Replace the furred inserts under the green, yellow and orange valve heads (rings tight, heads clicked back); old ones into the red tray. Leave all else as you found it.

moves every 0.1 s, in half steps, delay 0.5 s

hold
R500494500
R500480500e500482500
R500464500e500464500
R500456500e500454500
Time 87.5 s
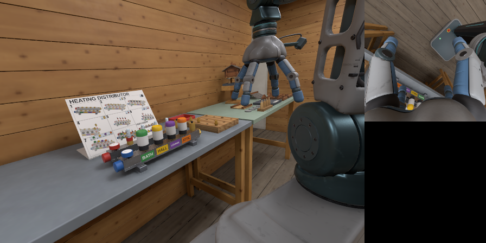C515 R559518374500600500423500437160t500407658i593500658m500593658r407500658e559462303

R500460500e500458500
R500472500e500470500
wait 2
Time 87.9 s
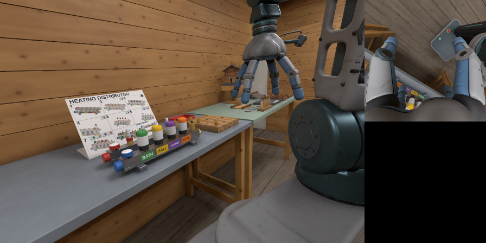C515 R559514374500600500423500437160t500407658i593500658m500593658r407500658e559458303

hold
hold
hold
B500500496
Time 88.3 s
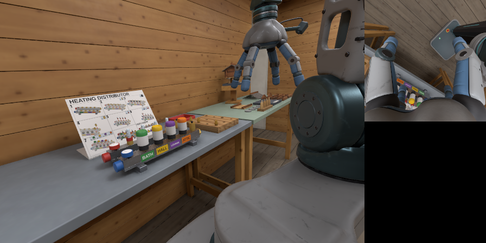C515 R559508374500600500423500437160t500407658i593500658m500593658r407500658e559452303

B500500488
B500500478
B500500469
R502500499 B500500461
B500500453
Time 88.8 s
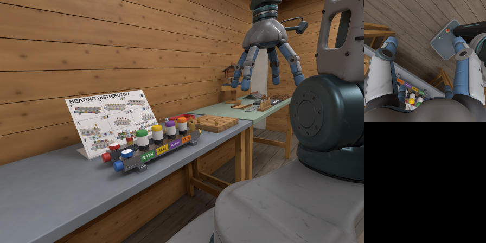C515 R559508374500600500422500437160t500407658i593500658m500593658r407500658e559452303

B500500446
B500500439
B500500433
B500500428
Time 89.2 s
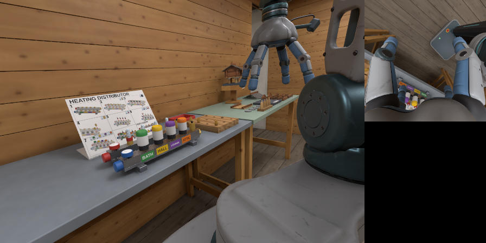C515 R567508371500600500417500444160t500407658i593500658m500593658r407500658e561452300

B500500425
B500500422
B500500419
R501500497 B500500418
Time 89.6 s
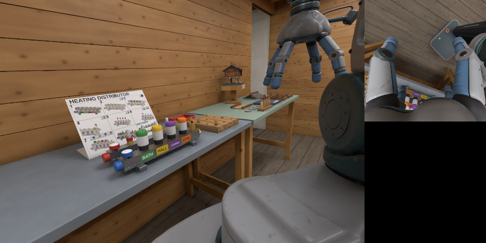C515 R584508363500600500408500460160t500407658i593500658m500593658r407500658e565452295

B500500418
R500500500 B500500419
B500500421
B500500424
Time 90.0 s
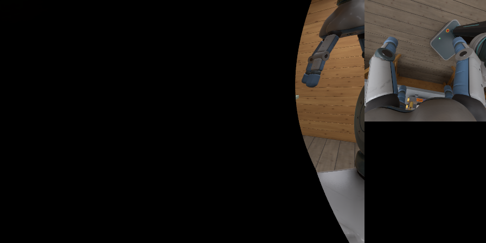C515 R602508349500600500402500482160t500407658i593500658m500593658r407500658e568452287

B500500429
B500500434
B500500440
B500500447
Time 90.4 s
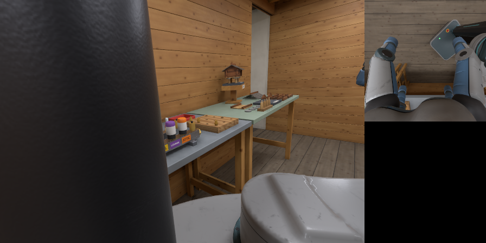C515 R618508330500600500400500507160t500407658i593500658m500593658r407500658e569452278

B500500455
B500500463
R499498503 B500500471
B500500480
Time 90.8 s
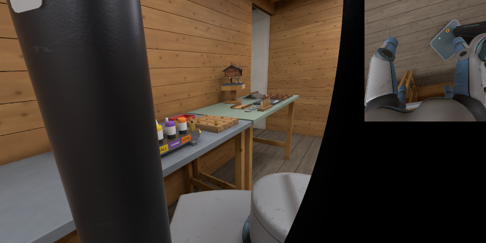C515 R627508311500600500404500527160t500407658i593500658m500593658r407500658e569452271

B500500489
B502500496
B508500500
B518500501
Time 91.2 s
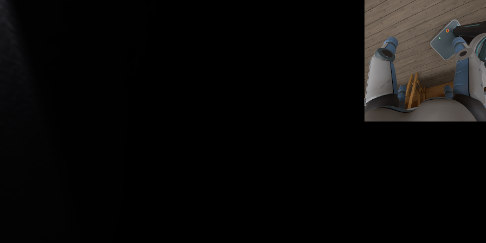C515 R630508300500600500408500538160t500407658i593500658m500593658r407500658e568452266

B528500501
B537500500
B545500499
B553500499
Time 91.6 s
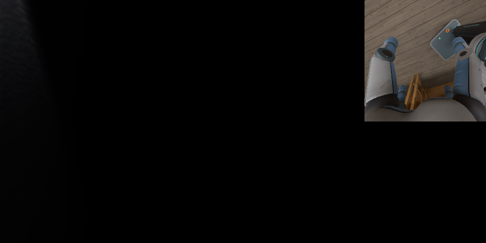C515 R631508299500600500408500540160t500407658i593500658m500593658r407500658e568452267

B559500499
B563500499
B566500499
B568500499
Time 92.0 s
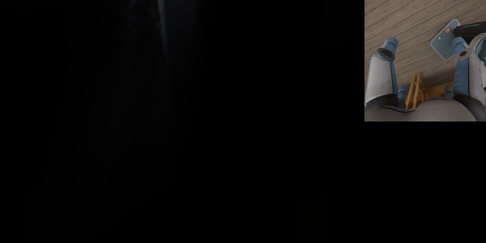C515 R637508313500600500408500540160t500407658i593500658m500593658r407500658e574452281

B568500499
B566500499
B563500499
B558500499
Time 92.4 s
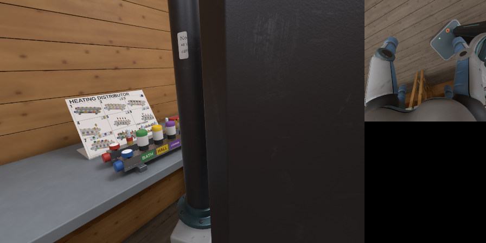C515 R648508338500600500408500540160t500407658i593500658m500593658r407500658e585452306

B552500499
B545500499
B537500499
B527500500
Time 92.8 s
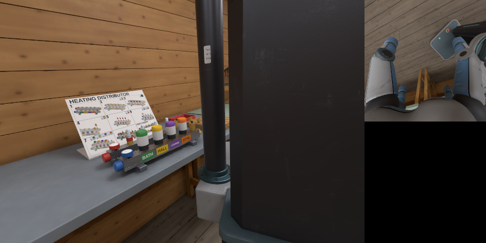C515 R660508365500600500409500540160t500407658i593500658m500593658r407500658e597452332

B517500500
B508500500
B502500504
B501500511
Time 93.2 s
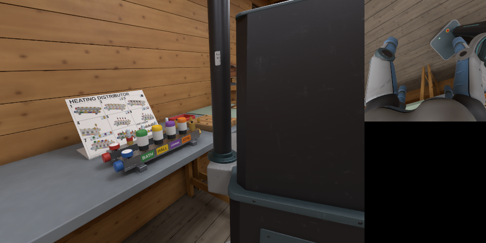C515 R668508383500600500409500541160t500407658i593500658m500593658r407500658e605452351

B503500521
R500502504 B505500530
B506500538
B508500545
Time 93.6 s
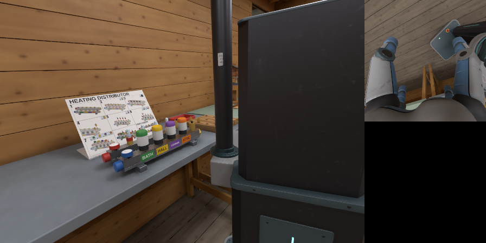C515 R670508387500600500409500541160t500407658i593500658m500593658r407500658e607452355

R500498500 B509500552
B510500559
B511501565
B512501570
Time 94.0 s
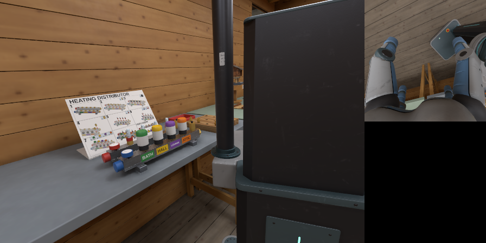C515 R668508397500600500406500533160t500407658i593500658m500593658r407500658e608452360

R499500503 B513501574
B513501577
B514501580
B514501582
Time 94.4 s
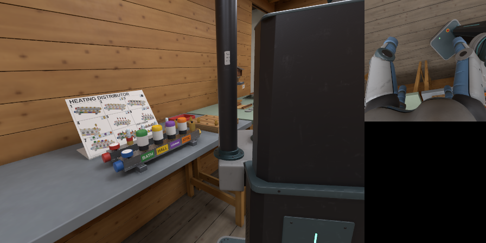C515 R663508417500600500401500516160t500407658i593500658m500593658r407500658e610452370

B514501583
B514501582
B514501581
B514501579
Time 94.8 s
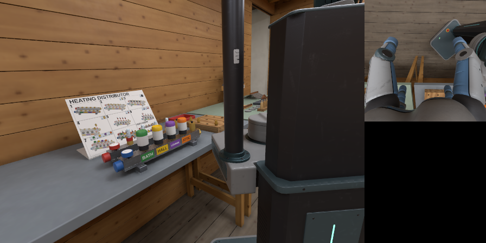C515 R650508443500600500400500493160t500407658i593500658m500593658r407500658e610452385

B513501576
B513501572
B512501567
B511501561
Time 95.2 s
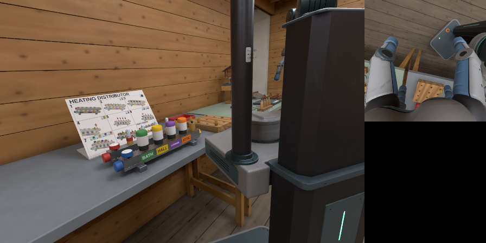C515 R631508466500600500405500468160t500407658i593500658m500593658r407500658e606452399

B509501554
B508501547
B507501540
B506500533
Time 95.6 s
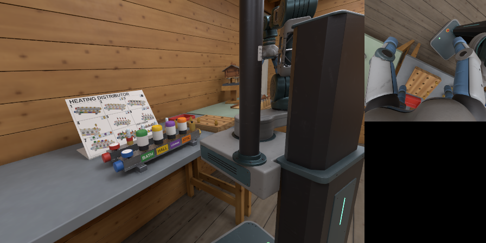C515 R609508482500600500414500448160t500407658i593500658m500593658r407500658e600452411

R502500499 B504500524
B503500516
hold
hold
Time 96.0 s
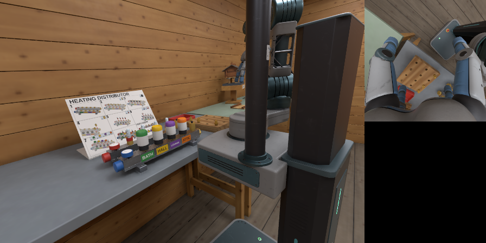C515 R593508489500600500423500436160t500407658i593500658m500593658r407500658e594452419

hold
hold
hold
R483502496500506500500t500503500i497500500m500497500r503500500
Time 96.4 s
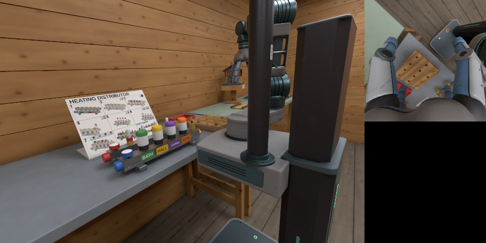C515 R587508492500600500427500432160t500407658i593500658m500593658r407500658e592452421

R461506490500512500500t500512500i488500500m500488500r512500500e481506491
R433510484500516500500t500512500e472512484
R411514478500520500500t500511499i489500499m500489499r511500499e484514483
R396518467500522500500t500511499i490500499m500490499r510500499e506514489
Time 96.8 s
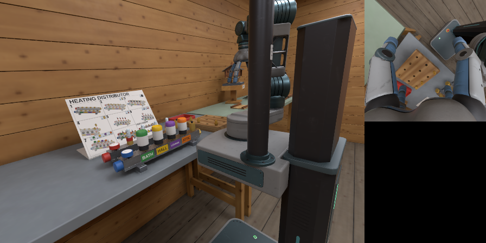C515 R587508492500600500427500432160t500407658i593500658m500593658r407500658e592452421

R387520458500522500500t500512500i489500500m500489500r511500500
R383524453497522499500t500513500i488500500m500488500r512500500
R382526449497522499500t500513500i488500500m500488500r512500500
R386526443500522500500t500512500i488500500m500488500r512500500
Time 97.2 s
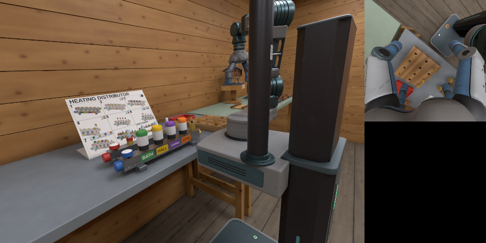C515 R575510489500600500419500441142t500420658i581500658m500581658r419500658e588454418

R388524438500522500500t500512500i488500500m500488500r512500500e503518540
R392522432500522500500t500512500i488500500m500488500r512500500e491520547
R394522427500522500500t500512500i488500500m500488500r512500500e480518551
R398520421500522500500t500506500i488500500m500488500r512500500e472510559
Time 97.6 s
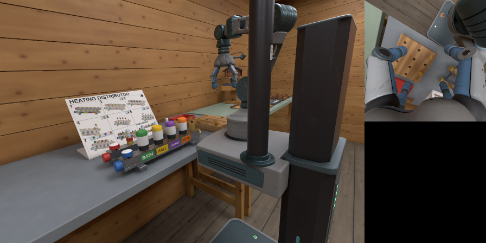C515 R551514479500600500411500455112t500436657i567500657m500567658r433500657e592457420

R402520415498522501500t500505500i489500500m500489500r511500500e460496560
R405522412499522503500t500504500i495500500m500495500r505500500e446490559
R411524411499522503500t500504499i495500499m500495499r505500499e434480551
R421524418499522503500t500513497i481500495m500481495r519500495
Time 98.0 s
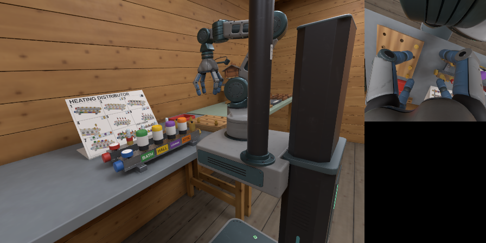C515 R529520465501600500404501471083t500451657i553500658m500553658r447500658e592461432

R437524426498522501500t500504499i492500498m500492498r508500498
R454520441496518502500t500497501i503500501m500503501r497500501
R465518458497514503500
R482512477499508503500
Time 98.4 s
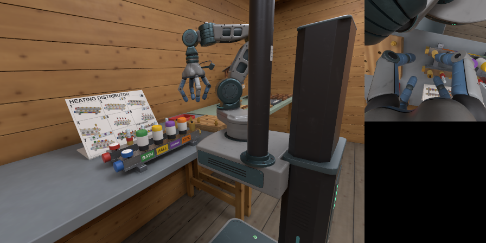C515 R509525447501600501401501487068t500457657i544500657m500544657r456500657e581459446

hold
R499500498498500501500
hold
hold
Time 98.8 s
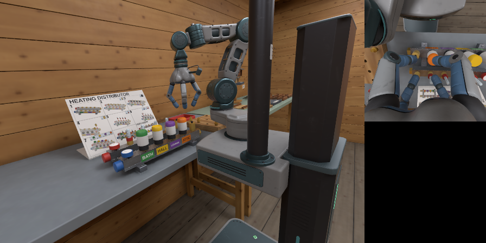C515 R499529435500600501400500500062t500459657i540500657m500540657r460500657e569457450

hold
R493512494t500503500i495500499m500495499r505500499
R487528490t500515495i477500492m500477492r523500492
R485540491500498500500t500505499i491500498m500491498r509500498
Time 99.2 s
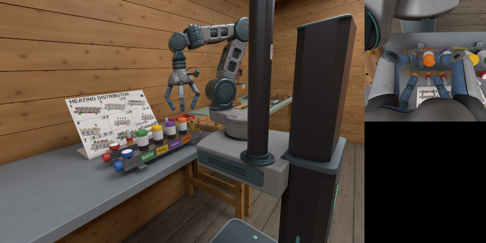C515 R498530434500600500400500502065t500458657i542500657m500542657r458500657e568457449

R491546493t500516495i476500491m500476491r524500491
R497548497t500494503i510500504m500510504r490500504e480488499
R500546500t500499503i504500505m500504505r496500505e480486499
R503536501500502500500t500503503i506500505m500506505r494500505
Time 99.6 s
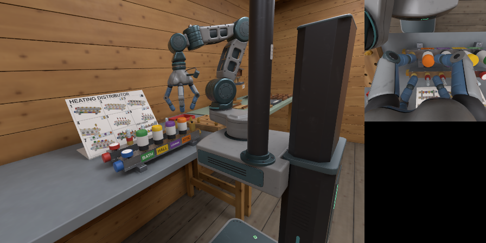C515 R497533432500600500400500502054t500463656i535500656m500535656r465500656e566456449

R500522500500504500500i499500502m500499502r501500502
R500512500500502500500t500505500i496500500m500496500r504500500
R500504500499498503500t500506498i491500497m500491497r509500497
Rt500519490i471500485m500471485r528500485
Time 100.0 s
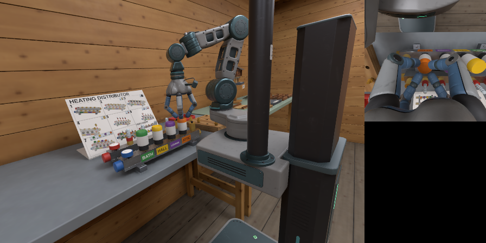C515 R495542432500600500400500501044t500466657i530500656m500530656r470500656e561454449

R500500500500498500500t500530482i457500471m500457471r542500471
hold
Rt500529483i457500470m500457470r542500471
Rt500530482i455500467m500454467r544500468
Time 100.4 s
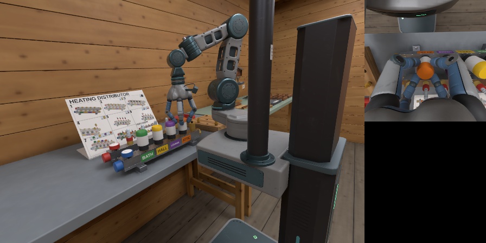C515 R496545432500600500400500502038t500472658i529500658m500529658r471500657e560453448

Rt500531481i453500465m500453464r545500466
Rr546500466
R500492500
R500480500t500532480i453500464
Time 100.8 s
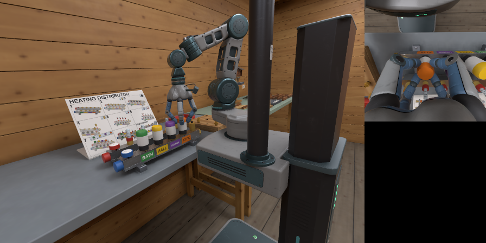C515 R496545432500600500400500501035t500474656i527500657m500527657r474500656e561453449

R500464500
R500456504
R494456522
R487464547m500452463r546500465
R478478578
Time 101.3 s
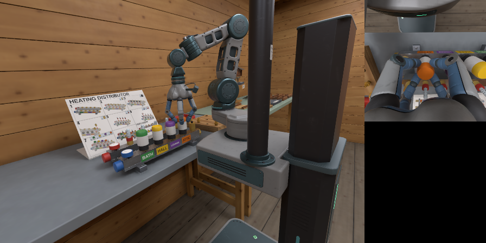C515 R496544432500600500400500501034t500474656i527500657m500527657r474500656e561453449

R474492604
R469506619
R467514624
R468520626
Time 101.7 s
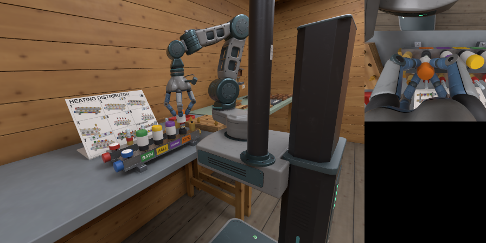C515 R494535436500600500400500501034t500474656i527500657m500527657r474500656e564454448

R468524626
R468530626e433510547
R467536624
R468544621
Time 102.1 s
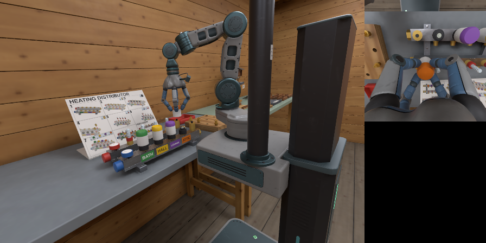C515 R488535459500600499400500501034t500474656i527500657m500527657r474500656e556452445

R466550618
R469558608
R473564598
R480570571
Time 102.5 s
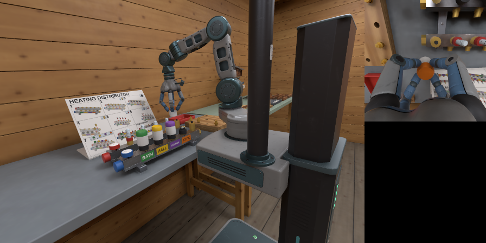C515 R482541485501600499400501501034t500474656i527500657m500527657r474500656e542453454

R486570545
R493560520
R496546506t500525487i461501475m501461475r537501477
R497528499t500509497i485500494m500485494r514500494
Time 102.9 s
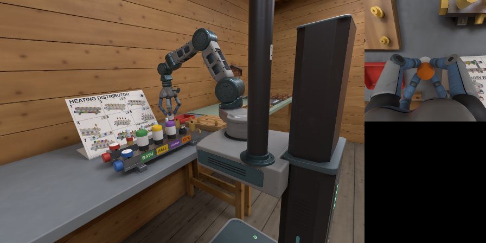C515 R476553508500600499400501501034t500474656i527500657m500527657r474500656e528461467

R499514498t500499500i501500500m500501500r499500500
Rt500497500i503500500m500503500r497500500
Rt500496500i505500500m500505500r496500500
Rt500491500i509500500m500509500r491500500
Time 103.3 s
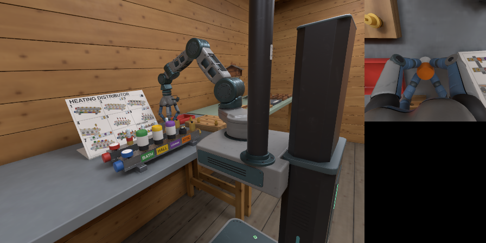C515 R474565515500600500400500501034t500474656i527500657m500527657r474500656e522467473

Rt500491500r491500500
Rt500494500
R500498500t500498501m500502500r497500501
R500490500
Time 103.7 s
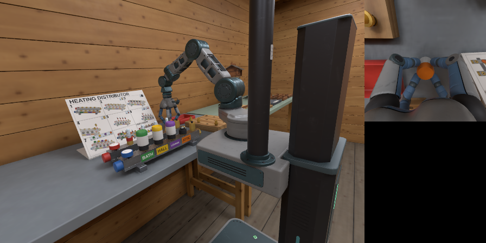C515 R474567514500600500400500501042t500470656i531500657m500531657r470500657e522467474

R500476500
R500460500
R501448497
R502432478
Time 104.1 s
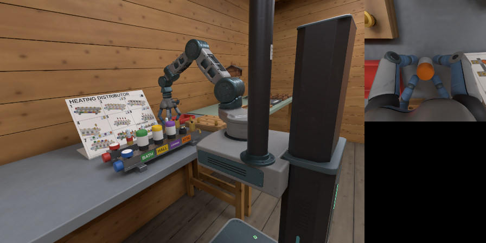C515 R474567514500600500400500501058t500462657i538500657m500538657r462500657e522467474

R504422451
R506422415
R511432390
R513446374
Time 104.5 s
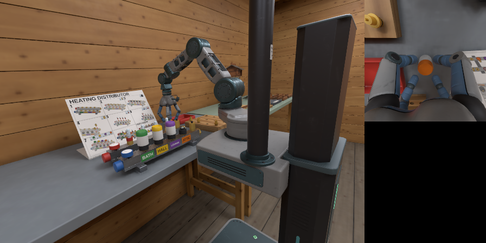C515 R474560514500600500400500501058t500462658i539500657m500538657r461500658e524464472

R512456367
R513464363
R512470361
R514476360
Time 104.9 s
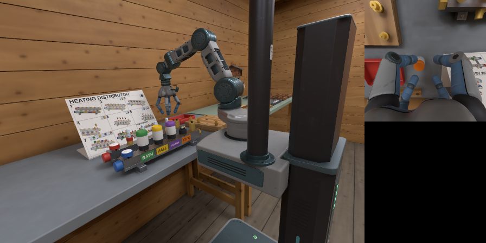C515 R475544499499600501400499501058t500462658i539500657m500538657r461500658e533456460

R514480360
R514486360
R514490360
R512498365
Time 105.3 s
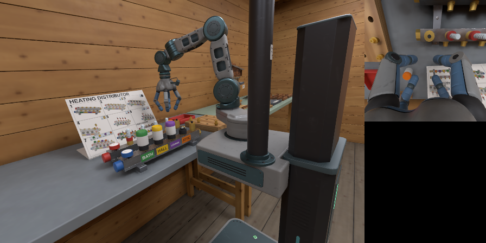C515 R478536471499600501400499501058t500462658i539500657m500538657r461500658e544452448

R512506376
R509518401
R507530428
R505542459
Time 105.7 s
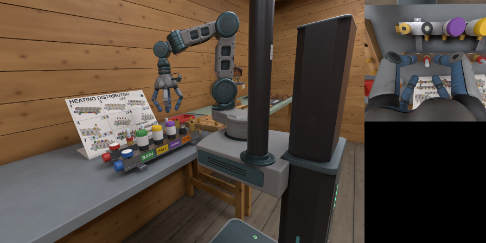C515 R481533442499600501400499501058t500462658i539500657m500538657r461500658e552452444

R502550484t500505500i496500500m500496500r505500500
R501546497497502499500t500512500i489500500m500489500r512500500
R501534502498504501500t500512500i489500500m500489500r512500500
R500518500498502501500t500506500i491500500m500494500r506500500
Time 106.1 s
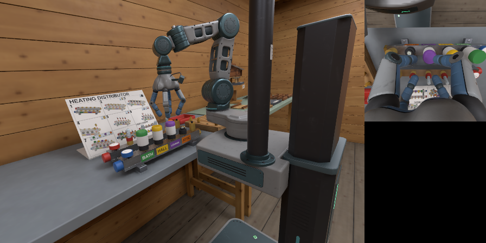C515 R483536421500600501400500501058t500462658i539500657m500538657r461500658e548452445

R500506500500496500500t500500499m500495500r504500499
R498502501500496500500t500510496i488500495m500488495r513500494
Rt500519491i475500487m500474487r527500486
Rt500527486i464500478m500464478r537500477
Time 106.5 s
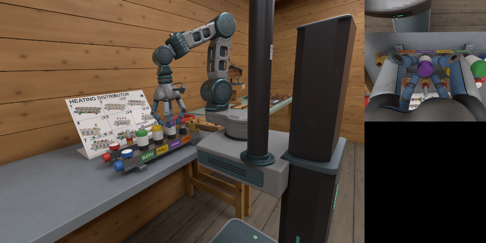C515 R483545419500600500400500502040t500471658i531500657m500530657r470500658e545452444

Rt500527486i463500477m500463477r538500477
Rt500528485i461500475m500461475r539500475
R498494501t500529484i460500473m500460473r541500473
R500486500
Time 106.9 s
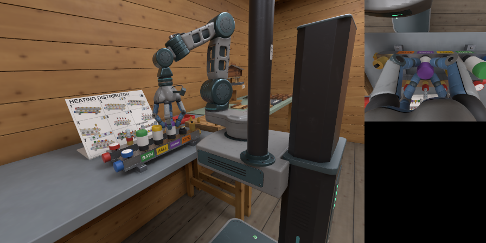C515 R483546419500600500400500501036t500472657i528500657m500528657r473500657e545452444

R500472500
R500460500t500524487i465500479m500465479r535500479
R499452509t500521490i470500483m500470483r530500484
R501452528t500524488i466500480m500466480r534500480
R503460555t500527485i461500475m500461475r539500475
R505472585t500530483i458500471m500458471r542500471e529496503
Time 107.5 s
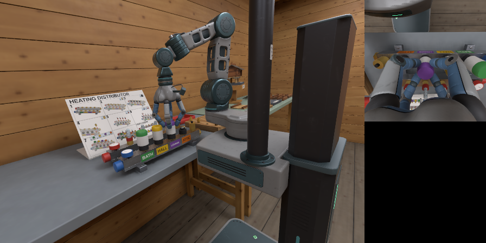C515 R483544419500600500400500501035t500473657i528500657m500527657r474500657e546452445

R505484606
R507494621r542500472
R504504624
R504514626
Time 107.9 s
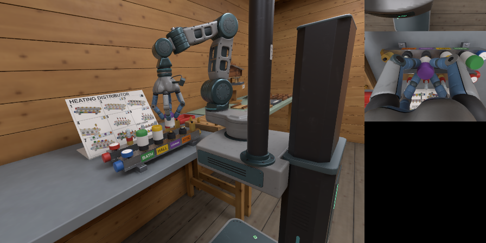C515 R483534423500600500400500501035t500473657i528500657m500527657r473500657e551453446

R506522625
R505530621
R503542618
R503554613
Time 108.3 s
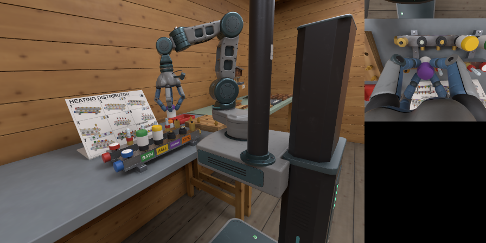C515 R484531446500600499400500501035t500474656i528500657m500527657r474500657e555452445

R503568602
R503580585
R500584563t500529484r541500472
R500582537
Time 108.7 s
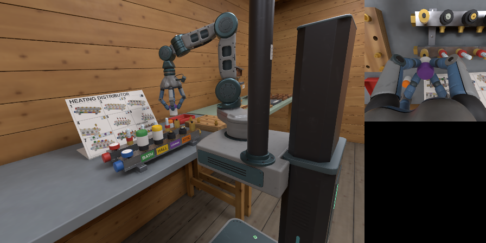C515 R485537471500600499400500501035t500474656i528500657m500527657r474500657e549452449

R501572517
R500558504
R498540501t500517493i474500487m500475487r525500488
R499522498t500502499i497500499m500497499r502500499
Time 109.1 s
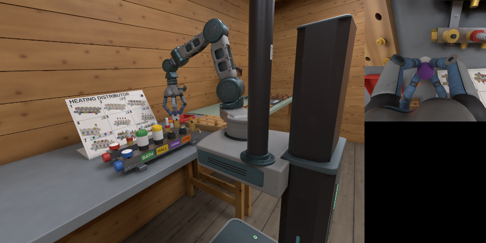C515 R486551491500600499400500501035t500474656i528500657m500527657r474500657e539455458

R499508498t500498500i502500500m500502500r498500500
Rt500496500i504500500m500504500r496500500
Rt500491500i509500500m500509500r491500500
Rt500490500i509500500m500510500r490500500
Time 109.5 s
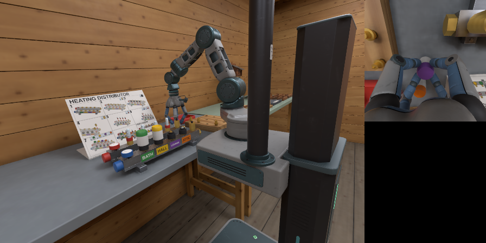C515 R486565495500600499400500501035t500473657i528500657m500527657r474500657e534458462

Rt500494500i506500500m500506500r493500500
hold
R500490500
R500476500
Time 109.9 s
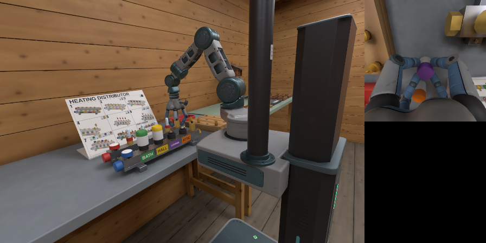C515 R486567495500600500400500501042t500470657i531500657m500531657r470500657e533458463

R500460500e522494491
R499448498
R496432480
R486422456
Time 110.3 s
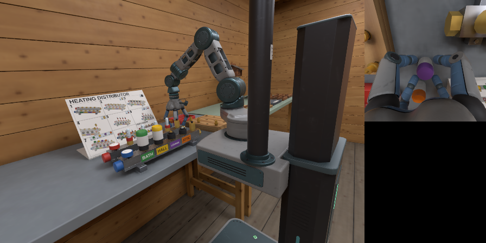C515 R486567495500600500400500501057t500462657i538500657m500538657r462500657e533458462

R478424425
R472434401
R467448384
R466458376
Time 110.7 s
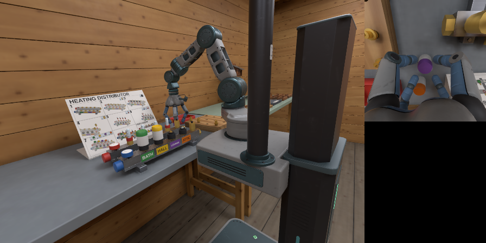C515 R486558495500600500400500501057t500462657i538500657m500538657r462500657e539456459

R465466374
R465470374
R464476372
R464480370
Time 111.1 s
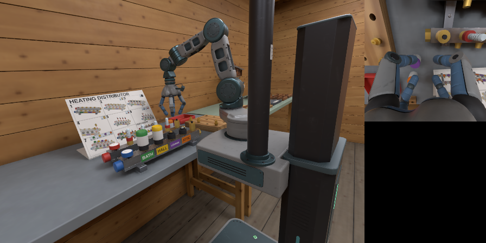C515 R481543478500600501400500501057t500462657i538500657m500538657r462500657e544452450

R464484370
R464488370
R464492370
R464496372
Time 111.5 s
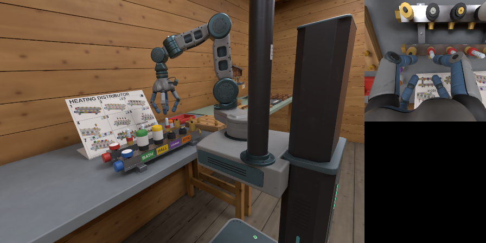C515 R474536452500600501400500501057t500462657i538500657m500538657r462500657e543451445

R466502380
R470510391
R477520412
R482530436
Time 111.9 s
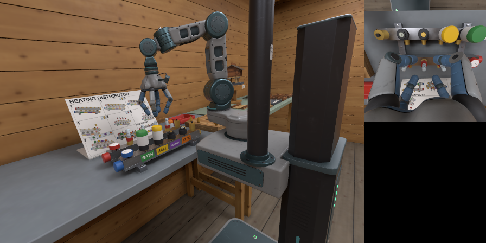C515 R467532425500600501400500501057t500462657i538500657m500538657r462500657e534452440

R490542465
R495550489t500503500i496500500m500496500r504500500
R500544500498502501500t500511500i489500500m500489500r511500500
R501532502498504501500i489500500m500489500r511500500
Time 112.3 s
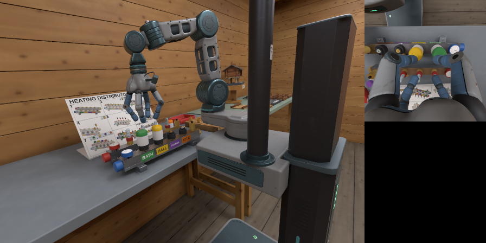C515 R460533401501600501400500501057t500462657i538500657m500538657r462500657e521452432

R501516502t500502500i496500499m500496499r504500499
R500506500501496502500t500511495i481500492m500481492r519500492
Rt500524487i464500478m500464479r536500479
R500500500500498500500t500533480i453500465m500454466r547500466
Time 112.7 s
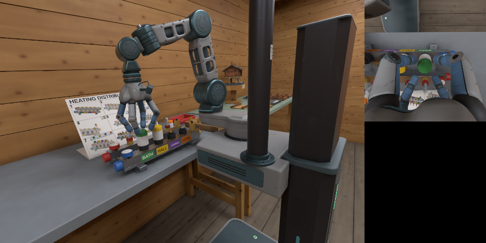C515 R458542395501600500400501501054t500464657i537500657m500536657r463500657e517453428

hold
Ri454500466
Rm500456467
hold
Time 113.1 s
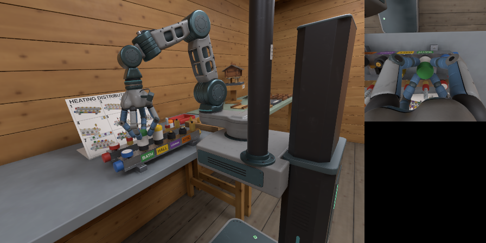C515 R458546395500600500400500501037t500471656i528500656m500527656r472500656e516453428

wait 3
R500488500
R502476499
R503462501
R497456497
R482460482
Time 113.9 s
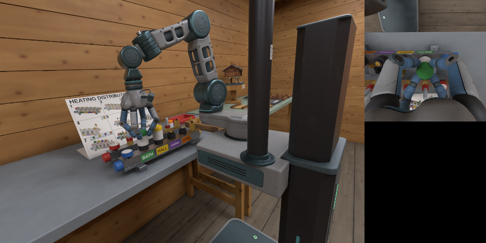C515 R458546395500600500400500501035t500472655i527500656m500526656r474500656e516453428

R464474461
R442494437e439520456
R424512421
R416524411
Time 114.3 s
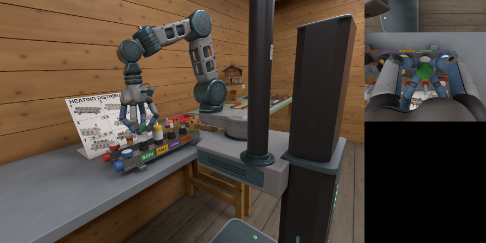C515 R458539395500600500400500501035t500472655i527500656m500526656r474500656e518453429

R411532405
R410538403
R413542404t500531482i454499466r545499466
R414546406i454499466r545499466
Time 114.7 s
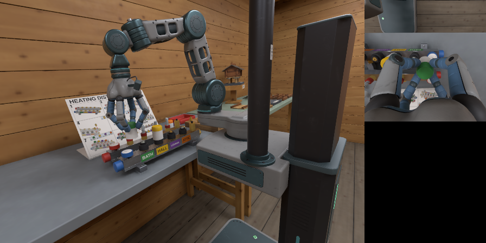C515 R447537383501600500400501501034t500472655i527500656m500526656r474500656e507456420

R414550408i454499466r545499466
R419552414i454499466r545499466
R427554422i454498466r545498466
R444554439i454498466r545498466
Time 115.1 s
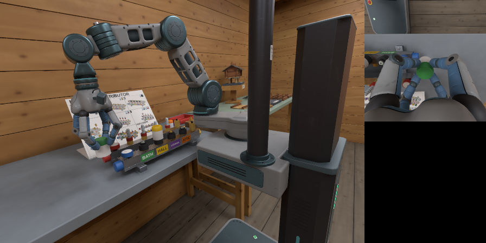C515 R429544363501600500400501501034t500472655i527500656m500526656r474500656e487465402

R461554458i454498466r545498466
R478550479i454498466r545498466
R491544493t500524488i463498477m500465478r536498477
R498528501t500509496i486499494m500487494r513499494
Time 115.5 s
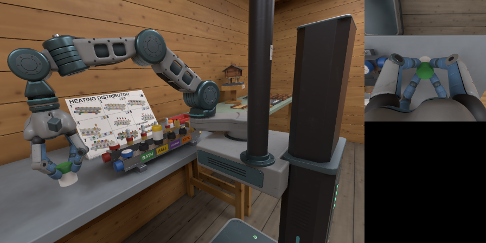C515 R412554346501600500400501501034t500472655i527500656m500526656r474500656e472480385

R501512502t500499500i501500500m500501500r499500500
Rt500497500i503500500m500503500r497500500
Rt500496500i505500500m500505500r496500500
R500500500t500492501i508500501m500509501r491500501
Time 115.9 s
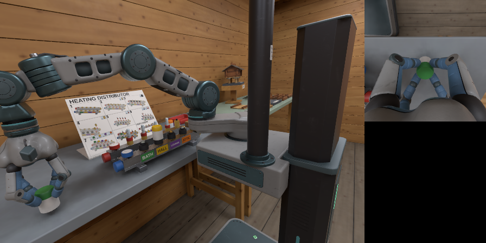C515 R407565340501600500400501501035t500472655i527500656m500526656r473500656e467488378

Rt500492501i508500501m500509501
Rt500496501i505500501m500506501
R500492500t500499501
R500480500
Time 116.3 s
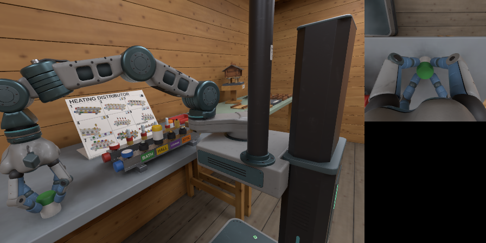C515 R407567340500600500400500501042t500469656i531500656m500530656r470500656e467488378

R500466500i501500500
R500454500
R508448510
R525444524
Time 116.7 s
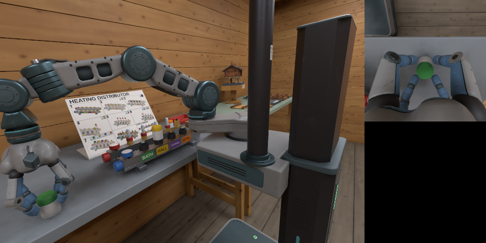C515 R407566340500600500400500501056t500462657i538500657m500537657r463500657e467488378

R546444548e540450555
R567446572
R582450588
R590454593
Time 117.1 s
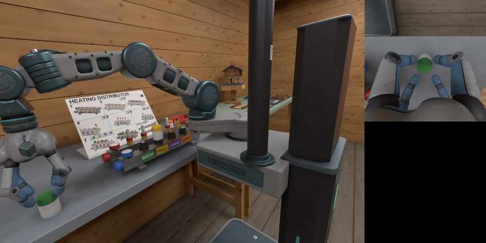C515 R407558340500600500400500501057t500462657i538500657m500538657r462500657e468484379

R594458596r499500500
R594462597
R592466598
R594470597
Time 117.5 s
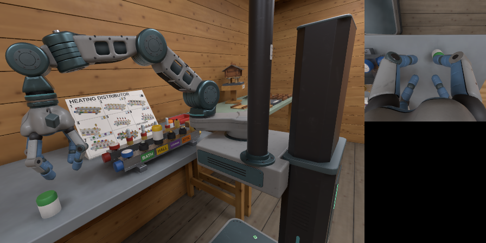C515 R420547354499600500400499501057t500462657i539500657m500538657r462500657e480472393

R595474599
R596478601
R592484596
R587490590
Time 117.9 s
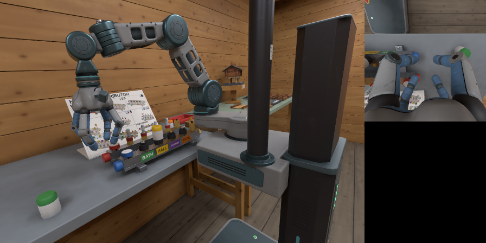C515 R439539373499600500400499501057t500462657i539500657m500538657r462500657e499459413

R574502575
R557516559
R535534538
R516548517
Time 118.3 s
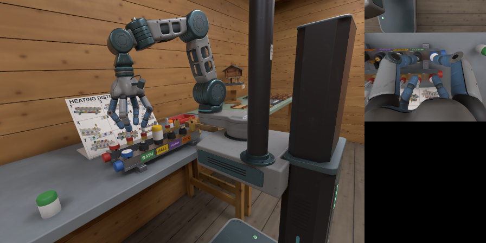C515 R458534394499600500400499501057t500462657i539500657m500538657r461500657e519453430

R504548505t500512500i489500500m500489500r511500500
R500538500500504500500
R500522500500504500500t500507500i489500500m500490500r511500500
R500510500500500500500t500508496i487500495m500488495r512500495
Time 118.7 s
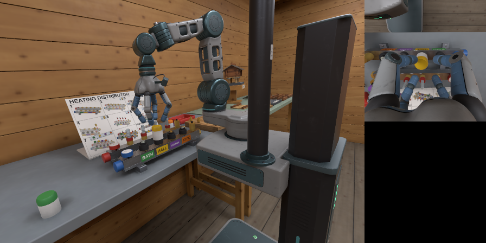C515 R470537406499600500400499501057t500462657i539500657m500538657r461500657e532451438

R498504501500496500500t500520489i471500484m500470483r529500484
Rt500530481i457500470m500457469r542500470
Rt500531481i456500468m500456468r544500469
Rt500532481i455500466m500455466r544500467
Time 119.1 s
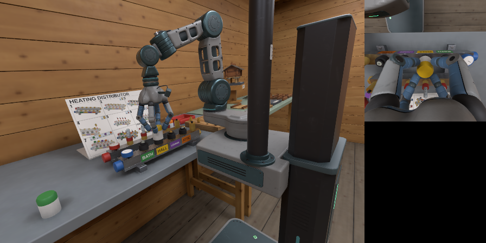C515 R471545407500600500400500502039t500471658i529500658m500529658r471500657e530452437

Rm500454466r545500467
R500498500
R500492500
R500484500
R500472500
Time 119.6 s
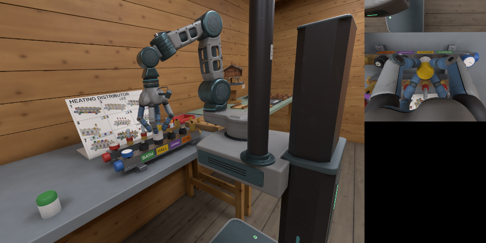C515 R471545407500600500400500501034t500473656i527500656m500527656r473500656e530452437

R497466497
R483464485
R465472469
R443486446
R425500429
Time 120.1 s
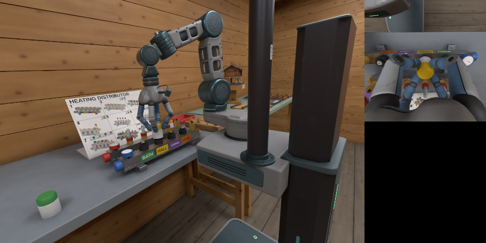C515 R471542407500600500400500501034t500473656i527500656m500527656r473500656e531452438

R414512418
R408522414
R408528414e404534429
R411532416
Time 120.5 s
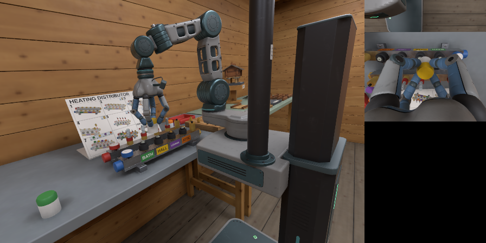C515 R464537401500600500400500501034t500473656i527500656m500527656r473500656e525452434

R412538417
R412546417
R419554423
R429560432
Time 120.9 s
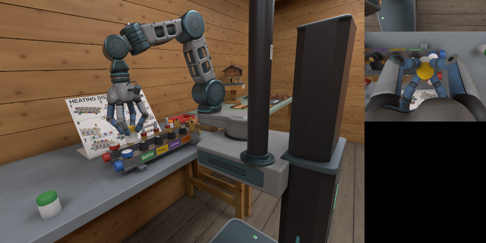C515 R446541383501600500400501501034t500473656i527500656m500527656r473500656e505457419

R447564450
R465566467
R483556485
R494544496t500524487i463500476m500463476r536500477
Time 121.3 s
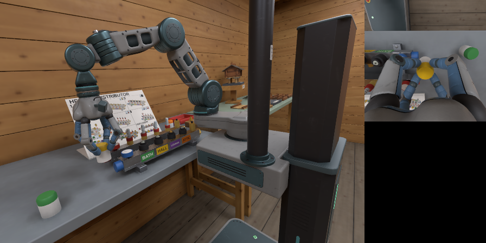C515 R428550367501600500400501501034t500473656i527500656m500527656r473500656e486466404

R501528502t500509496i486500494m500486494r514500494
R501514502t500499500i501500500m500501500r499500500
Rt500497500i503500500m500503500r497500500
Rt500496500i505500500m500505500r495500500
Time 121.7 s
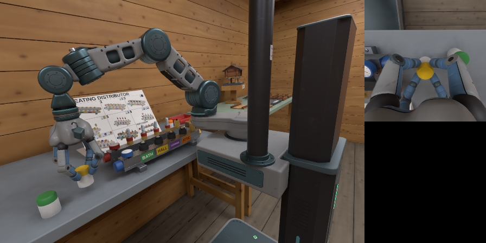C515 R420563359501600500400501501034t500473656i527500656m500527656r473500656e477475395

Rt500491500i509500500m500509500r491500500
Rt500491501i508500501m500508501r492500501
Rt500495501
R501492502
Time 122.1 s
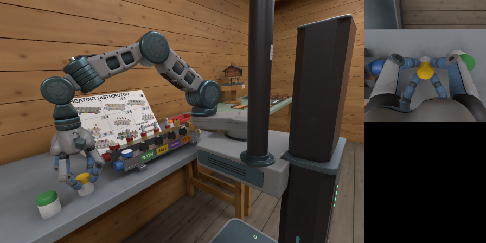C515 R420567359500600500400500501039t500471656i529500657m500529657r471500656e477476395

R501480502
R500464500
R500454500
R509450507500508500500t500504500i495500500m500495500r504500500
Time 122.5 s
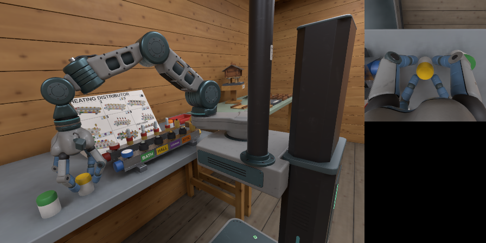C515 R420567359500600500400500501057t500462657i537500657m500537657r463500657e477476395

R525450524500524500500
R547454546500542500500i496500500m500496500r504500500
R569458567500556500500t500507498i488500496m500488496r512500496
R586462582499564498500t500499500i499500500m500499500r501500500
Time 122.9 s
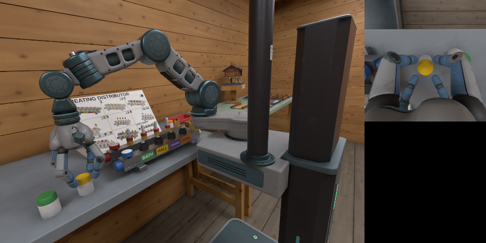C515 R420560359500600500400500501057t500462657i538500657m500538657r462500657e478474396

R595466588499566498500t500507498i488500496m500489496r511500496
R596472590501566497500t500498502i505500502m500505502r496500502
R596476592501566497500
R596478592499566498500
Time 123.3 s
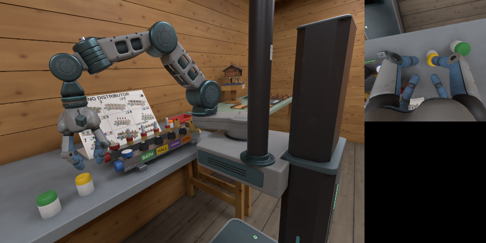C515 R428551367499600500404499527045t500467657i532500657m500532657r468500657e488465404

R599480593499566498500
R599484593501566497500
R596488592501566497500r499500500
R596490592500566496500
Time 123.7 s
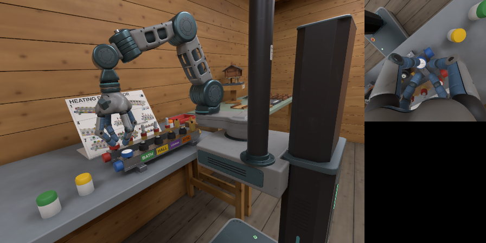C515 R448545386499600500427499568043t500468657i530500657m500530657r470500656e507455421

R599492593498568496500
R595498588499568498500e608504551
R588504583501566497500
R575512571501560497500
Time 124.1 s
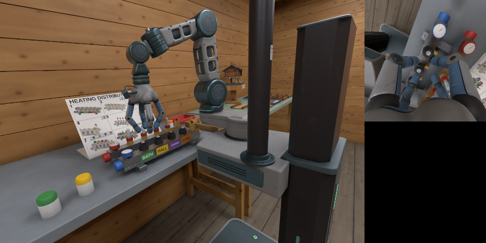C515 R468541405499600500467500594047t500467658i533500658m500533657r467500657e530452436

R556522553501550497500
R535540533501534497500
R515560515e487488495
R502564504500506500500t500506500i495500500m500493500r510500500
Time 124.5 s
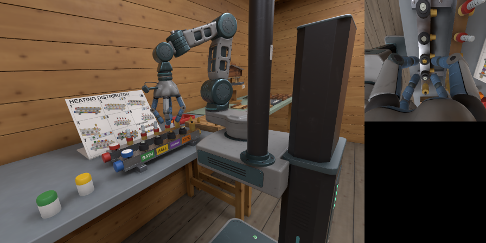C515 R487541424499600500515501599047t500467658i533500658m500533658r467500657e552452447

R500552500500504500500m500490500
R500530500t500506499i495500500m500495500r505500500
R500512500501498502500t500506500i495500500m500495500r504500500
R500502500501496502500i495500500m500499500r501500500
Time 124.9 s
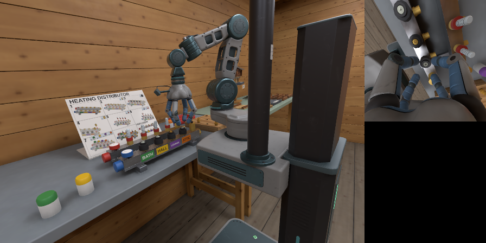C515 R496549432500600500539500592047t500467658i533500658m500533658r467500657e559453448

Rt500505497i491500496m500490496r510500496
Rt500516491i475500487m500473486r527500486
Rt500520489i471500483m500468482r531500482
Rt500517492i476500487m500474486r526500486
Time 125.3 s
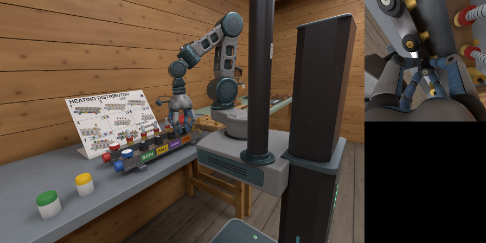C515 R496556431500600500541500591034t500474658i528500658m500526658r474500658e554452447

R500500500500494500500t500522488i468500480m500466478r534500478
R500500500500462500500t500525486i464500477m500462475r538500475
R500498500500426500500t500523488i467500480m500465478r535500478
R500498500500398500500t500519490i471500483m500469481r531500482e500496494
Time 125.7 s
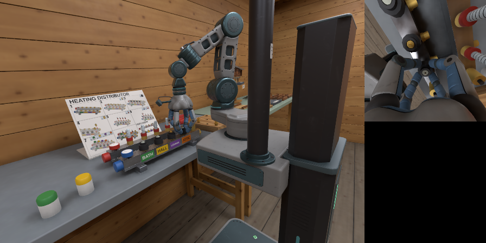C515 R496556431500600500540500592030t500475657i525500657m500524657r476500657e554452447

R500498500500384500500t500522488i467500480m500465478r535500478
R500498500500378500500t500525486i464500476m500462474r538500474e502498488
R500498500499376498500t500526485i462500474m500460472r540500472e504502490
R500498500499374498500e502502490
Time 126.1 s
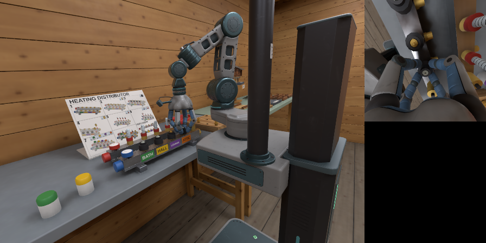C515 R496556431500600500515500599029t500476656i524500657m500524657r476500657e554452447

R500498500500374500500e503500492
R500498500500376500500
R500498500500376500500m500459472e502498490
R500498500500376500500e502500490
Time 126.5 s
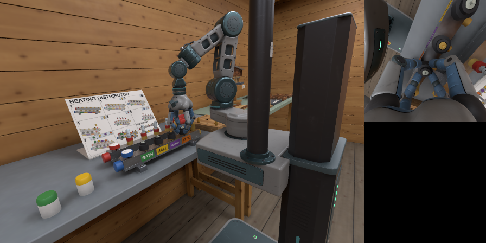C515 R496556432500600500435500576029t500476656i524500657m500524657r476500657e554451447

R500498500500376500500e502500490
R500498500502374499500
R500498500502374499500
R500498500500376500500e502500490
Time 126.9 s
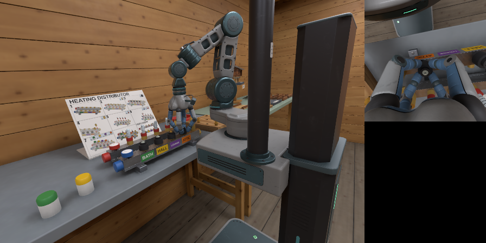C515 R496556432500600500400500496029t500476656i524500657m500524657r476500657e554451447

R500498500500376500500e502500490
R500498500502376499500e501500493
R500498500502376499500t500526485i461500474m499459471r541500472
R500498500500376500500
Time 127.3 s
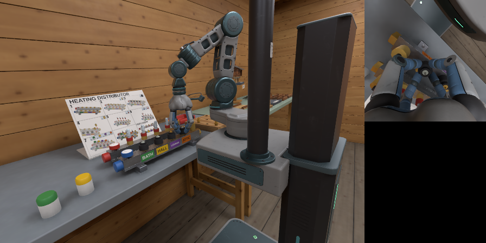C515 R496556431500600500441500419029t500476656i524500657m500524657r476500657e554451447

R500498500500374500500e505500491
R500498500501374502500e505500491
R500498500501378502500e504500494
R500498500500390500500
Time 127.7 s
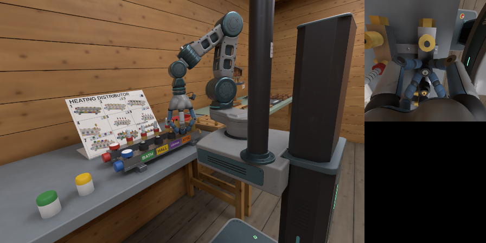C515 R496556431500600500526500403029t500476656i524500657m500524657r476500657e554451446

R500498500500406500500t500520489i470500482m499467480r532500480
R500496500501440502500t500507497i489500495m500488495r512500495
R500492500501480502500t500499500i501500500m500501500r499500500
R500488500500534500500t500497500i503500500m500503500r497500500
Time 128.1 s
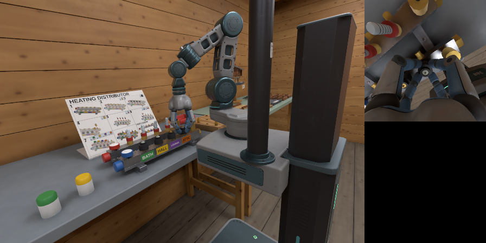C515 R496556431500600499592500460029t500476656i524500657m500524657r476500657e554451447

R500486500500578500500t500496500i505500500m500505500r496500500
R500490500500606500500t500494501i506500500m500507500r493500500
R500496500500618500500m500505500e498498501
R500500500500624500500
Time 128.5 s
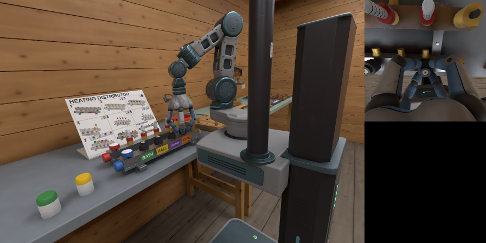C515 R496556431500600500600500504032t500474657i526500657m500525657r475500657e554451447

R501500502500626500500r499500500
R500500500500624500500t500499500
R500502500500624500500e502500484
R502500499500624500500e503502481
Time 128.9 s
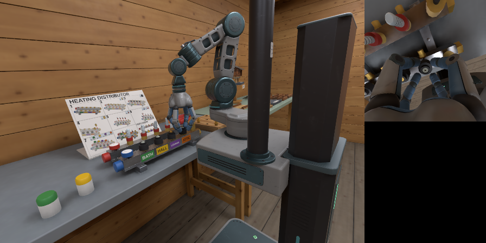C515 R495554431500600500580500440044t500469657i531500657m500532658r469500657e556451447

R500500500500624500500e505502481
R500500500500624500500e505500481
R500500500500624500500e504500479
R500500500500624500500e506500478
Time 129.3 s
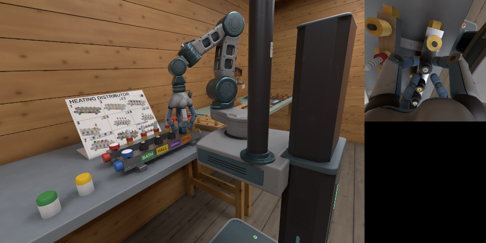C515 R496554432500600500503500400046t500468657i532500657m500532657r467500657e556451447

R502500499500624500500e507500475
R502500499500624500500e506500474
R500500500501624502500e507500471
R500500500503624501500e509500468
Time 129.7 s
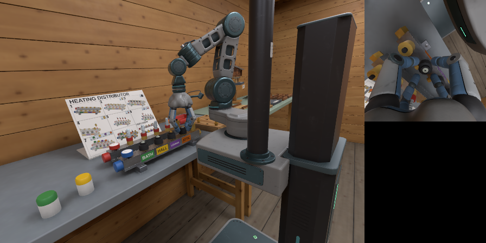C515 R496554432500600500424500436046t500467657i532500657m500532657r467500657e556452447

R500500500503624501500e508498466
R502500499501626502500e509498464
R501500497501624502500e510498461
R502504499501624502500e507500458
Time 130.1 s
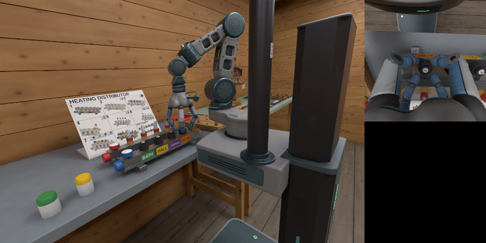C515 R496554432500600499402500519046t500467657i532500657m500532657r467500657e556452447

R500508500501622502500t500505500i495500500m500495500r505500500e504498462
R502512499503612501500i491500500e501498461
R502510499503596501500t500505500i496500500m500495500r505500500e503500460
R502506499501560502500t500505500i496500500m500495500r505500500e507500458
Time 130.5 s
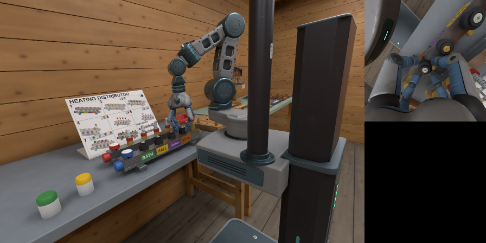C515 R496554432500600499454501589046t500467657i532500657m500532657r467500657e556452447

R502500499501520502500t500505500i501500500m500495500r505500500e509498459
R502500499501466502500t500506497i490500496m500490496r510500496e507496460
R500500500501422502500t500519490i471500484m500471484r529500484e506496463
R500500500501394502500t500529482i457500471m500458470r542500470e505496465
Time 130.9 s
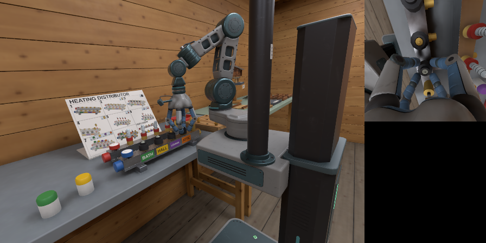C515 R496556432501600500532500595037t500472657i527500657m500528657r472500657e555453447

R500498500501380502500t500527484i461500474m500461473r539500473e505496470
R500498500501376502500t500527484i460500473m500460472r540500472e506496472
R500498500501376502500t500528482i458500470m500458469r542500469e506498474
R500498500500376500500t500529482i458500469m500458468e505498476
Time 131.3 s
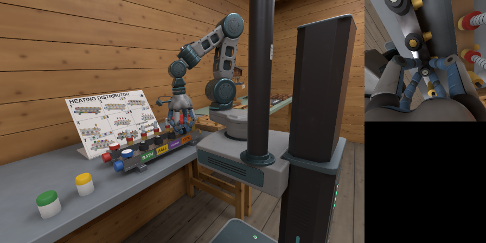C515 R496556432500600499517501599031t500475657i525500656m500525657r475500657e555452446

R500498500502374499500e503496477
R500498500502374499500t500530481i456500466m500456466r544500466e502496480
R500498500500376500500t500531480i455500465m500455465r545500465e503496481
R500496500500376500500m500455464e506498482
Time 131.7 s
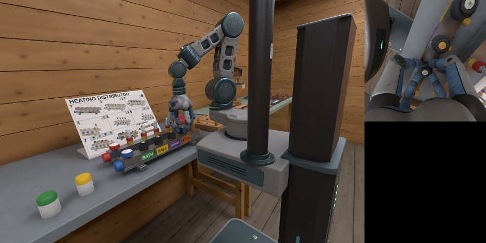C515 R496556431500600499435501576029t500476656i524500656m500524657r476500657e555452447

R500496500500376500500e507498484
R500498500500376500500e505498485
R500498500500376500500e504498488
R500496500501376502500e504496488
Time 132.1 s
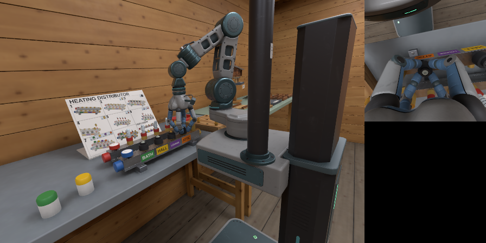C515 R496556431500600500400500497029t500476656i524500656m500524656r476500656e554452446

R500498500501376502500e502498490
R500498500502374499500e502498490
R500496500502374499500e502500490
R500498500500376500500i454500464r545500463e503498492
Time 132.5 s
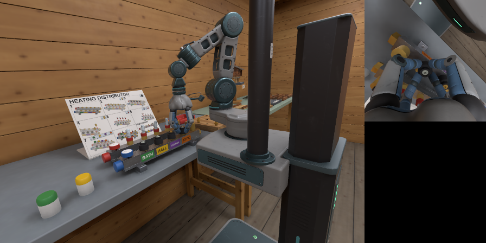C515 R496556431500600499449499414029t500476656i524500656m500524656r476500656e554452446

R500498500501376502500
R500496500501376502500
R500496500500378500500
R500498500500388500500m500454463r546500464
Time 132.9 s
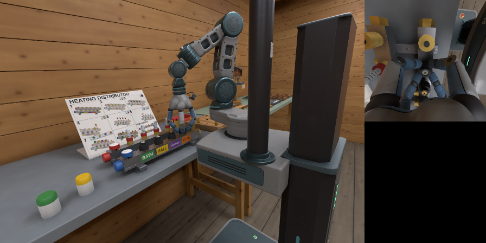C515 R496556431501600500526500403029t500476656i524500656m500524657r476500656e554451446

R500496500500404500500t500524486i463500475m500463475r537500475
R500494500501438502500t500509496i486500493m500486493r514500493
R500492500500472500500t500499500i501500500m500501500r499500500
Rt500497500i503500500m500503500r497500500
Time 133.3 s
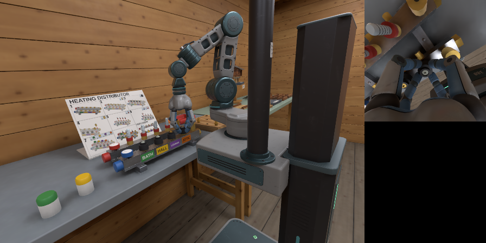C515 R496556431500600500591500459029t500476656i524500656m500524656r476500656e554451447

Rt500496500i504500500m500504500r496500500
hold
Rt500499500
Rt500498500i503500500m500503500r497500500
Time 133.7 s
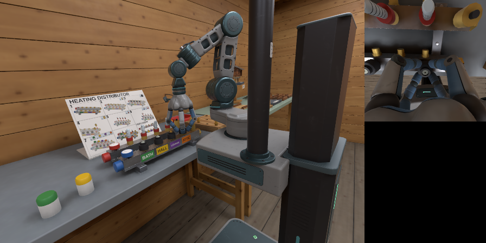C515 R496556431500600500600500505032t500474656i525500656m500525657r474500657e554451447

Rt500498501i503500501
Rt500497501m500503501
Rr498500501
R500502500i501500500
Rm500501500
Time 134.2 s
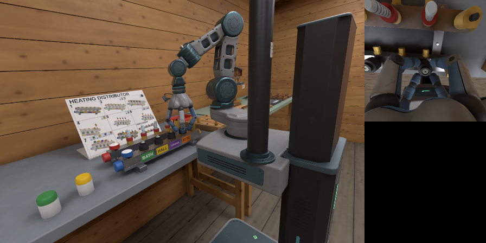C515 R496555431500600500600500506042t500469657i531500657m500531657r469500657e555451447

Ri501500500
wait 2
R500494500501540502500
R500490500501582502500
R500492500500608500500e500494500
R500496500500618500500
R500500500500624500500
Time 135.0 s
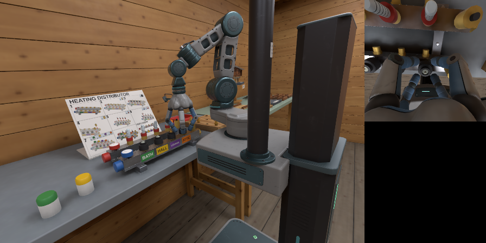C515 R496555431500600500600500506046t500468657i532500657m500533658r467500658e554451447

R500500500500626500500
R500500500500624500500
R500500500500624500500
R500500500500624500500
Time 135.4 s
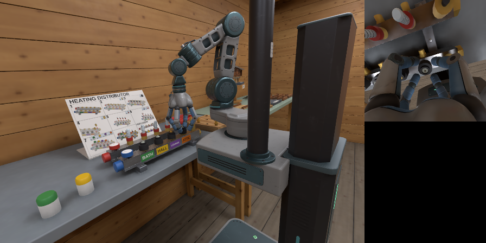C515 R496554432500600500586500449046t500468657i532500657m500533658r467500658e555450447

R500500500500624500500
R500500500500624500500e498498501
R500500500500624500500e501496491
R500500500498624501500e500498500
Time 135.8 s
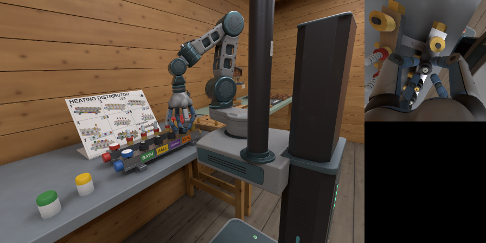C515 R496554431500600500514500401046t500468657i532500657m500533658r467500658e555451447

R500500500498624501500
R503500501500624500500e505502487
R500498500500624500500e505502485
R497500499500624500500e505500485
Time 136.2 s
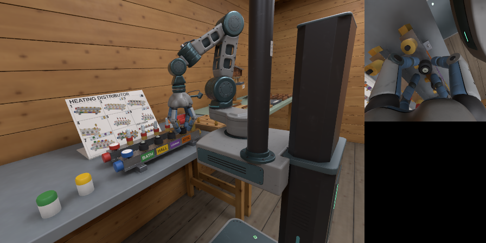C515 R496554432500600500431500427046t500468657i532500657m500533658r467500658e555451447

R500500500500624500500e504500483
R503500501500624500500e506500482
R500500500501624502500e508500482
R500504500501626502500e504500479
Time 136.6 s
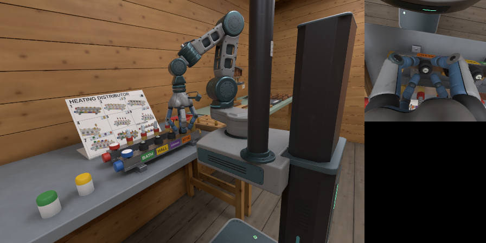C515 R496554432500600500400500508046t500468657i532500657m500533658r467500658e555451447

R502508499500622500500t500504500i495500500m500495500r506500500e501502476
R502512499500612500500e498500475
R500510500503596501500t500505500m500495500r506500500e500500474
R500504500503560501500t500505500i495500500m500495500r506500500e503500475
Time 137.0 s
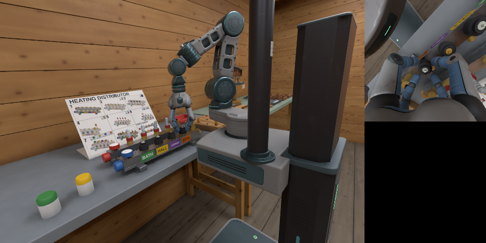C515 R496554432500600499444501583046t500468657i532500657m500533658r467500658e555451447

R500502500500520500500t500505500i495500500m500495500r501500500e505498474
R500500500500468500500t500501500i499500500m500498500r503500499e507498475
R500500500501422502500t500513494i481500491m500480490r522500489e506498478
R502500499501392502500t500524486i465500478m500464477r538500476e507498480
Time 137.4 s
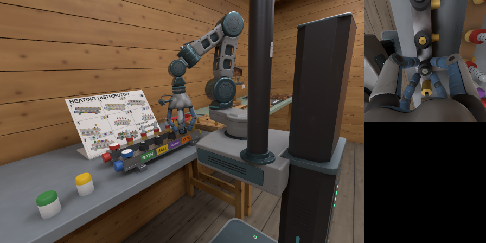C515 R496556432500600499525500597038t500471657i529500657m500529658r472500658e554451446

R500500500500380500500t500527484i462500474m500461473r541500472e503496481
R500498500500376500500t500525485i463500475m500463475r539500474e503498481
R500498500500376500500t500527484i460500472m500460472r542500471e506498482
R500498500500376500500t500528483i458500470m500458469r544500468e505498485
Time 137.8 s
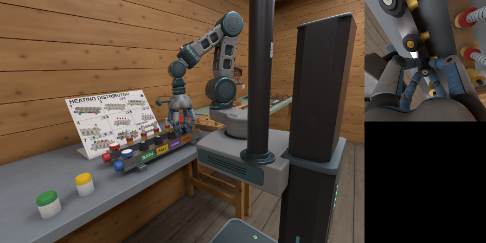C515 R496556432500600500526500597034t500473658i526500658m500526658r473500658e554451447

R500498500500376500500t500529482i457500468m500457467r545500466e503498486
R500498500500376500500e504498488
R500498500500374500500e504498490
R500498500500374500500e502498490
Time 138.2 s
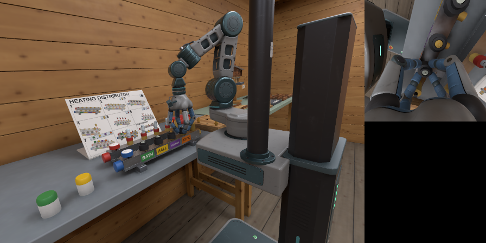C515 R496556431500600500444500583029t500476656i524500656m500524657r476500657e554451446

R500498500500376500500e502498490
R500498500500376500500i457500467m500456467e503498492
R500496500500376500500e501498493
R500496500502376499500
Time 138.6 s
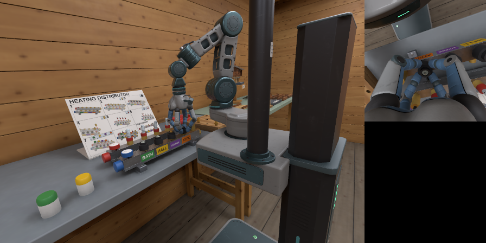C515 R496556431500600500400500508029t500476656i524500656m500524657r476500657e554451446

R500498500502376499500e502500490
R500498500500374500500e505500491
R500496500500374500500e505500491
R500498500500376500500
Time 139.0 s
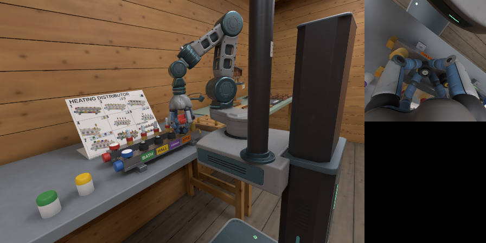C515 R496556431500600499432499427029t500476656i524500656m500524657r476500657e554451446

R500498500500376500500
R500496500501376502500e505500491
R500496500501378502500e506500493
R500498500501388502500e503500492
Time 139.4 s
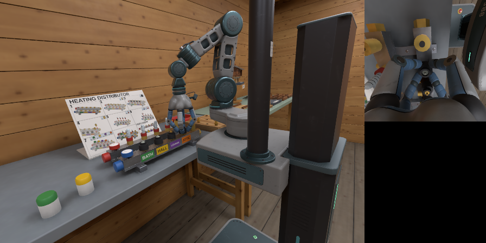C515 R496556431500600499515499401029t500476656i524500656m500524657r476500657e554451446

R500496500500404500500t500523487i465500477m500464477r537500476
R500494500500438500500t500508496i487500494m500487494r514500494
R500492500t500499500i501500500m500501500r499500500
R500486500501520502500t500497500i503500500m500503500r497500500
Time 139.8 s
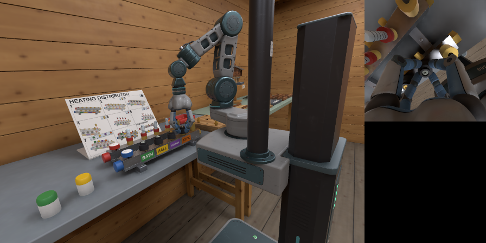C515 R496556431500600499586500449029t500476656i524500656m500524657r476500657e554450446

R500484500501554502500t500496500i504500500m500504500r496500500
R500490500500588500500r497500499
R500498500500612500500i503500500m500503500r497500500
R500500500500622500500t500498500i503500500m500503500r497500500
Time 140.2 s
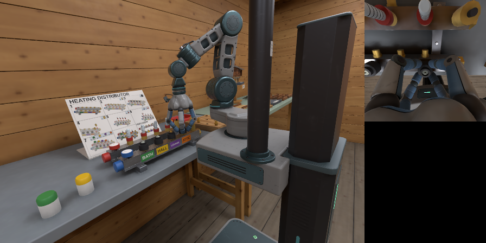C515 R496556431501600500600499504031t500475656i525500657m500525657r475500657e554450447

R500500500500624500500t500498501m500503500
R500500500499624498500t500498501i502500500r498500500e498496486
R500500500499624498500t500498501e499498483
R502500499500624500500e504500483
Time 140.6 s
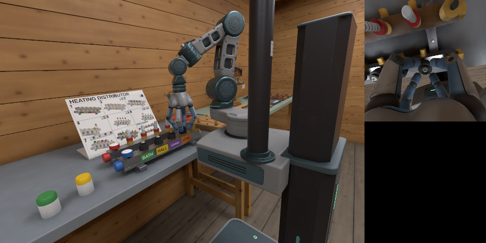C515 R496553431500600500592500460039t500471656i529500657m500529657r471500657e556451447

R503500501500624500500e506500482
R501500502500624500500e505500481
R500500500500624500500e504500479
R499500498502624499500e506500478
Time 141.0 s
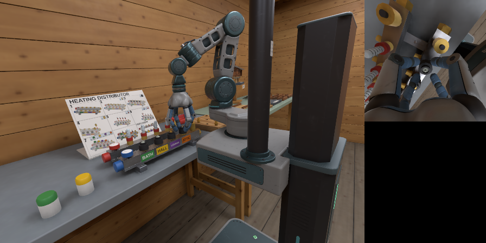C515 R495553431500600500526500403044t500468657i532500657m500532657r468500657e555451447

R502500499502624499500e505500476
R500500500500626500500e508500473
R500500500501626502500e509500470
R500500500501624502500e507498469
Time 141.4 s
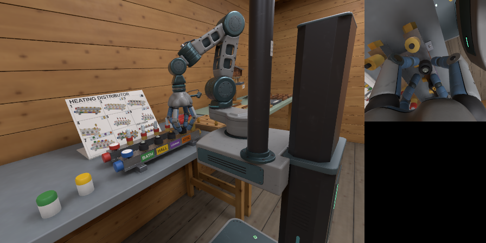C515 R496553432500600499441500419045t500468657i532500657m500532657r468500657e556451447

R502500499501624502500e508498466
R502504499501624502500e506500463
R502508499503620501500t500505500i495500500m500496500r505500500e504500462
R500512500502598499500i491500500r509500500e502500458
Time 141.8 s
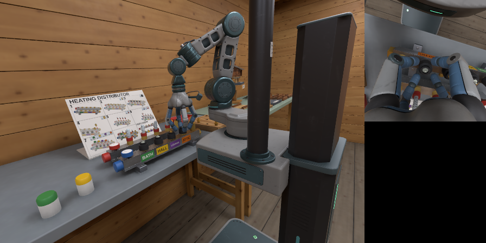C515 R496553432501600499400501497045t500468657i532500657m500532657r468500657e556452447

R500510500501570502500t500505500i496500500m500496500r504500500e487488501
R502506499501540502500t500505500i496500500m500496500r504500500e494486496
R502500499501518502500t500501500i501500500m500496500r499500500e499492498
R499500498500506500500t500499500m500496500e520516455
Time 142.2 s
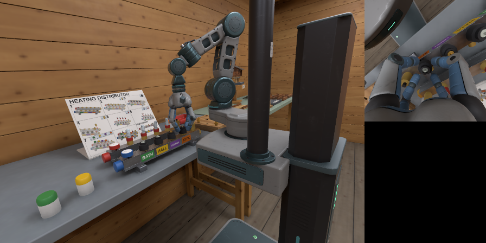C515 R496554432500600499435501576045t500468657i532500657m500532657r468500657e555452447

R500500500t500507497i490500496m500491496r510500496e518516456
Rt500519491i474500487m500476487r527500487e518514456
Rt500526486i464500479m500466479r536500479e517514456
Rt500524487i466500480m500468480r534500480e518514456
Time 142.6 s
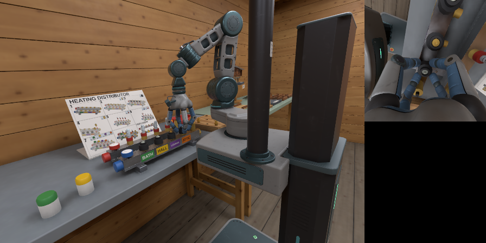C515 R496555432500600500474500596034t500474658i527500657m500527657r474500657e554450447

Rt500523488i467500480r533500480
hold
R500498500500486500500
R500498500500460500500
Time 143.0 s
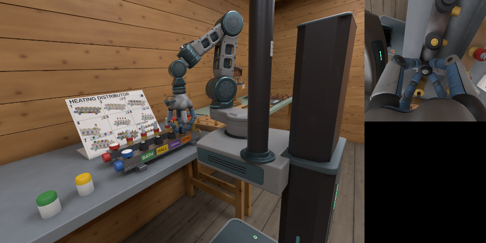C515 R496556432500600500475500597030t500475657i525500657m500524657r476500657e554450447

R500498500500428500500
R500498500500398500500t500524487i465500478m500467479r534500478e500496494
R500498500500382500500t500527485i461500474m500463475r538500474
R500498500500376500500t500530482i458500470m500459471r542500470e502498488
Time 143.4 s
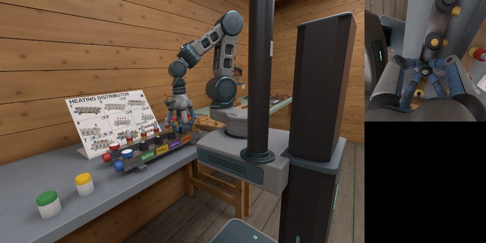C515 R496556432500600500474500597029t500476656i525500657m500524656r476500657e554450447

R500498500500376500500t500531481i456500468m500458469r543500468e502500490
R500498500500376500500e502500490
R500498500500376500500
R500498500502374499500e501500491
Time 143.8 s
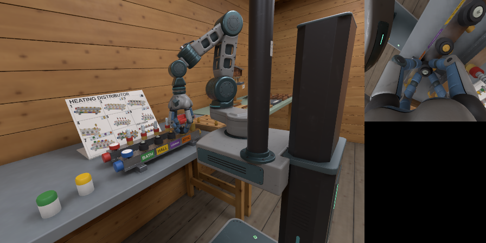C515 R496556432500600500426500567029t500476656i524500656m500524656r476500656e554450447

R500498500502374499500e502500490
R500498500500376500500e502500490
R500498500500376500500e503500492
R500498500500376500500
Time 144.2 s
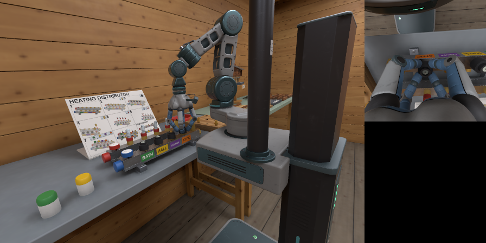C515 R496556432500600499401500484029t500476656i524500656m500524656r476500656e554450446

R500498500502376499500e502500490
R500498500500376500500e505500491
R500498500500376500500e505500491
R500498500501374502500e504498494
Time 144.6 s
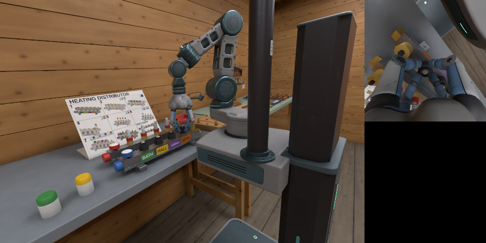C515 R496556431500600499451499413029t500476656i524500656m500524656r476500656e554450446

R500498500501388502500
R500500500500414500500i456499467m500457468r544499467
R500498500500446500500
R500496500500474500500
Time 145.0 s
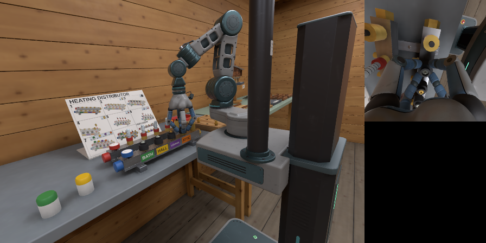C515 R496555431501600499537499407029t500476656i524500656m500524656r476500656e554450446

R500494500
Rt500528483i458499470m500460471r541499470
R500498500t500523488i465499478m500466479r535499478
Rt500522489i467499480m500468481r533499480
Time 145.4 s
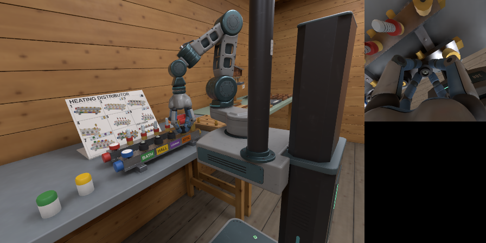C515 R496555431500600500589500455029t500476656i524500656m500524656r476500656e554450446

Ri466499479m500468480r533499479
R500498500i466499479r533499480
R500488500i467499479r533499480
R500474500i467499480r533499480
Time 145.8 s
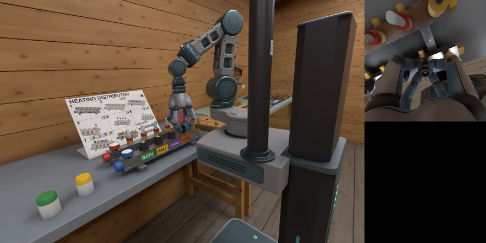C515 R496554431500600500592500461029t500476656i524500656m500524656r476500656e554450447

R500460500i467499480r533499480
R499454498500502500500t500522489i467499480r533499480e520498507
R484458483500514500500t500525487i463499476m500464477r537499476e497494503
R468466464500528500500t500528484i459499471m500460472r540499471
R443478441500544500500t500530482i456499467m500457468r544499467
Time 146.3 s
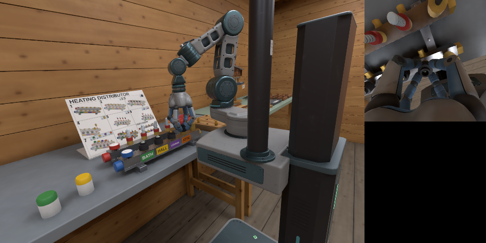C515 R496552431500600500592500461029t500476656i524500656m500524656r476500656e556450447

R425486427500552500500i456499467r544499467
R413496419500556500500i456499467r543499467
R405502416500558500500i456499467r543499467
R400508420500558500500i456499467r543499467
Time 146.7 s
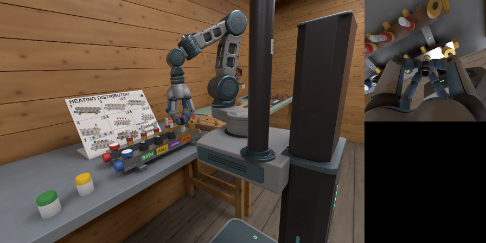C515 R493543428499600500588500452029t500476656i524500656m500524656r476500656e556450448

R397510423498558501500i456499467r543499467e392516443
R395514429499558503500i456498467r544499467e397524443
R393516436501558502500i456498466r544498467
R389520440499556503500i456498466r544498467
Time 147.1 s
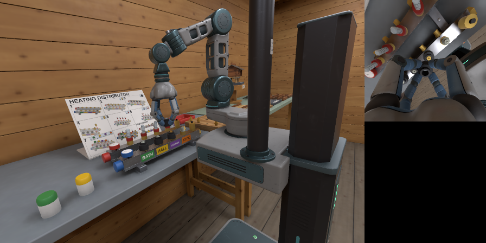C515 R475542412500600500562500422029t500476656i524500656m500524656r476500656e535449440

R386524443499556503500i456498466r544498467
R385526452499558503500i456498466r544498467
R385530457499558503500i456498466r544498467
R383536462499558503500i456498466r544498467
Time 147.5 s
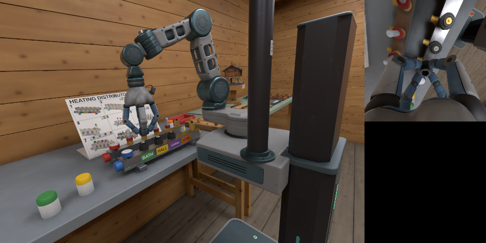C515 R454544397501600501525500403029t500476656i524500656m500524656r476500656e513453427

R382540466501558502500i456498466r544498467
R389546472501558502500i456498466m501457467r544498467
R400554478499556503500i456498466r544498467
R424560488500548504500i456498466r544498467
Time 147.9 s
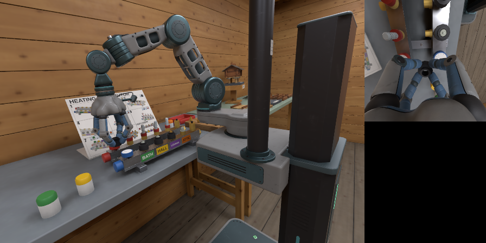C515 R430550386501600500484500401029t500476656i524500656m500524656r476500656e491461415

R448562495500538504500i456498466r544498466
R476556499499522503500i456498466r544498466
R492544501t500523488i464498477m501465478r535498477
R499526503t500508497i487499494m500487494r513499494
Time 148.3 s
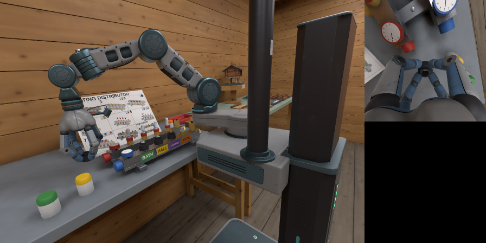C515 R407559379502600500446501416029t500476656i524500656m500524656r476500656e471475404

R501512502t500499500i501500500m500501500r499500500
Rt500497500i503500500m500503500r497500500
Rt500495500i504500500m500505500r495500500
Rt500492500i508500500m500508500r492500500
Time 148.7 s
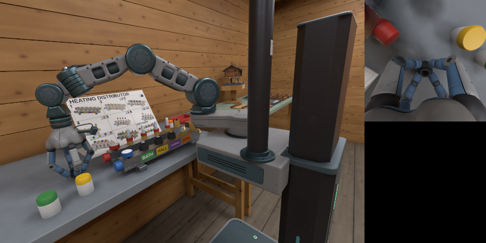C515 R400571378501600500431500427029t500476656i524500656m500524656r476500656e464483401

R500500500r492500500
Rm500505501r495500501
R500494500
R500482500t500500501
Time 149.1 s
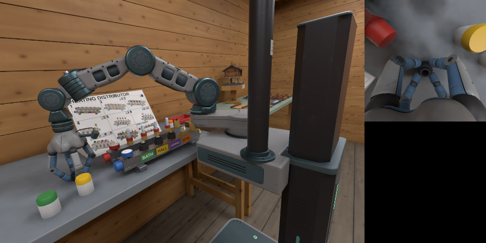C515 R400573379500600499431500427036t500472657i528500657m500527657r473500657e464483402

R500468500
R500456500
R512448502502504499500t500505500i490500501m500495500r505500500
R530446505502508499500t500506500
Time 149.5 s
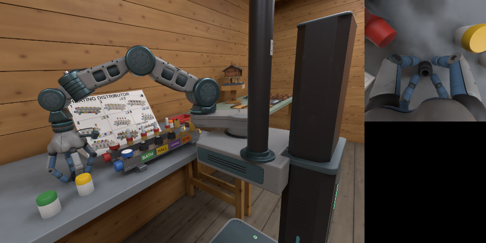C515 R400572379500600499431500427050t500466657i534500657m500534657r465500657e464483402

R557446511500514500500t500506500i496500500m500495500r505500500
R584450520500522500500t500505500i497500500m500495500r505500500
R604454526500524500500t500501500m500498500r503500500
R617460532500524500500t500507497i487500496m500490496r511500496
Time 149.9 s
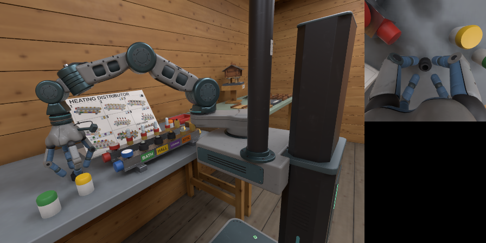C515 R401564379500600500431500428048t500467658i533500657m500534658r466500658e467479402

R619464537499526498500t500502500i499500500m500497500r503500500
R619470542500526496500t500507497i492500496m500491496r509500496
R617474547500524496500t500498501i505500501m500502501r497500501
R615476552499524498500
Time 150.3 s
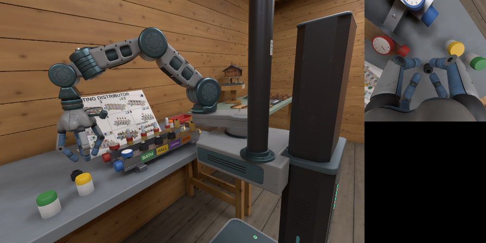C515 R416554382499600500422499438035t500473658i526500658m500528658r472500658e481466408

R613478559499524498500i505500502m500504502r496500502
R613482564501526497500
R610484567500526496500m500501501
R605486571498524496500
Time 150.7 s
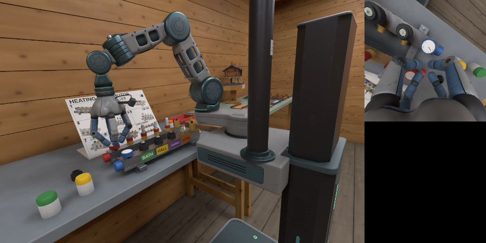C515 R441547390499600500412499453023t500479656i520500655m500521655r479500655e502455420

R601490577499524498500
R599494582501526497500
R594498580501526497500
R584502578501524497500e590504539
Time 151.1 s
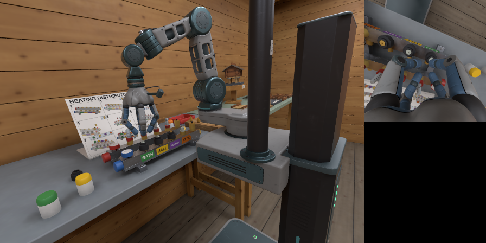C515 R464543403499600500405499469031t500475657i525500657m500525657r475500657e524449433

R567510568501522497500e571498525
R553520554499520498500e550498510
R531534533499514498500e522498500
R513546516
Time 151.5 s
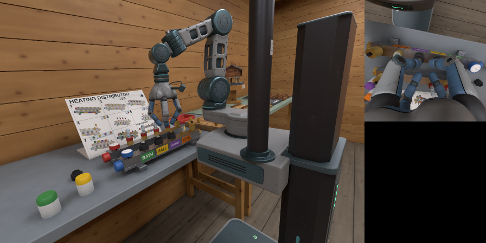C515 R484542419499600500401499487031t500475657i525500657m500525657r475500657e547450445

R504548505t500511500i489500500m500488500r511500500
R500538500500504500500
R500522500t500511500i489500500m500489500r511500500
R500510500500498500500t500509496i487500494m500486493r513500494
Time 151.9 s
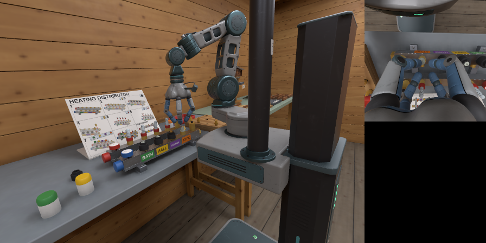C515 R495546431499600500400499500031t500475657i525500657m500525657r475500657e559450448

Rt500520487i470500479m500469478r530500479
Rt500527480i460500466m500458465r540500466
Rt500524483i464500471m500462470r537500471
Rt500519488i470500478m500468477r530500478
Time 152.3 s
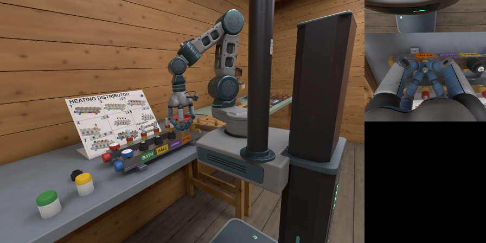C515 R496554431500600500400500503011t500485658i515500658m500516658r484500658e554449447

Rt500518489i471500480m500469478r529500479
R500498500t500519488i470500479m500468477r530500478
R500490500i470500478
R500482500
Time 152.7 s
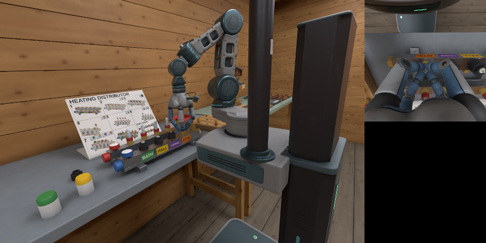C515 R496554431500600500400500501007t500488656i513500656m500514657r487500656e554449447

R500476500
R500472500
R500468500t500521486i466500474m500464472r535500473
R500464500t500524483i463500469m500461467r538500468
R500454500t500527481i460500465m500457463r541500464
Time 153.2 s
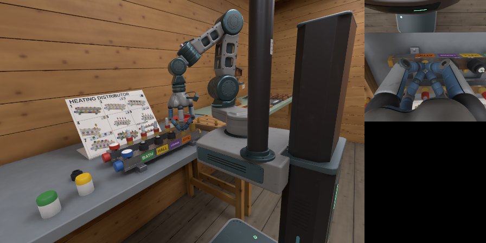C515 R496552431500600500400500501007t500488656i513500656m500514657r486500656e555449447

R500448504
R502454525t500527480i459500464m500457461r542500463
R502466553e521494493
R503480585
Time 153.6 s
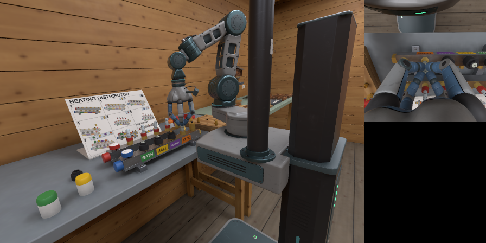C515 R496546431500600500400500501007t500488656i513500656m500514657r487500656e559450448

R505492611
R502500627
R504506630i459501463m500456460r542501462
R505508632i459501463r542501462
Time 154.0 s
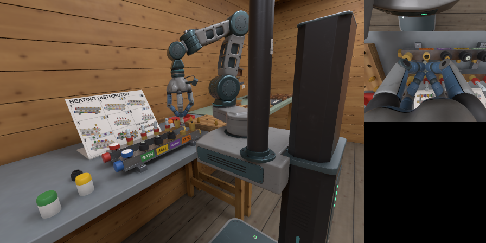C515 R496536437500600500400500501007t500488655i512500656m500514657r487500656e564450448

R504510635i459501463r542501462
R504512635i459501463
R505514632r543501461
R503514633
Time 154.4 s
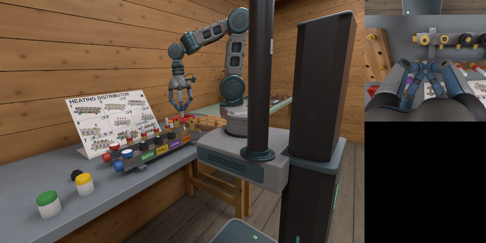C515 R496536461500600499400500501006t500488655i512500656m500514657r487500656e563449445

R503516633
R503516633
R502518631
R500518632
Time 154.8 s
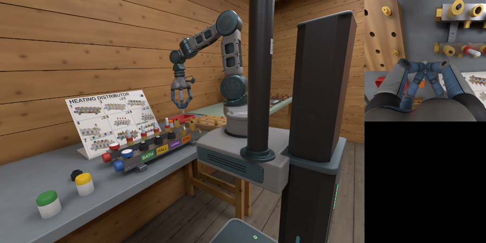C515 R497538489500600499400500501006t500488655i512500656m500514657r487500656e554449451

R500520632
R502520631
R501520627
R500520615
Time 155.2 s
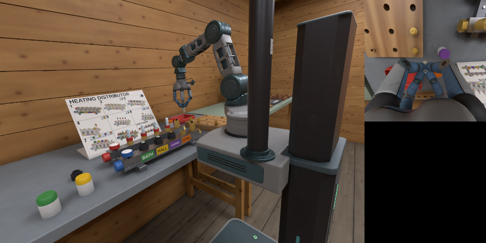C515 R498541517500600499400500501006t500488655i512500656m500514657r487500656e544454466

R498518600t500527481i458501463m500456459r543501461
R498516579i458501463r543501461
R496514558i458501463r543501461
R496510532i459501463r543501461
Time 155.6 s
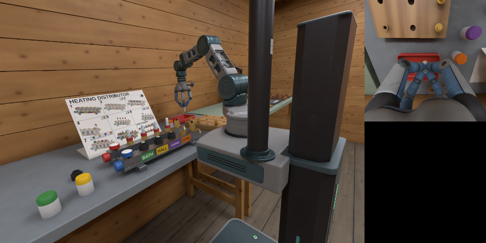C515 R499545544500600499400500501006t500488655i512500656m500514657r487500656e536465484

hold
Rt500526481i459501463r542501461
R497498499i459501463r542501461
Ri459501463r543501461
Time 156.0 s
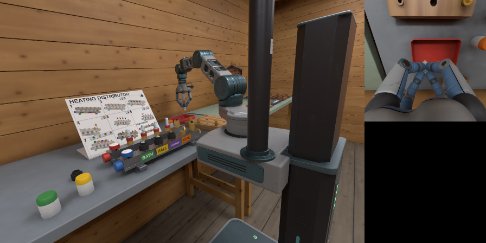C515 R500549561500600499400500501006t500488655i512500656m500514657r487500656e531479496

R497506499t500527481i458501462m499456458r543501460e499514498
R497518499i458501462m499455458r543501460
R497532499i458501462r543501460
R497540499i458501462r543501460
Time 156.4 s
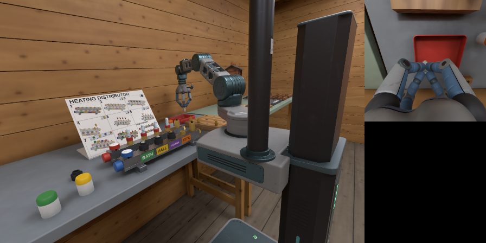C515 R499549562500600500400500501006t500488655i512500656m500514657r487500656e530480497

R499546498i458501462r543501460
R499548498i458501462r543501460
R499540498i458502462r543501460
R500528500i458502462r543502460
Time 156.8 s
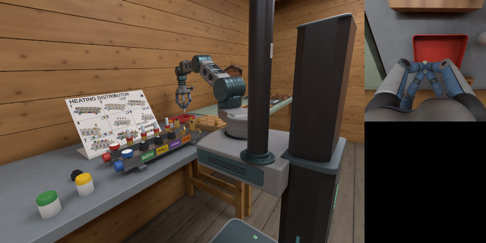C515 R499553562500600500400500501006t500488655i512500656m500513657r487500656e530482497

R500518500t500514492i476501484m500474483r525501484
R500510500t500501500i501500500m500501500r499500500
R500504500t500498500i502500500m500502500r498500500
Rt500496500i504500500m500504500r496500500
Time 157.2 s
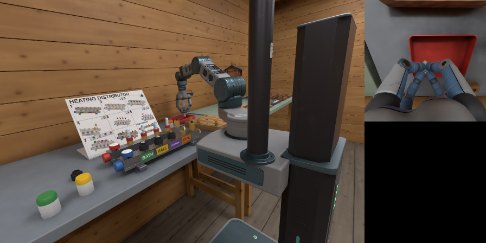C515 R499562562500600500400500501006t500488655i512500656m500513657r487500656e529484498

Rt500491500i509500500m500508500r492500500
Rt500489501i511500500m500510500r490500500
Rt500493501i507500501m500507500r493500501
Rm500503500
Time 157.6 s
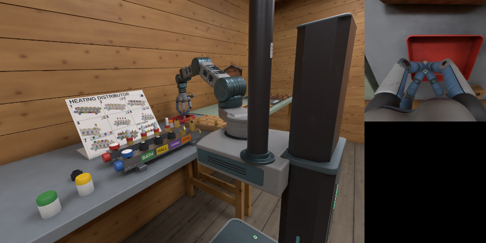C515 R499565562500600500400500501011t500486656i515500657m500516657r485500657e529485498

hold
R500494500
R500482500
R500470500
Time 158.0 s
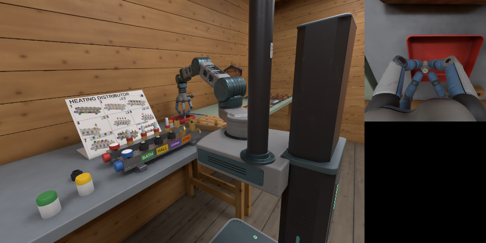C515 R499565562500600500400500501030t500476657i524500657m500525657r476500657e529485498

R502460499
R503458486t500493500i507500500m500506500r494500500
R508460462
R514466429
R522472400i502500500
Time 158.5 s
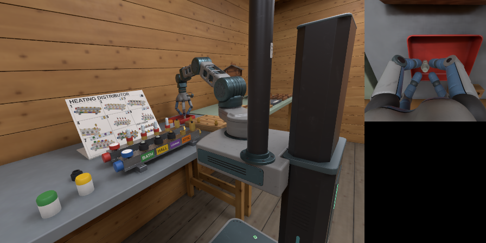C515 R499563562500600500400500501031t500475657i525500657m500525657r475500658e530484498

R526480379
R528486369
R528490374
R525494388
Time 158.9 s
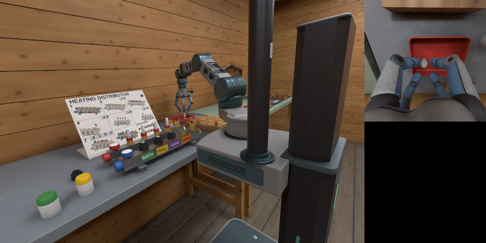C515 R500554557500600501400500501041t500469657i530500657m500530657r470500658e533474491

R520496407
R515498427
R510500450e524492475
R503500477497498499500
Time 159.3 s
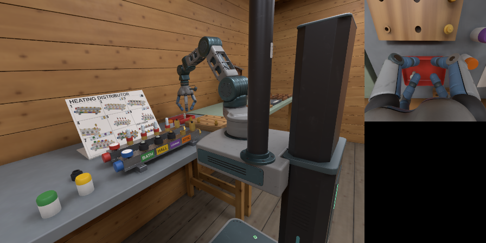C515 R505551532500600501400500501043t500468657i531500657m500531657r469500658e544459473

hold
hold
hold
hold
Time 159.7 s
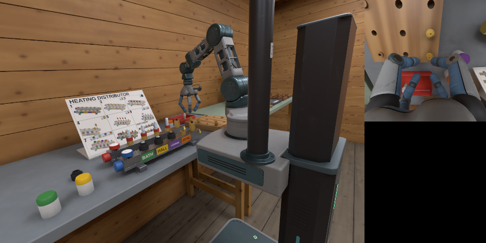C515 R509550514500600501400500501043t500468657i531500657m500531657r469500658e551454462

R497514499t500504500i495500500m500496500r505500500
R496530500
R496544500t500504500i495500500m500496500r505500500
R497546499t500509500i491500500m500491500r509500500
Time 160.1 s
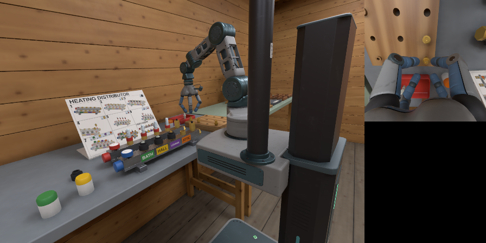C515 R509550513500600500400500500044t500468657i531500657m500531657r469500658e551454462

R499538498500504500500t500511500i488500500m500489500r512500500
R500524500t500511500i488500500m500488500r513500500
R500512500t500503499i495500498m500495498r506500498
R500504500500498500500t500514493i479500488m500479489r522500488
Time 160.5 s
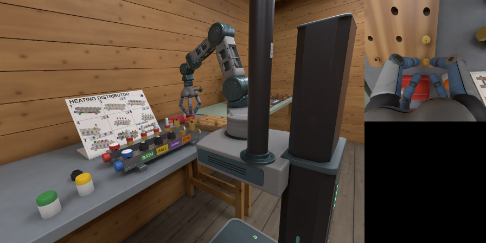C515 R509554513500600500400500500037t500472657i527500657m500528657r473500658e549455464

Rt500525484i463500472m500464473r537500471
R500500500500498500500t500531477i454500458m500457461r545500458
Ri455500459m500458462r544500459
Rt500528480i457500463m500461466r541500463
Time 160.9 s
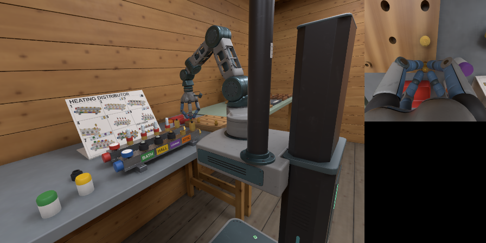C515 R509561513500600500400500502014t500483657i516500658m500517657r485500658e547456466

Rt500523485i463500471m500467474r535500472
R500496500t500521487i466500475m500470478r532500476
R500488500
R500480500
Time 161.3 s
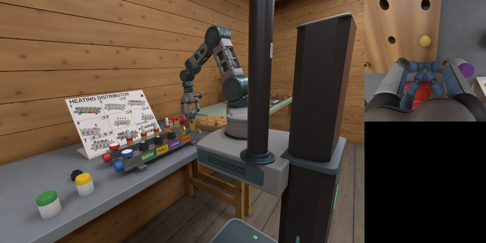C515 R509561513500600500400500501007t500486655i514500656m500512655r488500656e547456467

R500476500
R500470500
R500460500t500524484i462500469m500466473r536500471
R497452488t500527481i458500464m500462468r540500466
R494450464t500530478i455500459m500459463r543500460
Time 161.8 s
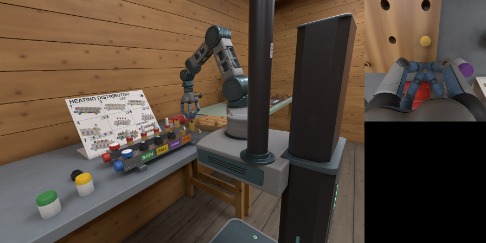C515 R509560513500600500400500501007t500486655i514500656m500512655r488500656e548456466

R489452431
R483454401
R480458378500500500500
R477464367
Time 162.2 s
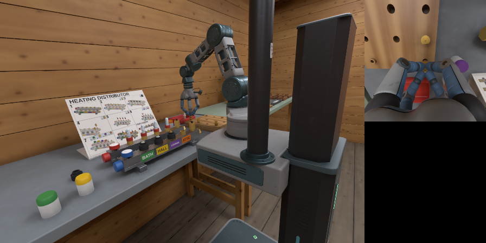C515 R509553513500600500400500501007t500486655i514500656m500512655r488500656e550454462

R478470362
R478476362
R478480362
R475484361
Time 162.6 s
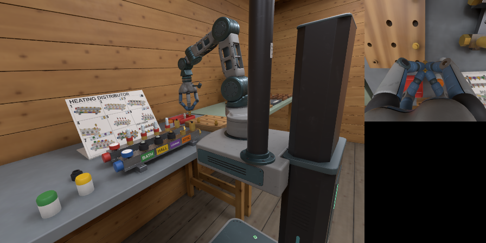C515 R506543497500600500400500501006t500486655i514500656m500512655r488500656e557451450

R477490365e507508523
R477498371e489504531
R483510390e477500527
R486522415
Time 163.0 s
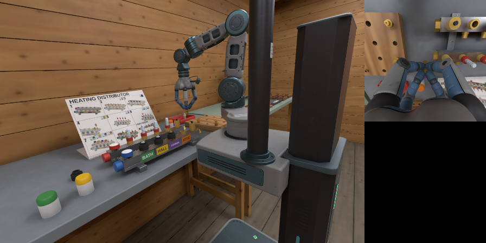C515 R501537468500600501400500501006t500486655i514500656m500512655r488500656e567452442

R490530446
R496528476
R500522494
R500510500
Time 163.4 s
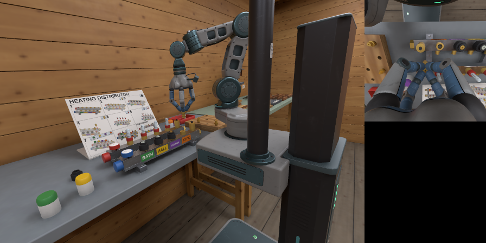C515 R497535441500600501400500501006t500486655i514500656m500512655r488500656e566453448

hold
hold
hold
Ri455499458m501459463r543499461
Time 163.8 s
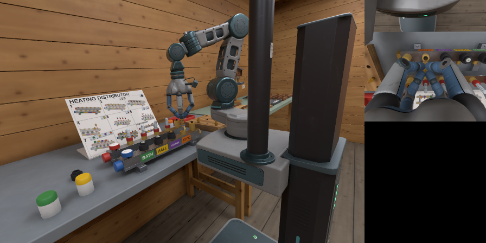C515 R496541432500600501400500501006t500486655i514500656m500512655r488500656e562453449

R500506500
R499514498
R499520498
R499518498
R500516500
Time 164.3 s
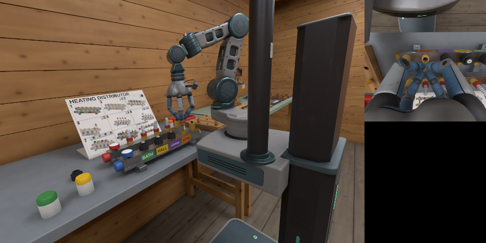C515 R496542432500600500400500501006t500486655i514500656m500512655r488500656e562453449

R503512501e494494500
R500512500e494492500
R500510500e496496500
R500508500e498498496
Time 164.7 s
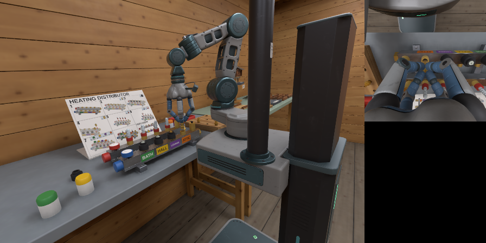C515 R495545431500600500400500501006t500486655i514500656m500512655r488500656e560452448

Re499496498
Ri455499457m501460463r542499461
Ri455499457m501460463r542499461
Ri455499457m501460464r542499461
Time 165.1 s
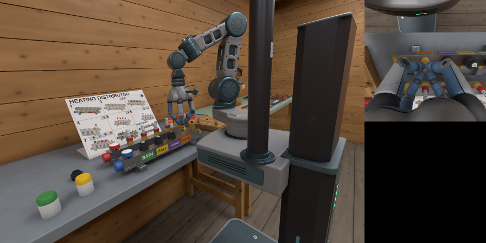C515 R495548431500600500400500501006t500486655i514500656m500512655r488500656e558451448

R500502500
R500512500
R500524500i455499457m501460463r542499461
R500526500i455499457m501460463r542499461
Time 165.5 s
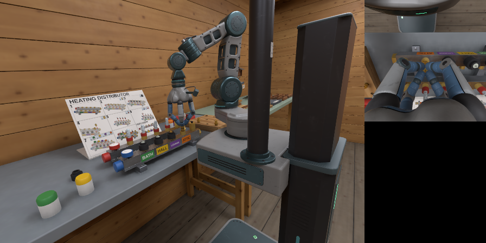C515 R496548432500600500400500501006t500486655i514500656m500512655r488500656e558451448

R500522500t500523485i463499471m501467475r534499474
R500514500t500508496i486500492m500488493r513500493
R500508500t500499500i501500500m500501500r499500500
Rt500497500i503500500m500503500r497500500
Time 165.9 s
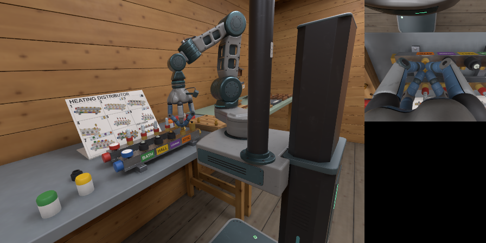C515 R496551432500600500400500501006t500486655i514500656m500512655r488500656e557451447

Rt500495500i505500500m500504500r496500500
Rt500492501i509500500m500509501r490500500
Rt500493502i508500501m500509502r490500501
Rr493500501
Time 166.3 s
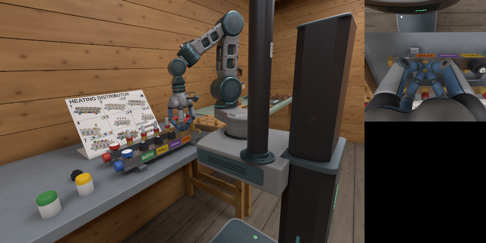C515 R495554432500600500400500501009t500485656i515500656m500513655r487500656e554450447

R500494500
R500482500
R500466500m500501500
R502454499
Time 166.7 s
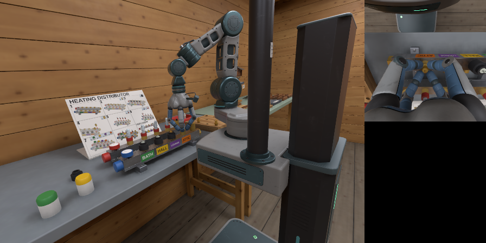C515 R496554431500600500400500501025t500477657i523500657m500521656r478500657e554450447

R492454490t500490500i510500500m500511500r490500500
R476462473
R453474450t500492500
R432484431
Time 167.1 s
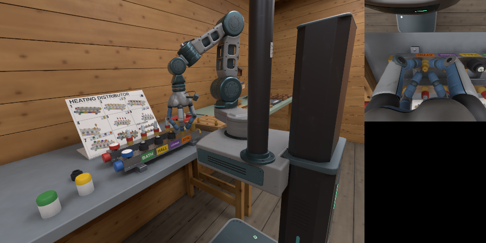C515 R495551431500600500400500501029t500476657i525500657m500524657r476500657e557451447

R415494420
R405500416
R401506418
R398510421
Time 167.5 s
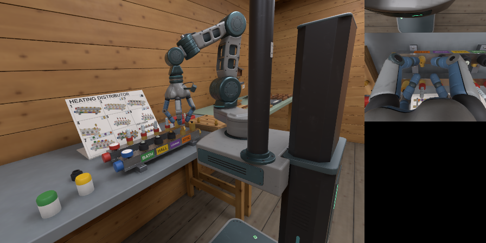C515 R491543426500600500400500501048t500466658i533500657m500534657r467500657e554451447

R394514427
R389516431e397530443
R387518436
R386520443
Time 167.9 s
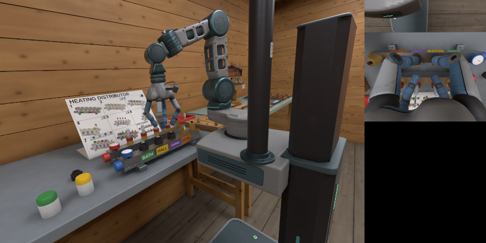C515 R472542409501600500400501501050t500465658i535500657m500535657r466500657e532451439

R381522447
R379524453
R379528459
R380532465
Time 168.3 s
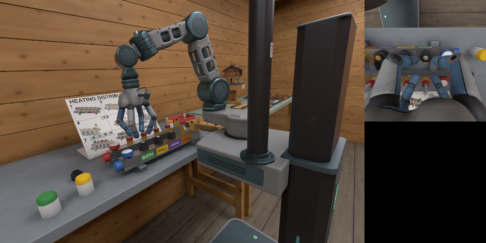C515 R450545395501600500400501501050t500465658i535500657m500535657r466500657e509456426

R388534470
R402534478
R423534486
R443536493
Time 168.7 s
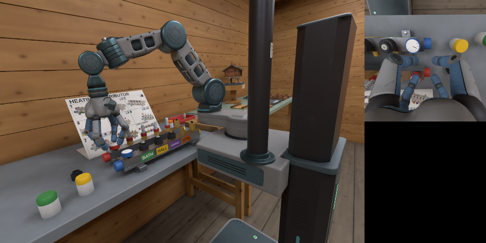C515 R425550384502600500400502501050t500465658i535500657m500535657r466500657e487466414

R467528499
R486514502
hold
hold
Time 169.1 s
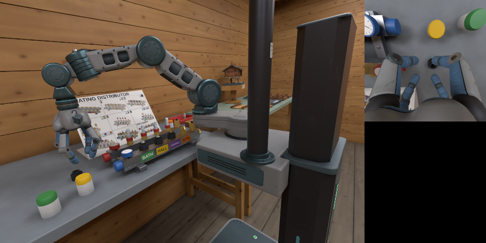C515 R405557379502600500400502501050t500465658i535500657m500535657r466500657e470479405

R500500500
R500502500
R499514503
R497530503
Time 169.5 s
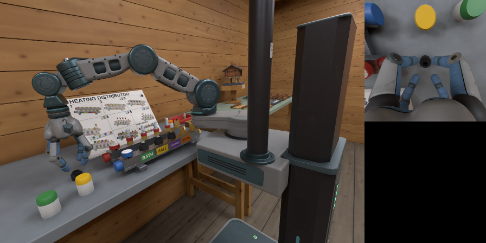C515 R400561379501600500400501501050t500465658i535500657m500535657r466500657e467482403

R497542503
R499546503t500506500i495500500m500495500r505500500
R501538502501502502500t500512500i489500500m500489500r511500500
R500526500501504502500i489500500m500489500
R502512499500502500500t500509496i487500495m500486495r513500495
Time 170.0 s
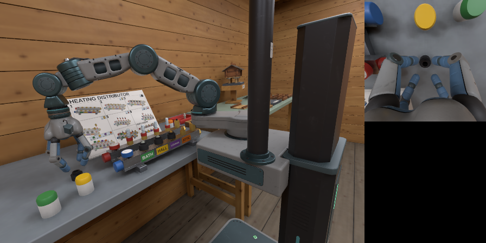C515 R400563379500600500400500501050t500465658i535500657m500535657r466500657e466484403

R502504499500498500500t500519490i472500485m500471485r528500485
R500502500500496500500t500525485i464500476m500463476r537500476
Rt500527485i461500474m500460473r539500474
Rt500529482i457500469m500456468r543500469
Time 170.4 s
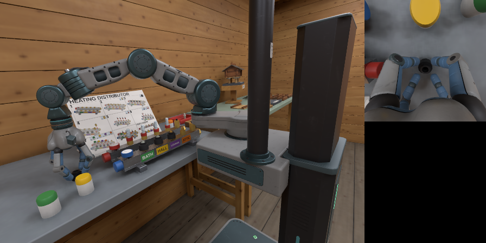C515 R400572379500600500400500502036t500474658i528500657m500528657r472500657e465486403

Rt500530481i455500466m500454465r545500466
hold
R502494499t500530481
R502486499i455500465m500454464r545500465
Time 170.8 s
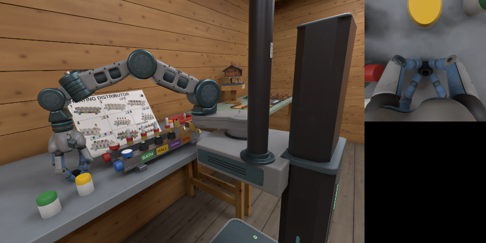C515 R400573379500600500400500501029t500477656i524500656m500525657r476500656e465486403

R507468501500496500500
R521446504500490500500e523474514
R547432509500486500500
R579430517500480500500
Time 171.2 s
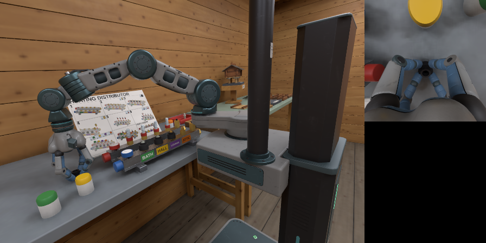C515 R400572379500600500400500501028t500477656i524500656m500525656r476500656e465486403

R600436522499476498500
R612444530499476498500
R617454536499476498500
R621460541501474497500
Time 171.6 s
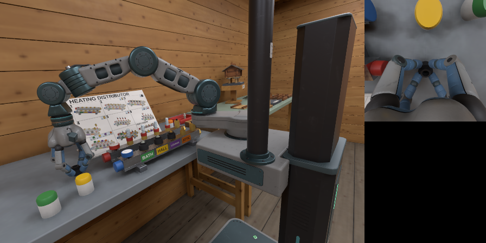C515 R403564379500600500400500496028t500477656i524500656m500525656r476500656e470480405

R620466545501474497500m500453463r545500464
R618472551501476497500
R617476558500476496500
R615478563500476496500
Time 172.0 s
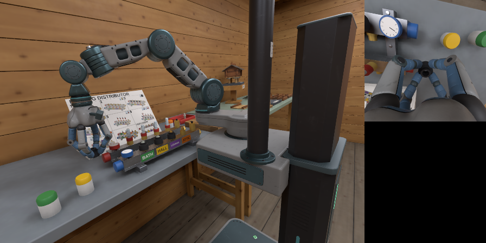C515 R423552384499600500402499480028t500477656i524500656m500525656r476500656e490465415

R613482568499474498500
R610486573499474498500
R606492579501476497500
R603496583501476497500
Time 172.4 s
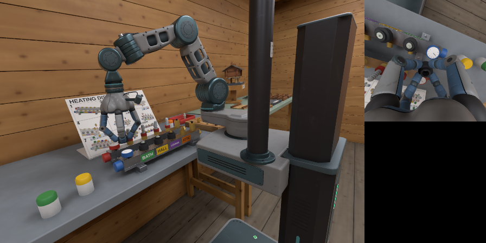C515 R448545394499600500407499463028t500477656i524500656m500525656r476500656e512455427

R596500581501476497500
R587504581501476497500
R570514571501476497500
R553524556501480497500
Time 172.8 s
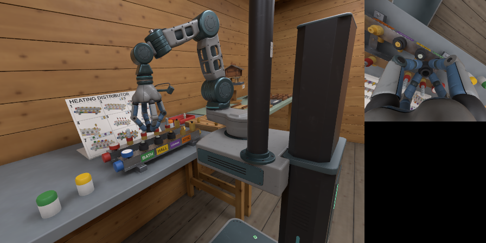C515 R471542409498600500416499446028t500477656i524500656m500525656r476500656e535451440

R533536538501488497500
R514544518
R502544506501478497500
R500534500502442499500
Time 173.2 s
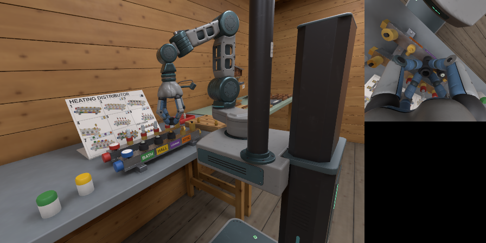C515 R490542425499600500426499433028t500477656i524500656m500525656r476500656e556451448

R500520500500412500500e489500489
R498508501500400500500
R501504502500396500500
R500504500500394500500m500453462r546500464
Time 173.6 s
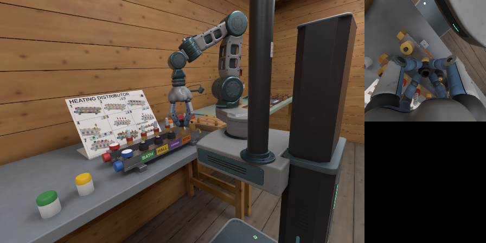C515 R496550432500600500433500426028t500477656i524500656m500525656r476500656e557450447

R500502500500392500500
R502500499500392500500
R499500498500394500500
R497500499500394500500
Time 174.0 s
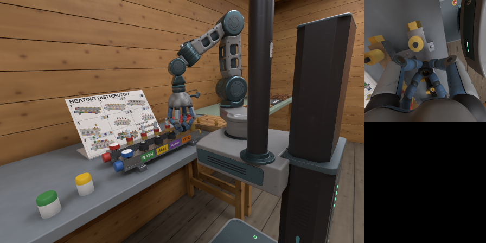C515 R496554432500600500489500401028t500477656i524500656m500525656r476500656e555450446

R497500499500400500500
R500504500500412500500
R500506500500430500500
R500508500501446502500
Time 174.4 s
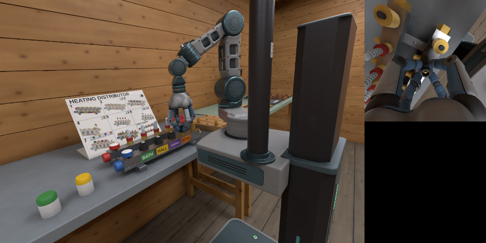C515 R496554432500600500561500421028t500477656i524500656m500525656r477500656e555450446

R500508500501466502500
R500504500500484500500
Rt500530482i454500464m500453461r546500463
hold
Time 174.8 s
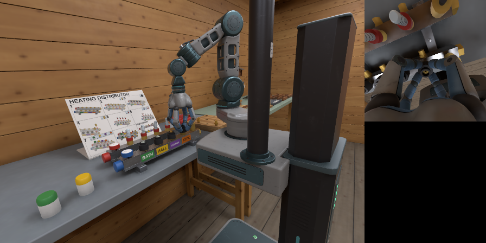C515 R495555431500600500597500477028t500477656i524500656m500525656r477500656e554450446

hold
R500504500501534502500
R502504499501570502500
R502504499500600500500
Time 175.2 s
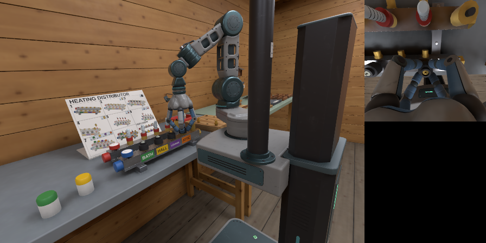C515 R495555431500600500600500497028t500477656i524500656m500525656r477500656e554450446

R500504500500616500500
R500504500500624500500e501500491
R502504499500626500500
R502504499501628502500
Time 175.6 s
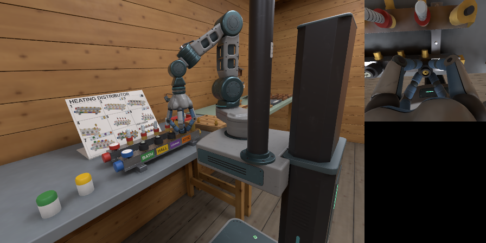C515 R495556431500600500598500481028t500477656i524500656m500524656r477500656e554450447

R500504500500626500500
R500502500500626500500
R499504498500628500500
R499504498500628500500
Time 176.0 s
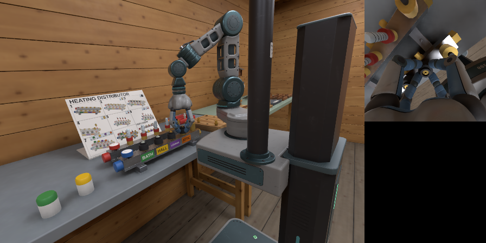C515 R495556432500600500554500416028t500477656i524500656m500524656r477500656e554450445

R499504498500626500500
R499504498500626500500
R499504498500628500500
R499504498498628501500e502504490
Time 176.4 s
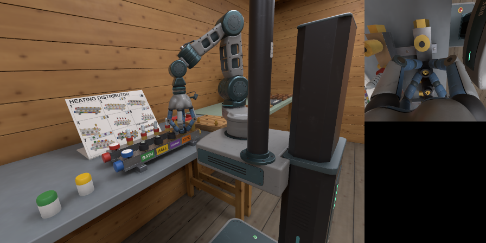C515 R496556432500600500468500405028t500477656i524500656m500524656r477500656e554451445

R497504499498626501500
R498502501501626502500
R498504501500628500500
R498504501500628500500
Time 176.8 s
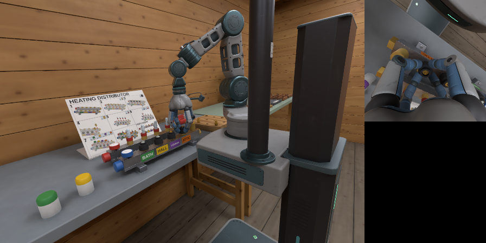C515 R496556432500600500406500466028t500477656i524500656m500524656r477500656e554451445

R498504501498628501500
R498504501500628500500
R498504501501624502500e506506489
R498504501501612502500
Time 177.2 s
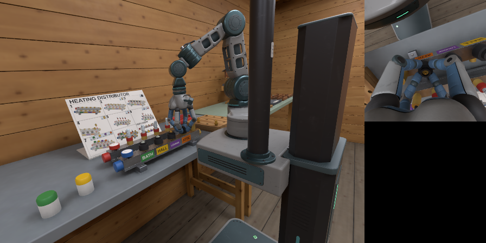C515 R496556431500600501415500552028t500477656i524500656m500524656r477500656e555451443

R501502502498594501500t500523488i463500475m500461474r537500475
R499498503498558501500t500508497i486500494m500485494r514500494
R501494502500520500500t500499500i501500500m500501500r499500500
R500490500500470500500t500497500i503500500m500503500r497500500
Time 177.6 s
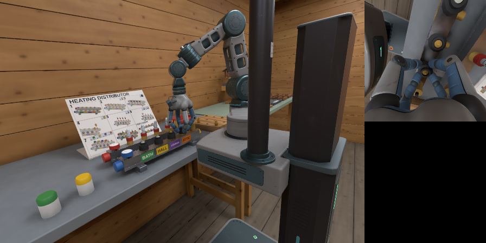C515 R496556431500600500488500599028t500477656i524500656m500524656r477500656e556452442

R500486500500424500500t500496499i504500499m500504499r496500499
R500490500500394500500
R500496500500382500500t500497500i503500500m500502500r497500500
R500500500500378500500t500497501i503500501m500502501r497500501
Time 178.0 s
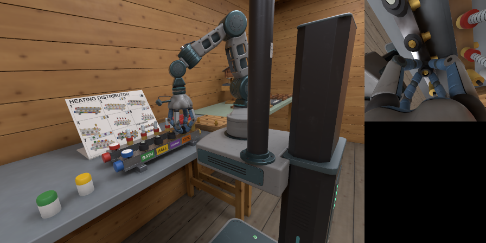C515 R496556431500600500540500592030t500476656i525500656m500525657r476500656e556452441

R500500500500376500500t500497501m500503501r497500501
R500500500502374499500t500497501i502500501r497500501
R498500501502376499500t500498501i502500501
R500500500502376499500
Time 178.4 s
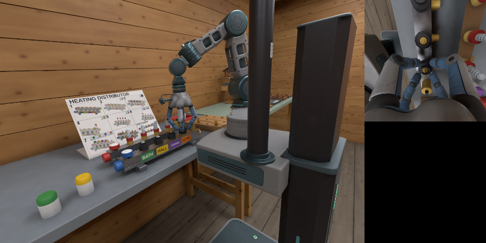C515 R496554431500600500485500599038t500472656i529500656m500529656r472500656e557451443

R500500500499376498500
R500500500499376498500
R500502500500376500500
R500502500502376499500
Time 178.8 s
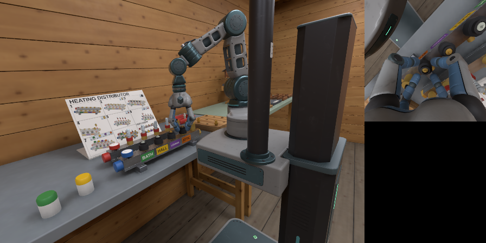C515 R496554431500600500413500550044t500468657i531500657m500532657r469500657e556451444

R500500500502376499500
R500500500500376500500
R500498500500376500500
R500500500500376500500
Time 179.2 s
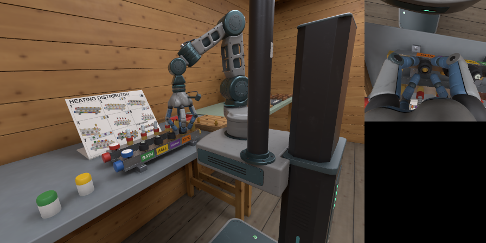C515 R496554432500600499407500464045t500468657i532500657m500532657r468500657e556451445

R500500500500376500500
R500500500500376500500
R500500500502376499500
R500504500501374502500
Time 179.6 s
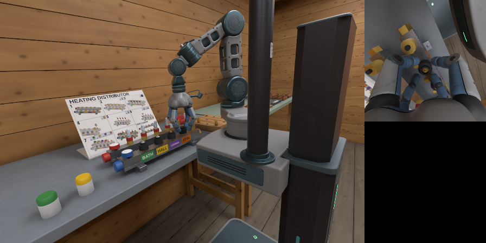C515 R496554431500600499470499405045t500468657i532500657m500532657r468500657e555450446

R500508500500378500500t500505500i495500500m500495500r505500500
R500510500500388500500m500491500r509500500
R500510500500404500500t500505500i495500500m500496500r504500500
R500506500500440500500t500505500i495500500m500496500r504500500
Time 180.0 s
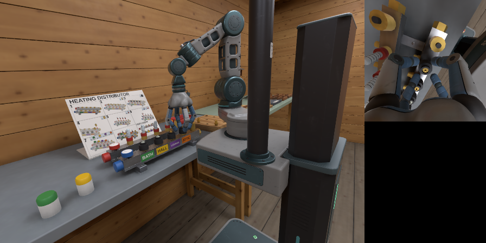C515 R496554432500600500556499417045t500468657i532500657m500532657r468500657e555450446

R501502502501480502500t500501500i499500500m500499500r501500500
R500500500501534502500t500509495i485500493m500484493r516500493
R500500500500578500500t500521488i467500480m500466480r534500480
R500500500500606500500t500529482i457500469m500456468r544500468
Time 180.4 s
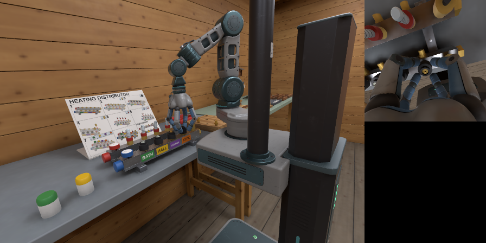C515 R495555431500600500599500486036t500472657i528500657m500527657r473500657e554450446

R500498500500620500500t500530481i455500466m500455465r545500465
R500498500500624500500t500531481i455500465m500454464r546500464e503500492
R500498500500624500500t500531480i455500464m500454463r547500463
R500496500501624502500i454500464
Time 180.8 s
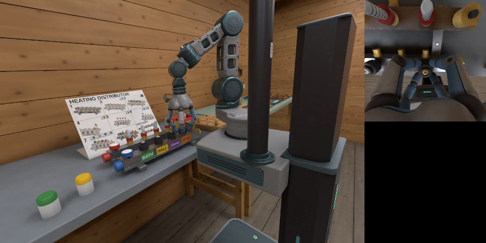C515 R496556431500600500599500487031t500475656i525500657m500525657r475500657e554450447

R500498500500624500500
R500496500500626500500
R500496500500626500500
R500498500500624500500
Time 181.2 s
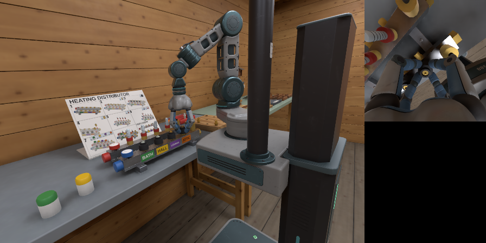C515 R496556431500600500556500417029t500476656i524500656m500524656r476500656e554451445

R500496500500624500500
R500496500500624500500
R500498500500624500500
R500496500500624500500e504502490
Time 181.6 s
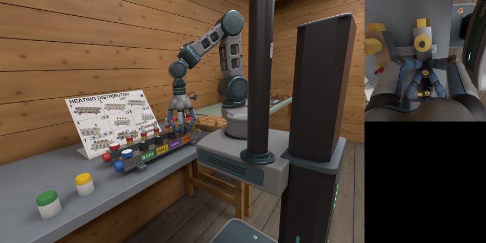C515 R496556431500600500470500405029t500476655i524500656m500524656r476500656e554451445

R500496500500626500500
R500498500500626500500
R500498500498624501500
R500496500498624501500
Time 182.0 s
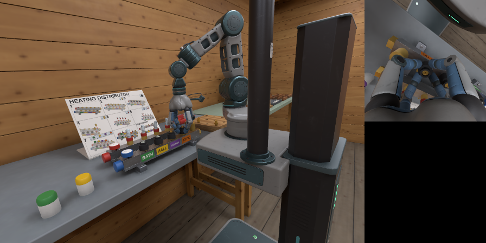C515 R496556431500600500407500464028t500476655i524500656m500524656r476500656e554451445

R500496500500624500500
R500496500500624500500
R500496500501622502500
R500496500501612502500
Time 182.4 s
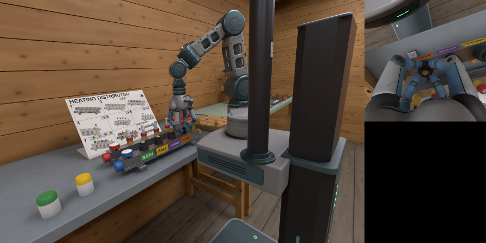C515 R496556431500600500414500551028t500476655i524500656m500524656r476500656e555451443

R500496500500596500500t500523487i463500475m500462474r538500474
R500494500498562501500t500508497i486500494m500486494r514500494
R500492500498528501500t500499500i501500500m500501500r499500500
R500492500t500497500i503500500m500503500r497500500
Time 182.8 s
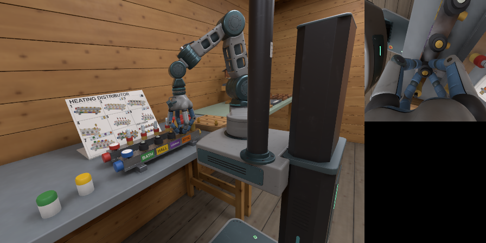C515 R496556431500600500486500599028t500476655i524500656m500524656r476500656e555452442

Rt500496499i504500499m500504499r496500499
Rm500502499r498500499
Rt500499500
Rt500498501i502500501m500503501r497500501
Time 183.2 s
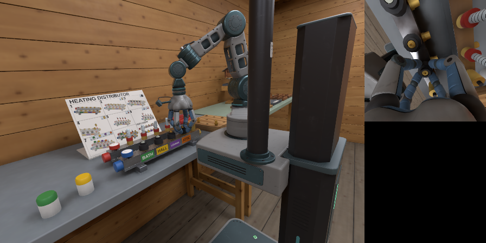C515 R496556431500600500542500591030t500475656i525500657m500525657r475500657e556452442

R500498500500478500500t500498502i503500501m500503501r497500501
R500492500500440500500t500497501m500503501r497500501
R500490500500406500500t500498501i502500501
R500494500500386500500r498500500
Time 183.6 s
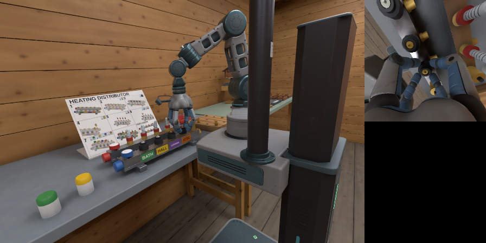C515 R496555431500600500543500590038t500471655i529500656m500529656r472500656e556452442

R500498500500378500500
R500502500502376499500m500501500r499500500
R500500500502376499500
R500500500500376500500
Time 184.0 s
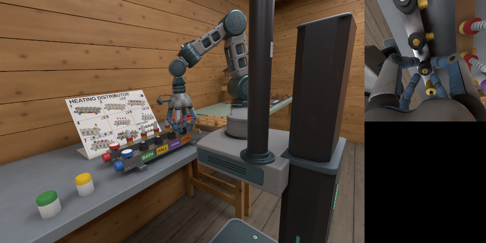C515 R496554431500600500507500600044t500468657i531500657m500531657r469500657e556451443

R500500500500376500500
R500500500502376499500
R500500500502376499500
R500500500501376497500
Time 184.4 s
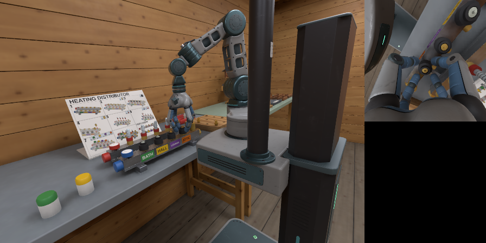C515 R496554431500600500427500568045t500468657i532500658m500532657r467500657e556451444

R500500500499376498500
R500500500500376500500
R500500500500376500500
R500500500502376499500
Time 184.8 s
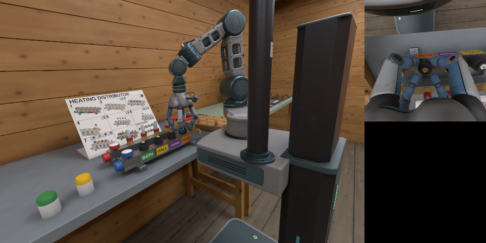C515 R496554431499600500401499486045t500468657i532500658m500533657r467500657e555450445

R500500500502376499500
R500500500500376500500
R500500500500376500500
R500500500500374500500
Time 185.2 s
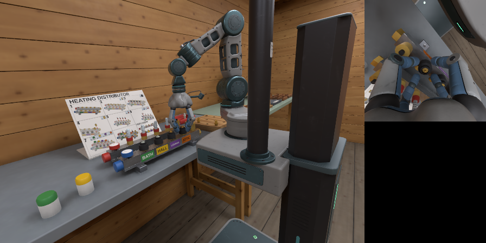C515 R496554431500600499449499414045t500468657i532500658m500533657r467500657e555450446

R500502500500376500500
R500506500500376500500
R500508500500382500500t500505500i495500500m500490500r510500500
R500510500500394500500
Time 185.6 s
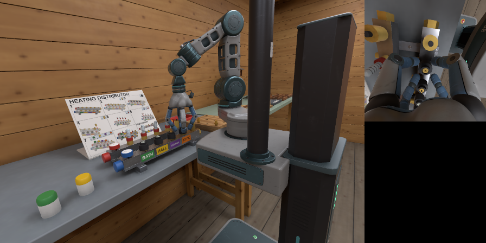C515 R496554431500600500536500407045t500468657i532500658m500533657r467500657e555450446

R500508500501422502500t500505500i495500500m500495500r505500500
R500504500501458502500t500505500i495500500m500501500
R501500502500506500500t500505498i491500496m500490496r510500496
R501500502500556500500t500517491i473500485m500470484r529500485
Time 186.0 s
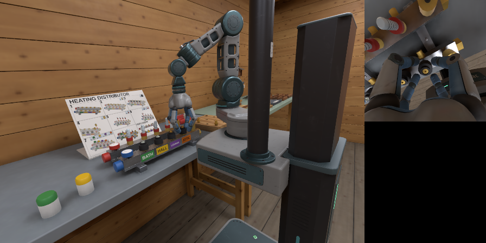C515 R495555431500600500595500469043t500469657i531500658m500531657r469500657e554450446

R500500500500596500500t500522487i466500479m500463478r536500478e503502492
R500498500500616500500t500523487i465500478m500462476r537500476
R500498500501622502500t500525485i461500473m500458471r541500471
R500498500500624500500t500529482i456500467m500454465r546500465
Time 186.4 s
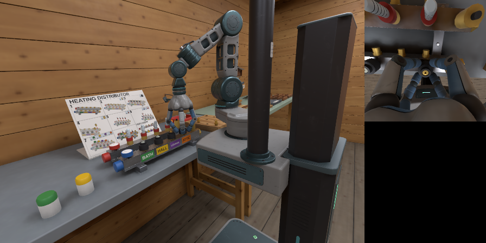C515 R496556431500600500600500501033t500474657i526500658m500527658r474500657e553450446

R500498500500626500500
R500498500500626500500t500529482i455500466m500453464r546500464
R500498500500624500500
R500498500500624500500
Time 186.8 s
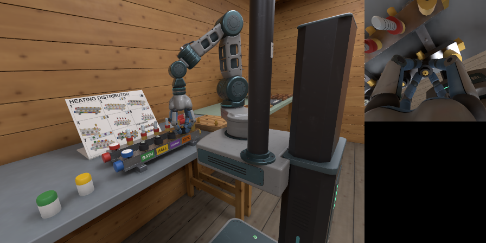C515 R496556431500600500573500432029t500476656i525500656m500524657r476500657e554451445

R500498500500624500500
R500498500502624499500e505502491
R500498500502624499500
R500498500500624500500
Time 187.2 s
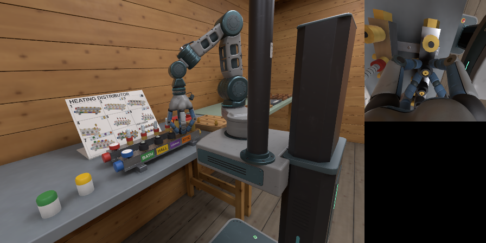C515 R496556432500600500491500400029t500476656i524500656m500524657r476500657e554451445

R500498500500624500500
R500498500500626500500
R500498500500626500500
R500498500500624500500
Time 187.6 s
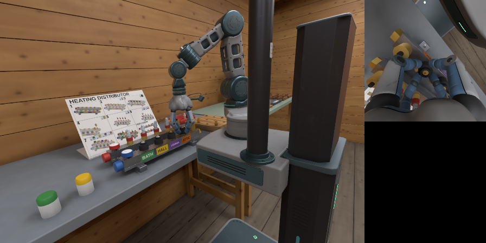C515 R496557432500600500417500444029t500476656i524500656m500524657r476500657e554451444

R500498500500624500500
R500498500500624500500e506504489
R500498500498624501500
R500498500499624503500
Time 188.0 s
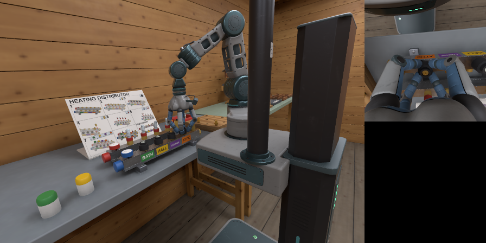C515 R496557432500600500405500531029t500476656i524500656m500524657r476500657e555451443

R498498501500618500500
R498498501500608500500
R500496500500580500500t500515492i475500486m500473485r526500485
R500492500499542503500t500499500i501500500m500499500r501500500
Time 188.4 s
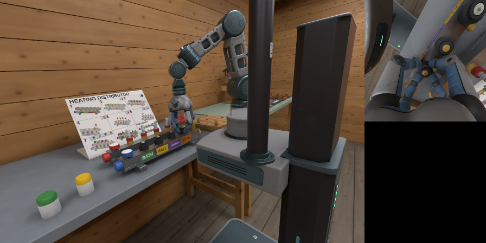C515 R496557431500600500464500593029t500476656i524500656m500524657r476500657e555452441

R500488500498498501500t500498500i502500500m500502500r498500500
R500484500500456500500t500496500i504500500m500504500r496500500
R498488501500420500500i503500499m500503499r496500499
R500496500500394500500t500498500i503500500
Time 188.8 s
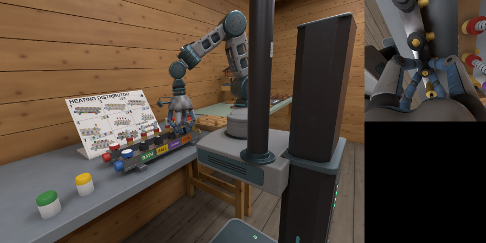C515 R496557431500600500537499593029t500476656i525500656m500524657r476500657e556453440

R500500500500380500500t500498500i503500500m500504500r496500500
R500500500500376500500t500497501
R500500500501376497500i502500501
R500500500502376499500t500498501r498500501
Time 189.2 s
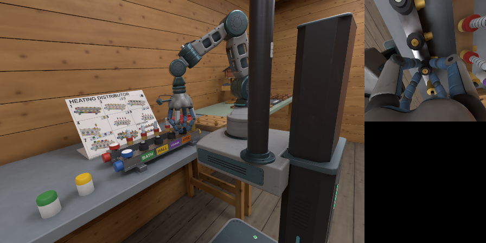C515 R495554431500600500513500599037t500472656i528500657m500528657r472500657e557452441

R500500500500376500500i501500501
R500500500500376500500m500501500
R500500500502376499500t500499500
R500500500502376499500
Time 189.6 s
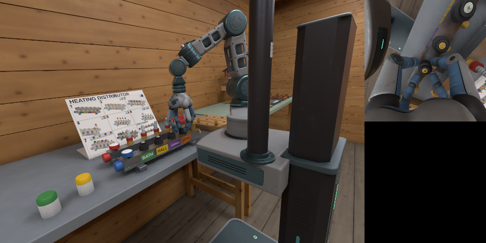C515 R496554431500600500432500574043t500469657i531500657m500532657r469500657e556451443

R500500500502376499500
R500500500499376498500
R500500500499376498500
R500500500502376499500
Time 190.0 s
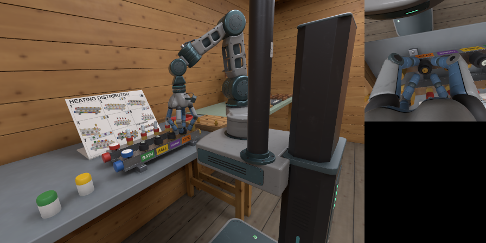C515 R496554431499600500400499493045t500468657i532500658m500532657r467500658e556451445

R500500500503376501500
R500500500500376500500
R500500500500374500500
R500500500500376500500
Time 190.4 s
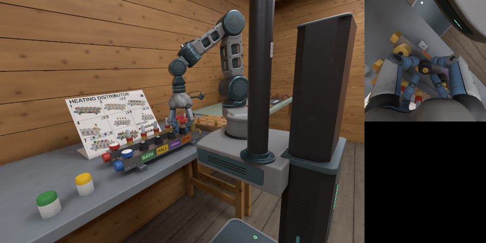C515 R495554431500600499443500418046t500467657i532500658m500533657r467500658e555450445

R502502499502376499500
R500506500502376499500
R500510500500386500500t500510500i494500500m500490500r506500500
R500510500500406500500
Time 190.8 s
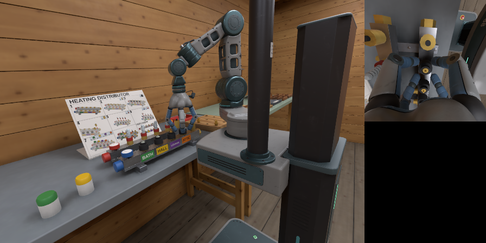C515 R495554431500600500529500404046t500467657i532500658m500533657r467500658e555450446

R500508500500436500500t500504500i494500500m500495500r506500500
R500504500500468500500i495500500r506500500
R500500500500488500500t500510495i485500493m500484492r515500493
Rt500519491i474500486m500471485r526500486
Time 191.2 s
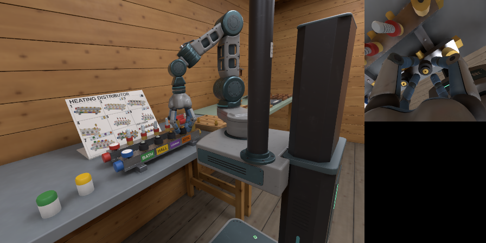C515 R496556431500600500592500460042t500470657i531500658m500531657r468500658e554450446

R500500500t500520491i472500484m500470484r528500484
Rt500520490i471500483m500469482r529500483
Rt500521489i470500482m500468481r529500482
Ri469500482m500467481r530500482
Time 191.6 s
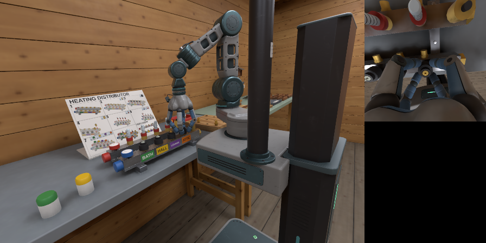C515 R496556431500600500599500490032t500475657i526500658m500526657r475500658e553450446

Rt500522489i469500481m500467480r531500481
R500496500t500522488i467500480m500465479r532500480
Rt500523488i467500479m500465478r533500479
Rt500524487i465500477m500463476r535500477
Rt500527485i461500473m500459472r538500474
Rt500527484m500459471r539500473
hold
R500496500500504500500
R500496500500532500500
R500496500501564502500t500528484i460500471m500458470r539500472
R500496500501594502500
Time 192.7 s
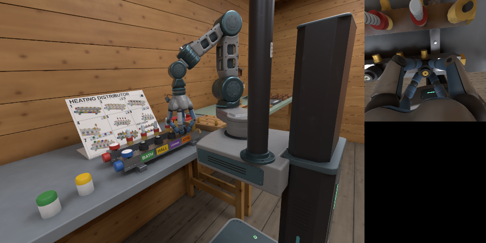C515 R496557431500600500599500490029t500476656i524500657m500524657r476500657e553450446

R500496500501614502500
R500496500500622500500
R500496500500624500500e506502493
R500496500500624500500
R500496500501626502500
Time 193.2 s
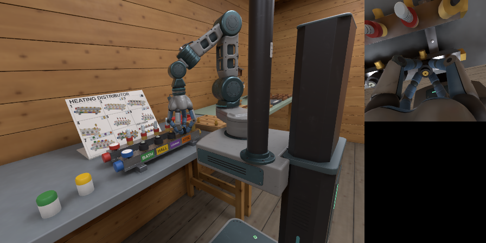C515 R496557431500600500592500460029t500476656i524500657m500524657r476500657e553450446

R500496500500626500500
R500496500501624502500
R499496498501624502500
R499496498500624500500
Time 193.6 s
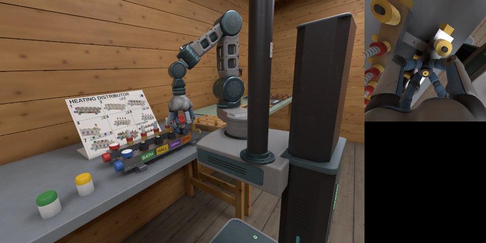C515 R496557432500600500528500404029t500476656i524500657m500524657r476500657e553451445

R499496498500624500500
R499496498500624500500
R500496500500626500500
R500496500498626501500e507502491
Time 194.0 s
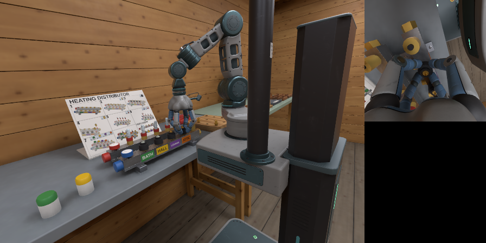C515 R496557432500600500443500418029t500476656i524500657m500524657r476500657e554451445

R498496501501624502500
R500496500501624502500
R498496501500624500500
R498496501498624501500
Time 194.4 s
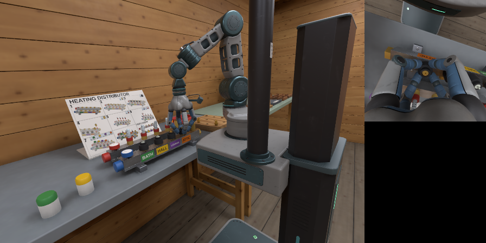C515 R496557432500600500400500494029t500476656i524500657m500524657r476500657e554451445

R498496501500626500500
R498496501500622500500
R500496500501604502500
R500494500501582502500e511504491
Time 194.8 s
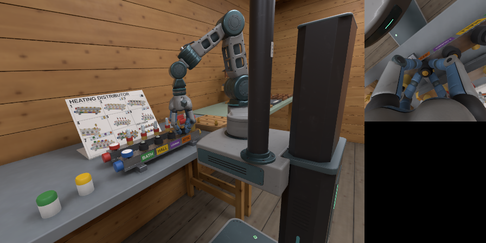C515 R496557431500600500433500574029t500476656i524500657m500524657r476500657e554451443

R500496500500550500500m499457469r540500471
hold
hold
hold
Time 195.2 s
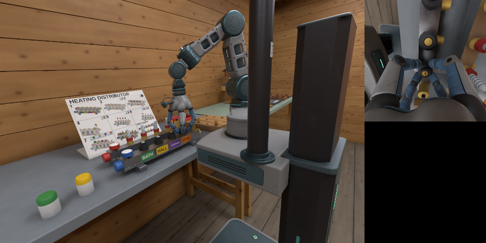C515 R496557431500600500512500599029t500477656i524500656m500524657r476500657e555452442

R500494500500502500500t500514493i478500488m499476487r522500488
R500492500500500500500t500499500i499500500m500499500r499500500
R500488500500500500500t500498500i502500500m500502500r498500500
R500482500t500496500i504500500m500504500r496500500
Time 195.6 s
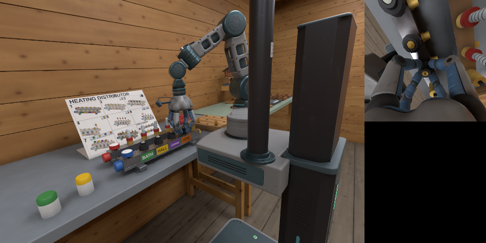C515 R496557431500600500538500592029t500477656i524500656m500524657r476500657e555452441

R500476500t500495500i506500499m500505499r495500499
R500472500t500495501i506500500m500505500r495500500
R500460500t500496501
R498454496500500500500t500497501i503500501m500503501r497500501
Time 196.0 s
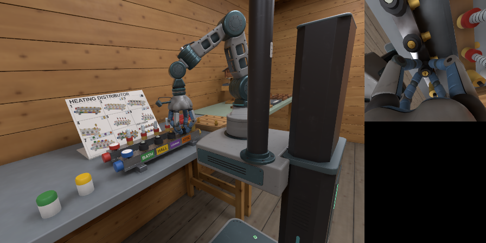C515 R495556431500600500537500593032t500475656i525500657m500526658r474500657e556452441

R484460483500496500500
R464472465500492500500
R440484443500488500500t500499500m500501500
R426494427500484500500
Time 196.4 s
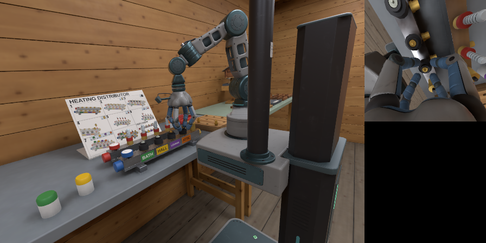C515 R495551431500600500537500593042t500470657i531500657m500531657r469500657e559451442

R423502424499482498500
R427508428500482500500
R439516441498486501500
R456526456499490503500
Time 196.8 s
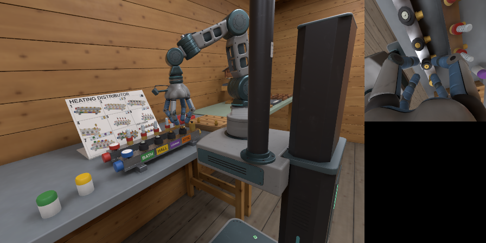C515 R490543427499600500534500594046t500467657i533500657m500533658r467500658e554452442

R476542478
R491554493t500506500i494500500m500494500r505500500
R500548500500502500500t500510500i490500500
R503534501500504500500t500505500i495500500m500494500r505500500
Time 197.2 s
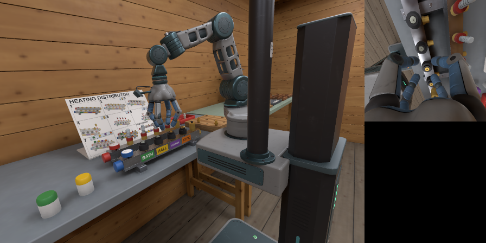C515 R475544411500600500522499598048t500467657i533500657m500533658r467500658e536455437

R501518502498500501500t500505500i495500500m500494500r505500500
R501506502498496501500t500501500i499500500m500495500r505500500
Rt500507497i490500496m500491496r509500496
Rt500518491i473500486m500474486r526500486
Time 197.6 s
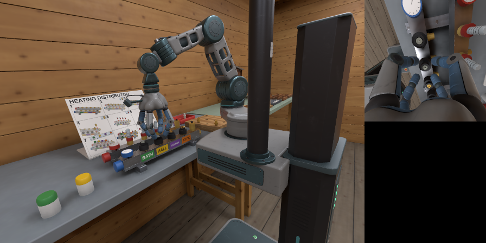C515 R470553407500600500519500598042t500470658i530500658m500531658r469500658e529458434

Rt500523488i466500480m500467480r533500481
Rt500517491i474500486m500475486r525500486
Rt500519490i472500483m500472484r528500484
R500498500500482500500t500522488i466500479m500467480r533500480e506504498
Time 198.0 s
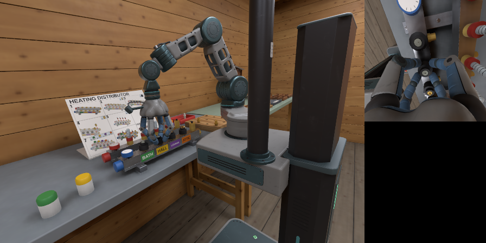C515 R471556407500600500519500598033t500474658i526500658m500526658r473500658e529458434

R500498500500450500500t500525486i463500476m500463476r536500477
R500498500501416502500t500524487i465500478m500465478r534500479
R500498500500392500500t500521489i468500481m500469481r531500482
R501498502500380500500t500523487i465500477m500465477r534500478
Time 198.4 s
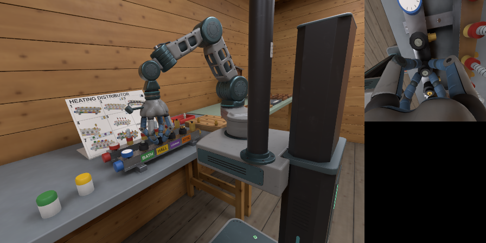C515 R471556407500600500518500598030t500476657i524500657m500525657r475500657e529458433

R499498503500376500500t500526485i462500474m500462474r538500475
R498498501500376500500i461500473
R498498501502376499500t500527484i460500472m500461473r539500474
R498498501502376499500
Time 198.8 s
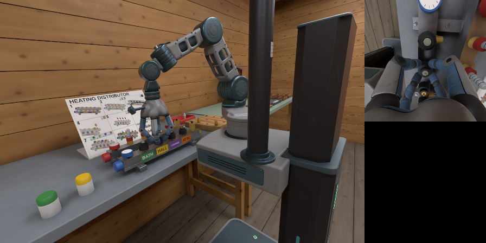C515 R471556407500600500476500597029t500476656i524500657m500525657r475500657e529458433

R498498501500376500500e500502500
R498498501500374500500
R498498501500374500500i460499472
R498498501500376500500i460499472r539499474
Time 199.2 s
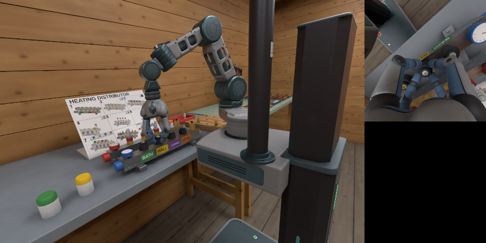C515 R471556407500600500410500543029t500476656i524500657m500524657r475500657e528456434

R498498501500376500500i460499472r539499474
R498498501500376500500
R498498501502376499500
R498498501501376502500
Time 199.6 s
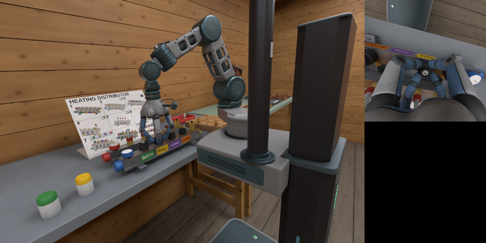C515 R471556407500600500410500455029t500476656i524500657m500524657r476500657e528456434

R498498501500376500500
R498498501500376500500
R498498501500374500500e502502499
R498498501501374502500i459499471m501460472r539499473
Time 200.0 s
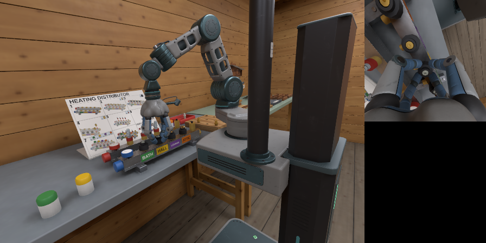C515 R471556407500600500479500402029t500476656i524500657m500524657r476500657e527455435

R500498500501376502500
R500498500500384500500
R500498500500400500500
R500496500500428500500t500514493i477499488m501478488r521499489
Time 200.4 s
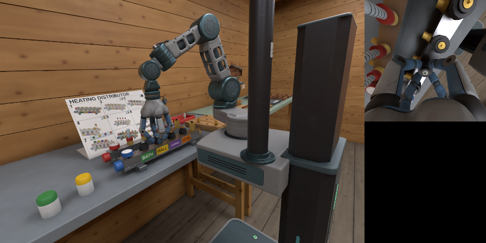C515 R471556407501600500563499422029t500476656i524500657m500524657r476500657e527455435

R500494500500460500500t500501500i501500500m500501500r500500499
R500490500500506500500t500498500i502500500m500502500r498500500
R500486500501558502500t500496500i504500500m500504500r496500500
R500486500501596502500t500494500i506500500m500505500r495500500
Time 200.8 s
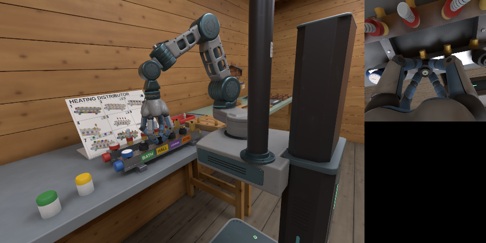C515 R471556407500600500600500497029t500476656i524500657m500524657r476500657e526454435

R500494500500614500500i506500500m500505500
R500500500499622498500e504508498
R500502500500624500500
R502500499500624500500t500499500
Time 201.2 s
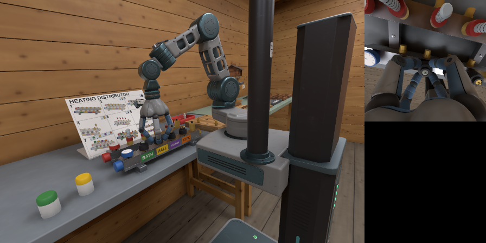C515 R471555407500600500599500512034t500474657i526500657m500527657r473500657e527454435

R500500500500624500500r499500500
R500500500500624500500
R501500502500624500500
R500500500498624501500
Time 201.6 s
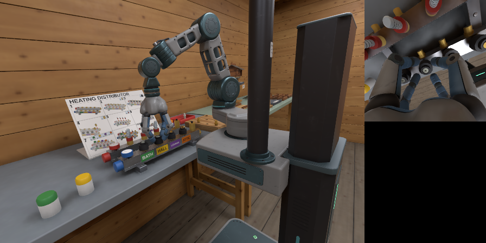C515 R470554407500600500576500435044t500468657i532500657m500532657r468500657e528455435

R500500500498624501500
R500498500500624500500
R500498500500624500500e506508498
R500500500500624500500
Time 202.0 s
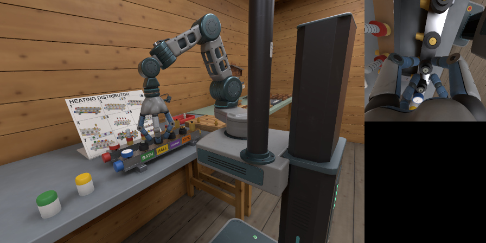C515 R471554407500600500497500400046t500468657i532500657m500532657r468500657e528455435

R503500501500626500500
R500500500498624501500
R497500499498624501500
R500500500500624500500
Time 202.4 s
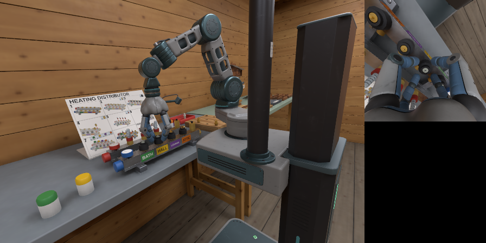C515 R471554407500600500420500440046t500468657i532500657m500532657r467500657e529455435

R500500500500624500500
R500504500500624500500e507508497
R500506500500624500500
R500508500501618502500t500509500i496500500m500495500r510500500
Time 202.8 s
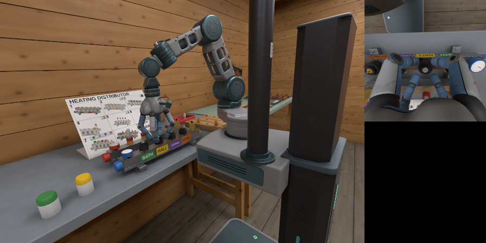C515 R471554407500600500403500525046t500468657i532500657m500532657r467500657e529456434

R500510500501606502500
R501510502498580501500t500504500i496500500r504500500
R500504500498542501500t500499500i496500500m500495500r498500500
R498500501500494500500i496500500m500495500
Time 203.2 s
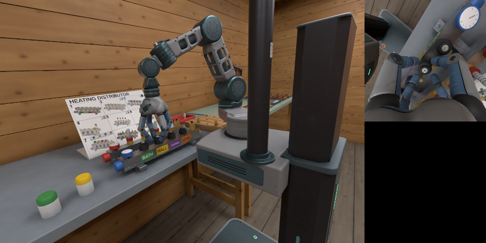C515 R471554407500600500459500591046t500468657i532500657m500532657r467500657e529458434

R500500500500442500500i496500500
R500500500500404500500t500506497i491500496m500491496r511500496
R500500500500384500500t500520490i472500484m500471483r531500484
R500498500500378500500t500531481i457500468m500456467r545500468
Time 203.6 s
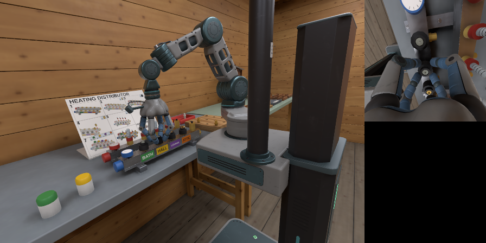C515 R471556407500600500525500597035t500474657i528500657m500528657r473500658e529458433

R500498500500376500500t500533479i454500463m500453462r547500463e500500500
R500496500500376500500m500454463r546500464
R500496500500376500500
R500496500500376500500t500532480
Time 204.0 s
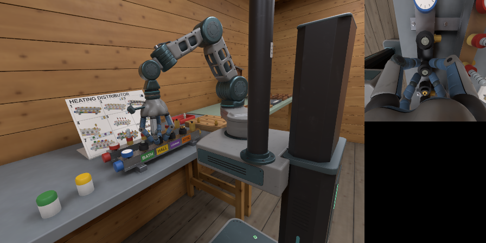C515 R471556407500600500479500598032t500474657i525500657m500525657r474500657e529457434

R500496500500376500500
R500496500502376499500
R500496500502374499500
R501496502500374500500
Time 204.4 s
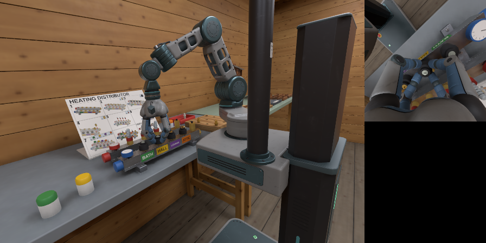C515 R471556407500600500411500546028t500476656i524500656m500523656r476500656e528457434

R499496503499376498500
R498496501502376499500e499502498
R498496501502376499500
R499496503500376500500
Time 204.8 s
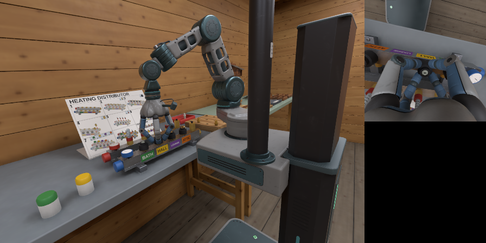C515 R471556407500600500409500459028t500476656i524500656m500523656r476500656e528456434

R498496501500376500500
R498496501501376502500
R498496501501376502500
R498496501502376499500
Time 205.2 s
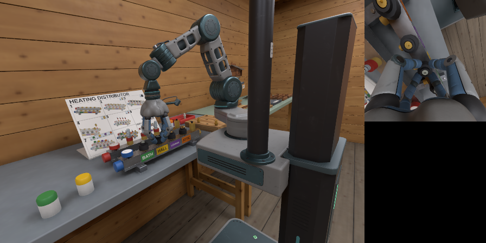C515 R471556407500600500476500403028t500476656i524500656m500523656r476500656e527456434

R498496501502376499500
R498496501500382500500
R498496501501394502500
R498496501501420502500t500517492i474500485m501473485r527500485
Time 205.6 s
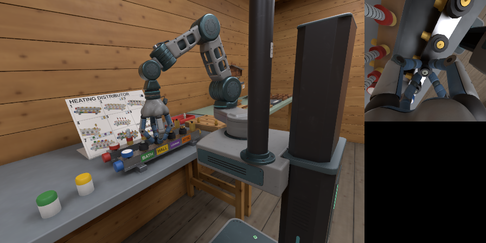C515 R471556407500600499561500420028t500476655i524500656m500523656r476500656e527455435

R498492501500458500500t500501500i501500500m500501500r501500500
R498492501500484500500t500498500i502500500m500502500r498500500
Rt500496500i504500500m500504500r496500500
Rm500502499
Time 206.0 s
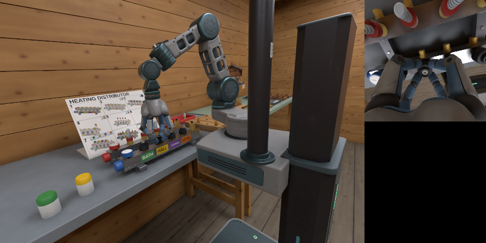C515 R471556407501600500600499494028t500476655i524500656m500523656r476500656e526454435

R500498500t500499500
Rt500499500i502500500m500503500r498500500
R502500499500508500500t500498501i503500501m500503501r497500501
R500496500500542500500t500497501i503500501m500503501
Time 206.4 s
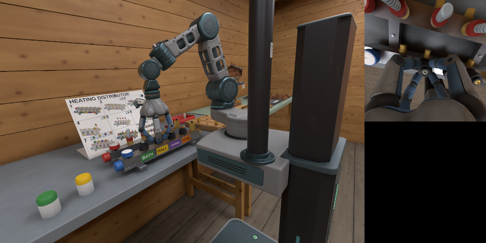C515 R471555407500600500597500523034t500474656i526500657m500527657r473500657e526454435

R500490500500580500500t500497501i503500501m500503501e509506501
R500492500500606500500r498500500
R503496501500618500500
R500500500500622500500i501500500
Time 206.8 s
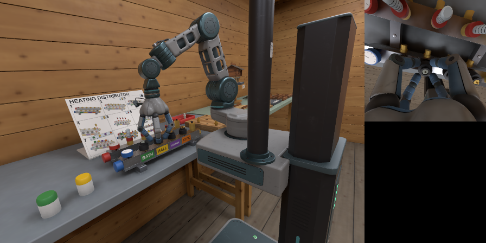C515 R471555407500600500598500521040t500471656i529500657m500530657r470500657e527454435

R499500498500624500500
R500500500500624500500
R500500500500624500500
R500500500500624500500
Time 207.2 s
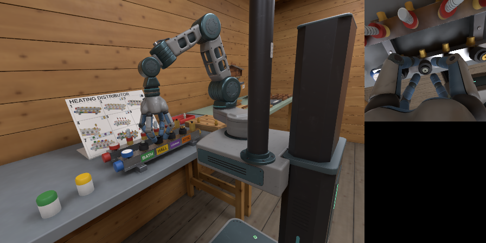C515 R471553407500600500589500454045t500468657i532500657m500532658r468500657e528454435

R500500500500626500500
R500500500500626500500e506508498
R500500500500624500500
R503500501500624500500
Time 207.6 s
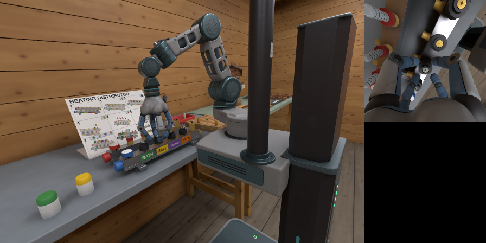C515 R471554407500600500520500402045t500468657i532500657m500532658r467500657e528454435

R498500501499624503500
R498500501498624501500
R502500499500624500500
R500500500500624500500
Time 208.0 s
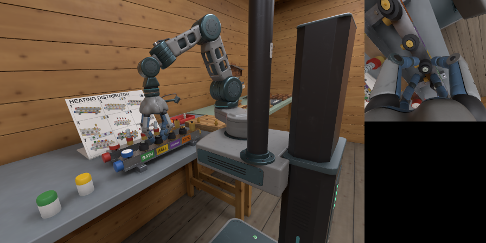C515 R471554407500600500435500424045t500468657i532500657m500532658r467500657e528456435

R500500500500624500500
R501498502498624501500e507508497
R500500500498624501500
R502504499500624500500
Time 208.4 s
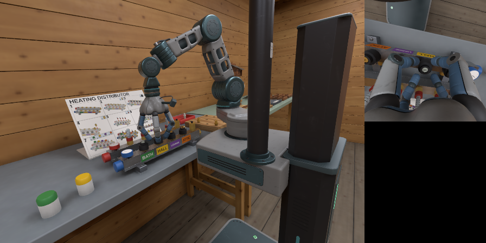C515 R471554407500600500400500503045t500468657i532500657m500532658r467500657e529456435

R500510500500622500500t500504500i495500500m500494500r506500500
R498510501501612502500r510500500
R500508500501596502500t500504500i495500500m500494500r505500500
R500506500500560500500t500504500i495500500m500494500r505500500
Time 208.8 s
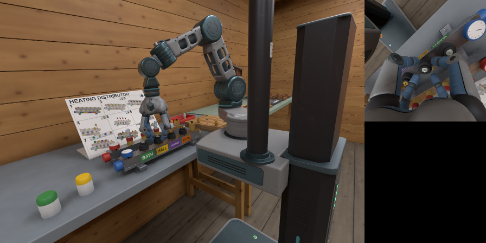C515 R471553407500600500440500580045t500468657i532500657m500532658r467500657e530457434

R500502500498520501500t500504500i495500500r500500499
R500500500498466501500t500504500m500499499
R500500500500422500500t500512495i481500491m500479490r521500490
R500500500502392499500t500522488i467500479m500464478r536500479e499502498
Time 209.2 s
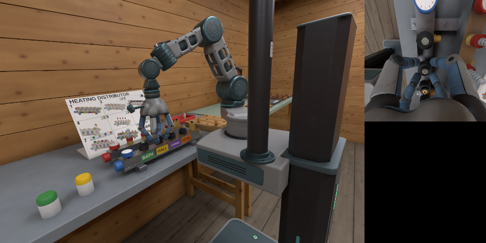C515 R471555407500600501516499599036t500472657i528500657m500527658r473500658e529458433

R500500500500380500500t500527483i460500471m500457470r542500471
R500498500500376500500t500525485i463500475m500460473r540500474
R500498500500376500500t500524486
R500498500500376500500t500526484i460500471m500458469r542500471
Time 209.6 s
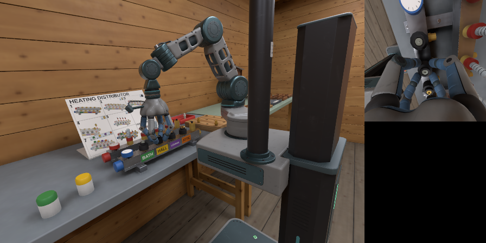C515 R471556407500600500500500600032t500475658i525500658m500525658r474500657e529457434

R500498500499376498500t500527484i459500470m500457468r543500470
R498498501501376497500t500527483r543500469
R498498501502376499500t500528483i458500468m500456467r544500468
R499498503500376500500
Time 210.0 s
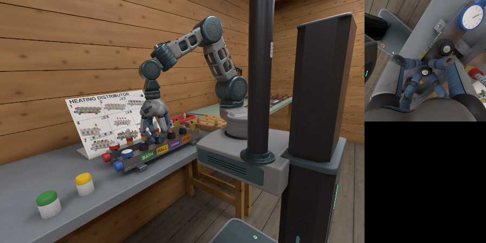C515 R471556407499600500423499564029t500476656i524500657m500524657r475500657e529457434

R499498503500376500500t500529482i457500467m500455466r545500467
R498498501502376499500e499502498
R498498501502376499500
R498498501502376499500
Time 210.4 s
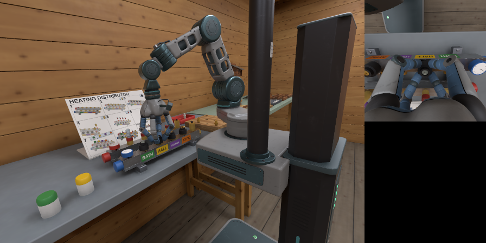C515 R471556407500600500402500480029t500476656i523500657m500524657r475500657e528456434

R498498501502376499500
R498498501502376499500
R498498501500374500500
R498498501500374500500
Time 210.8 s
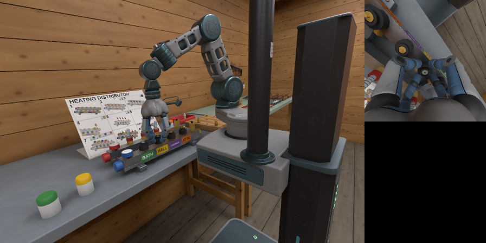C515 R471556407499600500454500411029t500476656i523500657m500524657r476500657e528456434

R498498501500376500500
R498498501503376501500
R498498501501378502500
R498498501501388502500i456500466m499454465
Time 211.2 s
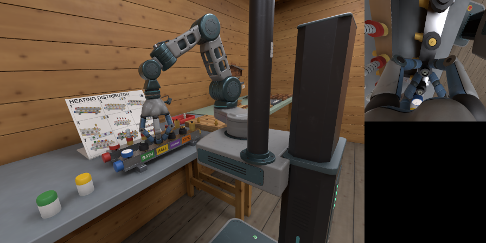C515 R471556407500600500541500409029t500476656i523500657m500524657r476500656e527455435

R498496501501404502500t500522488i465500477m499463476r536500478
R497494499501438502500t500508497i487500494m500486494r513500494
R497492499500478500500t500499500i501500500m500501500r499500500
R498488501500524500500t500497500i503500500m500503500r497500500e509506501
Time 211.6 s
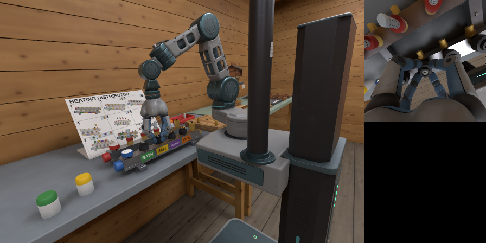C515 R471556407500600500597500475029t500476656i523500657m500524657r476500657e526454435

R500484500501560502500t500495500i504500500m500504500r496500500
R502488499501594502500t500496500m500502499
R499498498500614500500i504500500m500504499r497500500
R500502500500622500500t500498501i504500500r497500500
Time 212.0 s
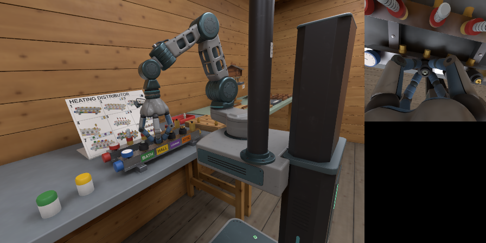C515 R471555407501600500598500521032t500475656i525500657m500525658r474500657e526454435

R503500501500624500500t500498501m500503500
R502498499500624500500t500498501i502500500
R497500499500624500500
R498500501500624500500t500499500i501500500
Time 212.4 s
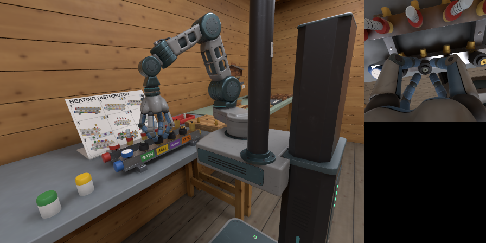C515 R470553407500600500593500462040t500470656i529500657m500530657r470500657e528454435

R501500502500626500500
R500500500500626500500e506508498
R500500500500624500500
R502500499498624501500
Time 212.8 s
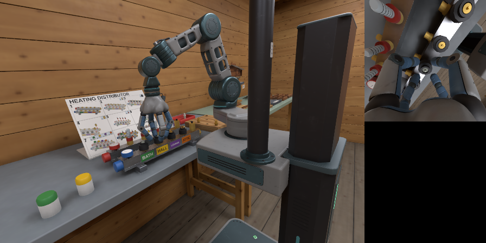C515 R471553407500600500529500404045t500468657i532500657m500532657r468500657e528454435

R500500500498624501500
R500500500500624500500
R500500500500624500500
R500504500500624500500
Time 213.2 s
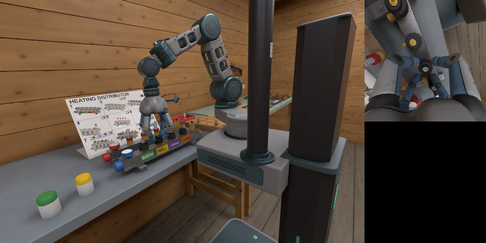C515 R471553407500600501442501418045t500468657i532500657m500532657r468500657e528455435

R500508500500620500500t500505500i495500500m500495500r505500500
R500510500500602500500t500503499i495500499m500495499r504500499e503508497
R500510500499578503500t500514494i478500491m500478491r522500491e505510496
R501506502499546503500t500504500i496500500m500496500r504500500
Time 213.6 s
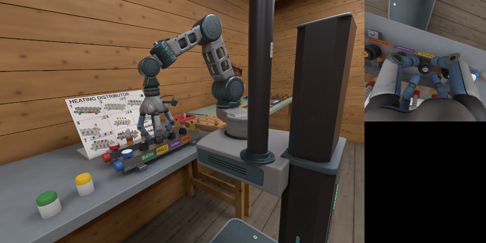C515 R471553407500600500400500494045t500468657i532500657m500532657r468500657e529456435

R500502500500520500500t500499501i500500501m500500501r500500501
Rt500512495i480500490m500480491r520500490
R500502500t500525485i461500474m500462474r539500474
Rt500531480i455500464m500455464r546500464
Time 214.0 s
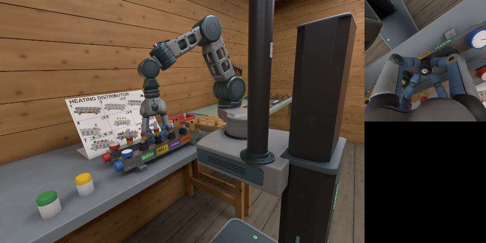C515 R471555407500600500422500563033t500473656i526500656m500525656r474500656e529457434

Ri456500466m500456465r545500465
Rt500528483
R500502500500484500500
R500502500500454500500
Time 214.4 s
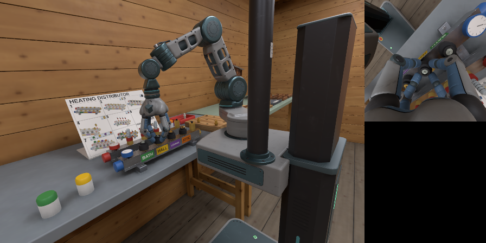C515 R471555407500600500428500570029t500475655i523500655m500523655r476500656e529457434

R500502500500422500500
R500502500500394500500
R501502502500380500500
R501502502502374499500
R501502502502374499500
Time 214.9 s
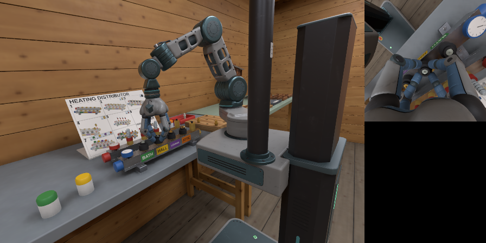C515 R471555407500600500423500564028t500476654i523500655m500523655r476500655e529457434

R499502503502374499500
R499502503502374499500
R499502503502374499500
R499502503502372499500e499502498
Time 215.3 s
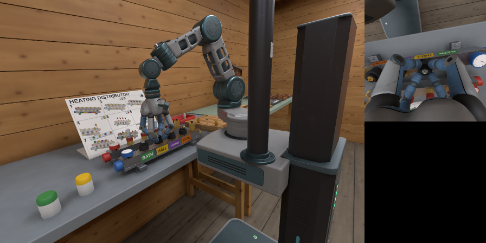C515 R471555407499600499400499494028t500476654i523500655m500523655r476500655e529456435

R498502501502372499500
R498502501500374500500
R498502501500374500500
R498502501500374500500
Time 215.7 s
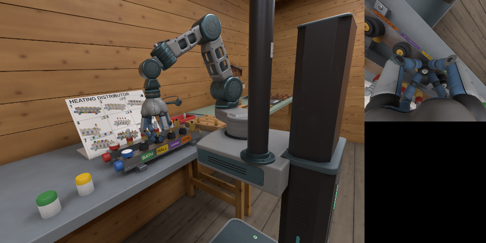C515 R471555407500600500442499418028t500476654i523500655m500523655r476500655e528455435

R498502501503374501500
R498502501501376502500
R498502501500376500500
R498502501500386500500
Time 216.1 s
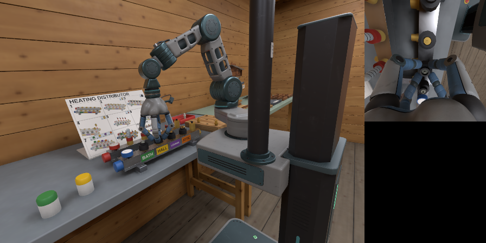C515 R471555407500600499528499404028t500476654i523500655m500523655r476500655e527455435

R497502499501406502500t500527484i457500467m499456465
R498500501501438502500
R498498501500472500500
R498496501500492500500
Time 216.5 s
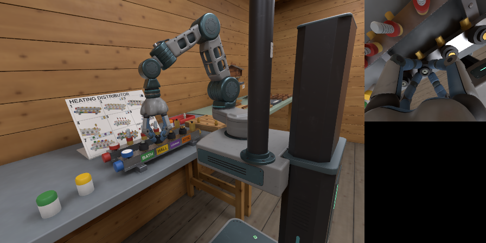C515 R471555407500600500592500462028t500476654i523500655m500523655r476500655e527454435

hold
hold
hold
R497486499
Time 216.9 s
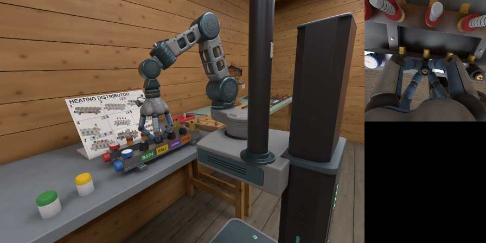C515 R471555407500600500598500518028t500476654i523500655m500523655r476500655e527454435

R497472499
R500460500
R497454499500504500500m499457465r545500464
R479458491500520500500
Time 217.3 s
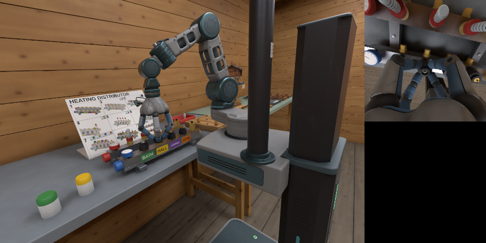C515 R471554407500600500598500520028t500476654i523500655m500523655r476500655e527453435

R450466479500542500500
R419484466502564499500
R396498458500578500500
R382512451500584500500i458500468m499456465e393542451
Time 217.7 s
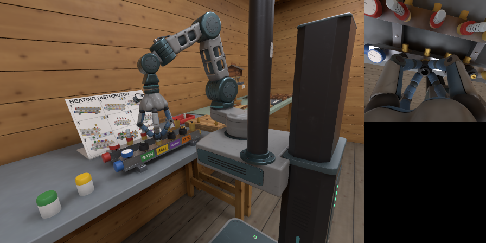C515 R471548407500600500598500519028t500476654i523500655m500523655r476500655e530452437

R378520451500584500500t500526485m499456465
R378528451501586502500m499456465
R375534450501586502500m499456465
R378540451499586503500m499457465
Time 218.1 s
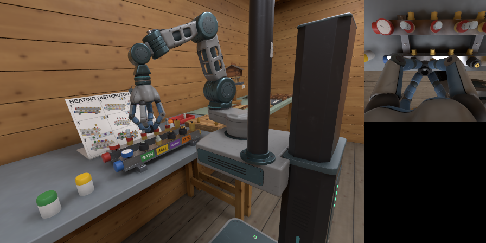C515 R459542402500600500599500485028t500476654i523500655m500523655r476500655e517455431

R382546451499586503500m499457465
R388554455500586504500m499456465
R399562459502582504500m499456465
R424568469501570502500m499456465
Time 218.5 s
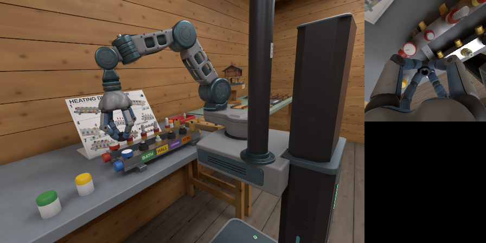C515 R433547392501600500572500430028t500476654i523500655m500523655r476500655e493466420

R450568479499556503500m499456464
R475560491500532504500m499456464r545500463
R493546499499512503500t500520489i466500478m499465475r537500475
R500528500t500507497i487500494m499487493r514500493e497514503
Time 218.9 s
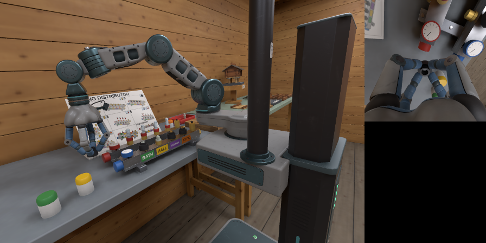C515 R410557382501600500518500402028t500476654i523500655m500523655r476500655e472479408

R501512502t500499500i501500500m500501500r499500500e500508504
Rt500497500i503500500m500503500r497500500e502504504
R500504500t500496500i504500500m500503500r496500500
hold
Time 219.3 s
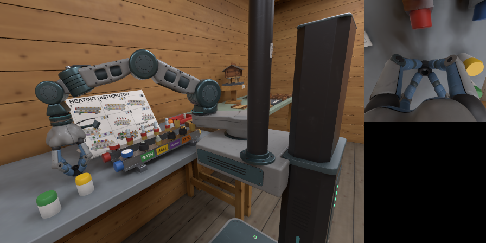C515 R400570378501600500485500401028t500476654i523500655m500523655r476500655e465488403

Rm500502500
Ri503500500m500504500r498500500
R500482500t500498502i504500501m500505501r496500501
R500450500t500496502i505500501m500505501r496500501
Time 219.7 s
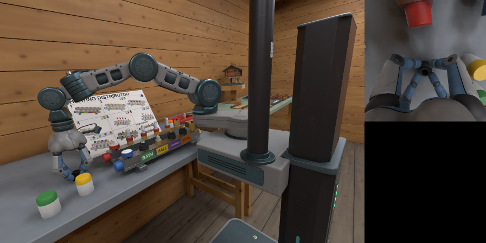C515 R400572378500600500485500401034t500473655i526500655m500526656r473500656e465489404

R512424504501508502500t500505502i499500502m500499502r501500502
R533416512500522500500t500502501i498500501m500498501
R560420525500538500500t500504501i497500501m500497501r504500501
R586430536500552500500t500503500i496500500m500495500r505500500
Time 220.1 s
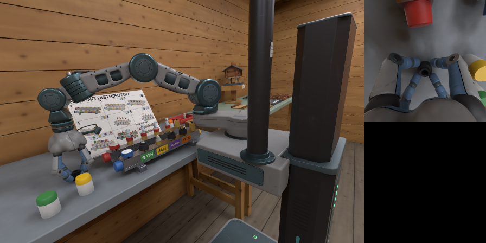C515 R400572378500600500485500401039t500471655i529500655m500529656r470500656e466489404

R606442543499560498500i496500500r505500500
R617454547499562498500t500504499i495500499m500494498r506500498
R620466550501562497500t500510496i485500494m500485493r516500493
R625474550500562496500t500502499i496500499m500496499r505500498
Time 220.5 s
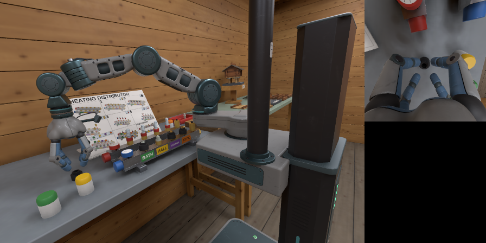C515 R405557380499600500475500403039t500472657i530500657m500530657r470500658e473478408

R625480550498564496500t500497501i503500502m500503502r496500502
R625486550499564498500
R619494548499562498500m500505502
R612502545498562496500t500499501
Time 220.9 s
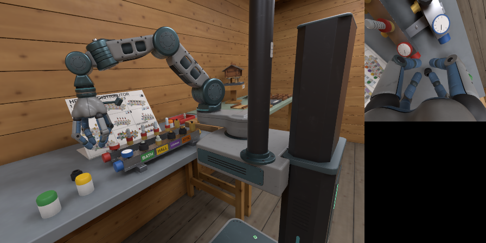C515 R426546389498600500437499422029t500476657i525500657m500524657r476500657e494463419

R593512537500558496500
R572524529501548497500
R546536518499532498500
R521544509499514498500
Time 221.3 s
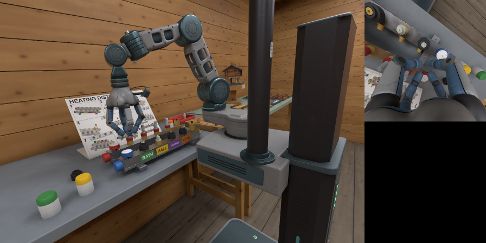C515 R452542399498600500409498458029t500476657i524500657m500523657r476500657e517454431

R505542502499504498500t500512500i488500500m500489500r512500500
R500532500499504498500
R500518500t500506500i491500500m500491500r509500500
R501508502500498500500t500509495i486500493m500487493r514500493
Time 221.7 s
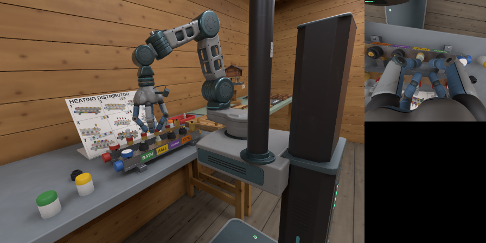C515 R469546406499600500400499494031t500475658i525500658m500525657r475500657e529452437

Rt500518488i473500481m500474482r527500482
Rt500524483i464500471m500466473r535500472
Rt500525482i463500469m500464471r537500470
Rt500528479i458500462m500459464r541500463
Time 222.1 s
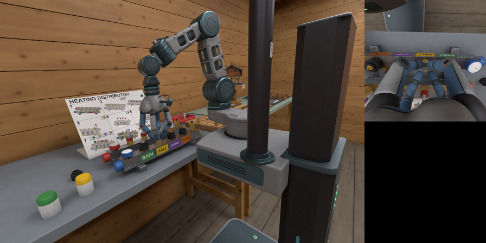C515 R471553407500600500400500499012t500485658i516500658m500516657r484500658e526452435

Rt500529478i457500460m500458461r542500460
R500498500i456500459m500457460r543500460
R500490500
R500482500
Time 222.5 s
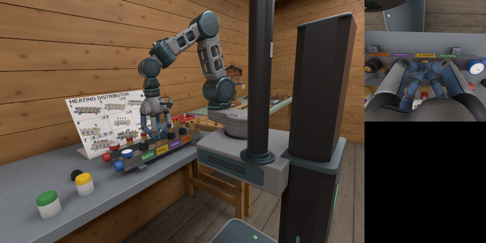C515 R471554407500600500400500498007t500487655i513500656m500513656r487500656e526452435

R500476500
R500472500
R500468500
R500464500
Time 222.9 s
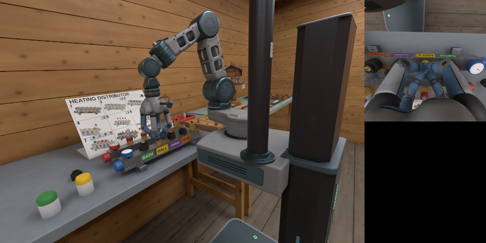C515 R471554407500600500400500498006t500488655i513500656m500513656r488500656e527452436

R500454500
R502446504
R505448524
R510458550
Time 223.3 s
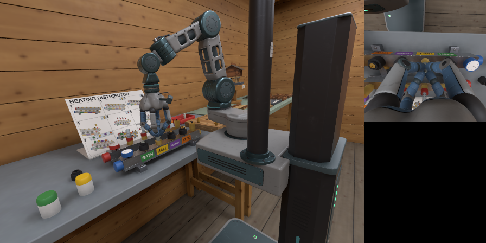C515 R471548407500600500400500498006t500488655i513500656m500513656r488500656e529451437

R515468585
R522476610
R526482626
R526488630
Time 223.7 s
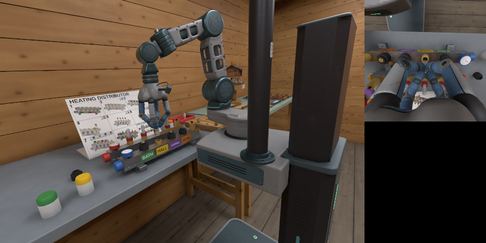C515 R471539408500600500400500498006t500488655i513500656m500513656r488500656e533451439

R524492633t500528480
R524496633502502499500
R524498633
R524500633e507504521
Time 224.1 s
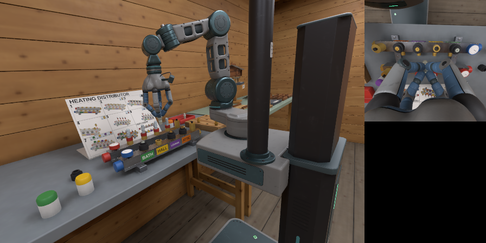C515 R474532426500600499400500498006t500488655i513500656m500513656r488500656e544450444

R525502635
R527506634
R524508633
R522510632502502499500
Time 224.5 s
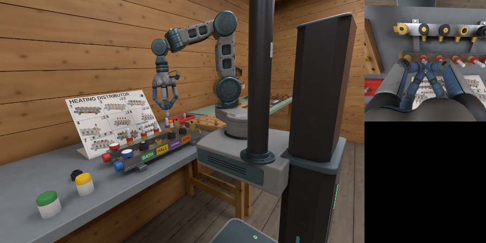C515 R479531454500600499400500499006t500488655i513500656m500513656r488500656e550450447

R525512635
R523516633
R523518633
R522522632
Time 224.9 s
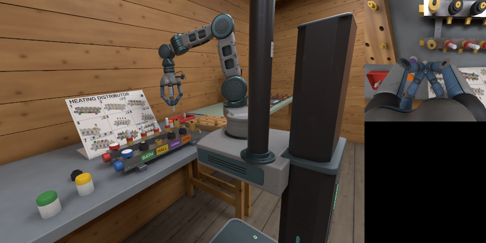C515 R485531482500600499400500499006t500488655i513500656m500513656r488500656e548452453

R522526632503502501500
R521532625
R518538612
R513542594
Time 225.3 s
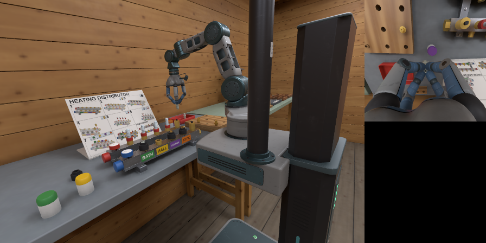C515 R490534510500600499400500499006t500488655i513500656m500513656r488500656e542456465

R508544566
R503544540
R499528518
hold
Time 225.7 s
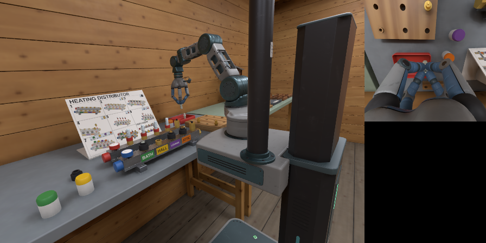C515 R496540536500600499400500500006t500488655i513500656m500513656r488500656e537465481

hold
R499500498
Rt500527481i456500458m501457459r543500460
hold
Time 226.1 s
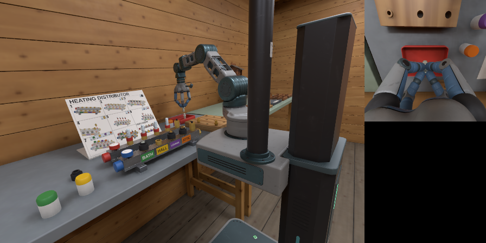C515 R498548549500600499400500500006t500488655i513500656m500513656r488500656e535472488

hold
R497500499
hold
hold
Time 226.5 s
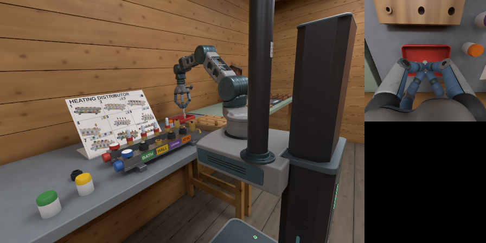C515 R497549549500600500400500500006t500488655i513500656m500513656r488500656e534472488

R500500500
hold
hold
R501512502
R501528502
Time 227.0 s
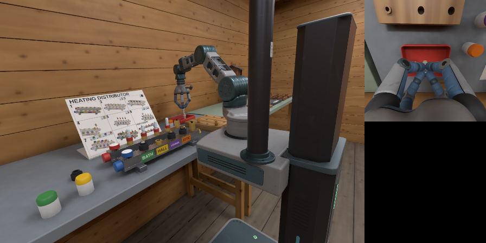C515 R497549549500600500400500500006t500488655i513500656m500513656r488500656e534472488

R501540502
R500544500e502518510
R500546500
R500546500
R498534501
R497522499t500521487i463500471m501464472r535500472
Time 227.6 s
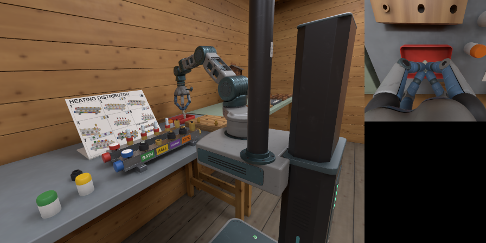C515 R497554549500600500400500500006t500488655i513500656m500513656r488500656e534473489

R500512500t500507496i486500492m500486492r513500492
R500508500t500499500i501500500m500501500r499500500
Rt500497500i503500500m500503500r497500500
Rt500496500i505500500m500505500r496500500
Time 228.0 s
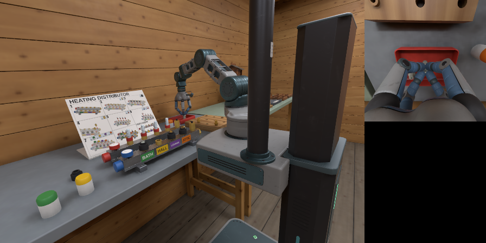C515 R497563549500600500400500500006t500488655i513500656m500513656r488500656e534476491

Rt500491500i510500500m500509500r490500500
Rt500491501m500508501
Ri506500501r493500501
R500494500t500498501r497500501
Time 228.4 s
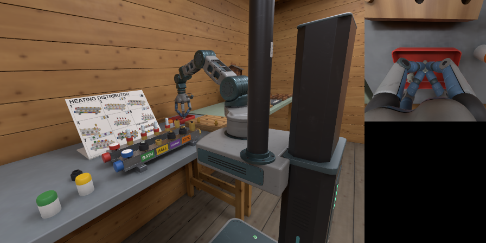C515 R497565549500600500400500500011t500485656i516500657m500516656r485500657e534477491

R500482500
R500468500
R500458500
R507456486t500493501i506500500m500507501r494500500
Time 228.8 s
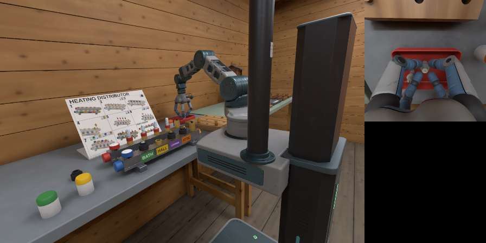C515 R497565549500600500400500500029t500476656i524500657m500524657r476500657e534477491

R519460462
R534466430t500495500
R546474401
R555480382
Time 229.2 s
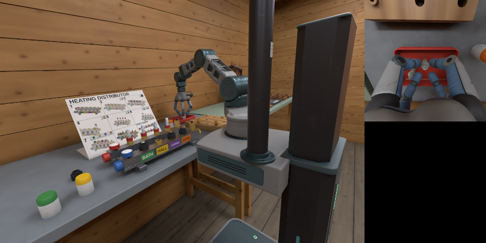C515 R497559549500600500400500500030t500475657i525500658m500524657r475500657e534475490

R560486373
R558492379
R551494388
R542496407
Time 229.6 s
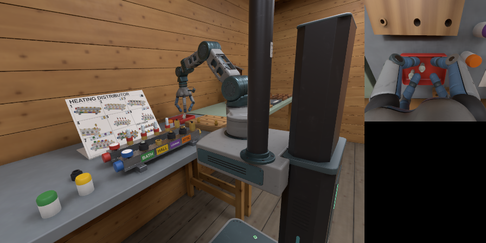C515 R503552536500600501400500500043t500469657i531500658m500531658r469500657e542464479

R534498425
R523500451
hold
hold
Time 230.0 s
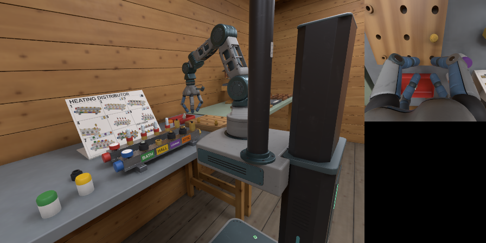C515 R515550512499600501400499500043t500469657i531500658m500531658r469500657e557454461

hold
R500500500
R500502500t500505500i495500500m500494500r505500500
R500514500
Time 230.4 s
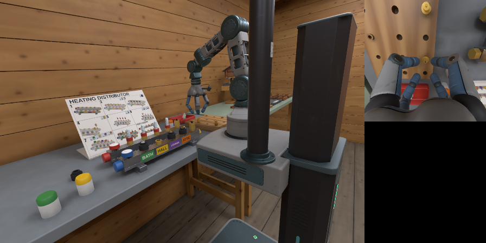C515 R520550501500600501400500500043t500469657i531500658m500531658r469500657e564451453

R500530500t500505500i495500500r505500500
R500542500t500503499i494500498m500493498r506500498
R500546500500502500500t500510496i483500493m500483492r516500493
R500538500500504500500t500510500i490500500m500489500r509500500e492510516
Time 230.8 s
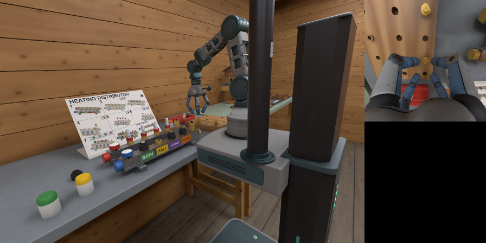C515 R520550501500600500400500500041t500470657i530500658m500530658r470500657e563452453

R500526500500504500500t500509502i492500502m500492502r507500502
Rt500505502i497500503m500501503r503500503
R500504500500496500500t500508494i486500491m500486490r514500491
Rt500518485i470500476m500469475r529500477
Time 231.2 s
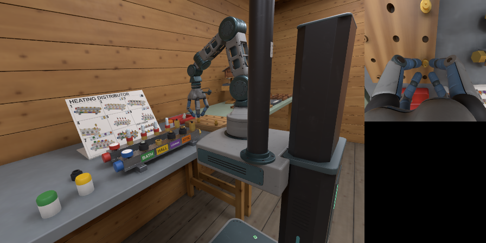C515 R520558501500600500400500501024t500477656i521500656m500520656r479500655e560453457

R500500500t500524480i463500466m500462466r537500467
Rt500526481i461500465m500461465r538500466
Rt500526481i461500464m500461464r539500465
hold
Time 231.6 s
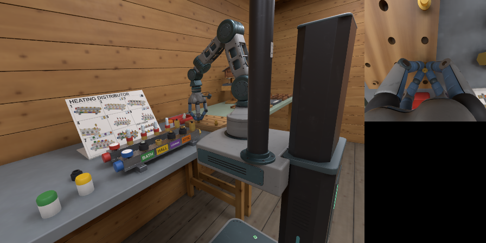C515 R520561501500600500400500502010t500485657i514500657m500514657r485500657e560454458

R500496500
R500488500
R500480500
R500476500
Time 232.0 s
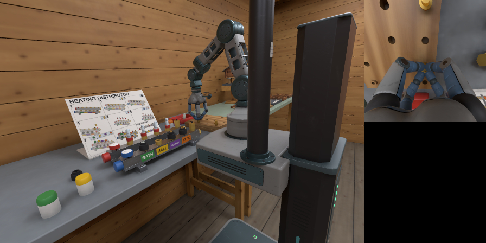C515 R520561501500600500400500501007t500485654i512500654m500511654r487500654e560454458

R500470500
R500462500
R494456490
R483454470
R467454442500500500500
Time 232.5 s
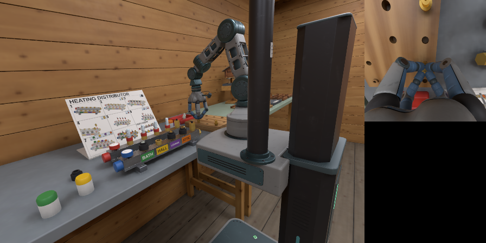C515 R520558501500600500400500501007t500485654i512500654m500511654r487500654e561453457

R454458415
R446464395
R440468386t500525482r539500464
R437474383
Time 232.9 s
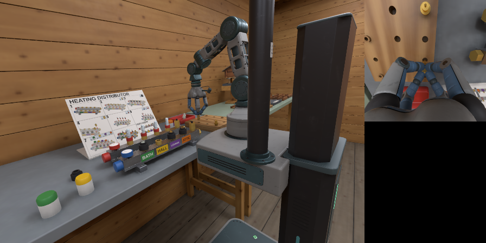C515 R519550499500600500400500501007t500485654i512500654m500511654r487500654e564452452

R436478381
R435480380
R435482380
R435484380
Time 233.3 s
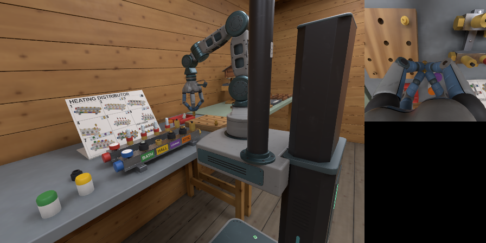C515 R510542481500600501400500501007t500485654i512500654m500511654r487500654e567450445

R435488380498500501500
R435492380
R435494380
R437498383
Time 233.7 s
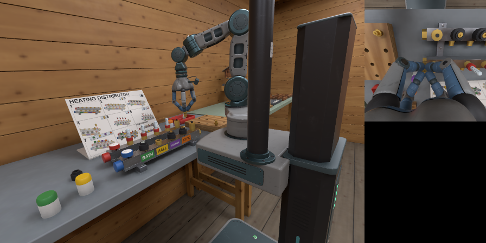C515 R497537457500600501400500501007t500485654i512500654m500511654r487500654e563450446

R442504392
R452514410
R463524431t500524484i461500464
R475530456
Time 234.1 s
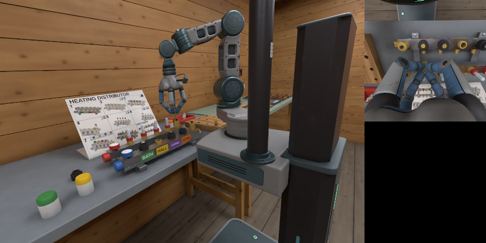C515 R483535432500600501400500501007t500485654i512500654m500511654r487500654e549450445

R488528481
R498520496
R501510502
hold
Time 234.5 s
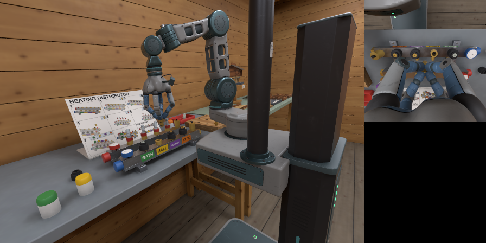C515 R472536411500600500400500501007t500485654i512500654m500511654r487500654e534451439

hold
hold
hold
R502510499
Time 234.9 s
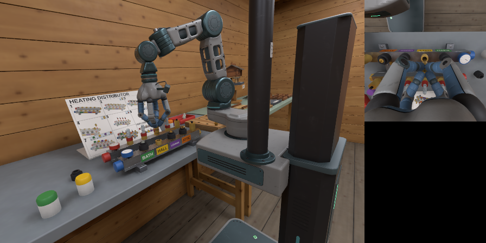C515 R470541407500600500400500501007t500485654i512500654m500511654r487500654e530451438

R501518497499500498500
R501520497e496510495
R500518500
R503514501
R500512500i461500463r539500463
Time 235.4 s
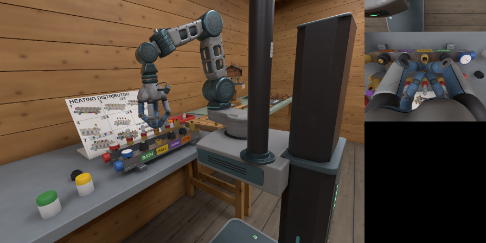C515 R470542407500600500400500501007t500485654i512500654m500511654r487500654e530451438

R500512500
R500510500
hold
R500502500
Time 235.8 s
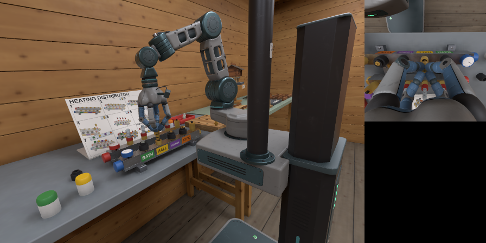C515 R471546407501600500400501501007t500485654i512500654m500511654r487500654e529453437

hold
hold
hold
R500512500
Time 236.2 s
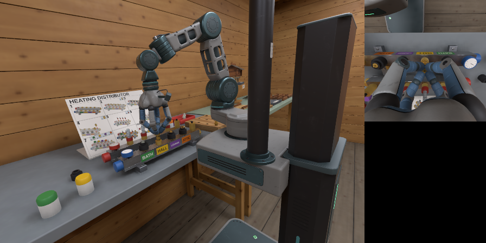C515 R470548407501600500400501501007t500485654i512500654m500511654r487500654e528453436

R500524500
R500528500
R500522500t500518489i468500474m500469474r532500474
R500514500t500506497i488500493m500488493r512500493
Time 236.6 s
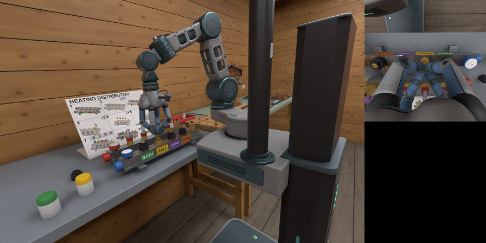C515 R470548407501600499400501501007t500485654i512500654m500511654r487500654e529453436

R500508500t500499500i501500500m500501500r499500500
Rt500497500i503500500m500503500r497500500
Rt500497500i503500500m500503500r497500500
hold
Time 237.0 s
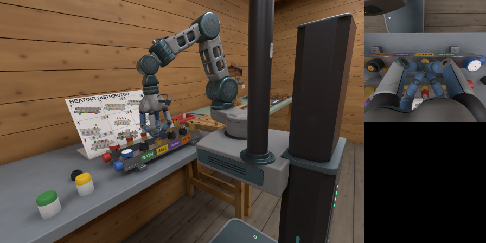C515 R470553407501600499400501501007t500485654i512500654m500511654r487500654e527454435

hold
Rt500498501i505500501m500506501r496500501
R500484500t500496502i506500502m500507502r494500502
R500456500t500495502i506500502m500507502r494500502
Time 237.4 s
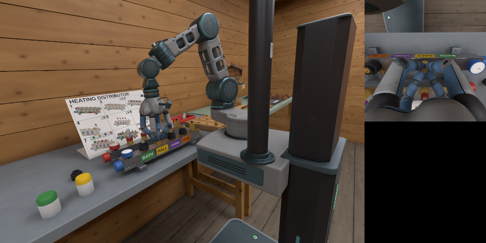C515 R470555407501600499400501501013t500482655i515500655m500514655r484500655e526454435

R487442495t500487502i514500502m500515502r486500502
R464450487t500488501i513500501
R432468472r490500501
R402484461
R381498452m500502500
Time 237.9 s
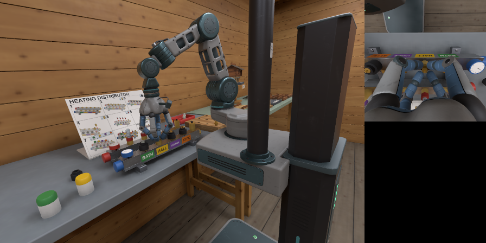C515 R470552407501600499400501501023t500479656i521500656m500520656r479500656e528453436

R373508449
R370516448
R370522448
R371528449
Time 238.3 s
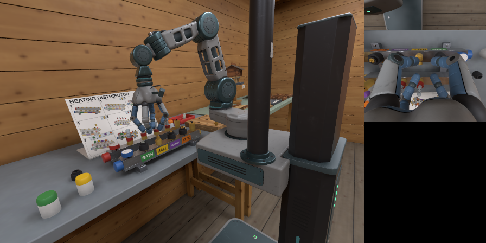C515 R461543403501600499400501501048t500466657i533500657m500533657r466500657e519455432

R374534450500500504500
R383542453
R401550459502500504500e415574446
R424552469
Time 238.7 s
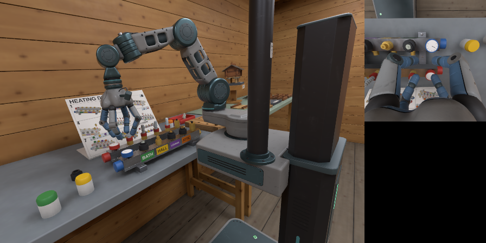C515 R434544392502600499400502501050t500466657i534500657m500535657r465500658e494464420

R451552481
R472540490
R490520496
hold
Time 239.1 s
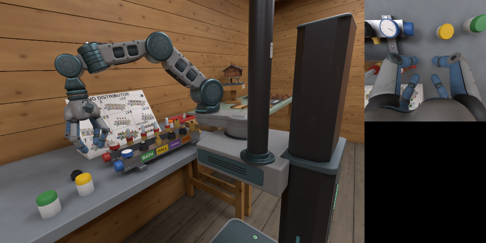C515 R410552382502600500400502501050t500466657i534500657m500535657r465500658e473478408

R501500502
hold
hold
hold
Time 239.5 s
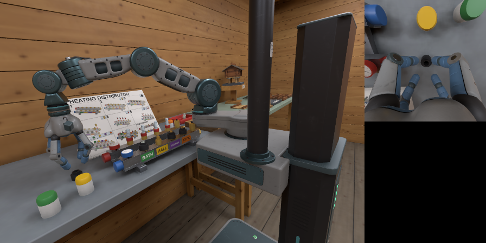C515 R400561378501600500400501501050t500466657i534500657m500535657r465500658e467485404

hold
R502500499
hold
hold
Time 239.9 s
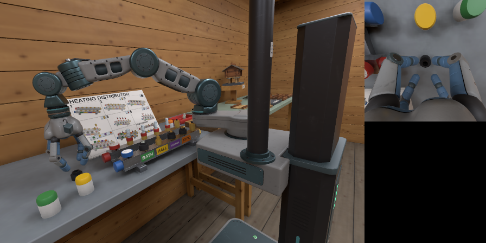C515 R400561379500600500400500501050t500466657i534500657m500535657r465500658e467485404

hold
R499514503e501512502
R499528503
R499542503
R498546501t500506500i494500500m500494500r506500500
R500540500500502500500t500504499i495500498m500495498r505500498
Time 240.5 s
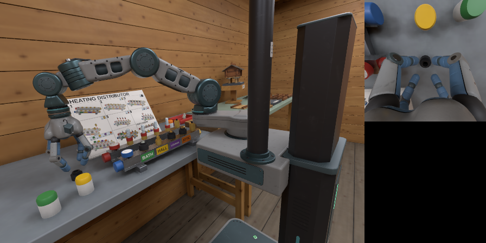C515 R400561379500600500400500501050t500466657i534500657m500535657r465500658e467485404

R498526501500504500500t500514495i478500491m500478491r523500491
Rt500504500i496500500m500496500r505500500
R500502500499498503500i505500502m500504502r495500502
Rt500508497i487500495m500487495r514500494
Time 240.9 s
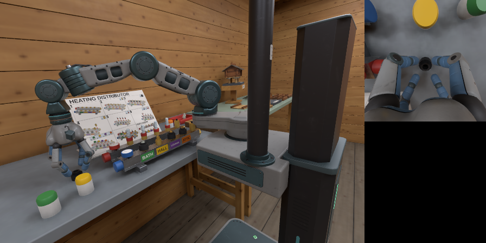C515 R400569379500600500400500501048t500467657i533500657m500534657r466500658e466488404

R500502500500498500500t500521488i466500480m500466480r534500479
Rt500530480i455500466m500454465r546500465
Ri457500467m500456466r543500467
Rt500527483
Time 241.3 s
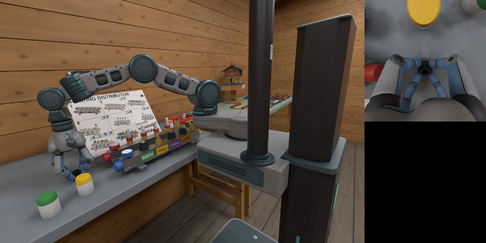C515 R400572379500600500400500502035t500473657i527500656m500527656r473500657e465490404

R500494500
R500486500
R508466503500494500500
R521442509500484500500
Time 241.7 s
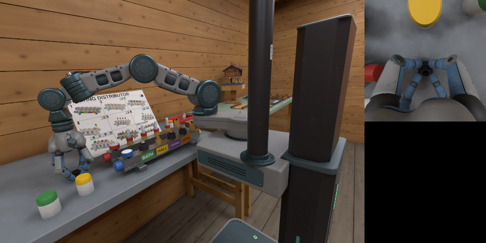C515 R400572379500600500400500501029t500477654i524500655m500524655r476500655e465490404

R547426520500472500500
R578420531500462500500
R603428540499458498500
R616438545499456498500
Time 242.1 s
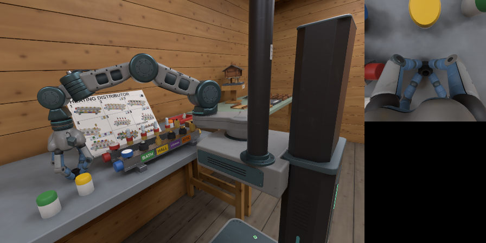C515 R400569379500600500400500500029t500476654i524500655m500524655r476500655e466488404

R622450549501456497500e609440561
R626458550501456497500
R629466551501456497500
R629474551501454497500
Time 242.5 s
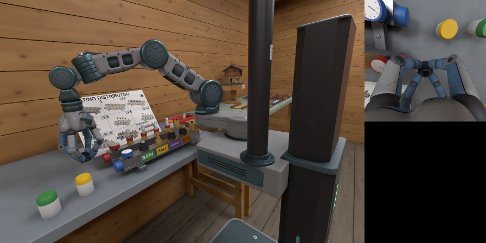C515 R415554385499600500403499475029t500476654i524500655m500524655r476500655e480474413

R626482548501454497500
R619490546500456496500
R603504540500460496500
R579520530501466497500
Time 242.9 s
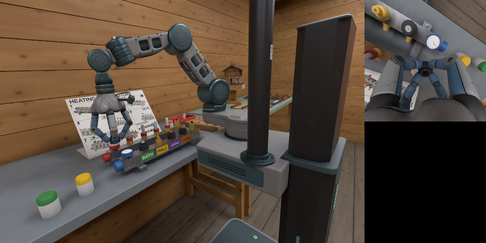C515 R440545395499600500416499446029t500476654i524500655m500524655r476500655e504462425

R550534521501476497500
R522544511
R505544502499476498500
R500534500499442498500
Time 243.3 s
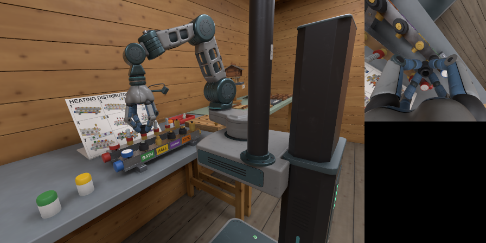C515 R464543404499600500436499423029t500476654i524500655m500524655r476500655e526454435

R500520500500414500500
R498510501500400500500
R500504500500394500500
R503502501500394500500
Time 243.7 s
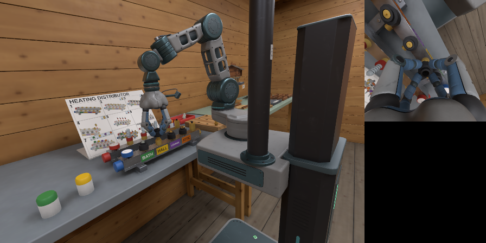C515 R471551407500600500449500414029t500477654i524500655m500524655r476500655e529454436

R503502501500394500500t500526484
R502500499502394499500
R499500498503394501500
R497500499501394502500
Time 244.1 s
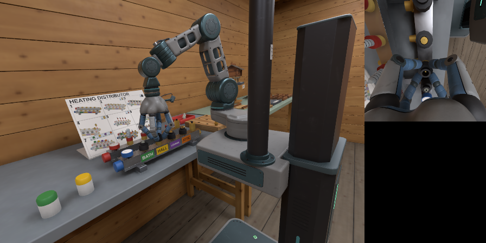C515 R471554407500600500515500401029t500476654i524500655m500524655r476500655e527454436

R500502500500400500500
R500504500500412500500
R500506500500428500500
R500508500500446500500
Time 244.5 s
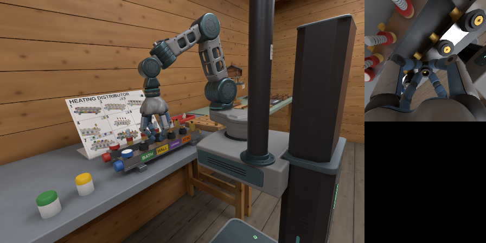C515 R471554407500600500579500439029t500476654i524500655m500524655r476500655e527454436

R500508500500466500500
R500504500
R500502500500496500500
hold
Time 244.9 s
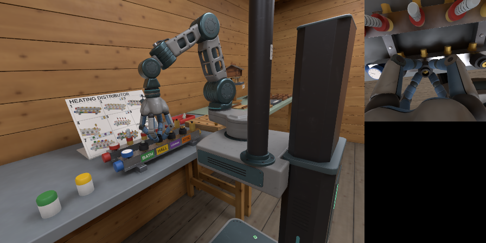C515 R471555407500600500600500499029t500476654i524500655m500524655r476500655e527454435

hold
R500502500501530502500e509506501
R500502500501564502500
R500502500499594503500
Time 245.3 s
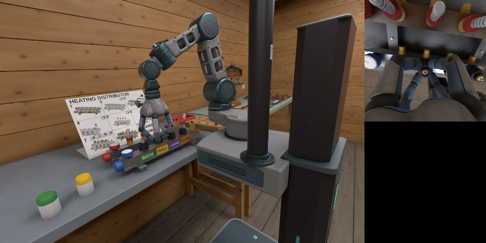C515 R471556407500600500599500513029t500476655i524500655m500524655r476500655e526454435

R500504500498614501500
R500502500498624501500
R500502500500626500500
R500502500500626500500
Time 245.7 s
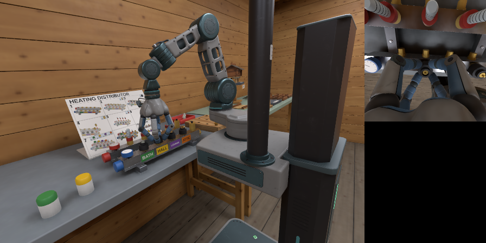C515 R471556407500600501600500492029t500476655i524500655m500524655r476500655e527455435

R500502500501626502500t500526485i457499467m500457466r543499468
R500502500501626502500
R500502500500626500500
R500502500500626500500
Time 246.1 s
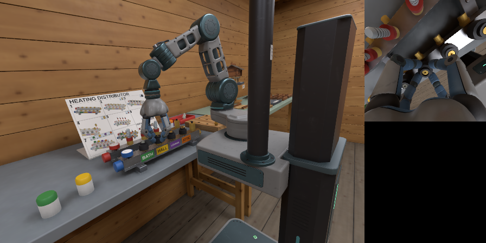C515 R471556407500600500560500420029t500476655i524500655m500524655r476500655e527455435

R500502500500626500500
R500502500500626500500e503508497
R500502500500626500500
R500502500500626500500
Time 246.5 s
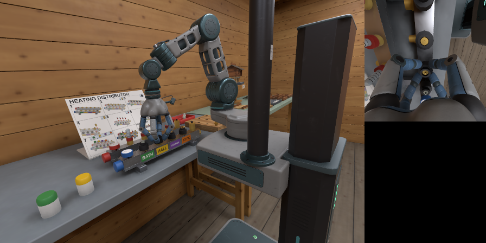C515 R471556407500600500475500403029t500476655i524500655m500524655r476500655e527455435

R500504500500624500500
R500502500500624500500i457499466r543499467
R500502500500624500500
R500502500500624500500
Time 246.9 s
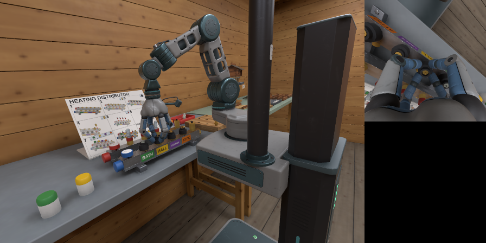C515 R471556407499600500409499460029t500476655i524500655m500524655r476500655e528456435

R500502500500624500500
R500502500498624501500i457499466r543499467
R500502500498622501500t500525485i457499466r543499467
R500502500500606500500i457499466r543499467e504508498
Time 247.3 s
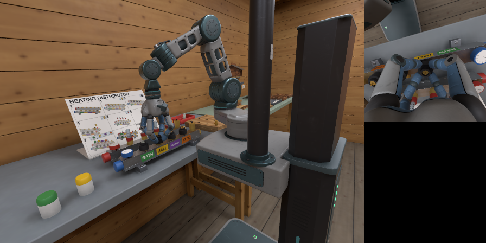C515 R471556407500600500411500546029t500476655i524500655m500524655r476500655e528456435

R500502500499584498500t500520490i465499477m500465477r534499478
R500498500498552501500t500507497i487500494m500487494r513500494
R500492500498516501500t500499500i501500500m500501500r499500500
R500488500500466500500t500498500i502500500m500502500r498500500
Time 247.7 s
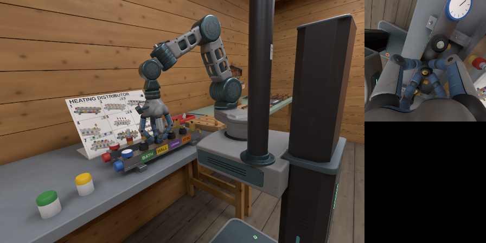C515 R471556407499600500480500598029t500476655i524500655m500524655r476500655e528456435

R500484500500422500500
R500488500500394500500
R500496500500380500500
R500500500500376500500t500498501i503500501m500503501r497500501
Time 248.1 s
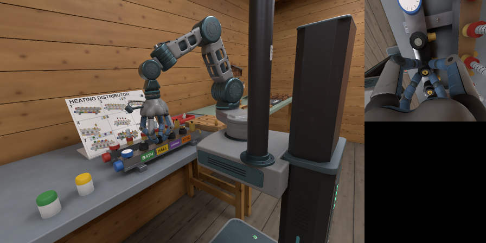C515 R471556407500600500520500598032t500475655i525500655m500525655r475500656e529457435

R500500500502376499500t500496502i504500502m500504502r496500502
R500500500502376499500t500495502i505500502m500505502r495500502
R500502500502376499500
R500500500499376498500
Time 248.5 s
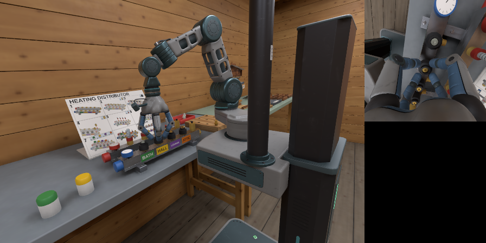C515 R471553407500600500453500588034t500474655i526500655m500527655r473500655e529456435

R500500500499376498500t500499500i502500500
R500500500500376500500m500501500r499500500
R500500500500376500500
R500500500500376500500
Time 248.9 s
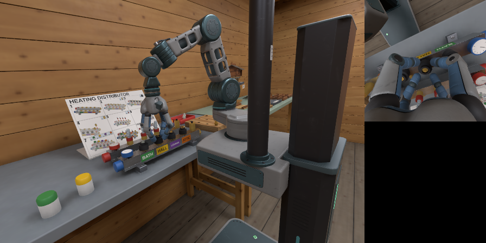C515 R471554407500600500402500519043t500469657i531500657m500531657r469500657e528455436

R500500500502376499500
R500500500501376502500
R502500499500374500500
R501500502500376500500
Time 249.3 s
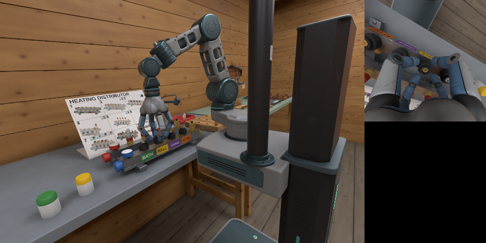C515 R471554407500600499424500435045t500468657i533500657m500532657r468500657e528454436

R500500500500376500500
R500500500501376502500
R500500500501376502500
R500504500502376499500
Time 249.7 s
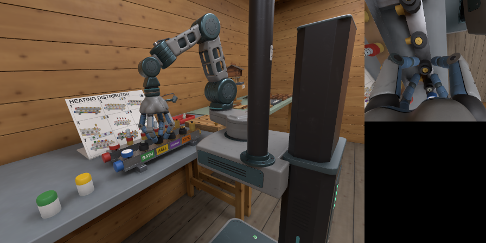C515 R471554407500600499504499400045t500468657i533500657m500532657r468500657e528454436

R500508500502378499500t500505500i495500500m500496500r505500500
R500510500500388500500t500509500i490500500
R500510500500404500500t500504500m500496500r505500500
R500506500500438500500t500504500i496500500m500495500r505500500
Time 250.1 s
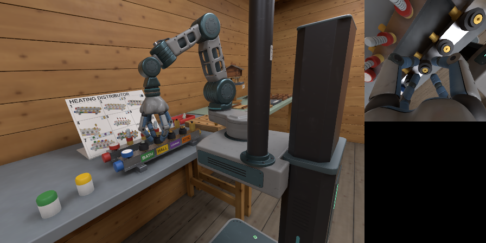C515 R471554407500600499580500440045t500468657i533500657m500532657r468500657e528454436

R502502499500480500500t500499500i502500500r505500500
R502500499500534500500m500495500r499500500e506506500
R500500500500578500500t500512495i480500491m500483492r517500492
R500500500501606502500t500524488i464500480m500468481r533500480
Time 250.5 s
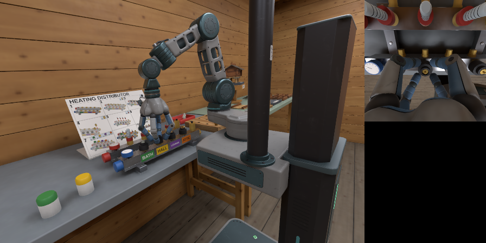C515 R471555407500600500599500516036t500474657i526500657m500529657r472500657e526454435

R500500500501620502500t500533480i454500467m500456467r546500466
R500496500499624503500t500530481i457500469m500459469r544500468
R500496500498624501500t500529483i458500470m500459471r542500470
R500496500500624500500m500460471
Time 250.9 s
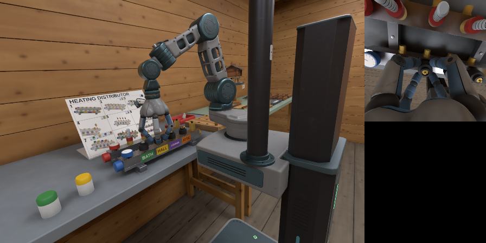C515 R471556407500600500600500500032t500473657i526500657m500525657r474500657e526455435

R500496500500626500500
R500496500500626500500
R500496500500624500500
R500496500500624500500
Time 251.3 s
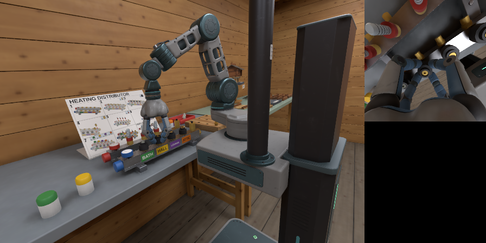C515 R471556407500600500565500424028t500476656i523500656m500523656r476500656e527455435

R500496500500624500500
R501496502500624500500e506508500
R501496502500626500500
R501496502500626500500
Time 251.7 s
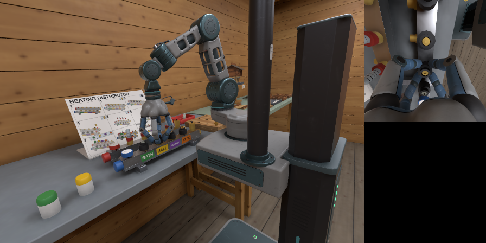C515 R471556407500600500481500402028t500476656i523500656m500523656r476500656e527455435

R501496502499624498500
R501496502500624500500
R501496502500624500500
R503496501500626500500
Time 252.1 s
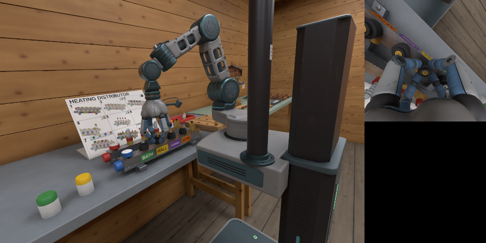C515 R471556407499600500411499454029t500476656i523500656m500524656r476500656e528456435

R503496501500626500500
R502496499500624500500
R502496499500622500500
R502496499498612501500e508506499
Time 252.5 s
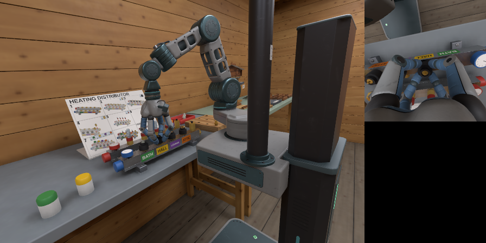C515 R471556407500600500409500540028t500476656i523500656m500523656r476500656e527456435

R502494499498596501500t500522488i467500479m499468480r533500480
R502492499498560501500t500508497i488500495m500488495r512500495
R502490499500526500500t500499500i501500500m500501500r499500500
Rt500497500i503500500m500503500r497500500
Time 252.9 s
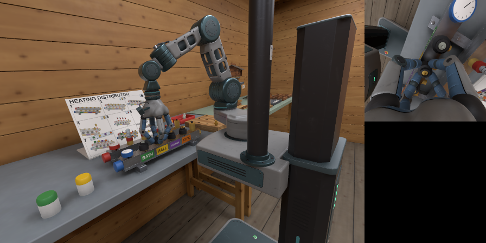C515 R471557407500600500474500597028t500476656i523500656m500523656r476500656e527456435

R502492499500502500500t500496499i504500499m500504499r496500499
R500496500t500495500i505500500m500506500r494500500
R500500500500500500500i506500500m500506500
Ri504500501m500504501r497500501
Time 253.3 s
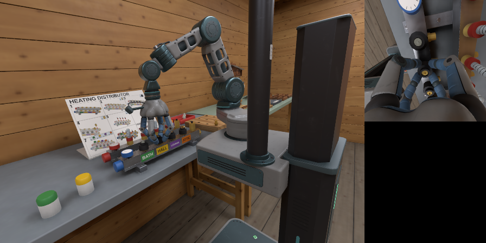C515 R471556407500600500521500598032t500474657i525500657m500525657r474500657e528457435

R501498502500478500500
R501492502500438500500
R500492500500404500500
R500496500500386500500
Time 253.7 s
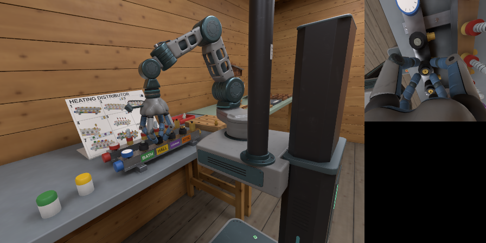C515 R471555407500600500522500598043t500469657i531500657m500531657r469500657e529457435

R500498500500380500500
R500500500502376499500
R500500500502376499500
R500500500500376500500
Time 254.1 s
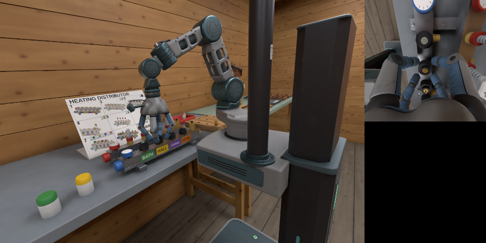C515 R471554407500600500484500599046t500468657i533500658m500533658r468500658e529456435

R500500500500376500500
R500500500502376499500
R499500498502376499500
R500500500500376500500e502504499
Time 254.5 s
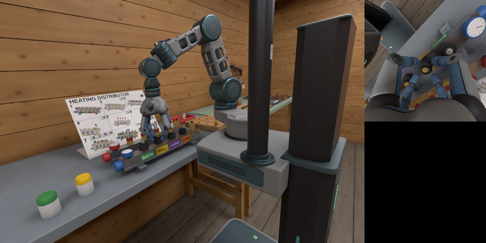C515 R471554407500600500413500550046t500468657i533500658m500533658r468500658e528455435

R500500500500376500500
R501498502500376500500
R499500498502374499500
R500500500502376499500
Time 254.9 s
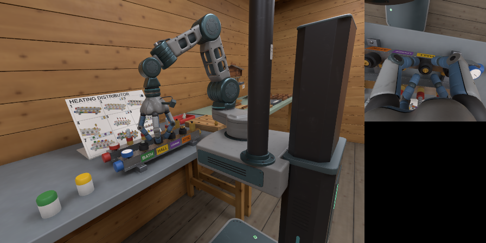C515 R471554407500600500407500464046t500468657i533500658m500533658r468500658e528454435

R502500499500376500500
R500500500500376500500
R498500501500376500500
R500498500500376500500
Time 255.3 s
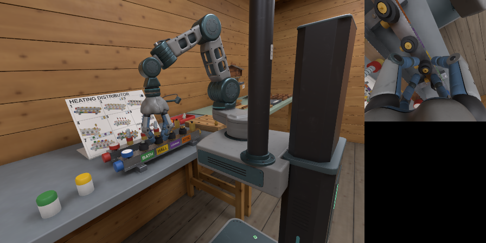C515 R471554407500600500470500404046t500468657i533500658m500533658r468500658e528455436

R500502500500376500500
R502506499500376500500
R500510500501382502500t500509501i494500500m500495500r505500500
R500510500501394502500
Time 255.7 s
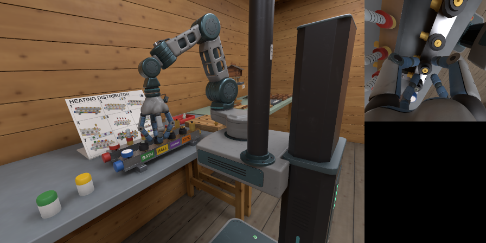C515 R471554407500600500556500417046t500468657i533500658m500533658r468500658e527454436

R501508502500420500500t500505500i494500500m500495500r505500500
R501504502502458499500t500500499i494500500m500495500r505500500
R502500499500506500500m500495500r505500500
R502500499500558500500t500506498i494500497m500494497r506500497
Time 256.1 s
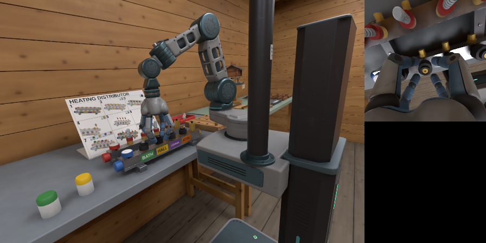C515 R471555407500600500600500491043t500470657i532500658m500532658r468500658e527454436

R500500500500596500500t500515494i482500490m500483491r517500491e504506500
R500500500500614500500t500522490i472500484m500474485r527500485
R502498499500622500500t500523488i468500481m500470482r530500482
R500498500500624500500t500526486i465500478m500466479r534500479
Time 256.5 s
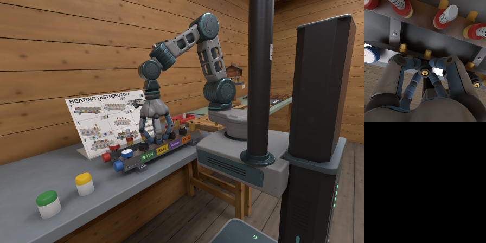C515 R471556407500600500597500523034t500474658i526500658m500527658r474500658e526454435

R502498499500624500500
R502498499500624500500i464500477m500466478r534500478
R500498500500626500500
R500498500500626500500
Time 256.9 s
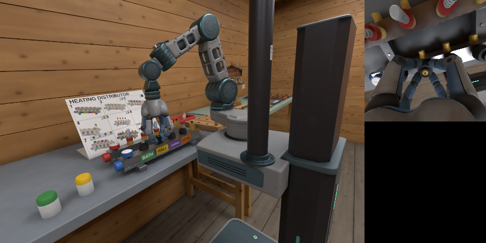C515 R471556407500600500586500449029t500476657i524500657m500525656r476500657e526455435

R500498500500624500500
R500498500500624500500e506506500
R500498500500624500500
R500498500499624503500
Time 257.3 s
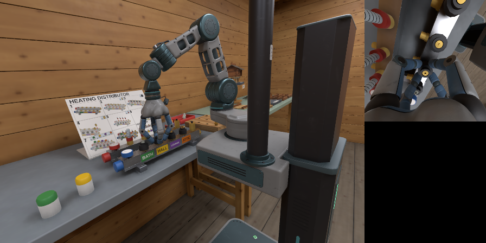C515 R471556407500600500514500401029t500476657i524500657m500524656r476500656e526455435

R500498500498624501500
R500498500498626501500
R500498500500626500500
R500498500500624500500
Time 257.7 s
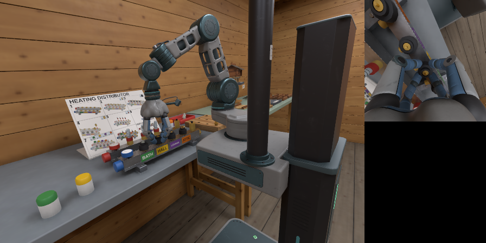C515 R471556407500600501432500427029t500477657i524500657m500524656r476500656e527456435

R500498500501624502500
R500498500501624502500
R500498500500626500500
R500498500500626500500e506506500
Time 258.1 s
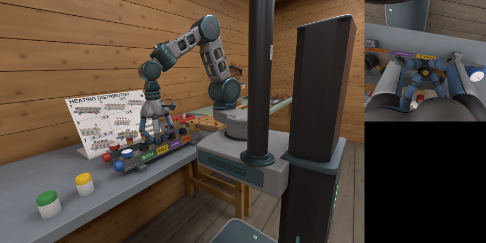C515 R471557407500600500400500508029t500476657i524500657m500524656r476500656e527456435

R501498502500618500500
R501498502501606502500
R500496500501578502500t500514494i480500490m500481491r519500491
R500492500500542500500t500501500i499500500m500501500r499500500
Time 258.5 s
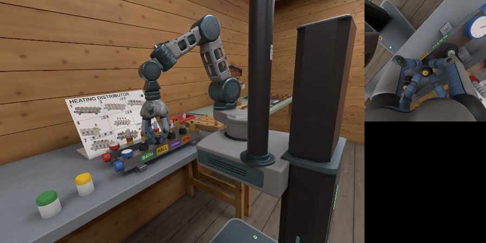C515 R471557407500600500444500583029t500477657i524500657m500524656r476500656e527456435

R500488500500496500500t500498500i502500500m500502500r498500500
R501486502500450500500t500496500i504500500m500504500r496500500
R503488501500414500500t500493500i506500500m500506500r495500500
R502494499500390500500t500493500i507500500m500506500r494500500
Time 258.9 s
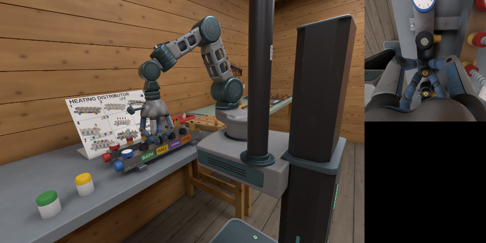C515 R471557407500600500515500599029t500476657i524500657m500525656r476500656e528457435

R500498500500380500500i504500500m500503500r496500500
R500500500502376499500t500499500
R500500500502376499500
R500500500500376500500
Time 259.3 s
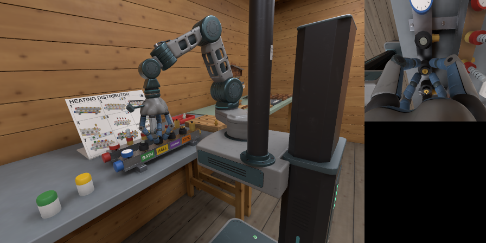C515 R471554407500600500488500599039t500471657i529500657m500529657r471500657e529456435

R500500500500376500500m500500501
R500500500500376500500
R500500500502374499500
R500500500502374499500
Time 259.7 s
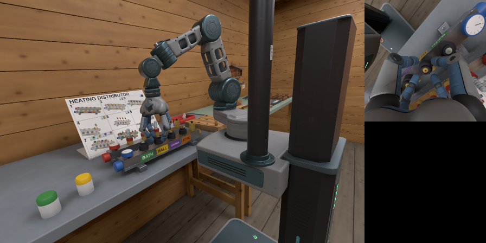C515 R471554407500600500416500554046t500467657i532500657m500532657r467500657e528455435

R500500500502376499500
R500500500500376500500
R500500500500376500500
R500500500500376500500e499504498
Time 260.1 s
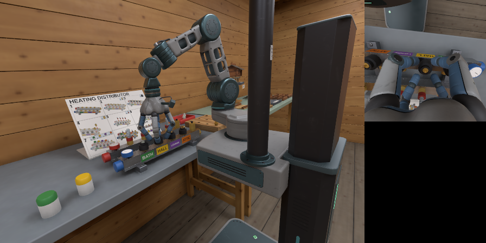C515 R471554407500600500405500468046t500468657i532500657m500533658r467500657e528455436

R500500500502376499500
R502500499502376499500
R499500498500376500500
R500500500500376500500
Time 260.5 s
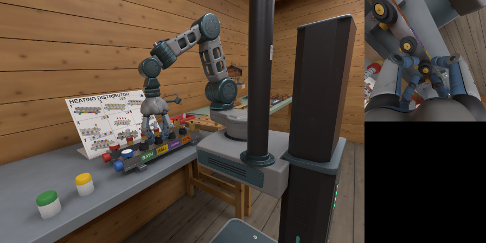C515 R471554407500600500466499406046t500468657i532500657m500533658r467500657e528454436

R501502502500376500500
R500506500500376500500
R500510500500386500500t500505500i495500500m500494500r510500501
R500510500500402500500
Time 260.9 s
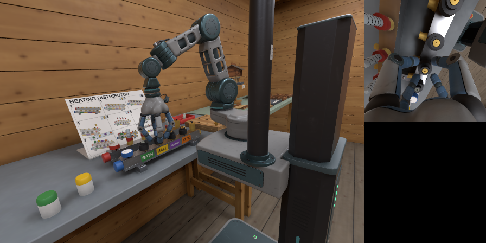C515 R471554407500600500553500415046t500468657i532500657m500533658r467500657e527454436

R500508500500428500500t500505500i495500500m500494500r505500500
R500504500500462500500t500505500i495500500m500494500
R501500502501486502500t500505500i495500500m500499499
Rt500506497i490500496m500489495r513500495
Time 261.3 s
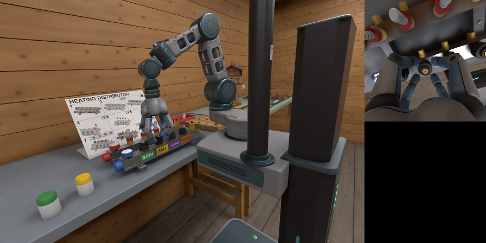C515 R471555407500600500599500486044t500469657i532500657m500531658r469500657e526454435

Rt500517490i474500485m500471484r531500484
Rt500526485i462500475m500460474r542500473
Rt500524487i465500477m500463476r539500475
Rt500526485i461500473m500460472r542500471
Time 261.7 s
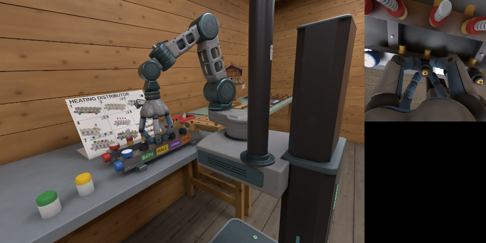C515 R471556407500600500598500520033t500474658i527500658m500527658r473500658e526454435

Rr542500470
Rm500459472
R501496502t500527484i460500472m500459471r543500469
hold
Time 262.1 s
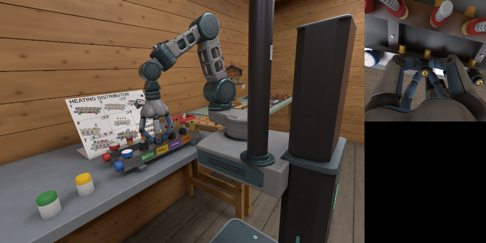C515 R471557407500600500598500520029t500476656i524500657m500524657r476500657e526454435

hold
R501496502500536500500
R501496502500574500500i460500471
R501496502500602500500m499458470
R501496502500616500500e504506500
R501496502500624500500
R501496502501626502500m499458470r544500468
R501496502500626500500
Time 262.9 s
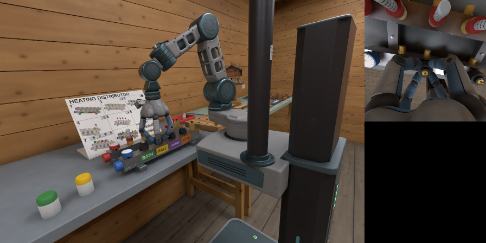C515 R471557407500600500600500504029t500476656i524500657m500524657r476500657e526454435

R501496502500626500500
R501496502502626499500
R501496502502624499500
R501496502500624500500
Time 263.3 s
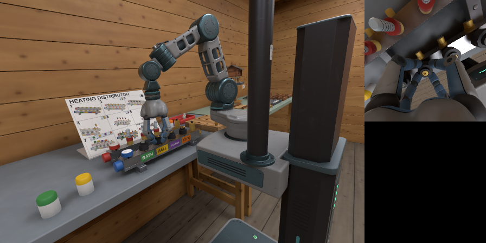C515 R471557407500600499571500429029t500476656i524500656m500524657r476500657e527455435

R501496502500624500500
R501496502500626500500e506506500
R501496502500626500500i459500470m499458469r544500467
R501496502500624500500
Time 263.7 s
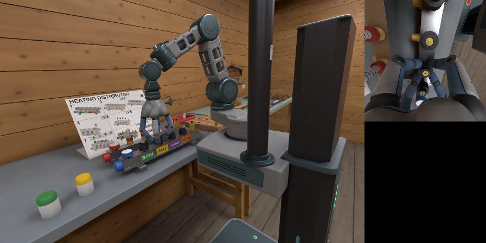C515 R471557407500600500488500401029t500476656i524500657m500524657r476500657e526455435

R501496502500624500500
R501496502500624500500m499457469
R501496502500624500500
R501496502500626500500
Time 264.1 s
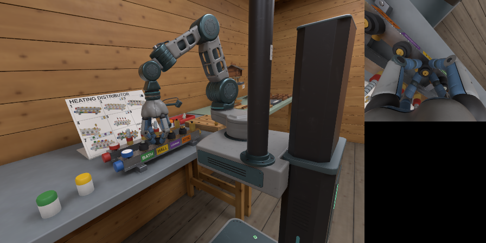C515 R471557407500600500415500448029t500476656i524500657m500524657r476500657e527456435

R501496502498626501500m499457469
R501496502498624501500m499458469
R501494502500622500500m499458469e508506499
R501494502500608500500m499457469
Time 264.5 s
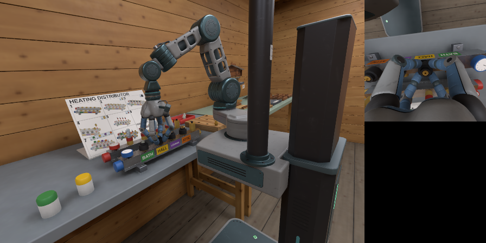C515 R471557407500600500406500533029t500476656i524500657m500524657r476500657e527456435

R501494502501588502500m499457469r545500467
R501496502500552500500m499457469
R501494502500522500500m499457469
Rm498457469
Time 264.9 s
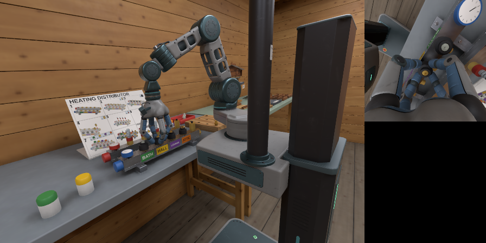C515 R471557407500600500467500594029t500476656i524500657m500524657r476500657e528456435

Rm498457469
Rm498457469
Rt500515493i477500487m499476487r525500486
R501494502498500501500t500501500i501500500m500501500r499500500
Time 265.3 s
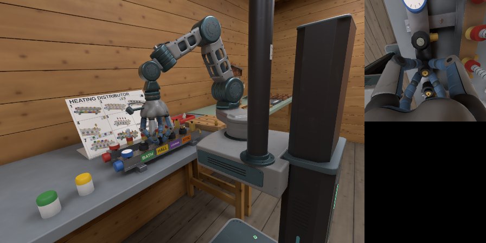C515 R471557407501600500516500599029t500476656i524500657m500524657r476500657e528457434

R501490502498498501500t500498500i502500500m500502500r498500500
R501486502t500496500i504500500m500504500r496500500
R500480500t500495500i505500500m500506500r493500500
R500476500t500494500i505500500
R500468500t500497500r496500500
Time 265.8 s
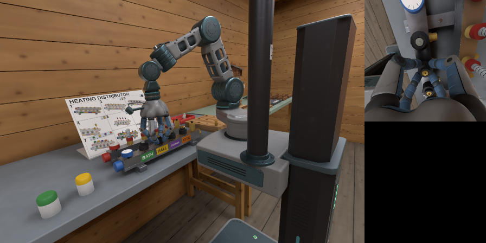C515 R471557407500600500515500599031t500475657i525500657m500525657r475500657e528457434

R500460500t500499500
R487462484t500499501i501500500m500502500r499500500
R462472461
R443488446502498499500
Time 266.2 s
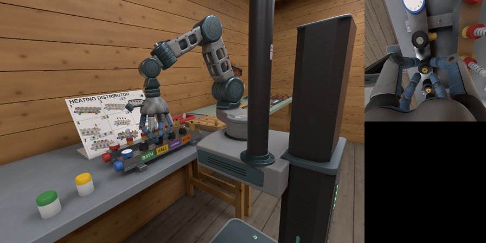C515 R471553407500600500515500599043t500469657i531500657m500531657r469500658e530456435

R439504441
R455524454
R478546479
R495552498t500506500i490500500m500489500r505500500
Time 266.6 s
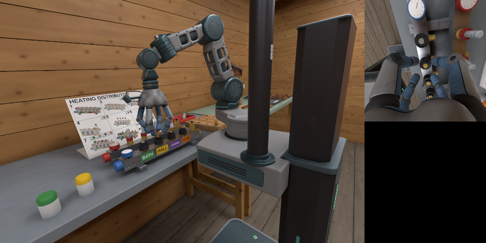C515 R468545404500600499515501599047t500467658i533500657m500533657r467500658e528456435

R501542502499504503500
R502526499t500506500i496500500m500495500r505500500
R502512499500498500500t500506500i496500500m500497500r505500500
Ri501500500m500500499r505500500
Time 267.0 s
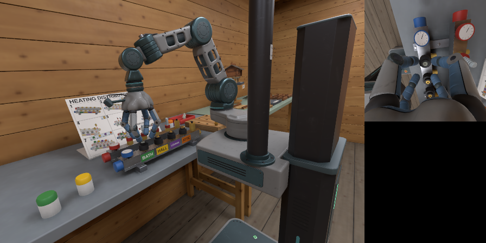C515 R458550395501600500514499599048t500466658i533500657m500533657r467500658e517459428

Rt500506497i489500496m500489496r509500496
R501500502t500517491i472500485m500471485r526500486
Rt500522488i466500480m500465480r531500481
Rt500516492i474500486m500473486r524500488
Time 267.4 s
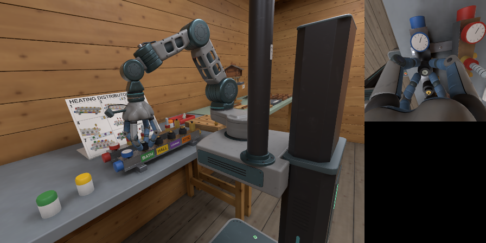C515 R458556395500600500515500599034t500473658i526500658m500526658r472500658e515461427

R501498502500494500500r523500488
R501498502500462500500t500516492i474500486
R500498500500426500500t500518491i472500484m500471484r526500486
R500498500500398500500t500521489i468500480m500467480r530500482
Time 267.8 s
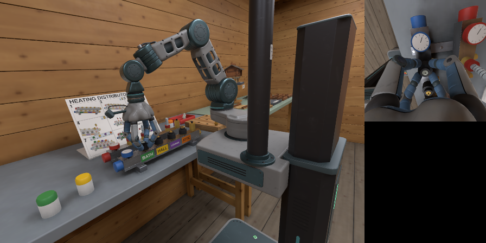C515 R458556395500600500514500599030t500475657i524500657m500524657r475500657e515461427

R501498502500384500500t500523487i464500477m500463477r534500479e505502502
R501498502499378498500t500524486i462500475m501462475r535500477
R501498502499376498500t500525486m501461474r536500477
R501498502499374498500i461501474m501460473r537500476
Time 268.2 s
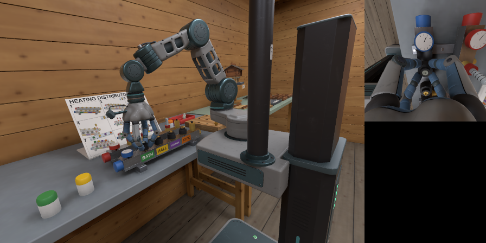C515 R458556395500600501488499599030t500475657i524500657m500524657r475500657e515460427

R501496502500374500500t500526485i460501472m501459471r538501474
R501498502500376500500
R501498502500376500500i460501472m501459472
R501496502502376499500
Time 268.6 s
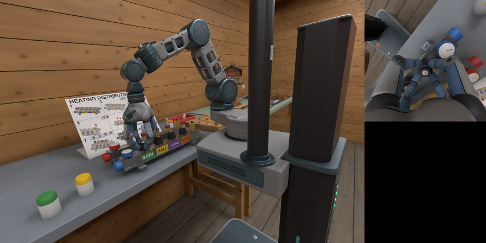C515 R458556395500600500417500556029t500476656i524500657m500524657r476500657e515460427

R501498502502376499500
R501498502502376499500
R501496502502376499500e499502498
R501498502502376499500i460501472m501459471r538501474
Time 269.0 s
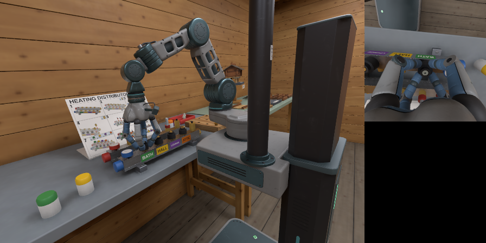C515 R458556395499600499405499470029t500476656i524500657m500524657r476500657e515459428

R501498502502376499500
R501498502502374499500
R501496502502374499500
R501496502500376500500i459501471m501459471r538501474
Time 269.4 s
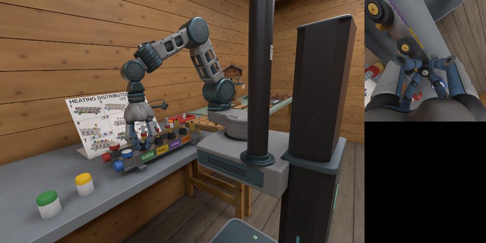C515 R458556395500600500464500407029t500476656i524500657m500524657r476500657e515459428

R501498502500376500500i459501471m501459471r538501474
R500498500501376502500i459501471m501459471r538501474e504506498
R500498500501378502500i460501471m501459471r538501474
R501496502501388502500i459501471m501459471r538501474
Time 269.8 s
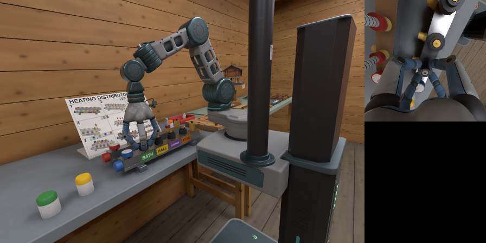C515 R458556395500600500551500414029t500476656i524500657m500524657r476500657e514459427

R500496500500406500500t500520489i468501480m501467480r530501482
R500494500500440500500t500507497i488500495m500488495r511500495
R501492502500480500500t500499500i501500500m500501500r499500500
R500486500501534502500t500497500i503500500m500503500r497500500
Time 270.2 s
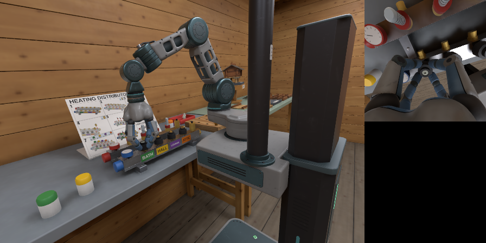C515 R458556395500600500599500485029t500476656i524500657m500524657r476500657e514459427

R500484500501578502500t500496500i505500500m500505500r496500500
R500490500500606500500t500494500i506500500m500507499r495500500
R500498500500618500500m500505500
R500500500500624500500
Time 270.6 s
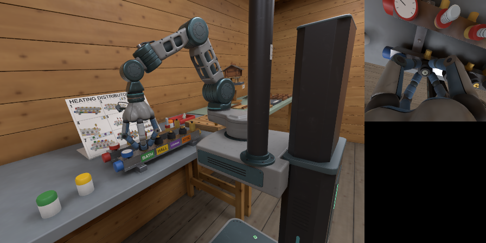C515 R458556395501600500595500530032t500474657i525500657m500525657r474500657e514459427

R502500499500624500500
R500500500500624500500i501500500
R500500500500624500500e504510500
R500500500500624500500
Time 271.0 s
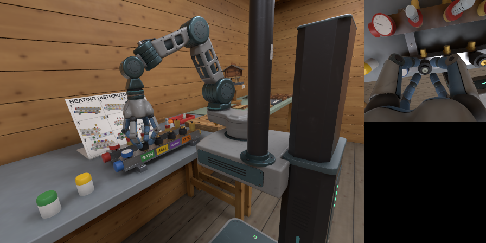C515 R458554395500600500593500463044t500468657i531500657m500532657r469500657e515458428

R503500501500624500500
R500500500500624500500
R500500500500624500500
R500500500498624501500
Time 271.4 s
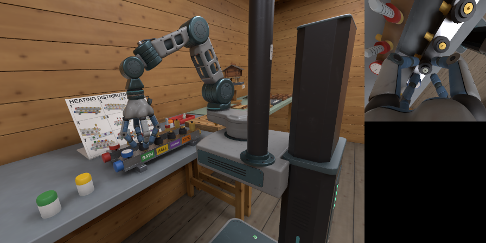C515 R458554395500600500529500404046t500467657i532500657m500532657r468500657e515459428

R500500500498624501500
R500500500500626500500
R501500502500626500500
R500500500500624500500
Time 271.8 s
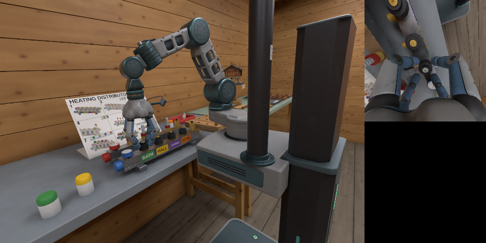C515 R458554395500600501443500418046t500467657i533500657m500532657r468500657e516459428

R500500500498624501500
R500500500498624501500
R501500502500624500500e504508500
R501504502500624500500
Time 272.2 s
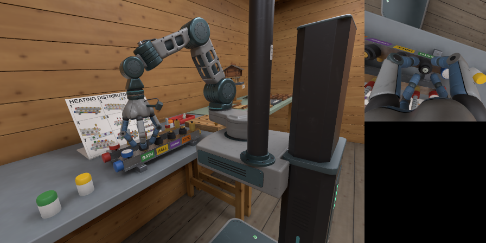C515 R458554395500600500400500493046t500467657i533500657m500532657r468500657e515459428

R500508500500622500500t500504501i495500500m500495500r504500500
R499510498498612501500t500510501
R498510501500596500500t500506500m500495500r504500500
R501506502500560500500t500505500i495500500m500495500r504500500
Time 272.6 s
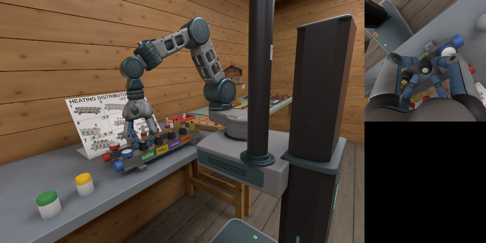C515 R458554395500600500432500574046t500467657i533500657m500532657r468500657e516460428

R500502500501520502500t500501499i495500500m500495500r504500500
R500500500501468502500m500499500r504500500
R501498502500422500500t500508497i491500496m500491496r508500496
R500500500499392498500t500519491i475500486m500474486r525500487
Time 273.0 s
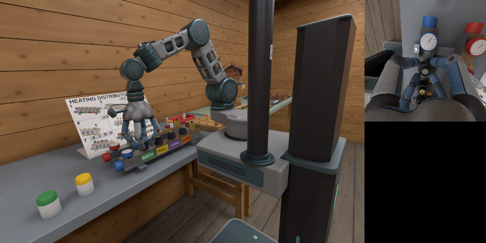C515 R458556395500600500506500600035t500474658i528500657m500528657r471500657e515461427

R500500500500380500500t500528485i462500475m500462475r537500476
R500498500500376500500t500527485
R501498502500376500500e503502501
R501498502500376500500
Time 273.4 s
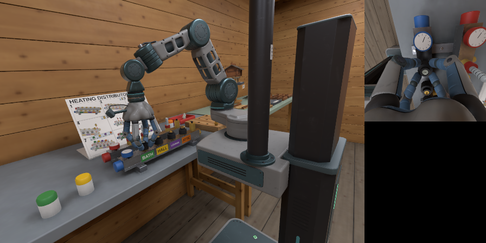C515 R458556395500600500490500600032t500474658i526500658m500525658r474500657e515460427

R501498502500376500500
R500498500502374499500
R500498500502374499500
R501498502500376500500
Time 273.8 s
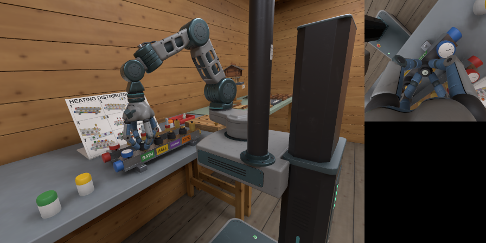C515 R458556395500600500417500556029t500476657i524500657m500524657r476500656e515460427

R501498502500376500500
R501498502502376499500
R501498502502376499500
R501498502500376500500e503504501
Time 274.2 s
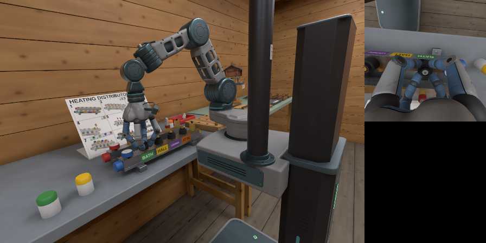C515 R458556395500600500405500470029t500476657i524500657m500524657r476500656e515460427

R501498502500376500500
R501498502500376500500
R501498502502376499500
R501498502501374502500
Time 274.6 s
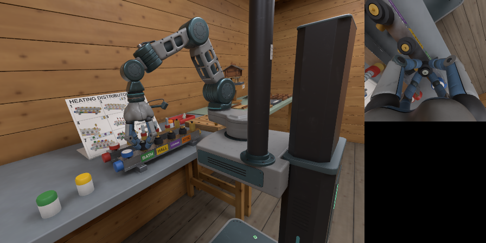C515 R458556395500600500463500407029t500476657i524500657m500524657r476500656e514459427

R501498502500374500500
R501498502500376500500
R500498500500378500500
R501498502501388502500
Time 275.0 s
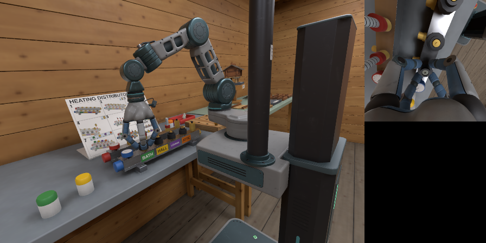C515 R458556395500600500550500413029t500476657i524500657m500524657r476500656e514459427

R501496502500404500500t500520490i471500483m500471483r528500484
R501494502500440500500t500507497i490500495m500489495r510500495
R500492500500472500500t500499500i501500500m500501500r499500500
Rt500497500i503500500m500503500r497500500
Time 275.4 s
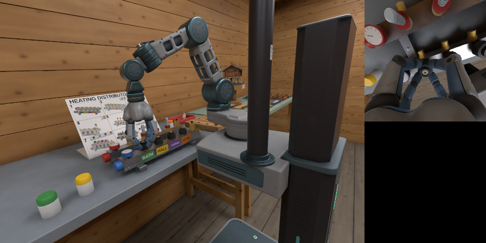C515 R458556395500600500599500485029t500476657i524500657m500524657r476500656e514458427

Rt500496500i505500500m500505500r496500500
Rt500494500i506500500m500506500r494500500
R500500500
hold
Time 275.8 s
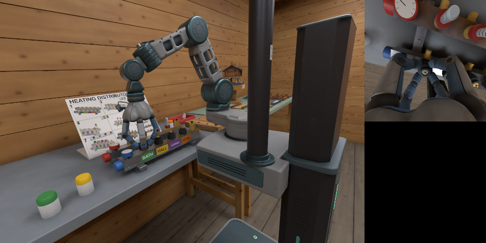C515 R458556395500600500595500532031t500474657i525500657m500525657r474500657e514458427

hold
hold
R500502500
hold
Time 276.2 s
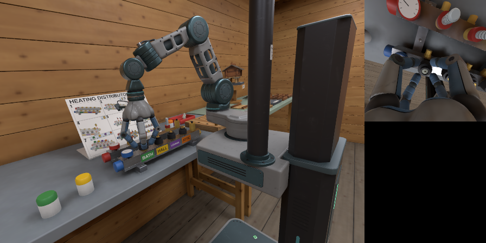C515 R458555395500600500595500532043t500468657i531500657m500531657r469500657e514458428

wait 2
R500494500500540500500
R500490500500582500500e505504502
R500492500500610500500e508506503
R502498499500620500500
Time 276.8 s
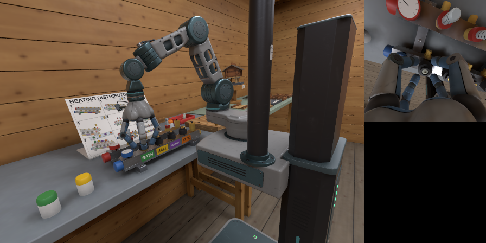C515 R458555395500600500595500532045t500467657i532500657m500532657r467500657e514458427

R500500500500624500500
R500500500500624500500
R500500500500624500500
R500500500500624500500
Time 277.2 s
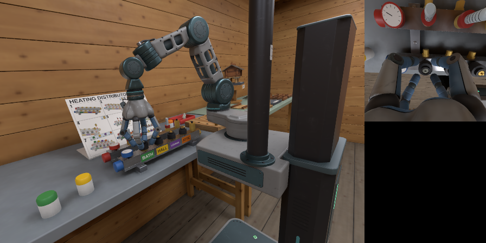C515 R458554395500600500599500484045t500467657i532500657m500532657r467500657e515459428

R500500500500624500500
R500500500500624500500
R500500500500624500500
R500500500500624500500e502508499
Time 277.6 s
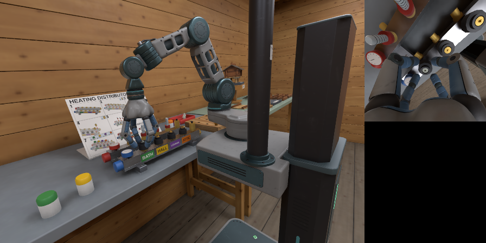C515 R458554395500600500549500413045t500467657i532500657m500532657r467500657e515458428

R500500500498624501500
R503500501498624501500
R500500500500624500500
R500500500500624500500
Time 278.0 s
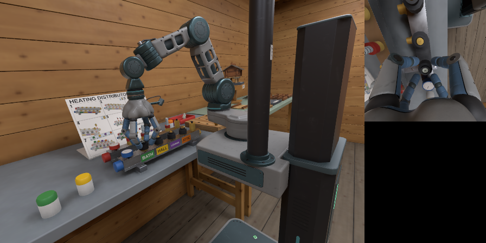C515 R458554395500600500463500407045t500467657i532500657m500532657r467500657e515458428

R500500500498624501500
R501500502498624501500
R500500500500624500500
R500500500500624500500
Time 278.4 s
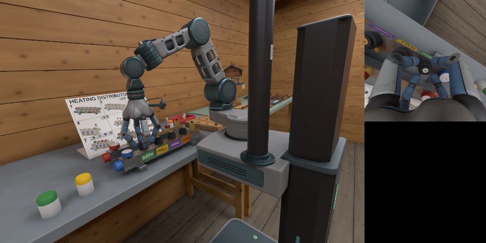C515 R458554395500600500404500471046t500467657i532500657m500532657r467500657e516459428

R500504500500624500500e504510500
R501508502498622501500t500505500i495500500m500495500r505500500
R500510500498612501500t500503499i496500499m500496499r504500499
R499510498500596500500t500514494i479500491m500479491r521500491
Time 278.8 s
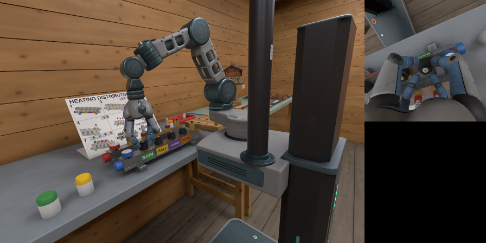C515 R458554395500600500418500557046t500467657i532500657m500532657r467500657e515459428

R500506500500562500500t500504501i496500501m500496501r503500501
R500500500500520500500t500497501i502500501m500502501r497500501
R500500500500466500500t500509496i482500492m500481492r518500492
R500502500500422500500t500524486i462500475m500462475r537500476
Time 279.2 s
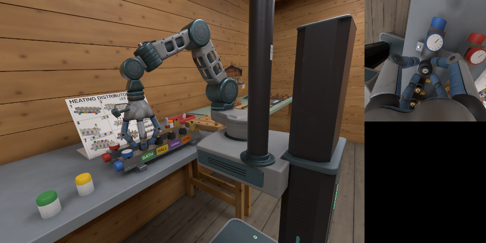C515 R458555395500600500489500599039t500471657i529500657m500529657r470500657e516461428

R500500500500392500500t500528483i458500469m500458469r541500470
R500498500500380500500t500529482i456500466m500456466r544500467
R500498500500376500500r543500467
R500498500500376500500
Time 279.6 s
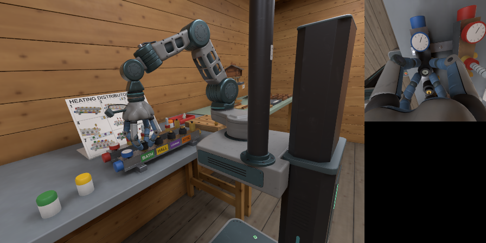C515 R458556395500600500507500600032t500474656i525500656m500525656r474500656e515461427

R500498500500376500500
R500498500499376498500
R500498500499376498500
R500498500502374499500e502502499
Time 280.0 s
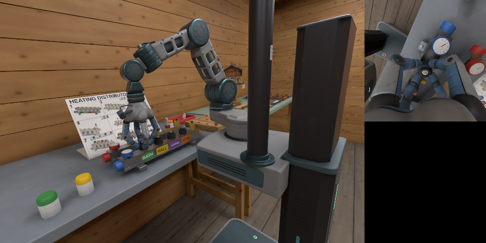C515 R458556395500600500432500573029t500476655i524500655m500524656r476500655e515460427

R500498500502374499500
R500498500500376500500
R501498502500376500500
R501498502500376500500
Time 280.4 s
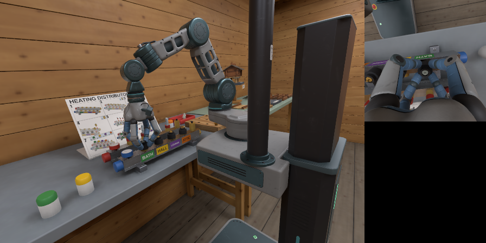C515 R458556395500600500400500493029t500476655i524500655m500523656r476500655e515459427

R500498500502376499500
R500498500502376499500
R500498500502376499500
R500498500500376500500
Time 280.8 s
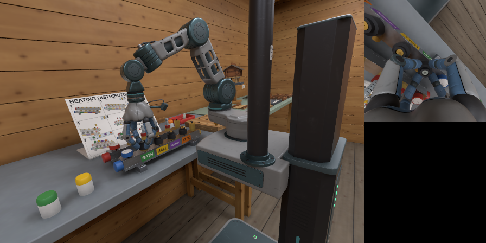C515 R458556394499600499444499417029t500476655i524500655m500524656r476500655e515459428

R500498500500376500500e504506500
R500498500501374502500
R500498500501374502500
R500498500500378500500
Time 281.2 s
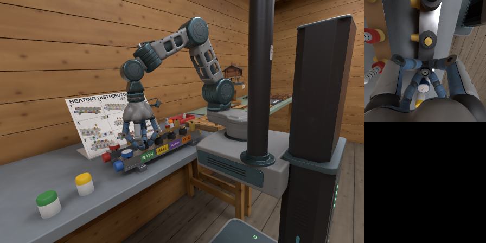C515 R458556394500600500529500404029t500476655i524500655m500524656r476500655e514459427

R500498500500388500500
R500498500500404500500t500521488i465500476m500465476r535500477
R500494500501438502500t500508497i487500494m500487494r513500494
R500492500501478502500t500499500i501500500m500501500r499500500
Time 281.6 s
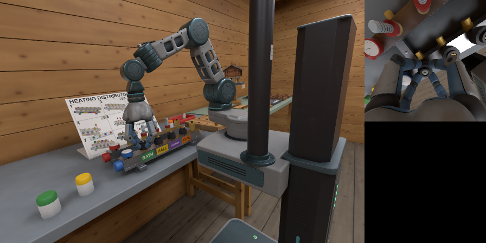C515 R458556395500600500593500464029t500476655i524500655m500524656r476500655e515459427

R500488500500522500500t500498500i502500500m500502500r498500500
R500484500500558500500
R500490500500590500500
R500498500500612500500i502500500m500503500r499500500
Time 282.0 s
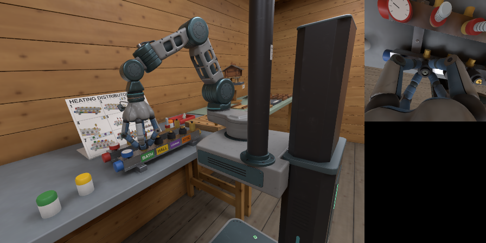C515 R458556395500600500596500529030t500475655i524500656m500524656r476500655e514459427

R500500500500620500500t500497501i504500501m500505501r496500501
R500500500500620500500t500496502i505500501
R501500502500620500500t500496502i504500501m500503501r496500502e503506501
R501500502500622500500t500497501i503500501m500502501r497500501
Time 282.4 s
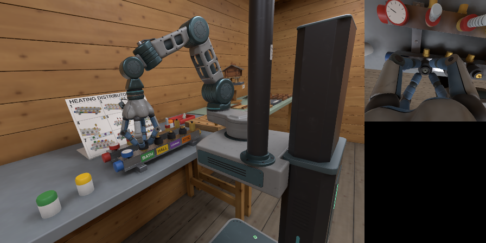C515 R458553395500600500600500494033t500473655i526500656m500526656r474500655e515458428

R500500500500622500500t500498501m500502501
R499500498500622500500
R500500500500622500500
R501500502500620500500
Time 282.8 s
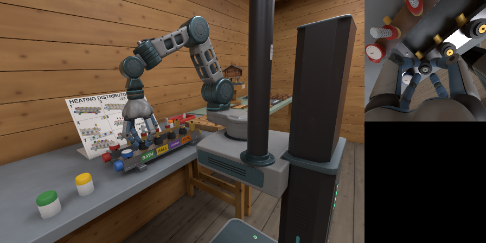C515 R458554395500600500560500420041t500470657i531500657m500530657r470500656e515458428

R501500502500620500500
R500500500500622500500
R500500500498622501500e505508502
R500500500498620501500
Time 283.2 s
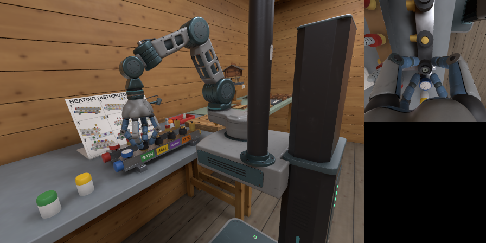C515 R458553395500600500477500403045t500468657i532500657m500532658r468500657e515459428

R502504499500620500500
R499508498500618500500t500505500i496500500m500495500r505500500
R500512500500600500500r509500500
R501510502498576501500t500505500i496500500m500495500r504500500
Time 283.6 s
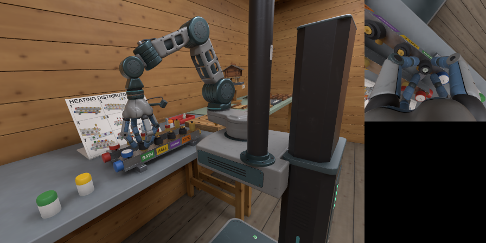C515 R458554395500600500410500456045t500468658i532500657m500532658r468500657e516459428

R500506500498544501500t500505500i496500500m500495500r504500500
R500500500500520500500t500505500i496500500m500495500r499500500
Rt500500499i496500500m500499500
Rt500507497i490500496m500489495r510500496
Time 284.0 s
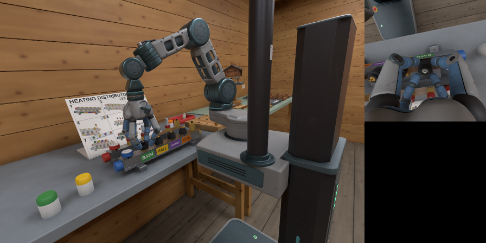C515 R458555395500600500406500535038t500471658i529500657m500529658r472500657e515460427

Rt500519490i473500485m500471483r528500485
Rt500522489i469500482m500467481r531500483
Ri471500483m500469482r529500484
R500498500t500521489i470500482m500468481r530500483
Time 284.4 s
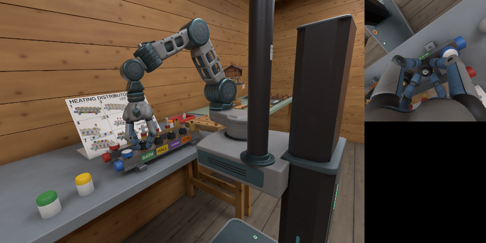C515 R458556395500600500416500554034t500474658i527500658m500527658r473500657e515460427

Rt500522489i469500481m500467480r531500482
R500496500t500522488i468500480m500466479r532500481
Rt500523488i467500480m500465478r533500480
Rt500524487i466500479m500464477r534500479
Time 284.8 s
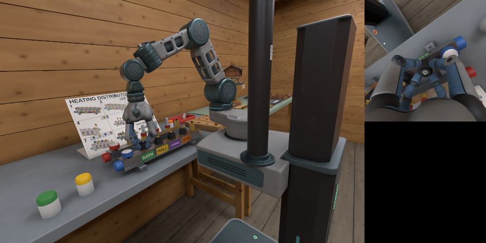C515 R458556395500600500415500553030t500476657i525500657m500525657r476500656e515460427

Rt500527485i462500475m500460473r538500475
Rt500529483i459500471m500457469r541500471
hold
R500496500500484500500
R500496500500456500500r541500472
R500496500500424500500
R500496500500398500500
R500496500500384500500
R500496500499380498500
R500496500499380498500
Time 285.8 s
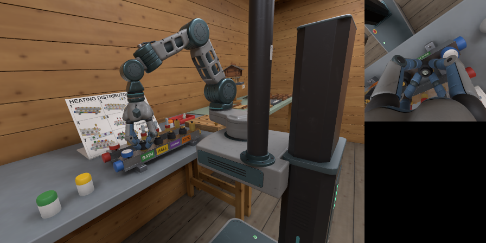C515 R458556395500600500411500546029t500476656i524500656m500524657r476500656e515460427

R500496500500378500500e503502501
R500496500500378500500
R500496500500378500500
R500496500502378499500
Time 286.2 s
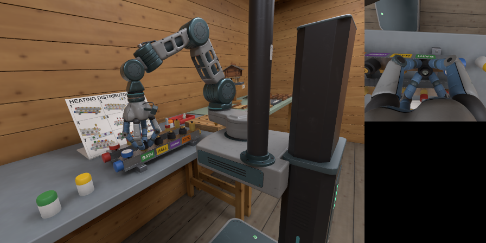C515 R458556395500600500403500475029t500476656i524500656m500524657r476500656e515459427

R500496500500380500500
R500496500500380500500
R500496500500378500500
R500496500503378501500
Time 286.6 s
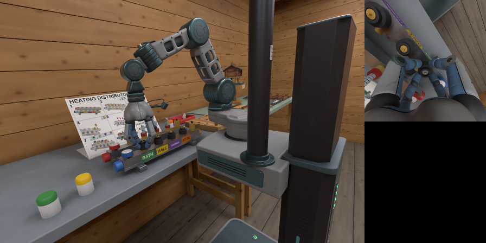C515 R458556395500600500457500410029t500476656i524500657m500524657r476500656e515459428

R500496500501378502500
R500496500500380500500
R500496500500380500500e503502501
R500496500502390499500
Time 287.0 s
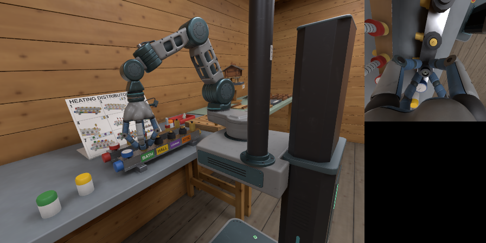C515 R458556395500600499542499409029t500476656i524500657m500524657r476500656e514459428

R500496500501410502500
R501496502500442500500
R501496502500474500500
R501494502
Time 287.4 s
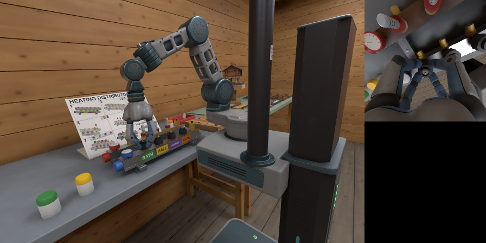C515 R458556394500600500596500473029t500476656i524500657m500524657r476500656e514458427

hold
R500498500500500500500
hold
hold
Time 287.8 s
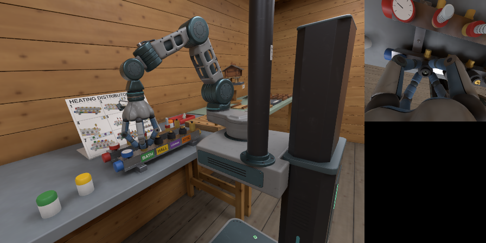C515 R458555395500600500596500528029t500476656i524500656m500524657r476500656e515458428

R500488500
R500474500
R500460500
R497454499500504500500
R475460493500524500500
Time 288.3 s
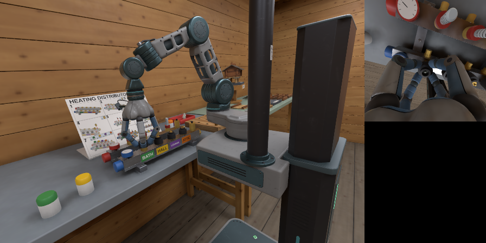C515 R458554395500600500596500530029t500476656i524500656m500524657r476500656e515458428

R449476486500550500500
R417496478500576500500
R397512471500592500500
R385524467500600500500e398552453
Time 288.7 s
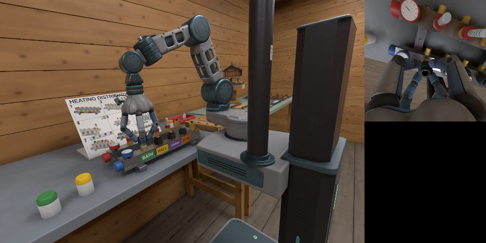C515 R458547395499600500596501529029t500476656i524500656m500524657r476500656e517457429

R380534465500602500500e393560451
R380542467500602500500
R380548467501602502500
R387554469501602502500
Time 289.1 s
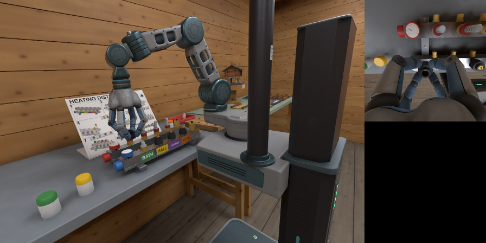C515 R443545390500600500598500480029t500476656i524500656m500524657r476500656e504461423

R400560472500600504500t500528484i459500470m501457469
R423564480500586504500
R449564486501566502500
R474556494501538502500
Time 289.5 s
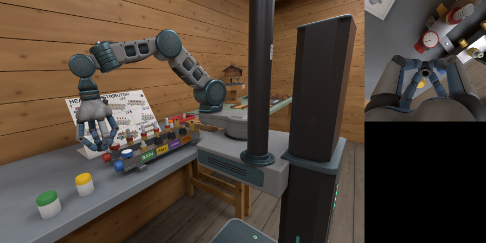C515 R418553384501600500559499419029t500476656i524500656m500524657r476500656e482473413

R490548498t500522489i467500480m501465479r532500481
R500528500499502503500t500508497i488500495m500487495r512500495
R502512499t500499500i501500500m500501500r499500500
Rt500497500i503500500m500503500r497500500
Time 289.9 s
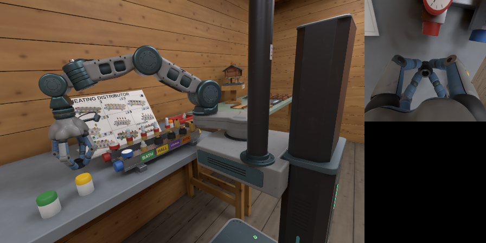C515 R402566379501600500501500400029t500476656i524500656m500524657r476500656e467486404

Rt500496500i505500500m500505500r496500500
Rt500492500i508500500m500509499r492500500
hold
Rm500504500
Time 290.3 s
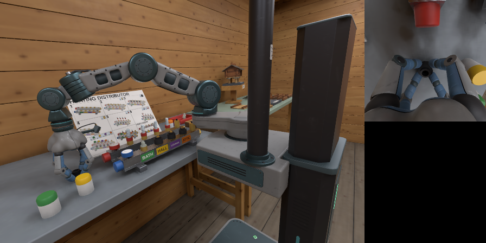C515 R400572378500600500495500400032t500475657i526500657m500526658r475500657e465489403

hold
hold
R501502502
hold
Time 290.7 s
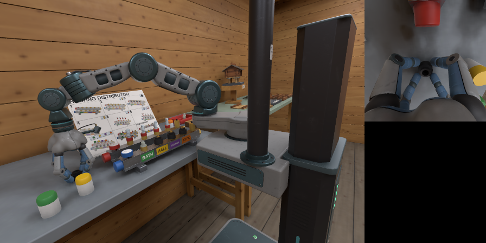C515 R400572379500600500495500400047t500467657i533500657m500534657r468500657e466488403

hold
hold
R500488500
R500474500
R500460500
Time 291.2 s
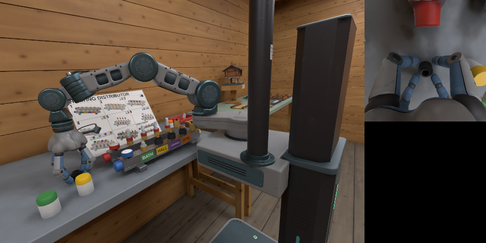C515 R401573379500600500495500400050t500466657i535500657m500535657r466500657e466489404

R504452500500504500500t500505500i495500500m500495500r505500500
R519446505500518500500t500509500i490500500r509500500
R541444511500536500500t500504500i494500500m500495500r504500500
R571446520500554500500t500504500i496500500m500495500r504500500
R598448527500568500500t500503500i497500500m500495500r503500500
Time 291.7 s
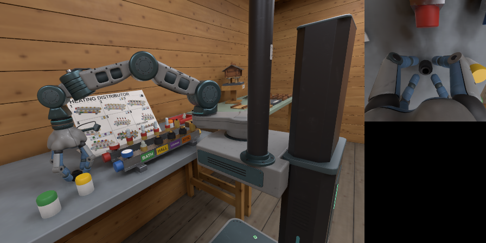C515 R400568379500600500495500400050t500465657i535500657m500535657r466500657e466487404

R613452531500574500500t500503499i494500498m500495498r506500498
R620456533499574498500t500513494i479500490m500480490r521500490e599438552
R621464532498574496500t500504499i494500498m500493498r506500498e600448554
R621470532499574498500t500509497i487500494m500485494r513500494
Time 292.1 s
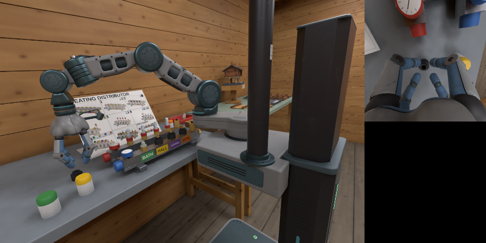C515 R409557381499600500472500404038t500472657i528500657m500529657r472500657e474477408

R617478532499574498500t500497502i504500503m500504503r496500503
R607486527498572496500t500493503i511500505m500511505r490500505
R585500523498562496500
R563514517501548497500m500508503
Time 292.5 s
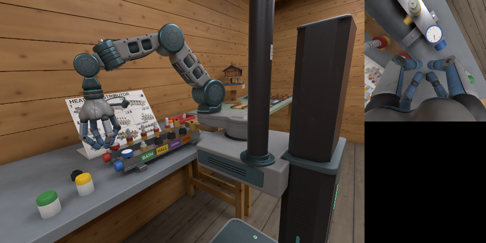C515 R432548387499600500427499432014t500482654i514500652m500515652r485500652e496463418

R536532509501528497500
R512542504t500505501i495500501m500495501r505500501
R500538500499504498500t500511500i489500500m500489500r511500500
R499526498499504498500t500512500i488500500m500488500r511500500
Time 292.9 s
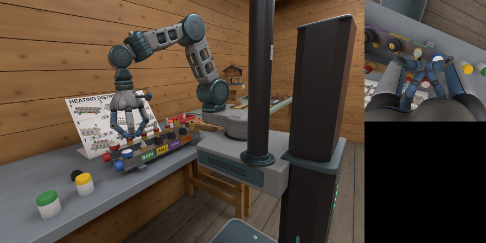C515 R454545393498600500403498475027t500476657i522500656m500522656r478500656e514456427

R502512499t500509496i487500494m500486494r513500494
R500504500500496500500t500504500i496500500m500499500r501500500
Rt500508496i488500493m500487493r513500493
Rt500518490i474500484m500473483r527500484
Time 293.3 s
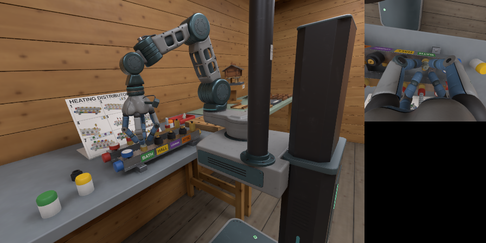C515 R458553395500600500401500489016t500482658i518500658m500518658r482500658e515456428

Rt500526481i462500469m500460469r539500469
Rt500524484i464500473m500463472r536500473
Rt500522485i466500474m500465473r535500474
R500496500t500523485i465500473m500463472r536500473
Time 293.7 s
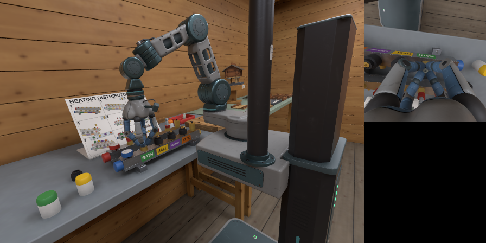C515 R459554394500600500401500488010t500486658i514500657m500515657r485500657e514456427

R500488500t500523484i464500472m500463471r536500472
R500478500
R501472502
R501470502t500524484i463500471m500462470r537500471
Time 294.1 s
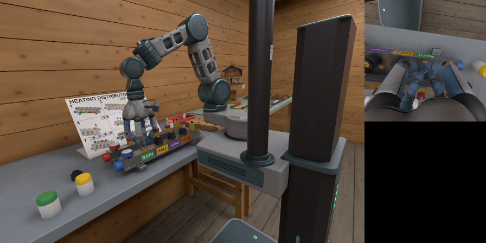C515 R458554394500600500401500488007t500488656i513500656m500514657r487500656e514456427

R500466500t500525483i462500470m500461469r538500470
R502458499
R502448499
R503446512
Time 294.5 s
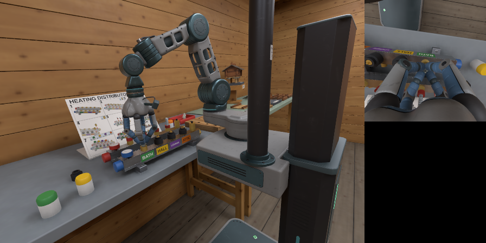C515 R459550395500600500401500487007t500488656i513500656m500514657r487500656e515456428

R506454534
R510464567500502500500
R516472597500504500500
R520480617
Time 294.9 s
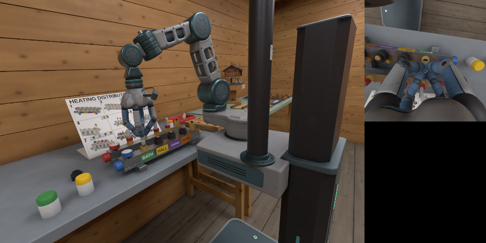C515 R459542395500600500401500487007t500488656i513500656m500513657r487500656e518454430

R522486627499504498500
R521490630
R522492632502502499500
R524494631502502499500
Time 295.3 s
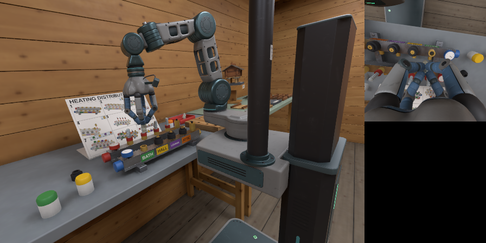C515 R460534407499600500401499489007t500488656i513500656m500513657r487500656e525453436

R524498631502504499500
R522502632
R521502630502504499500
R521502630
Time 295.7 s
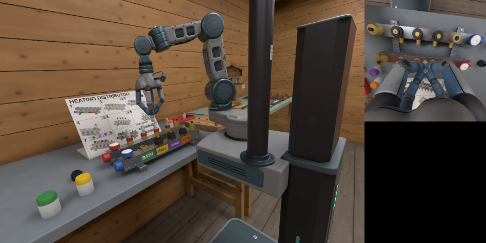C515 R465531434500600499400500491007t500488656i513500656m500513657r487500656e535452443

R521506630503504501500
R522508632e493514542
R522508632501504502500
R522512632
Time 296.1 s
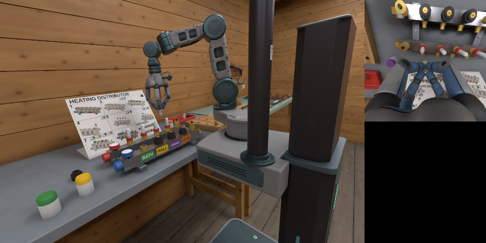C515 R470531461500600499400500493007t500488656i513500656m500513657r487500656e539452448

R518514629502504499500
R518516629
R519518631503504501500
R519524631t500524484i463501470m500461468
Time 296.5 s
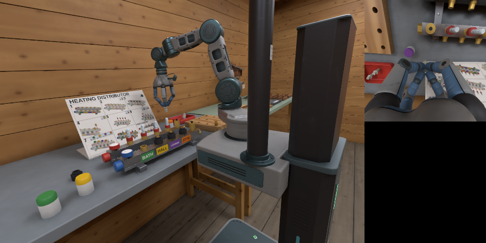C515 R475532489500600499400500495007t500488656i513500656m500513657r487500656e537455456

R518528627503502501500
R515534615502502499500
R513538601502504499500
R510542576503504501500
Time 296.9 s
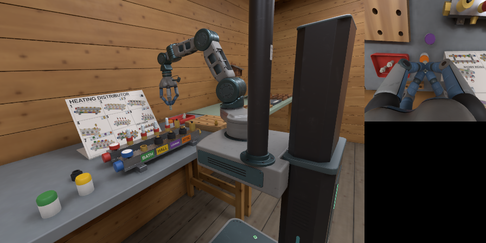C515 R479536516500600499400500497007t500488656i513500656m500513657r487500656e532461469

R505544550
R500534526
R496516510
hold
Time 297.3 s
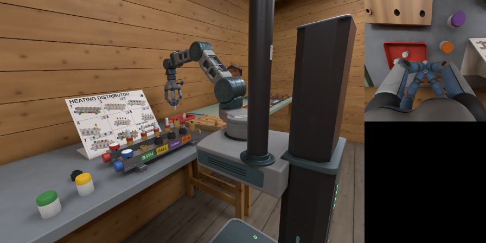C515 R483542540501600499400501499007t500488656i513500656m500513657r487500656e526471484

hold
hold
R500500500i462501470r538501469
hold
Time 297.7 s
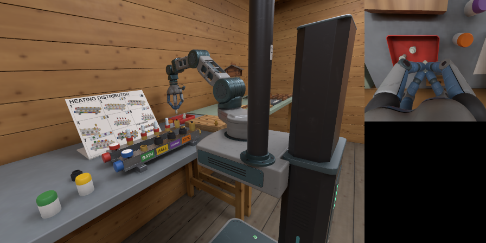C515 R484549548500600500400500500007t500488656i513500656m500513657r487500656e525476489

R500506500
R501520497
R501534497
R501542497
R500544500
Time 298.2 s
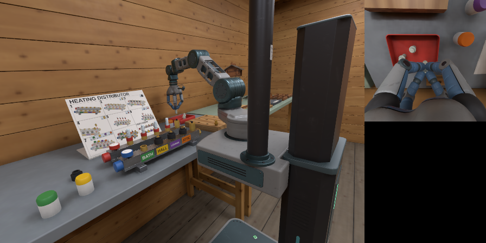C515 R484549548500600500400500500007t500488656i513500656m500513657r487500656e525476488

R500546500
R500540500
R502530499
R500518500t500513493i479501487m500478486r521501487
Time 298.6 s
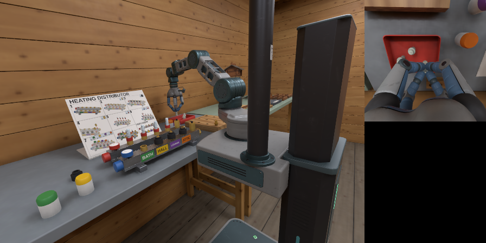C515 R484555547500600500400500500007t500488656i513500656m500513657r487500656e525477489

R500508500t500499500i499500500m500501500r499500500
R500504500t500498500i502500500m500502500r498500500
Rt500496500i504500500m500504500r496500500
Rt500491500i510500500m500509500r491500500
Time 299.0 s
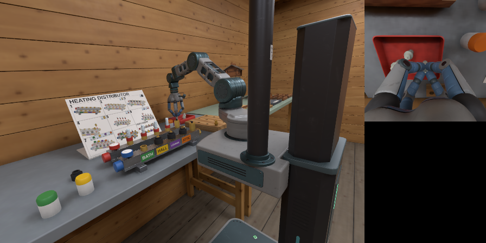C515 R484564547500600500400500500007t500488656i513500656m500513657r487500656e524479490

Rt500489500i511500500m500510500r490500500
Rt500493500i508500500m500507500r493500500
R500498500t500497501i503500500m500503500
R500488500t500500501
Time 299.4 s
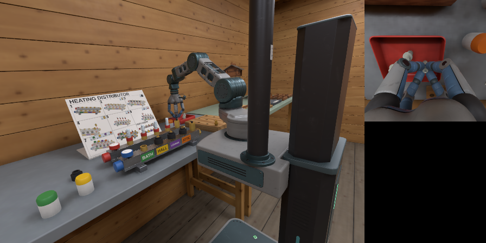C515 R484565547500600500400500500013t500485656i516500657m500516657r484500657e524479490

R500476500r500500501
R500462500
R503456497t500494500i506500500m500506500r494500500e510490494
R514456481r494500500
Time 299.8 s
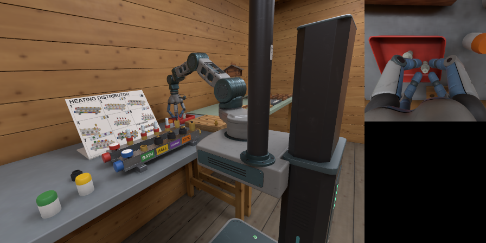C515 R484565547500600500400500500031t500475657i525500657m500525657r475500657e524480490

R532460463t500495500
R554466437
R571474415
R582482401
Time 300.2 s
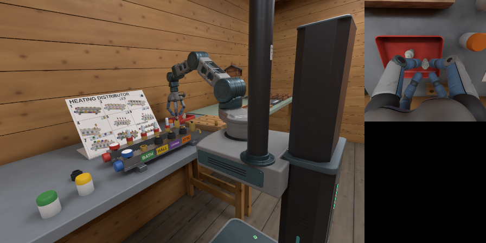C515 R484558547500600500400500500033t500474657i526500657m500526657r474500658e525478489

R587488395
R587492395
R588494394
R588498394
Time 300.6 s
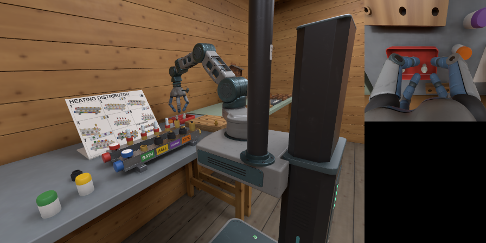C515 R494551535500600501400500500043t500469657i531500657m500531657r469500658e536466479

R588500394
R587500395
R584502398
R577502408
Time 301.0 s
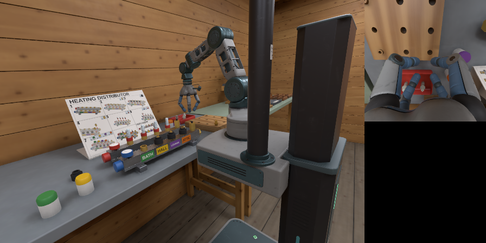C515 R512549514499600501400499500043t500469658i531500657m500531657r469500658e555455462

R567504421e579504439
R554504437e566504455
R540502451e549502467
R521500472
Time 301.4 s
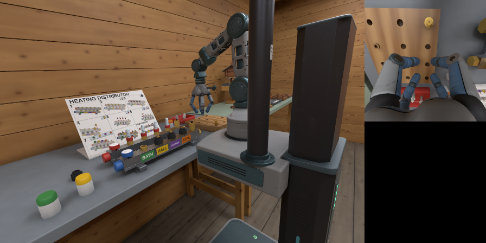C515 R530549492499600501400499500043t500469658i531500657m500531657r469500658e573451443

hold
hold
hold
hold
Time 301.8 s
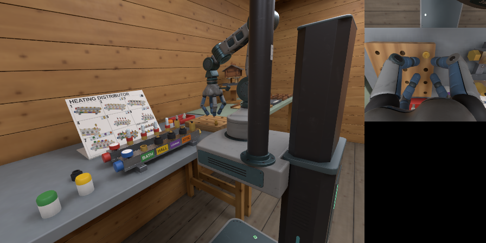C515 R542550478499600501400499500043t500469658i531500657m500531657r469500658e588452432

R500514500t500505500i496500500m500496500r505500500
R500530500
R500542500t500505500m500496500r505500500
R500544500t500508500i491500500m500491500r509500500
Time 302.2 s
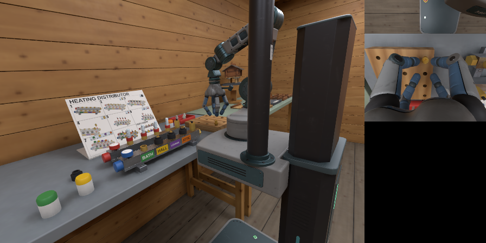C515 R543550477500600500400500500043t500469658i531500657m500531657r469500658e589452431

R499538498500504500500t500512500i489500500m500489500r512500500
R499526498502506499500t500512500i489500500m500488500r513500500
R500512500502502499500t500506500i490500500m500493500r506500500
R500502500500496500500t500504499i496500500m500495500r505500499
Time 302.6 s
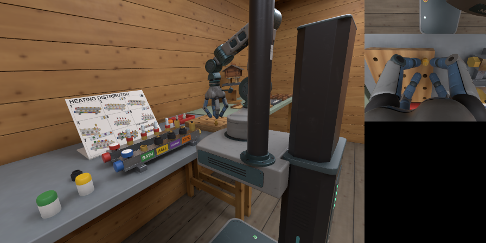C515 R543555477500600500400500500035t500474658i528500657m500528657r473500658e586452434

Rt500502499i500500499m500499499r502500499
Rt500513493i484500490m500483490r519500489
Rt500522487i470500480m500469479r532500478
Rt500524484i466500476m500465475r535500474
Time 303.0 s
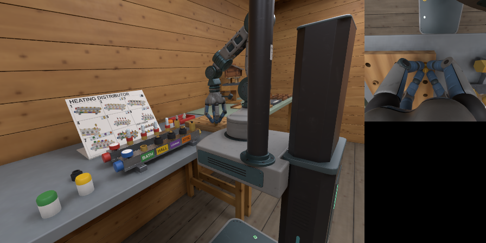C515 R543561477500600500400500503012t500485658i516500657m500516658r485500658e583452437

Rt500522486i468500477m500466476r533500476
R498496501
R498488501i467500477m500466475r533500476
R499480498t500522486i467500476r533500475
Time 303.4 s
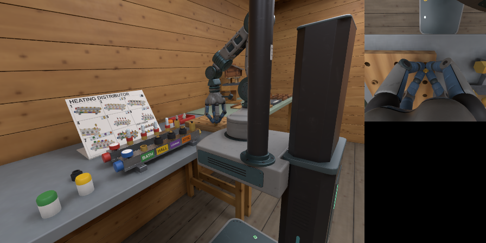C515 R543561477500600500400500501008t500488657i514500656m500515657r487500657e583452437

R499476498
R500470500
R500462500
R492452492
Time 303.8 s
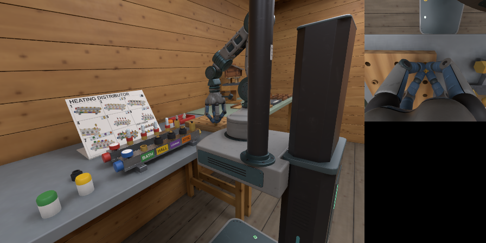C515 R543560477500600500400500501007t500488656i514500656m500515657r488500657e583452436

R476446478e525500487
R454446456500500500500e523500497
R434450434e513502512
R416458422e501502528
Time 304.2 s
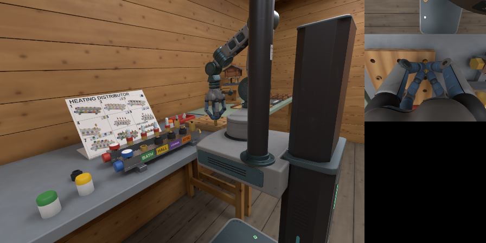C515 R543554477500600500400500501007t500489656i514500656m500515657r488500657e587452433

R408468413e480500541
R406474409e462498548
R406478409
R404482410
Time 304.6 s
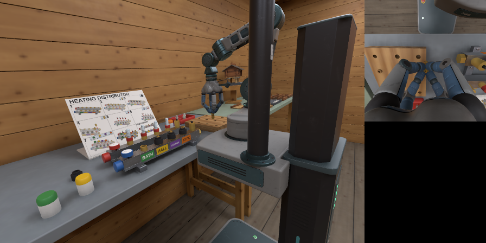C515 R534543469500600501400500501007t500489656i514500656m500515657r488500657e592453432

R404486408
R403488406t500521486i467501476m500465474r533501476
R403490406
R404494408
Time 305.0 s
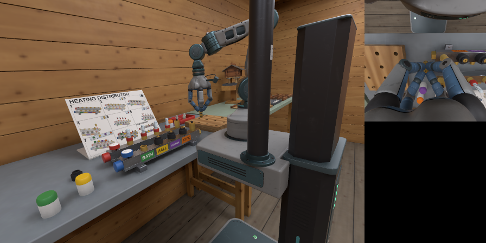C515 R516537450500600501400500501007t500489656i514500656m500515657r488500657e585452442

R404496408
R404498408499500503500t500522486i466501475m500464473r534501475
R403502406
R409508410
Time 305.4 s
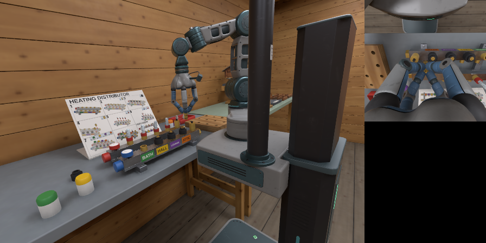C515 R496534431501600501400501501007t500488656i514500656m500515657r488500657e564452446

R414512417
R426518431t500521486i466501475r533501475
R443526446
R464532465i466501475r533501475e461522473
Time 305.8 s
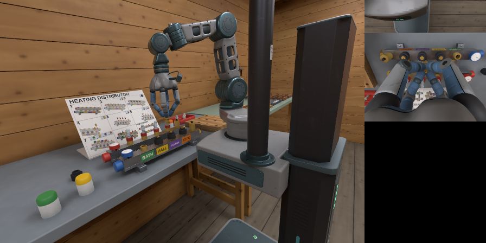C515 R476533412501600500400501501007t500489656i514500656m500515657r488500657e540453440

R483530485i466501475m501464473r533501475
R497522499i466501475r534501475
Ri466501475r534501475
Ri466501475r534501475
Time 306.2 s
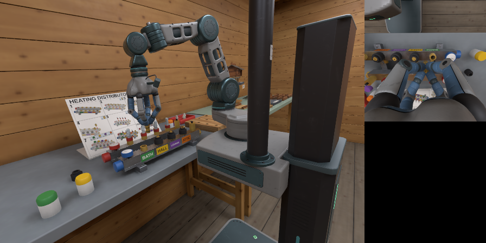C515 R461537397501600500400501501007t500489656i514500656m500514657r488500657e522457431

Ri466501474m501464472r534501475
Ri466501474m501464472r534501475
R498502501i466502474m501464472r533502475
R498510501i466502474m501464472r534502474
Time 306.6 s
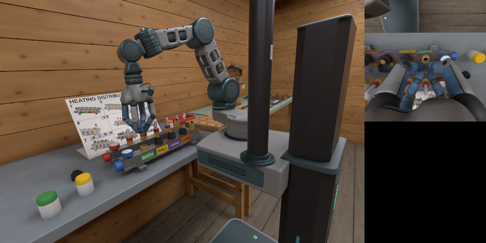C515 R459542395500600500400500501007t500489656i514500656m500514657r488500657e520459429

R498518501t500522486i465502474r534502474
R500520500i465502474m501463471r534502474
R500518500i465502474m501463471r534502474
R500514500i465502474m501464472r534502474
R501512502i466502474m501464472r534502474
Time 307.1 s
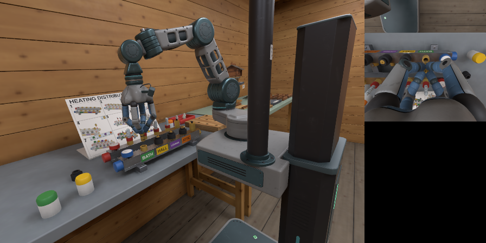C515 R459542395500600500400500501007t500488656i514500656m500514657r488500657e520459429

R500510500i466502474m501464472r534502474
R500510500t500521487i466502475m501464472r534502475
Ri466502475m501463472r534502475
Ri466502475m501463472r534502475
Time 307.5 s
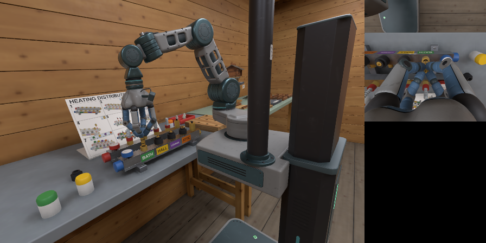C515 R459546395500600500400500501007t500489656i514500656m500514657r488500657e519460429

Ri466502474m501464472r533502475
Ri466502475m501464473r533502476
Ri466502475m501464473r533502476
R500506500i466502475m501464473r533502476
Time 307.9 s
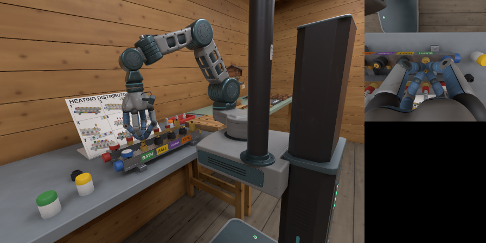C515 R459548395500600500400500501007t500488656i514500656m500514657r488500657e518460429

R500520500i466502475m501464473r533502476
R500528500i466502475m501464473r533502476
R500524500i466502475m501464473r533502476
R502518499t500511494i482501489m501480488r518501489
R502512499t500500501i501500500m500500499r501500500
Rt500498500i502500500m500502500r498500500
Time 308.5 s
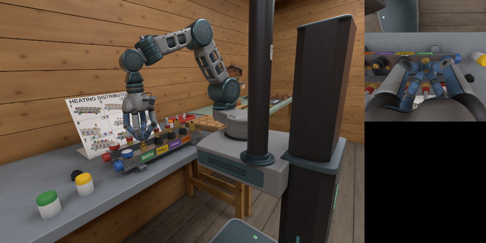C515 R459549395500600500400500501007t500488656i514500656m500514657r488500657e518461428

Rt500496500i504500500m500504500r496500500
R500502500t500489499i509500500m500509500r489500499
Rt500488500i511500500m500511500r487500500
Rt500492500i506500500m500506500r491500500
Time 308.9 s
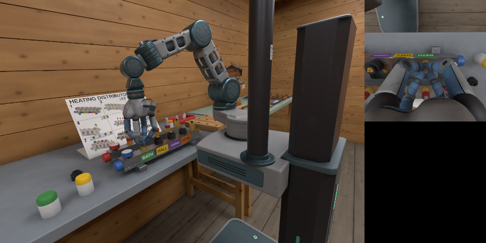C515 R459554395500600500400500501008t500488657i515500656m500515657r488500657e517462428

R500494500i502500501r497500501
R500470500t500500501i499500501
R496446500t500492501i507500501m500507501r493500501
R474450494t500491500i509500500m500509500r491500500
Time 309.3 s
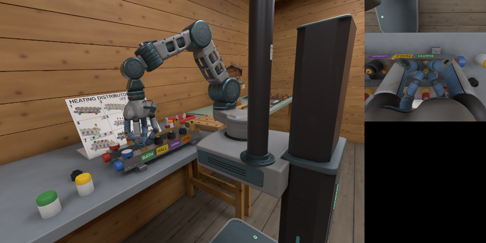C515 R459554395500600500400500501023t500480657i521500657m500522657r480500657e517462428

R446472485m500508500
R415498477t500497500m500504500
R393514471
R380526467r499500500
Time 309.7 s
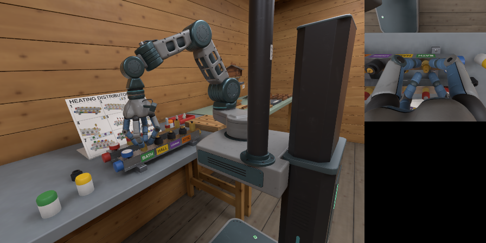C515 R459551395500600500400500501032t500474657i526500657m500526657r475500658e518460429

R375532465
R375536465e391566450
R378538466e398572451
R390540470
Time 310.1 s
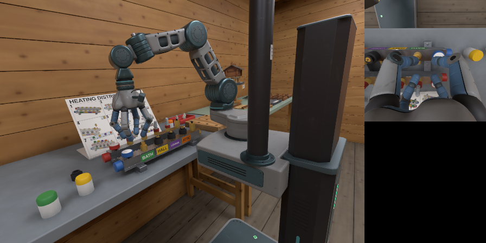C515 R446546391500600500400500501049t500466657i534500657m500534657r466500658e505465424

R407538474
R429534480
R448530485
R473518492
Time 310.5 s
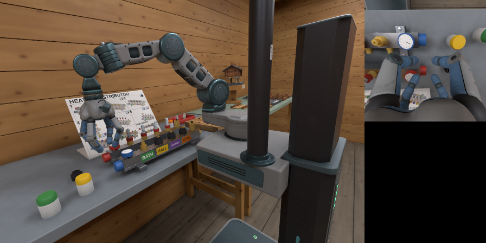C515 R420552384501600500400501501050t500466658i534500657m500534657r465500658e482478414

hold
hold
hold
hold
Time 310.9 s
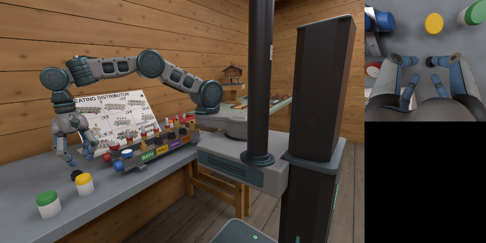C515 R403560379501600500400501501050t500466658i534500657m500534657r465500658e468489406

R498514501
R497530503
R499544503
R498546501t500506500i494500500m500494500r506500500
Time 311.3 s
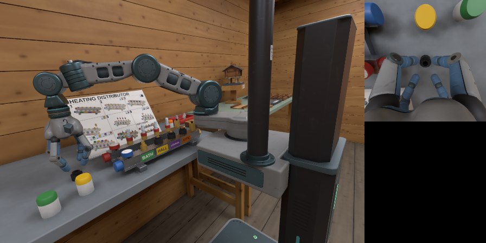C515 R401561379500600500400500501050t500466658i534500657m500534657r465500658e467489405

R500538500500502500500t500504499i495500499m500495499r505500499
R500526500500504500500t500515494i478500491m500478491r523500491
R501514502500502500500t500505500i496500500m500495500r505500500
R500504500500498500500t500498502i503500502m500503502r498500502
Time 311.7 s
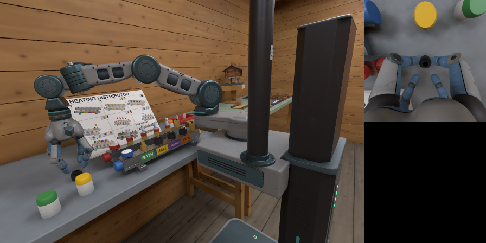C515 R400565379500600500400500501050t500466658i534500657m500534657r465500658e467491405

R500502500500496500500t500509496i484500493m500485493r517500492
Rt500523487i464500478m500465478r536500477
Rt500531480i454500465m500455465r546500464
Rt500529482i456500466r544500466
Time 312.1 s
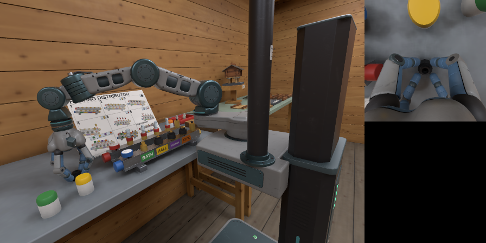C515 R400572379500600500400500502031t500474655i525500655m500525655r475500655e466494405

hold
R501494502t500527483m500457467
R501484502
R510466502500492500500
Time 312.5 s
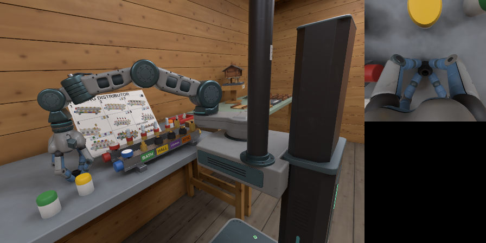C515 R400573379500600500400500501029t500476655i525500655m500524655r476500656e466494405

R521444504500480500500e522474512
R548428512500466500500
R578424522500452500500
R605430528500444500500
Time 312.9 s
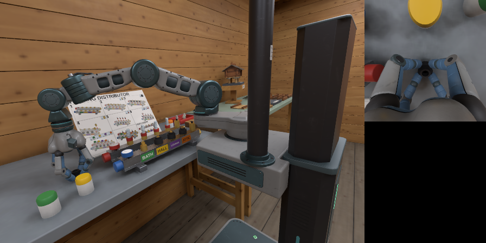C515 R400572379500600500400500501029t500476655i524500655m500524655r476500655e466493405

R617438532499442498500
R624448533501442497500
R627456534501442497500
R626466532501440497500
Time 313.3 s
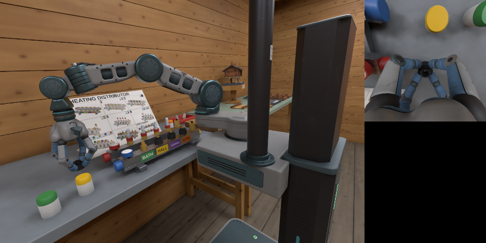C515 R407560381499600500401499483029t500476655i524500655m500524655r476500655e475484410

R619476531500442496500
R602492527500446496500
R580508521501456497500
R554526515501470497500
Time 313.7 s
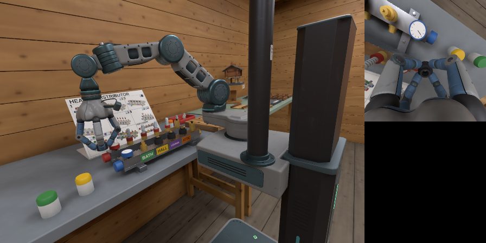C515 R431548387499600500417499444029t500476655i524500655m500524655r476500655e498469421

R525540507501486497500e513508501
R505544502499476498500
R500534500499442498500
R500520500500412500500
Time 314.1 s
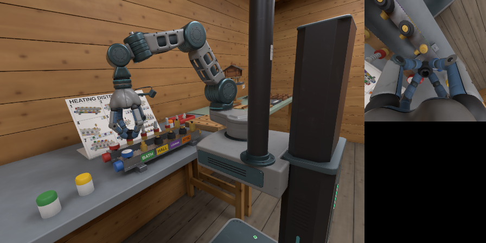C515 R453544393499600500445499416029t500476655i524500655m500524655r476500655e517461428

R498510501500400500500
R501504502500396500500
R501502502500394500500
R502500499500394500500
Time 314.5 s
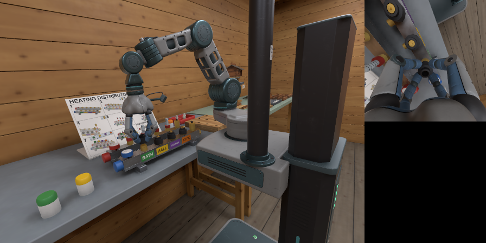C515 R458552395500600500463500407029t500476655i524500655m500524655r476500655e517462428

R501500497500394500500
R499500498501394502500
R497502499501394502500e501504497
R498502501502400499500
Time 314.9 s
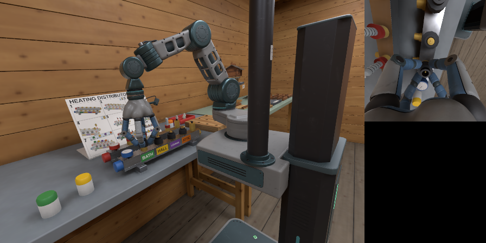C515 R458554395500600500534500406029t500476655i524500655m500524655r476500655e516461428

R501504502500412500500
R500506500500428500500t500526485i456500466m500457466
R500508500500446500500
R500506500500466500500
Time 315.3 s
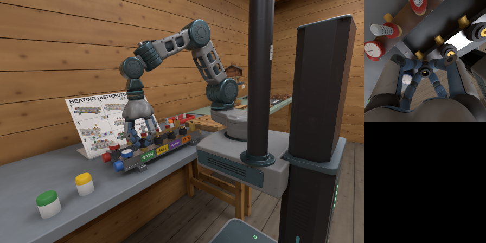C515 R458554394500600500590500456029t500476655i524500655m500524655r476500655e516461428

R500504500500484500500
hold
hold
R500502500501536502500
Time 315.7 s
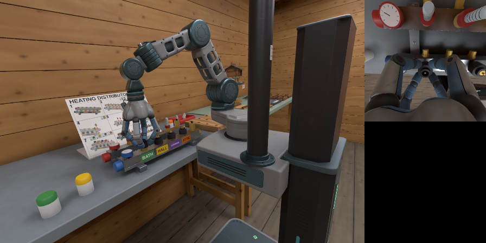C515 R458555395500600500599500513029t500476655i524500655m500524655r476500655e515461427

R500502500499574503500
R500504500498602501500
R500504500500616500500
R500502500500622500500e504510498
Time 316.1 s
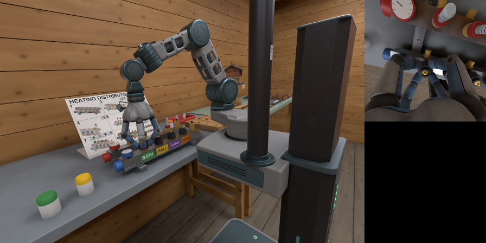C515 R458556395500600500597500524029t500476655i524500655m500524655r476500655e515461427

R500502500500624500500
R500504500500624500500
R500504500500624500500
R500502500501626502500
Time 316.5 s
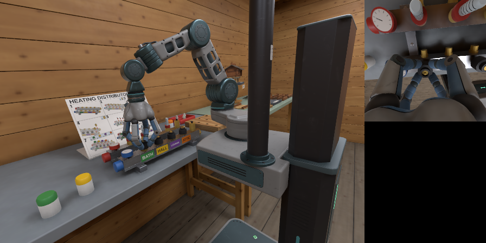C515 R458556395500600500595500470029t500476655i524500655m500524655r476500655e515461427

R500502500500626500500
R500504500500624500500
R501502502500624500500e504508498
R500502500500624500500
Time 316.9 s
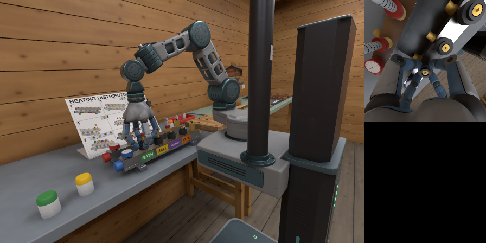C515 R458556394500600500537500407029t500476655i524500655m500524655r476500655e516462427

R500504500500624500500
R500502500500624500500
R500502500500624500500
R500502500500624500500e504510498
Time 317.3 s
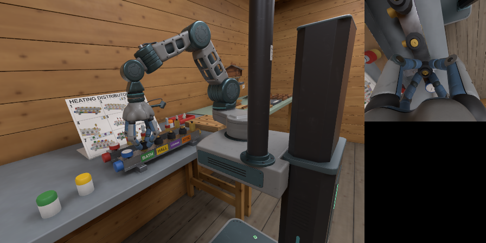C515 R458556395500600500450500413029t500476655i524500655m500524655r476500655e517463427

R500502500500624500500i456500465r544500466
R500502500500626500500
R500504500500626500500
R500502500498624501500
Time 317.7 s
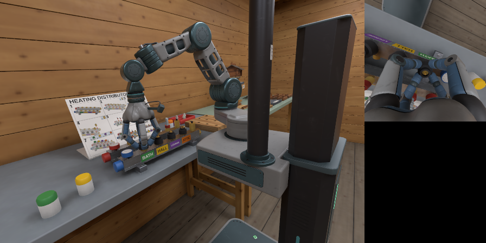C515 R458556395500600500401500485029t500476655i524500655m500524655r476500655e517463427

R500502500498622501500
R500502500500610500500e503510497
R500502500500590500500t500520490i464500476m500465477r536500476
R500496500500556500500t500507497i487500494m500487494r513500494
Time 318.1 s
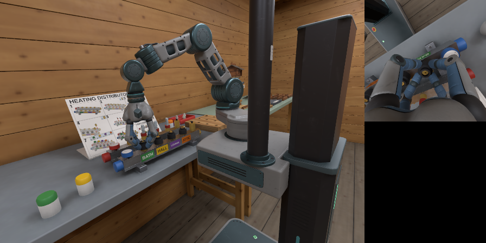C515 R458556395500600500427500568029t500476655i524500655m500524655r476500655e517465427

R500490500500518500500t500499500i501500500m500501500r499500500
R500486500500466500500t500498500i502500500m500502500r498500500
R500482500498422501500
R500488500500394500500m500500499
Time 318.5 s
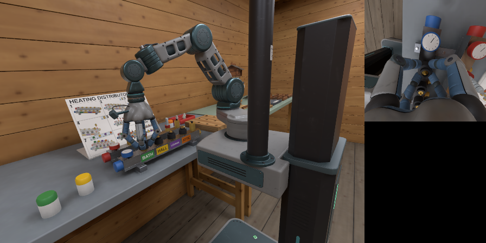C515 R458556395500600500500500600029t500476655i524500655m500524655r476500655e518466427

R500496500500382500500
R500500500500376500500t500498501i503500501m500503501r497500501
R500500500500374500500t500496501i504500501m500505501r495500501e497502499
R500500500502376499500t500496502i505500502m500505502
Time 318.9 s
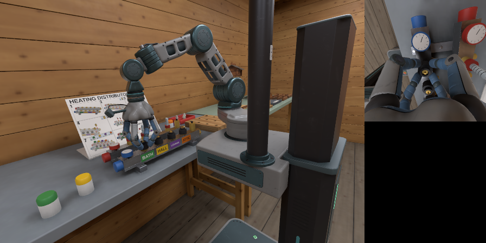C515 R458555395500600500499500600035t500473655i527500656m500527656r473500656e518465427

R502500499502376499500t500497501r496500501
R500500500500376500500t500498501m500502501
R500500500499376498500
R500500500500376500500i501500500
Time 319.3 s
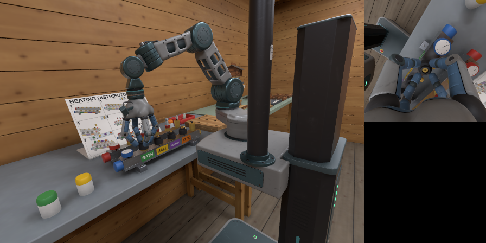C515 R458554395500600500417500556038t500471656i529500656m500528656r472500656e518463428

R500502500502376499500
R500500500502376499500e498504496
R500500500500376500500
R500500500500376500500
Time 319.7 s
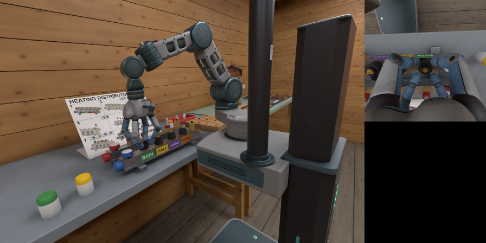C515 R458553395500600500402500482044t500468657i532500657m500531657r468500657e517462428

R500500500500376500500
R500500500500376500500
R500500500500376500500
R500500500500376500500
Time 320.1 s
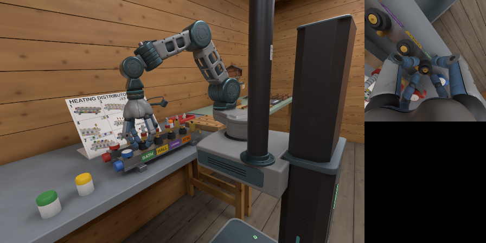C515 R458554395500600500453500412044t500468657i532500657m500532657r468500657e517462428

R500500500500374500500
R500502500501374502500e504502498
R502508499501378502500t500504500i495500500m500495500r504500500
R502512499500388500500m500491500
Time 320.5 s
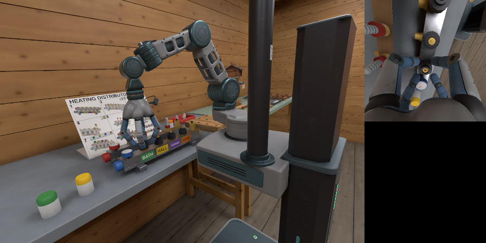C515 R458554395500600500539500408044t500468657i532500657m500532657r468500657e516461428

R500510500500404500500t500505500i495500500m500496500r504500500
R499506503500440500500t500505500i495500500m500496500r504500500
R500500500500480500500t500505500i495500500m500501500r504500500
R500500500500534500500t500499500i499500500r504500500
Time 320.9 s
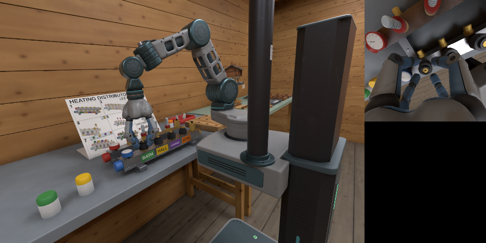C515 R458554395500600500597500474044t500468657i532500657m500532657r468500657e516461428

R500500500500578500500t500513494i481500491m500480491r518500492
R502500499500608500500t500524487i464500478m500462478r534500479
R500498500500620500500t500530482i457500469m500458471r541500470e504506500
R500498500500624500500t500528483i459500470m500460472r540500472
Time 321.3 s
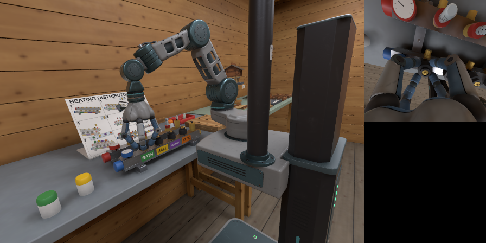C515 R458556395500600500595500530034t500473658i527500658m500527658r473500657e515461427

R500496500501624502500t500527484i459500471
R500496500500624500500t500528483i458500470m500459471r540500471
R500496500500624500500t500529482i457500468m500458469r541500469
R500496500500624500500e504506500
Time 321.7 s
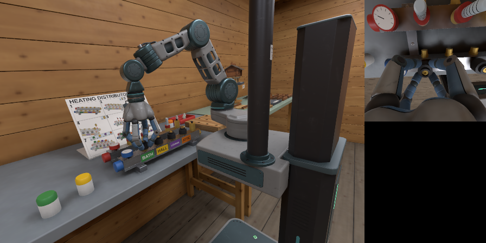C515 R458556395500600500596500473029t500476656i524500657m500524657r476500657e516461427

R500496500500626500500
R500496500501626502500i456500467m500457468r542500469
R500496500500624500500
R500496500500624500500
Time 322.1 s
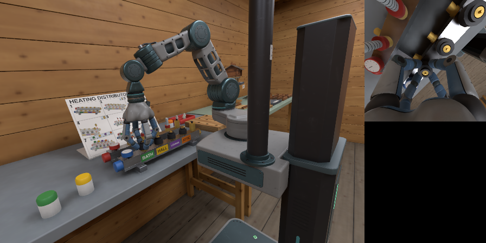C515 R458556395500600500539500408029t500476656i524500657m500524656r476500656e516462427

R500496500500624500500
R500496500500624500500e506508500
R500496500500624500500
R500496500500626500500
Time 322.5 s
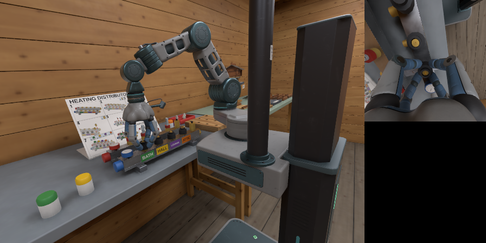C515 R458556395500600500452500412028t500476656i524500657m500524656r476500656e516463427

R500496500500626500500
R500496500500624500500
R500496500500624500500
R500496500500624500500e506508500
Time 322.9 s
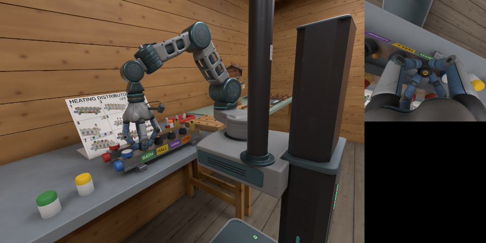C515 R458556395500600500402500482029t500476656i524500657m500524656r476500656e517464427

R500496500500622500500
R500496500500612500500
R500496500500596500500t500523488i465499477m500465478r534499478
R500492500500562500500t500508496i487500494m500487494r513500494
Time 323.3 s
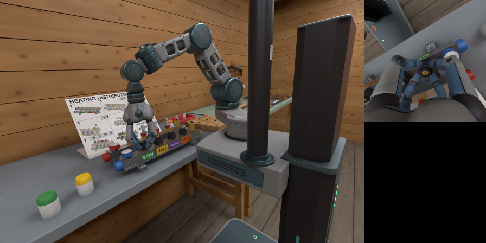C515 R458557395500600500425500566028t500476656i524500657m500524656r476500656e517464427

R500490500498528501500t500499500i501500500m500501500r499500500
Rt500497500i503500500m500503500r497500500
Rt500496500i505500500m500504500r496500500
hold
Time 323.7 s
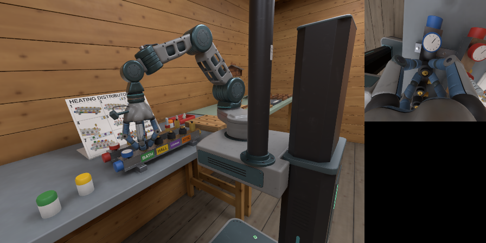C515 R458557395500600500498500600029t500476656i524500657m500524656r476500656e518466427

R501502502502500499500
Rt500498500i502500500m500503500r498500500
R502500499t500498501i502500500r497500500
Rt500497501i502500500m500503500
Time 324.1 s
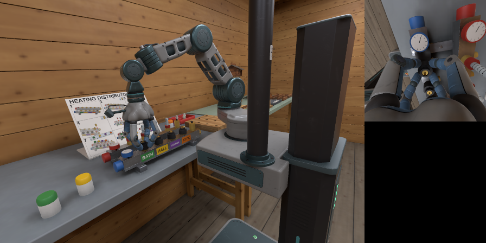C515 R458555394500600499518501598035t500473656i527500657m500527657r473500657e518465427

R500496500500478500500
R500492500500440500500
R500492500500406500500
R500496500500386500500e500500500
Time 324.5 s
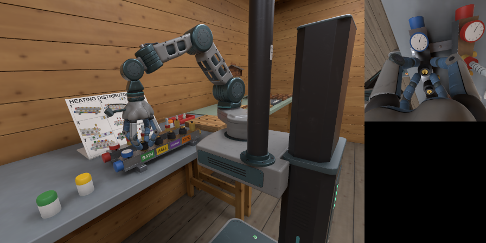C515 R458555395500600500518500598041t500470656i530500657m500530657r470500657e518465427

R500498500500378500500
R503500501500376500500
R500500500500374500500
R500500500502374499500
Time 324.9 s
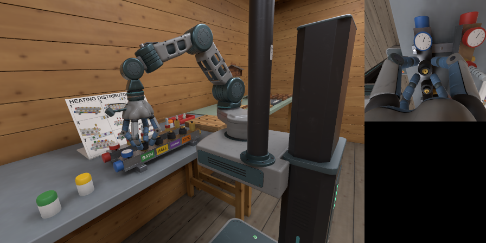C515 R458554395500600500491500600045t500468657i532500657m500532657r468500657e518464427

R500500500502376499500
R500500500500376500500e497500499
R500500500499376498500
R500498500502376499500
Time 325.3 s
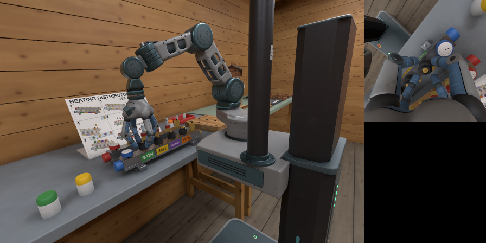C515 R458554395499600500418500557046t500468657i532500657m500532657r468500657e518463428

R500500500500376500500
R500500500500376500500
R501500502500376500500e500502500
R500500500502376499500
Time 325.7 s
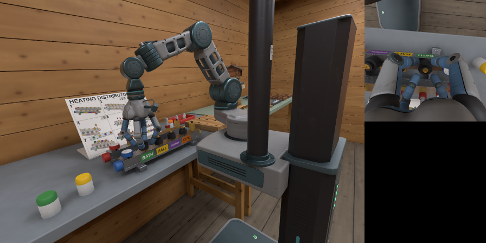C515 R458554395500600500404500470046t500468657i532500657m500532657r468500657e517463428

R500500500502376499500
R500498500500376500500
R500500500500376500500
R500500500500376500500
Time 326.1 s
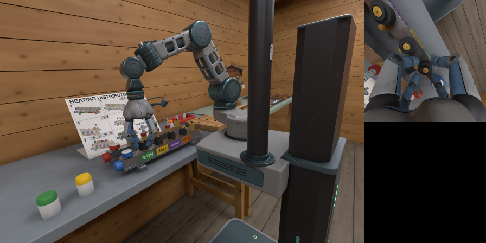C515 R458554395500600499463500407046t500468657i532500657m500532657r468500657e517462428

R500502500500376500500
R500506500500376500500e502502499
R502510499500382500500t500505500i496500500m500490500r509500500
R502510499500394500500
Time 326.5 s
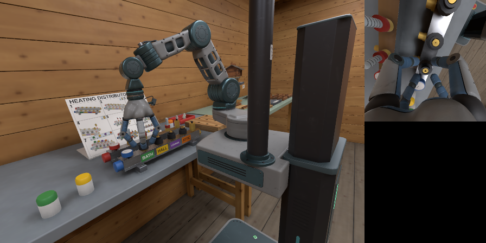C515 R458554395500600500550500413046t500468657i532500657m500532657r468500657e516461428

R498508501500422500500t500505500i496500500m500496500r504500500
R500504500500458500500t500505500i496500500r499500500
R500500500500506500500t500505500i496500500m500501500
R500498500501558502500t500499500i496500500
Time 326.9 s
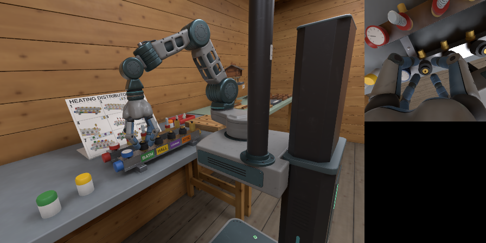C515 R458555395500600500599500484045t500468657i532500657m500532657r468500657e516461427

R501500502501596502500t500506497i491500496m500489496r510500496
R503500501498614501500t500519490i473500485m500470484r529500485
R500500500498622501500t500530482i460500472m500458471r542500472e505506502
R500498500500624500500t500530482i459500471m500457469r543500470
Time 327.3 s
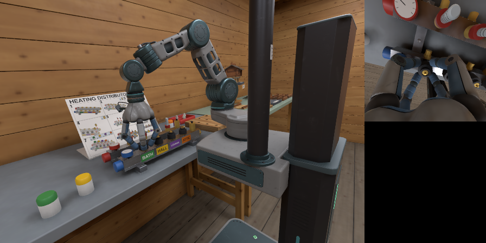C515 R458556394500600500595500530034t500474658i527500657m500527657r473500657e515461427

R500498500500624500500i459500470r543500469
R500498500500624500500t500530482i458500469m500456467r544500468
R500498500500626500500t500530481
R500498500500626500500e504508498
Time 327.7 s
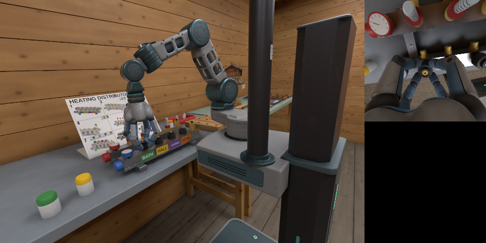C515 R458556395500600500593500463030t500476657i524500656m500525657r475500657e516461427

R500498500500624500500
R500498500500624500500i457500467m500455466r544500467
R500498500500624500500
R500498500500624500500t500531481m500455465r545500466
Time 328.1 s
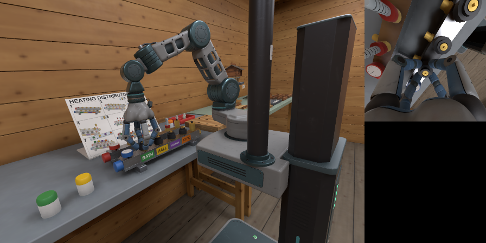C515 R458556395500600500529500404029t500476656i524500656m500524657r476500656e516462427

R500498500500624500500i456500467
R500498500500626500500e504508498
R500498500500626500500
R500498500500624500500
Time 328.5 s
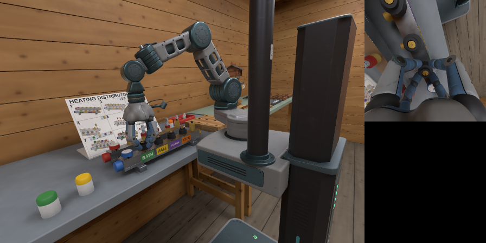C515 R458557395500600500443500418029t500476656i524500656m500524657r476500656e517463427

R500498500500624500500
R500498500498624501500
R500498500498624501500e505506502
R500498500500624500500
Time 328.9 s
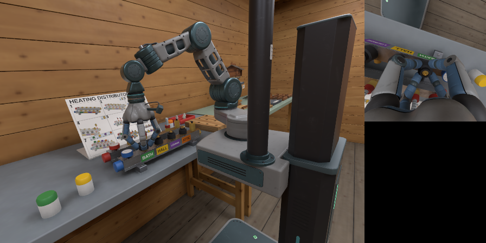C515 R458557395500600500400500494029t500477656i524500656m500524657r476500656e517464427

R500498500500618500500
R501498502500608500500
R501496502500580500500t500516492i476500487m500474486r525500486
R501492502500542500500t500501500i499500500m500501500r499500500
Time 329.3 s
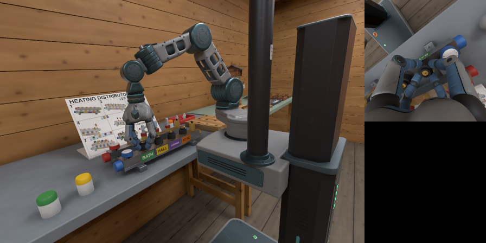C515 R458557394500600500432500574029t500477656i524500656m500524657r476500656e517465427

R501488502500498500500t500498500i502500500m500502500r498500500
R500484500498456501500t500496500i504500500m500504500r496500500e508500503
R502486499500420500500t500497499i504500499m500504499
R502496499500394500500m500503500r497500500
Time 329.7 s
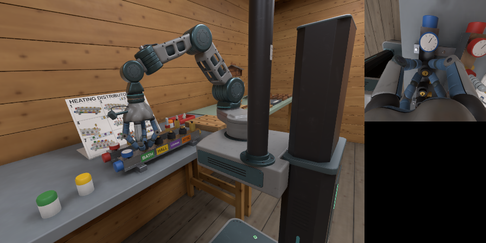C515 R458557394500600500507500600029t500476656i524500656m500524657r476500656e517465427

R500500500500380500500t500497500i503500500m500503500r497500500
R498500501500376500500t500497501i503500501
R501500502500376500500t500497501m500502500r498500500
R500500500500376500500t500498501i502500501m500502501r498500501
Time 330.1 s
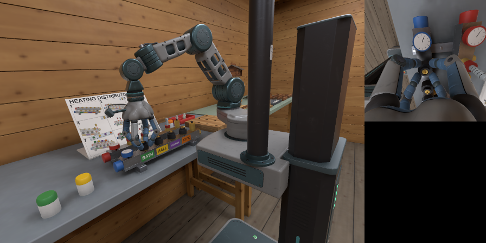C515 R458554395500600500496500600036t500473656i527500657m500528657r472500657e518465427

R500500500500376500500e500502500
R500500500500376500500
R502500499502376499500
R500500500502376499500
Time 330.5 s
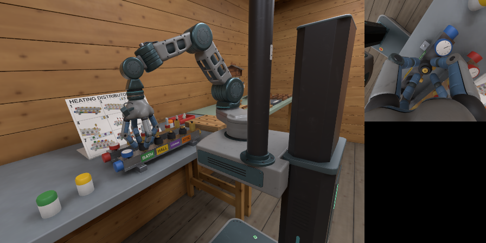C515 R458554395500600500422500563043t500469657i531500657m500531657r469500657e518463427

R500500500500376500500
R500500500500374500500
R500500500500376500500
R499500498502376499500e501502497
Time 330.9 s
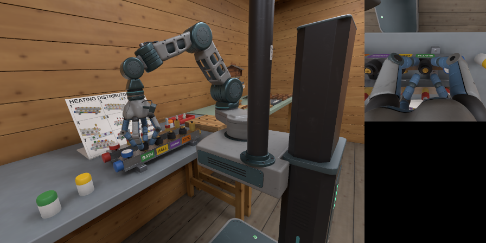C515 R459554395500600500402500479046t500468657i532500657m500533658r467500658e517463428

R500500500502376499500
R503500501500376500500
R500500500500376500500
R498500501500376500500
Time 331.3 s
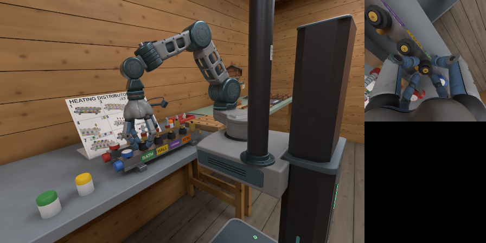C515 R458554395500600500456500410046t500468657i532500657m500533658r467500658e517462428

R500502500500376500500
R500506500500376500500
R500508500500386500500t500505500i495500500m500494500r506500500
R500510500500406500500e499506498
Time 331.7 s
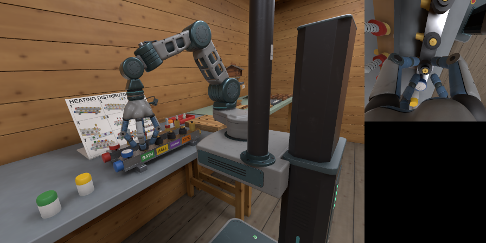C515 R458554395500600500543500410046t500468657i532500657m500533658r467500658e516461428

R500508500500436500500t500505500i495500500m500494500r506500500
R503504501501466502500t500505500i495500500m500494500r506500500
R502500499t500501500i499500500m500498499r502500499
R500500500500498500500t500512494i480500491m500479490r521500490
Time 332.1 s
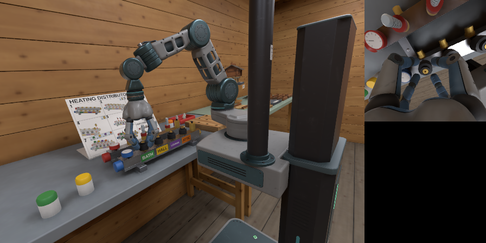C515 R458555395500600500597500476046t500468657i532500657m500533658r467500658e515461427

Rt500524486i463500477m500463476r537500476
Rt500528483i458500470m500458470r543500470
Rt500525486i462500474m500461474r539500474
Rt500520489i468500480m500467479r533500479
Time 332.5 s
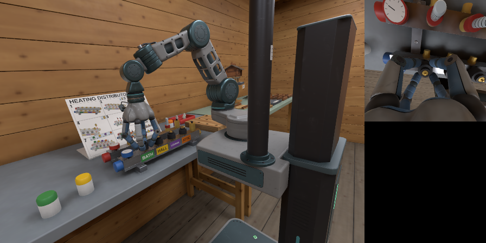C515 R458556395500600500599500516034t500474658i527500658m500527658r474500658e516461427

Rt500521488i467500479m500466478r534500478
R500496500r535500478
Rt500522488i466500478m500465478
Rr536500477
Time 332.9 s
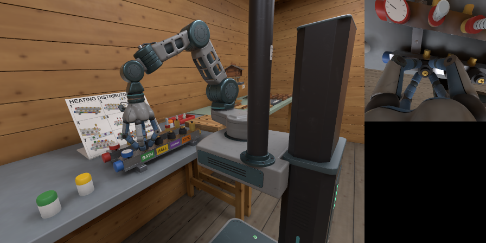C515 R458557395500600500599500516029t500476656i524500657m500524657r476500657e515461427

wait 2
R500496500500532500500
R500496500500566500500
R500496500501596502500t500524487i463500475m500462475r538500475
R500496500501614502500t500527484i459500470m500458470r542500470
R500496500500622500500t500530481i455500465m500455465r545500465
R500496500500624500500t500531480i454500463m500453463r547500462e504506500
R500496500501626502500
R500496500501626502500
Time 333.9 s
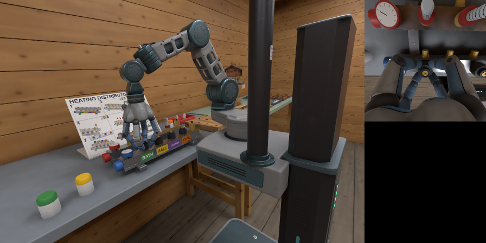C515 R458557395501600500599500486029t500476656i524500657m500524657r476500657e515461427

R500496500500624500500
R500496500500624500500
R500496500500624500500
R500496500500624500500e506510500
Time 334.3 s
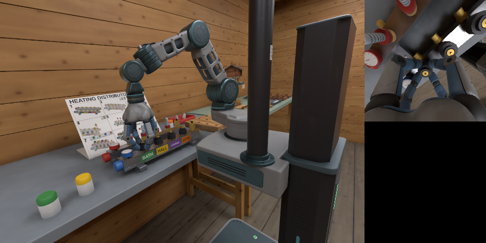C515 R458557395500600500552500415029t500476656i524500656m500524657r476500657e516462427

R500496500500624500500
R500496500501626502500
R500496500500626500500
R500496500500624500500
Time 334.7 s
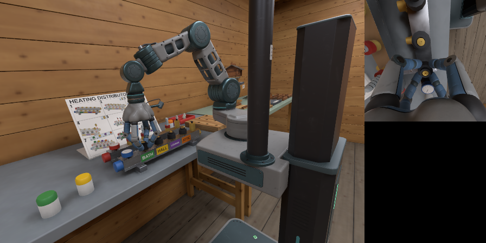C515 R458557395500600500466500406029t500476656i524500656m500524657r476500657e516462427

R500496500500624500500
R500496500500624500500
R500496500500624500500e504508498
R500496500500624500500
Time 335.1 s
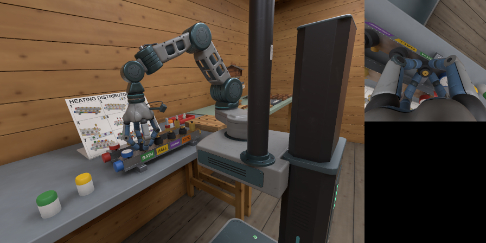C515 R458557395500600500405500468029t500476656i524500656m500524657r476500657e517464427

R500494500500626500500
R500494500498622501500
R500494500498604501500
R500494500500580500500
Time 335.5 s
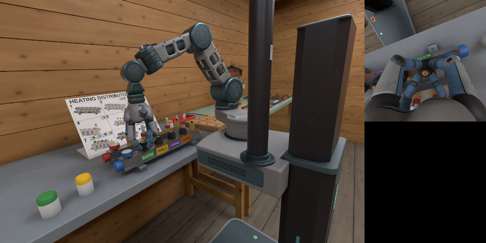C515 R458557395500600500416500554029t500476656i524500656m500524657r476500657e517465427

R500494500500546500500
R500494500500520500500
Rt500530482
hold
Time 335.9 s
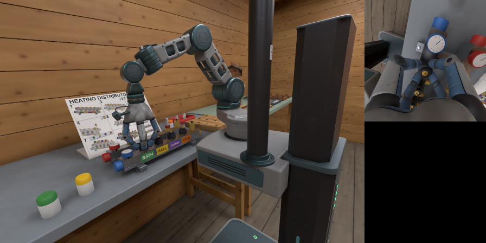C515 R458557395500600500487500599029t500476656i524500656m500524657r476500657e518465427

hold
R500494500498500501500t500516492i473500485m500473485r527500485
R500492500498496501500t500500499i499500500m500501500r499500500
R500488500t500498500i502500500m500502500r498500500
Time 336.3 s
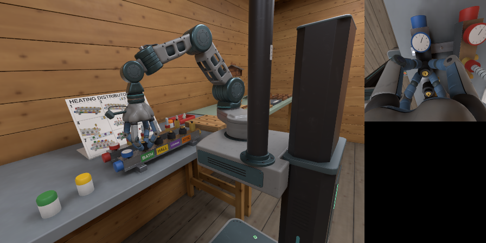C515 R458557395500600500514500599028t500477655i524500656m500524657r476500657e517465426

R500482500t500496500i504500500m500504500r496500500
R503476501
R503474501t500498500
R500466500t500498501i504500500m500503500r497500500
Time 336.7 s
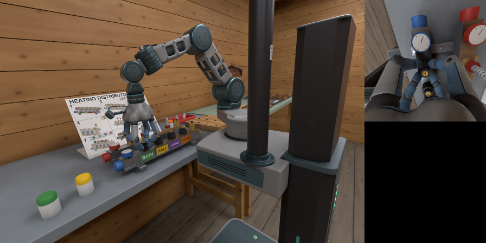C515 R458557395500600500512500599030t500475656i524500657m500525657r475500657e517465427

R497460497502496499500t500493501i508500500m500508500r492500500
R479466481502474499500t500491501i509500500m500509500r491500500e485508489
R457480459500446500500t500492501i507500501
R430500436500418500500
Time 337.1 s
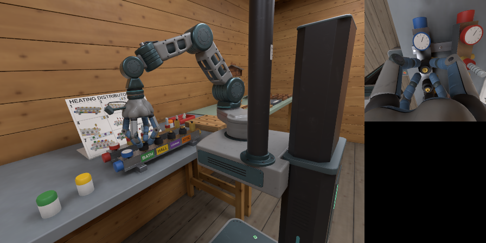C515 R458552395500600499512501599038t500472656i528500657m500529657r471500657e519464428

R411516420500400500500
R402528409500390500500i501500500
R401530407500388500500
R408530414501388502500
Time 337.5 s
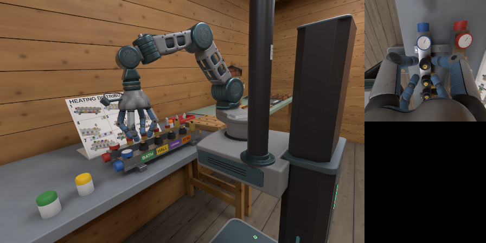C515 R454545391500600500493500600054t500463657i536500657m500537657r463500657e515465426

R419530425499392503500e421554433
R437524442499408503500e441548446
R452518457499428503500e457536459
R473510477499458503500
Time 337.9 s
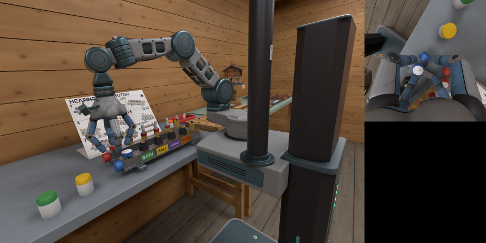C515 R435550373501600500426501568057t500462657i538500657m500538657r462500657e494474412

hold
hold
R501500502
hold
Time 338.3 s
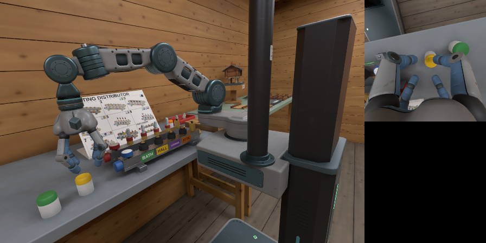C515 R421555360501600500400501507057t500462657i538500657m500538657r462500657e480484401

R500500500
hold
hold
R500502500
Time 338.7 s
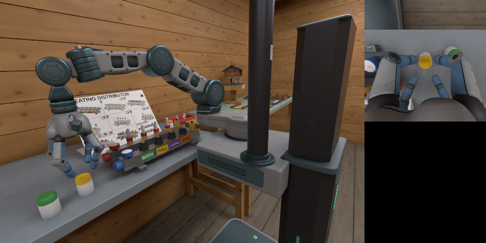C515 R420555359500600500400500500057t500462657i538500657m500538657r462500657e479485400

hold
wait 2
R502514499
R502528499
R502542499
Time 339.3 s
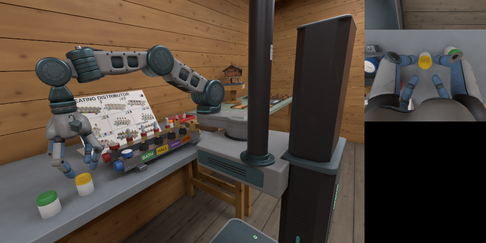C515 R420556359500600500400500501057t500462657i538500657m500538657r462500657e479485400

R500546500t500505500i494500500m500495500r505500500
R500538500500502500500t500511500i488500500m500489500r511500500
R501526502500504500500t500512500i488500500m500489500r511500500
R500510500500502500500t500504499i494500498m500495499r505500499
R500502500500498500500t500514493i477500489m500477490r522500490
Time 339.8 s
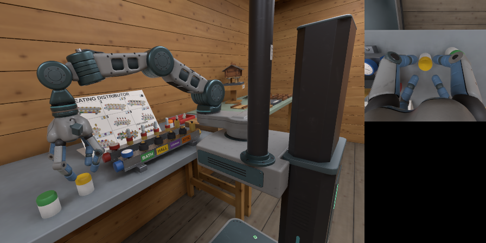C515 R420559359500600500400500501057t500462657i538500657m500538657r462500657e479487400

R500502500500496500500t500526485i460500474m500460475r539500475
Rt500532480i453500465m500453465r547500465
Ri453500465m500453465
Rr546500466
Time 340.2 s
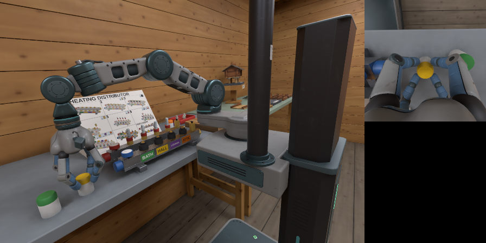C515 R420566359500600500400500502039t500472658i529500658m500530657r471500657e478489399

Rm500453465
R500494500
R500484500
R507466506
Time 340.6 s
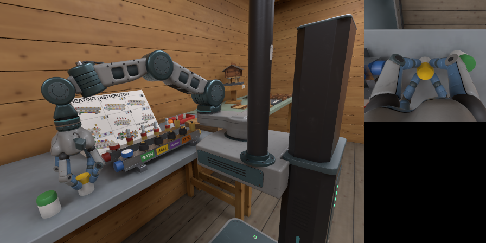C515 R420567359500600500400500501034t500474655i526500656m500527656r473500656e478489399

R517446515500502500500
R535430531500504500500
R554424551500504500500e557452550
R572428570500504500500
R583436580499504498500
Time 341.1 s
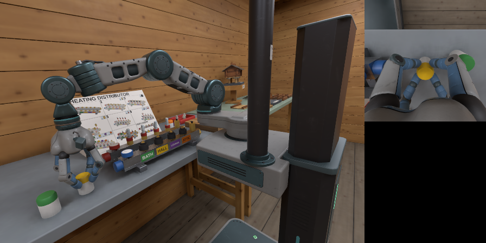C515 R420565359500600500400500501034t500474655i526500656m500527656r473500656e479487400

R588444583501506497500
R592454586
R594460587501504497500
R595466588499504498500
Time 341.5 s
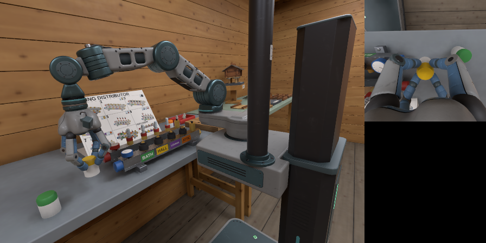C515 R428551367499600500400499503034t500474655i526500656m500527656r473500656e490477409

R592474586499506498500
R584482578501506497500
R571496566501504497500
R556512553501502497500e561490522
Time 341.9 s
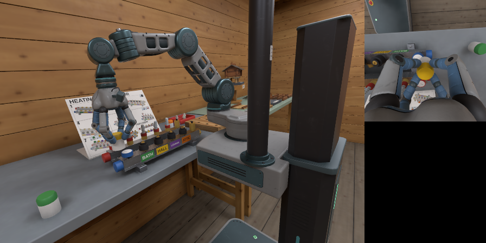C515 R446540384499600500400499506034t500474655i526500656m500527656r473500656e511465423

R536522535501502497500t500530483m500453464
R518526517
R500528504498508496500
R493526505492518490500
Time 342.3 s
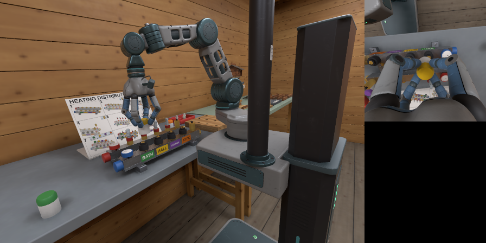C515 R464535401499600500400499510034t500474655i526500656m500527656r473500656e530457434

R494520507489522489500
R496514506492516492500
R498508501496504495500
R501504497497490499500
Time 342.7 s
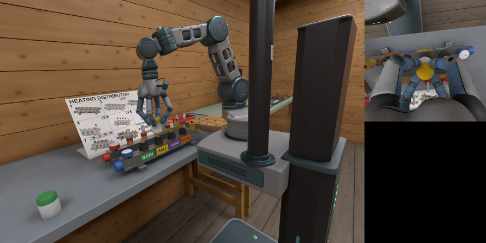C515 R471540407500600500401500511034t500474655i526500656m500527656r473500656e534458435

R503502497498478501500
R507500495499470503500
R507500495500470504500
R506502493505474507500
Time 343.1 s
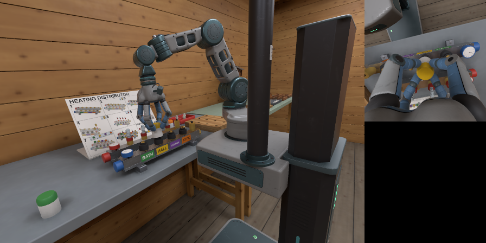C515 R470544408506600494403507523034t500474655i526500656m500527656r473500656e530459437

R506504493508484508500
R505506496508498508500
R502508499506504504500
R502512499
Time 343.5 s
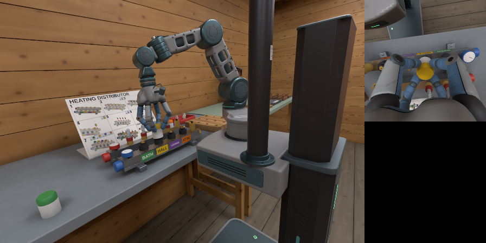C515 R470544407506600494400506507034t500474655i526500656m500527656r473500656e531459436

R500516500
R500520500500500500500
R500522500
Rt500531481m500454465
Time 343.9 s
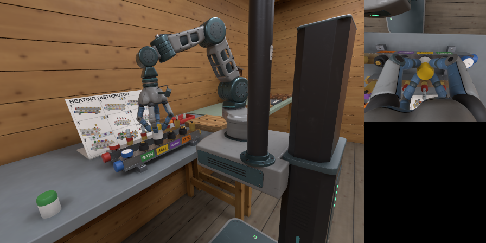C515 R471545407500600499400500500034t500474655i526500656m500527656r473500656e533458435

hold
hold
R500512500
R500504500
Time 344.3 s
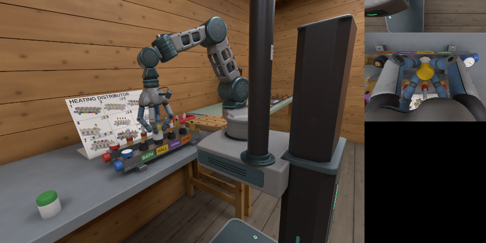C515 R471546407499600500400499500034t500474655i526500656m500527656r473500656e533458435

R500500500
R500496500
hold
hold
R500498500500498500500t500524487i462500476m500462476r537500476
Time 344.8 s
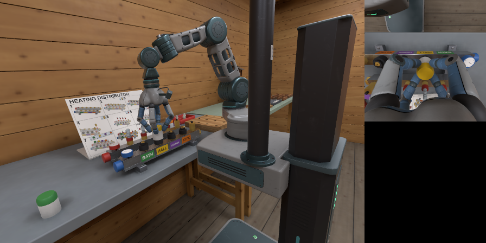C515 R471546407500600500400500500034t500474655i526500656m500527656r473500656e534458435

R500500500500496500500t500509496i486500494m500486494r514500494
R500500500500498500500t500499500i501500500m500501500r499500500
R500500500500502500500t500497500i503500500m500503500r497500500
R500500500499504498500t500496500i505500500m500505500r496500500
R500498500t500491501i509500500m500508500r492500500
R500488500i509500501m500508501r492500501
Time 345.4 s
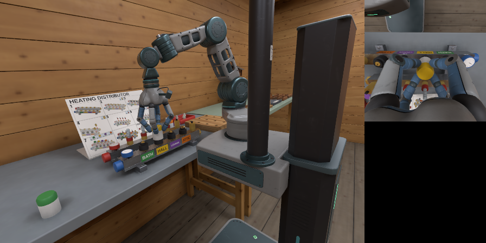C515 R471546407499600500400499499035t500473655i527500656m500528656r473500656e534458435

R500474500i506500501m500505501
R500460500t500498501
R498454496
R483460481m500501500
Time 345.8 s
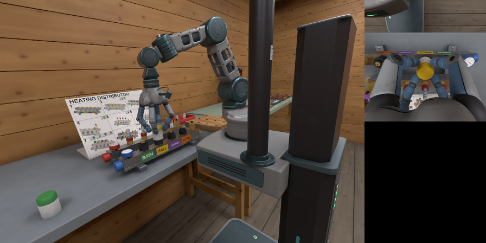C515 R471545407500600500400500501046t500468656i532500657m500533656r467500656e534458435

R462474461
R437492435
R420508416e405536448
R411522405e397546439
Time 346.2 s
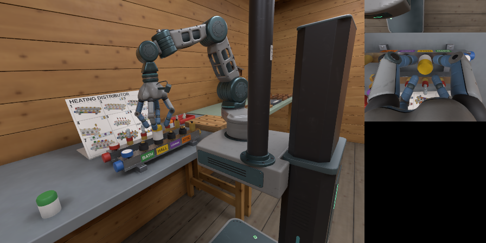C515 R471538407500600499400500501057t500462657i538500657m500538657r462500657e535457436

R408530402501500502500e394550431
R405532401e394554427
R405534401
R408536402
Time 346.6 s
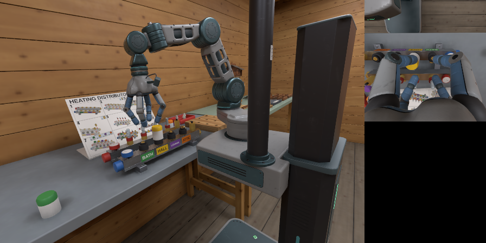C515 R459535395501600500400501501057t500462657i538500657m500538657r462500657e521461430

R408538402
R408540402
R408540404
R416538411
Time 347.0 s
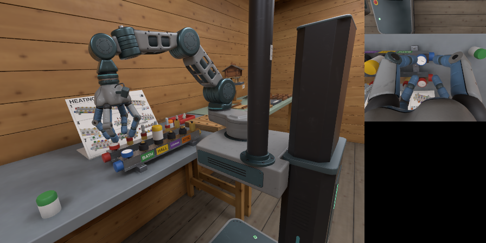C515 R440541374501600500400501501057t500462657i538500657m500539657r462500657e499472415

R427534422
R443526439
R456518456
R475510476e484506467
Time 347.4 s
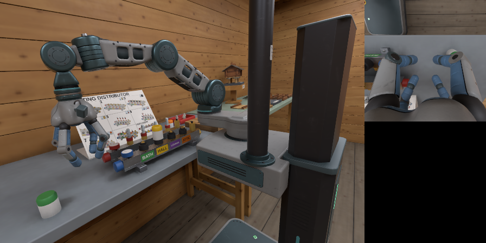C515 R421549354501600501400501501057t500462657i538500657m500539657r462500657e478484397

hold
hold
hold
hold
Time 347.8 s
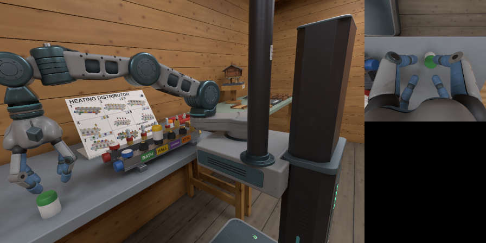C515 R408555341501600500400501501057t500462657i538500657m500539657r462500657e467493382

R500514500
R501530502
R499544503
R499546503t500506500i494500500m500494500r505500500
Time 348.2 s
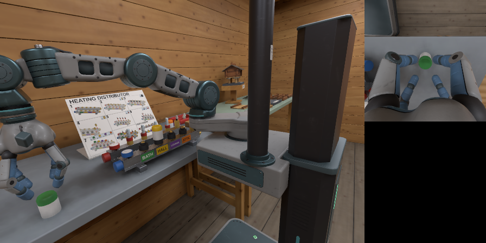C515 R407555340500600500400500501057t500462657i538500657m500539657r462500657e467492380

R500538500500502500500t500512500i488500500m500488500r511500500
R503526501500504500500t500511500i488500500m500488500r511500500
R500512500t500504499i494500498m500494498r506500499
R501504502500498500500t500513493i478500489m500478489r521500490
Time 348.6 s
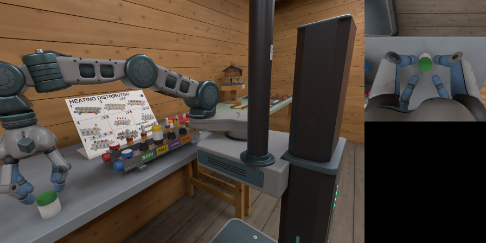C515 R407561340500600500400500501057t500462657i538500657m500539657r462500657e467494381

R501502502500496500500t500525486i462500476m500461476r537500477
Rt500531481i455500467m500454467r545500468
Rt500531481i454500466m500454466r545500467
hold
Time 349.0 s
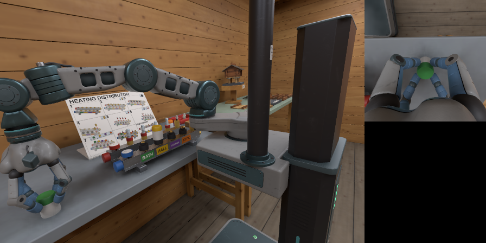C515 R407566340500600500400500502039t500472658i529500658m500530658r471500657e466496381

Rr545500467
R499494498
R500484500
R508470510
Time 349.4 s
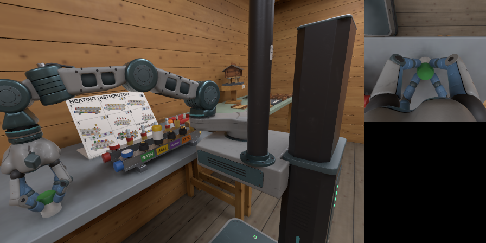C515 R407567340500600500400500501034t500474655i526500656m500527656r473500656e467496381

R521454526500502500500
R542442545e538454551
R562438567500504500500e556444572
R577438583499506498500e569436588
R583440591499506498500e577436592
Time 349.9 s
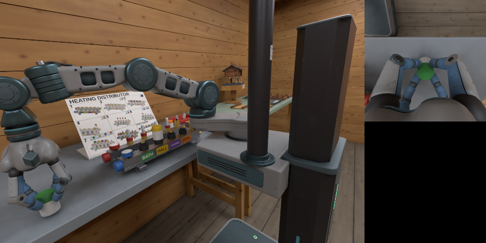C515 R408564340500600500400500501034t500474655i526500656m500527656r473500656e467494382

R586446592499504498500m500454465
R588452593501504497500
R591454594501504497500
R591458594501504497500
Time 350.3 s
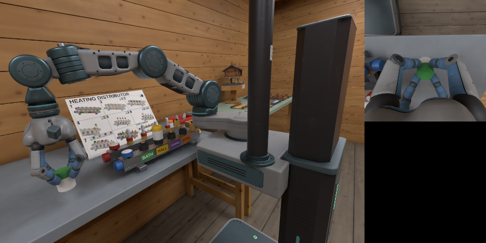C515 R419552353499600500400499503034t500474655i526500656m500527656r473500656e478483395

R588464593501506497500
R582472588501506497500
R570486575501504497500
R555504560501504497500
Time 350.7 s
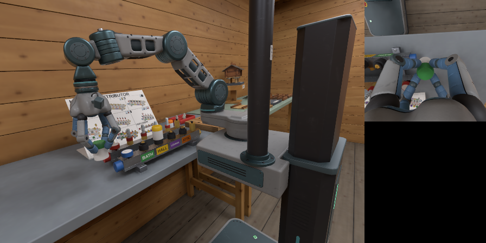C515 R437542372499600500400499506034t500474655i526500656m500527656r473500656e497470413

R535518538
R516526517
R502526506498506494500
R495526504492518490500
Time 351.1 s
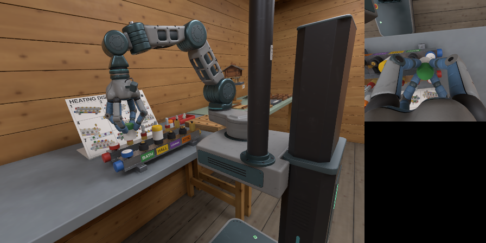C515 R454536390499600500401499510034t500474655i526500656m500527656r473500656e516460427

R492520508489522489500
R494514507492518492500
R499508503496504495500
R503504497497488499500
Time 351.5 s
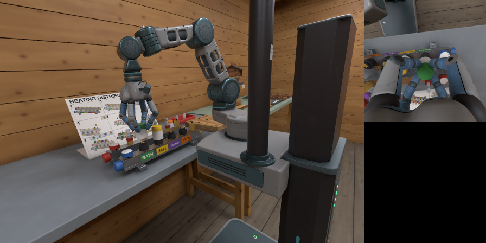C515 R458541395501600500401501512034t500474655i526500656m500527656r473500656e519460430

R505502496498478501500
R505500496499470503500
R505500496500470504500
R507502495505474507500
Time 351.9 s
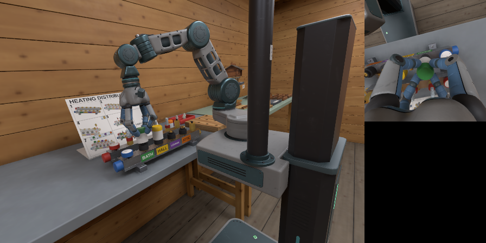C515 R458544396506600494403507523034t500474655i526500656m500527656r473500656e516461431

R507504495508486508500e520500490
R503506497508498508500t500529483r545500466e514506488
R502508499507504506500
R500512500
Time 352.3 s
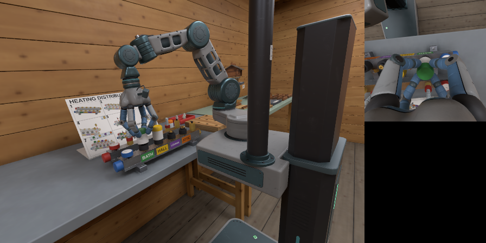C515 R458544395505600494400506505034t500474655i526500656m500527656r473500656e516461431

R500514500
R501518502
R501520502
Rt500531481i454500465
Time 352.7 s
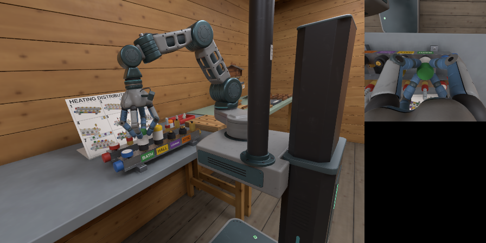C515 R458546395500600500400500500034t500474655i526500656m500527656r473500656e519462429

hold
hold
R501512502
R501504502
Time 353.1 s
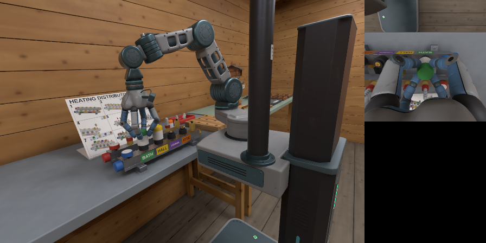C515 R459546395499600500400499500034t500474655i526500656m500527656r473500656e520461429

R501500502
R501496502
hold
hold
R501498502500498500500t500524487i463500476m500463477r536500477
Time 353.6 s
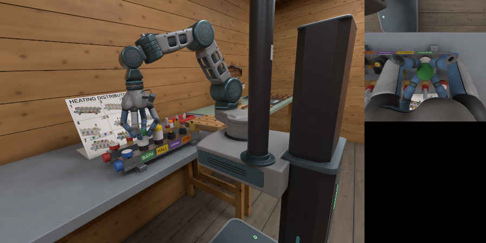C515 R459546395499600500400499500034t500474655i526500656m500527656r473500656e520461429

R501500502500496500500t500508496i486500494m500486494r513500494
R501500502500498500500t500499500i501500500m500501500r499500500
R501500502499502498500t500497500i503500500m500503500r497500500
R501500502499504498500t500496500i504500500m500504500r495500500
R500498500t500491501i509500500m500508500r492500501
R500486500i510500501m500508501
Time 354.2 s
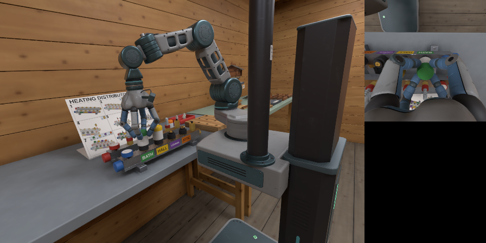C515 R459546395499600500400499499035t500473655i527500656m500528656r473500656e520461429

R500474500t500494501i506500501m500505501r495500501
R500460500r497500501
R501452502t500499501
R506456519
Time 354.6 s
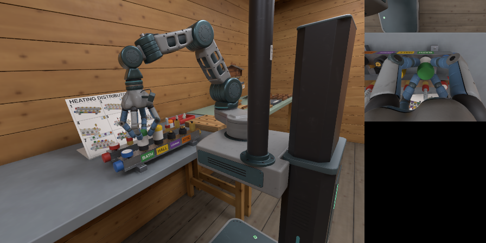C515 R459546395500600500400500501046t500468656i532500656m500533656r467500656e519461429

R512464545
R521476576
R527484597
R531494613
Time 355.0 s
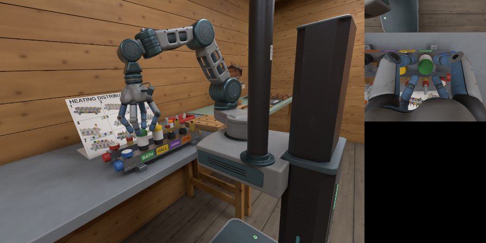C515 R459538395500600500400500501057t500462657i539500657m500538657r462500657e521460430

R534500618
R534506620
R535508622502500499500
R533512623
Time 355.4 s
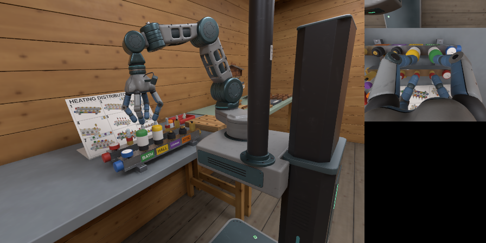C515 R462533409500600499400500501057t500462658i539500657m500538657r462500658e529457436

R534514620
R534518618
R532522619
R534526618
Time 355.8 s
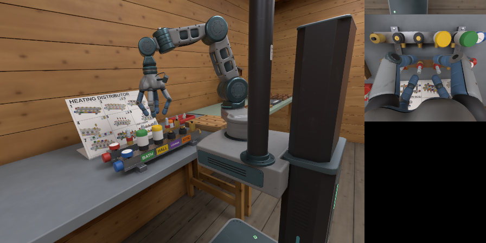C515 R469533434500600499400500500057t500462658i539500657m500538657r462500658e540455444

R533530616
R531536613e498516531
R530542609e495522535
R526546593
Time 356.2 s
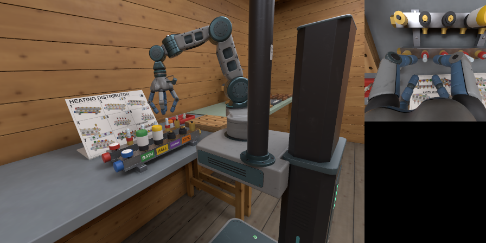C515 R476537459500600499400500500057t500462658i539500657m500538657r462500658e546455449

R520548574
R512548549
R507544527
R503526512
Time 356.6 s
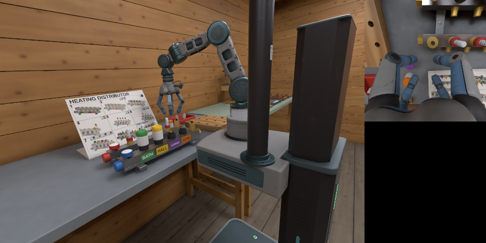C515 R483544483500600499400500500057t500462658i539500657m500538657r462500658e546458455

R501510502
hold
hold
hold
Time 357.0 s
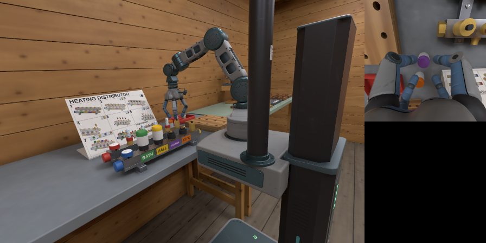C515 R486554494500600499400500500057t500462658i539500657m500538657r462500658e543461461

hold
hold
R497500499
hold
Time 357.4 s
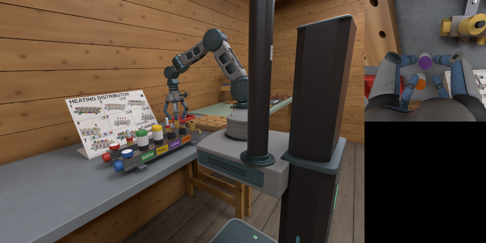C515 R486556495500600500400500501057t500462658i539500657m500538657r462500658e543461461

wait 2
R501514502
R501530502
R501544502
R500546500t500506500i494500500m500494500r506500500
R500538500500502500500t500512500i488500500m500488500r512500500
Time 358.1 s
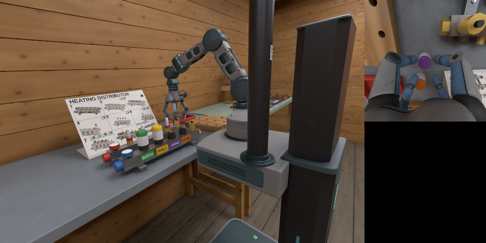C515 R486556495500600500400500501057t500462658i539500657m500538657r462500658e543461461

R500524500500504500500t500511500i488500500
R500512500t500505498i493500498m500493498r508500498
R500504500500498500500t500515493i478500489m500477489r523500489
R500504500500496500500t500525486i463500478m500462477r538500477
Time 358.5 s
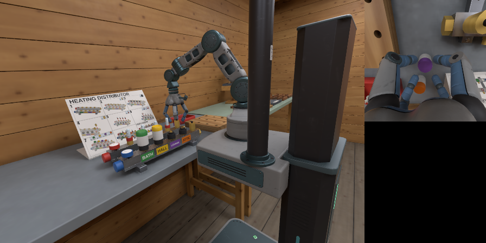C515 R486562495500600500400500501057t500462658i538500657m500538657r462500658e540463463

Rt500526485i462500476m500461475r539500475
Rt500531482i456500469m500456468r545500468
Rt500532481i454500466m500453465r547500465
hold
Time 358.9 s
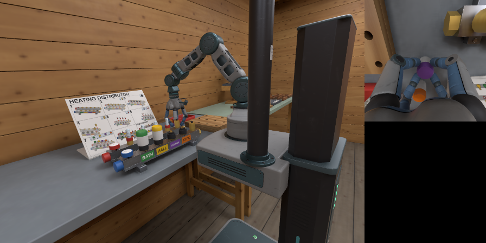C515 R486566495500600500400500502038t500472657i529500657m500529657r471500657e539464463

R500496500
R500486500
R499464498
R499440492500502500500
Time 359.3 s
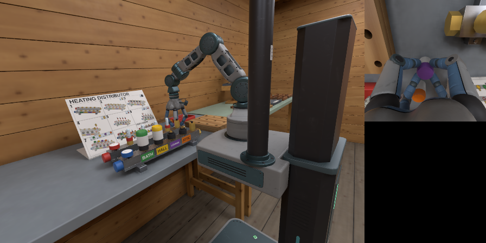C515 R486567495500600500400500501034t500474656i527500656m500527656r473500656e539464463

R499418477
R499404455500504500500
R497404430500504500500
R494416407500504500500
R494432392499504498500
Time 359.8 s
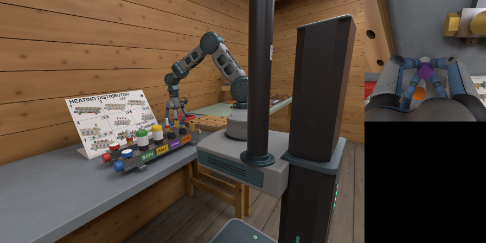C515 R486562495500600500400500501034t500474656i527500656m500527656r473500656e541462462

R494448381499504498500
R496462374497504499500
R495474372497504499500
R494484370497504499500
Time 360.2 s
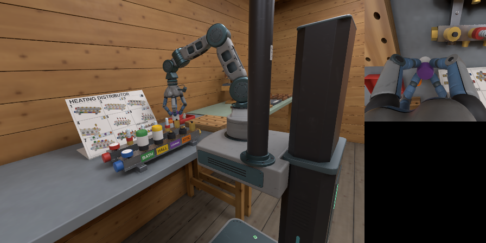C515 R485543484499600501400499503034t500474656i527500656m500527656r473500656e549456453

R493494369
R495502372499504498500e488502481
R497512382
R498522401498504501500
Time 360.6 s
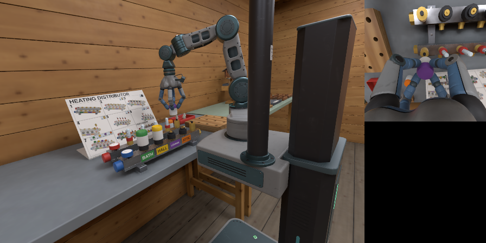C515 R484533459500600501400500507034t500474656i527500656m500527656r473500656e555453447

R495534426
R496536454498502501500
R500534478
R498528496495506498500
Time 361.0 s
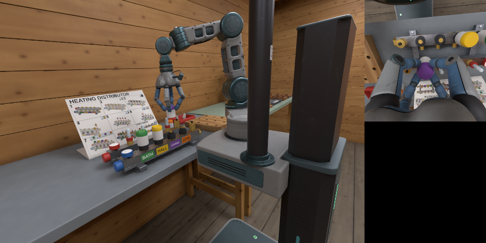C515 R483532433500600501400500509034t500474656i527500656m500527656r473500656e553453443

R496526506490518491500t500531481i454500465m500453464r547500464
R494522507489522489500
R495516504492516492500
R498508501497504497500
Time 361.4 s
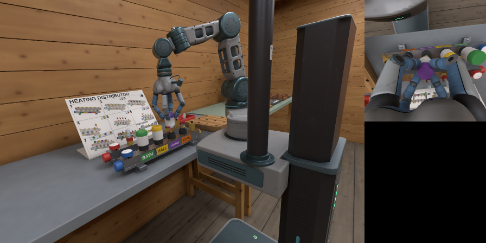C515 R483538420500600501401500511034t500474656i527500656m500527656r473500656e549453441

R502504499497490499500
R503502497498478501500
R507502495498470501500
R507504495500470504500
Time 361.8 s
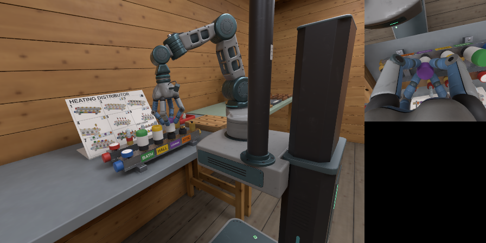C515 R482543420505600495403506522034t500474656i527500656m500527656r473500656e544455441

R507504495505474507500
R507504495508484508500
R503506497508496508500
R502510499507504506500
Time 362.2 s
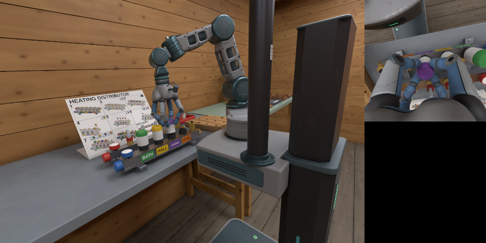C515 R482544420506600494401507513034t500474656i527500656m500527656r473500656e544455441

R500512500503504503500
R500516500
R498520501
R498522501
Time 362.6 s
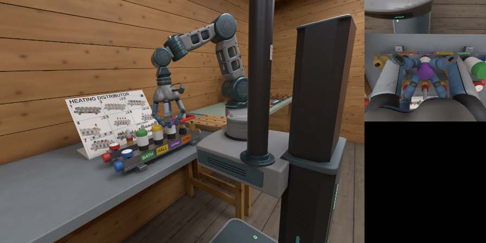C515 R483545419502600498400502499034t500474656i527500656m500527656r473500656e547454441

hold
hold
R500512500
R500504500
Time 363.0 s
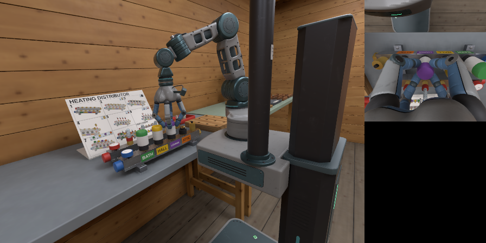C515 R483546419499600500400499501034t500474655i527500656m500527656r473500656e547454441

R500500500
R500496500
hold
hold
R500498500500498500500t500525487i463500477m500462476r538500476
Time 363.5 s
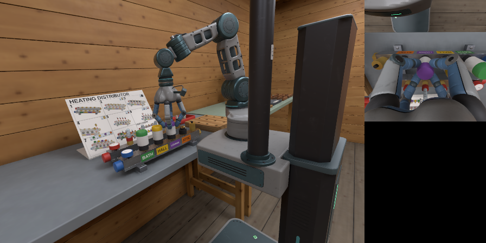C515 R483546419499600500400499501034t500474655i527500656m500527656r473500656e547454441

R500500500500496500500t500509496i486500494m500486494r514500494
Rt500499500i501500500m500501500r499500500
R500502500499502498500t500497500i503500500m500503500r497500500
Rt500496500i504500500m500504500r496500500
R500498500500502500500t500491501i509500500m500509500r491500500
R500486500t500491501r491500500
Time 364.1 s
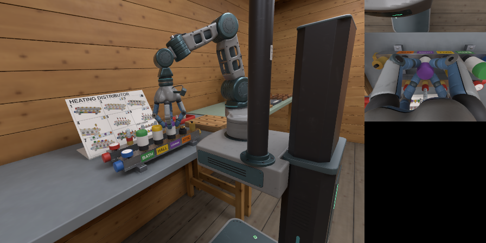C515 R483546419500600500400500500035t500473656i527500656m500527656r473500656e547454441

R500474500t500495501i506500501m500506501r494500501
R498462501t500498501
R500454504
R498456522
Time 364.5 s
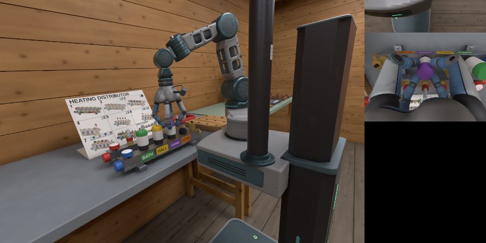C515 R483546419500600500400500501043t500469656i531500656m500531657r469500657e547454441

R496466547
R492478579
R489490604
R489500621
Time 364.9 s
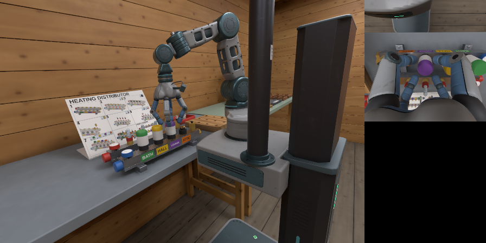C515 R483539419500600500400500501058t500462657i538500657m500538657r462500658e549453442

R487508626
R486512629
R486516629
R488520628
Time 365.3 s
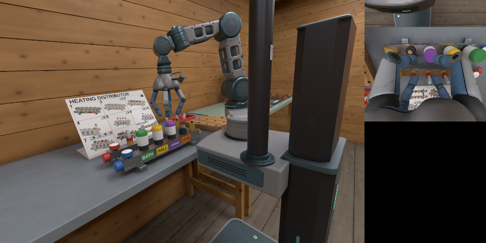C515 R482533431500600500400500501058t500461658i538500657m500539658r462500658e552453444

R488524628e464524539
R488528628
R487532626
R484538623
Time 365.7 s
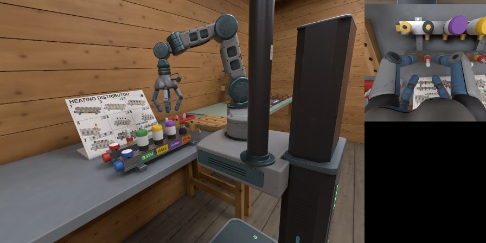C515 R479535458500600499400500501058t500461658i538500657m500539658r461500658e548454449

R486544618
R489546604
R489548584
R491548558
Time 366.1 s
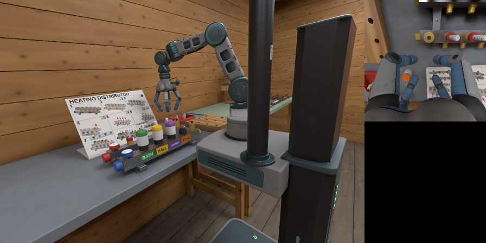C515 R477540484500600499400500501058t500461658i538500657m500539658r461500658e540459458

R495544535
R497526514
R498510505
hold
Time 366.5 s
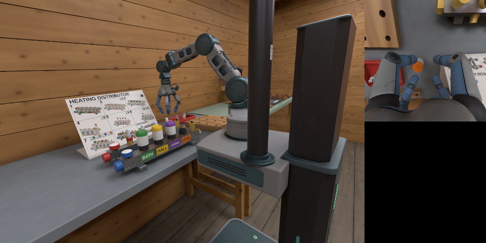C515 R475548508500600499400500501058t500461658i538500657m500539658r461500658e531466470

hold
hold
R500514500
R500530500
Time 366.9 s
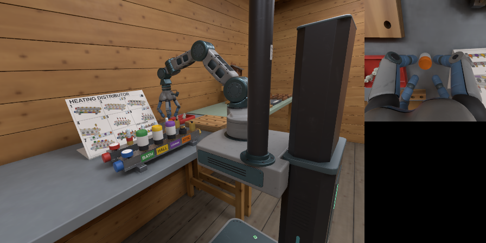C515 R474555514500600500400500501058t500461658i538500657m500539658r461500658e529469473

R498542501
R500546500t500506500i494500500m500494500r507500500
R500538500500502500500t500512500i488500500m500488500r513500500e494516507
R500524500500504500500t500512500i488500500m500488500e498516505
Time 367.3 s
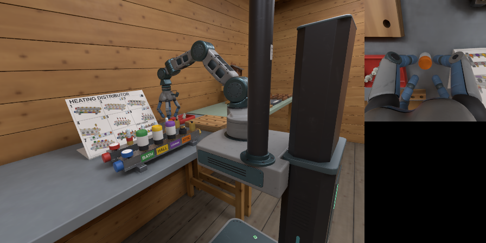C515 R474556514500600500400500501058t500461658i538500657m500539658r461500658e529470473

R500512500500502500500t500509497i487500496m500486496r514500495
R499504498500498500500t500520490i471500484m500470484r530500483
R499504498500496500500t500528484i459500474m500459473r541500473
Rt500527485i461500475
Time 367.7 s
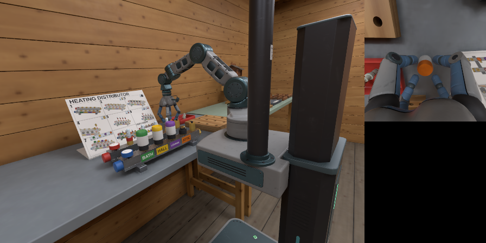C515 R474565514500600500400500501047t500467658i533500657m500534658r467500658e527473474

Rt500529483i458500471m500457470r543500470
Rt500529482i457500469m500456468r544500468
Rt500530482i456500469r545500468
R500496500i455500468m500455467r545500467
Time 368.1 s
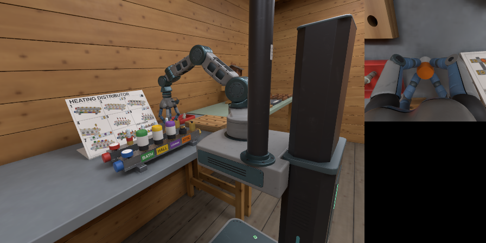C515 R473567514500600500400500501035t500473656i527500656m500527657r473500657e527474475

R500486500t500531481i454500466m500453465r547500465
R502466495i454500465m500453464r547500464
R506442482500502500500
R511424459
R518418428500504500500
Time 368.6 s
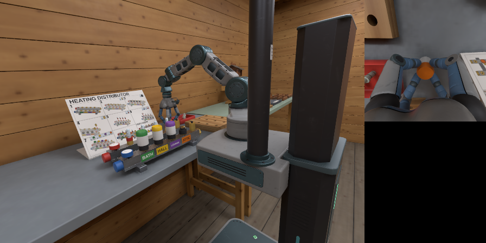C515 R474566514500600500400500501034t500474656i527500656m500527657r473500657e527474475

R525424403
R529434386499504498500
R533446380499504498500
R533454376499504498500
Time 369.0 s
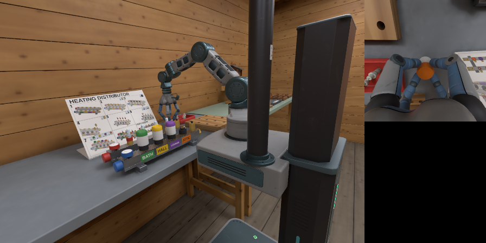C515 R475556510500600500400500501034t500474656i527500656m500527657r474500657e531468471

R534462373497504499500
R534468372497504499500
R533474370497504499500
R533480370497504499500
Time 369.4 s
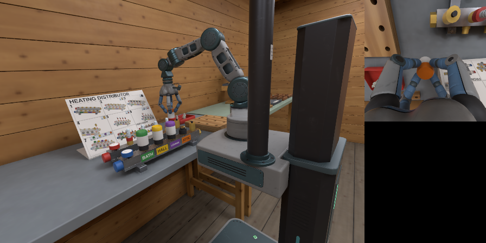C515 R480542488500600501400500504034t500474656i527500656m500527657r474500657e543458457

R532488374497504499500
R531496381497504499500e533498484
R526508401
R520522423497502499500
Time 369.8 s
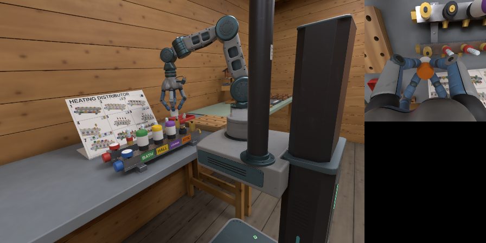C515 R487535462499600501400499507034t500474656i527500656m500527657r474500657e556453447

R511532452497502499500
R504532479
R500528496497506497500
R495524504492518492500
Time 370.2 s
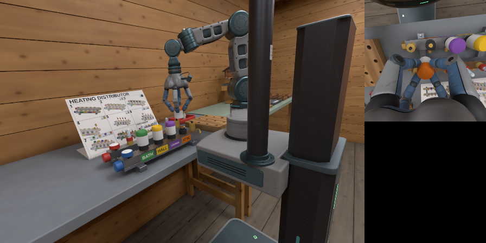C515 R494534438500600501401500510034t500474656i527500656m500527657r474500657e564452444

R494520507489522489500
R495516504492516492500
R498510501494504496500
R502504499497490499500
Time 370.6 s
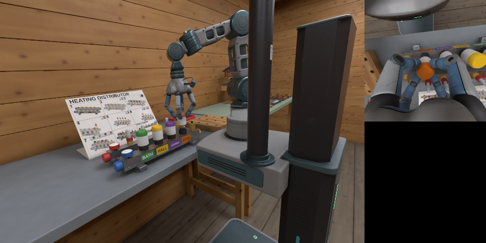C515 R495541432501600500401501513034t500474656i527500656m500527657r474500657e562452443

R505502496498478501500
R506502493499470503500
R504502494500470504500
R506502493503474507500
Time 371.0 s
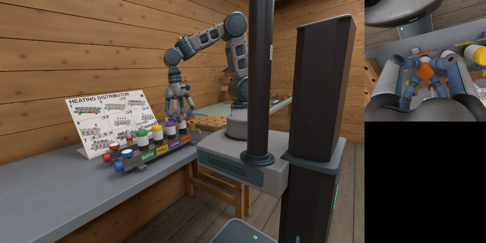C515 R495544432506600494403507523034t500474656i527500656m500527657r474500657e557453444

R506504493508484508500m500452463
R502506495508496508500
R501510497505502507500
R500512500
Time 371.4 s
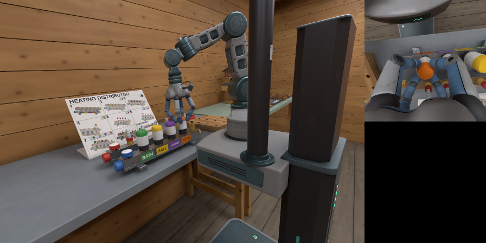C515 R495544432505600495400506506034t500474656i527500656m500527657r474500656e558453444

R500516500500502500500
R500520500
R500522500
hold
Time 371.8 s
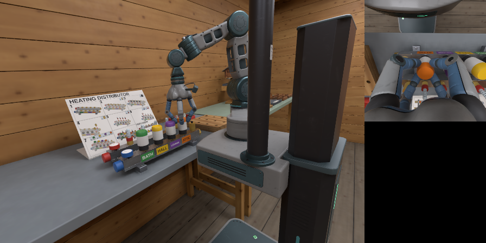C515 R496545431500600500400500500034t500474656i527500656m500527657r474500656e561452443

hold
R499512498
R499504498
R499500498
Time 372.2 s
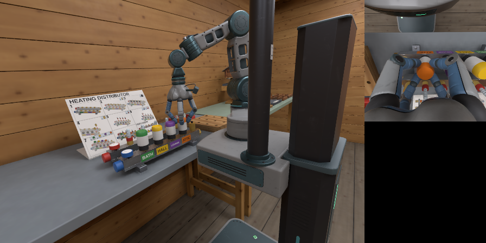C515 R496546432499600500400499501034t500474656i527500656m500527656r474500656e561452443

R499496498t500532481i454500465m500453464
hold
R499496498
hold
hold
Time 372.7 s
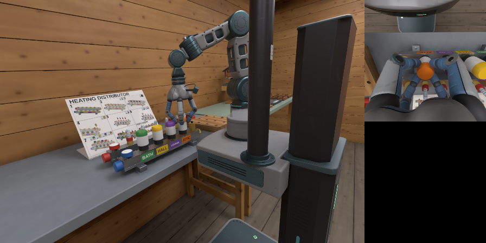C515 R496546432500600500400500501034t500474656i527500656m500527656r474500656e561452443

R499498498500496500500t500517492i473500486m500473486r527500486
R499500498t500501500i501500500m500501500r501500500
Rt500498500i502500500m500502500r498500500
R499502498500502500500t500496500i504500500m500504500r496500500
Rt500492500i508500500m500508500r491500500
R500498500t500490501i509500501m500509500r490500500
R500486500t500493501i506500501m500506500r493500500
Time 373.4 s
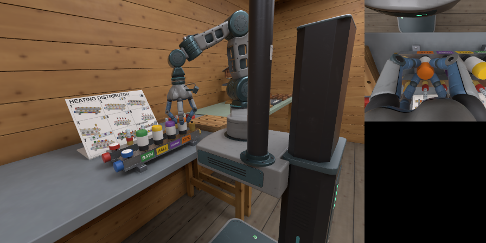C515 R496545432500600500400500500035t500473656i527500656m500527657r473500657e561452443

R500474500r497500500
R500462500i501500500
R498448501t500494500i508500500m500507500r494500500
R491422495t500489500i512500500m500511500r489500500
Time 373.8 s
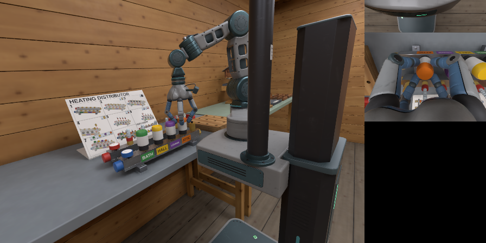C515 R496546431500600500400500500048t500466656i534500657m500534657r466500657e561452443

R483402490
R473404483
R467420479
R467444479
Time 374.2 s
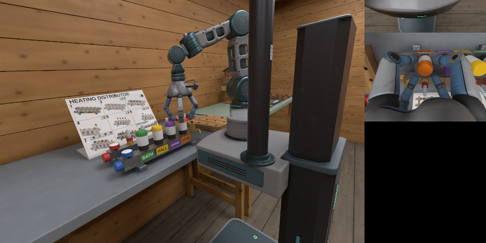C515 R496539431499600500400499500058t500461657i538500657m500538657r461500657e564452444

R473464483
R485484489
R494496496
hold
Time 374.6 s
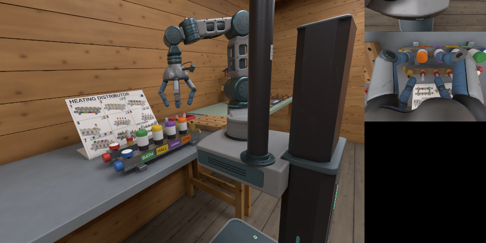C515 R492521429499600500400499500078t500451657i549500657m500548657r451500657e561452445

hold
hold
hold
hold
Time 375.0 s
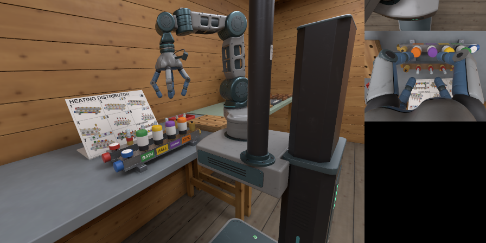C515 R487514426500600500400500500079t500451657i549500657m500549657r450500657e557452445

hold
hold
hold
hold
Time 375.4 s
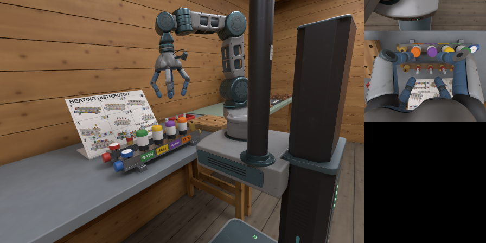C515 R487514426500600500400500500079t500451657i549500657m500549657r450500657e557452445

hold
hold
hold
hold
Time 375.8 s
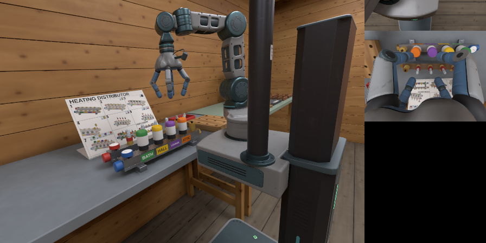C515 R487514426500600500400500500079t500451657i549500657m500549657r450500657e557452445

done
